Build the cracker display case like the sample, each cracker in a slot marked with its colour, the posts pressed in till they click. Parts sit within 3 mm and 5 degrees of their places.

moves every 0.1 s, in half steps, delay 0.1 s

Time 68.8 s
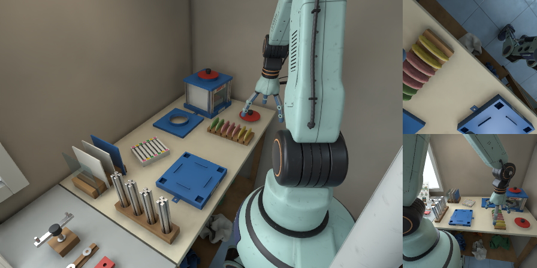C538 R563623446500600501472501404142t500418647i571541647m429541647e554502382

hold
B500498496
B501492487
B501484475
B501476464
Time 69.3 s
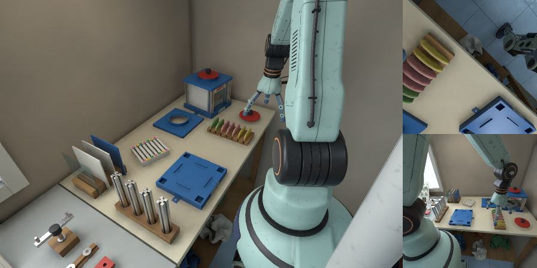C538 R566623447500600501470501405142t500418647i571541647m429541647e555502383

B501472457
B502469453
B502469453
B501472456
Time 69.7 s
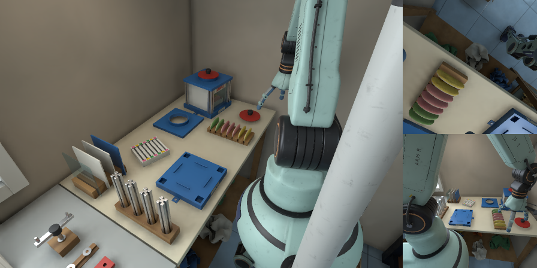C538 R583623458500600501457501410142t500418647i571541647m429541647e563502394

B501476462
B501483472
B501491485
hold
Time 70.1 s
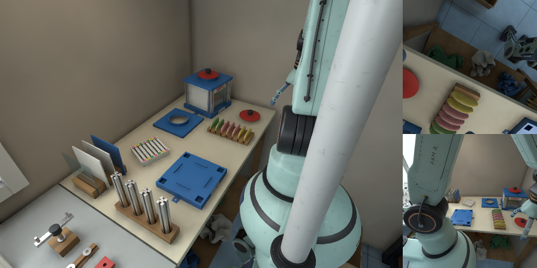C538 R598623463500600500448500415142t500418647i571541647m429541647e572502403

hold
hold
hold
hold
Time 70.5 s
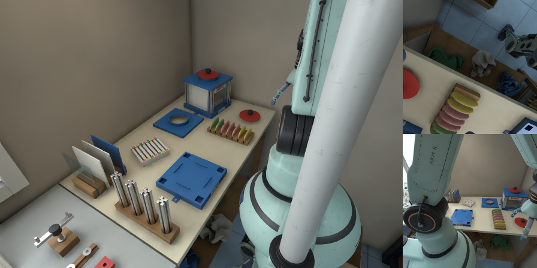C538 R598623463500600501448501415142t500418647i571541647m429541647e573502404

hold
hold
R501504499
R504514499499500499500e497514500
R506530497e493532501
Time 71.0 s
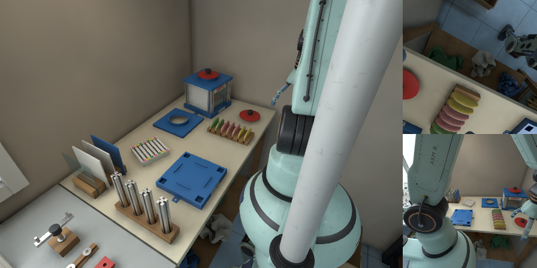C538 R598624463501600500448501415142t500418647i571541647m429541647e573503404

R506546494499502499500e490548501
R514558491499500496500e493554504
R514556491497500494500e496552504
R510550493e497548500
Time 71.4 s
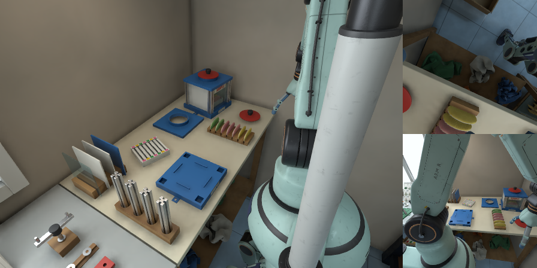C538 R601635461504600499448501415142t500418647i571541647m429541647e572512405

R511544494500500497500e499544499
R513544493499500496500e499544501
R508538494e497542500
R506540497499500499500e499542499
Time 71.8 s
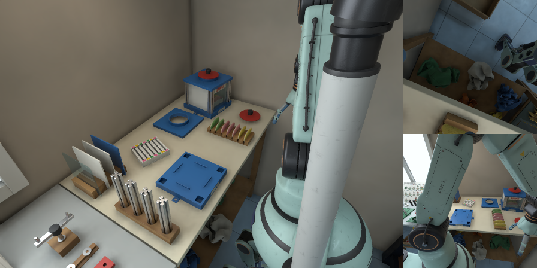C538 R603645460506600497448501415142t500418647i571541647m429541647e571522405

R506534497499500499500e497540497
R503520497e496528493
hold
hold
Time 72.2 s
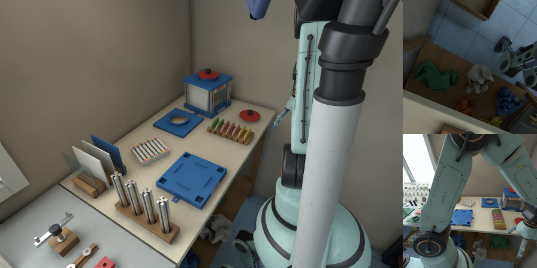C538 R604651459507600497448501415142t500418647i571541647m429541647e571530404

hold
hold
hold
Rt500498499i502501499m498501499
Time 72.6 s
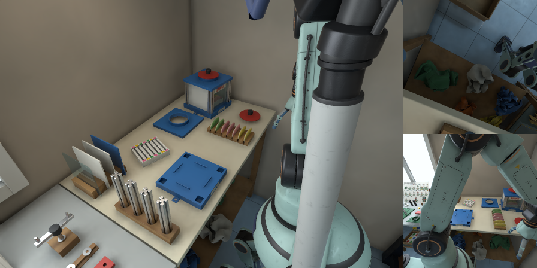C538 R604651459507600497448501415142t500418647i571541647m429541647e571530404

Rt500491495i508505495m492505495
Rt500482488i517510489m483510489
Rt500477483i521512484m479512484
Rt500481485i518510486m482510486
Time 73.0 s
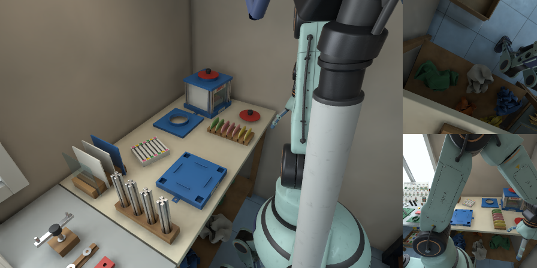C538 R604651459507600497448501415142t500405639i581547640m419547640e571530404

hold
hold
Rt500499499
hold
R497494500t500512510i489494508m511494508
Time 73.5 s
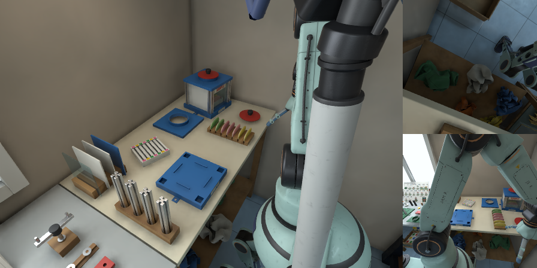C538 R604651459507600497448501415142t500391627i595555629m405555629e571530404

R489484500
R469480497500502500500t500511509i490494507m510494507
R441482495500504500500t500506505i492496506m508496506
R418490492501506501500t500505504i493496505m507496505
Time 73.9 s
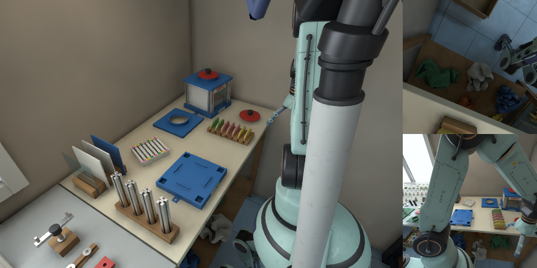C538 R599648459507600497447501415142t500403637i585549637m415549637e569529402

R402498491500506503500t500506504
R397504491500506503500t500505502i494497503m506497503
R394506491500508503500t500515506i480489508m520489508
R395508489500508503500t500504502i494496504m506496504
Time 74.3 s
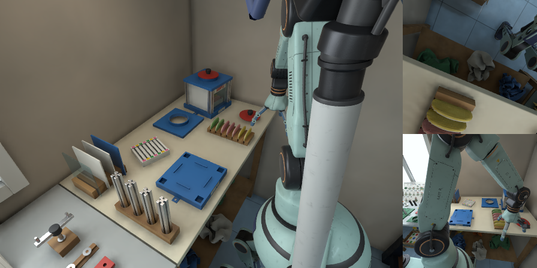C538 R578647457506600497443501418142t500410641i577545642m423545642e561527397

R397506491500506503500t500513505i482489507m518489507
R395506492500506503500t500494498i510505496m490505496
R394508491500508503500i510506495m490506495
R397508491501508501500
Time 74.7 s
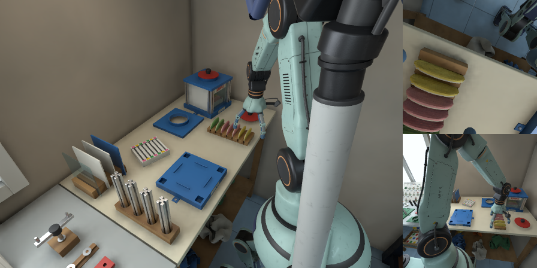C538 R554649455505600497438501421142t500416645i569539647m431539647e554527394

R397506491501506501500
R395506492500506503500
R397506491501506504500
R394508491501508504500
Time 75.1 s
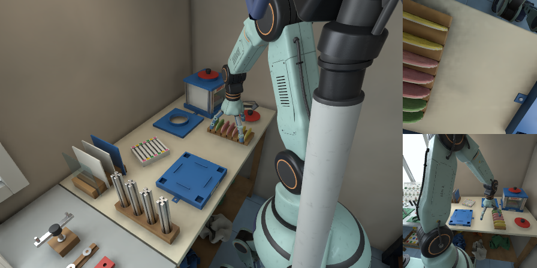C538 R531650452505600497434501425142t500410642i577545642m423545642e547528393

R397508491500508503500
R395506492500506503500
R395506492500506503500
R397508491500506503500
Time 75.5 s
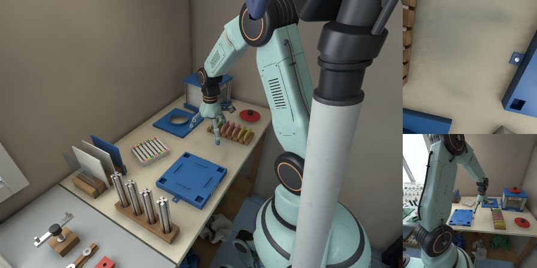C538 R508651450503600498430501428142t500410642i578545642m422545642e540531395

R397508491500506503500
R397506491501508504500
R395506492501508504500
R397508491501506501500
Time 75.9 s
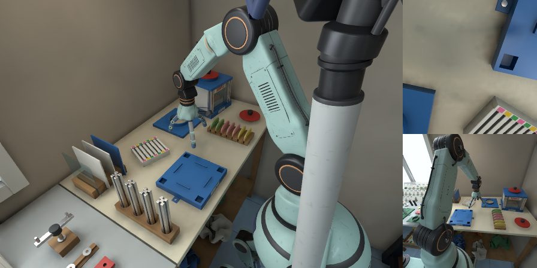C538 R485653448502600498426500432142t500410642i578545642m422545642e530537397

R397508491501506501500
R394508491500506503500
R397508491500506503500
R402512491503506503500
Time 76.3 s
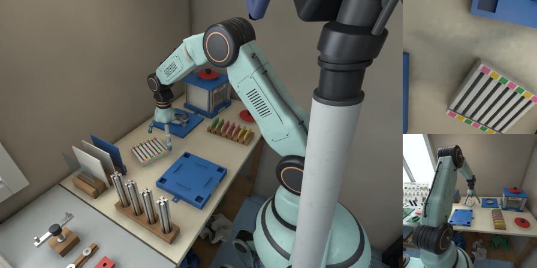C538 R462654446502600499423500436142t500410642i578545642m422545642e519545399

R409518492503506503500
R431522493500506503500
R460526497
R482520499
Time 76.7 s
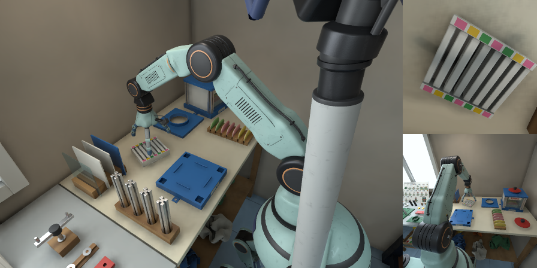C538 R445658444501600499421500439142t500410642i578545642m422545642e508555400

R494510500
hold
hold
hold
hold
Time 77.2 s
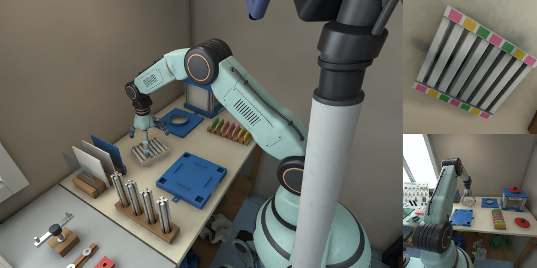C538 R443660444500600499421500439142t500410642i578545642m422545642e506558401

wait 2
R500502497
R499506493501498501500
R497508492
R497508492
R497522494
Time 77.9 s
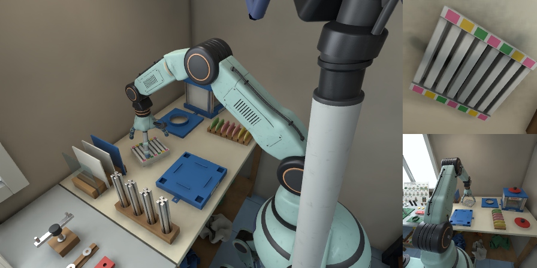C538 R443661443499600500421500439142t500410642i578545642m422545642e506557400

R499534499
R500536500
R500532500t500507504i497498503m503498503
R501524499
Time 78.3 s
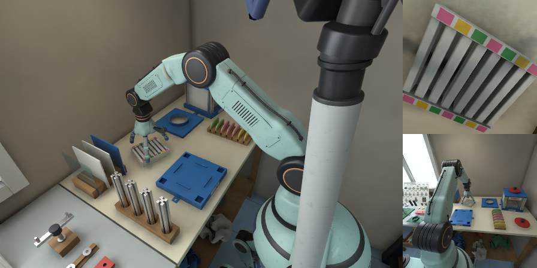C538 R443667442499600500421500439142t500410642i578545642m422545642e505560401

R500516500i496498503m504498503
R500508500i495497503m505497503
hold
Rt500502500i491495504m509495504
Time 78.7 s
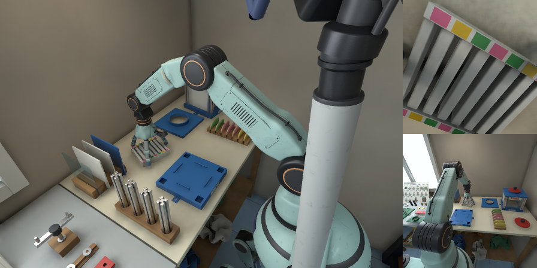C538 R443671442499600500421500439142t500417646i574543645m426543645e504562402

Ri495497501m505497501
Rt500509500i496498500m504498500
Rt500507501i498499501m502499501
Rt500507503i487493505m513493505
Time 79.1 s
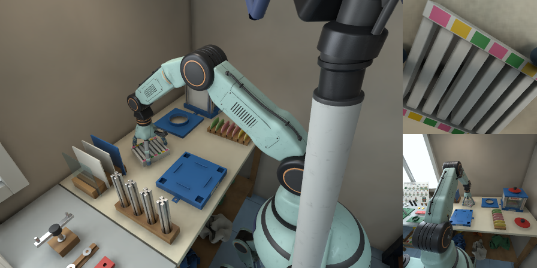C538 R443671442499600500421500439142t500421646i568539647m432539647e504562402

Rt500513505i474485506m526485506
Rt500519505i467481505m533481505
Rt500520504i468484504m532484504
hold
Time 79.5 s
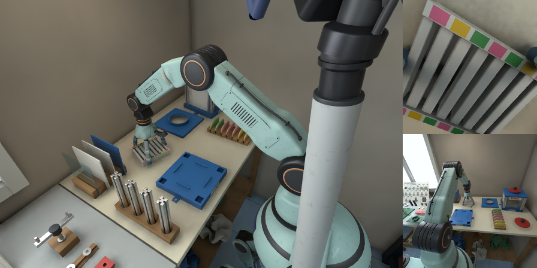C538 R443671442500600500421500439135t500424648i566536649m434536648e504562402

hold
R500488500
R503472497500502500500
R514460489500510500500
R528456477500520500500
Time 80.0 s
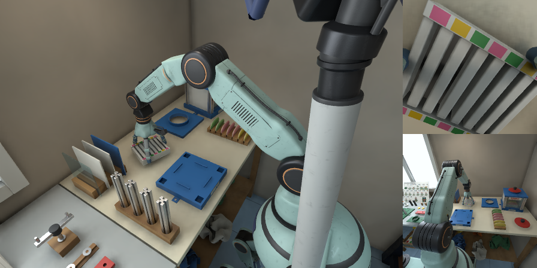C538 R443667442500600500420500440135t500424648i566536649m434536648e504560401

R539460469499528501500
R546466464500534500500
R551472463500536500500
R551474460500536500500
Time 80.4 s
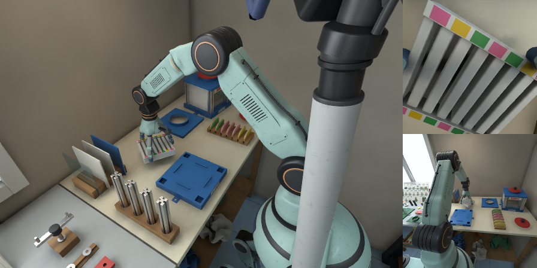C538 R452660435499600501409500459135t500424648i566536649m434536648e511549396

R551476460499534499500
R549476462499534499500
R551476463499534499500
R551478463499534499500
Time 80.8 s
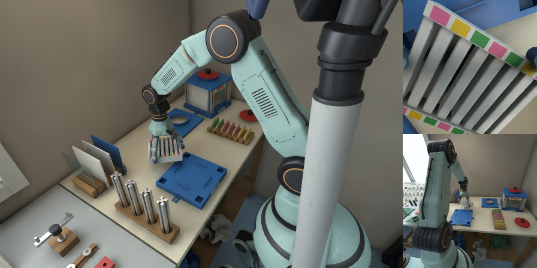C538 R464655426499600501401499485135t500424648i566536649m434536648e520539390

R549478462499536499500
R549476462499536499500
R549476462500534500500
R552476462500534500500
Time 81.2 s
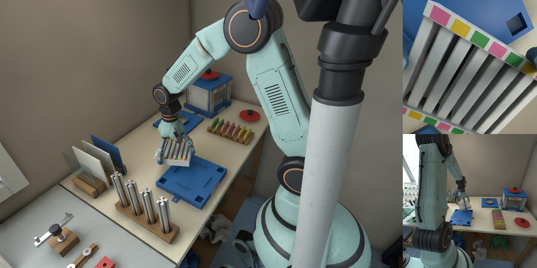C538 R475650417499600500401499513135t500424648i566536649m434536648e529531384

R551478463499534499500
R549480462499534499500
R546486462499532499500
R542494466499530499500
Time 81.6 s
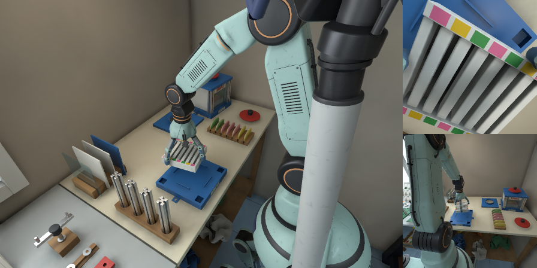C538 R486646409499600501407499538135t500424648i566536649m434536648e540525376

R531506477499522499500
R518514487499512499500i468486504m532486504
R508510494
R501502499
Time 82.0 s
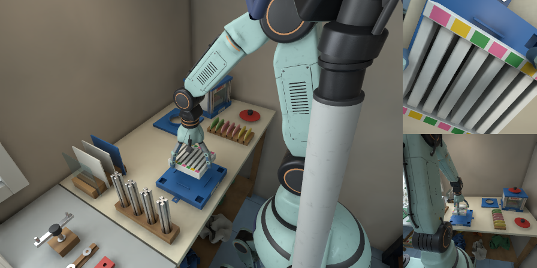C538 R492647404499600500414500551135t500424648i566536649m434536648e544523373

R500500500500500500500
hold
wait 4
R499518499497502497500
R496538499496502496500
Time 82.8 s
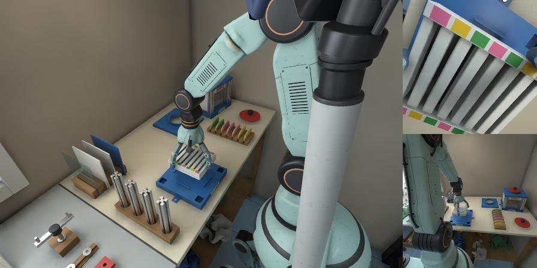C538 R492648404499600500414500551135t500424648i566536649m434536648e544523374

R494548500494500497500
R499550501493500499500
R501542501494500500500
R499532501497500500500
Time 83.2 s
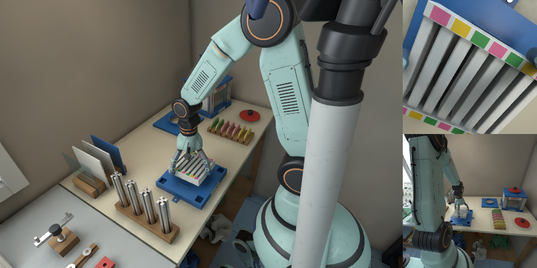C538 R491657404502600495414504551135t500424648i566536649m434537648e536527379

R500520500
R500512500
R500504503
R499500507
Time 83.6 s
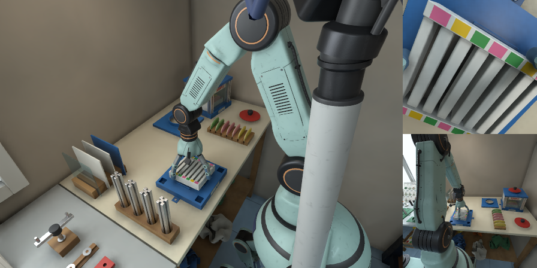C538 R491663404502600494414505551135t500424648i566536649m434537648e532530382

R499502504504500501500
R500504500507500501500
R501504499508500503500
R500506497507500501500i467487504
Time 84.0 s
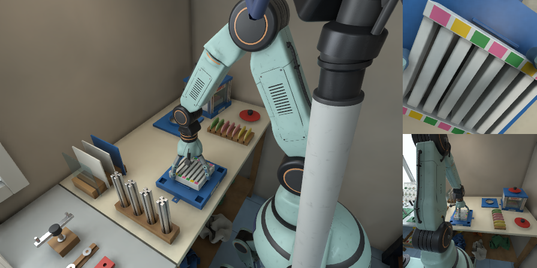C538 R491664405501600497414503551135t500424648i566536648m434537648e532530382

R501506496
R501504499
R501502499
hold
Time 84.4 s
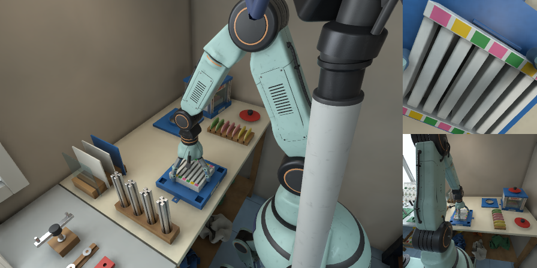C538 R491665405501600500414501551135t500425648i566537648m434537648e531530381

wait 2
Rt500509502i484493504m516493504
Rt500501500i500500501m500500501
Rt500498500i502501500m498501500
Rt500496500i503502499m497502499
R500502500t500492497i505503497m495503497
Rt500492497i506505496m494505496
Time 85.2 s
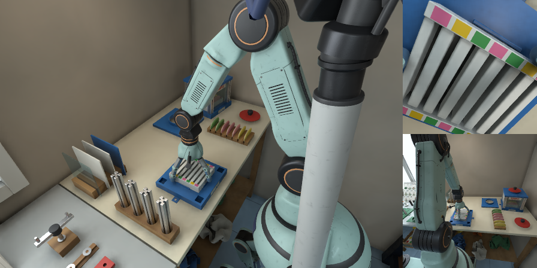C538 R491665404501600500414501552142t500421648i570539648m430539648e531530381

Rm496504497
Ri502502499
Rt500500499
hold
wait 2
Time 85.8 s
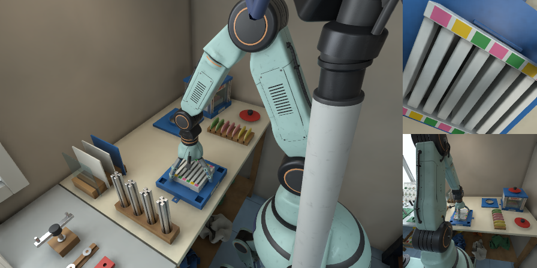C538 R491665404501600500414501552142t500415645i574543645m426543644e531530381

R500484500
R501468501t500507502i494497501m504498502
R504460507t500513502i488494501m509495502
R510462516i490495501m509495502
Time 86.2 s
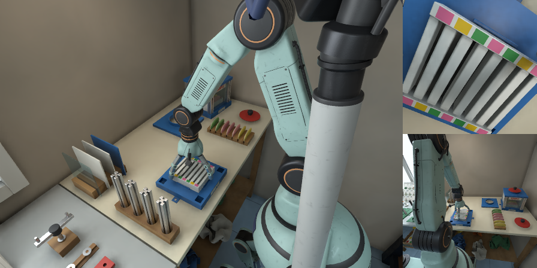C538 R492661405501600500414501552142t500418645i571541646m427542645e534528380

R520470528t500509501i488493501m511494501
R528480539t500508500i489493500m511494500
R534488545i489494500m510494500
R534492548t500505500i490494500m510494500
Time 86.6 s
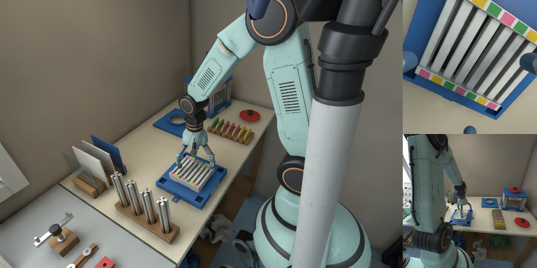C538 R497655412500600500414501551118t500432647i556532647m441534647e539526378

R534496548t500505500i489494500m511494500
R536500546t500506500i489494500m511494500
R536500546501500501500t500508500i490494500m510494500
R533498547t500509500i490494500m510494500
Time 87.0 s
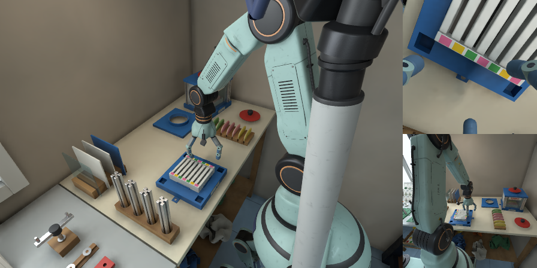C538 R504654422500600499414501551095t500438647i544525646m453527646e542525381

R534498548t500509500i490494500m510494500
R534498548t500509500i490494500m510494500
R534498548t500509500i490494500m510494500
R534498548t500511500i490494500m510494500
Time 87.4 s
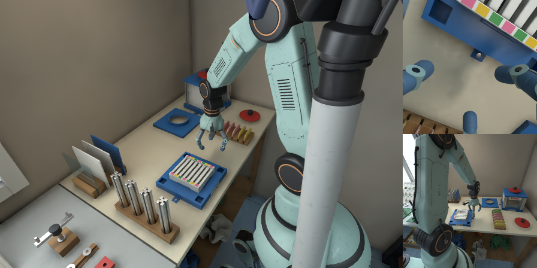C538 R512654433500600500414500551070t500450647i532519647m465520647e543526384

R533498547t500512500i490494500m510494500
R536500546t500512500i490494500m510494500
R536500546t500512500i490494500m510494500
R534498548t500513500i495497500m509494500
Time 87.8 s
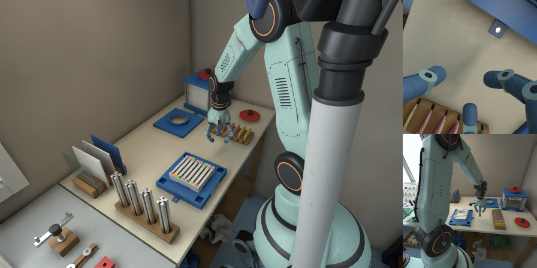C538 R519653443500600500414500551043t500464647i521512647m476514647e544527389

R533498547t500513500i496498500m505497500
R536498546t500512500m504498500
R534498548t500505498i492495497m508496497
R533498547t500504500i499500500m502499500
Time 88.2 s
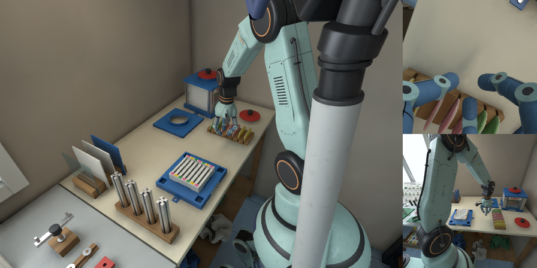C538 R527653454500600500414500551023t500479647i516509647m483509647e545529394

R534498548t500507497i492495496m508495496
R534498548503498500500t500502501i503502501m497501501
R536500546
R534502545500500500500
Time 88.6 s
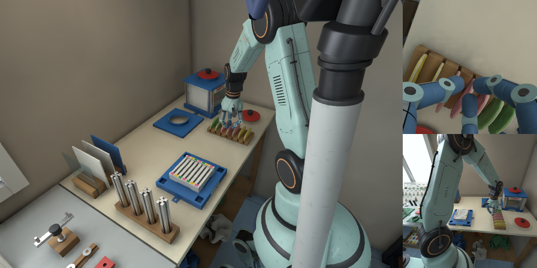C538 R534652464500600501414499551014t500484646i512507645m488507645e547531400

R533508547
R531514545
R523518531
R513520518
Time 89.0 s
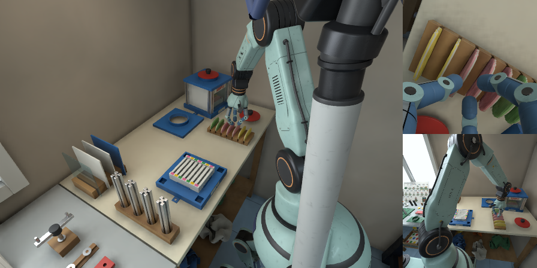C538 R542654474499600500414500551020t500482647i515509646m484509646e549535408

R506514508
hold
hold
hold
hold
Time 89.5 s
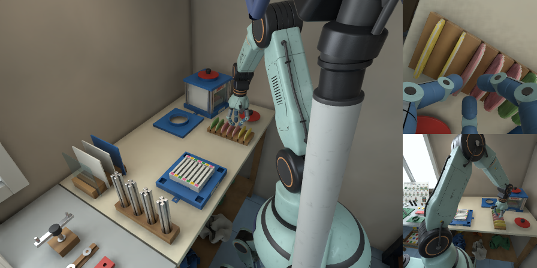C538 R543657476500600500414500551020t500482647i515509646m484509646e549537411

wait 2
R500506500
R501510501
R501514501
R500518500
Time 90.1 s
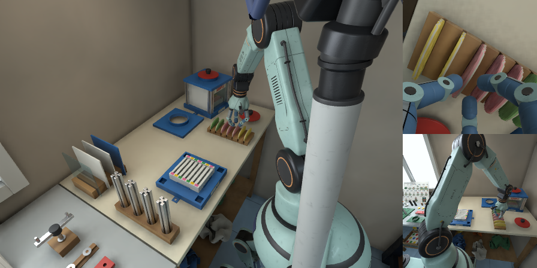C538 R543658476500600500414500551020t500482647i515509646m484509646e549538411

R501520499
R501518499
R501510499
hold
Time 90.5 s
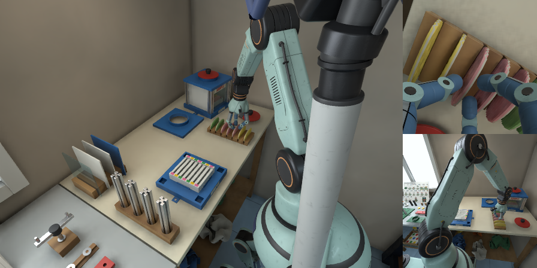C538 R543662476500600500414500551020t500482647i515509646m484509646e549539413

hold
Rt500506500i496498500m504498500
hold
Rt500506500i496498500m504498500
Rt500506500i496497500m504498500
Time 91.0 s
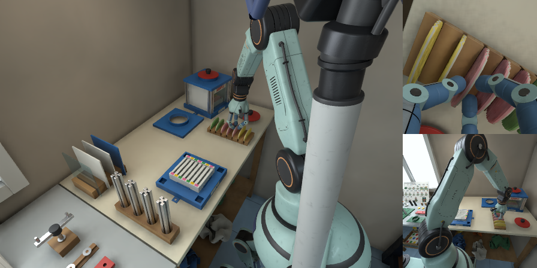C538 R543662475500600500414500551012t500487647i513508647m487507646e549539414

Rt500506500i496497500m504498500
Rt500500499i496497500m501500500
Ri495496500
Ri494496499m499500499
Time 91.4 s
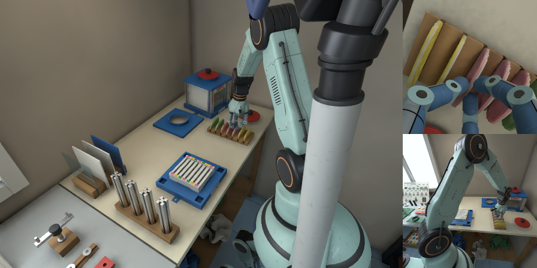C538 R543662475500600500414500551008t500489648i510506648m489507647e549539414

Rt500507498i496497498m505497498
Rt500511496i495496495m508495496
hold
Rt500507497i496494496m505495497
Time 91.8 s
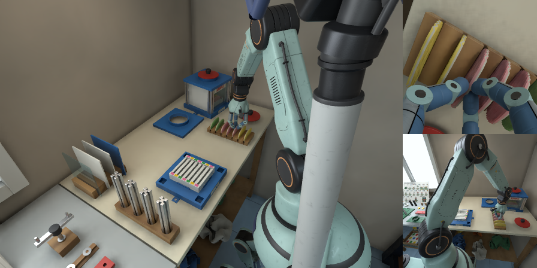C538 R543662475500600500414500551004t500490647i507506647m492506646e549539414

hold
hold
R500486500
R499470499
R493454493
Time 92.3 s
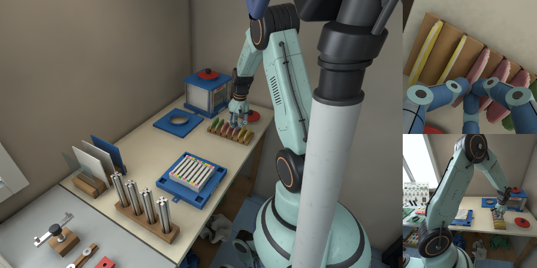C538 R543661475500600500414500551004t500490647i507506646m492506646e549539413

R483446483
R463452463t500507497i497493497m503494498
R443462444
R432472432
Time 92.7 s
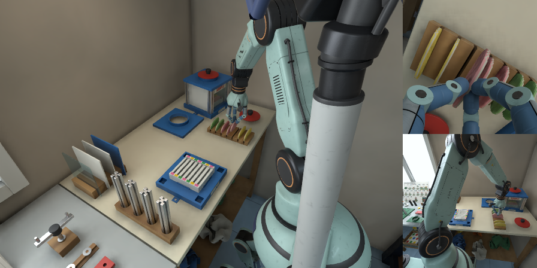C538 R539651471500600501414499551004t500490647i507506646m492506646e549533405

R428482428
R426486427
R425486425
R428488425
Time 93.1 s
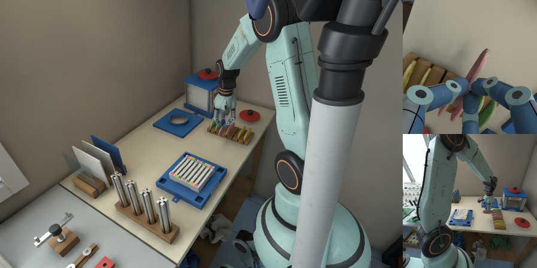C538 R523646456500600501414499551004t500490647i508505646m492506646e546528392

R428488425
R426488427
R426488427
R426488427
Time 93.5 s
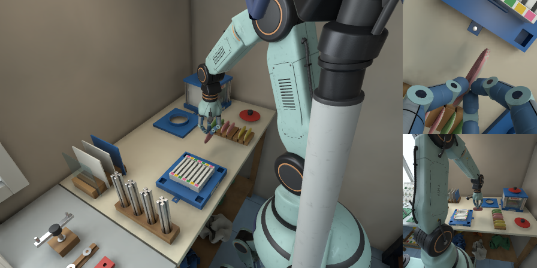C538 R507643439500600501414500551004t500490647i508505646m492506646e544525383

R426490427
R425492425
R428498428
R439512439
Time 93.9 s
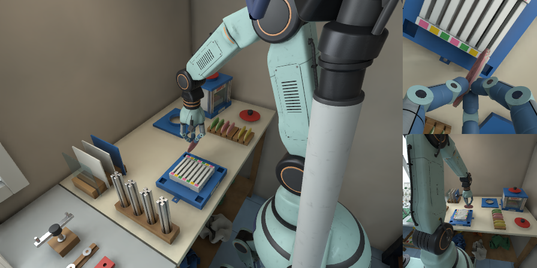C538 R491641422500600501414499551004t500490647i508505646m492506646e542525378

R452524452i498494497m502494497
R470532470
R487532487499502501500
R499520499
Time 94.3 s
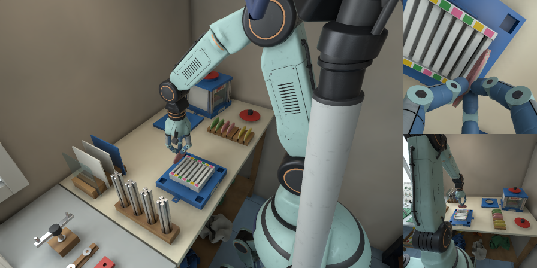C538 R480645412500600501414499551004t500490647i508505646m492505646e537526378

hold
hold
hold
hold
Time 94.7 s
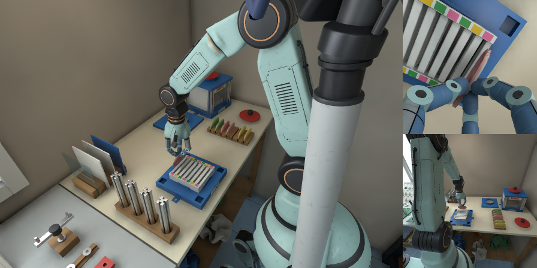C538 R480648411499600500414499552004t500490647i508505646m492505646e536527379

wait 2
R499504499499500493500
R497506500497500486500
R494508500496500484500
R496508499496500484500
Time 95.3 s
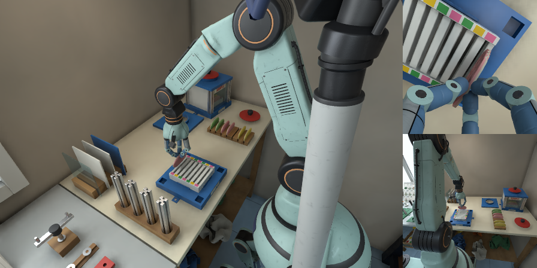C538 R480649411506600499415506552004t500490647i508505646m492505646e533529380

R499510499
R500510500
R500514500
R500518500
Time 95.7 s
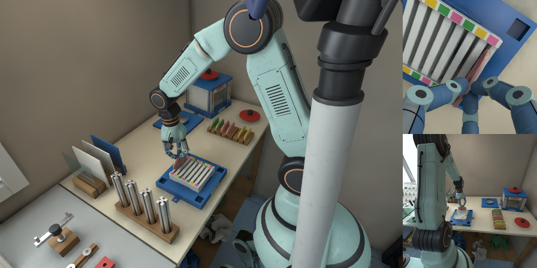C538 R480651411511599497415511552004t500490647i508505646m492505646e529531382

R500522500
R500524500
R500516500t500509496i498494498m502494498
hold
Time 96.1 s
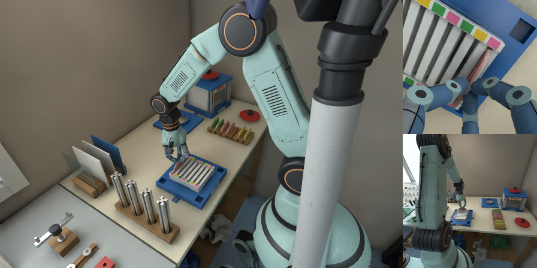C538 R480656411512599497415511552004t500490647i508505646m492505646e526533383

hold
hold
R500500500499500499500t500504498i499497499m501497499
Rt500500499i500500499m501500500
Rt500498500i502501500m498501500
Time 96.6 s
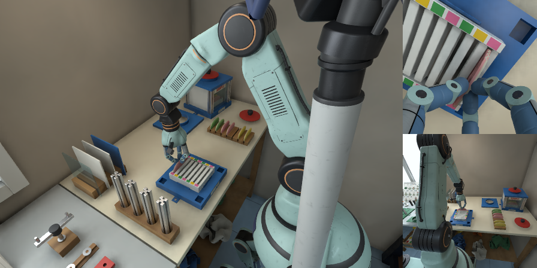C538 R480656411512599497415512552004t500490647i508506646m492506646e526533383

Rt500497500i504502500m496502500
hold
Rt500498500
Ri501500500m500499500
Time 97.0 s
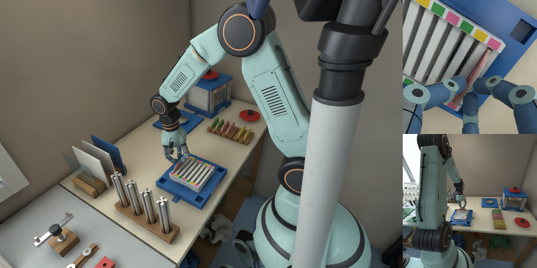C538 R480656411512599497415512552011t500486647i511507646m489507646e526533383

Rt500499499m500499500
Rt500500499
hold
Rm499500501
hold
Ri501500500
R500492500t500496500i504502500m497502500
R500478500
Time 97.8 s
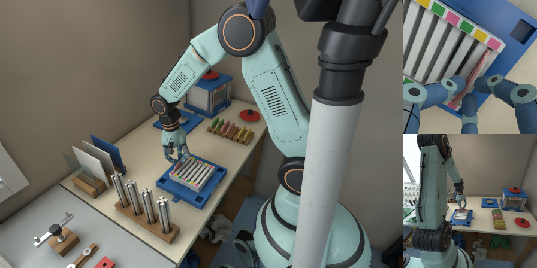C538 R480656411512599497415512552013t500485647i512507646m487507647e526533383

R509470506t500497500
R520468514501500501500
R540474528500500503500
R561484546500500503500
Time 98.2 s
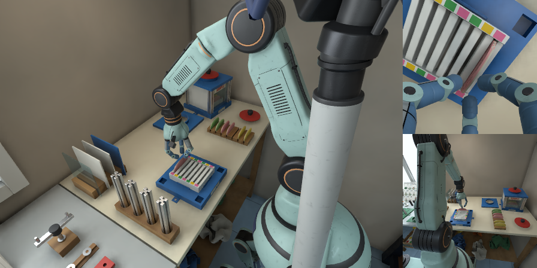C538 R483649413511599497415511551020t500482647i515509646m485509647e530530382

R577496556500500503500
R584502560503500503500
R585504562503500503500
R584504560503500503500
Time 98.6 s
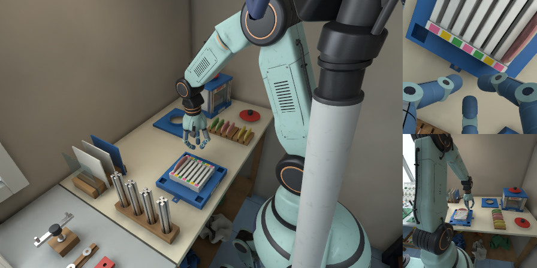C538 R500649426508600498415508551020t500482647i516509646m485509647e538527383

R584504563503500503500
R584504563503498503500
R584506560501498501500
R582506562503500503500
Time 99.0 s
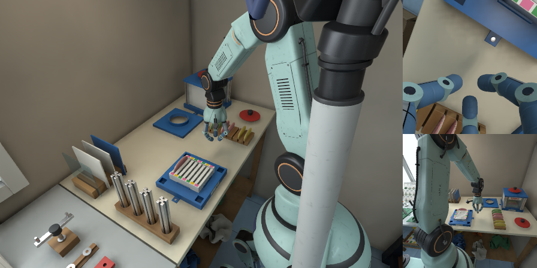C538 R518650439505600498414505551020t500482647i516509646m485509647e544526386

R584506563503500503500
R585506562503500503500
R582504562
R582504562501500501500
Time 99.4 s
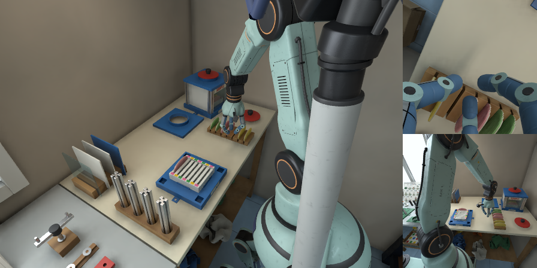C538 R536651453502600500414502551020t500482647i516509646m485509647e548527392

R579510559501500504500
R575518555
R557522542
R531526522503500500500
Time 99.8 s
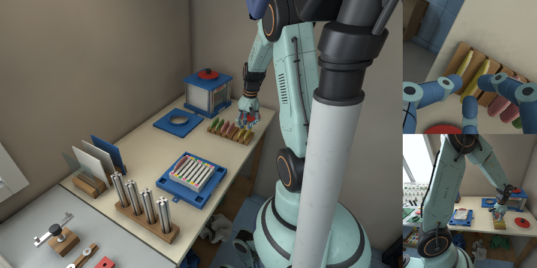C538 R553653466500600500414500551020t500482647i516509646m485509647e553531402

R513520510
hold
R500502500
hold
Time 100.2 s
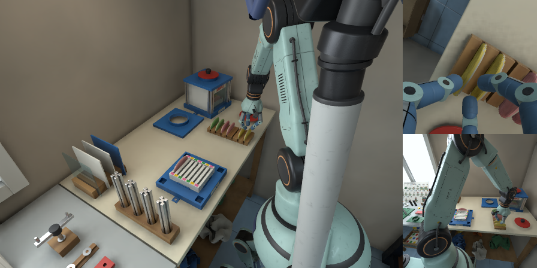C538 R556657468499600501414499551020t500482647i516509646m485509647e554533406

R500500500
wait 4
R499504501
R497510503
R499516504
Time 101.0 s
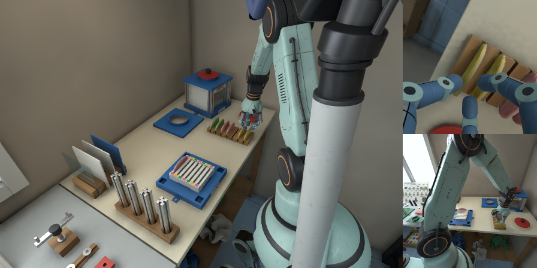C538 R556657468500600501414499551020t500482647i516509646m485509647e554533406

R500520500
R501520499
R501516499
R501510499
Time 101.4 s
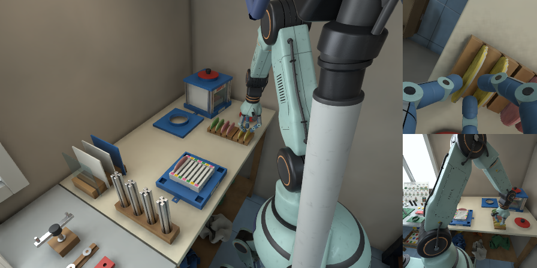C538 R556661468500600501414499551020t500482647i516509646m485509647e554535409

hold
hold
Rt500505500i496498500m504498500
hold
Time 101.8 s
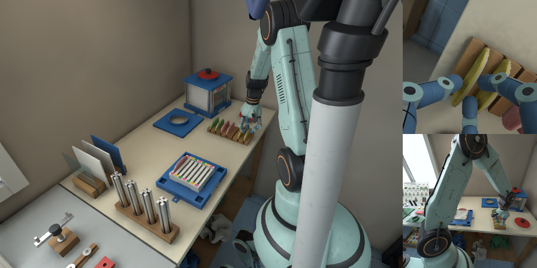C538 R556662468500600501414499551020t500482647i516509646m485509647e554535410

Rt500505500i496497500m504497500
Rt500505500i496497500m505497500
Rt500505500i496497500
Rt500501500i496497500m505497500
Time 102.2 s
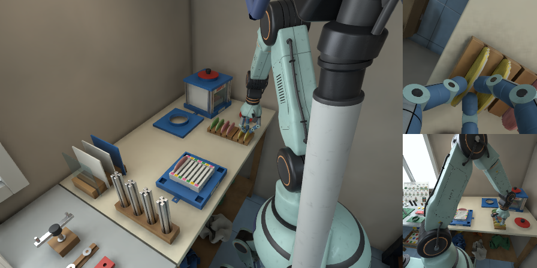C538 R556662468500600501414499551009t500488647i511507647m489506647e554535410

Ri495497500m500500499
Rt500499499i495497499
Ri494496499
Rt500505498i496497497m506496498
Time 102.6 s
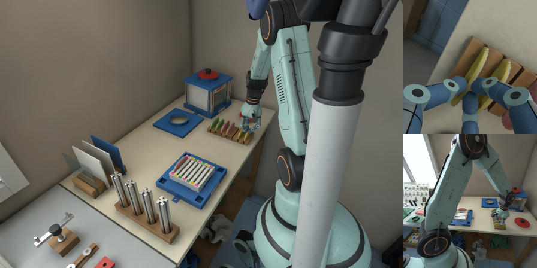C538 R556662468500600501414499551006t500487647i507505647m490506646e554535410

Rt500508497i493495495m509494496
Ri494496495
hold
Rm506496497
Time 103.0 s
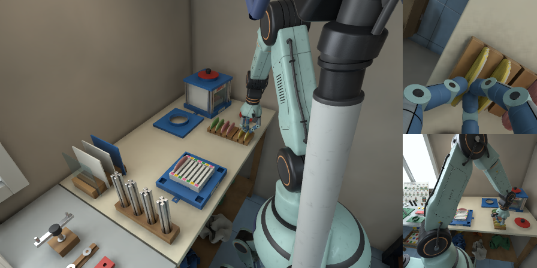C538 R556662468500600501414499551003t500488647i506505646m493505646e554535410

hold
hold
R500484500
R499468499
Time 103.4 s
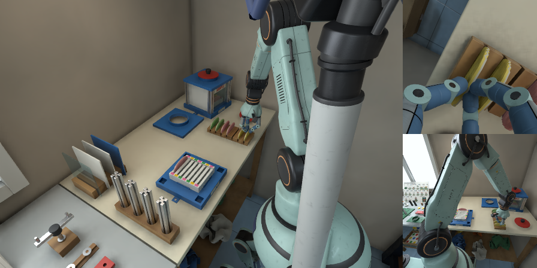C538 R556662468500600501414499551003t500489647i506505646m493505646e554535410

R491450494
R482438487
R459442468
R438454449
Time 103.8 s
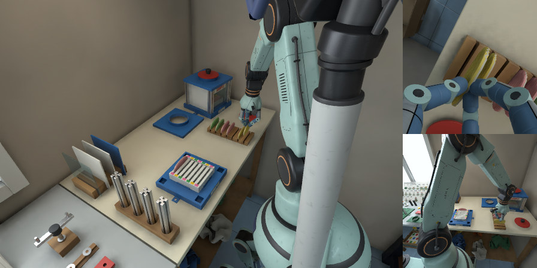C538 R553651466500600501414499551003t500489647i506505646m493505646e554531402

R426468438
R420482435
R416490434i495495497m507496496
R416494434
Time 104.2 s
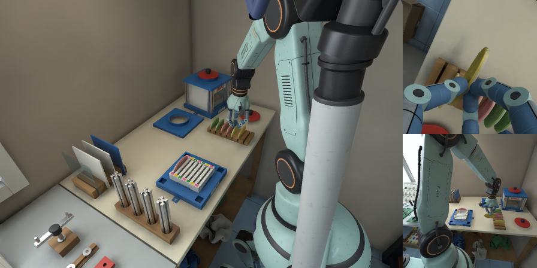C538 R536645452500600501414499551003t500489647i506505646m493505646e550525389

R416496431
R416496431
R415496433
R416498434
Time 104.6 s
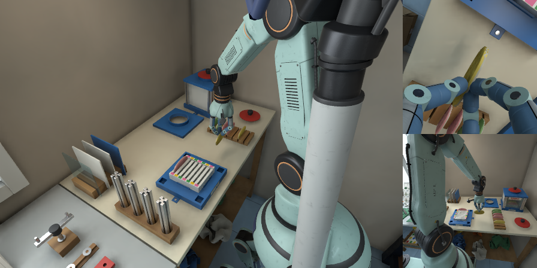C538 R518643437500600502414499551003t500489647i507505647m494505646e549523380

R416498431496500501500
R416498431
R415498433499500501500
R416500434
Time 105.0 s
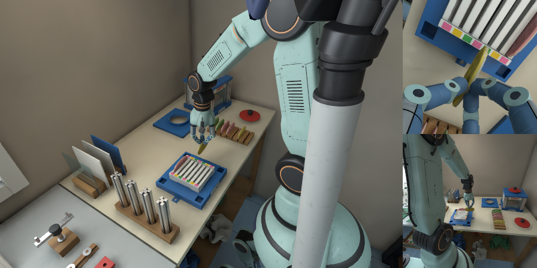C538 R500643422500600501414500551003t500489647i507505647m494505646e546523376

R426508441
R439516451
R462524470
R483526489
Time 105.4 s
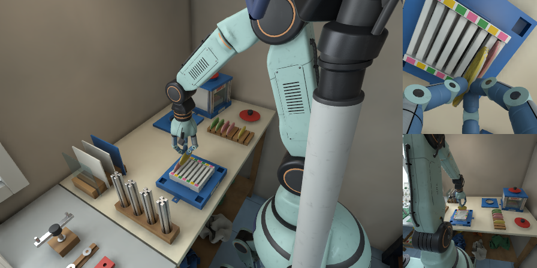C538 R485645410500600501414500551003t500489647i507505647m494505646e541524376

R494518497
hold
hold
hold
hold
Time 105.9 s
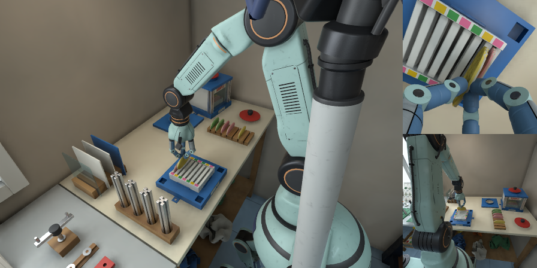C538 R484648409499600500414499551003t500489647i507505647m494505646e538526377

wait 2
R501508499501504499500
R503514500503508500500
R503514500503506500500
R500512500t501507497i495496497m506495496
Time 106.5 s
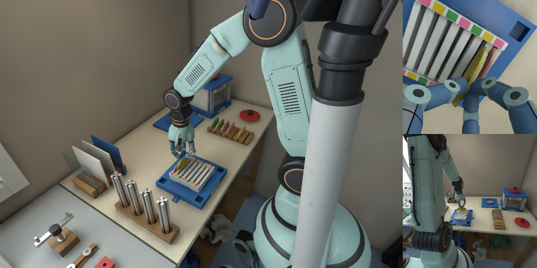C538 R484649409500600501416499554003t500489647i507505647m494505646e538526377

R500514500
R500518500
R500520500
R500518500
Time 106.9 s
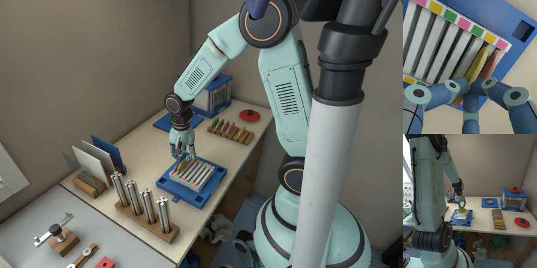C538 R484653409500600502416499554002t500489647i507505647m494505646e536527378

R500512500
R500504500
hold
hold
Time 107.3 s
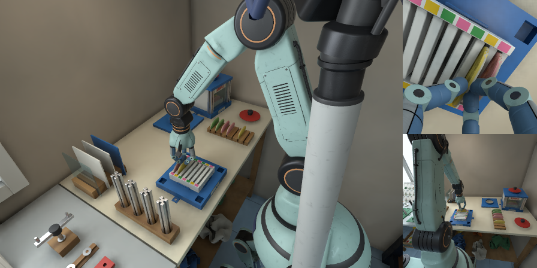C538 R484655409500600502416499554002t500489647i507505647m494505646e534528379

Rt500503498i498498498m503498498
Rt500499500i499500500m501500500
Rt500498500i502501500m498501500
Rt500496500i503502500m496502500
hold
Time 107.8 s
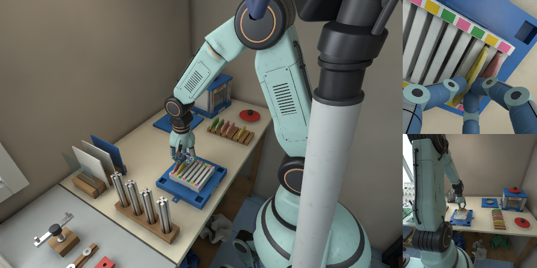C538 R484655409500600502416499554005t500487647i508505647m493506646e534528379

Rt500498500
Rt500501500i503501500m498500500
hold
Rm498500501
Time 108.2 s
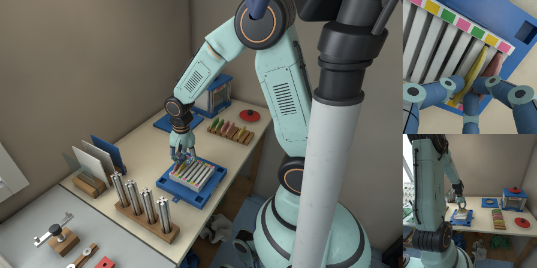C538 R484655409500600502416499554011t500485647i511507647m490507646e534528379

hold
hold
R500486500t500496500i504502500m496502500
R503470503
R509466517
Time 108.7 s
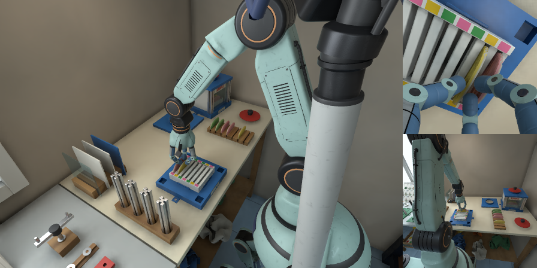C538 R484654409500600502416499554014t500485647i513508647m488508647e535528379

R517470534
R530482561
R541494583
R547502595500498500500
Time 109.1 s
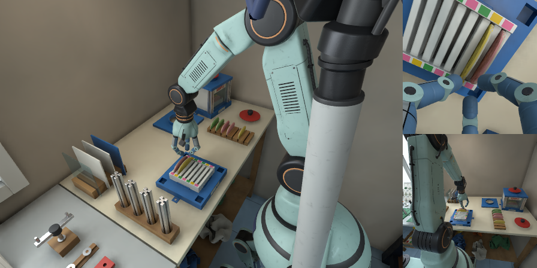C538 R488648417499600502416499554020t500482647i516509647m485509647e539526379

R549504596
R550506597500498500500
R549508596
R550508597501498499500
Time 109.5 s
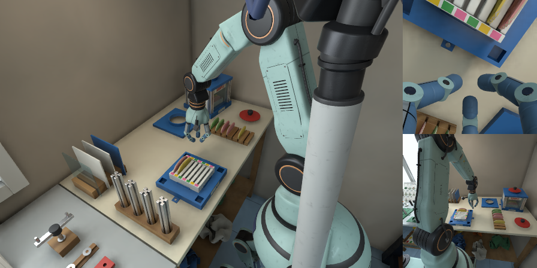C538 R498648437499600501415499553021t500482647i516509647m485509647e539528387

R549506596
R547506595
R549506596500498500500
R550508597
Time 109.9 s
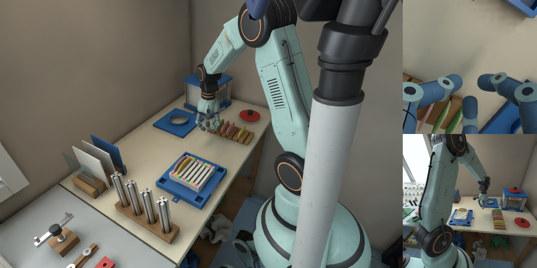C538 R509650459499600501415499552021t500482647i516509647m485509647e539533398

R549508593
R544514586501498499500
R540520576
R527526552
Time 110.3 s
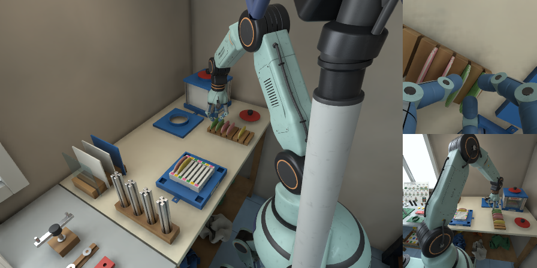C538 R520652479499600500414500551021t500482647i516509647m485509647e541540411

R513526527
R503514508
hold
R500500500
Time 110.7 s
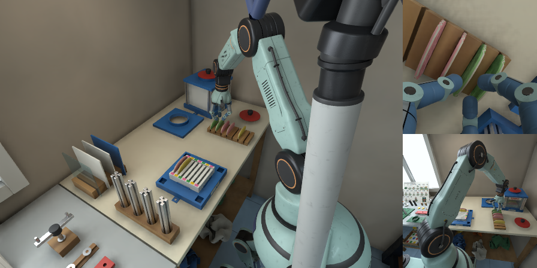C538 R524657487500600500414500551021t500482647i516509647m485509647e542545418

hold
hold
hold
hold
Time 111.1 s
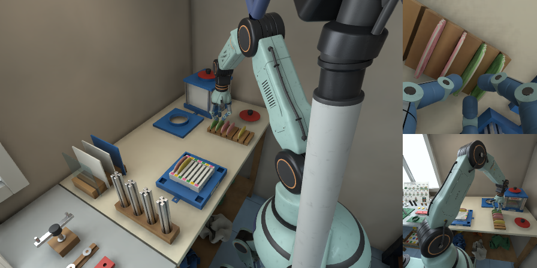C538 R524657487500600500414500551021t500482647i516509647m485509647e542545418

hold
hold
hold
hold
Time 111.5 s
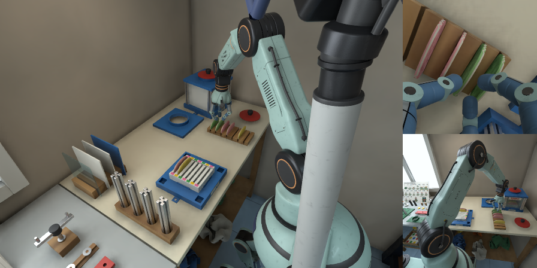C538 R524657487500600501414499551021t500482647i516509647m485509647e542545418

hold
hold
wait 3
R500506500
R499510501
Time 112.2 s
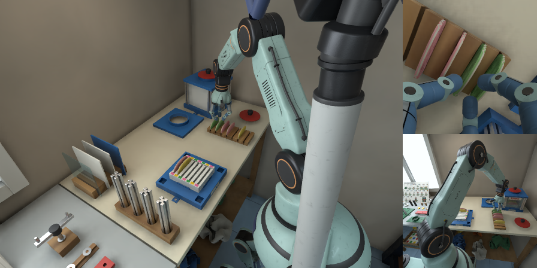C538 R524657487500600501414499551021t500482647i516509647m485509647e542545418

R499516501
R500518500
R501520499
R501518499
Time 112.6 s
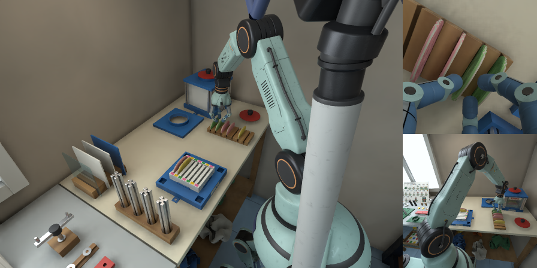C538 R524660487500600500414500551021t500482647i516509647m485509647e541547419

hold
hold
R500500500t500506500i496497500m504497500
hold
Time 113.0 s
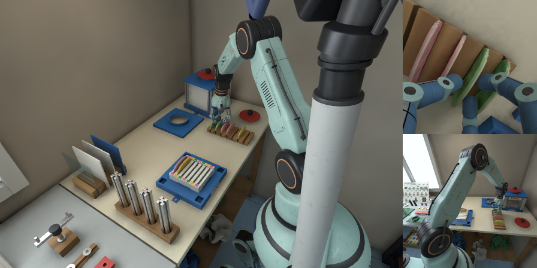C538 R524662487500600501414499551021t500482647i516509647m485509647e541548420

Rt500506500i495497500m505497500
Rt500506500i495497500m505497500
Rt500506500i495497500m505497500
Rt500500499i495497499m501499499
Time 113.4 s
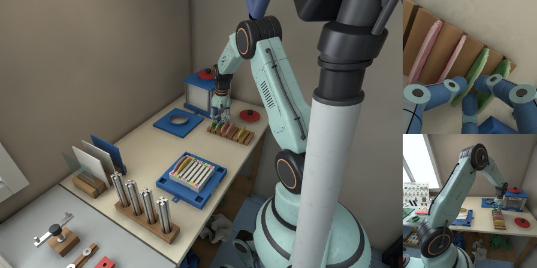C538 R524662487500600501414499551009t500488647i511507647m489506647e541548420

Ri494496499
Ri494496499
Rt500508498i496497498m506496498
Rt500512496i495496496m509495496
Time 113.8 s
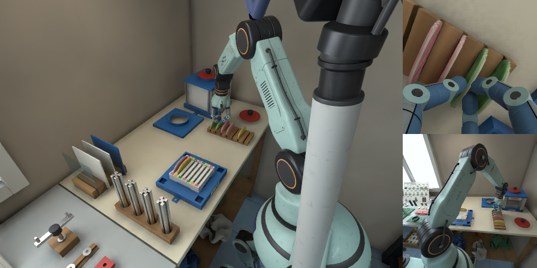C538 R524662487500600501414499551006t500487647i507505648m490506646e541548420

Ri496496496
Rt500508497i495494496
Ri495493496m505493497
hold
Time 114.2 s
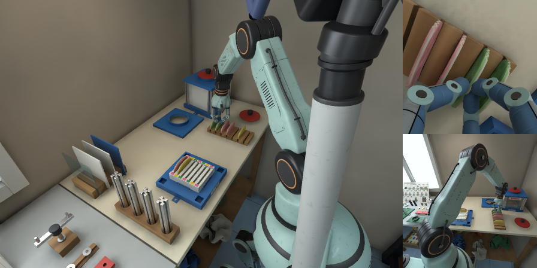C538 R524662487500600501414499551003t500490647i507506647m493506646e541548420

hold
R500486500
R499468499
R496450493
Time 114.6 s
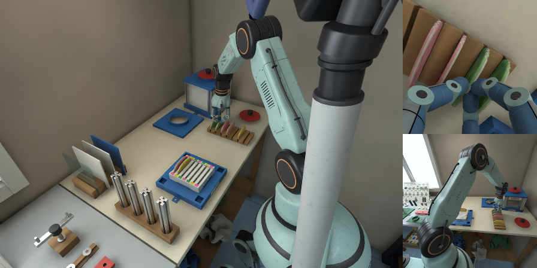C538 R524661487500600500414500551003t500490648i507505647m493505647e541547419

R491440483i496494496m505493496
R480442458t500508496i494495496m506495496
R470450431
R463462415
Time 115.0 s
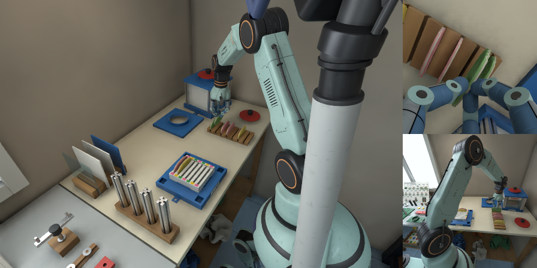C538 R521649482500600501414499551003t500490648i507505647m493505646e542540412

R460476410
R459486408
R457490407
R456492405
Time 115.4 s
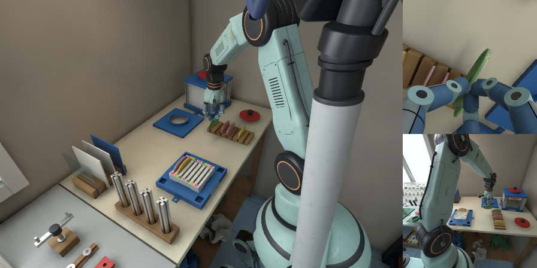C538 R513643463500600501414499551003t500490648i507506647m493506646e542531397

R456492405
R457492407
R459492405
R459494405
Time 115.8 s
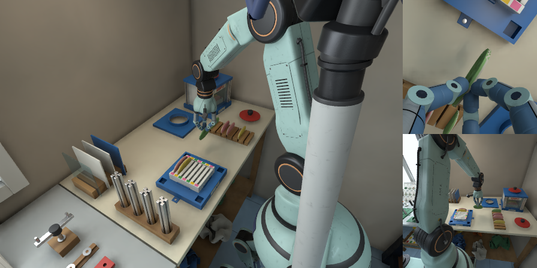C538 R503642442500600501414499551003t500490648i507506647m493506646e543526385

R457494407
R457496407
R459502408
R463514421
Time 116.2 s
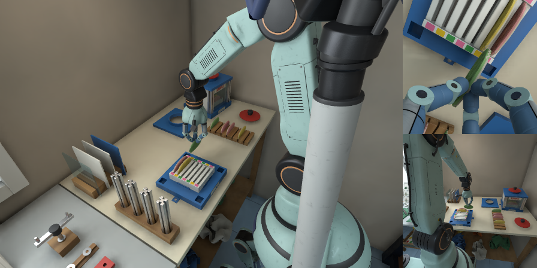C538 R494640421500600501414499551003t500490648i507506647m493506646e545523376

R471528438
R483534463497502500500
R491532486
R497520497499500501500
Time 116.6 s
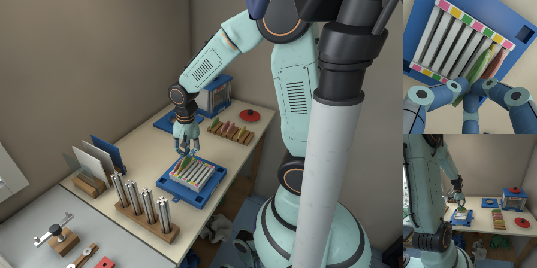C538 R488645407500600501414500551003t500490648i507506647m493506646e542524375

hold
hold
hold
hold
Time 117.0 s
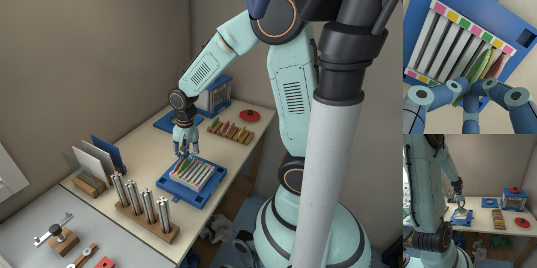C538 R488648407499600500414499552003t500490648i507506647m493506646e541524375

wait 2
R500502500500500494500
R500506500500498492500
R499508499501498490500
R500510497501500490500
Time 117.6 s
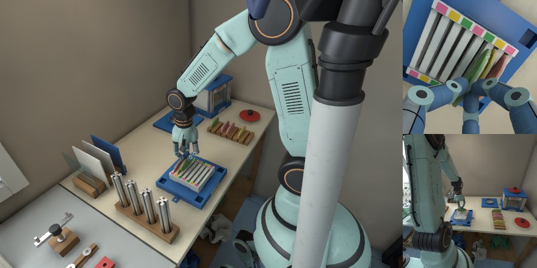C538 R488648407503600500414502551003t500490648i507506647m493506646e539525376

R501510499
R500510500
R500512500
R500518500
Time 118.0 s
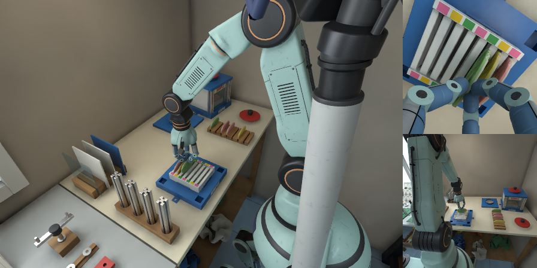C538 R488651406507600501414506551003t500490648i507506647m493506646e537526377

R500520500
R500520500i495494496m506494496
R500514500
hold
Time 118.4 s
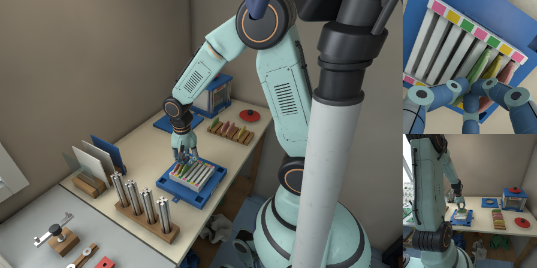C538 R488655406507600501414506551003t500490648i507506647m493506646e534528379

hold
hold
hold
hold
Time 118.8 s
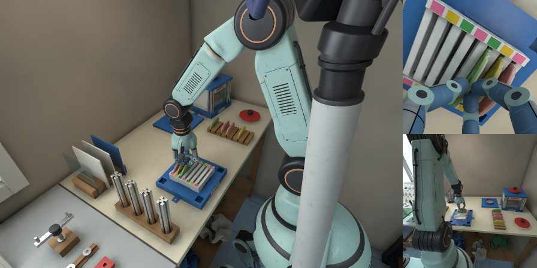C538 R488655406507600501414506551003t500490648i507506647m493506646e534528379

Rt500504498i497497498m503497498
Rt500501500i499500500m501500500
Rt500498500i502501500m498501500
Rt500496500i504502500m496502500
Rt500496499
hold
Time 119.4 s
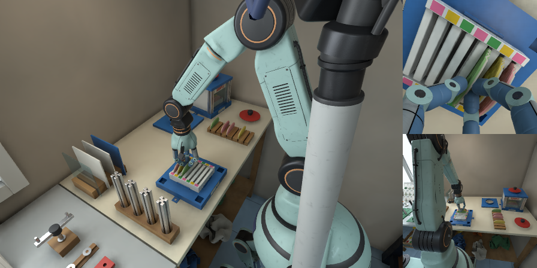C538 R488655406507600501414506551007t500487648i508507647m492507647e534528379

Ri502500500m498500500
hold
Rt500501500
Ri501500500
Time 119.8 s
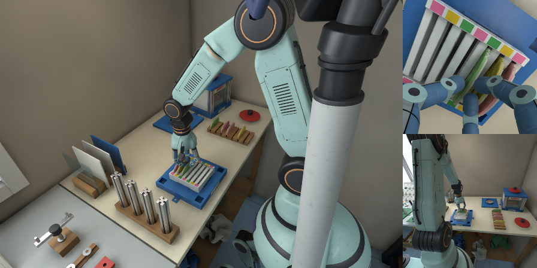C538 R488655406507600501414506551012t500485647i511508647m489507647e534528379

hold
hold
R500484500t500496499i504501500m496502500
R503470503
R513466515
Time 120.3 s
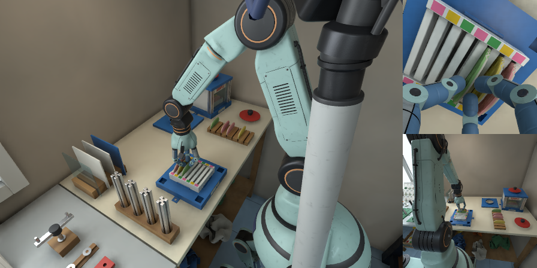C538 R488654406507600501414506551014t500485647i512508647m488508646e535527378

R523470534t500499500
R537482556499500501500
R550494578
R558500589500500503500
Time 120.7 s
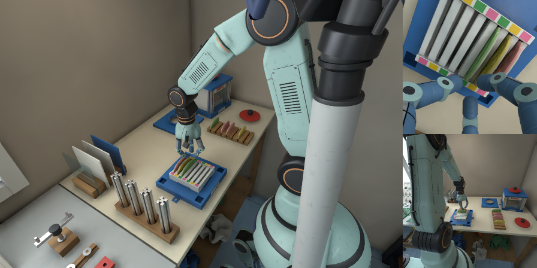C538 R493648413506600500414505551020t500482646i515509647m485509647e540525378

R560504587
R561506589501500501500
R560508590501500501500
R560508590501500501500
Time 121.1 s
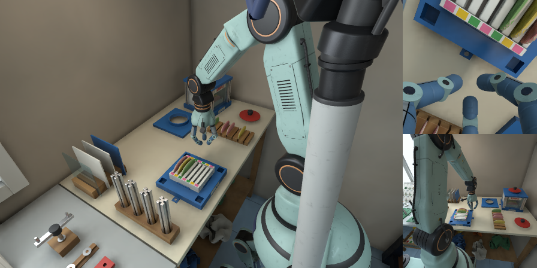C538 R506648433504600500414504551020t500482646i516509647m484509647e542526384

R561508589501500501500
R561506589503500503500
R560506590
R560508590501500501500
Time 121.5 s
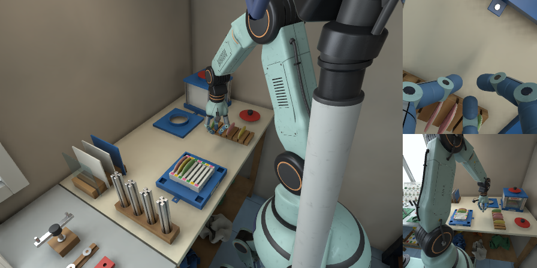C538 R519650453502600500414502551020t500482646i516509647m484509647e543530394

R558510586
R556514583501500501500
R550520572501500501500
R533526549501500501500
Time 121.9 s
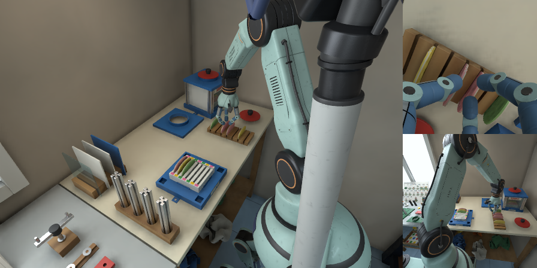C538 R532652472500600500414500551020t500482646i516509647m484509647e546535406

R516526524
R506516508
hold
R500500500
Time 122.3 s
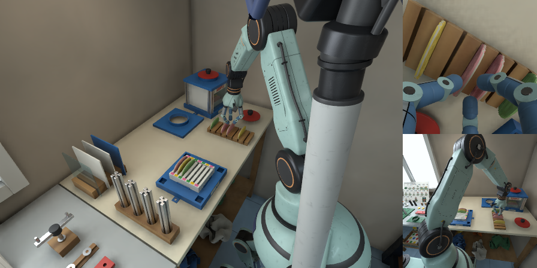C538 R536657479500600500414500551020t500482646i516509647m484509647e547540413

R500500500
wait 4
R499504501
R499510501
R499516501
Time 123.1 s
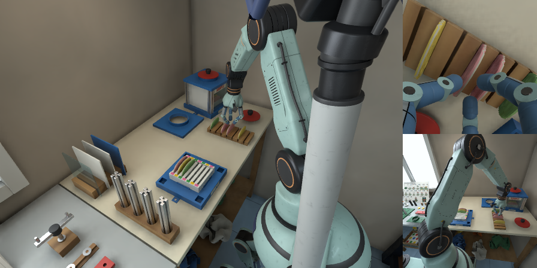C538 R536657479500600500414500551020t500482646i516509647m484509647e547540413

R500518500
R500518500
R501516499
R503510500
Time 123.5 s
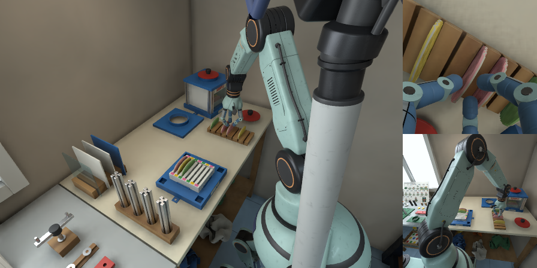C538 R536661479500600500414500551020t500482646i516509647m484509647e546541415

R501504501
hold
Rt500504500i495498500m504497500
hold
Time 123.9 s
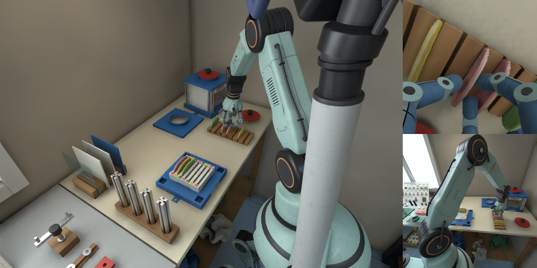C538 R537662479500600500414500551020t500482646i515509647m484509647e546542416

Rt500504500i495498500m504497500
Rt500504500i495497500m505497500
Rt500504500i495497500m505497500
Rt500504500i495497500m505497500
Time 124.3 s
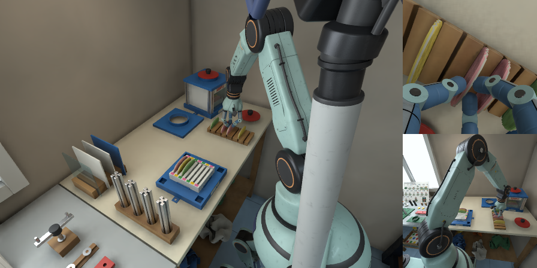C538 R537662479500600500414500551009t500487647i510506647m489506647e546542416

Rt500499500i495496499m501500499
Rt500503498i496497497m504497497
Rt500507496i493495495m507495495
Rt500507497
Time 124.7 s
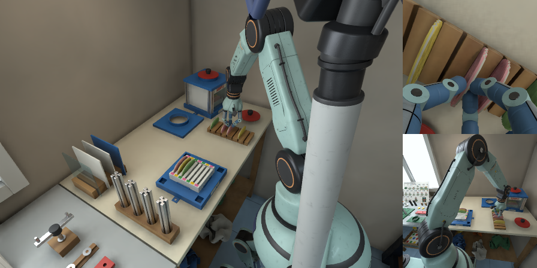C538 R537662479500600500414500551004t500487647i507504647m492505646e546542416

Rm506496497
hold
hold
R500486500
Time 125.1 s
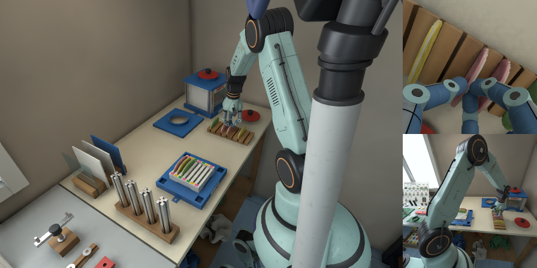C538 R537662479500600500414500551003t500488646i506504646m493505646e546542416

R499470499
R496462490
R489460480
R474464458
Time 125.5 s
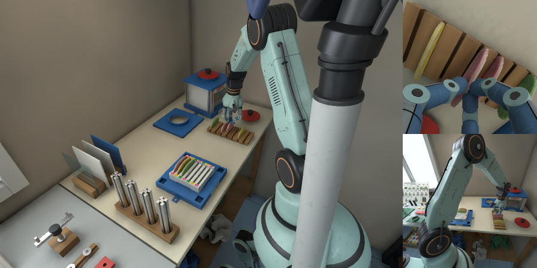C538 R536656478500600500414500551003t500488646i506504646m493505646e547539412

R460472435
R452478421
R449486415
R447488414
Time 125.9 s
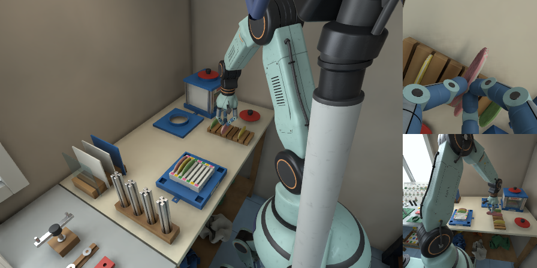C538 R527650463500600501414499551003t500488646i506504646m493505646e545532401

R447488414
R449488415
R447488414
R447488414
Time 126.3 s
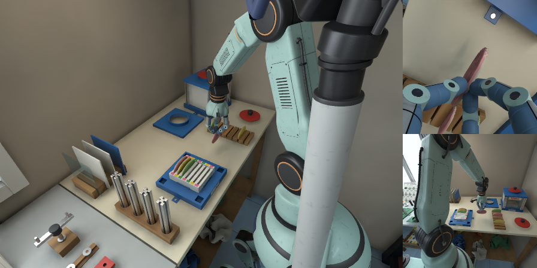C538 R515647444500600501414499551003t500488646i506504646m493505646e544527388

R447488414
R446488413
R447488414
R447488414
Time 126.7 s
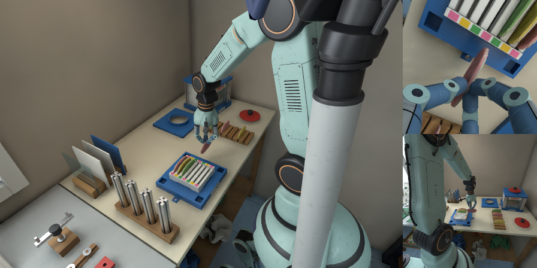C538 R504645425500600501414499551003t500488646i506504646m493505646e546524378

R449492415
R454502427
R464510442
R477520466
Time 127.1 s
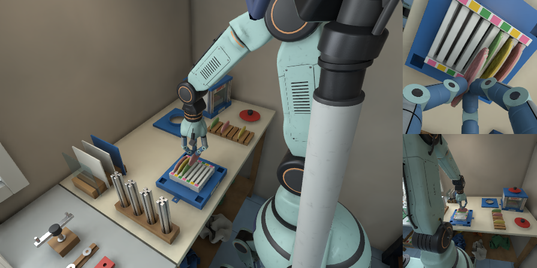C538 R494644408500600501414499551003t500488646i506504646m493505646e547522373

R489524486
R496516496
hold
hold
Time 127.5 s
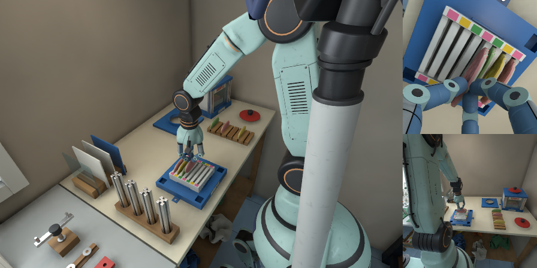C538 R491648404500600500414499551003t500488646i506504646m493505646e544523374

R500500500
Ri495496497m506497497
hold
hold
R501506499501502501500
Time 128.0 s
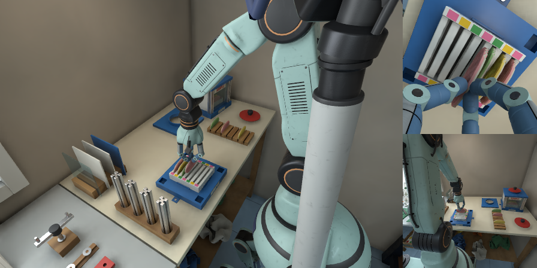C538 R491648404499600500414499551003t500488646i506504647m493505646e544523374

R503514497504502501500
R501514499
R500512500
R500514500
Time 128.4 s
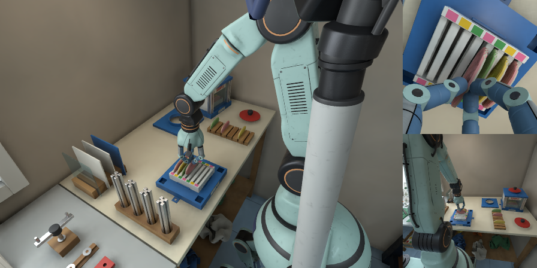C538 R492650404499600502414498552003t500488646i506504647m493505646e543524374

R500518500
R500520500
R500520500
R500512500
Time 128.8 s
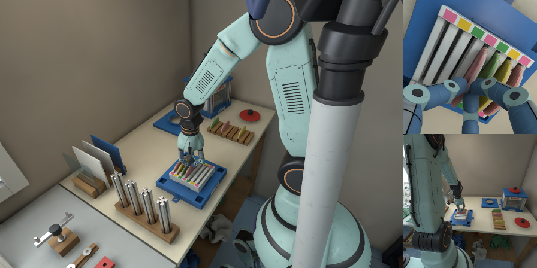C538 R492654404499600502414498552003t500488646i506504647m493505646e540525376

hold
hold
Rt500504498i496497498m504497498
Rt500501499i499499499m501499499
Rt500499500i501501500m499501500
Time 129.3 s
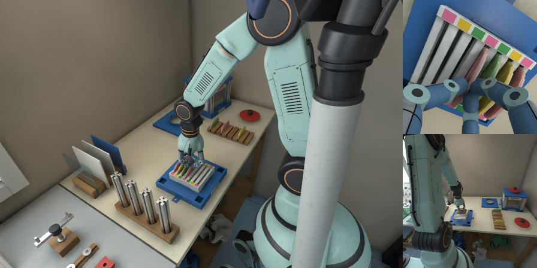C538 R492655404499600502414498552003t500488646i507505647m493505646e539525376

Rt500497500i503502500m497502500
hold
hold
Rt500501500i503501500m498501500
Rt500501500i503501500m498500500
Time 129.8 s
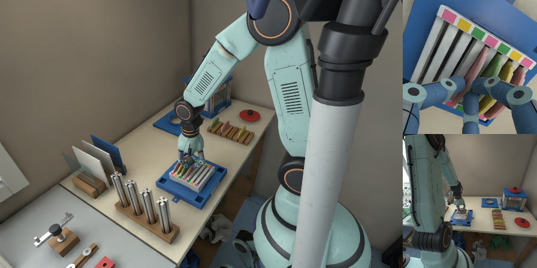C538 R492655404499600502414498552009t500485646i509506647m491507646e539525376

Rm498500500
hold
hold
Rm499500501
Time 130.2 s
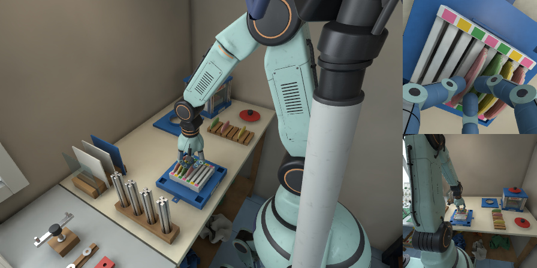C538 R492655404499600502414498552012t500486646i512507647m489507646e539525376

R500492500t500496500i504502500m496502501
R500478500
R504468510i503501500
R510468530
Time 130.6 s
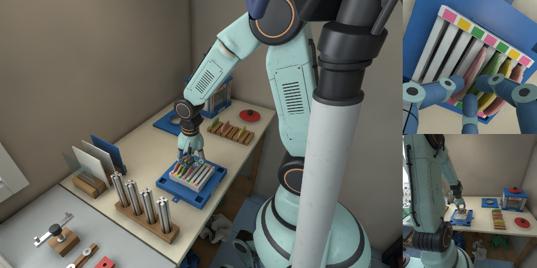C538 R492653404499600502414498552017t500483646i514509647m486508647e541524375

R517476556
R523488582
R527498600
R532504604499500499500
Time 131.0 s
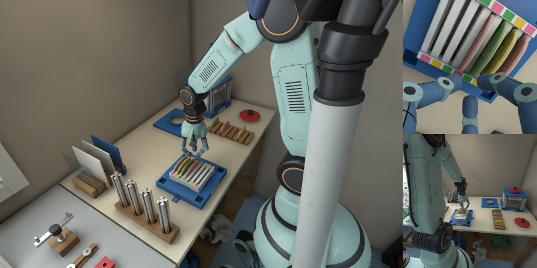C538 R495648416499600502414498552020t500482646i515509647m485509647e543524376

R533506606
R532508604
R532508604
R532506604
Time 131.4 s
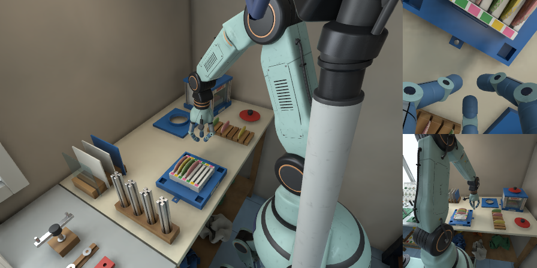C538 R502649439499600500414499552020t500482646i515509647m485509647e540528387

R530506606
R530506606500498500500
R530508606
R533508606
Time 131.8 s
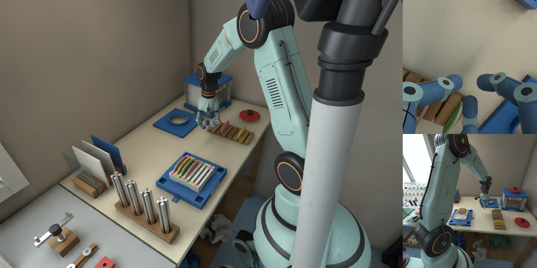C538 R509650462499600500414499551020t500482646i515509647m485509647e539534401

R530510600
R529516593
R523524573
R513528544
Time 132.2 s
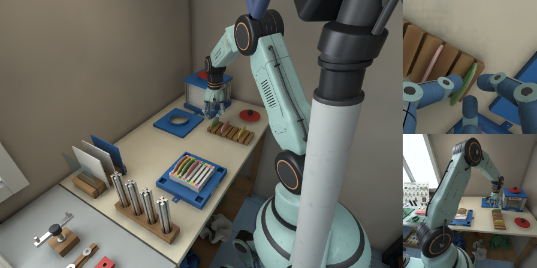C538 R516652484499600500414499551020t500482646i515509647m485509647e539544415

R504520518
R500508506
hold
hold
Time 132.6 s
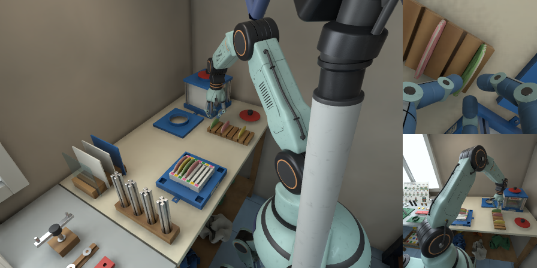C538 R517656491499600500414499551020t500482646i515509647m485509647e539549420

hold
hold
hold
hold
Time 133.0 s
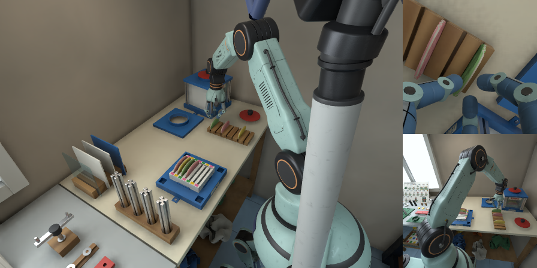C538 R517656491499600500414499551020t500482646i515509647m485509647e539549420

hold
hold
hold
hold
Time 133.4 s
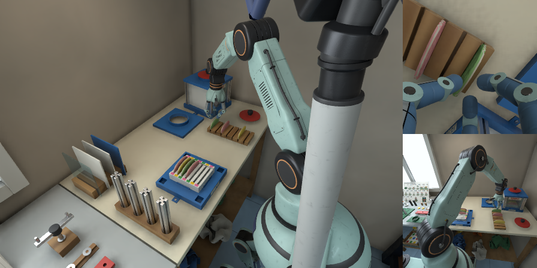C538 R517656491499600500414499551020t500482646i515509647m485509647e539549420

hold
hold
hold
hold
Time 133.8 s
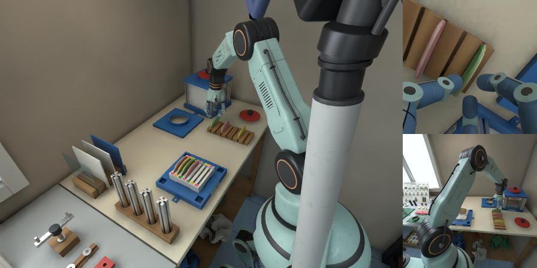C538 R517656491499600500414499551020t500482646i515509647m485509647e539549420

R499506501499500499500
R499512504
R499518501
R500520500
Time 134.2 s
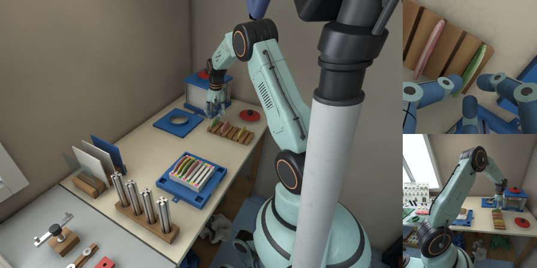C538 R517658491500600500414500551020t500482646i515509647m485509647e539550421

R501518499
R501516499
R500510500
R500504500
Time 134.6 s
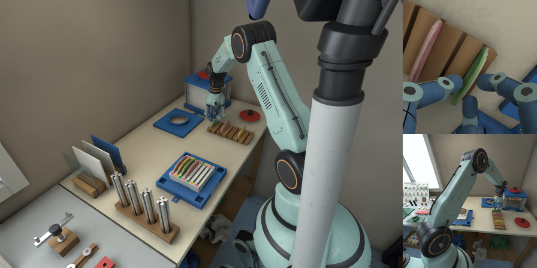C538 R517662491500600500414500551020t500482646i515509647m485509647e538551422

hold
Rt500505500i495497500m505497500
hold
Rt500505500i495497500m505497500
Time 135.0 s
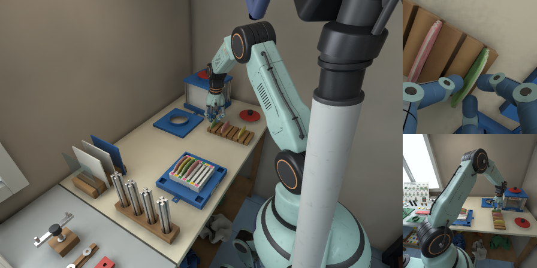C538 R517662491500600500414500551016t500484647i514508647m487508647e538552423

Rt500505500i495497499m506497499
Rt500505500i495497499m506497499
Rt500499500i499500500m505497500
Rt500499499m505496499
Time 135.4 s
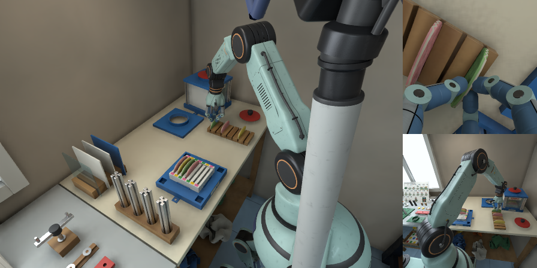C538 R517662491500600500414500551006t500488647i509506647m492506647e538552422

Rt500505497i495497497m504496497
Rt500510496i492495495m505496495
hold
Rt500507498i494496497
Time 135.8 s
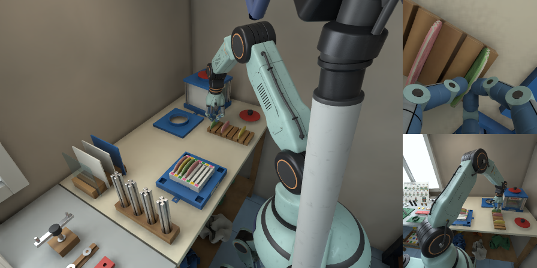C538 R517662491500600500414500551003t500489646i507505646m494505646e538552423

Ri495495497m505494497
hold
R500498500t500506497
R500486500
R500470500
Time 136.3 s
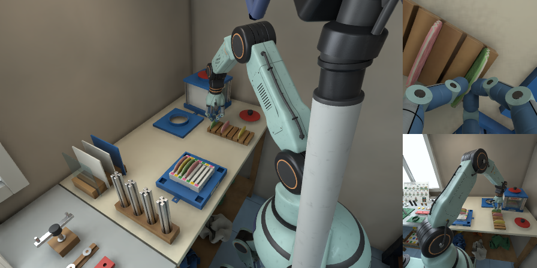C538 R517662491500600500414500551003t500489647i507506646m494505647e538551422

R497458492
R494454480
R488460455
R483470429i496494497m504494496
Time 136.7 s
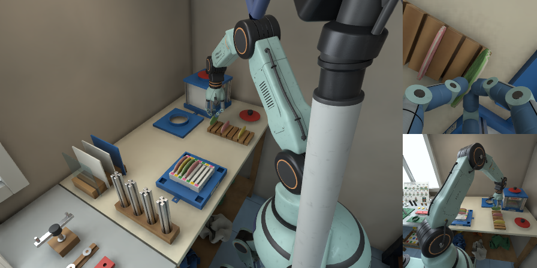C538 R516653488500600500414500551003t500489647i507506646m494505647e539547418

R478478414
R475480405
R475480403
R475480403
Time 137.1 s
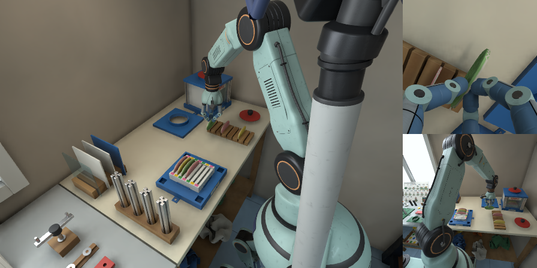C538 R512648468500600501414499551003t500489647i507505646m494505646e539537405

R475480403
R474480401
R477480401
R475480403
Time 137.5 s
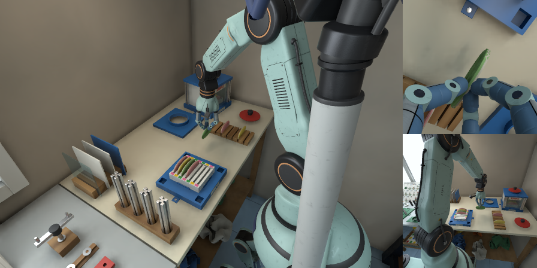C538 R506644446500600501414499551003t500489647i507505646m494505646e541528390

R475482403i496494497m503495498
R475482403
R475480403
R474482404
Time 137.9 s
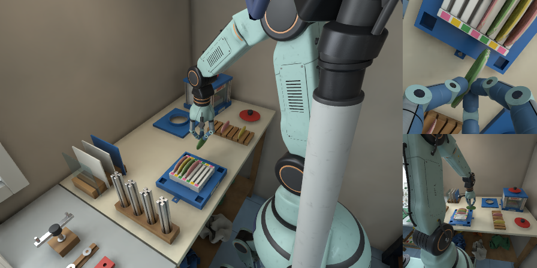C538 R501639425500600501414499551003t500489647i507505646m494505647e547523377

R476490411
R480502421
R484524439
R490546459
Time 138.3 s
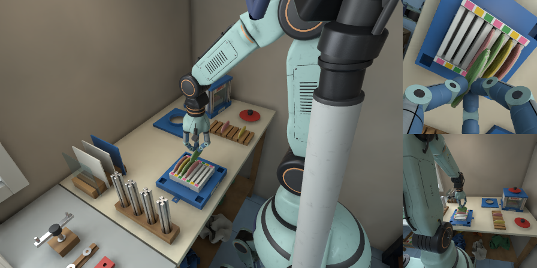C538 R497639406500600501414499551003t500489647i507505646m494505647e552521369

R493548479
R496536493
R500520500
hold
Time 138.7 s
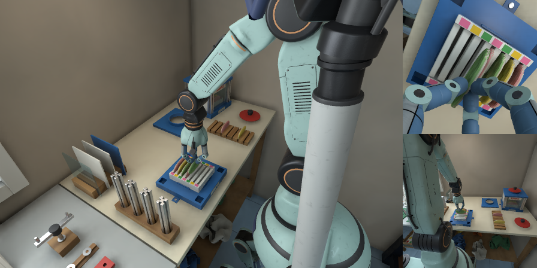C538 R495648402500600500414500551003t500489647i507505646m494505647e547522372

R500500500
hold
Rm502494498
hold
hold
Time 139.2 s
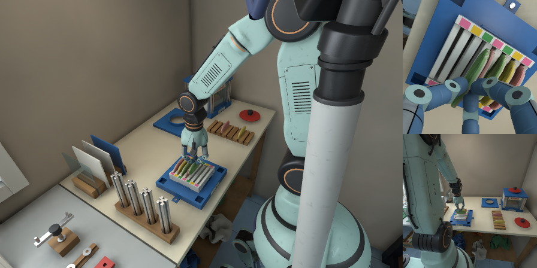C538 R495648402499600500414500551003t500489647i507505646m493505647e546522372

hold
R500506500499500496500
R501514499497500492500
R501514499
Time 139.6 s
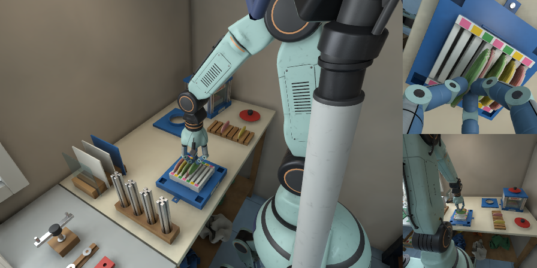C538 R495648402501600499414501551003t500489647i507505646m493504647e546523373

R500512500500500497500
R500514500
R500518500
R500522500
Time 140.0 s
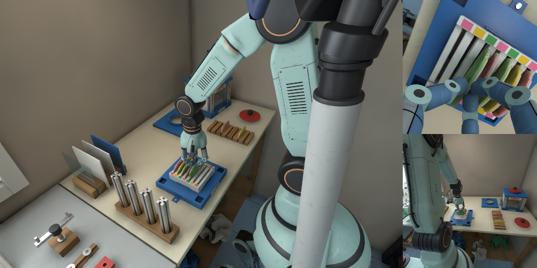C538 R495652402504600499414504551003t500489647i507505646m493504647e542524374

R500520500
R501512499
hold
R500500500
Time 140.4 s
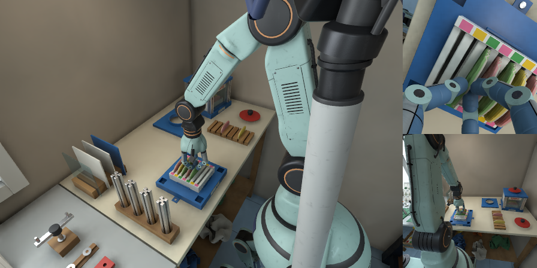C538 R495656402504600499414504551003t500489647i507505646m493505647e540525376

hold
Rt500506497i498496498m502496498
Rt500502499i499498499m501499499
Rt500499500i501501500m499501500
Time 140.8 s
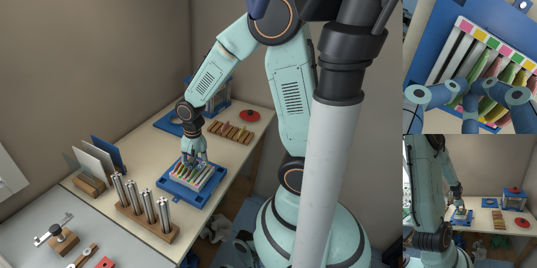C538 R495656402504600499414504551003t500489647i507505646m493505647e540525376

Rt500497500i503502500m497502500
Rt500497500i503502500m496501500
Ri503501500m497501500
Rm496501500
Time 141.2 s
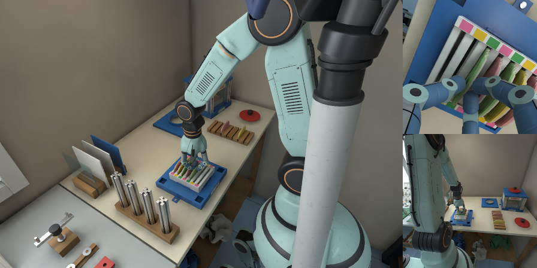C538 R495656402504600499414504551009t500485647i510507646m491506647e540525376

Rt500500499
Ri501500500
hold
Rt500501500
hold
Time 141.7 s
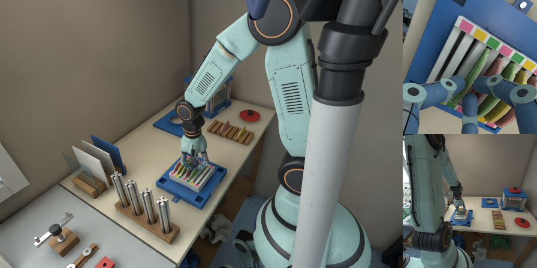C538 R495656402504600499414504551012t500486646i512507646m488507647e540525376

hold
R500484500t500496500i504502500m497502500
R503470503
R513466515
R524470532i502501501
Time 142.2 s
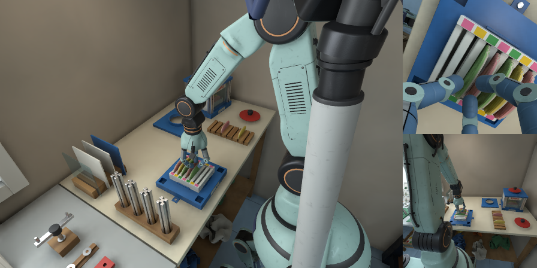C538 R496651402504600499414504551018t500482646i515508646m485509647e542524375

R541482555501500501500
R557494573
R565502582
R567506586501500501500
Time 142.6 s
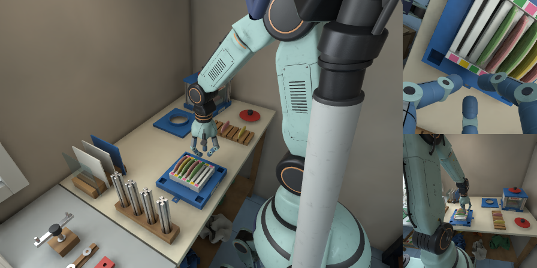C538 R506648415502600499414503551020t500482646i516509647m485509647e547522374

R565506585
R567506586
R565506587
R568508587501500501500
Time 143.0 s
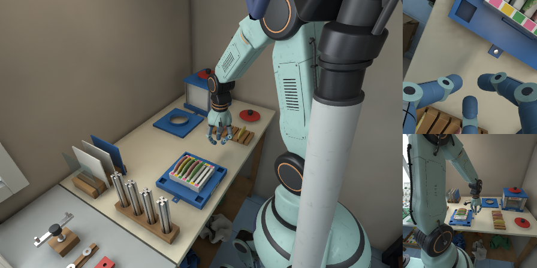C538 R521649434501600499414502551020t500482646i516509647m485509647e547524380

R568508587
R568506587503500500500
R567506586503500500500
R565508585
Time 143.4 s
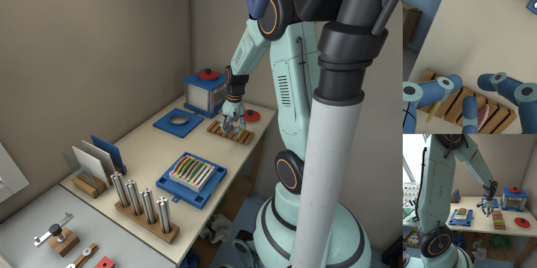C538 R535650453500600499414500551020t500482646i516509647m485509647e548527392

R561516580503500500500
R554522570
R537526548
R519526524
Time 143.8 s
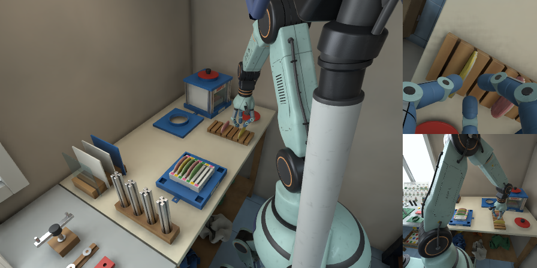C538 R548654470499600500414500551020t500482646i516509647m485509647e551533404

R506516508
hold
R500500500
hold
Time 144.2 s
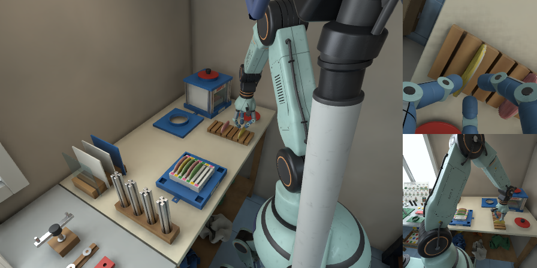C538 R549657471500600500414500551020t500482646i516509647m485509647e552535408

hold
hold
hold
hold
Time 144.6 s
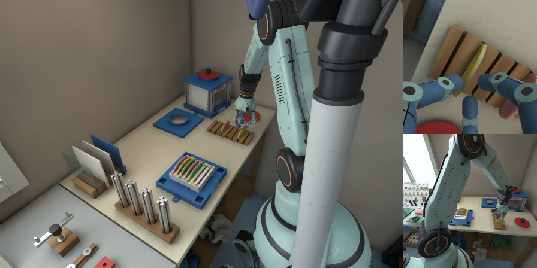C538 R549657471500600501414500551020t500482646i516509647m485509647e552535408

hold
hold
hold
hold
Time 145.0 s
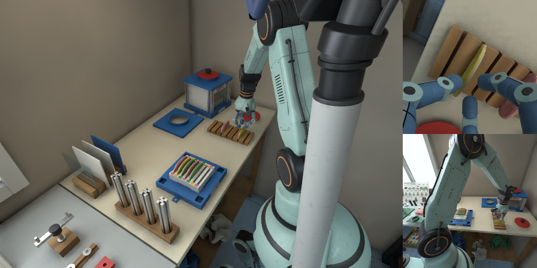C538 R549657471500600501414500551020t500482646i516509647m485509647e552535408

hold
hold
hold
hold
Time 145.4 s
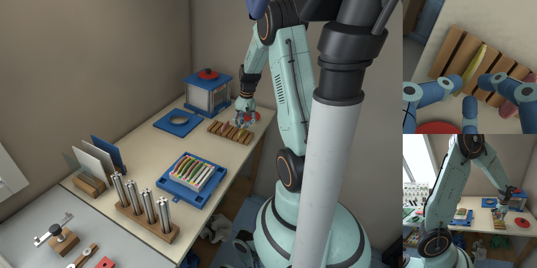C538 R549657471500600501414500551020t500482646i516509647m485509647e552535408

hold
hold
hold
hold
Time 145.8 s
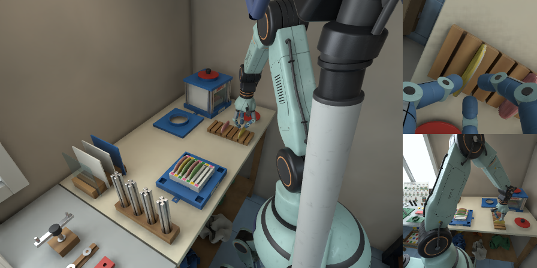C538 R549657471500600501414500551020t500482646i516509647m485509647e552535408

R499504501
R499510504
R500516503
R500520500
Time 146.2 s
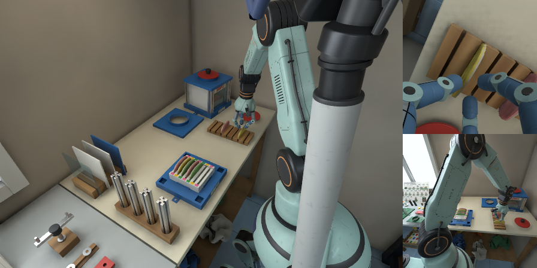C538 R549658472500600501414500551020t500482646i516509647m485509647e551536409

R501518499
R501516499
R501510499
hold
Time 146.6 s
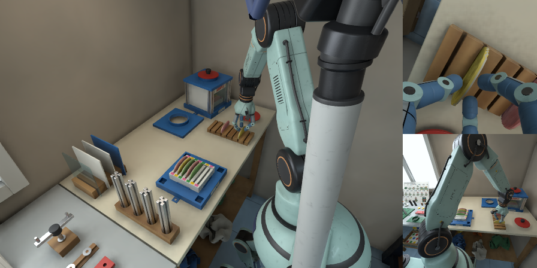C538 R549662472500600501414500551020t500482646i516509647m485509647e551537411

hold
R500500500t500505500i495497500m504497500
hold
Rt500505500i495497500m504497500
Rt500505500i495497499m505497500
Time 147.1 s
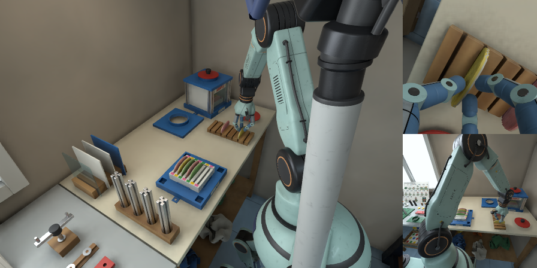C538 R549662472500600501414500551013t500486646i512507647m487507647e551537412

Rt500505500i495497500m505498500
Rt500499500i495497500m505497500
Rt500499499i495497499m500500499
Rt500503499i497498498m503498498
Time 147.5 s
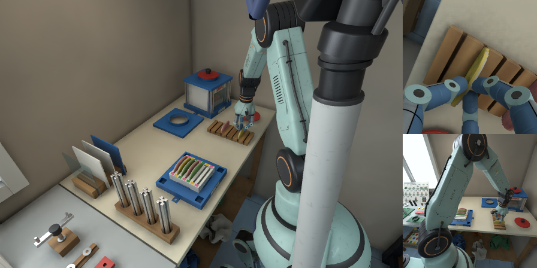C538 R549662472500600501414500551006t500487647i508505648m491505648e551537412

Rt500508498i494496496m506496496
Rt500509497i493495495m508495496
hold
hold
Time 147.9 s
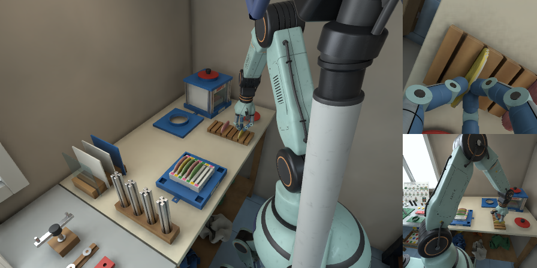C538 R549662472500600501414500551003t500489647i506505647m493505646e551537412

R500486500
R499472499
R494462492
R487458482
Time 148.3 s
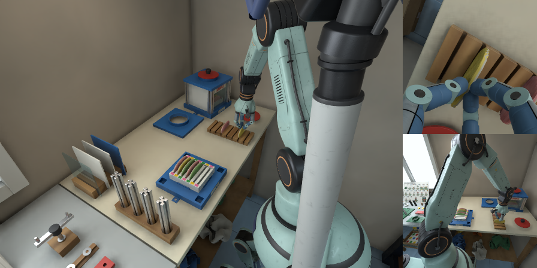C538 R549658471500600501414500551003t500489647i506505647m493505646e551536410

R472464461499500501500
R456472439
R444478422
R442484417
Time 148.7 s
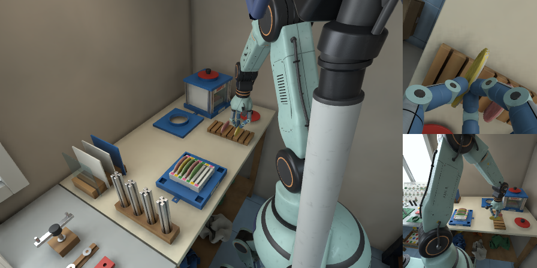C538 R542651461499600501414499551003t500489647i506505647m493505646e550530400

R442488417
R443488418
R442488417
R442488417
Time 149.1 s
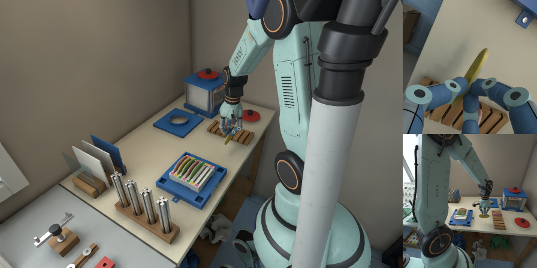C538 R529648442500600501414499551003t500489647i506505647m493505646e549525386

R442488417
R442488417
R439488417
R439488417
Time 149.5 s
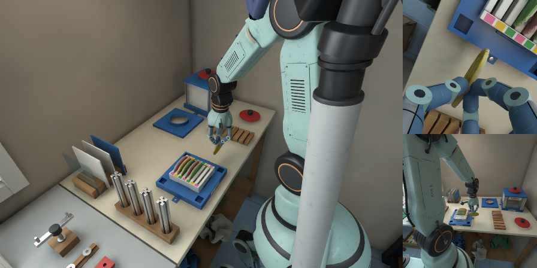C538 R516646424499600501414499551003t500489647i506505647m493505646e551522374

R440490415
R442492417
R449502430
R457510444
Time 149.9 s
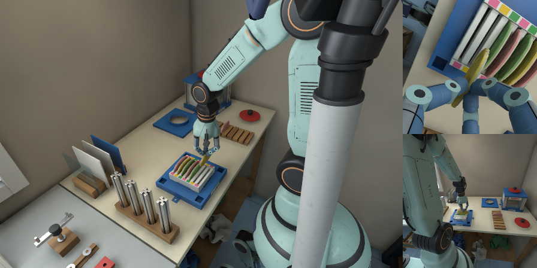C538 R504644406499600501414499551003t500489647i506505647m493505646e553520369

R474520466
R487524485
R496516496
hold
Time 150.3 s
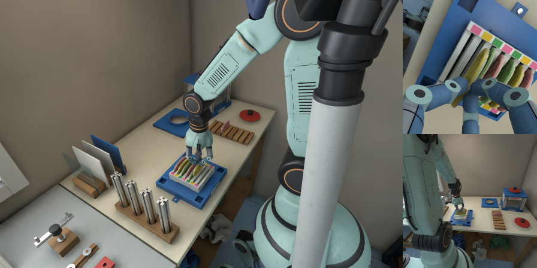C538 R499648400499600500414499551003t500489647i506505647m493505646e550521370

hold
hold
hold
hold
R501508499500502497500
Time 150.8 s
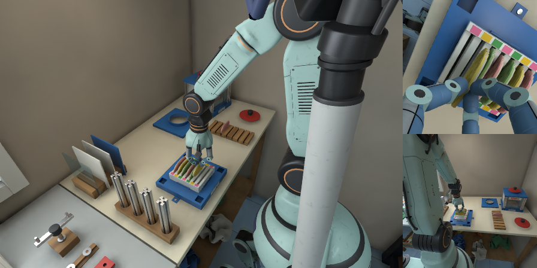C538 R499648399499600500414499551003t500489647i506505647m493505646e550521370

R503516500500502494500
R500514500
R500510500501500499500
R501514499
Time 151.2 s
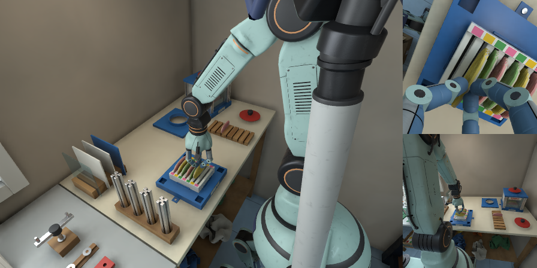C538 R499650399501600500415501552003t500489647i506505647m493505646e547522372

R500518500
R500520500
R500520500
R500514500
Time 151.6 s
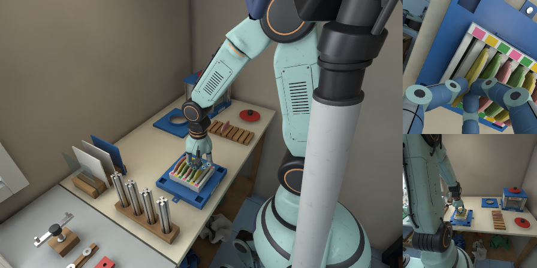C538 R499655399502600500415501552003t500489647i506505647m493505646e544523373

hold
hold
hold
hold
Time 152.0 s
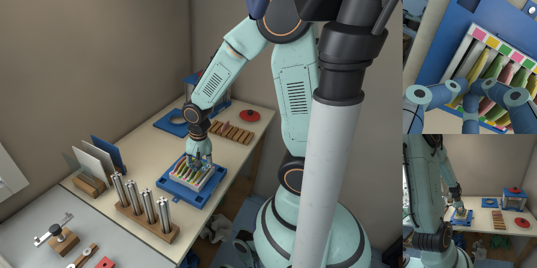C538 R499656399502600501415501552003t500489647i507505647m493505646e543524374

Rt500503498i497498498m503497498
Rt500499500i499500500m501500500
Rt500498500i502501500m498501500
Rt500496500i504502500m496502500
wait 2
Rt500501500i503501500m498501500
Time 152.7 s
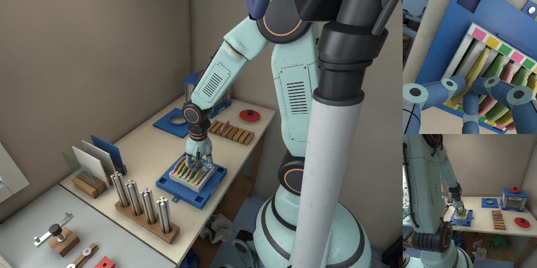C538 R499656399502600501415501552010t500485647i509507647m490507646e543523374

hold
Rm499500500
Ri501500500
hold
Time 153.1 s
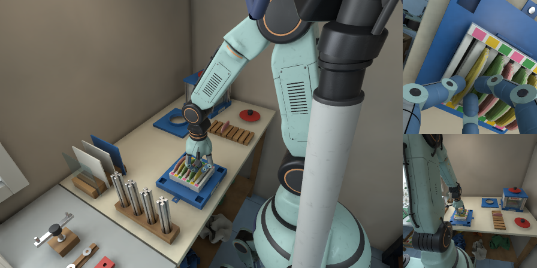C538 R499656399502600501415501552012t500486647i512508647m489508646e543523374

hold
R500484500t500496499i503501500m496502500
R501470504
R507466518t500497500
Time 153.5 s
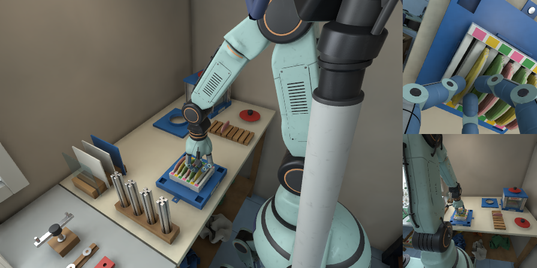C538 R499654399502600501415501552013t500485647i513508647m488508646e544523373

R514470537
R524482566
R533494589500500500500
R536502600
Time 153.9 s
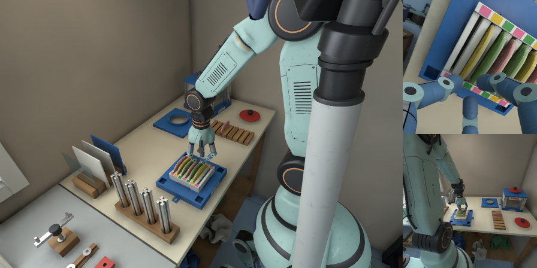C538 R503648408501600500415501552020t500482647i515509647m485509646e548522372

R539504603
R540506604501500501500
R539508603
R539508603
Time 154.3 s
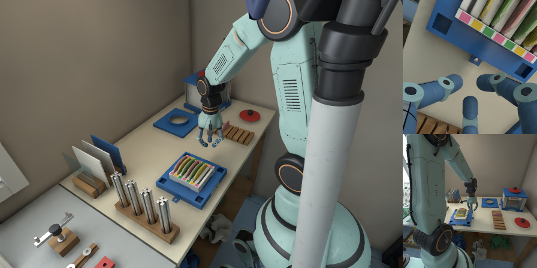C538 R511649430500600500415500552020t500482647i515509647m485509646e545524381

R539506603
R537506604
R537508604503498500500
R539508603
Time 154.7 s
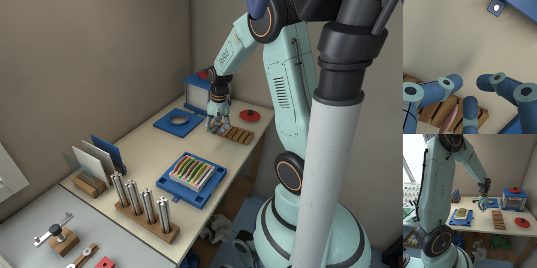C538 R519650453500600500415500552020t500482647i515509647m485509646e543529394

R539508600500500500500
R536514595
R530522583
R520526556503500500500
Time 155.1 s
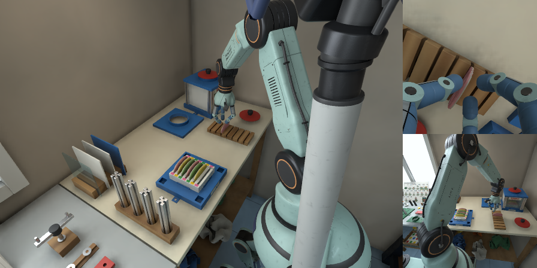C538 R527652475500600499414500551020t500482647i515509647m485509646e544537408

R511524528
R504514510
R500506503
hold
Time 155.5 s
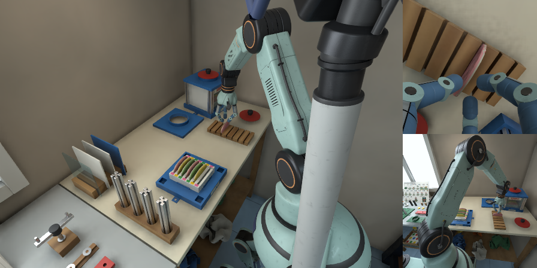C538 R530657483500600500414500551020t500482647i515509647m485509646e545542415

hold
hold
hold
hold
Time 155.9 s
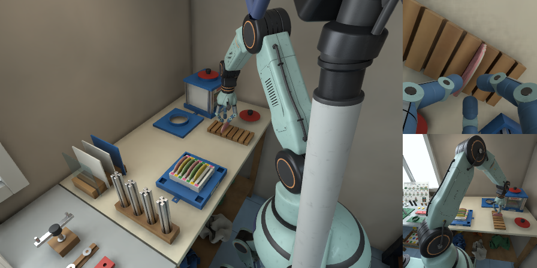C538 R530657483500600500414499551020t500482647i515509647m485509646e544542415

hold
hold
hold
hold
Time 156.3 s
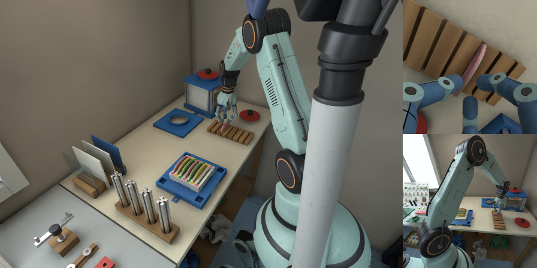C538 R530657483500600500414499551020t500482647i515509647m485509646e544542415

hold
hold
hold
hold
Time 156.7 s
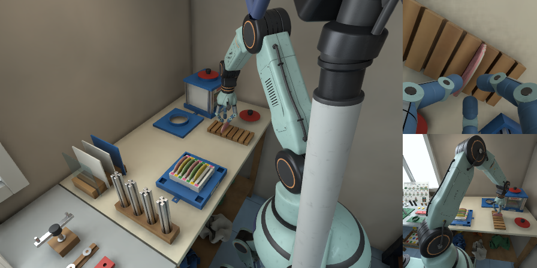C538 R530657483500600500414499551020t500482647i515509647m485509646e544542415

hold
hold
hold
hold
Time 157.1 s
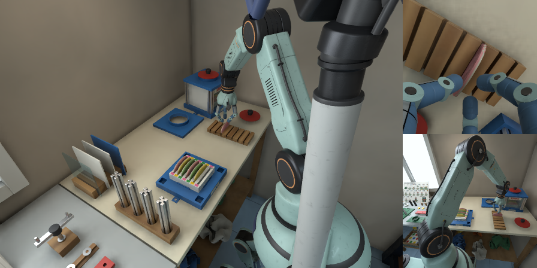C538 R530657483500600500414499551020t500482647i515509647m485509646e544542415

hold
hold
hold
hold
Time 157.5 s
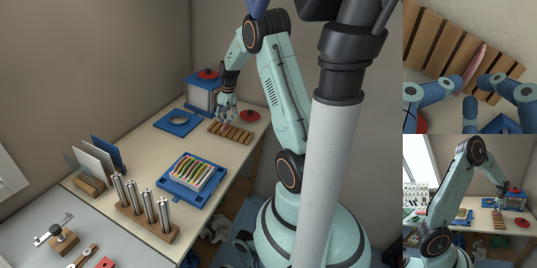C538 R530657483500600500414499551020t500482647i515509647m485509646e544542415

hold
hold
R500504500
R499510501500498500500
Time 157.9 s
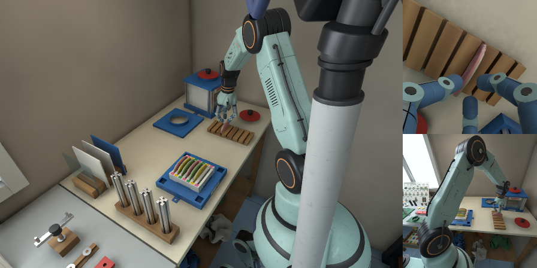C538 R530657483500600501414499551020t500482647i515509647m485509646e544542415

R499516501
R499518501
R500518500
R501518499
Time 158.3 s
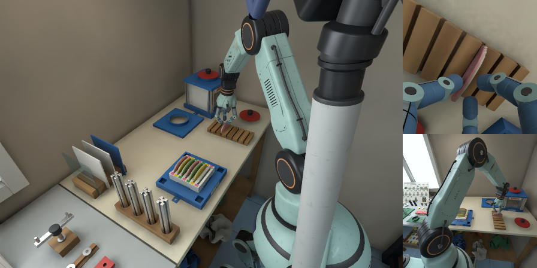C538 R530660483500600500414499551020t500482647i515509647m485509646e544544417

hold
hold
R500500500
Rt500506500i496498500m504497500
hold
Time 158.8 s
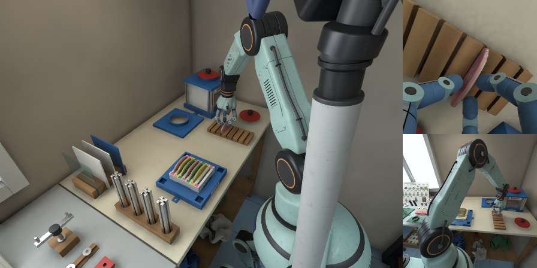C538 R530662483500600500414499551020t500482647i515509647m485509646e544545418

Rt500506500i495498500
Rt500506500i495497500m504498500
Rt500506500i495497500m504498500
Rt500500499i500499499m504497500
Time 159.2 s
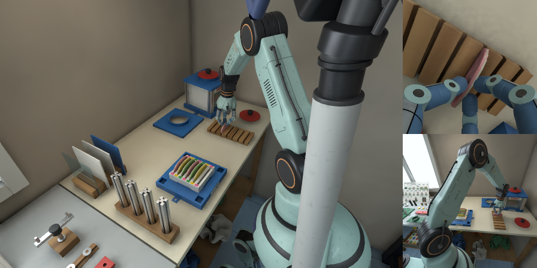C538 R530662483500600500414499551009t500489647i511507647m488507647e544545418

Rt500503498i498498498m501498499
Rt500507496i494495496m505496496
Rt500510496i492494496m506496496
hold
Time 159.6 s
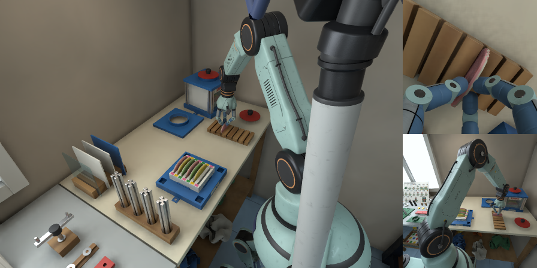C538 R530662483500600500414499551007t500489647i510506647m490506647e544545418

Rt500508497
Rt500507497m504495497
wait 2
R500484500
R499468499i496493497
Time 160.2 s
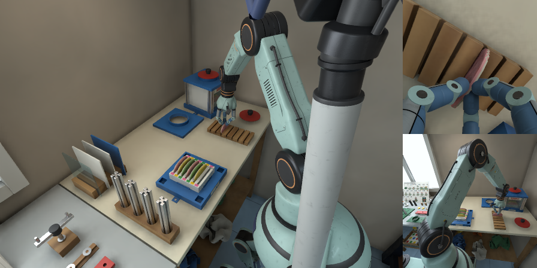C538 R530662483500600500414500551004t500490647i508506646m492506646e544545418

R497460489
R493458473
R483458446
R474464421t500508496m502494498
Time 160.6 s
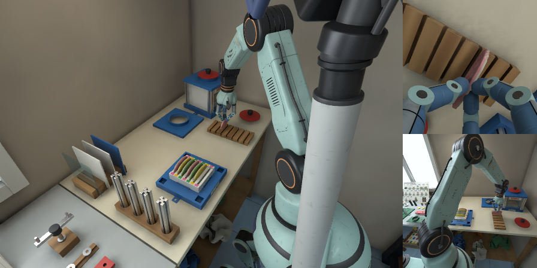C538 R529653479500600501414499551004t500490647i508506646m492506646e544540412

R470474405
R467478400
R468480401
R468480401
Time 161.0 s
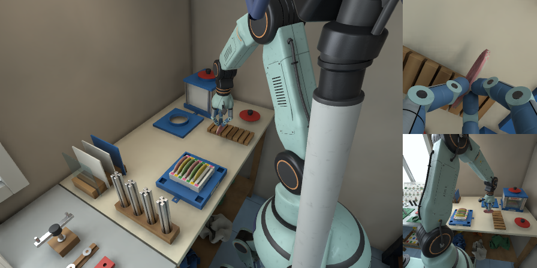C538 R522647458500600501414499551004t500490647i508506646m492506646e544530397

R467480400497502500500
R467478400
R468480398
R468480401
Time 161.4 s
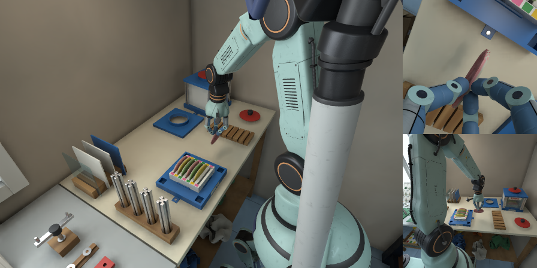C538 R515643436500600501414499551004t500490647i508506646m492506646e547524381

R467480400
R467482400
R467490400
R468502404i494495496m505496497
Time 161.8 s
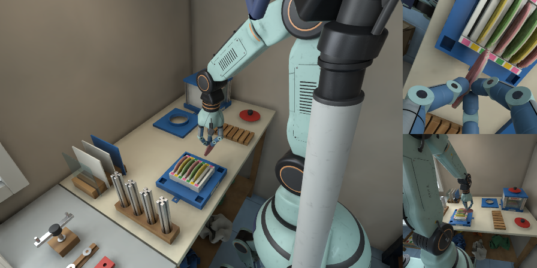C538 R508639414500600501414499551004t500490647i508506646m492506646e554520368

R473520420
R478536439
R487540465
R494536486
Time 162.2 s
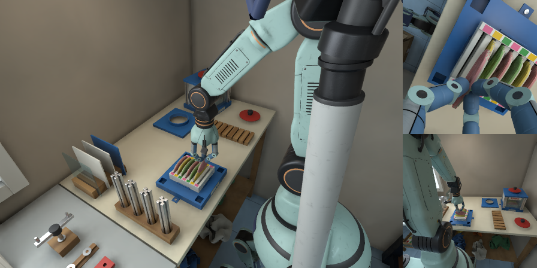C538 R503644398500600501414499551004t500490647i507506646m492506646e556520366

R499522496
hold
hold
hold
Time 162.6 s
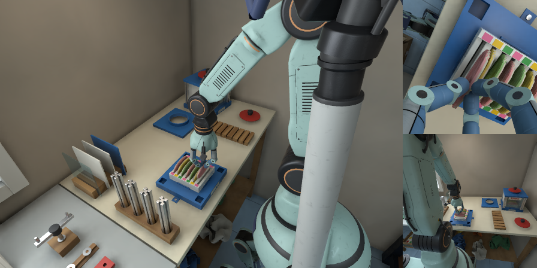C538 R503648397499600500414500551004t500490647i507506646m492506646e553520368

hold
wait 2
R500508500497500494500
R500516500494500492500
R500514500497500494500
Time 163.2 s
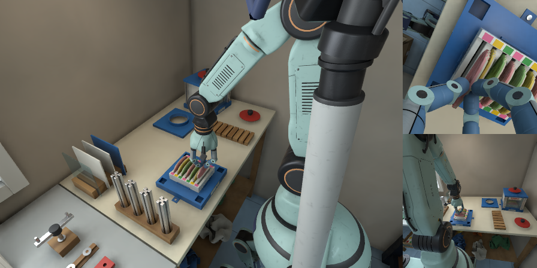C538 R503649397501600499414501551004t500490647i507506646m492506646e551521369

R500510500
R501514499
R501518499
R500520500
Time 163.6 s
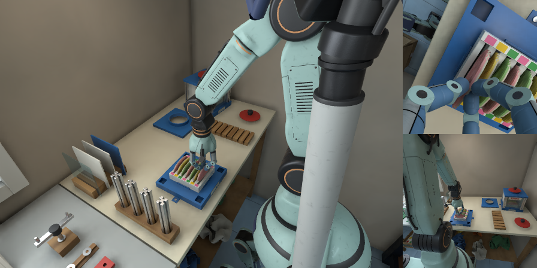C538 R503652397504600498414504551004t500491647i507506646m492506646e548522371

R500520500
R500512500
R500504500
Ri495494497m504494497
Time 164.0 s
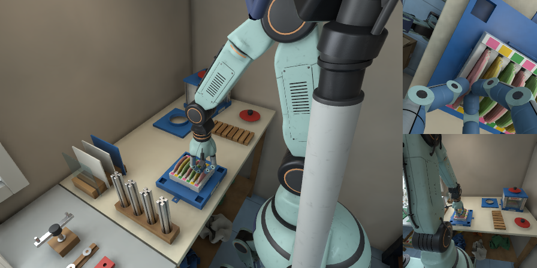C538 R503656397503600498414504551004t500491647i507506646m492506646e545523373

hold
hold
Rt500506497i496496497m504497498
Rt500502499i499499499m501499499
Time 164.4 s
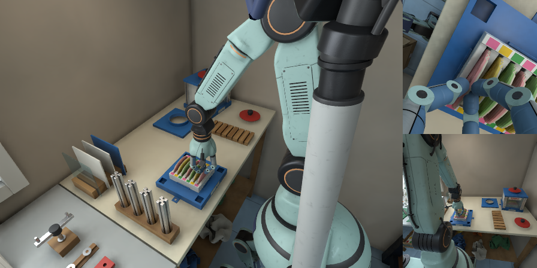C538 R503656397503600498414504551004t500490647i507506646m492506646e545523373

Rt500499500i501501500m499501500
Rt500497500i503501500m497501500
Rt500497500i503501500m496501500
Ri503501500m497501500
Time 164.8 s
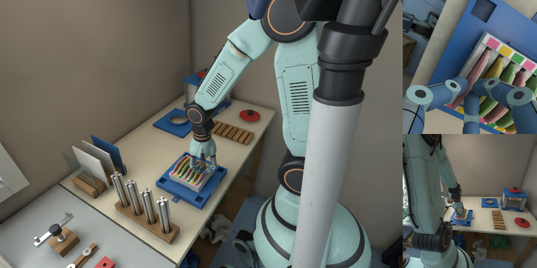C538 R503656397503600498414504551007t500488648i508507646m491507646e545523373

Rt500497500m499500500
Rt500498499i502500500
Rt500499499
Ri501499500m499499500
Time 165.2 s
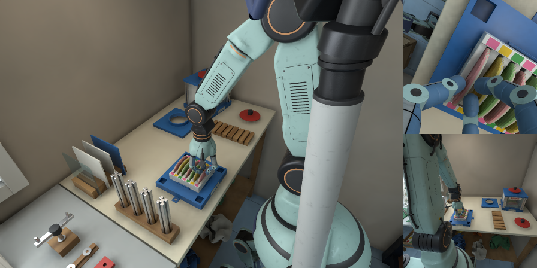C538 R503656397503600498414504551012t500485647i511508646m489508646e545523373

Rt500501500m499499501
hold
hold
R500484500t500487500i511506500m489506500
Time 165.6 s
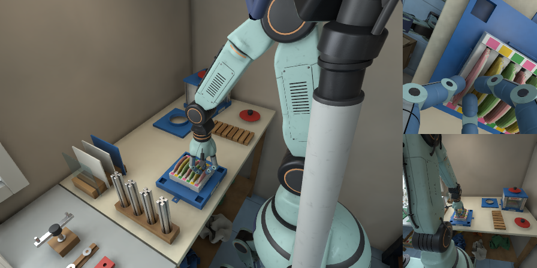C538 R503656397503600498414504551012t500486647i512507646m488507646e545523373

R499466499t500484500i514508500m486508500
R490450484500496500500m488507500
R480440466500492500500
R467442445500486500500
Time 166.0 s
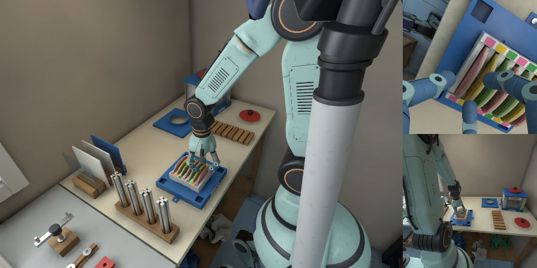C538 R502649396503600498414504551039t500472647i523514646m477513647e550521370

R457448427499482501500
R452456418500480503500
R449460415500480503500
R450464417499480501500
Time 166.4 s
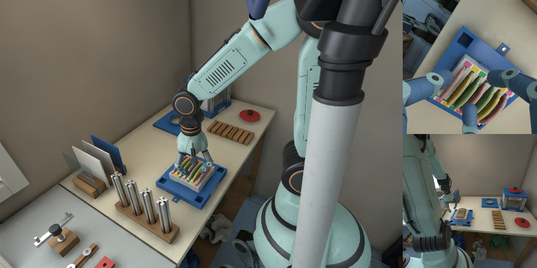C538 R494637381502600499408502539044t500470647i526515646m474515647e557519366

R449464415499478501500
R449466415499480501500
R450468417497480503500
R454476421497480503500
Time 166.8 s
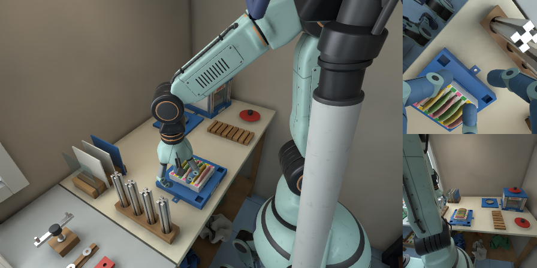C538 R483629362501600500403501525044t500470647i526515646m474515647e555520366

R460488432499484501500
R473504456499490501500
R484514476499494501500
R494512489
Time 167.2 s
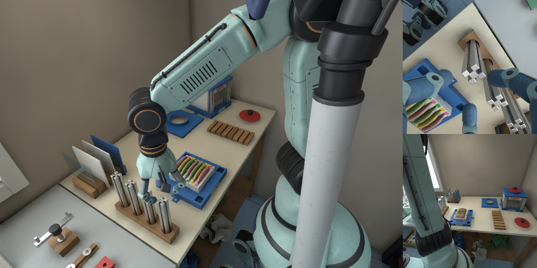C538 R475626348500600500401500513044t500470647i526515646m474515647e548521365

hold
hold
hold
hold
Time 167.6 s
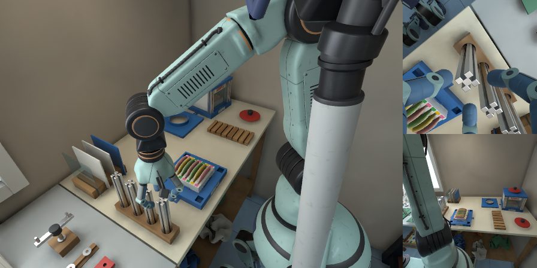C538 R474627347500600500401500512044t500470647i526515646m474515647e546521365

hold
hold
hold
hold
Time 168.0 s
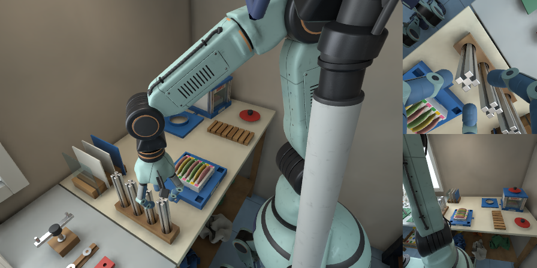C538 R474627347500600500401500512044t500470647i526515646m474515647e547521365

hold
hold
hold
hold
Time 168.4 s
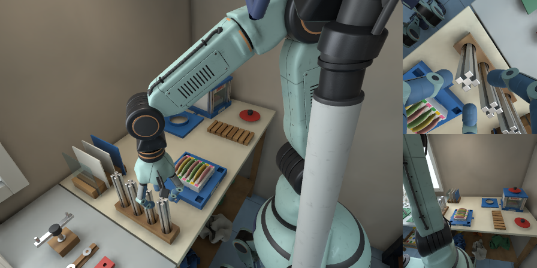C538 R474627347500600500401500512044t500470647i526515646m474515647e547521365

hold
hold
hold
hold
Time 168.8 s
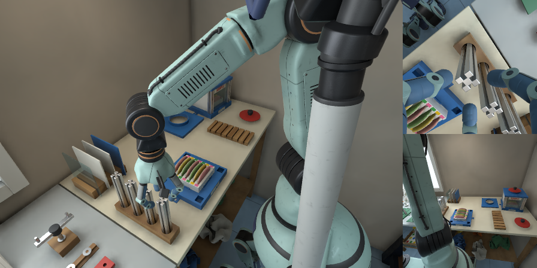C538 R474627347500600500401500512044t500470647i526515646m474515647e547521365

hold
hold
hold
hold
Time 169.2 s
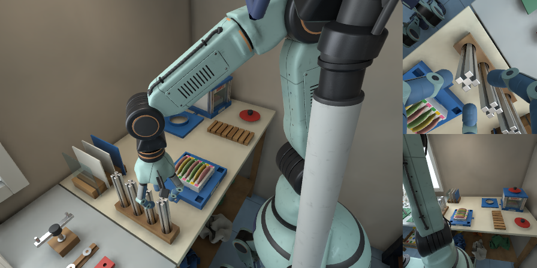C538 R474627347500600500401500512044t500470647i526515646m474515647e547521365

hold
hold
hold
hold
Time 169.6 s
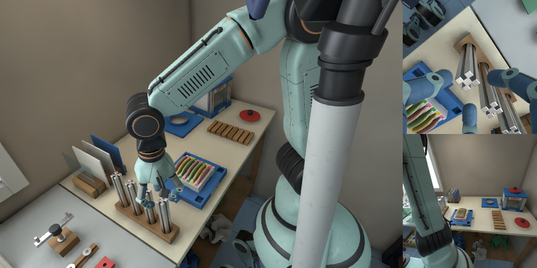C538 R474627347500600500401500512044t500470647i526515646m474515647e547521365

hold
hold
hold
R499512501
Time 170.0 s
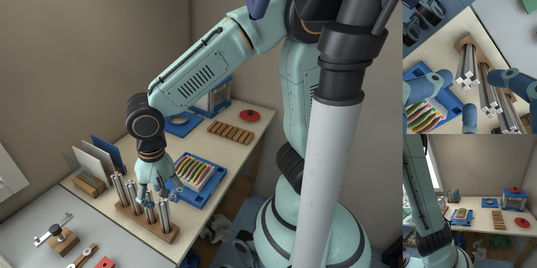C538 R474627347500600500401500512044t500470647i526515646m474515647e547521365

R499528501
R499546501
R500562500
R500572500
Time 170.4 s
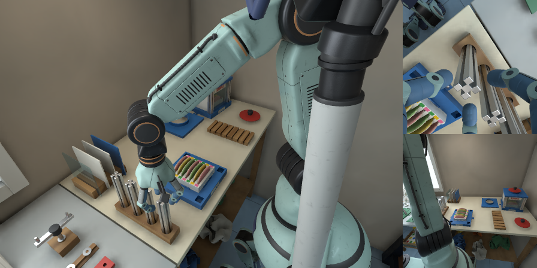C538 R474633347500600500401500512044t500470647i526515646m474515647e543522364

R500576500500500503500
R500570500
R500556500t500501500m501500500
R500542500t500505498i495497498m506497498
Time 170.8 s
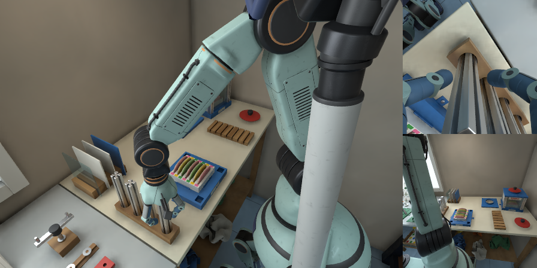C538 R473649347499600500401499512044t500470647i526515646m474515647e534526363

R500528500t500503500i498498500m502499500
R501512501t500506498i493496498m507496497
Rt500500501i500500501m499500501
R500500500t500504499i494497498m507496498
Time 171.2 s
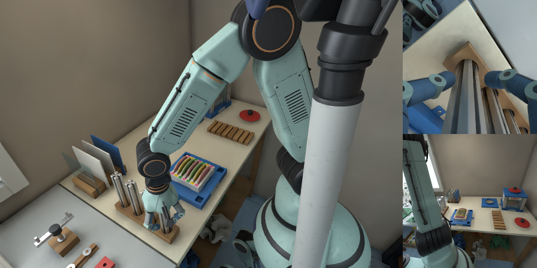C538 R473655347499600500401499512036t500474646i523513646m478513646e529528362

Rt500502501i499499501m501499501
Rt500503501i498499501m502499501
Rt500503501i499499502m502499502
Rt500498500i497498501
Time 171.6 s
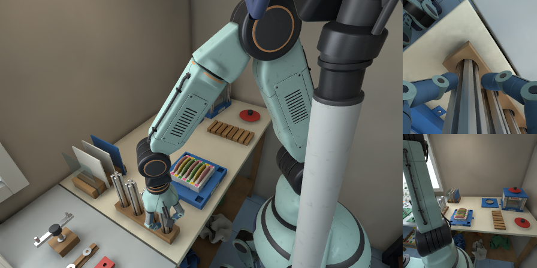C538 R473656347499600500401499512029t500477646i520511646m481511646e529528362

Ri496498500m499500500
Rt500507498i494496497m507496497
Rt500514495i488493493m514491492
Rt500519492i483490489m520488488
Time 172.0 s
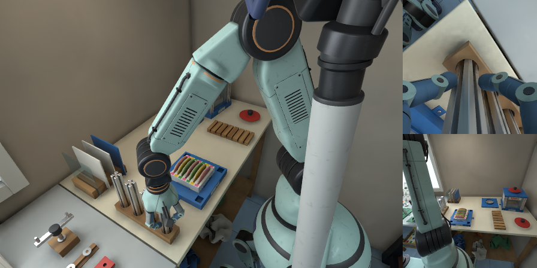C538 R473655347499600500401499512026t500477646i516509646m482511647e529528362

Rt500516493
Rt500510496i492495496m512491493
Rm512490493
hold
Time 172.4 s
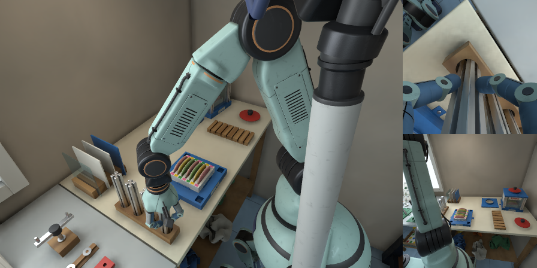C538 R473656347499600500401499512021t500480646i513508644m484511646e529528362

Rm511490493
hold
hold
hold
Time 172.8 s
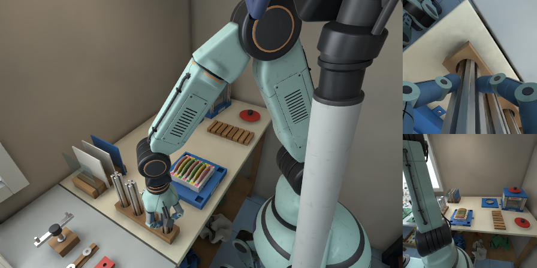C538 R473656347499600500401499512021t500480646i514508644m484511646e529528362

hold
Rt500511495i491496496
hold
hold
hold
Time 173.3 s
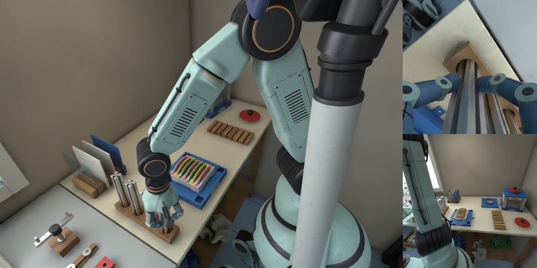C538 R473656347499600500401499512021t500480646i513508644m484511646e529528362

hold
R500486500
R500468500
R501452499
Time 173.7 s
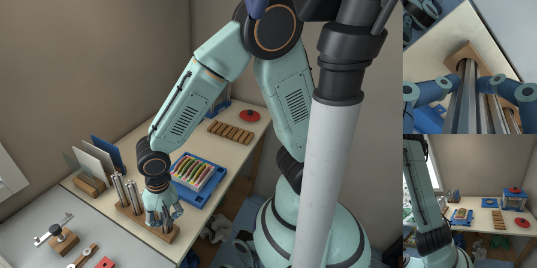C538 R473653347499600500401499512021t500480646i513509645m484511646e530527362

R501440501t500512495m512488493
R503426506t500513494i489495494m514487491
R509420511t500515493i487493493m516486490
R519434524501498499500t500516492i487493492m518486488
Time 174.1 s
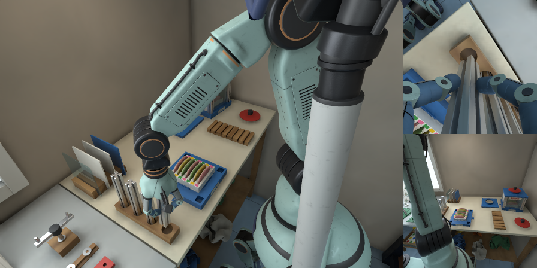C538 R474639348499600500401499512021t500480646i513509644m484510646e539524363

R526456537m518486489
R536480549i488493493
R546496562
R554502573501498499500
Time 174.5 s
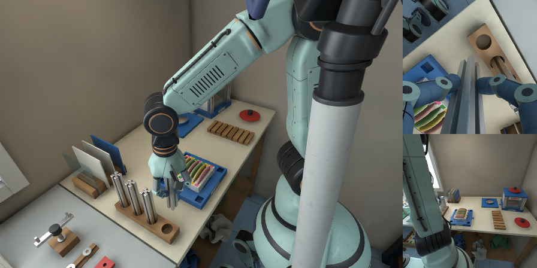C538 R481631357499600500401499511020t500480646i512509644m484510646e551520366

R558502580
R561502583
R561504583501498499500
R561504583
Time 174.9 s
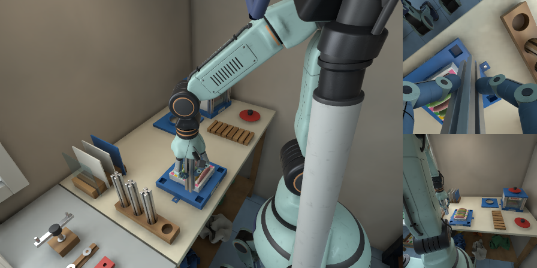C538 R494632375499600500401499510020t500480646i512509644m484510646e562519366

R560502582503498497500
R561502583
R560502585
R557504579
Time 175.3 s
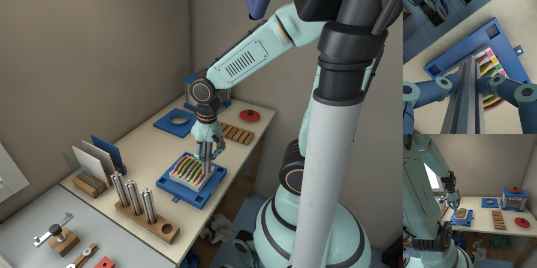C538 R507633393500600500400500509020t500480646i512509644m484510646e568518361

R553504572503498497500
R541512558
R530524544
R520548528
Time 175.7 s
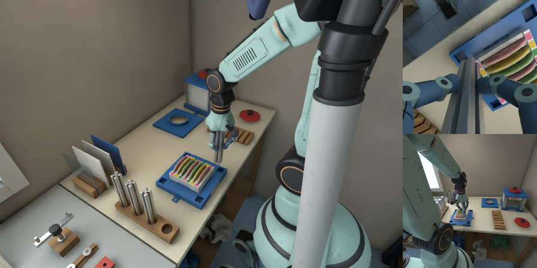C538 R518635407501600501400501508020t500480646i512509644m484510646e565518358

R510564516
R504558507i489493494
R501540501
R501520499
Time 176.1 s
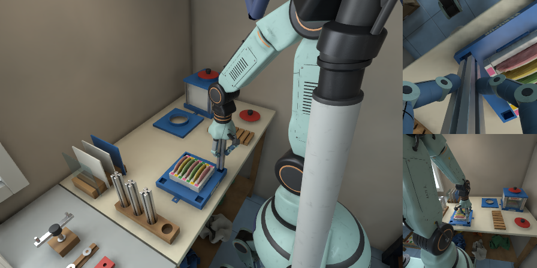C538 R519647410501600501400501508020t500480646i512509644m484510646e557519366

hold
hold
hold
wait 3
R501504501503500500500
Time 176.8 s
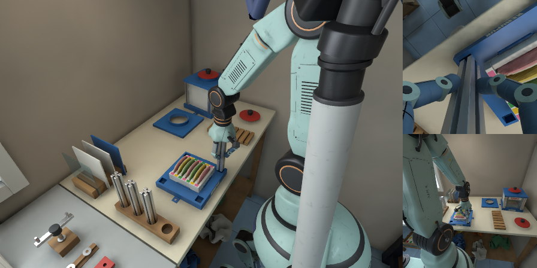C538 R520649410501600501400501508020t500480646i512509644m484510646e555520367

R500508503504502499500
R500508503
R501508501
R501514499
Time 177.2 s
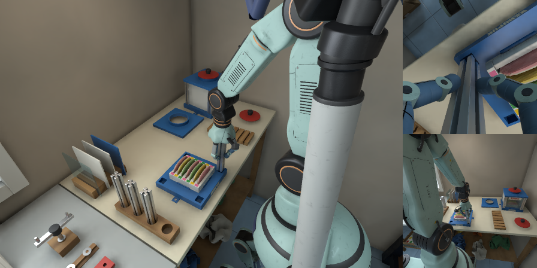C538 R520650411502600503400502509020t500480646i512509644m484510646e555520368

R501518499
R500512500
Rt499516492i490494495m518486488
hold
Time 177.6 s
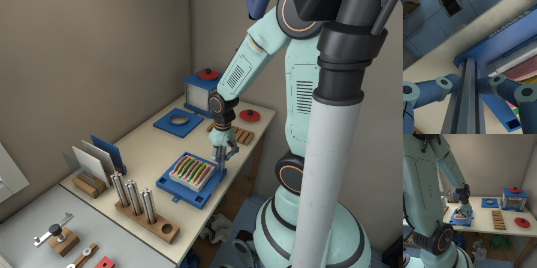C538 R520653410502600503400502509020t500480646i512509644m484510646e552521370

hold
R500506500
R500514500
R500518500
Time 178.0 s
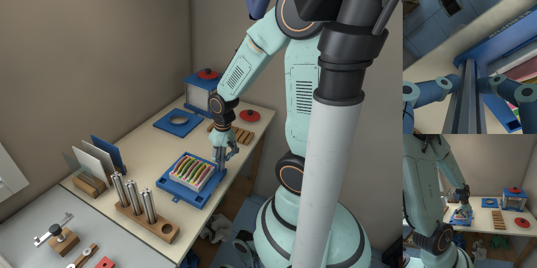C538 R520654410502600503400502509020t500480646i513509644m484510646e552521371

R500518500
R500518500
R500522500t500515494i487491492m518489490
R501528499
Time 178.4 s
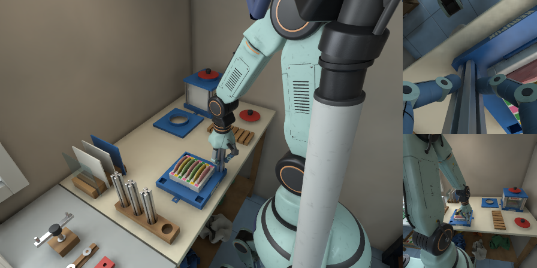C538 R520656410502600503400502509020t500480645i512508644m484510645e550521373

R501532499
hold
hold
R501522501
R501514501
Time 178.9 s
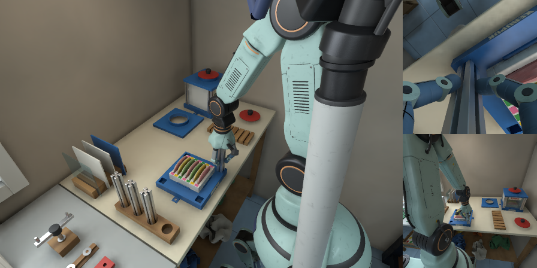C538 R520656410501600503400501509019t500480646i512508643m485511645e550522373

R501506501
R500498500
R500496500
R500494500
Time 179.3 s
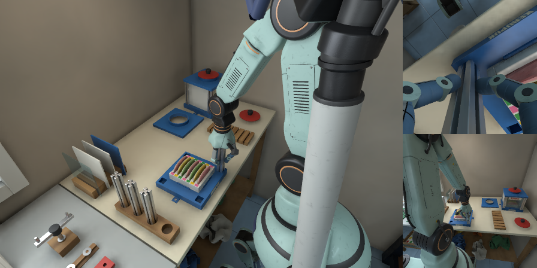C538 R520656410502600503400502509019t500480646i512508644m485511645e550521372

hold
hold
R500496500500500500500t500511494i490493494m513490492
Rt500504498i497498498m505497498
Rt500499500i501501500m499501500
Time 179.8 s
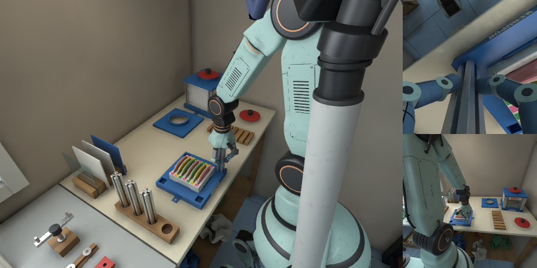C538 R520656410502600503400502509020t500480646i512508644m485512646e550521372

Rt500497500i503502500m497502500
Rt500495500i504502500m496502500
Rt500492500i509505501m491503500
Rt500494500i509504502m493502500
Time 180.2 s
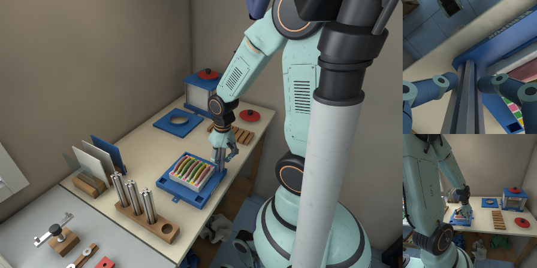C538 R520655410502600503400502509028t500476647i515510644m482514646e551521372

Ri508503502m495501500
hold
hold
hold
R500482500
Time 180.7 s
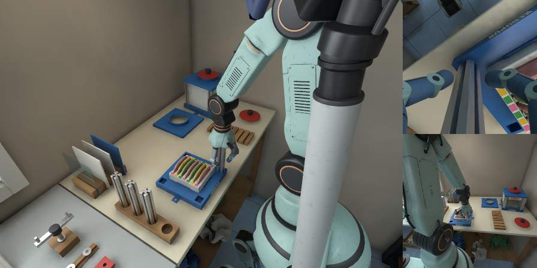C538 R520655410502600503400502509041t500471647i524514646m476515646e551521372

R500464500
R501448499m499499500
R500438500
R500434500
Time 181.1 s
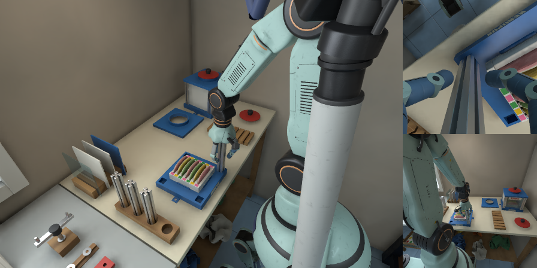C538 R520648410502600503400502509041t500471647i524514646m476515646e556520366

R500434500t500499500i502501500m499501500
R499436499
R494442494
R477454480
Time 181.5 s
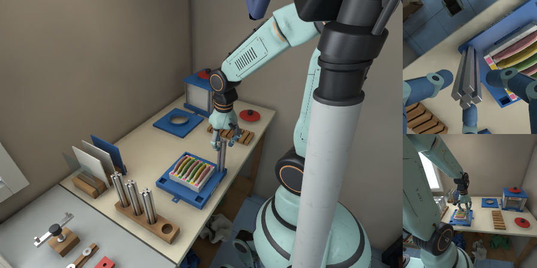C538 R520633410502600503400502509043t500470647i525514646m475515646e565518357

R459466462
R439480445499502501500
R426490432
R418494424
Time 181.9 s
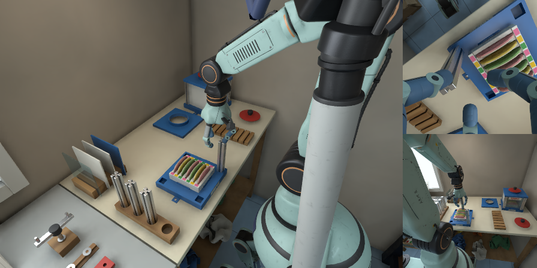C538 R512625402502600503400501510044t500470647i526515646m474515646e570518356

R418498424496500501500
R418498421496502501500
R419498425497502503500
R418498424
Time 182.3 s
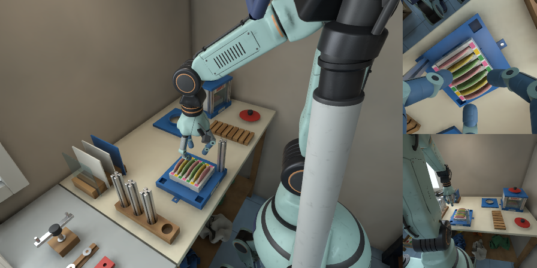C538 R494624386502600502401501511044t500470647i526515646m474515646e565518364

R418498424
R418498424496502501500
R419500425
R425506431
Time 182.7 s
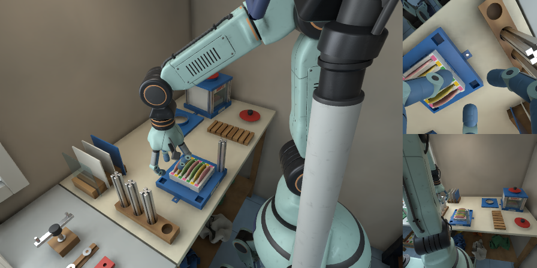C538 R476623369501600501401501511044t500470647i526515646m474515646e552520367

R435514438497500503500
R455522458
R474524477
R491516492
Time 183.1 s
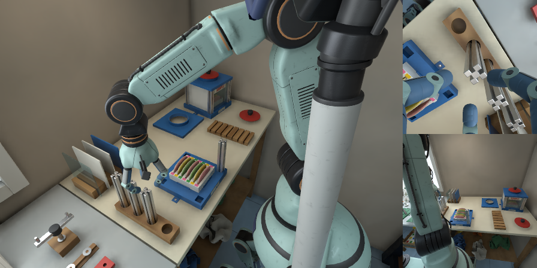C538 R462625356500600500401500512044t500470647i526515646m474515646e539524365

hold
R500502500
hold
hold
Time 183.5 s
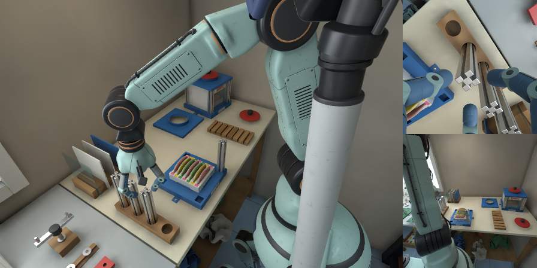C538 R461627355500600500401500512044t500470647i526515646m474515646e537524365

hold
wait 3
R500512500
R501526499
R500544500
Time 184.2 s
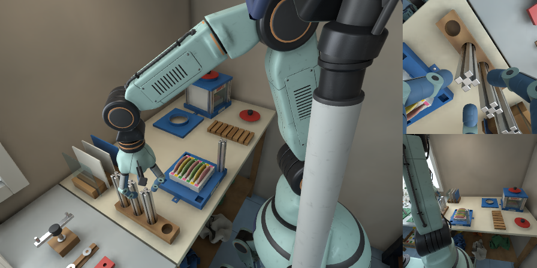C538 R461628355500600500401500512044t500470647i526515646m474515646e536525365

R500560500
R500572500
R500576500
R500570500
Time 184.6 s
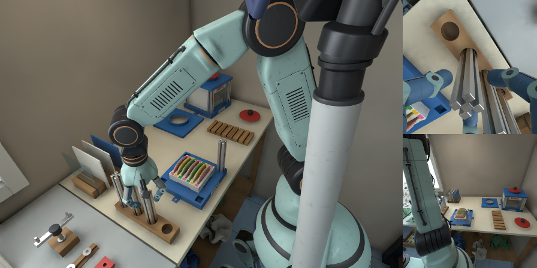C538 R461641355500600500401500512044t500470647i526515646m474515646e530527364

R499556501t500503500i497499500m502498500
R500542500t500504499i495498499m504497499
R500526500t500502500i498499500m502498500
R500512500t500505498i494496498m506497498
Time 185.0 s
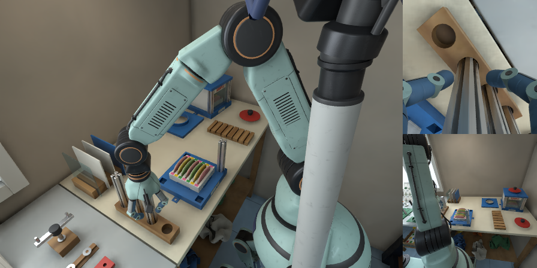C538 R461654355500600500401500512040t500472646i524514646m476514646e522531364

Rt500499501i501500501m499501501
Rt500505499i493496498m507496498
Rt500502501i499499501m501499501
R500500500500502500500t500504501i498499501m502499501
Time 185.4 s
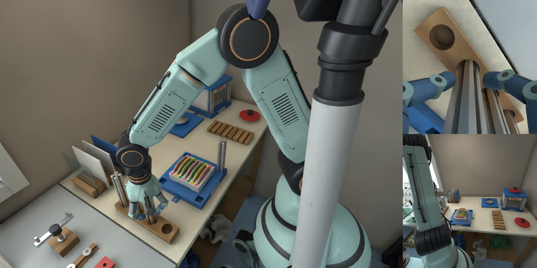C538 R461655355500600500401500512034t500474646i521512646m479512646e521532364

Rt500503501i499499502m501499502
Rt500504500i497498501m503498501
Rt500501500i496498500m504498500
Rt500506497i493496496m507496496
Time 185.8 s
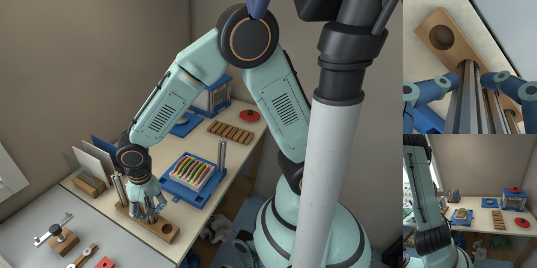C538 R461655355500600500401500513027t500479647i518510647m481511647e521532364

Rt500512494i487493492m514491491
Rt500517492i483490489m519488488
Rt500513494i488493493m514489491
Rt500510496i492495496m511491494
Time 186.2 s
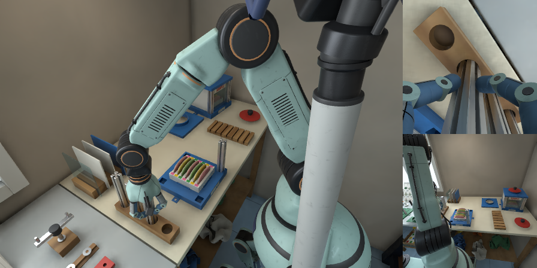C538 R461655355500600500401500513021t500480646i513508644m484511645e521532364

Rm511490494
hold
Rm511490494
R500498500
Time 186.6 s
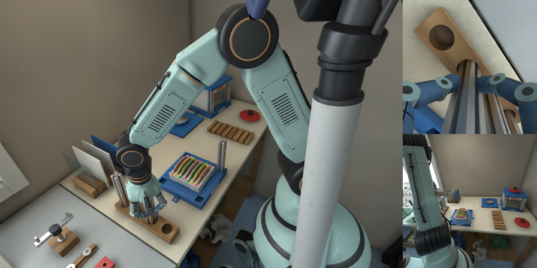C538 R461655355500600500401500513021t500480646i514508644m483511646e521532364

R500486500
R500472500
R503460500
R507454504t500512495m512489493
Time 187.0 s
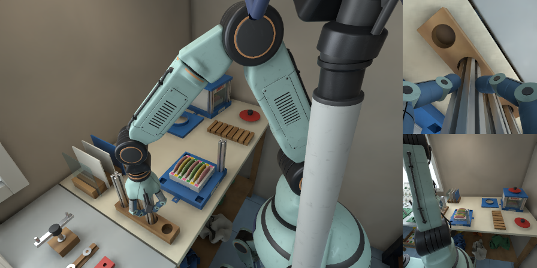C538 R461651355500600500401500513021t500480646i514508644m483511646e523531364

R526460514500498500500t500513494i490494495m514487492
R545468525t500515493i488493493m515486490
R567478535501498499500t500516492m516486489
R579486542501498499500m517486489
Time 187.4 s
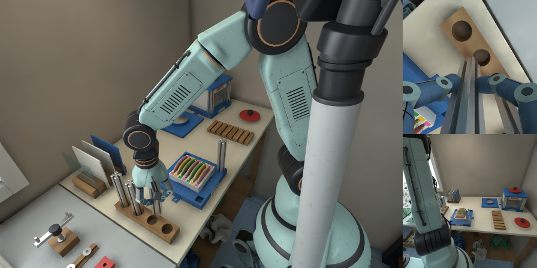C538 R468643359499600500401499511021t500480646i513508644m483510646e533526365

R585490545501496499500
R586492546
R585496545503498497500
R578504541503498497500
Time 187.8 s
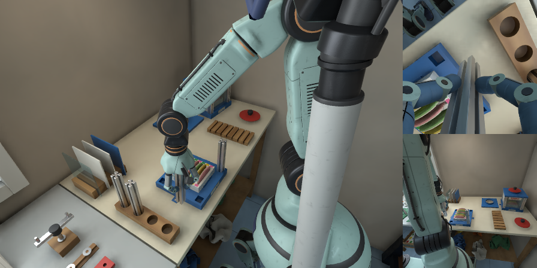C538 R487642369500600501400499509020t500481646i513508644m483510646e549521367

R560514531
R538524521500498497500
R517528511
R504528504501500499500
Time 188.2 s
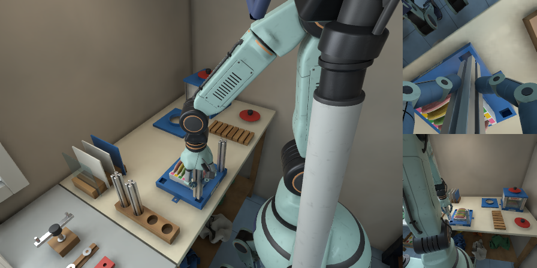C538 R498646375501600501400501508020t500481646i513508644m483510646e557519366

R500516500m516485489
R501504499
hold
hold
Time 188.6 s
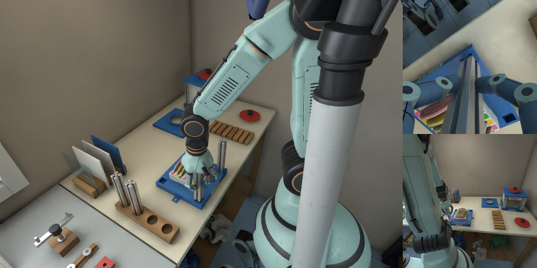C538 R499649375501600502400501508020t500480646i513508644m483510646e553520367

Ri490492494
hold
hold
R499504501501502499500
R500508503501504496500
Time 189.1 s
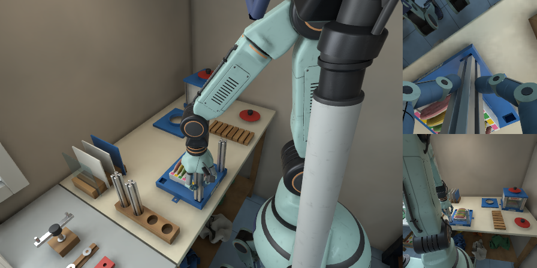C538 R499649375501600502400501508020t500480646i513507644m483510646e553520367

R500508500
R500508500
R500514500i490493495m516484489
R500518500
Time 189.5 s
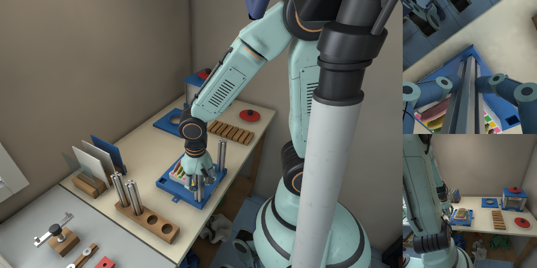C538 R498650375503600502401503510020t500480646i513507644m483510646e551521367

R500512500
hold
hold
R501508499
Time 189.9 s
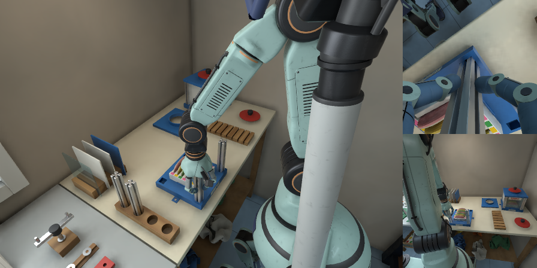C538 R498653375503600502401503510020t500480646i513507644m483510646e548521368

R500516500
R500516500
R500516500
R500520500
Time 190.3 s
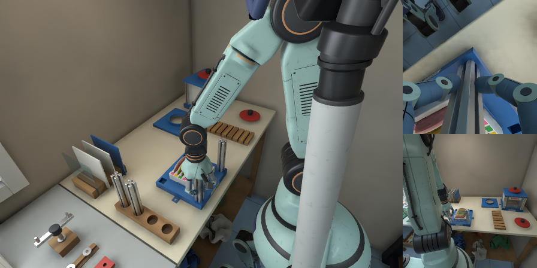C538 R498655375503600502401503510020t500480646i512507644m483509646e546522368

R500524500t500515493i487493492m518490490
R501528501
R501532501
hold
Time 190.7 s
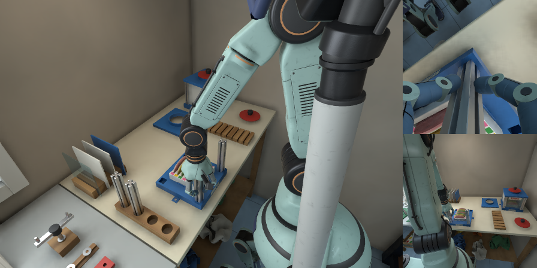C538 R498656375503600502400503510019t500481645i512506643m484510645e545522369

hold
R500522500
R500514500
R501506501
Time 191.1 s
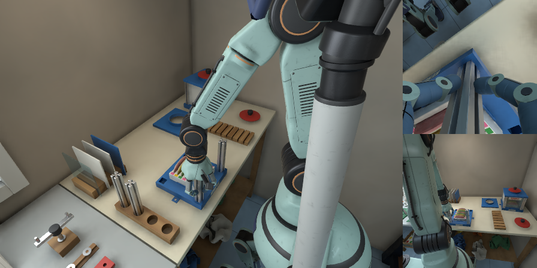C538 R498656375503600502401503510019t500481645i512507643m484511645e545522369

R501498501
R500496500
R500494500
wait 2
Rt500511495i490494494m513491493
Rt500504499i496498498m505497498
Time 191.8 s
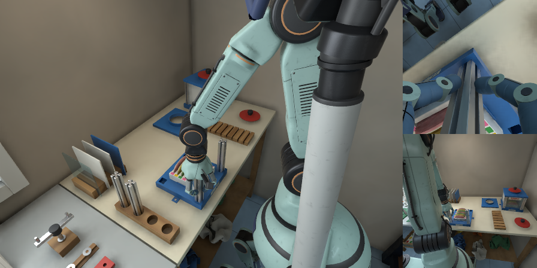C538 R499656375503600502401503510020t500481646i512507644m484511646e546522368

Rt500499500i501501500m499500500
Rt500497500i503502500m497501500
Rt500495500i504502500m496502500
Rt500492500i510505501m492503500
Rt500494500i509505502m494502500
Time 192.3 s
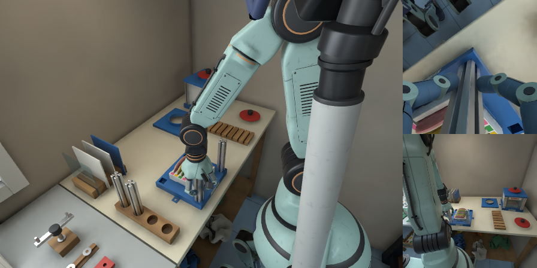C538 R499655375503600502401503510026t500477646i515509644m481513646e546522368

Ri507504502
Ri504502501
Rm499500501
hold
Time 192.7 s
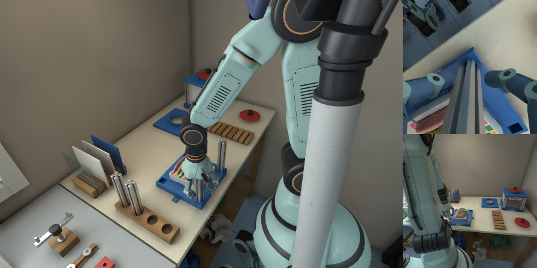C538 R499655375503600502400503510041t500471646i524514646m475515646e546522368

Ri501501500
hold
R500498500
R500484500
R500468500
R500450500
R500440500
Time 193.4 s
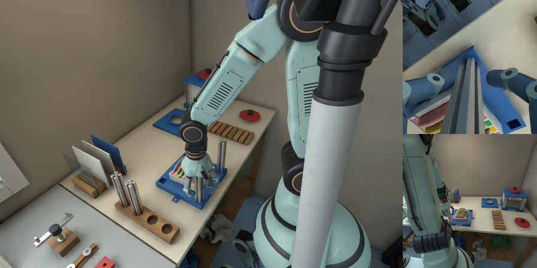C538 R499651375503600502401503510042t500471646i525514646m475515647e550521368

R500436500
R500434500t500499501i501500501m499500500
R500438500
R496442499t500499500
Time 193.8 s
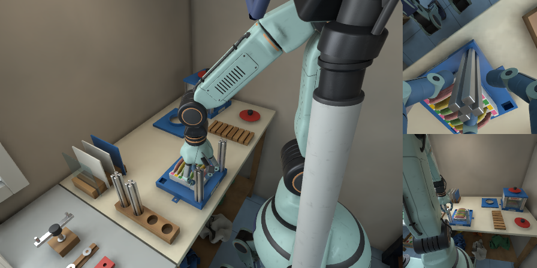C538 R499637375503600502400503510043t500471646i525515646m475515647e562519365

R477452494
R456464487
R429476483499502501500
R407484478
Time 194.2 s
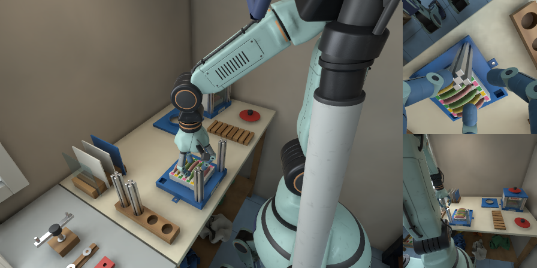C538 R494626374503600502400503510044t500470646i526515647m474515647e565519365

R398492475497502503500
R395494475
R397496476
R398498475499500504500
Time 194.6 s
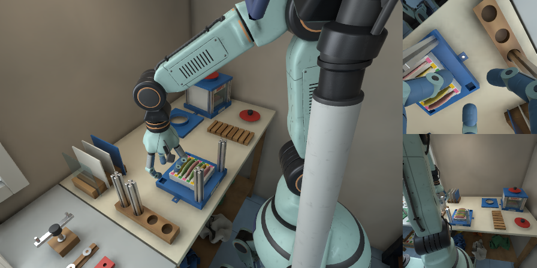C538 R473624369502600501401502511044t500470646i526515647m474515647e548521367

R405504476499502504500
R421510481499502504500
R445518488
R472522494
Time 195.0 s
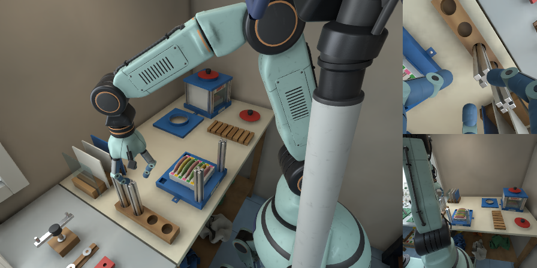C538 R452624363500600500401500512044t500470646i526515647m474515647e531527366

R489514497
hold
hold
hold
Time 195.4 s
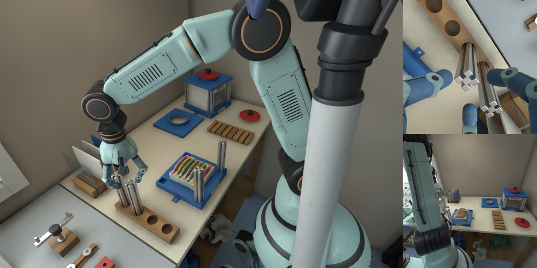C538 R448627363500600500401500512044t500470646i526515647m474515647e527529366

hold
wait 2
R500512500
R500528500
R500546500
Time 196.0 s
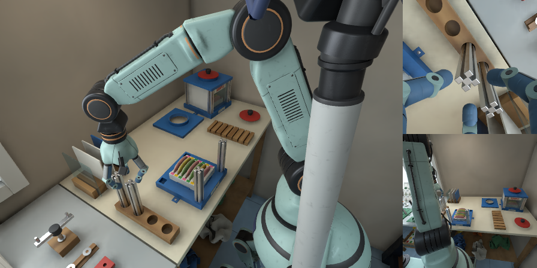C538 R448628363499600500401499512044t500470646i526515647m474515647e527529366

R500562500
R500572500
R501576501
R501568501
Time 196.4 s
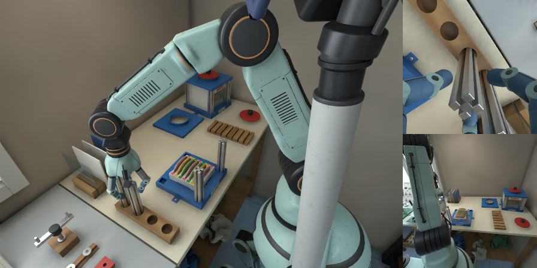C538 R448641362500600500401500512044t500470646i526515647m474515647e521532366

R500558500i498499499m501499499
R501542499t500504499i493496498m507496498
R500526500t500503500i497499500m503499500
R500512500t500506499i493496498m507496498
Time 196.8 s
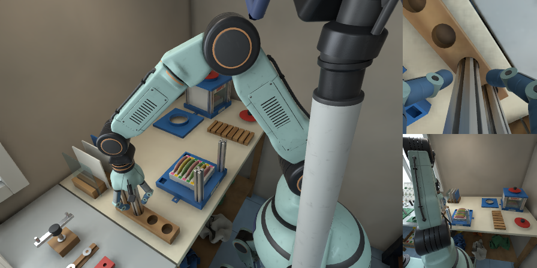C538 R448654363500600500401500512041t500471646i524514646m475514646e515536366

Rt500499500i501501500m499501500
Rt500499501m498501501
Rt500503501i498499501m502499501
Rt500509501i497499501m502499501
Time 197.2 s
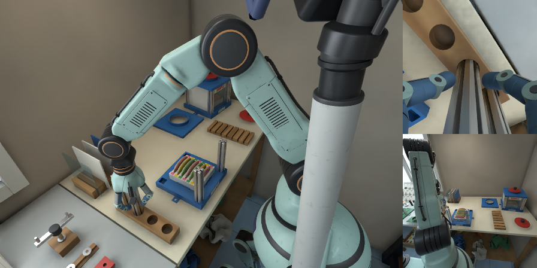C538 R448655363499600500401499512035t500473646i521512646m478513646e514537366

Rt500505500m504498500
Rt500505500i496498500m504498500
Rt500504498i497498498m504497498
Rt500510496i490494495m511493495
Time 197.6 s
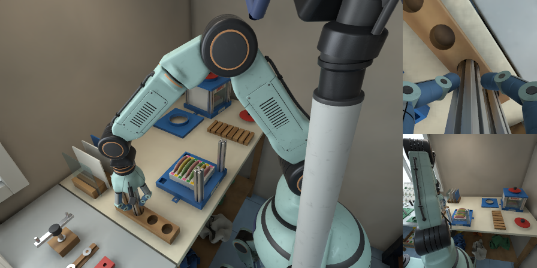C538 R448655363499600500401499512028t500479647i519511647m481512647e514537366

Rt500515493i484490491m517489490
Rt500516492i484490491m519487489
Rt500513494i489493494m516488491
Rt500510495i493496496m512490493
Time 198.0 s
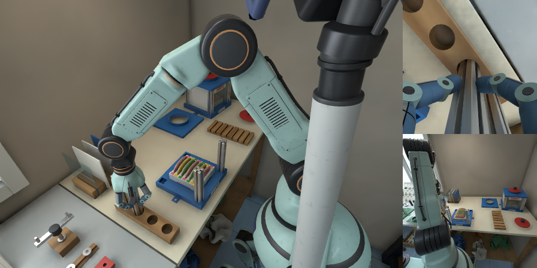C538 R448655363499600500401499512021t500482646i513508644m482512646e514537366

hold
hold
R500484500i492496496
R500468500
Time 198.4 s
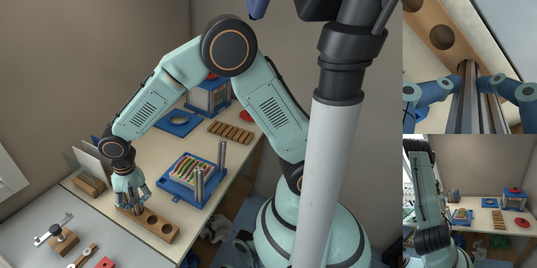C538 R448655363499600500401499512021t500481646i514508644m482511646e514537366

R501450501
R506440508t500511495i491495495m513488492
R514442528t500513494i489494494m515487491
R526452551t500514493i487493493m517486489
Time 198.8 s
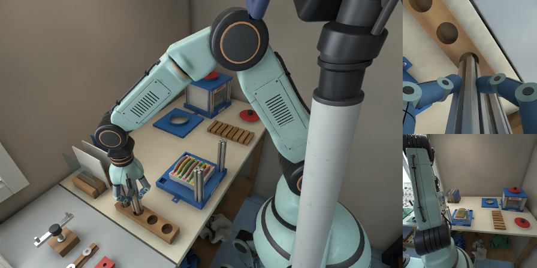C538 R449645363499600500401499512021t500481646i514508644m482511646e520533366

R539464572501498499500t500515493i487493493m518486489
R547476586
R550482595501498499500
R550484595
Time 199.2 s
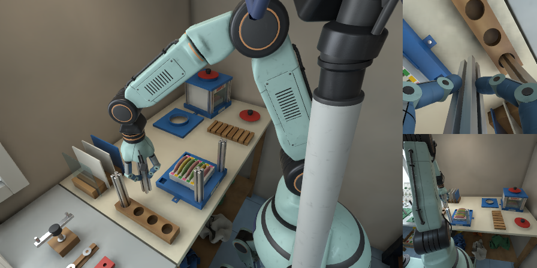C538 R456637378499600500401499511020t500482646i513508644m482511646e529528370

R550482595501498499500
R550482592
R550482595501498499500
R551484596m518485489
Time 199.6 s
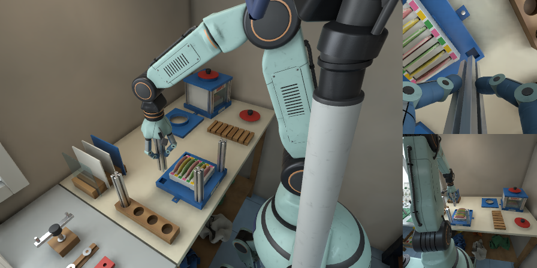C538 R467634399500600500400500510020t500482646i513508644m482511646e537526374

R550484595503498497500
R549490593
R544508583
R536532569
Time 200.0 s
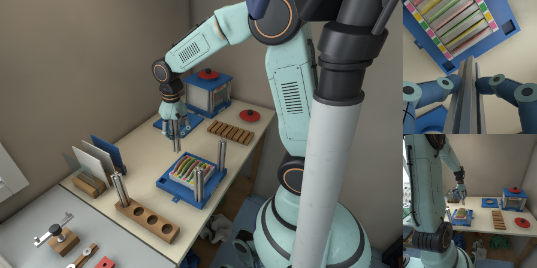C538 R479630419501600501400501508020t500481646i512508644m482510646e540525377

R524558549
R516576530503498500500
R507568513i489493494m518485488
R503544503
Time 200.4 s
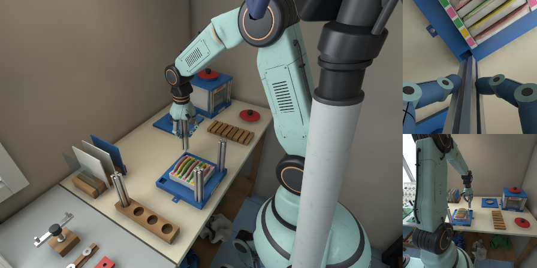C538 R484642431501600501400501508020t500481646i512508644m481510646e536528384

R500522500
hold
hold
hold
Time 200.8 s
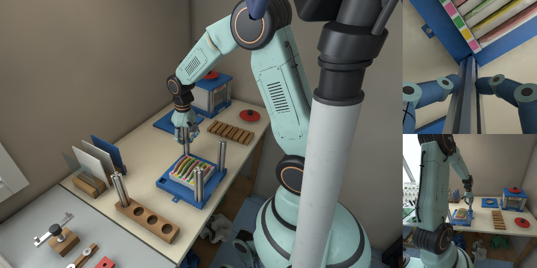C538 R485648431501600502400501507020t500481646i512508644m481510646e533530386

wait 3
Rt499516492i490493494
hold
hold
R501504499501494499500
R503508500501488499500t499516492i491493495m519485487
R503508500501490499500
R501508499t499515492
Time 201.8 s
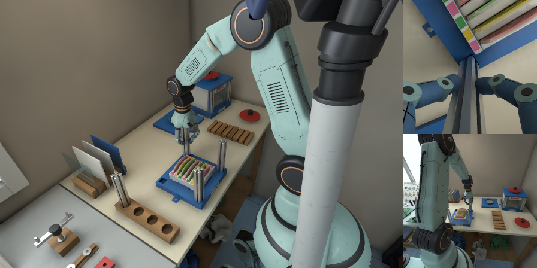C538 R485649431501600503400501503020t500481646i512508644m481510646e533530386

R500512500t499515493m519486488
R500518500t499515493
R500514500t499516492i491494495m519485488
Rt499516492
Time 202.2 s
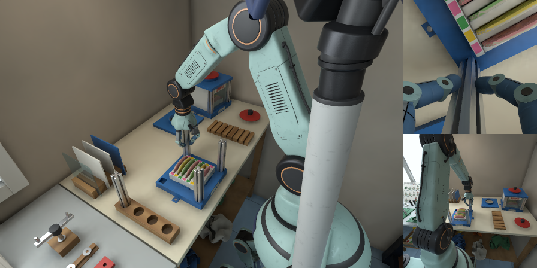C538 R485652431502600503400502501020t500481646i513507644m482510646e532531387

Rt499516492
Rt499516492
Rt499516492m519485487
R500506500t499516492i492494495
R500514500t499516492
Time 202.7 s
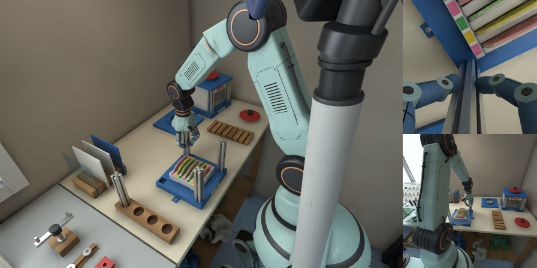C538 R485653431502600503400502501020t500481646i513507644m482510646e532532388

R500518500t499516492
R500518500t499516493
R501520499t499516493i492494496m517486489
R500524500t499516493
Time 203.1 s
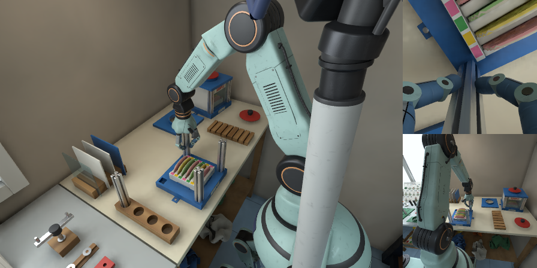C538 R485655431502600503400501501020t500481646i513507643m482510645e530533389

R501528499i487492493m519490491
R501532499
hold
hold
R500522500
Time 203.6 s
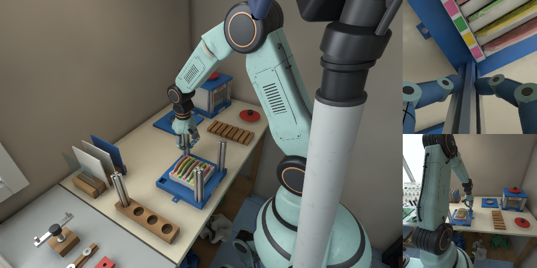C538 R485656431501600503400501501019t500482646i511507643m483511645e530533389

R500514500
R501506501
R501498501
R500496500
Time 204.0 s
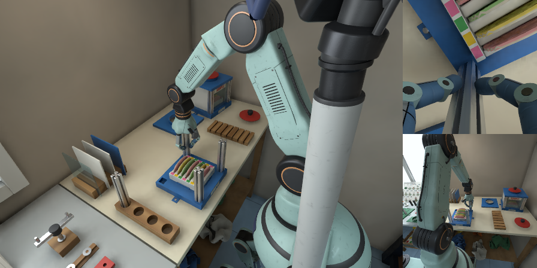C538 R485656431502600503400502501019t500482646i512508643m483512646e530533389

R500494500
hold
Ri487492492m518487489
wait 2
Rt500508496i493496496m510493495
Rt500501500i499500500m501500500
Rt500498500i502501500m498501500
Rt500496500i503502500m497502500
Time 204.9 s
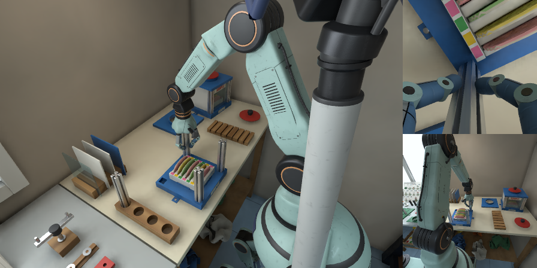C538 R485655431502600503400502501021t500481647i512508644m482512647e530532388

Rt500491499i509505500m492503499
Rt500490500i510505502m492503500
Rt500494500m496501500
Ri505502501
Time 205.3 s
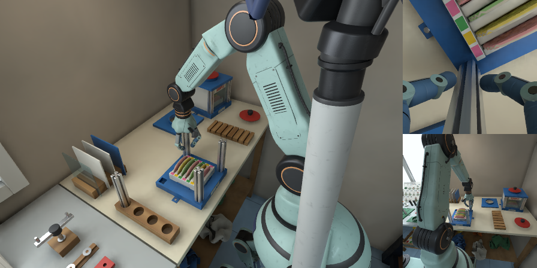C538 R485655431502600503400502501036t500473646i519512645m476515646e531532388

Ri503501501
hold
hold
R500484500499500501500
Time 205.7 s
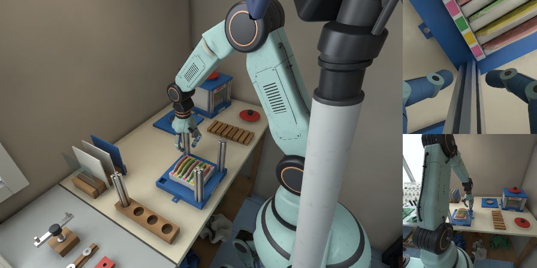C538 R485655431502600503400502501042t500471647i525514646m475515646e531532388

R500466500
R500450500
R501438499
R501434499
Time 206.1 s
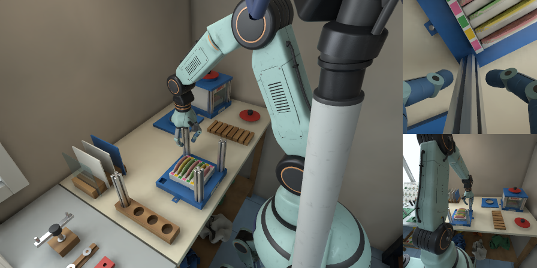C538 R485646431501600503400501501042t500471647i525514647m475515646e534530386

R500434500t500499500i501501500m499500500
R497438500
R496442496
R483452480
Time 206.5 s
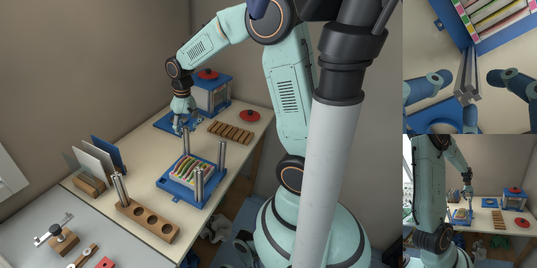C538 R485632431501600503400501501044t500470647i525515647m475515646e540526381

R466464461500502500500
R450480439
R437488424499504501500
R432492418497506500500
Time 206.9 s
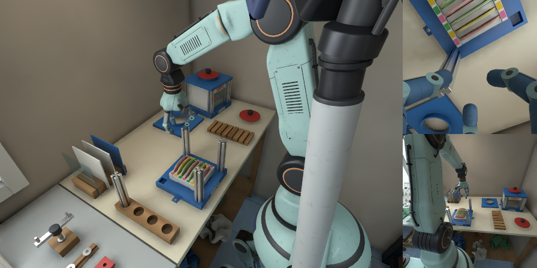C538 R477625421501600503400501502044t500470647i526515647m474515646e541525377

R432496415497504500500
R429498416499504501500
R430496417499504501500
R430496414497504503500
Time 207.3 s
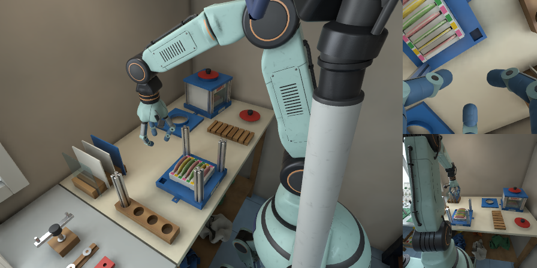C538 R461624402501600502400501506044t500470647i526515647m474515646e536526374

R432496415497504503500
R432498418496504501500
R430498417497504500500
R436504423499504501500
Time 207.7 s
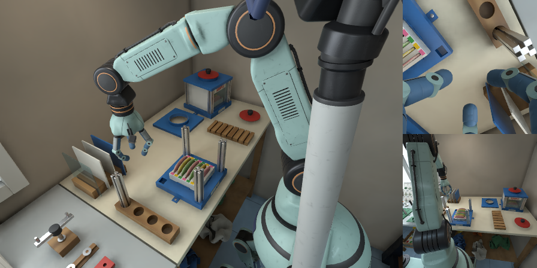C538 R446623383501600501400500510044t500470647i526515647m474515646e527529372

R445512434499504501500
R463520455
R479524476
R493514493
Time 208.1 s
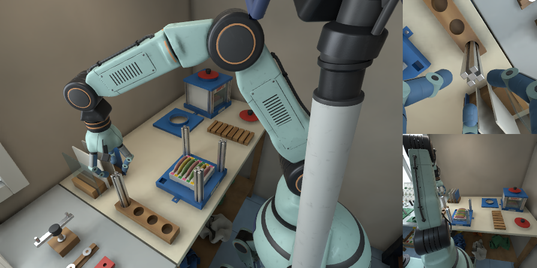C538 R436626371501600500401501512044t500470647i526515647m474515646e518535368

R499504499499500501500
hold
hold
hold
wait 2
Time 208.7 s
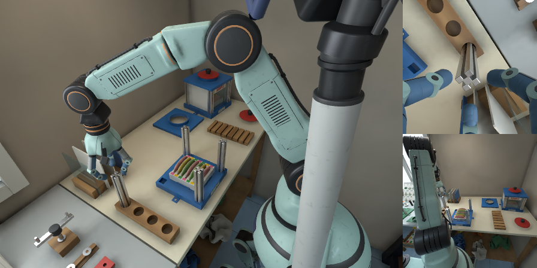C538 R435627370500600500401500512044t500470647i526515647m474515646e517535368

R500512500
R501528499
R500546500
R500562500
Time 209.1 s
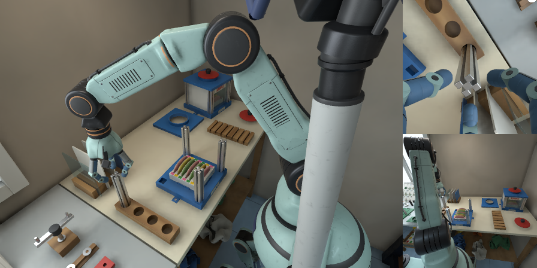C538 R435631370500600500401500512044t500470647i526515647m474515646e516536368

R500572500
R500576500
R500568500
R500558500t500501500
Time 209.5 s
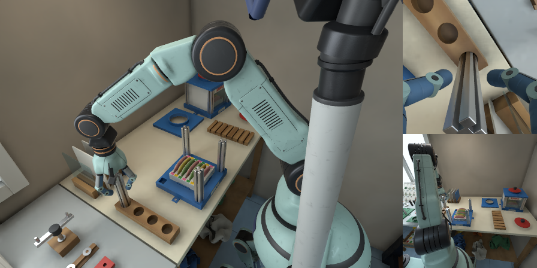C538 R435647370500600500401500512044t500470647i526515647m474515646e510540368

R500542500t500505498i494496498m505497498
R500526500500500503500t500503500i498498500m502498500
Rt500505499i493496498m507496498
R500504500t500500501i501501501m500500501
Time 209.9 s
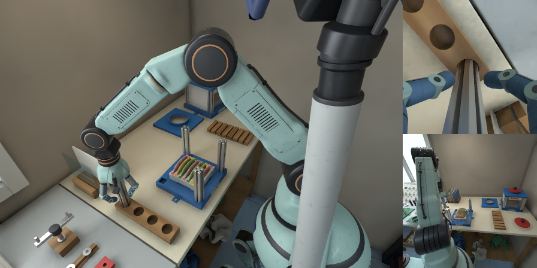C538 R435655370499600500401499512037t500473646i523513646m477513646e507543369

R500500500t500505499i493496498m506497498
Rt500503501i498499501m501499501
Rm502499501
Rt500503501i498499502m501499502
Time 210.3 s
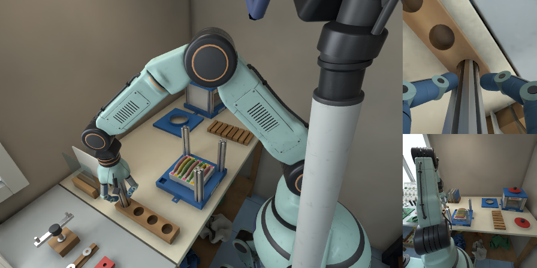C538 R435655370499600500401499512029t500477646i519511646m481511645e507543369

Rt500505500i497498501m503498501
Rm501499500
Rt500506497i493496496m507495496
Rt500511495i487492492m515490492
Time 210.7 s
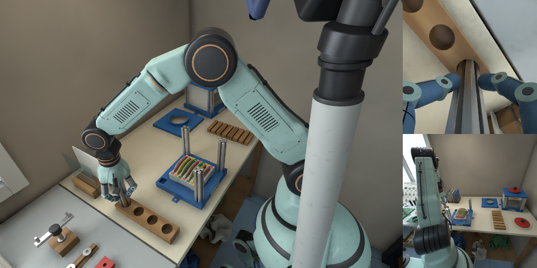C538 R435655370499600500401499512025t500480647i516509647m481512647e507543369

Rt500514492i483490489m520487488
Rt500512494i488493493m517489491
Rt500509496i492497496m513491493
hold
hold
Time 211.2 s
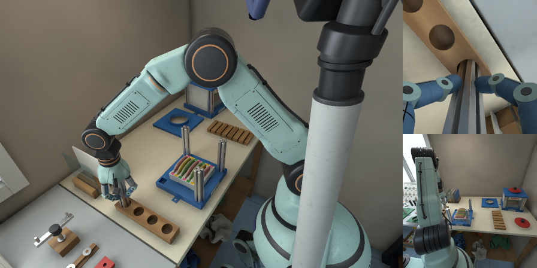C538 R435655370499600500401499512020t500481646i513507644m483511646e507543369

R500484500m513490493
R501466501
R504452504
R510446510t500510495i491496496m514489492
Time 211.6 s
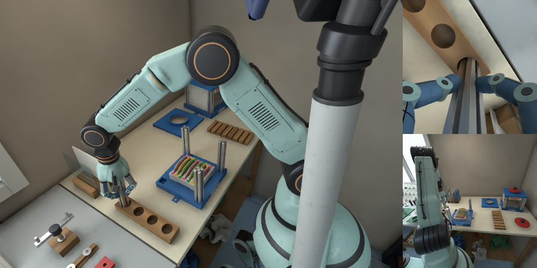C538 R435652370499600500401499512021t500481646i513507644m483511646e508542369

R528452525501500499500t500512494i489495494m516488490
R548462542501498499500t500513493i487494493m518487489
R564476558501496499500t500514493i486494492m518486488
R575486569
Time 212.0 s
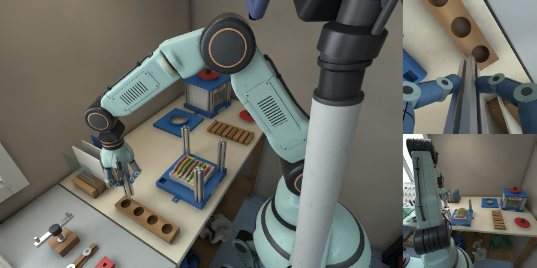C538 R441642376499600500401499511020t500481646i513507644m483511646e516536370

R578498572500498497500i487494493
R575506569501496496500
R558516555
R540526537
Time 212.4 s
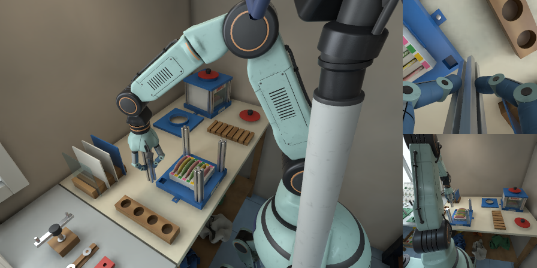C538 R458641391500600501400500508020t500481645i513507644m483511646e527530374

R518532518
R506530506
R501520501
hold
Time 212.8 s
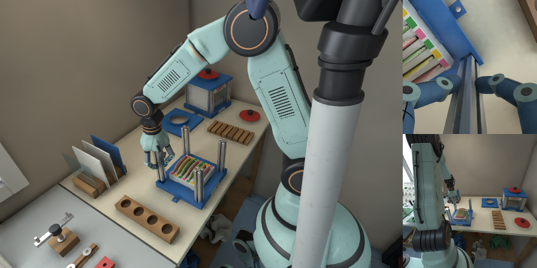C538 R463647396501600501400501508020t500481645i513507644m483511646e527531376

hold
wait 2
Ri487495494m518485488
hold
hold
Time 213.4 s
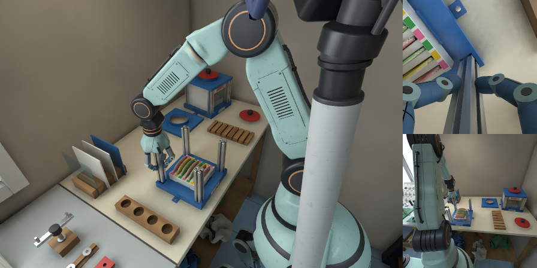C538 R463648396501600501400501508020t500481645i513507644m483511646e526531376

R501504499504498501500
R503508497
R501506499
R501508501501502501500
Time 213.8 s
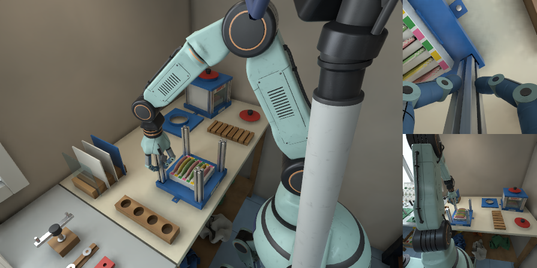C538 R464649396501600503400500507020t500481646i512507645m482510646e526531376

R501514501
R500518500500500500500
R500512500
hold
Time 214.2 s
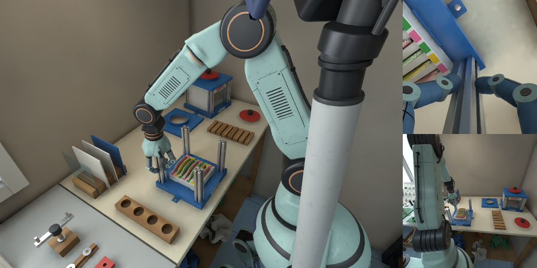C538 R464652396500600504400500508020t500481646i512507644m482510646e525532376

hold
R500508500
R500516500
R500518500t499514493i489495494
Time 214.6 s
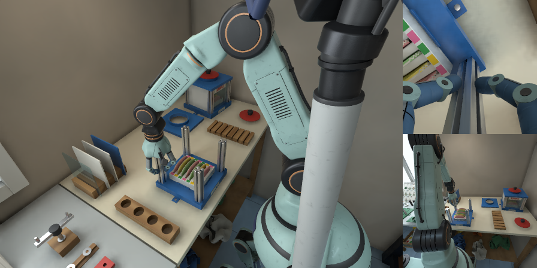C538 R464653396500600503400500508020t500481646i512507644m482510646e524532376

R500516500
R500520500
R500524500
R501528501i487492492m519489490
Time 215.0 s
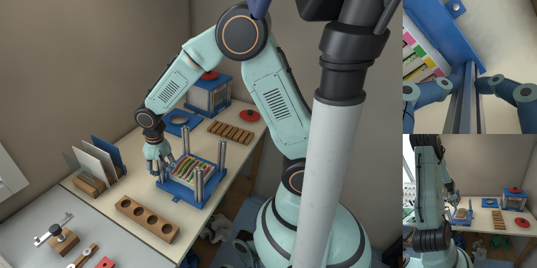C538 R464655396500600504400500508019t500481645i512507644m482510645e523533377

R501532501
hold
hold
R501522501
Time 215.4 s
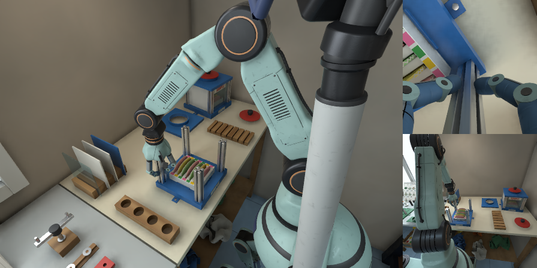C538 R464656396500600503400500508019t500481645i512507643m483511645e522533377

R501514501
R501506501
R501498501
R501496501
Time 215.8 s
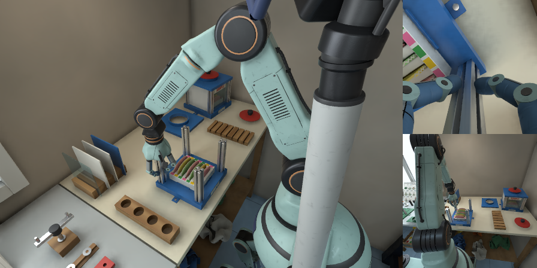C538 R464656396500600503400500508019t500481645i512507643m483511645e523533377

R501494501
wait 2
Rt500507497i493495496m509494495
Rt500499500i499500500m500499500
Rt500498500i502501500m498501500
Rt500496500i503502500m497502500
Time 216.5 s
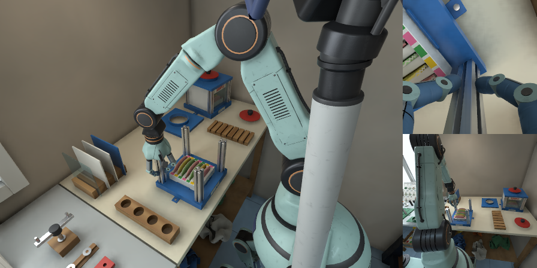C538 R464655396500600503400500508022t500480646i513508645m482512646e523533377

Rt500493500i509505500m494503499
Rt500492501i511506501m493502500
Rt500495501m495501501
Ri505502502m498500501
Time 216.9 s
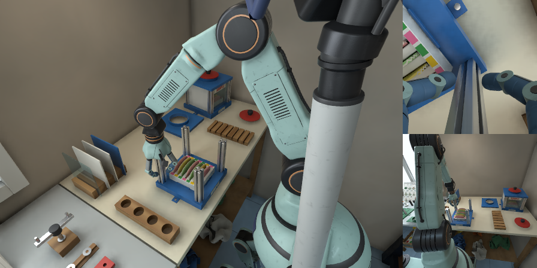C538 R464655396500600503400500508038t500472646i522513645m476515646e524532377

hold
hold
R500484500
R500466500
R500450500
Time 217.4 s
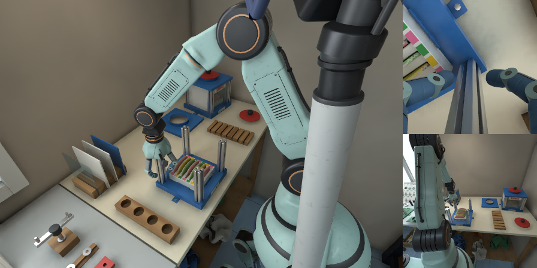C538 R464653396500600503400500508042t500472646i525514647m475515647e524532377

R501438499
R499434499t500499500
R499434499t500505500i495497500m505497500
R500434500
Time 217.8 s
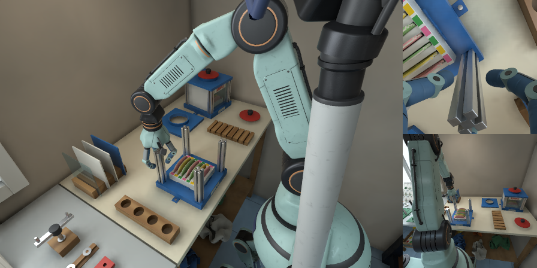C538 R464640396500600504400500508042t500471646i525514647m475515647e531528374

R496434501500498500500i495497500m505497500
R482440507501488499500t500505500i495497500m505497500
R462448513503478500500t500501500i498499499m502499499
R446468520506470500500t500505498i493496497m507496497
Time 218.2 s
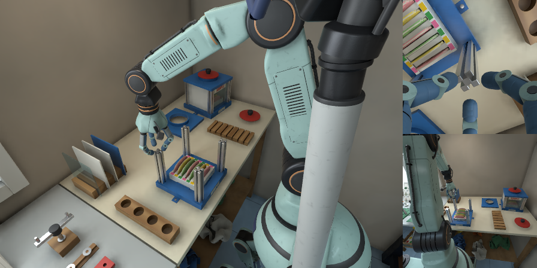C538 R462626397500600504400500504030t500477646i520511647m481511647e536525372

R438482523507464501500t500502500i498499500m501499500
R436496524507464501500t500505498i493496497m507496497
R436502524507464501500t500510496i488493494m512493494
R436508524508464503500t500498501i501501501m499501501
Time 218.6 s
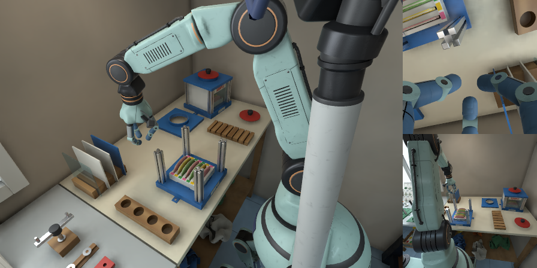C538 R450621402498600508402500479020t500481646i515509646m485509646e529529374

R436510524507462504500t500501500i498499500m502499500
R436510524507462504500t500494503i508505504m492505504
R436510524506464506500
R438512523506464506500
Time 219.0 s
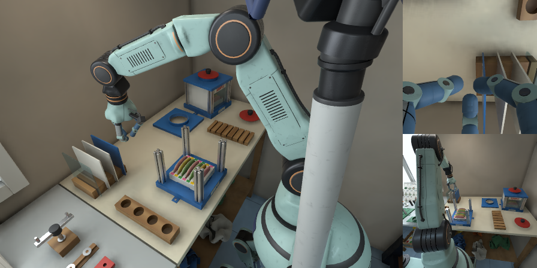C538 R435623407494599512412500452014t500483645i512507644m488507644e519536377

R439512524506464506500
R436512524506464506500
R436514524506464506500
R438520523504464507500
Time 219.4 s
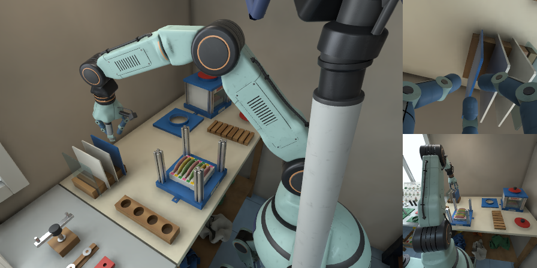C538 R421625412487598514428500430023t500480646i516510646m484510646e510543380

R444524523504468507500
R460528517503476506500
R477526509501486504500
R492514503
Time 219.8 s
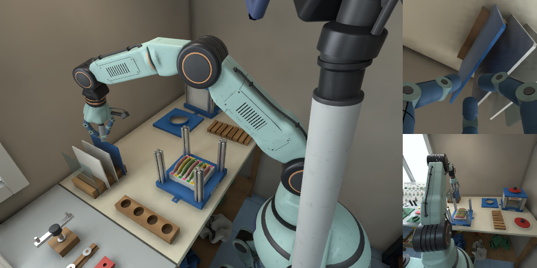C538 R409630417480597512447500415023t500480646i516510646m484510646e502552383

hold
hold
R500500500
hold
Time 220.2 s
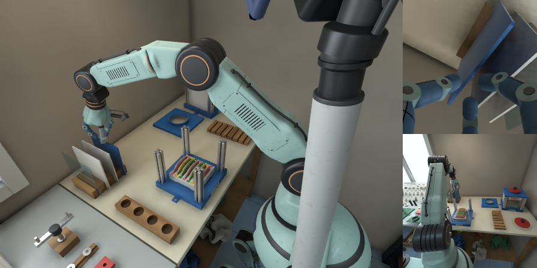C538 R408632417479597512449500414023t500480646i516510646m484510646e502553384

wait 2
R500508497
R501514496
R500522497501500499500
R500530500
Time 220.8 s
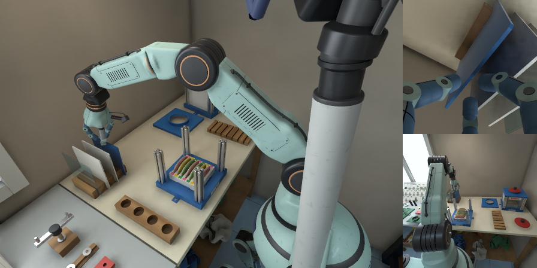C538 R408634417479597512449500414023t500480646i516510646m484510646e502553383

R500540500
R500544500
R500544500
R500536500
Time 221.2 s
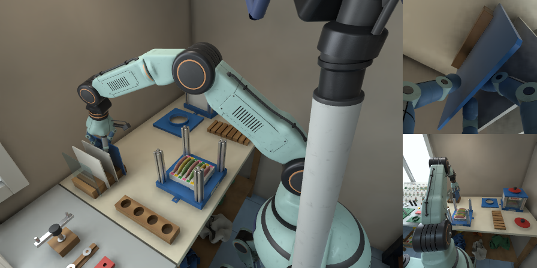C538 R408643417479597513449500414023t500480646i516510646m484510646e500555384

R501524501
R501516501
R501508501
hold
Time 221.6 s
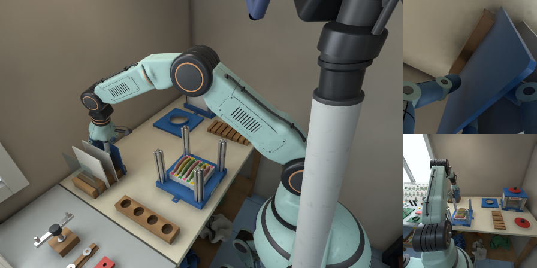C538 R408648417479597513449500414023t500480646i516510646m484510646e498557384

Rt500505500i496498500m503498500
R500500500
Rt500505500i496498500m504498500
Rt500505500i496498500m504498500
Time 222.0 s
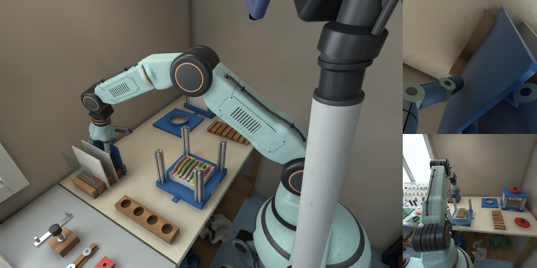C538 R408648417479597513449500414016t500484646i514508646m486509646e498557385

Rt500505500i496498500m504498500
Rt500505500i496497500m504497500
Rt500505500i496497500m504497500
Rt500499500i500499500m504497500
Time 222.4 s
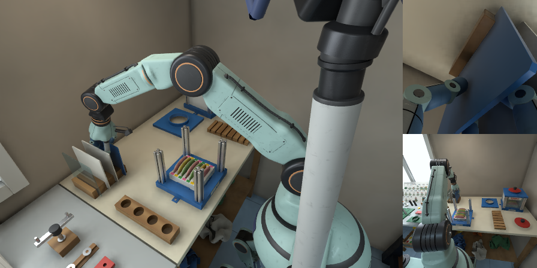C538 R408648417479597513449500414008t500489647i510506647m490507647e498557385

Rm505497500
Rt500499499m505496499
Rt500508497i493495496m506496496
Rt500518491i481489488m516490488
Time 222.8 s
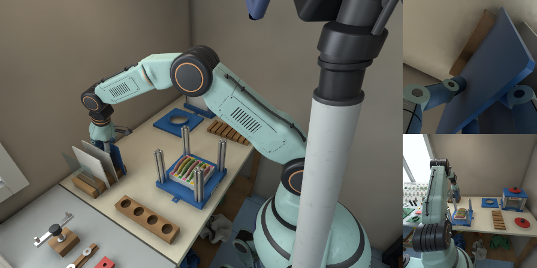C538 R408648417479597513449500414006t500487647i510506647m494505647e498557385

Rt500526484i472484477m525484477
Rt500527482i472482475m527482474
Ri472483475
Rt500525483m527482474
hold
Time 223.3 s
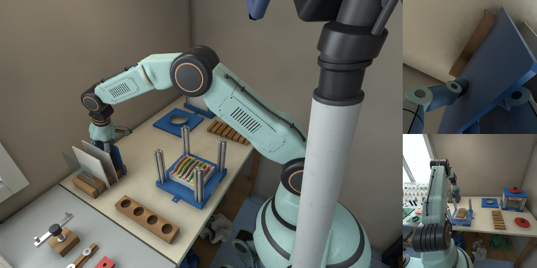C538 R408648417479597513449500414000t500491646i506505645m495504645e498557385

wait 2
R500484500
R500468500
R500452500
R503442500500502500500
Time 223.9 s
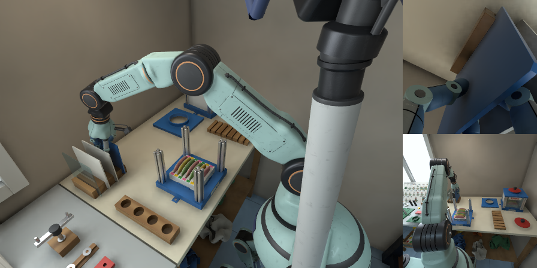C538 R408645417479597513449500414000t500491646i505505645m495504645e499556384

R518430498500512500500
R535428498500524500500
R545434497499532499500
R551448497499536499500
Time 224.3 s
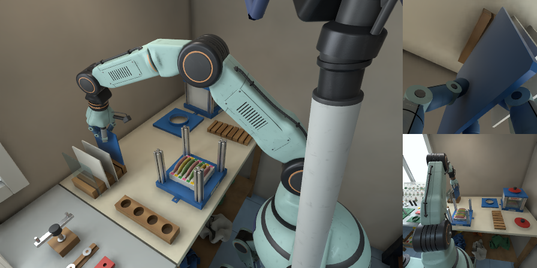C538 R412631417480597515441500419000t500491646i505505645m495504645e505549382

R552458498500538497500
R554462500500538497500
R554468500499536499500
R554472500499536499500
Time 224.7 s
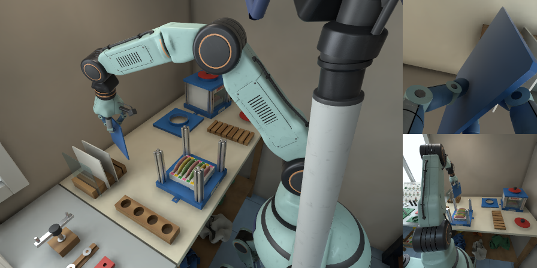C538 R424621417486597519421500439000t500491646i505505645m495504645e513540380

R554474500499538499500
R552474498499536499500
R552474498497536497500
R555474498497538497500
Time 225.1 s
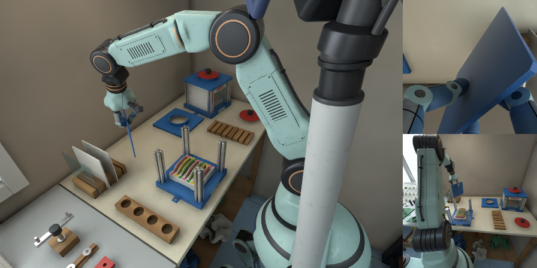C538 R436615417491597521407500463000t500491646i505505645m495504645e521534378

R554476500499536499500
R554476500499536499500
R555474498499538499500
R555474498499538499500
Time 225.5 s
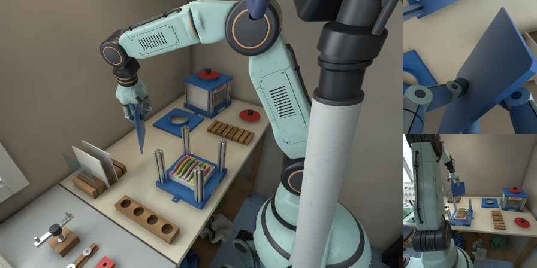C538 R448609416498598521400500491000t500491646i505505645m495504645e529529376

R552474498499536499500
R552476498499536499500
R554476500499538499500
R554478500499536499500
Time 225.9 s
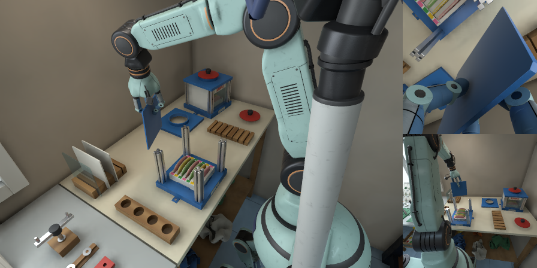C538 R460604416504598519402500519000t500491646i505505645m495504645e537525374

R554484500499536499500
R548492500499534499500
R535504498499524499500
R521512498499516499500
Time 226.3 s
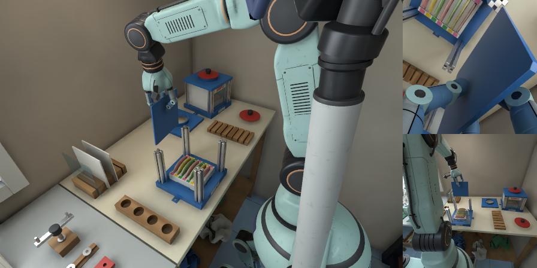C538 R472601416509598517411501545000t500491646i505505645m495504645e544523372

R508508500
hold
R500500500
hold
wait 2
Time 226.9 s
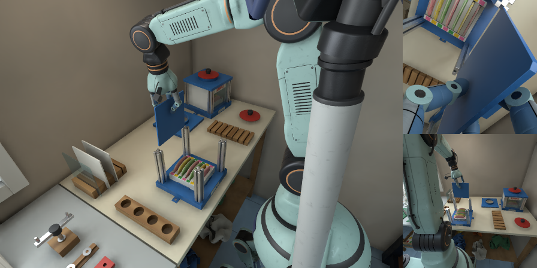C538 R475603416511598515414501551000t500491646i505505645m495505645e545522371

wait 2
R500506500
R501510501499500501500
R501510501
R499508501
R499510501
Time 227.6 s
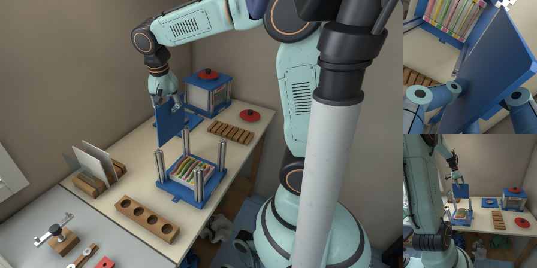C538 R475604416510598515414501551000t500491646i505505645m495505645e545523372

R500512500
R501510501
R503506503
R500508497506502497500
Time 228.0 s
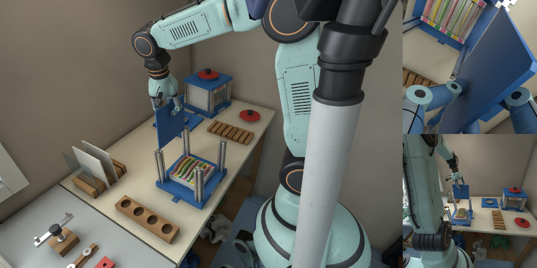C538 R475607416510598515414501551000t500491646i505505645m495505645e544523372

R494510492508502494500
R494508492507500496500
hold
hold
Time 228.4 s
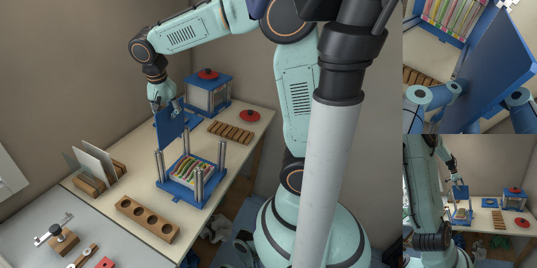C538 R475609415513597519414501552000t500491646i505505645m495505645e543523372

R499516499
R497538497501500499500
R497566497
R499588499
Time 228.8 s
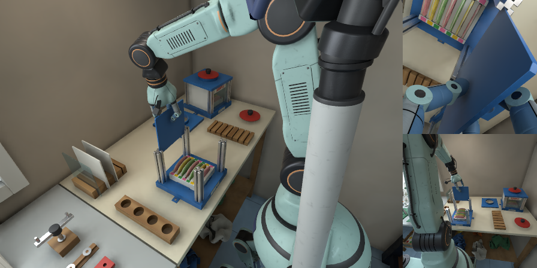C538 R474613415513597520414501552000t500491646i505505645m495505645e542524372

R500600500
R501598501
R500580500
R500560500
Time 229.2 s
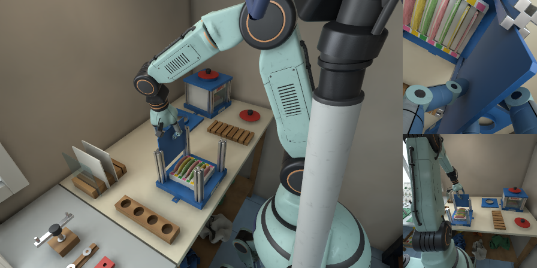C538 R474633415514597520414502552000t500491646i505505645m495504645e534527376

R500542500
R500528500
R500512500
hold
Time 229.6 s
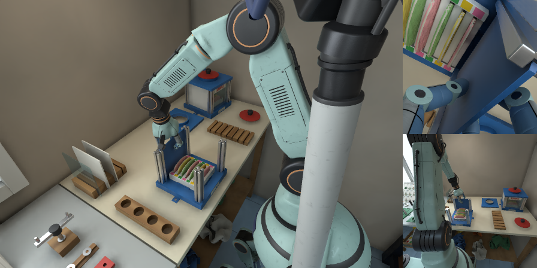C538 R474643415514597520414501552000t500491646i505505645m495504645e529530378

hold
Rt500513493i485490490m515490489
Rt500499500i499500500m501500500
Rt500498500i502501500m498501500
R500502500t500496500i503502500m497502500
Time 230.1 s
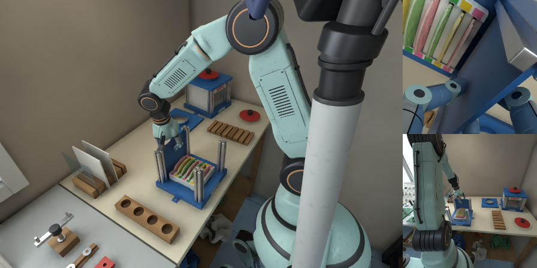C538 R474644415513597520414501552002t500489647i506505646m494505646e529530378

Rt500494500i506503500m493504500
Rt500493499i506503500m493503500
Rt500496500i506502501m493502501
Ri504501501
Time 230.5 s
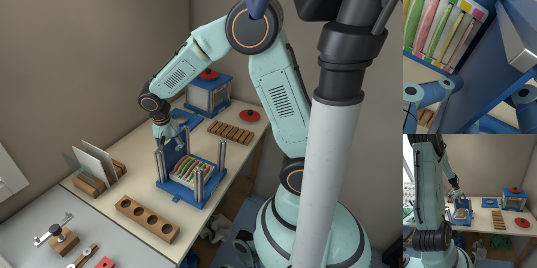C538 R474644415513597520414501552016t500482646i512508645m488508646e529530378

hold
hold
R500484500
R500468500
R500452500i501500500
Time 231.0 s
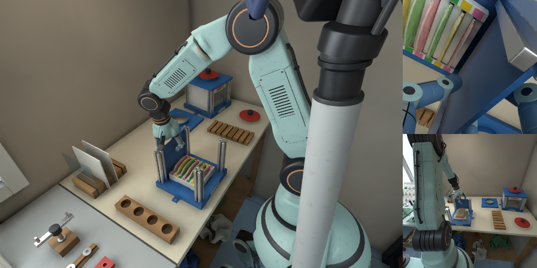C538 R474643415514597520414501552019t500482646i515509646m485509647e529530377

R499442499t500499500i502501500m498501500
R493446499500494500500
R483458500500488500500
R467472499500480500500
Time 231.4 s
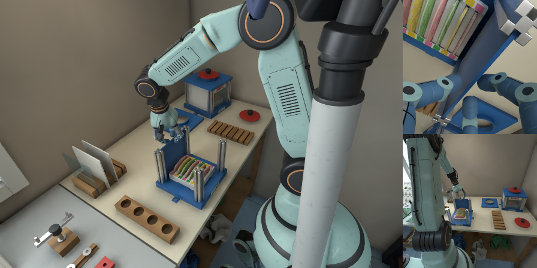C538 R474631415513597520413501550022t500481646i516509646m484509647e535527375

R453482496500470500500
R446492495500466500500
R443496495500464500500
R445500496500464500500
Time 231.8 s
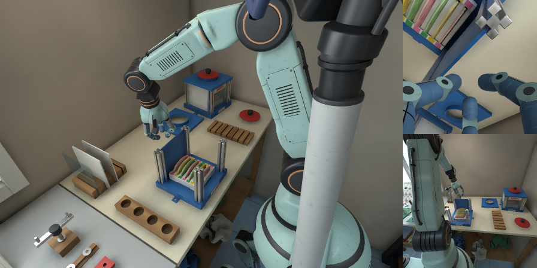C538 R464627414509597522405501532023t500481646i517510646m483510647e532528375

R446502495501464501500
R445502496501464501500
R445500496499464501500
R443500495499464501500
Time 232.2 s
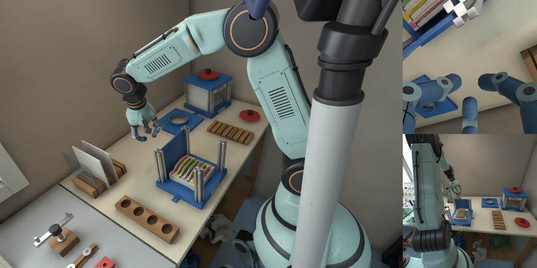C538 R452627413502597524400501504023t500481646i517510646m483510647e526531376

R445502496501464501500
R445502496501464501500
R445502496499464501500
R445502496499464501500
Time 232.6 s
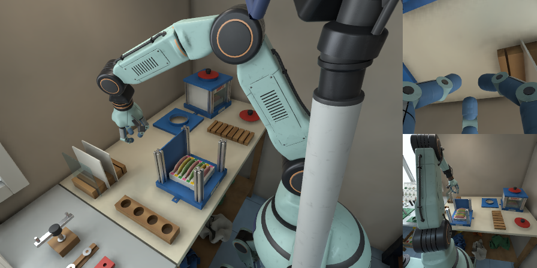C538 R439627412495597524403501477023t500481646i517510646m483510647e520535376

R445500496500466503500
R445500493500466503500
R443502495501464501500
R445502496501464501500
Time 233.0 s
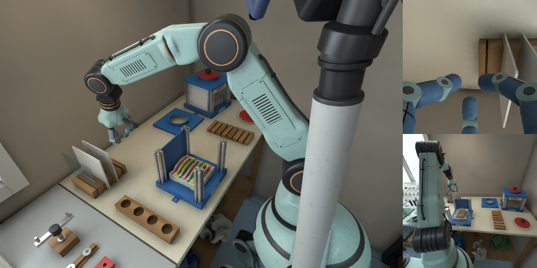C538 R427627411489597521412500452023t500481646i517510646m483510647e513539377

R445502496499464501500
R445502496499464501500
R445504496499464501500
R446510497501466501500
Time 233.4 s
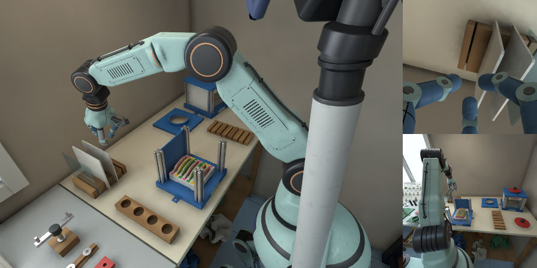C538 R414627410483597517429500430023t500481646i517510646m483510647e506546378

R452516497501468501500
R466522497499476501500
R479522499499486501500
R492514500
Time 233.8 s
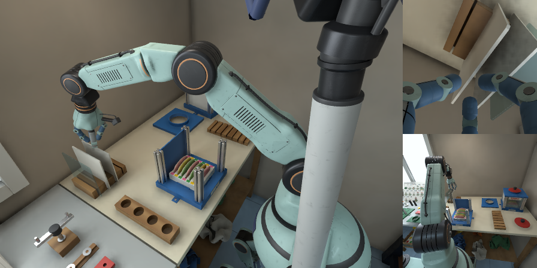C538 R404631409480597513447500415023t500481646i517510646m483510647e499554380

hold
hold
hold
hold
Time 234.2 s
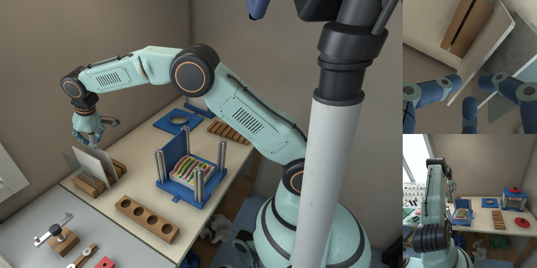C538 R403632409479597512449500414023t500481646i517510646m483510647e499555380

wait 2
R499504499
R497512497
R499522499
R500530500
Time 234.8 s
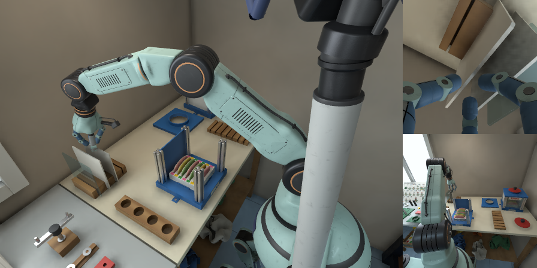C538 R403634408479597512449500414023t500481646i517510646m483510647e498556380

R500538500
R500544500
R500544500
R500536500
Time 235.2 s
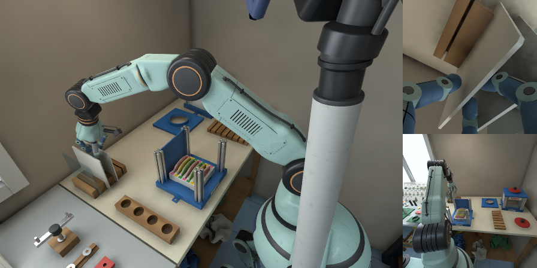C538 R403643408479597512449500414023t500481646i517510646m483510647e497558381

R501524501
R501516501
R501508501
hold
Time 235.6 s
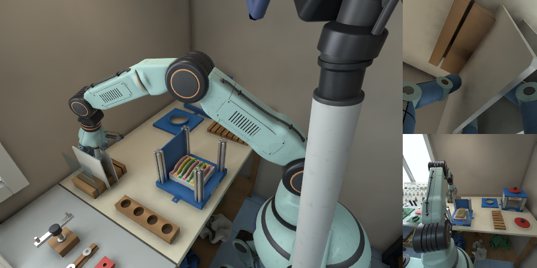C538 R403648409479597512449500414023t500481646i517510646m483510647e496559381

hold
Rt500505500i496498500m505497500
hold
Rt500505500i496498500
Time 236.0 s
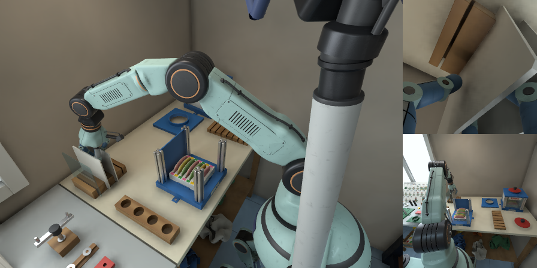C538 R403648409479597512449500414019t500483647i515509646m485509647e496559381

Rt500505500i496498500m505497500
Rt500505500i496498500m505497500
Rt500505500i496497500m505497500
Rt500499500i496497500m501499499
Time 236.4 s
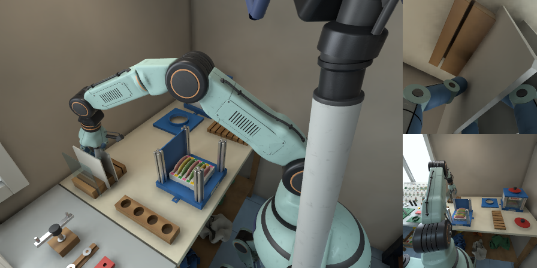C538 R403648409479597512449500414008t500488647i511507647m490506647e496559381

Rt500499500i496497500
Ri495497499
Ri495497500m499500500
Rt500511494i489493492m512493493
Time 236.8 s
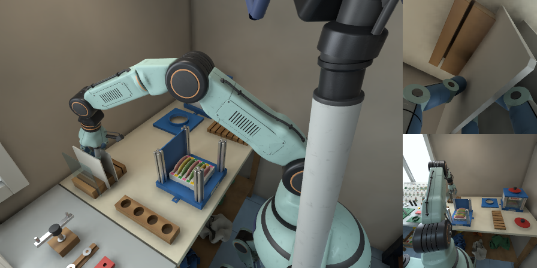C538 R403648409479597512449500414006t500487647i507505647m491506646e496559381

Rt500520488i479487482m523487483
Rt500527482i472482472m530482474
Rt500525484
Ri473483475m527484476
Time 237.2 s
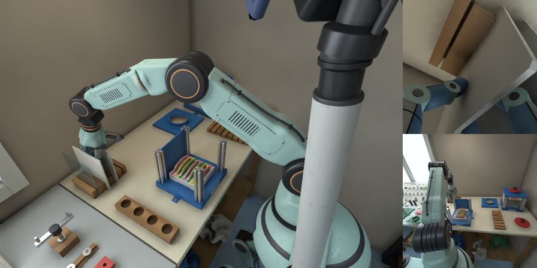C538 R403648409479597512449500414000t500490646i504504645m494504644e496559381

hold
hold
hold
hold
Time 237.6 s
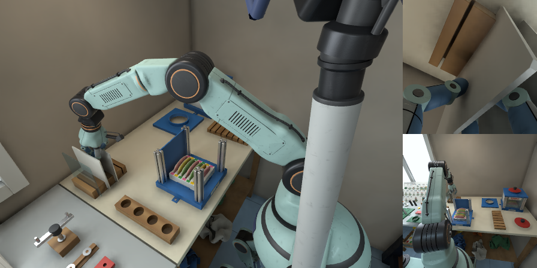C538 R403648409479597512449500414000t500490646i504504645m494504644e496559381

R500484500
R500466500
R500452500
R503440500
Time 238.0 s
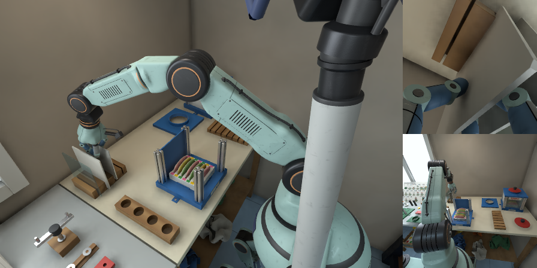C538 R403643409479597512449500414000t500490646i504504645m494504644e496558381

R513424501
R527410504
R547408507
R565418508500500497500
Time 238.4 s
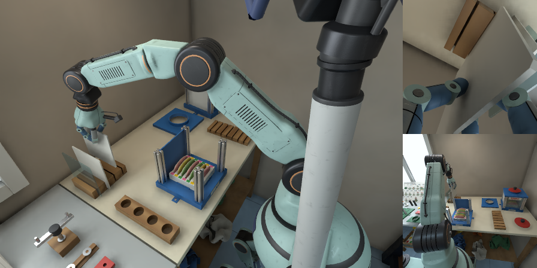C538 R407626409479597512449500414000t500490646i504504645m494504644e502551380

R579428511
R588438514
R598448515
R602456514499500496500
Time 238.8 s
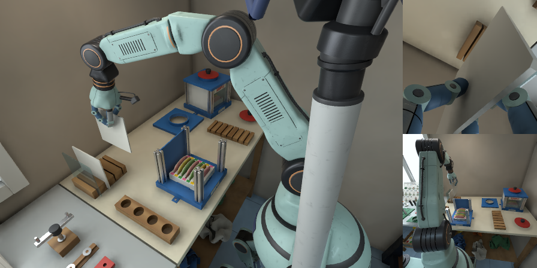C538 R425611412479597513449500414000t500490646i504504645m494504644e517537378

R603464515
R605470516
R605472516500500497500
R605474516499500496500
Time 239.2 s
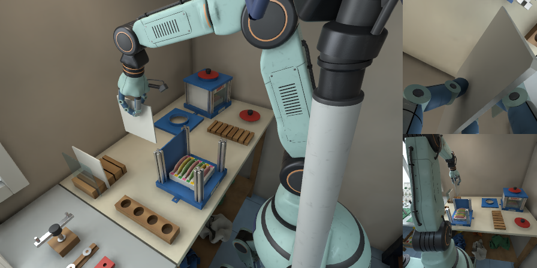C538 R448603415480597512449500414000t500490646i504504645m494504644e536526375

R605476516
R605476516
R608474516500500497500
R606476515499500496500
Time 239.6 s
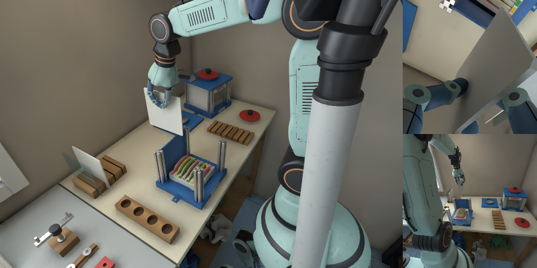C538 R471598419481598511449500414000t500490646i504504645m494504644e553520368

R608482516
R605490516
R592508515501500496500
R574526511
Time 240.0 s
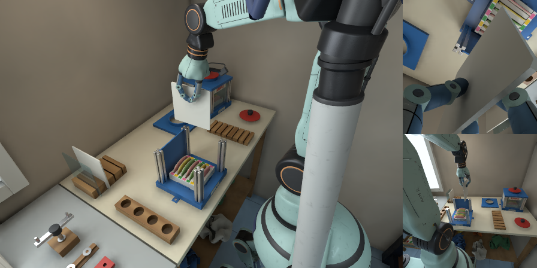C538 R494595422482598511449500414000t500490646i504504645m494504644e566518358

R544536507
R520534506
R506522503
R501506501499500499500
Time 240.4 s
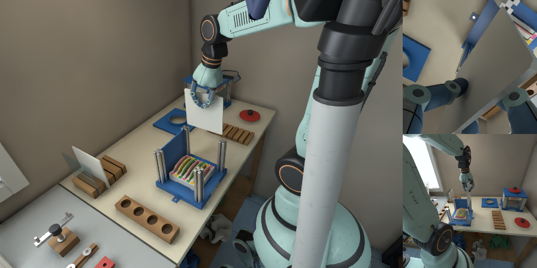C538 R503602423484598511449501414000t500490646i504504645m494504644e568518353

hold
hold
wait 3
R497502497
R494504494
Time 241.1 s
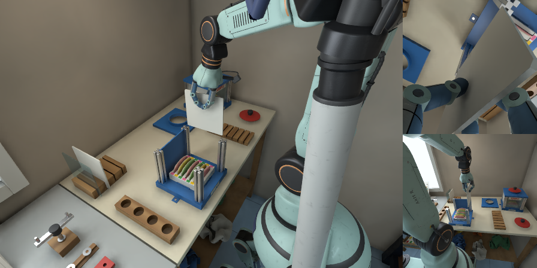C538 R503603424484598511449501414000t500490646i504504645m494504644e567518354

R496504493
R496504493499500499500
R496502493
R496504493
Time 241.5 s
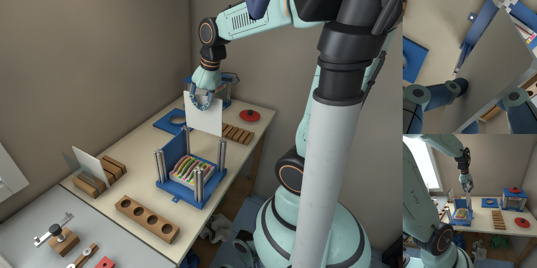C538 R502604422484598510449501414000t500490646i504504645m494504644e567518354

R499506496
R499506499
R500510500
R500512500
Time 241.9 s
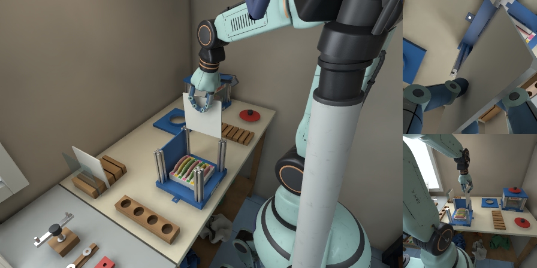C538 R501605421485598510449501414000t500490646i504504645m494504644e567518355

R499508501
R496506501
R501508499503500503500
R510510496506500508500
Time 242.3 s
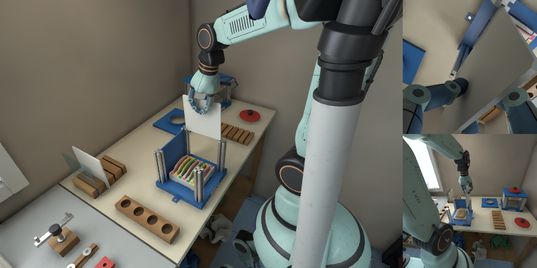C538 R501607421485598510449501414000t500490646i504504645m494504644e566518356

R510506496
R504502499503500503500
hold
hold
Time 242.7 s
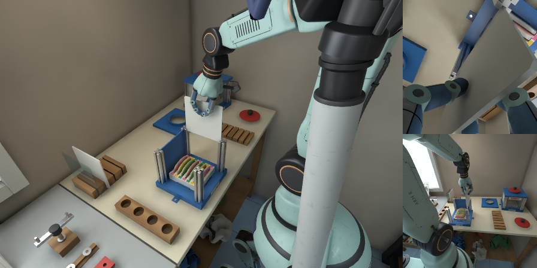C538 R502608421481597513449501414000t500490646i504504645m494504644e569518353

R501516499
R503538497500500503500
R501566499
R500588500
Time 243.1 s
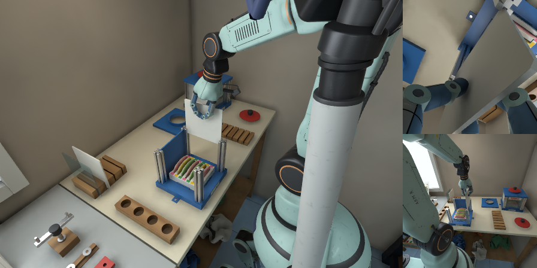C538 R502613421480597513449501414000t500490646i504504645m494504644e568518354

R500600500
R500596500
R501580499
R501560499
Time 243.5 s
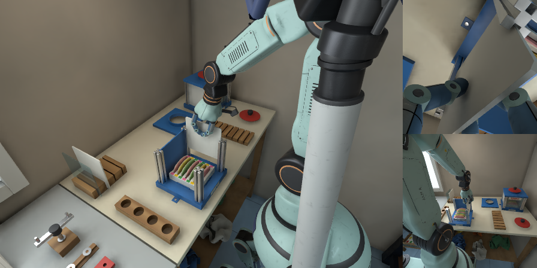C538 R502633421480597513449501414000t500490646i504504645m494504644e560519362

R500542500
R500528500
R501514499
hold
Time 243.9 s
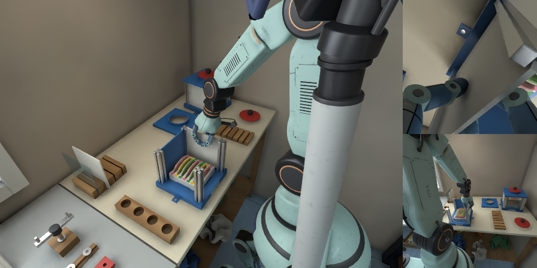C538 R502644421480597513449501414000t500490646i504504645m494504644e554520368

R500500500
hold
Rt500519489i479487482m521487483
Rt500507497i492495495m508495495
Rt500499500i501500500m499500500
Rt500497500i502501500m497501500
Rt500495500i504502500m496502500
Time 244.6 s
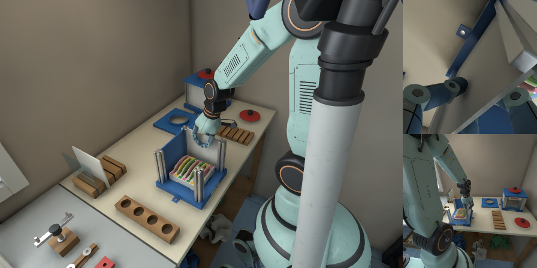C538 R502644421479597513449501414003t500488646i506505646m493505645e554520368

Rt500493500i508504500m494503501
Ri509504500m494503501
Rt500498500i507503501
Rm497501501
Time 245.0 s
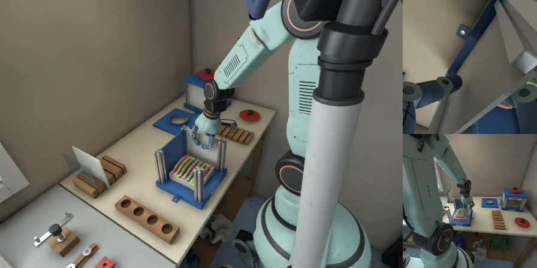C538 R502644421479597513449501414017t500481646i513508646m487508646e554520368

Rm498501501
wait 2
R500484500
R500466500
R500452500
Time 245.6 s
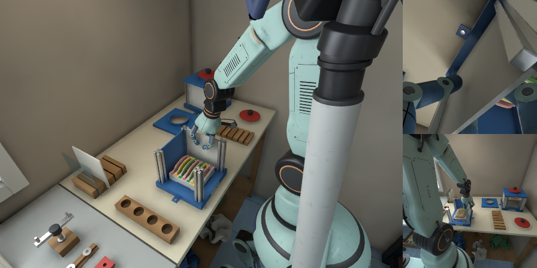C538 R502643421479597513449501414020t500482646i515509646m485509647e555520368

R497442500t500499500i502500500m498501500
R490444499
R476456496
R445470490
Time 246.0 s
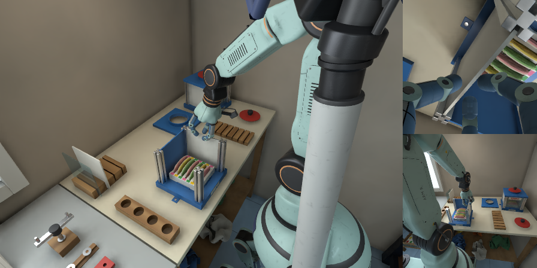C538 R501631421479597513449501414022t500481646i516509646m484509647e561519361

R416482485
R404492481
R397496479
R394498479
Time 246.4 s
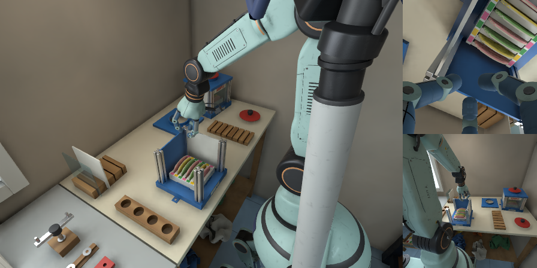C538 R485626418480597513449501414023t500481646i517509646m483510647e557519366

R394498479
R394498479
R394500479
R397500479
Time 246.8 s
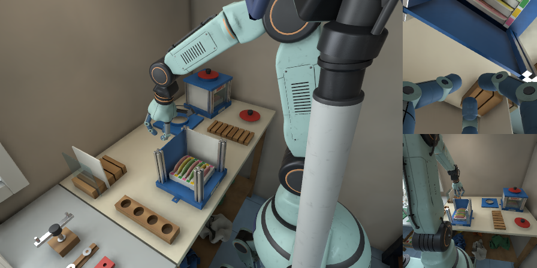C538 R462625413480597513449501414023t500481646i517509646m483510647e543523373

R397498479
R395498481
R395500481
R394500479
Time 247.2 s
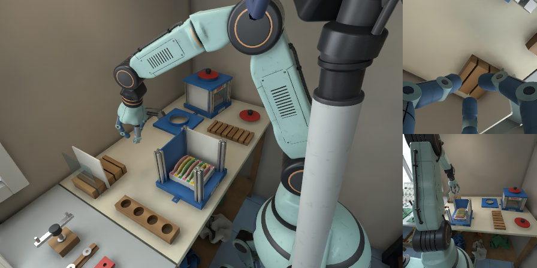C538 R439625408480597513449501414023t500481646i517509646m483510647e527530376

R394498479
R394500479500500503500
R398506481
R405516482
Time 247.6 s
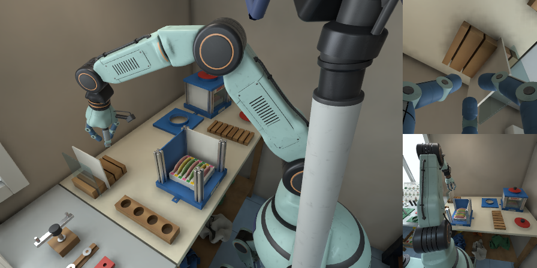C538 R416625404480597513449501414023t500481646i517509646m483510647e510542377

R419526485
R449532489
R476530496
R492518500
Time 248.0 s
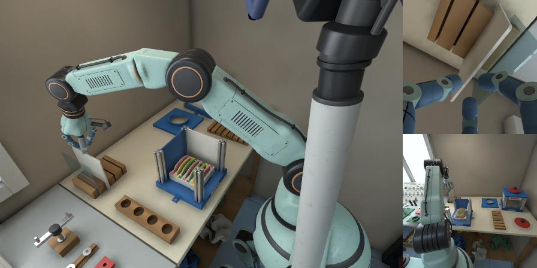C538 R399630400480597513449501414023t500481646i517509646m483510647e496557376

hold
R501500501499500501500
hold
R500500500
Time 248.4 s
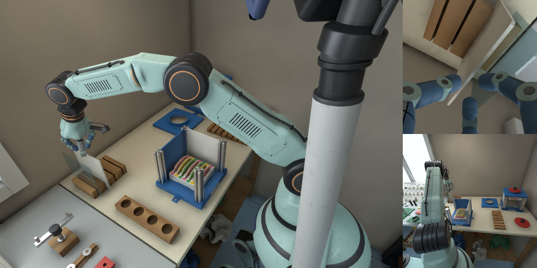C538 R398632400479597513449500414023t500481646i517509646m483510647e495558376

hold
hold
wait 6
R500506497
R499512496
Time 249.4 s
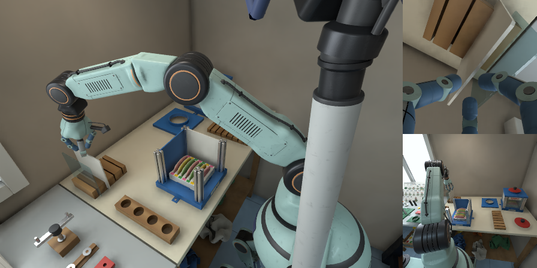C538 R398632400479597512449500414023t500481646i517509646m483510647e495558377

R499522496
R500530500
R500538500
R500544500
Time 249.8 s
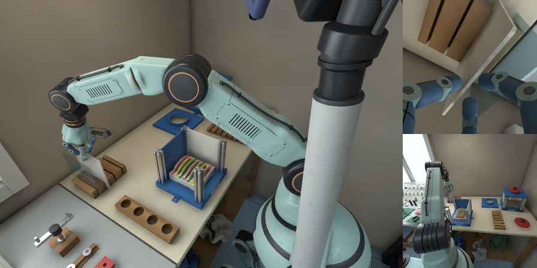C538 R398638400479597512449500414023t500481646i517509646m483510647e494559376

R500544500
R500536500
R501526501
R500516503
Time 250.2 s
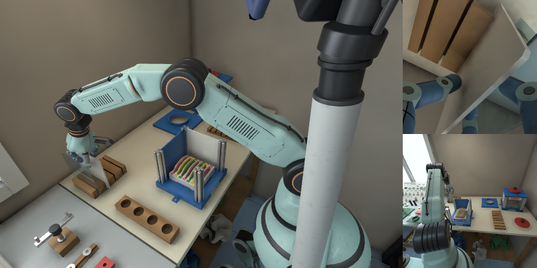C538 R397646400479597512449500414023t500481646i517509646m483510647e493562377

hold
R500502500
Rt500504500i496498500m505497500
hold
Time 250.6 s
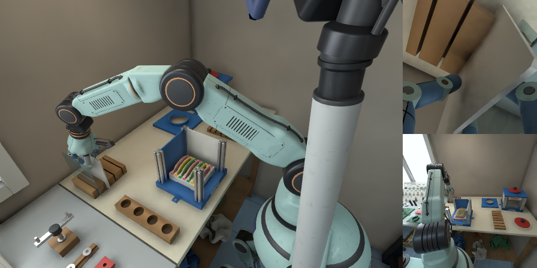C538 R397648400479597512449500414023t500481646i517509646m483510647e492563377

Rt500504500i496498500
Rt500504500i496498500m505497500
Rt500504500i496498500m505497500
Rt500504500i496498500m505497500
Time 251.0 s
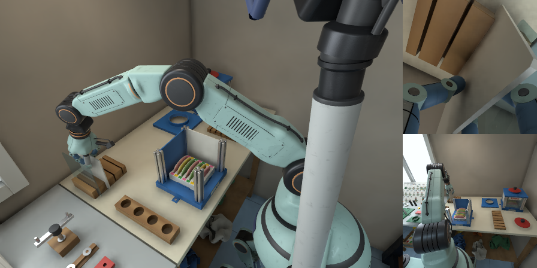C538 R397648400479597512449500414011t500486646i512507647m489507647e492563377

Rt500504500i495498500m505497499
Rt500499500i495497500m501499499
Ri495497500
Ri495496499
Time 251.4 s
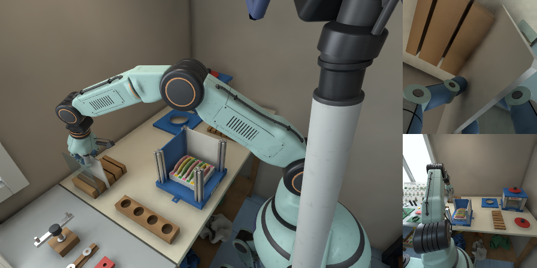C538 R397648400479597512449500414005t500487647i508505647m492505647e492563377

Rt500512495i488493492m513492493
Rt500522489i478487482m524486483
Rt500528483i471483472m531482473
Ri472483473
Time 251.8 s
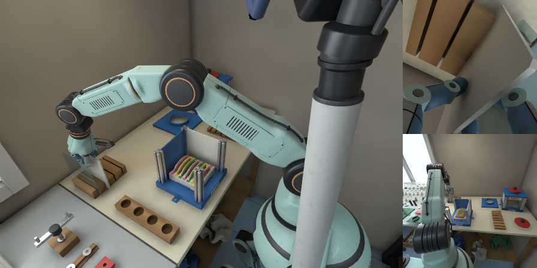C538 R397648400479597512449500414000t500489646i505504646m494504646e492563377

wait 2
R500482500
R500466500
R503450500
R507440499
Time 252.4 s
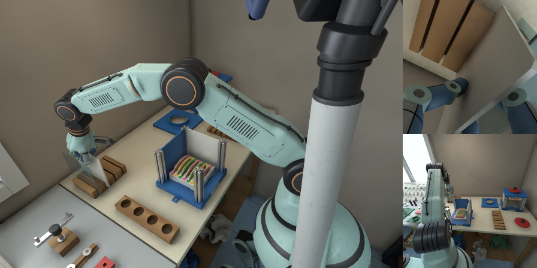C538 R398644400479597512449500414000t500490646i504504646m494504646e493561377

R527432496501500499500
R554432491
R576432488
R590442485499500499500
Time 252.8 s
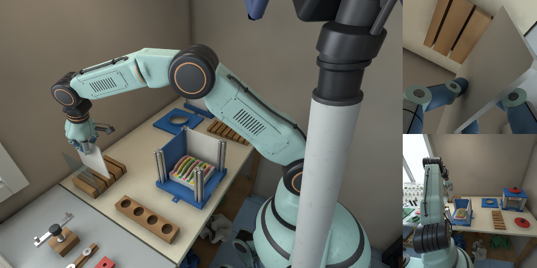C538 R404631399479597513449501414000t500490646i504504646m494504646e500552376

R598450484499500496500
R600454484499500496500
R602454483499500496500
R602454483
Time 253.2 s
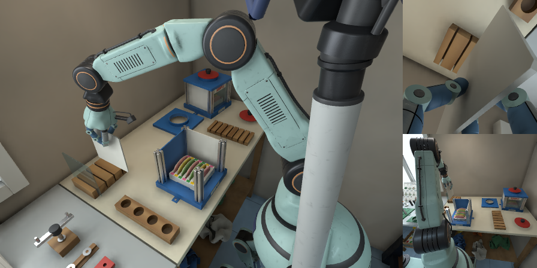C538 R424619396480597512449500414000t500490646i504504646m494504646e519535373

R599456483499500496500
R598456484
R600454484499500496500
R602454483
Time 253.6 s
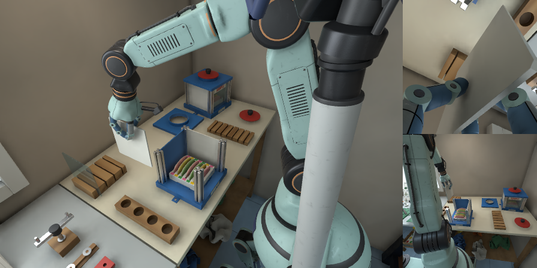C538 R446609392481597512449501414000t500490646i504504646m494504646e540524369

R600458484499500496500
R600462484
R589476484499500496500
R575492487
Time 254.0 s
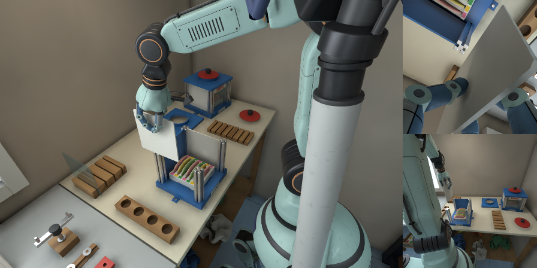C538 R469600388482598511449501414000t500490646i504504646m494504646e562519365

R547510493
R521522496
R507518499
hold
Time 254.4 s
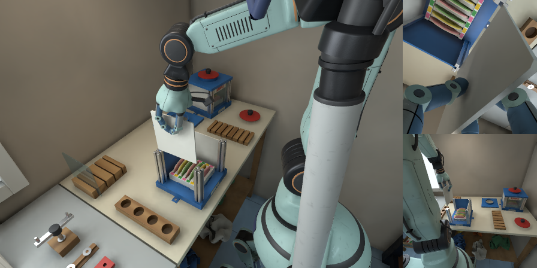C538 R480602386483598511449501414000t500490646i504504646m494504646e572518363

hold
hold
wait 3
R499504501499500499500
R497508500
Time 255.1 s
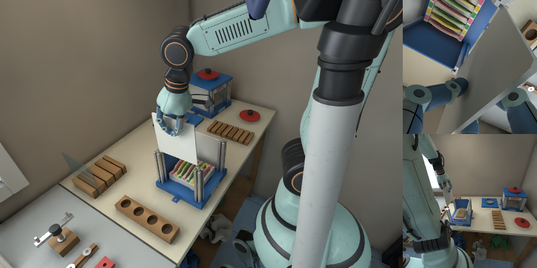C538 R480603386484598511449501414000t500490646i504504646m494504646e572518363

R497510500
R500510500
R500510500
R500512500
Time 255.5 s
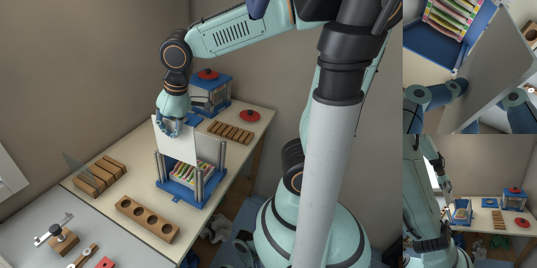C538 R480605386484598510449501414000t500490646i504504646m494504646e571518363

R499510501
R499506501
R504506499504500504500
R508510494506500508500
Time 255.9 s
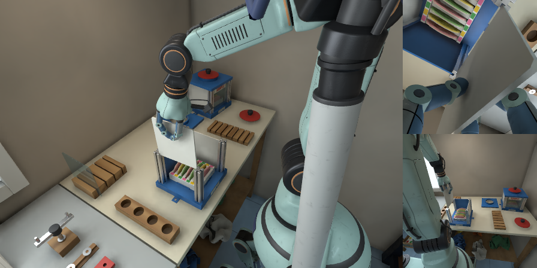C538 R480607386485598510449501414000t500490646i504504646m494504646e570518363

R508506494
R503502497500500503500
hold
hold
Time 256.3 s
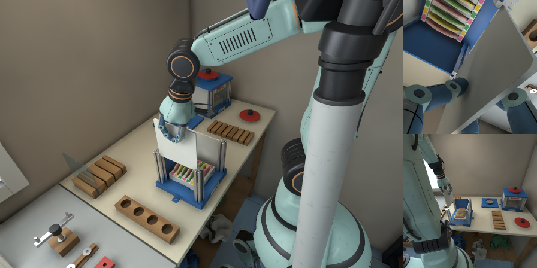C538 R481608386480597513449501414000t500490646i504504646m494504646e573518363

hold
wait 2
R500498503
hold
hold
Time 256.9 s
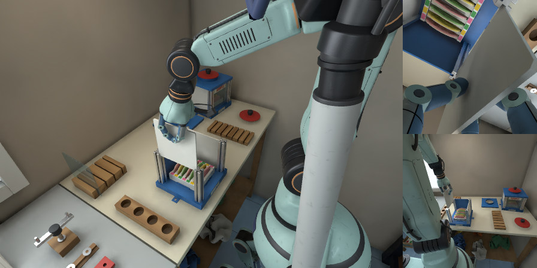C538 R481608386480597512449501414000t500490646i504504646m494504646e573518363

hold
R501518499501500501500
R503538497
R503564497
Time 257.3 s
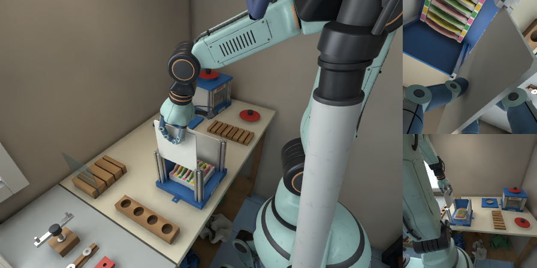C538 R481611386480597513449501414000t500490646i504504646m494504646e573518363

R500588500
R500600500
R500600500
R503580500
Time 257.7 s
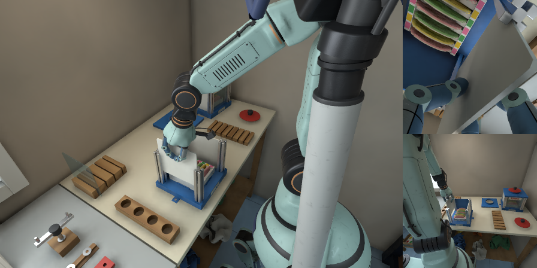C538 R481631386480597513449501414000t500490646i504504646m495504645e564519365

R503558500
R500540500501500501500
R500528500
R500514500
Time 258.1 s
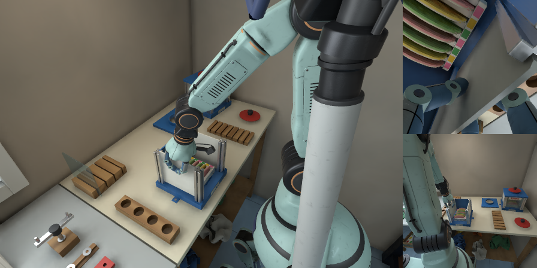C538 R481643386480597513449501414000t500490646i504504646m495504645e554520367

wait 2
Rt500513493i484490489m516490489
Rt500501500i499500500m501500500
Rt500498500i502501500m498501500
Rt500496500i503502500m497502500
Rt500492499i508504499m493503499
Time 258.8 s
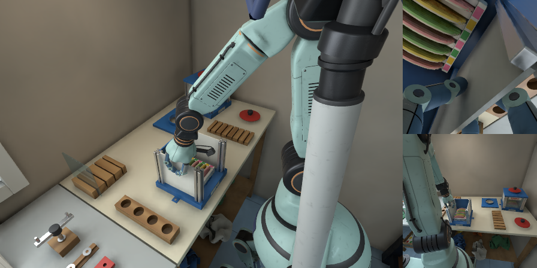C538 R481644386479597514449501414003t500488647i506505647m493505646e552520367

Rt500492499i508503500m493503500
Rt500497500i507503500
Rm496502501
hold
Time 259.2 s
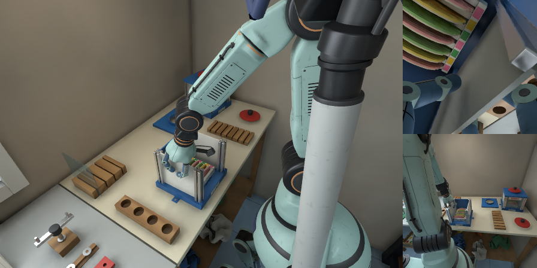C538 R481644386479597514449501414018t500480646i513508646m487508646e552520367

hold
R500484500
R500464500
R500448500
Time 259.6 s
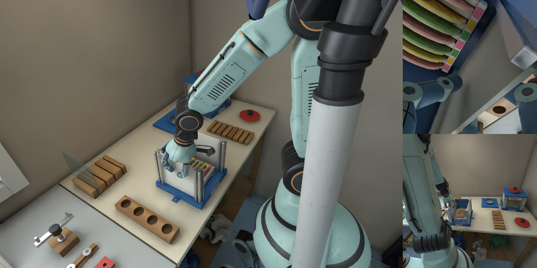C538 R481643386479597514449501414020t500482646i515509646m485509646e553520367

R497440500t500499500i502501500m498501500
R486446500
R469458503
R436472505
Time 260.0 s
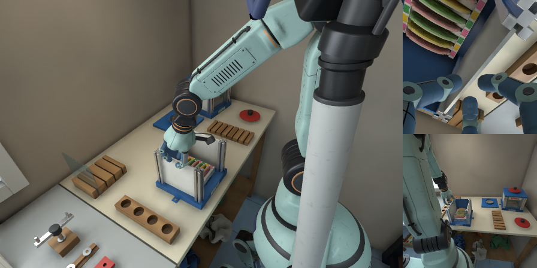C538 R480631386479597514449501414022t500481646i516510646m484510646e561519365

R410486506
R397496508
R391500508
R388502508
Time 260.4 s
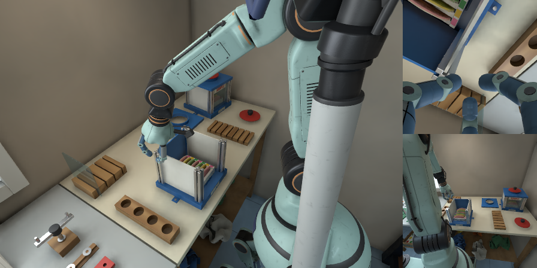C538 R462626387480597513449501414023t500481646i517510646m483510646e548521368

R388502508499500501500
R388502508
R390502509500500503500
R388504508
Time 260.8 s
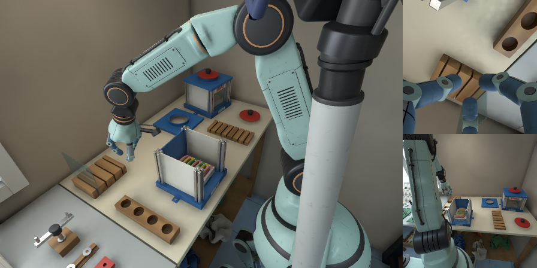C538 R438627389480597513449501414023t500481646i517510646m483510646e528529370

R391502508
R391502508
R388504508500500503500
R394510508
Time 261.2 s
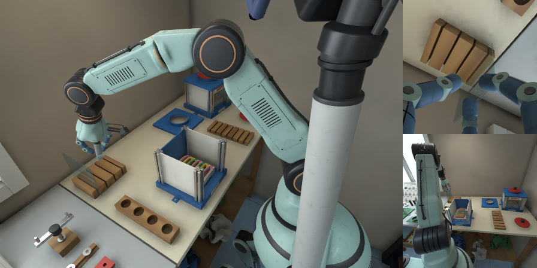C538 R414627390480597513449501414023t500481646i517510646m483510646e508542372

R408516508
R436522505
R466522503
R487514501
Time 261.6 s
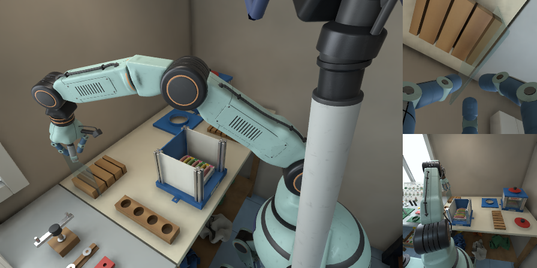C538 R394630391480597513449501414023t500481646i517510646m483510646e493561373

hold
hold
hold
hold
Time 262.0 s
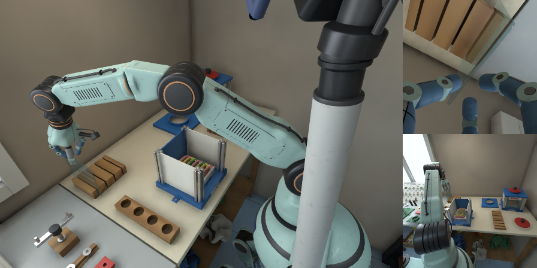C538 R393632392479597513449500414023t500481646i517510646m483510646e491563373

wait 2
R499506499
R497512497
R499522499
R500530500
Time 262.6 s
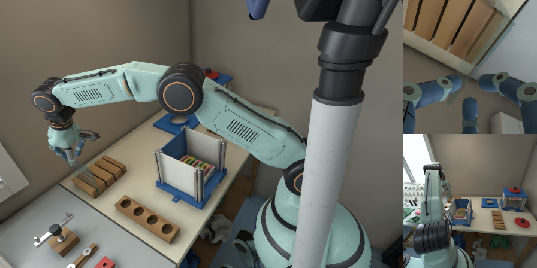C538 R392633391479597513449500414023t500481646i517510646m483510646e491563372

R500540500
R500546500
R500544500
R500534500
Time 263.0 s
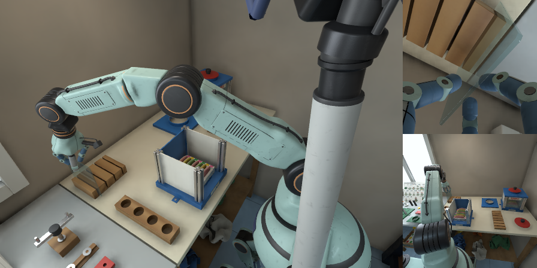C538 R392642391479597513449500414023t500481646i517510646m483510646e490565373

R501524501
R501516501
hold
R500502500
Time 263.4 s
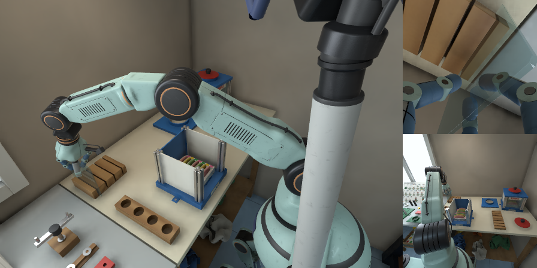C538 R392647392479597513449500414023t500481646i517510646m483510646e489566373

Rt500505500i497498500m504498500
hold
Rt500505500i496498500m504498500
Rt500505500i496498500m504497500
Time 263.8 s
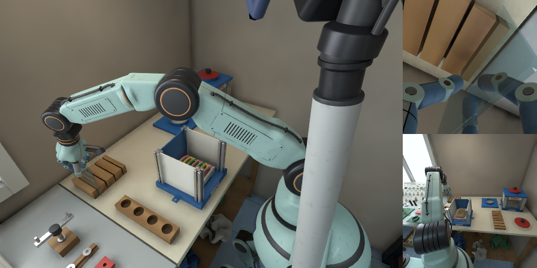C538 R393648392479597513449500414018t500484647i515509646m485509647e489567373

Rt500505500i496498500m504497500
Rt500505500i496497500m504497500
Rt500501500i496497500m501500500
Rt500499500i496497500
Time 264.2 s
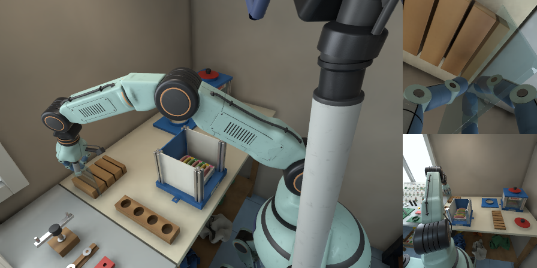C538 R392648392479597513449500414009t500489647i511507647m489507647e489566373

Ri495497500
Ri495496499
Rt500506497i494496496m506496497
Rt500516491i483489487m518489488
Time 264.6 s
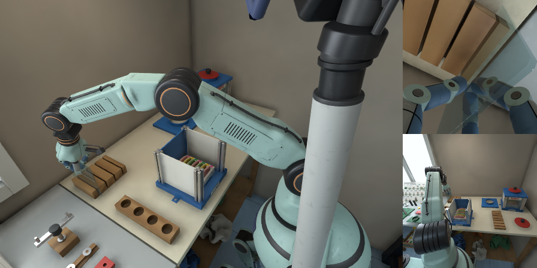C538 R393648392479597513449500414007t500487647i507505647m489507647e489566373

Rt500524485i474484477m527484479
R500500500t500526483i473482474m528483476
Ri473483475
Rm526484477
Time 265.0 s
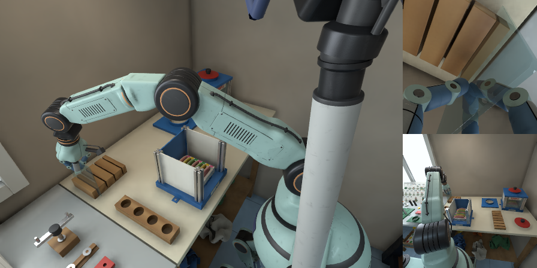C538 R392648392479597513449500414000t500490646i504504645m494504644e489567373

hold
hold
R500484500
R500466500
R501452499
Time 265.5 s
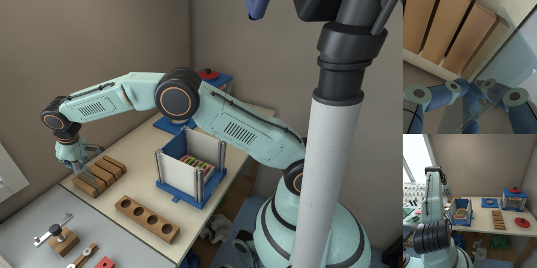C538 R392646392479597513449500414000t500490646i504504645m494504644e489566373

R503440500500502500500
R513422501499506499500
R527410501499512499500
R548410500500520500500
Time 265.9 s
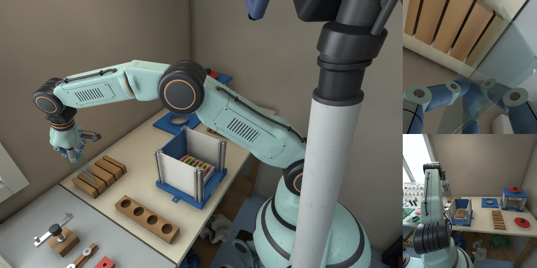C538 R394631392480597513446500416000t500490646i504504645m494504644e492562373

R566418501500526500500
R581430501499530499500
R591440502500536497500
R596452502500538497500
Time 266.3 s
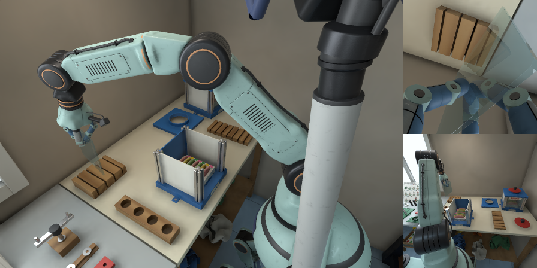C538 R410614392482597516430499429000t500490646i504504645m494504644e504546371

R599462502499538496500
R599470502497538497500
R599474502499538499500
R599476502500538497500
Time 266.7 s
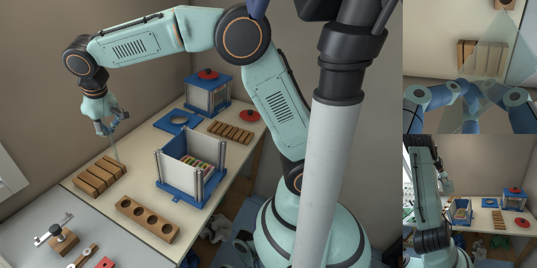C538 R431606393488597519413499451000t500490646i504504645m494504644e521533370

R599478502499538496500
R598482504497538497500
R598482504497538497500
R599480502499540496500
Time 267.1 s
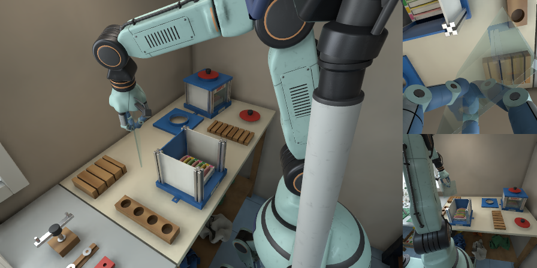C538 R453602393495598521402499478000t500490646i504504645m494504644e538524369

R599478502500540497500
R598480504499538499500
R599480502497538497500
R598480501497538497500
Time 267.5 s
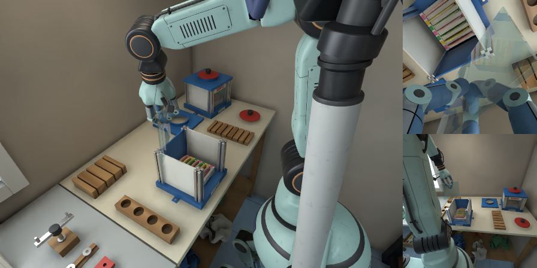C538 R475598394501598520400500507000t500490646i504504645m494504644e556520366

R599482502499538499500
R598488504499538499500
R595496504499538499500
R585512502499534499500
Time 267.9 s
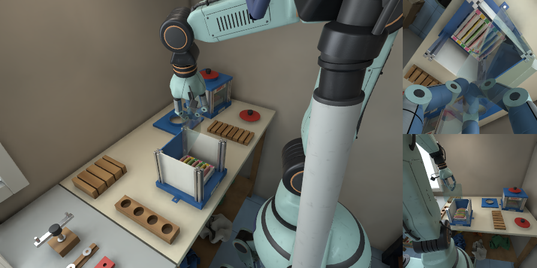C538 R497595394507598518406500535000t500490646i504504645m494504644e573518362

R571528502499528499500
R544536501500518497500
R518536501500508497500
R504520501
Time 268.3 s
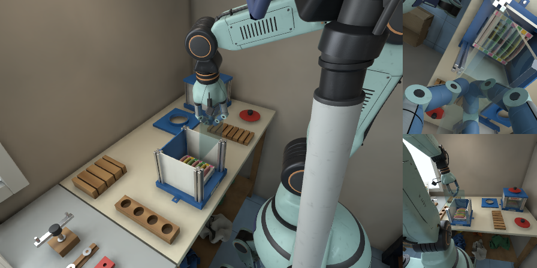C538 R510601395510598516414501551000t500490646i504504645m494504644e583519357

R500506500
hold
hold
hold
hold
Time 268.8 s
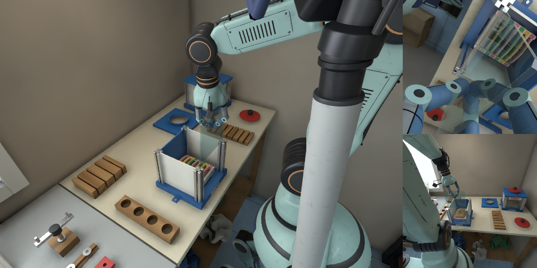C538 R510603395511598516414501551000t500490646i504504645m494504644e582519357

hold
R500504503499500501500
R500508503497498503500
R500510503497498503500
R500508500
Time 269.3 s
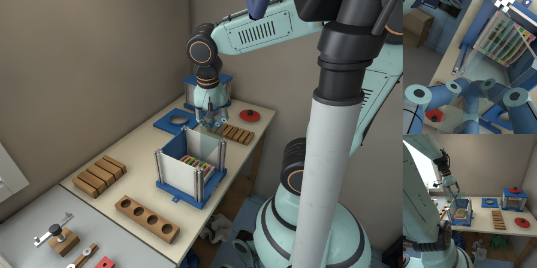C538 R510604395510598515414501551000t500490646i504504645m494504644e582519356

R500510500
R500512500
R500510503
R503506503
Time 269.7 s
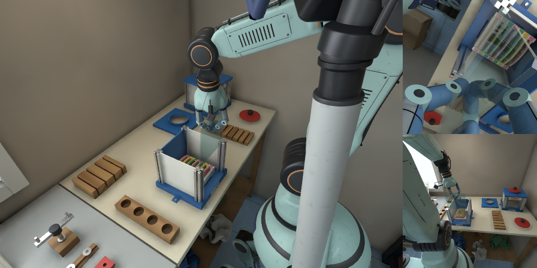C538 R510606395509599514414501550000t500490646i504504645m494504644e581519356

R500508497504500496500
R494510492508500494500
R493506493507500496500
R497502497
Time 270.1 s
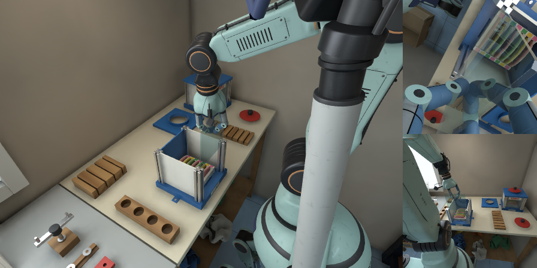C538 R510608395511598517414501550000t500490646i504504645m494504644e580519358

hold
hold
R500516497
R499536496501500499500
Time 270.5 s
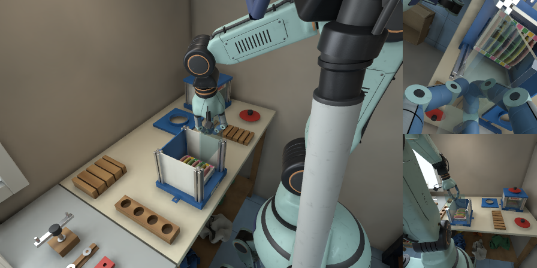C538 R510609394512598518414501550000t500490646i504504645m494504644e580519359

R499566499
R499588499
R500598500
R500596500
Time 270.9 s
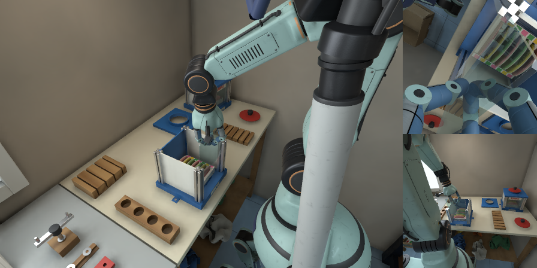C538 R509622394513597519414502551000t500490646i504504645m494504644e573518361

R500580500
R500562500
R501542499
R500526500
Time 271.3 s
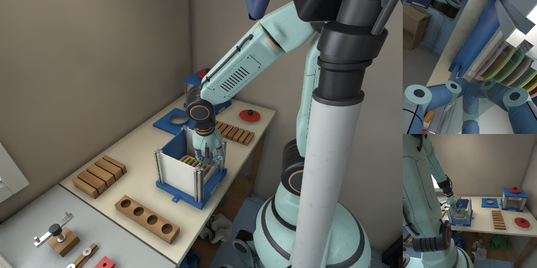C538 R509640394513597519414502551000t500490646i504504645m494504644e560519365

R500512500
hold
hold
R500500500t500513493i485490489m514491490
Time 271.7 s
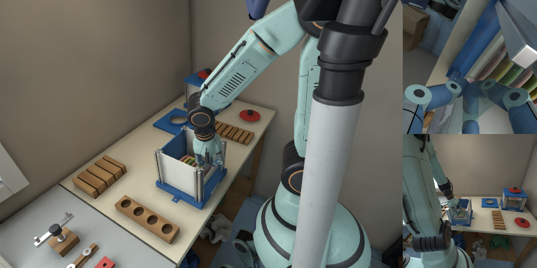C538 R509644394513597519414501550000t500490646i504504645m494504644e558519366

Rt500499500i499500500m501500500
Rt500498500i502501500m498501500
Rt500496500i503502500m497502500
Rt500494500i507504500m495502500
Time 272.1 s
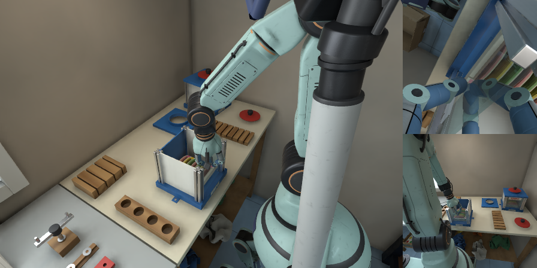C538 R509644394512597519414501550004t500488646i506506646m492506645e558519366

Rt500493500i508503501m494503501
Rt500496500
Rt500499500i505501501m496502501
hold
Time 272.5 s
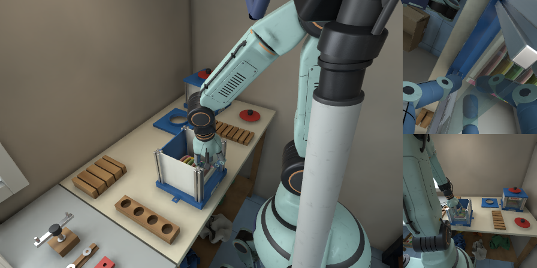C538 R509644394513597519414501550018t500481646i514509646m487508646e558519366

Rm498500501
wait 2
R500486500
R500468500
R500452500
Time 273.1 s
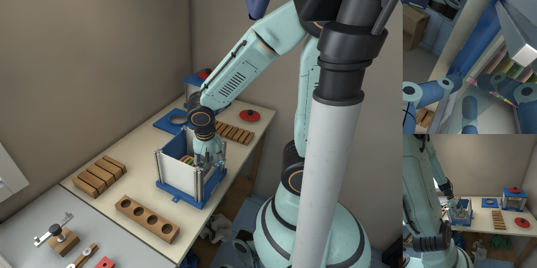C538 R509643394513597519414501550020t500482646i516509647m484509647e559519366

R499440501t500494500i505503500m495503500
R497436508t500482500i516509500m485509500
R494438520t500471500i525515500m475515500
R486450545499502501500t500465500i532518500m468519500
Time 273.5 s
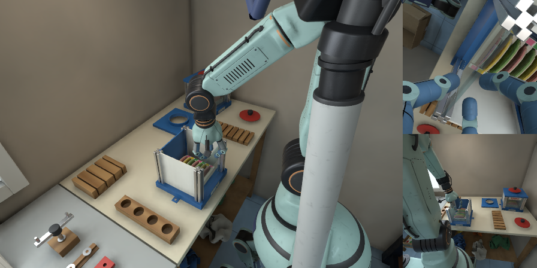C538 R509630395512597519414501550032t500475647i520512647m480511647e568518362

R473466569497502503500t500465500i533519500m466520500
R468482589496500501500t500475500m476514499
R465498598494500503500
R465506601496502504500i505503499
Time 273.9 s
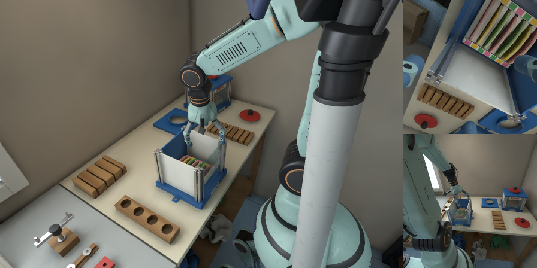C538 R504622408511598516414501551116t500434647i556533648m443533648e563518362

R467512599499502504500
R465514601499500504500
R465514598497500503500
R467514599496500504500
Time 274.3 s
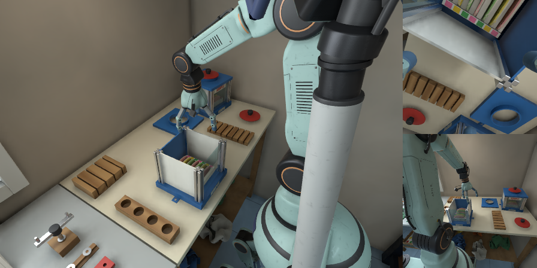C538 R496624430508599512414501552126t500429647i561535647m439535647e549522372

R467514599496500504500
R465514598499502504500
R465514598499502504500
R465516598496500504500
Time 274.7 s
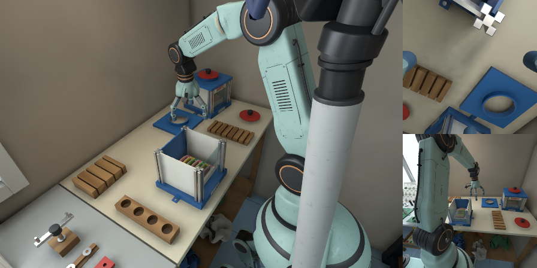C538 R489626452506599508415501552126t500429647i561535647m439536647e537529388

R464518599496500504500
R465522598499500504500
R468526595499500504500
R468534592496502504500
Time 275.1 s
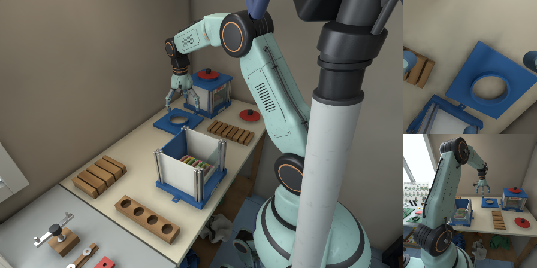C538 R481630474504600505415501552126t500429647i561535647m439536647e528542405

R467544591496502504500
R471554584
R474564575499500504500
R478578557
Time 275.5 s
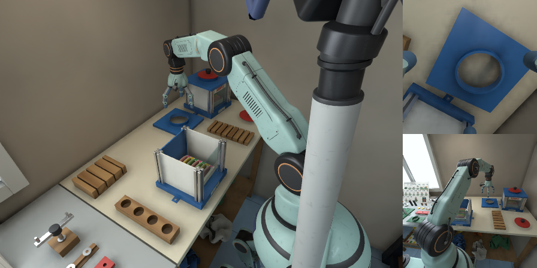C538 R474639493502600501415501553126t500429647i561535647m439536647e521563422

R486582540500500503500
R492566523
R496544510
R499522501
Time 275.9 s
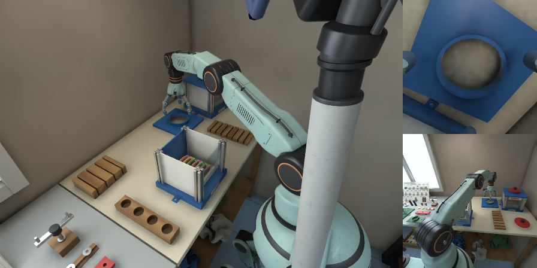C538 R471655503500600500415500553126t500429647i561535647m439536647e518583431

hold
hold
hold
hold
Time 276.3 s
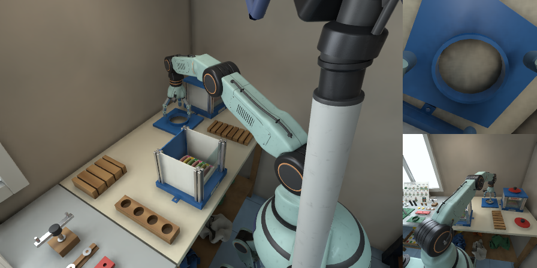C538 R471658503500600500415500553126t500429647i561535647m439536647e518584431

hold
R500510500
R499522501
R499534501
R500540500t500504500i497498500m503498500
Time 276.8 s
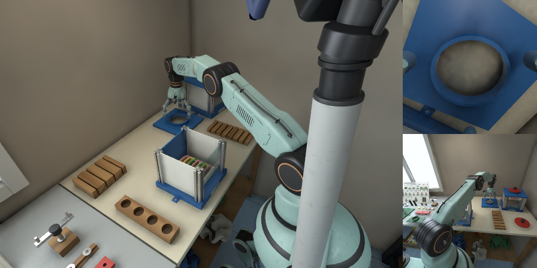C538 R470660503500600500415500553126t500429647i561535647m439536647e518585431

R500540500t500507501i493496502m508495502
R500534500t500503500i497498500m503498500
R500520500t500507500i491495501m509494501
Rt500499499i501501499m498501499
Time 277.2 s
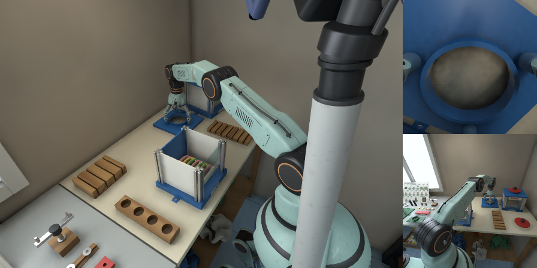C538 R470668503500600500415500553115t500434648i557533648m444533648e517588432

Rt500506501i491495501m510494501
Rt500501499i499499499m502499499
Rt500503499
Rt500501500i498499500m503499500
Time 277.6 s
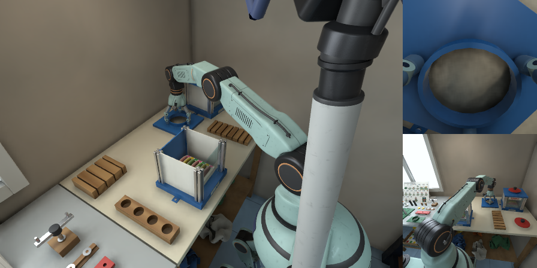C538 R470669503500600500415500553106t500438647i553530648m448530648e517588432

Rt500511501i485492500m515492500
Rt500521500i473485498m527485498
Rt500523499i470483496m530483496
hold
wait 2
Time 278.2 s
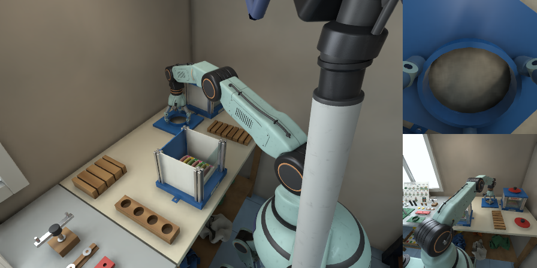C538 R470669503500600500415500553103t500440647i551529647m449529647e517588432

Ri471484496
hold
R500496500t500521499i473485497m527485497
R500482500
R501462499t500520499i474486497m526485497
R503434494t500519499
R501408487
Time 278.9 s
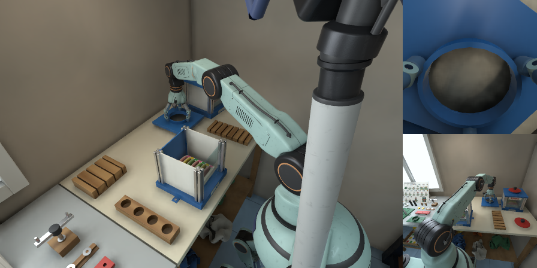C538 R471664503500600500415500553103t500440647i551530647m449529647e518586432

R504394476i474485497
R507396465
R511404452
R514412441
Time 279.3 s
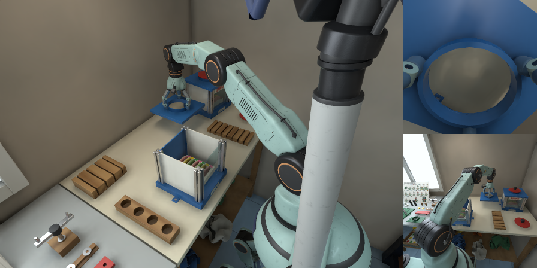C538 R472642497499600501415499553103t500440647i551530647m449529647e520571426

R517420426m525486497
R518432416i475486497
R518442411
R519452407
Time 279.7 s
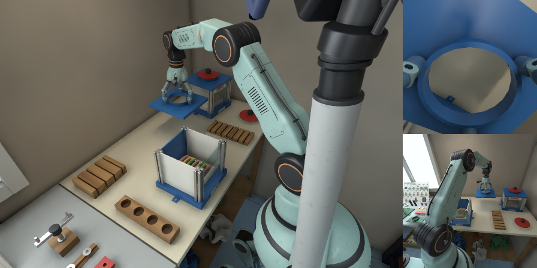C538 R476626480499600501415499553103t500440647i551530647m449529647e525550412

R521462399497498500500
R521470397
R521476397
R522480395499500499500
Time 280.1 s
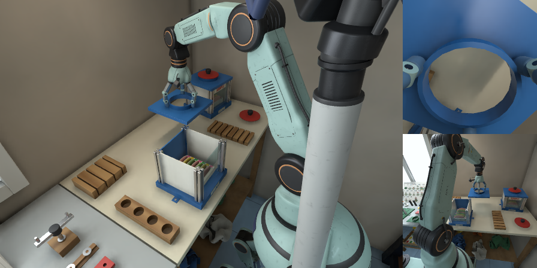C538 R480618458499600501415499552103t500440647i551530647m449529647e533534396

R522484395
R524484394t500518500i476486498m524487498
R522484395499498499500
R521486394
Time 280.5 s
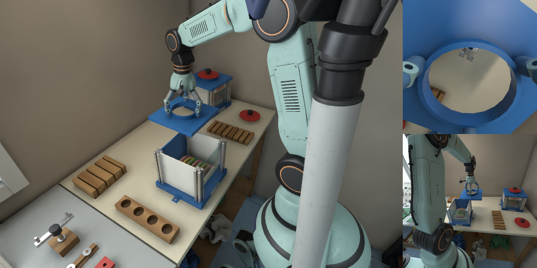C538 R486615435499600501415499552103t500439647i551530647m449529647e543525379

R521494394t500519499i475486497m525486497
R521502397
R519518409
R515532428
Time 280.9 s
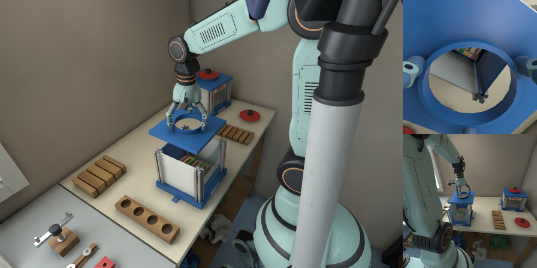C538 R491615412499600501414499552103t500439647i551530647m449529647e555520367

R507538456
R501536482t500518500i476486498m524487498
R501522496
hold
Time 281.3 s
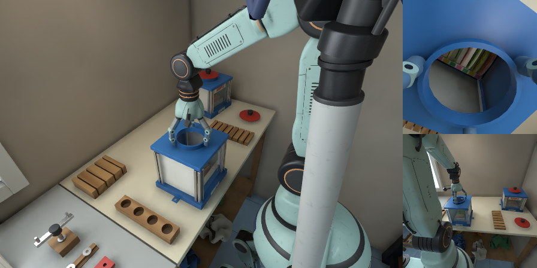C538 R492623404500600500414500552103t500439647i551530647m449529647e558519365

hold
Rt500519499i475486497m525487497
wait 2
R500504500500498500500
R497508500
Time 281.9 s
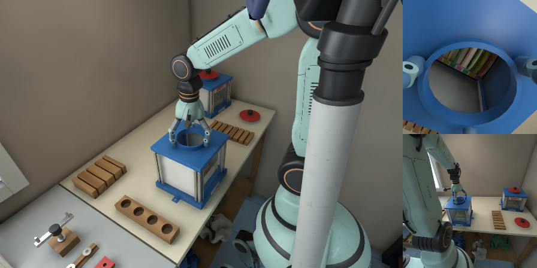C538 R492623404500600500414500552103t500440647i551530647m449529647e558519365

R497508500501498501500t500518500i476487498m524487498
R500506500
R503510500
R500514500
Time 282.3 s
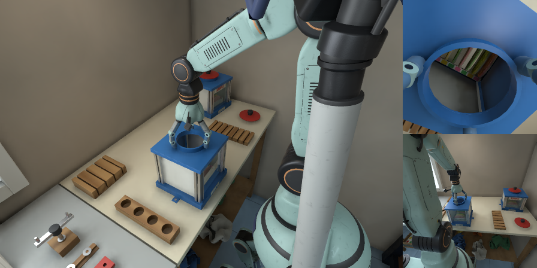C538 R492625404499600501414499551103t500439647i551530647m449529647e557519366

R499516501t500519499i475486497m525486497
R500514500
hold
hold
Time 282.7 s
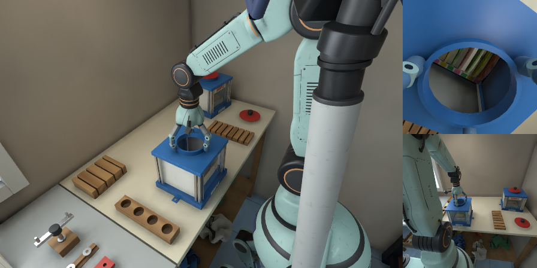C538 R492628404499600501414499551103t500440647i551530647m449529647e556520367

R500500500
Rt500518500i476486498m524487498
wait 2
Rt500509500i488493500m512494500
Rt500501500i499500500m500500501
Rt500498500i502501500m498501500
Rt500496500i503502500m497502500
R500502500t500491500i508504500m493504500
Ri508504500m492505500
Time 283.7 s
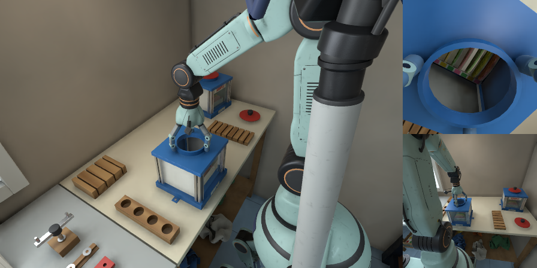C538 R492628404499600501414499551110t500436647i554531647m446531647e556520367

Rt500496499i505502499m495503499
Ri501501499
Rt500501500
hold
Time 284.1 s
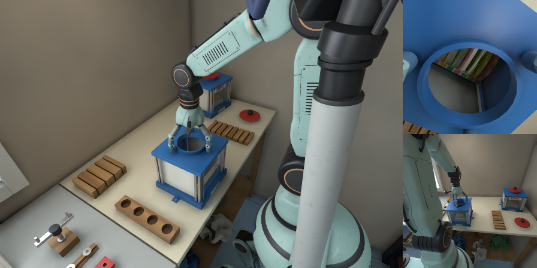C538 R492629404499600501414499551122t500430646i560534647m440534647e556520367

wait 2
R500484500t500506500i495497500m505497500
R501466501t500512500i489494500m511494500
R510454513i489494500
R519454527500498500500t500508500i489494500m511494500
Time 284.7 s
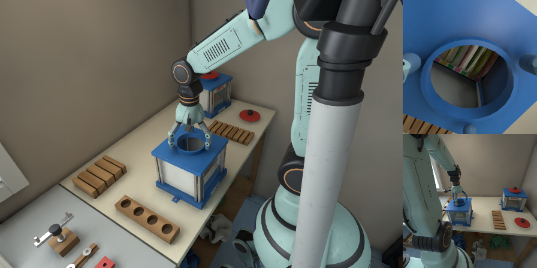C538 R492625404499600501414499550112t500436647i555532646m445532647e557519366

R533468549500496500500t500504500i489494500m511494500
R546486570499496499500t500504500i489494500m510494500
R556506583500494497500t500506500i490494500m510494500
R557520587501494499500t500508500i490494500m510494500
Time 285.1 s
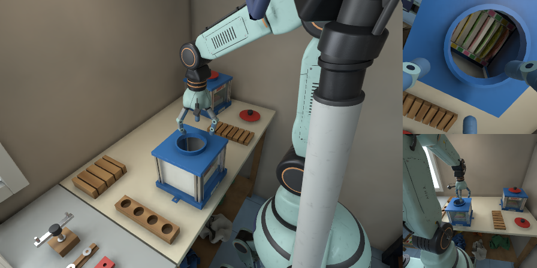C538 R499618414499600500413499549086t500444647i542525646m458525647e559519364

R557526587501494499500t500509500i490494500m510494500
R558528586501496499500t500511500i490494500m510494500
R558530586501496499500t500512500i496497500m504497500
R558530586503494500500t500512500i496497500m504497500
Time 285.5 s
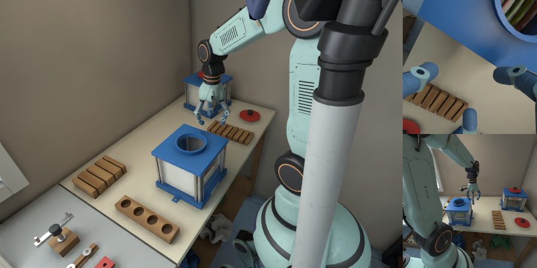C538 R512623433499600500411499545062t500455647i530518647m469518647e554520369

R558530586503494500500t500505500i499499500m501499500
R557530585501494499500t500505498i490494497m510495497
R557532587501494499500t500505500i498499500m502499500
R557532587501494499500t500508498i492496497m508496497
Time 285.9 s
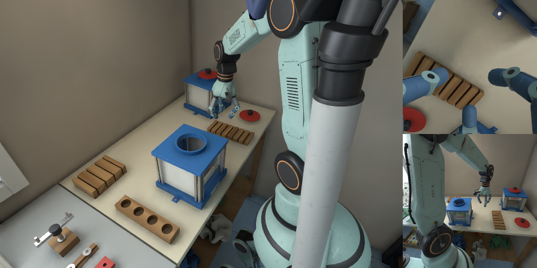C538 R524629452499600500409499541048t500465647i526515646m473515646e550523381

R558530586501494499500t500502500i503502501m497502501
R558530586501496499500i503502501
R557530585501496499500t500499501m496502502
R557532585501494499500
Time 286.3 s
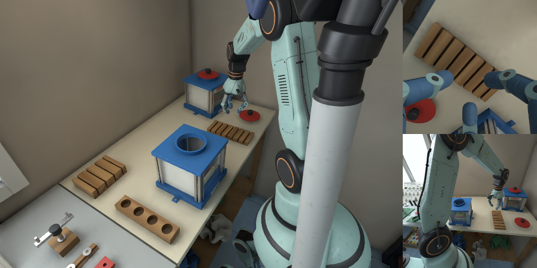C538 R537635471499600500407499537041t500470646i524514646m476514646e550529397

R557530585503494500500
R557530585503494500500
R557530587501494499500
R557530587501494499500
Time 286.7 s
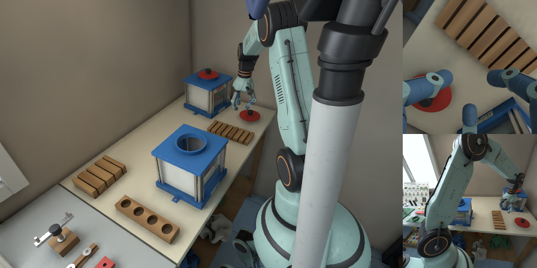C538 R549641489499600500406499533044t500470646i526515646m474515647e553538413

R557532585
R556536580501496499500
R550546575501494499500
R543552565
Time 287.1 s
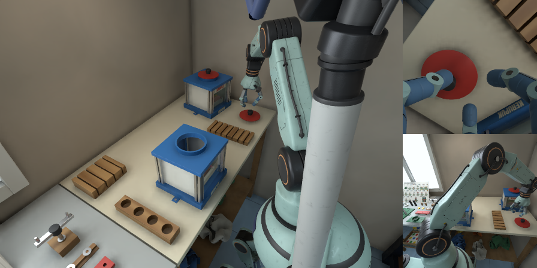C538 R562648508500600500404500529044t500470646i526515646m474515647e559551429

R527548541503498500500
R511538520
R503520506
hold
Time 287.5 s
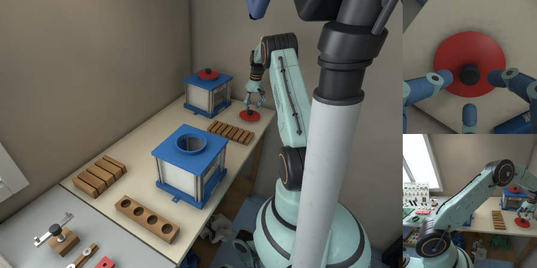C538 R568658518500600500404500527044t500470646i526515646m474515647e563563438

R500500500500500500500
hold
hold
R499500499
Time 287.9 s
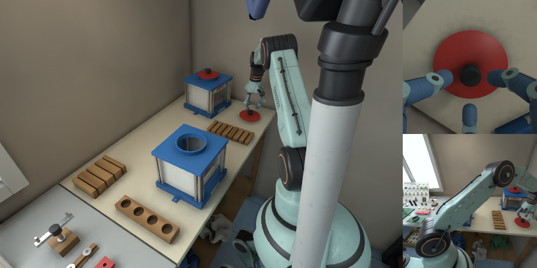C538 R568659518500600500404500527044t500470646i526515646m474515647e563563438

hold
hold
hold
R500508500
R500518500
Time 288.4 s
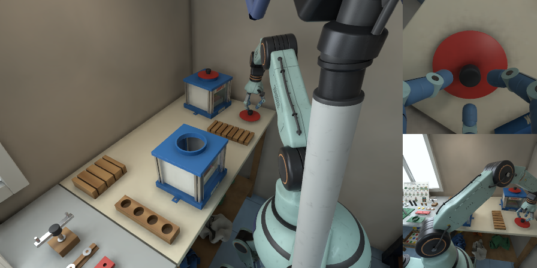C538 R568659518500600500404500527044t500470646i526515646m474515647e563563438

R499528501
R499532501t500504500i496498500m504498500
R500530500t500503499i496497499m505497498
R501526499t500503500i497498500m504498500
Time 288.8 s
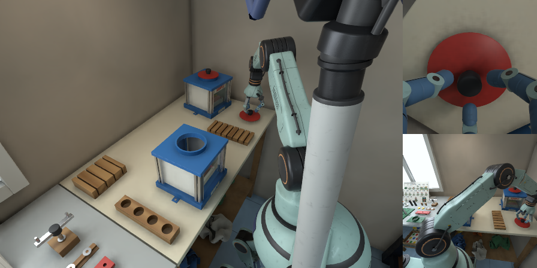C538 R568665518500600500404500527040t500472646i524514646m475514647e563566439

R500514500t500505499i494496498m507496498
R500504500t500501501i500500501m500500501
Rt500505499i493496498m506496498
Rt500503501i498499501m502499501
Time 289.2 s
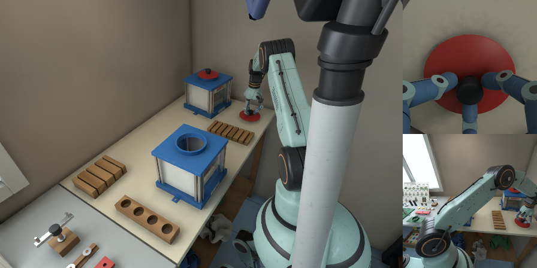C538 R568668518500600500404500527032t500476646i521512646m480511646e563567440

Rt500504501i497499501m503499501
Rt500499501i501501501m499501501
Rt500504498i493496497m507496497
Rt500510495i486491492m514491492
Rt500515493i481489489m519489489
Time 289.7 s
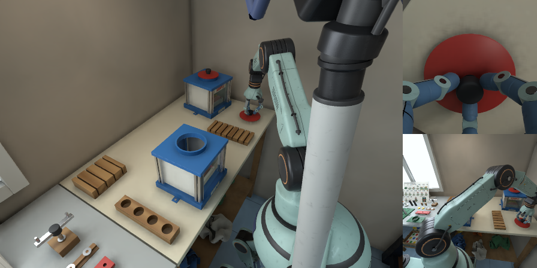C538 R568668518500600500404500527026t500479646i518510646m482510646e563567440

Ri483490490
Rm517491490
Ri483491491
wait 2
R499484499
R496464496
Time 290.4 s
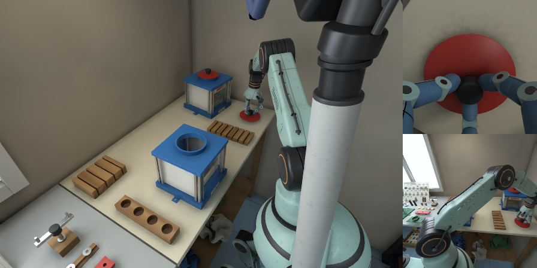C538 R568668518500600500404500527023t500480646i517509645m483509645e563567440

R486442477500502500500
R473428459
R460428441500504500500
R450438428500506500500
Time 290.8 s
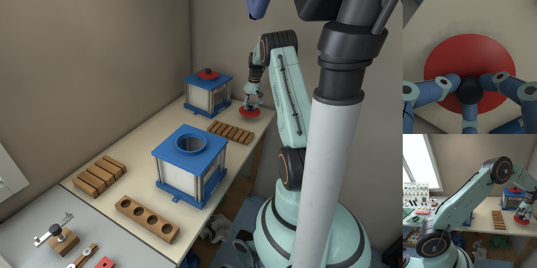C538 R565657513500600501404500528023t500480646i517509645m483509645e561558434

R446450421497506500500
R444456417497504500500
R444462417499504501500
R443462415499506501500
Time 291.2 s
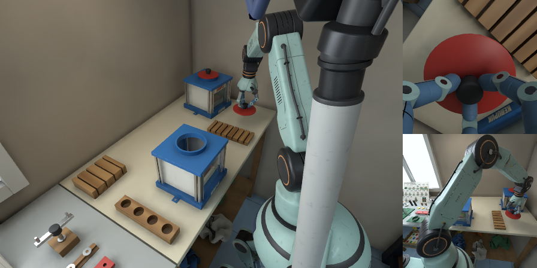C538 R554645496500600501405500532023t500480646i517509645m483509645e555542419

R444462417499506499500
R444464417499504499500
R443462415497506500500
R443462415497506500500
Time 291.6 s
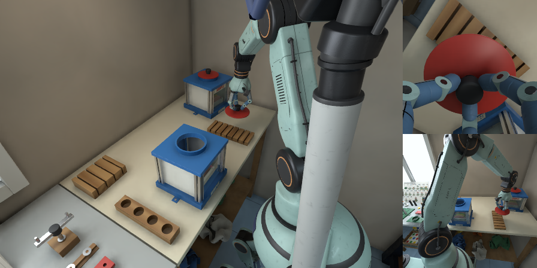C538 R541637478500600501407500536023t500480646i517509645m483509645e551532402

R443462415499506501500
R443462415499506501500
R444462417
R442462417497504500500
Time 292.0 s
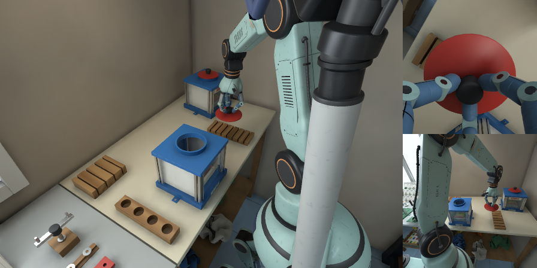C538 R529629459500600501408500540023t500480646i517509645m483509645e550524385

R442462417499506501500
R443464418499506501500
R442462417499506501500
R442462417497506500500
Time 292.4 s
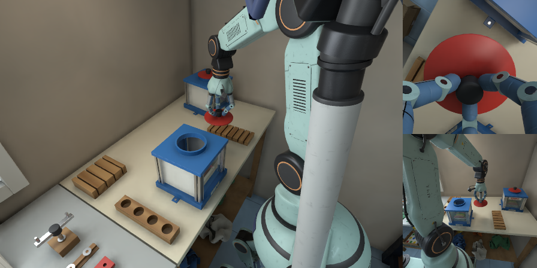C538 R517621440500600501410499544023t500480646i517509645m483509645e554520371

R442462417497506500500
R443464415499506501500
R442470414499504501500
R442478417499504501500
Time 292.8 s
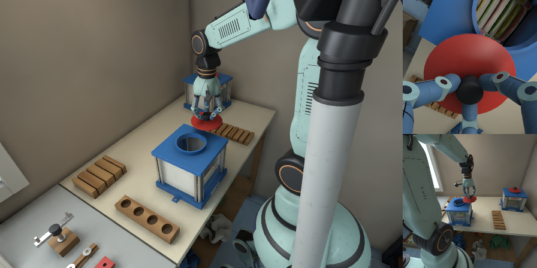C538 R505612422500600501412500548023t500480646i517509645m483509645e560519362

R449498430496504501500
R460518444496504501500
R473530465
R487532485499502501500
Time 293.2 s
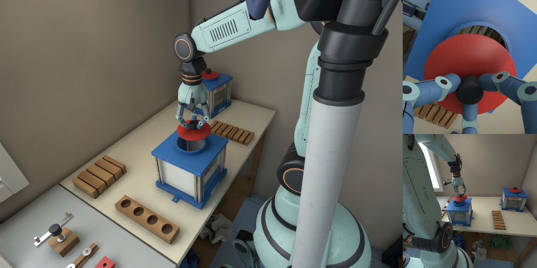C538 R494612406500600500414500550023t500480646i517509645m483509645e562519362

R496520496
R499506499
hold
R500500500
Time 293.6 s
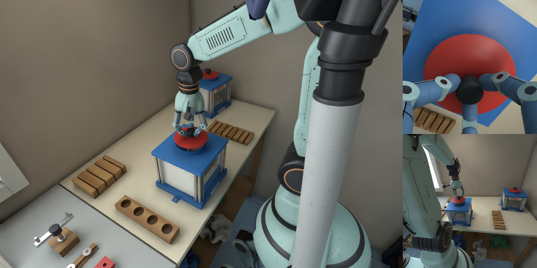C538 R492616404499600500414500551023t500480646i517509645m483509645e561519364

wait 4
R499504501
R497510503499500499500
R499510501
R500508500
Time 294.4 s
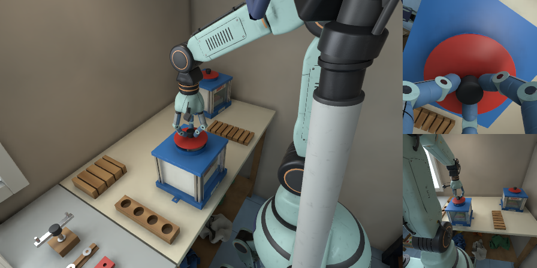C538 R492617404500600499414500551023t500480646i517509645m483509645e560519364

R501510499
R500514500
R499514501
R500512500
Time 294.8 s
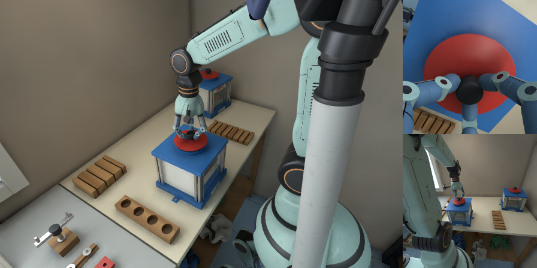C538 R492620404500600499414500551023t500480646i517509645m483509645e559519365

hold
hold
Rt500513493m516491491
hold
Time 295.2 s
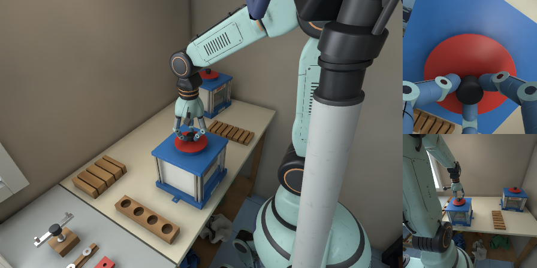C538 R492621404500600499414500551023t500480645i517509645m483509645e558519365

Rt500510495i487494493m512493494
Rt500503499i495498498m504498498
Rt500499500i501500500m499501500
Rt500497500i503501500m498502500
Rt500495500i504502500m496502500
Rt500493501i506504501m494504501
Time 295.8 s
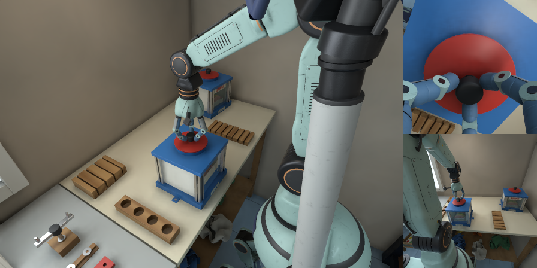C538 R492621404500600499414500551028t500477646i519511645m481511645e558519365

hold
hold
Rt500499500
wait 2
R500486500t500488500i511506500m489506500
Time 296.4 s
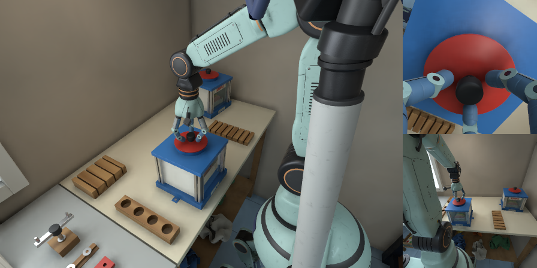C538 R492621404500600499414500551041t500471646i524514646m476514646e558519365

R500468500t500486500i513507500m487507500
R500442500
R500420500
R500410500
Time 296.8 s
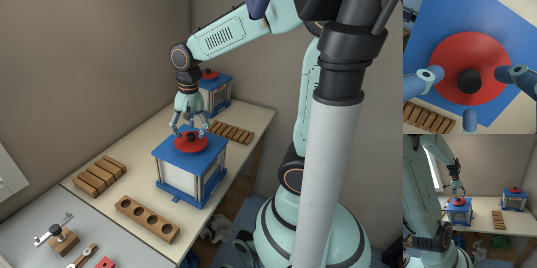C538 R492614404500600499414500551065t500459647i535520647m465520647e561519363

R500414500i501501500
R500436500
R500458500
R499480501
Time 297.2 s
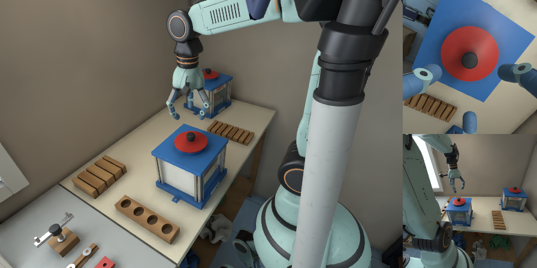C538 R492596404500600499414500551070t500457646i537521646m463521646e565518361

hold
hold
hold
hold
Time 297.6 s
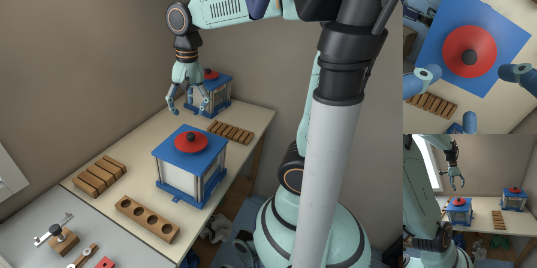C538 R492594404500600499414500551070t500457646i537521646m463521646e566518361

hold
hold
hold
hold
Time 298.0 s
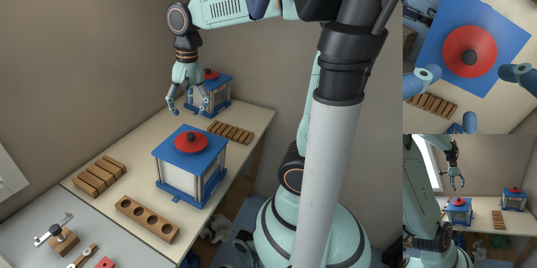C538 R492594404500600499414500551070t500457646i537521646m463521646e566518361

hold
hold
hold
hold
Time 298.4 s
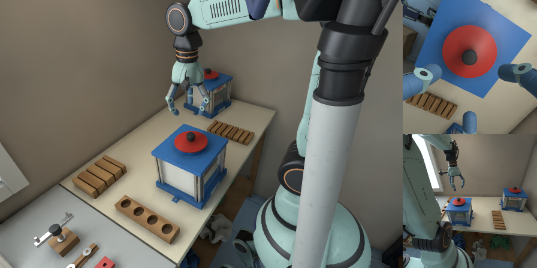C538 R492594404500600499414500551070t500457646i537521646m463521646e566518361

done
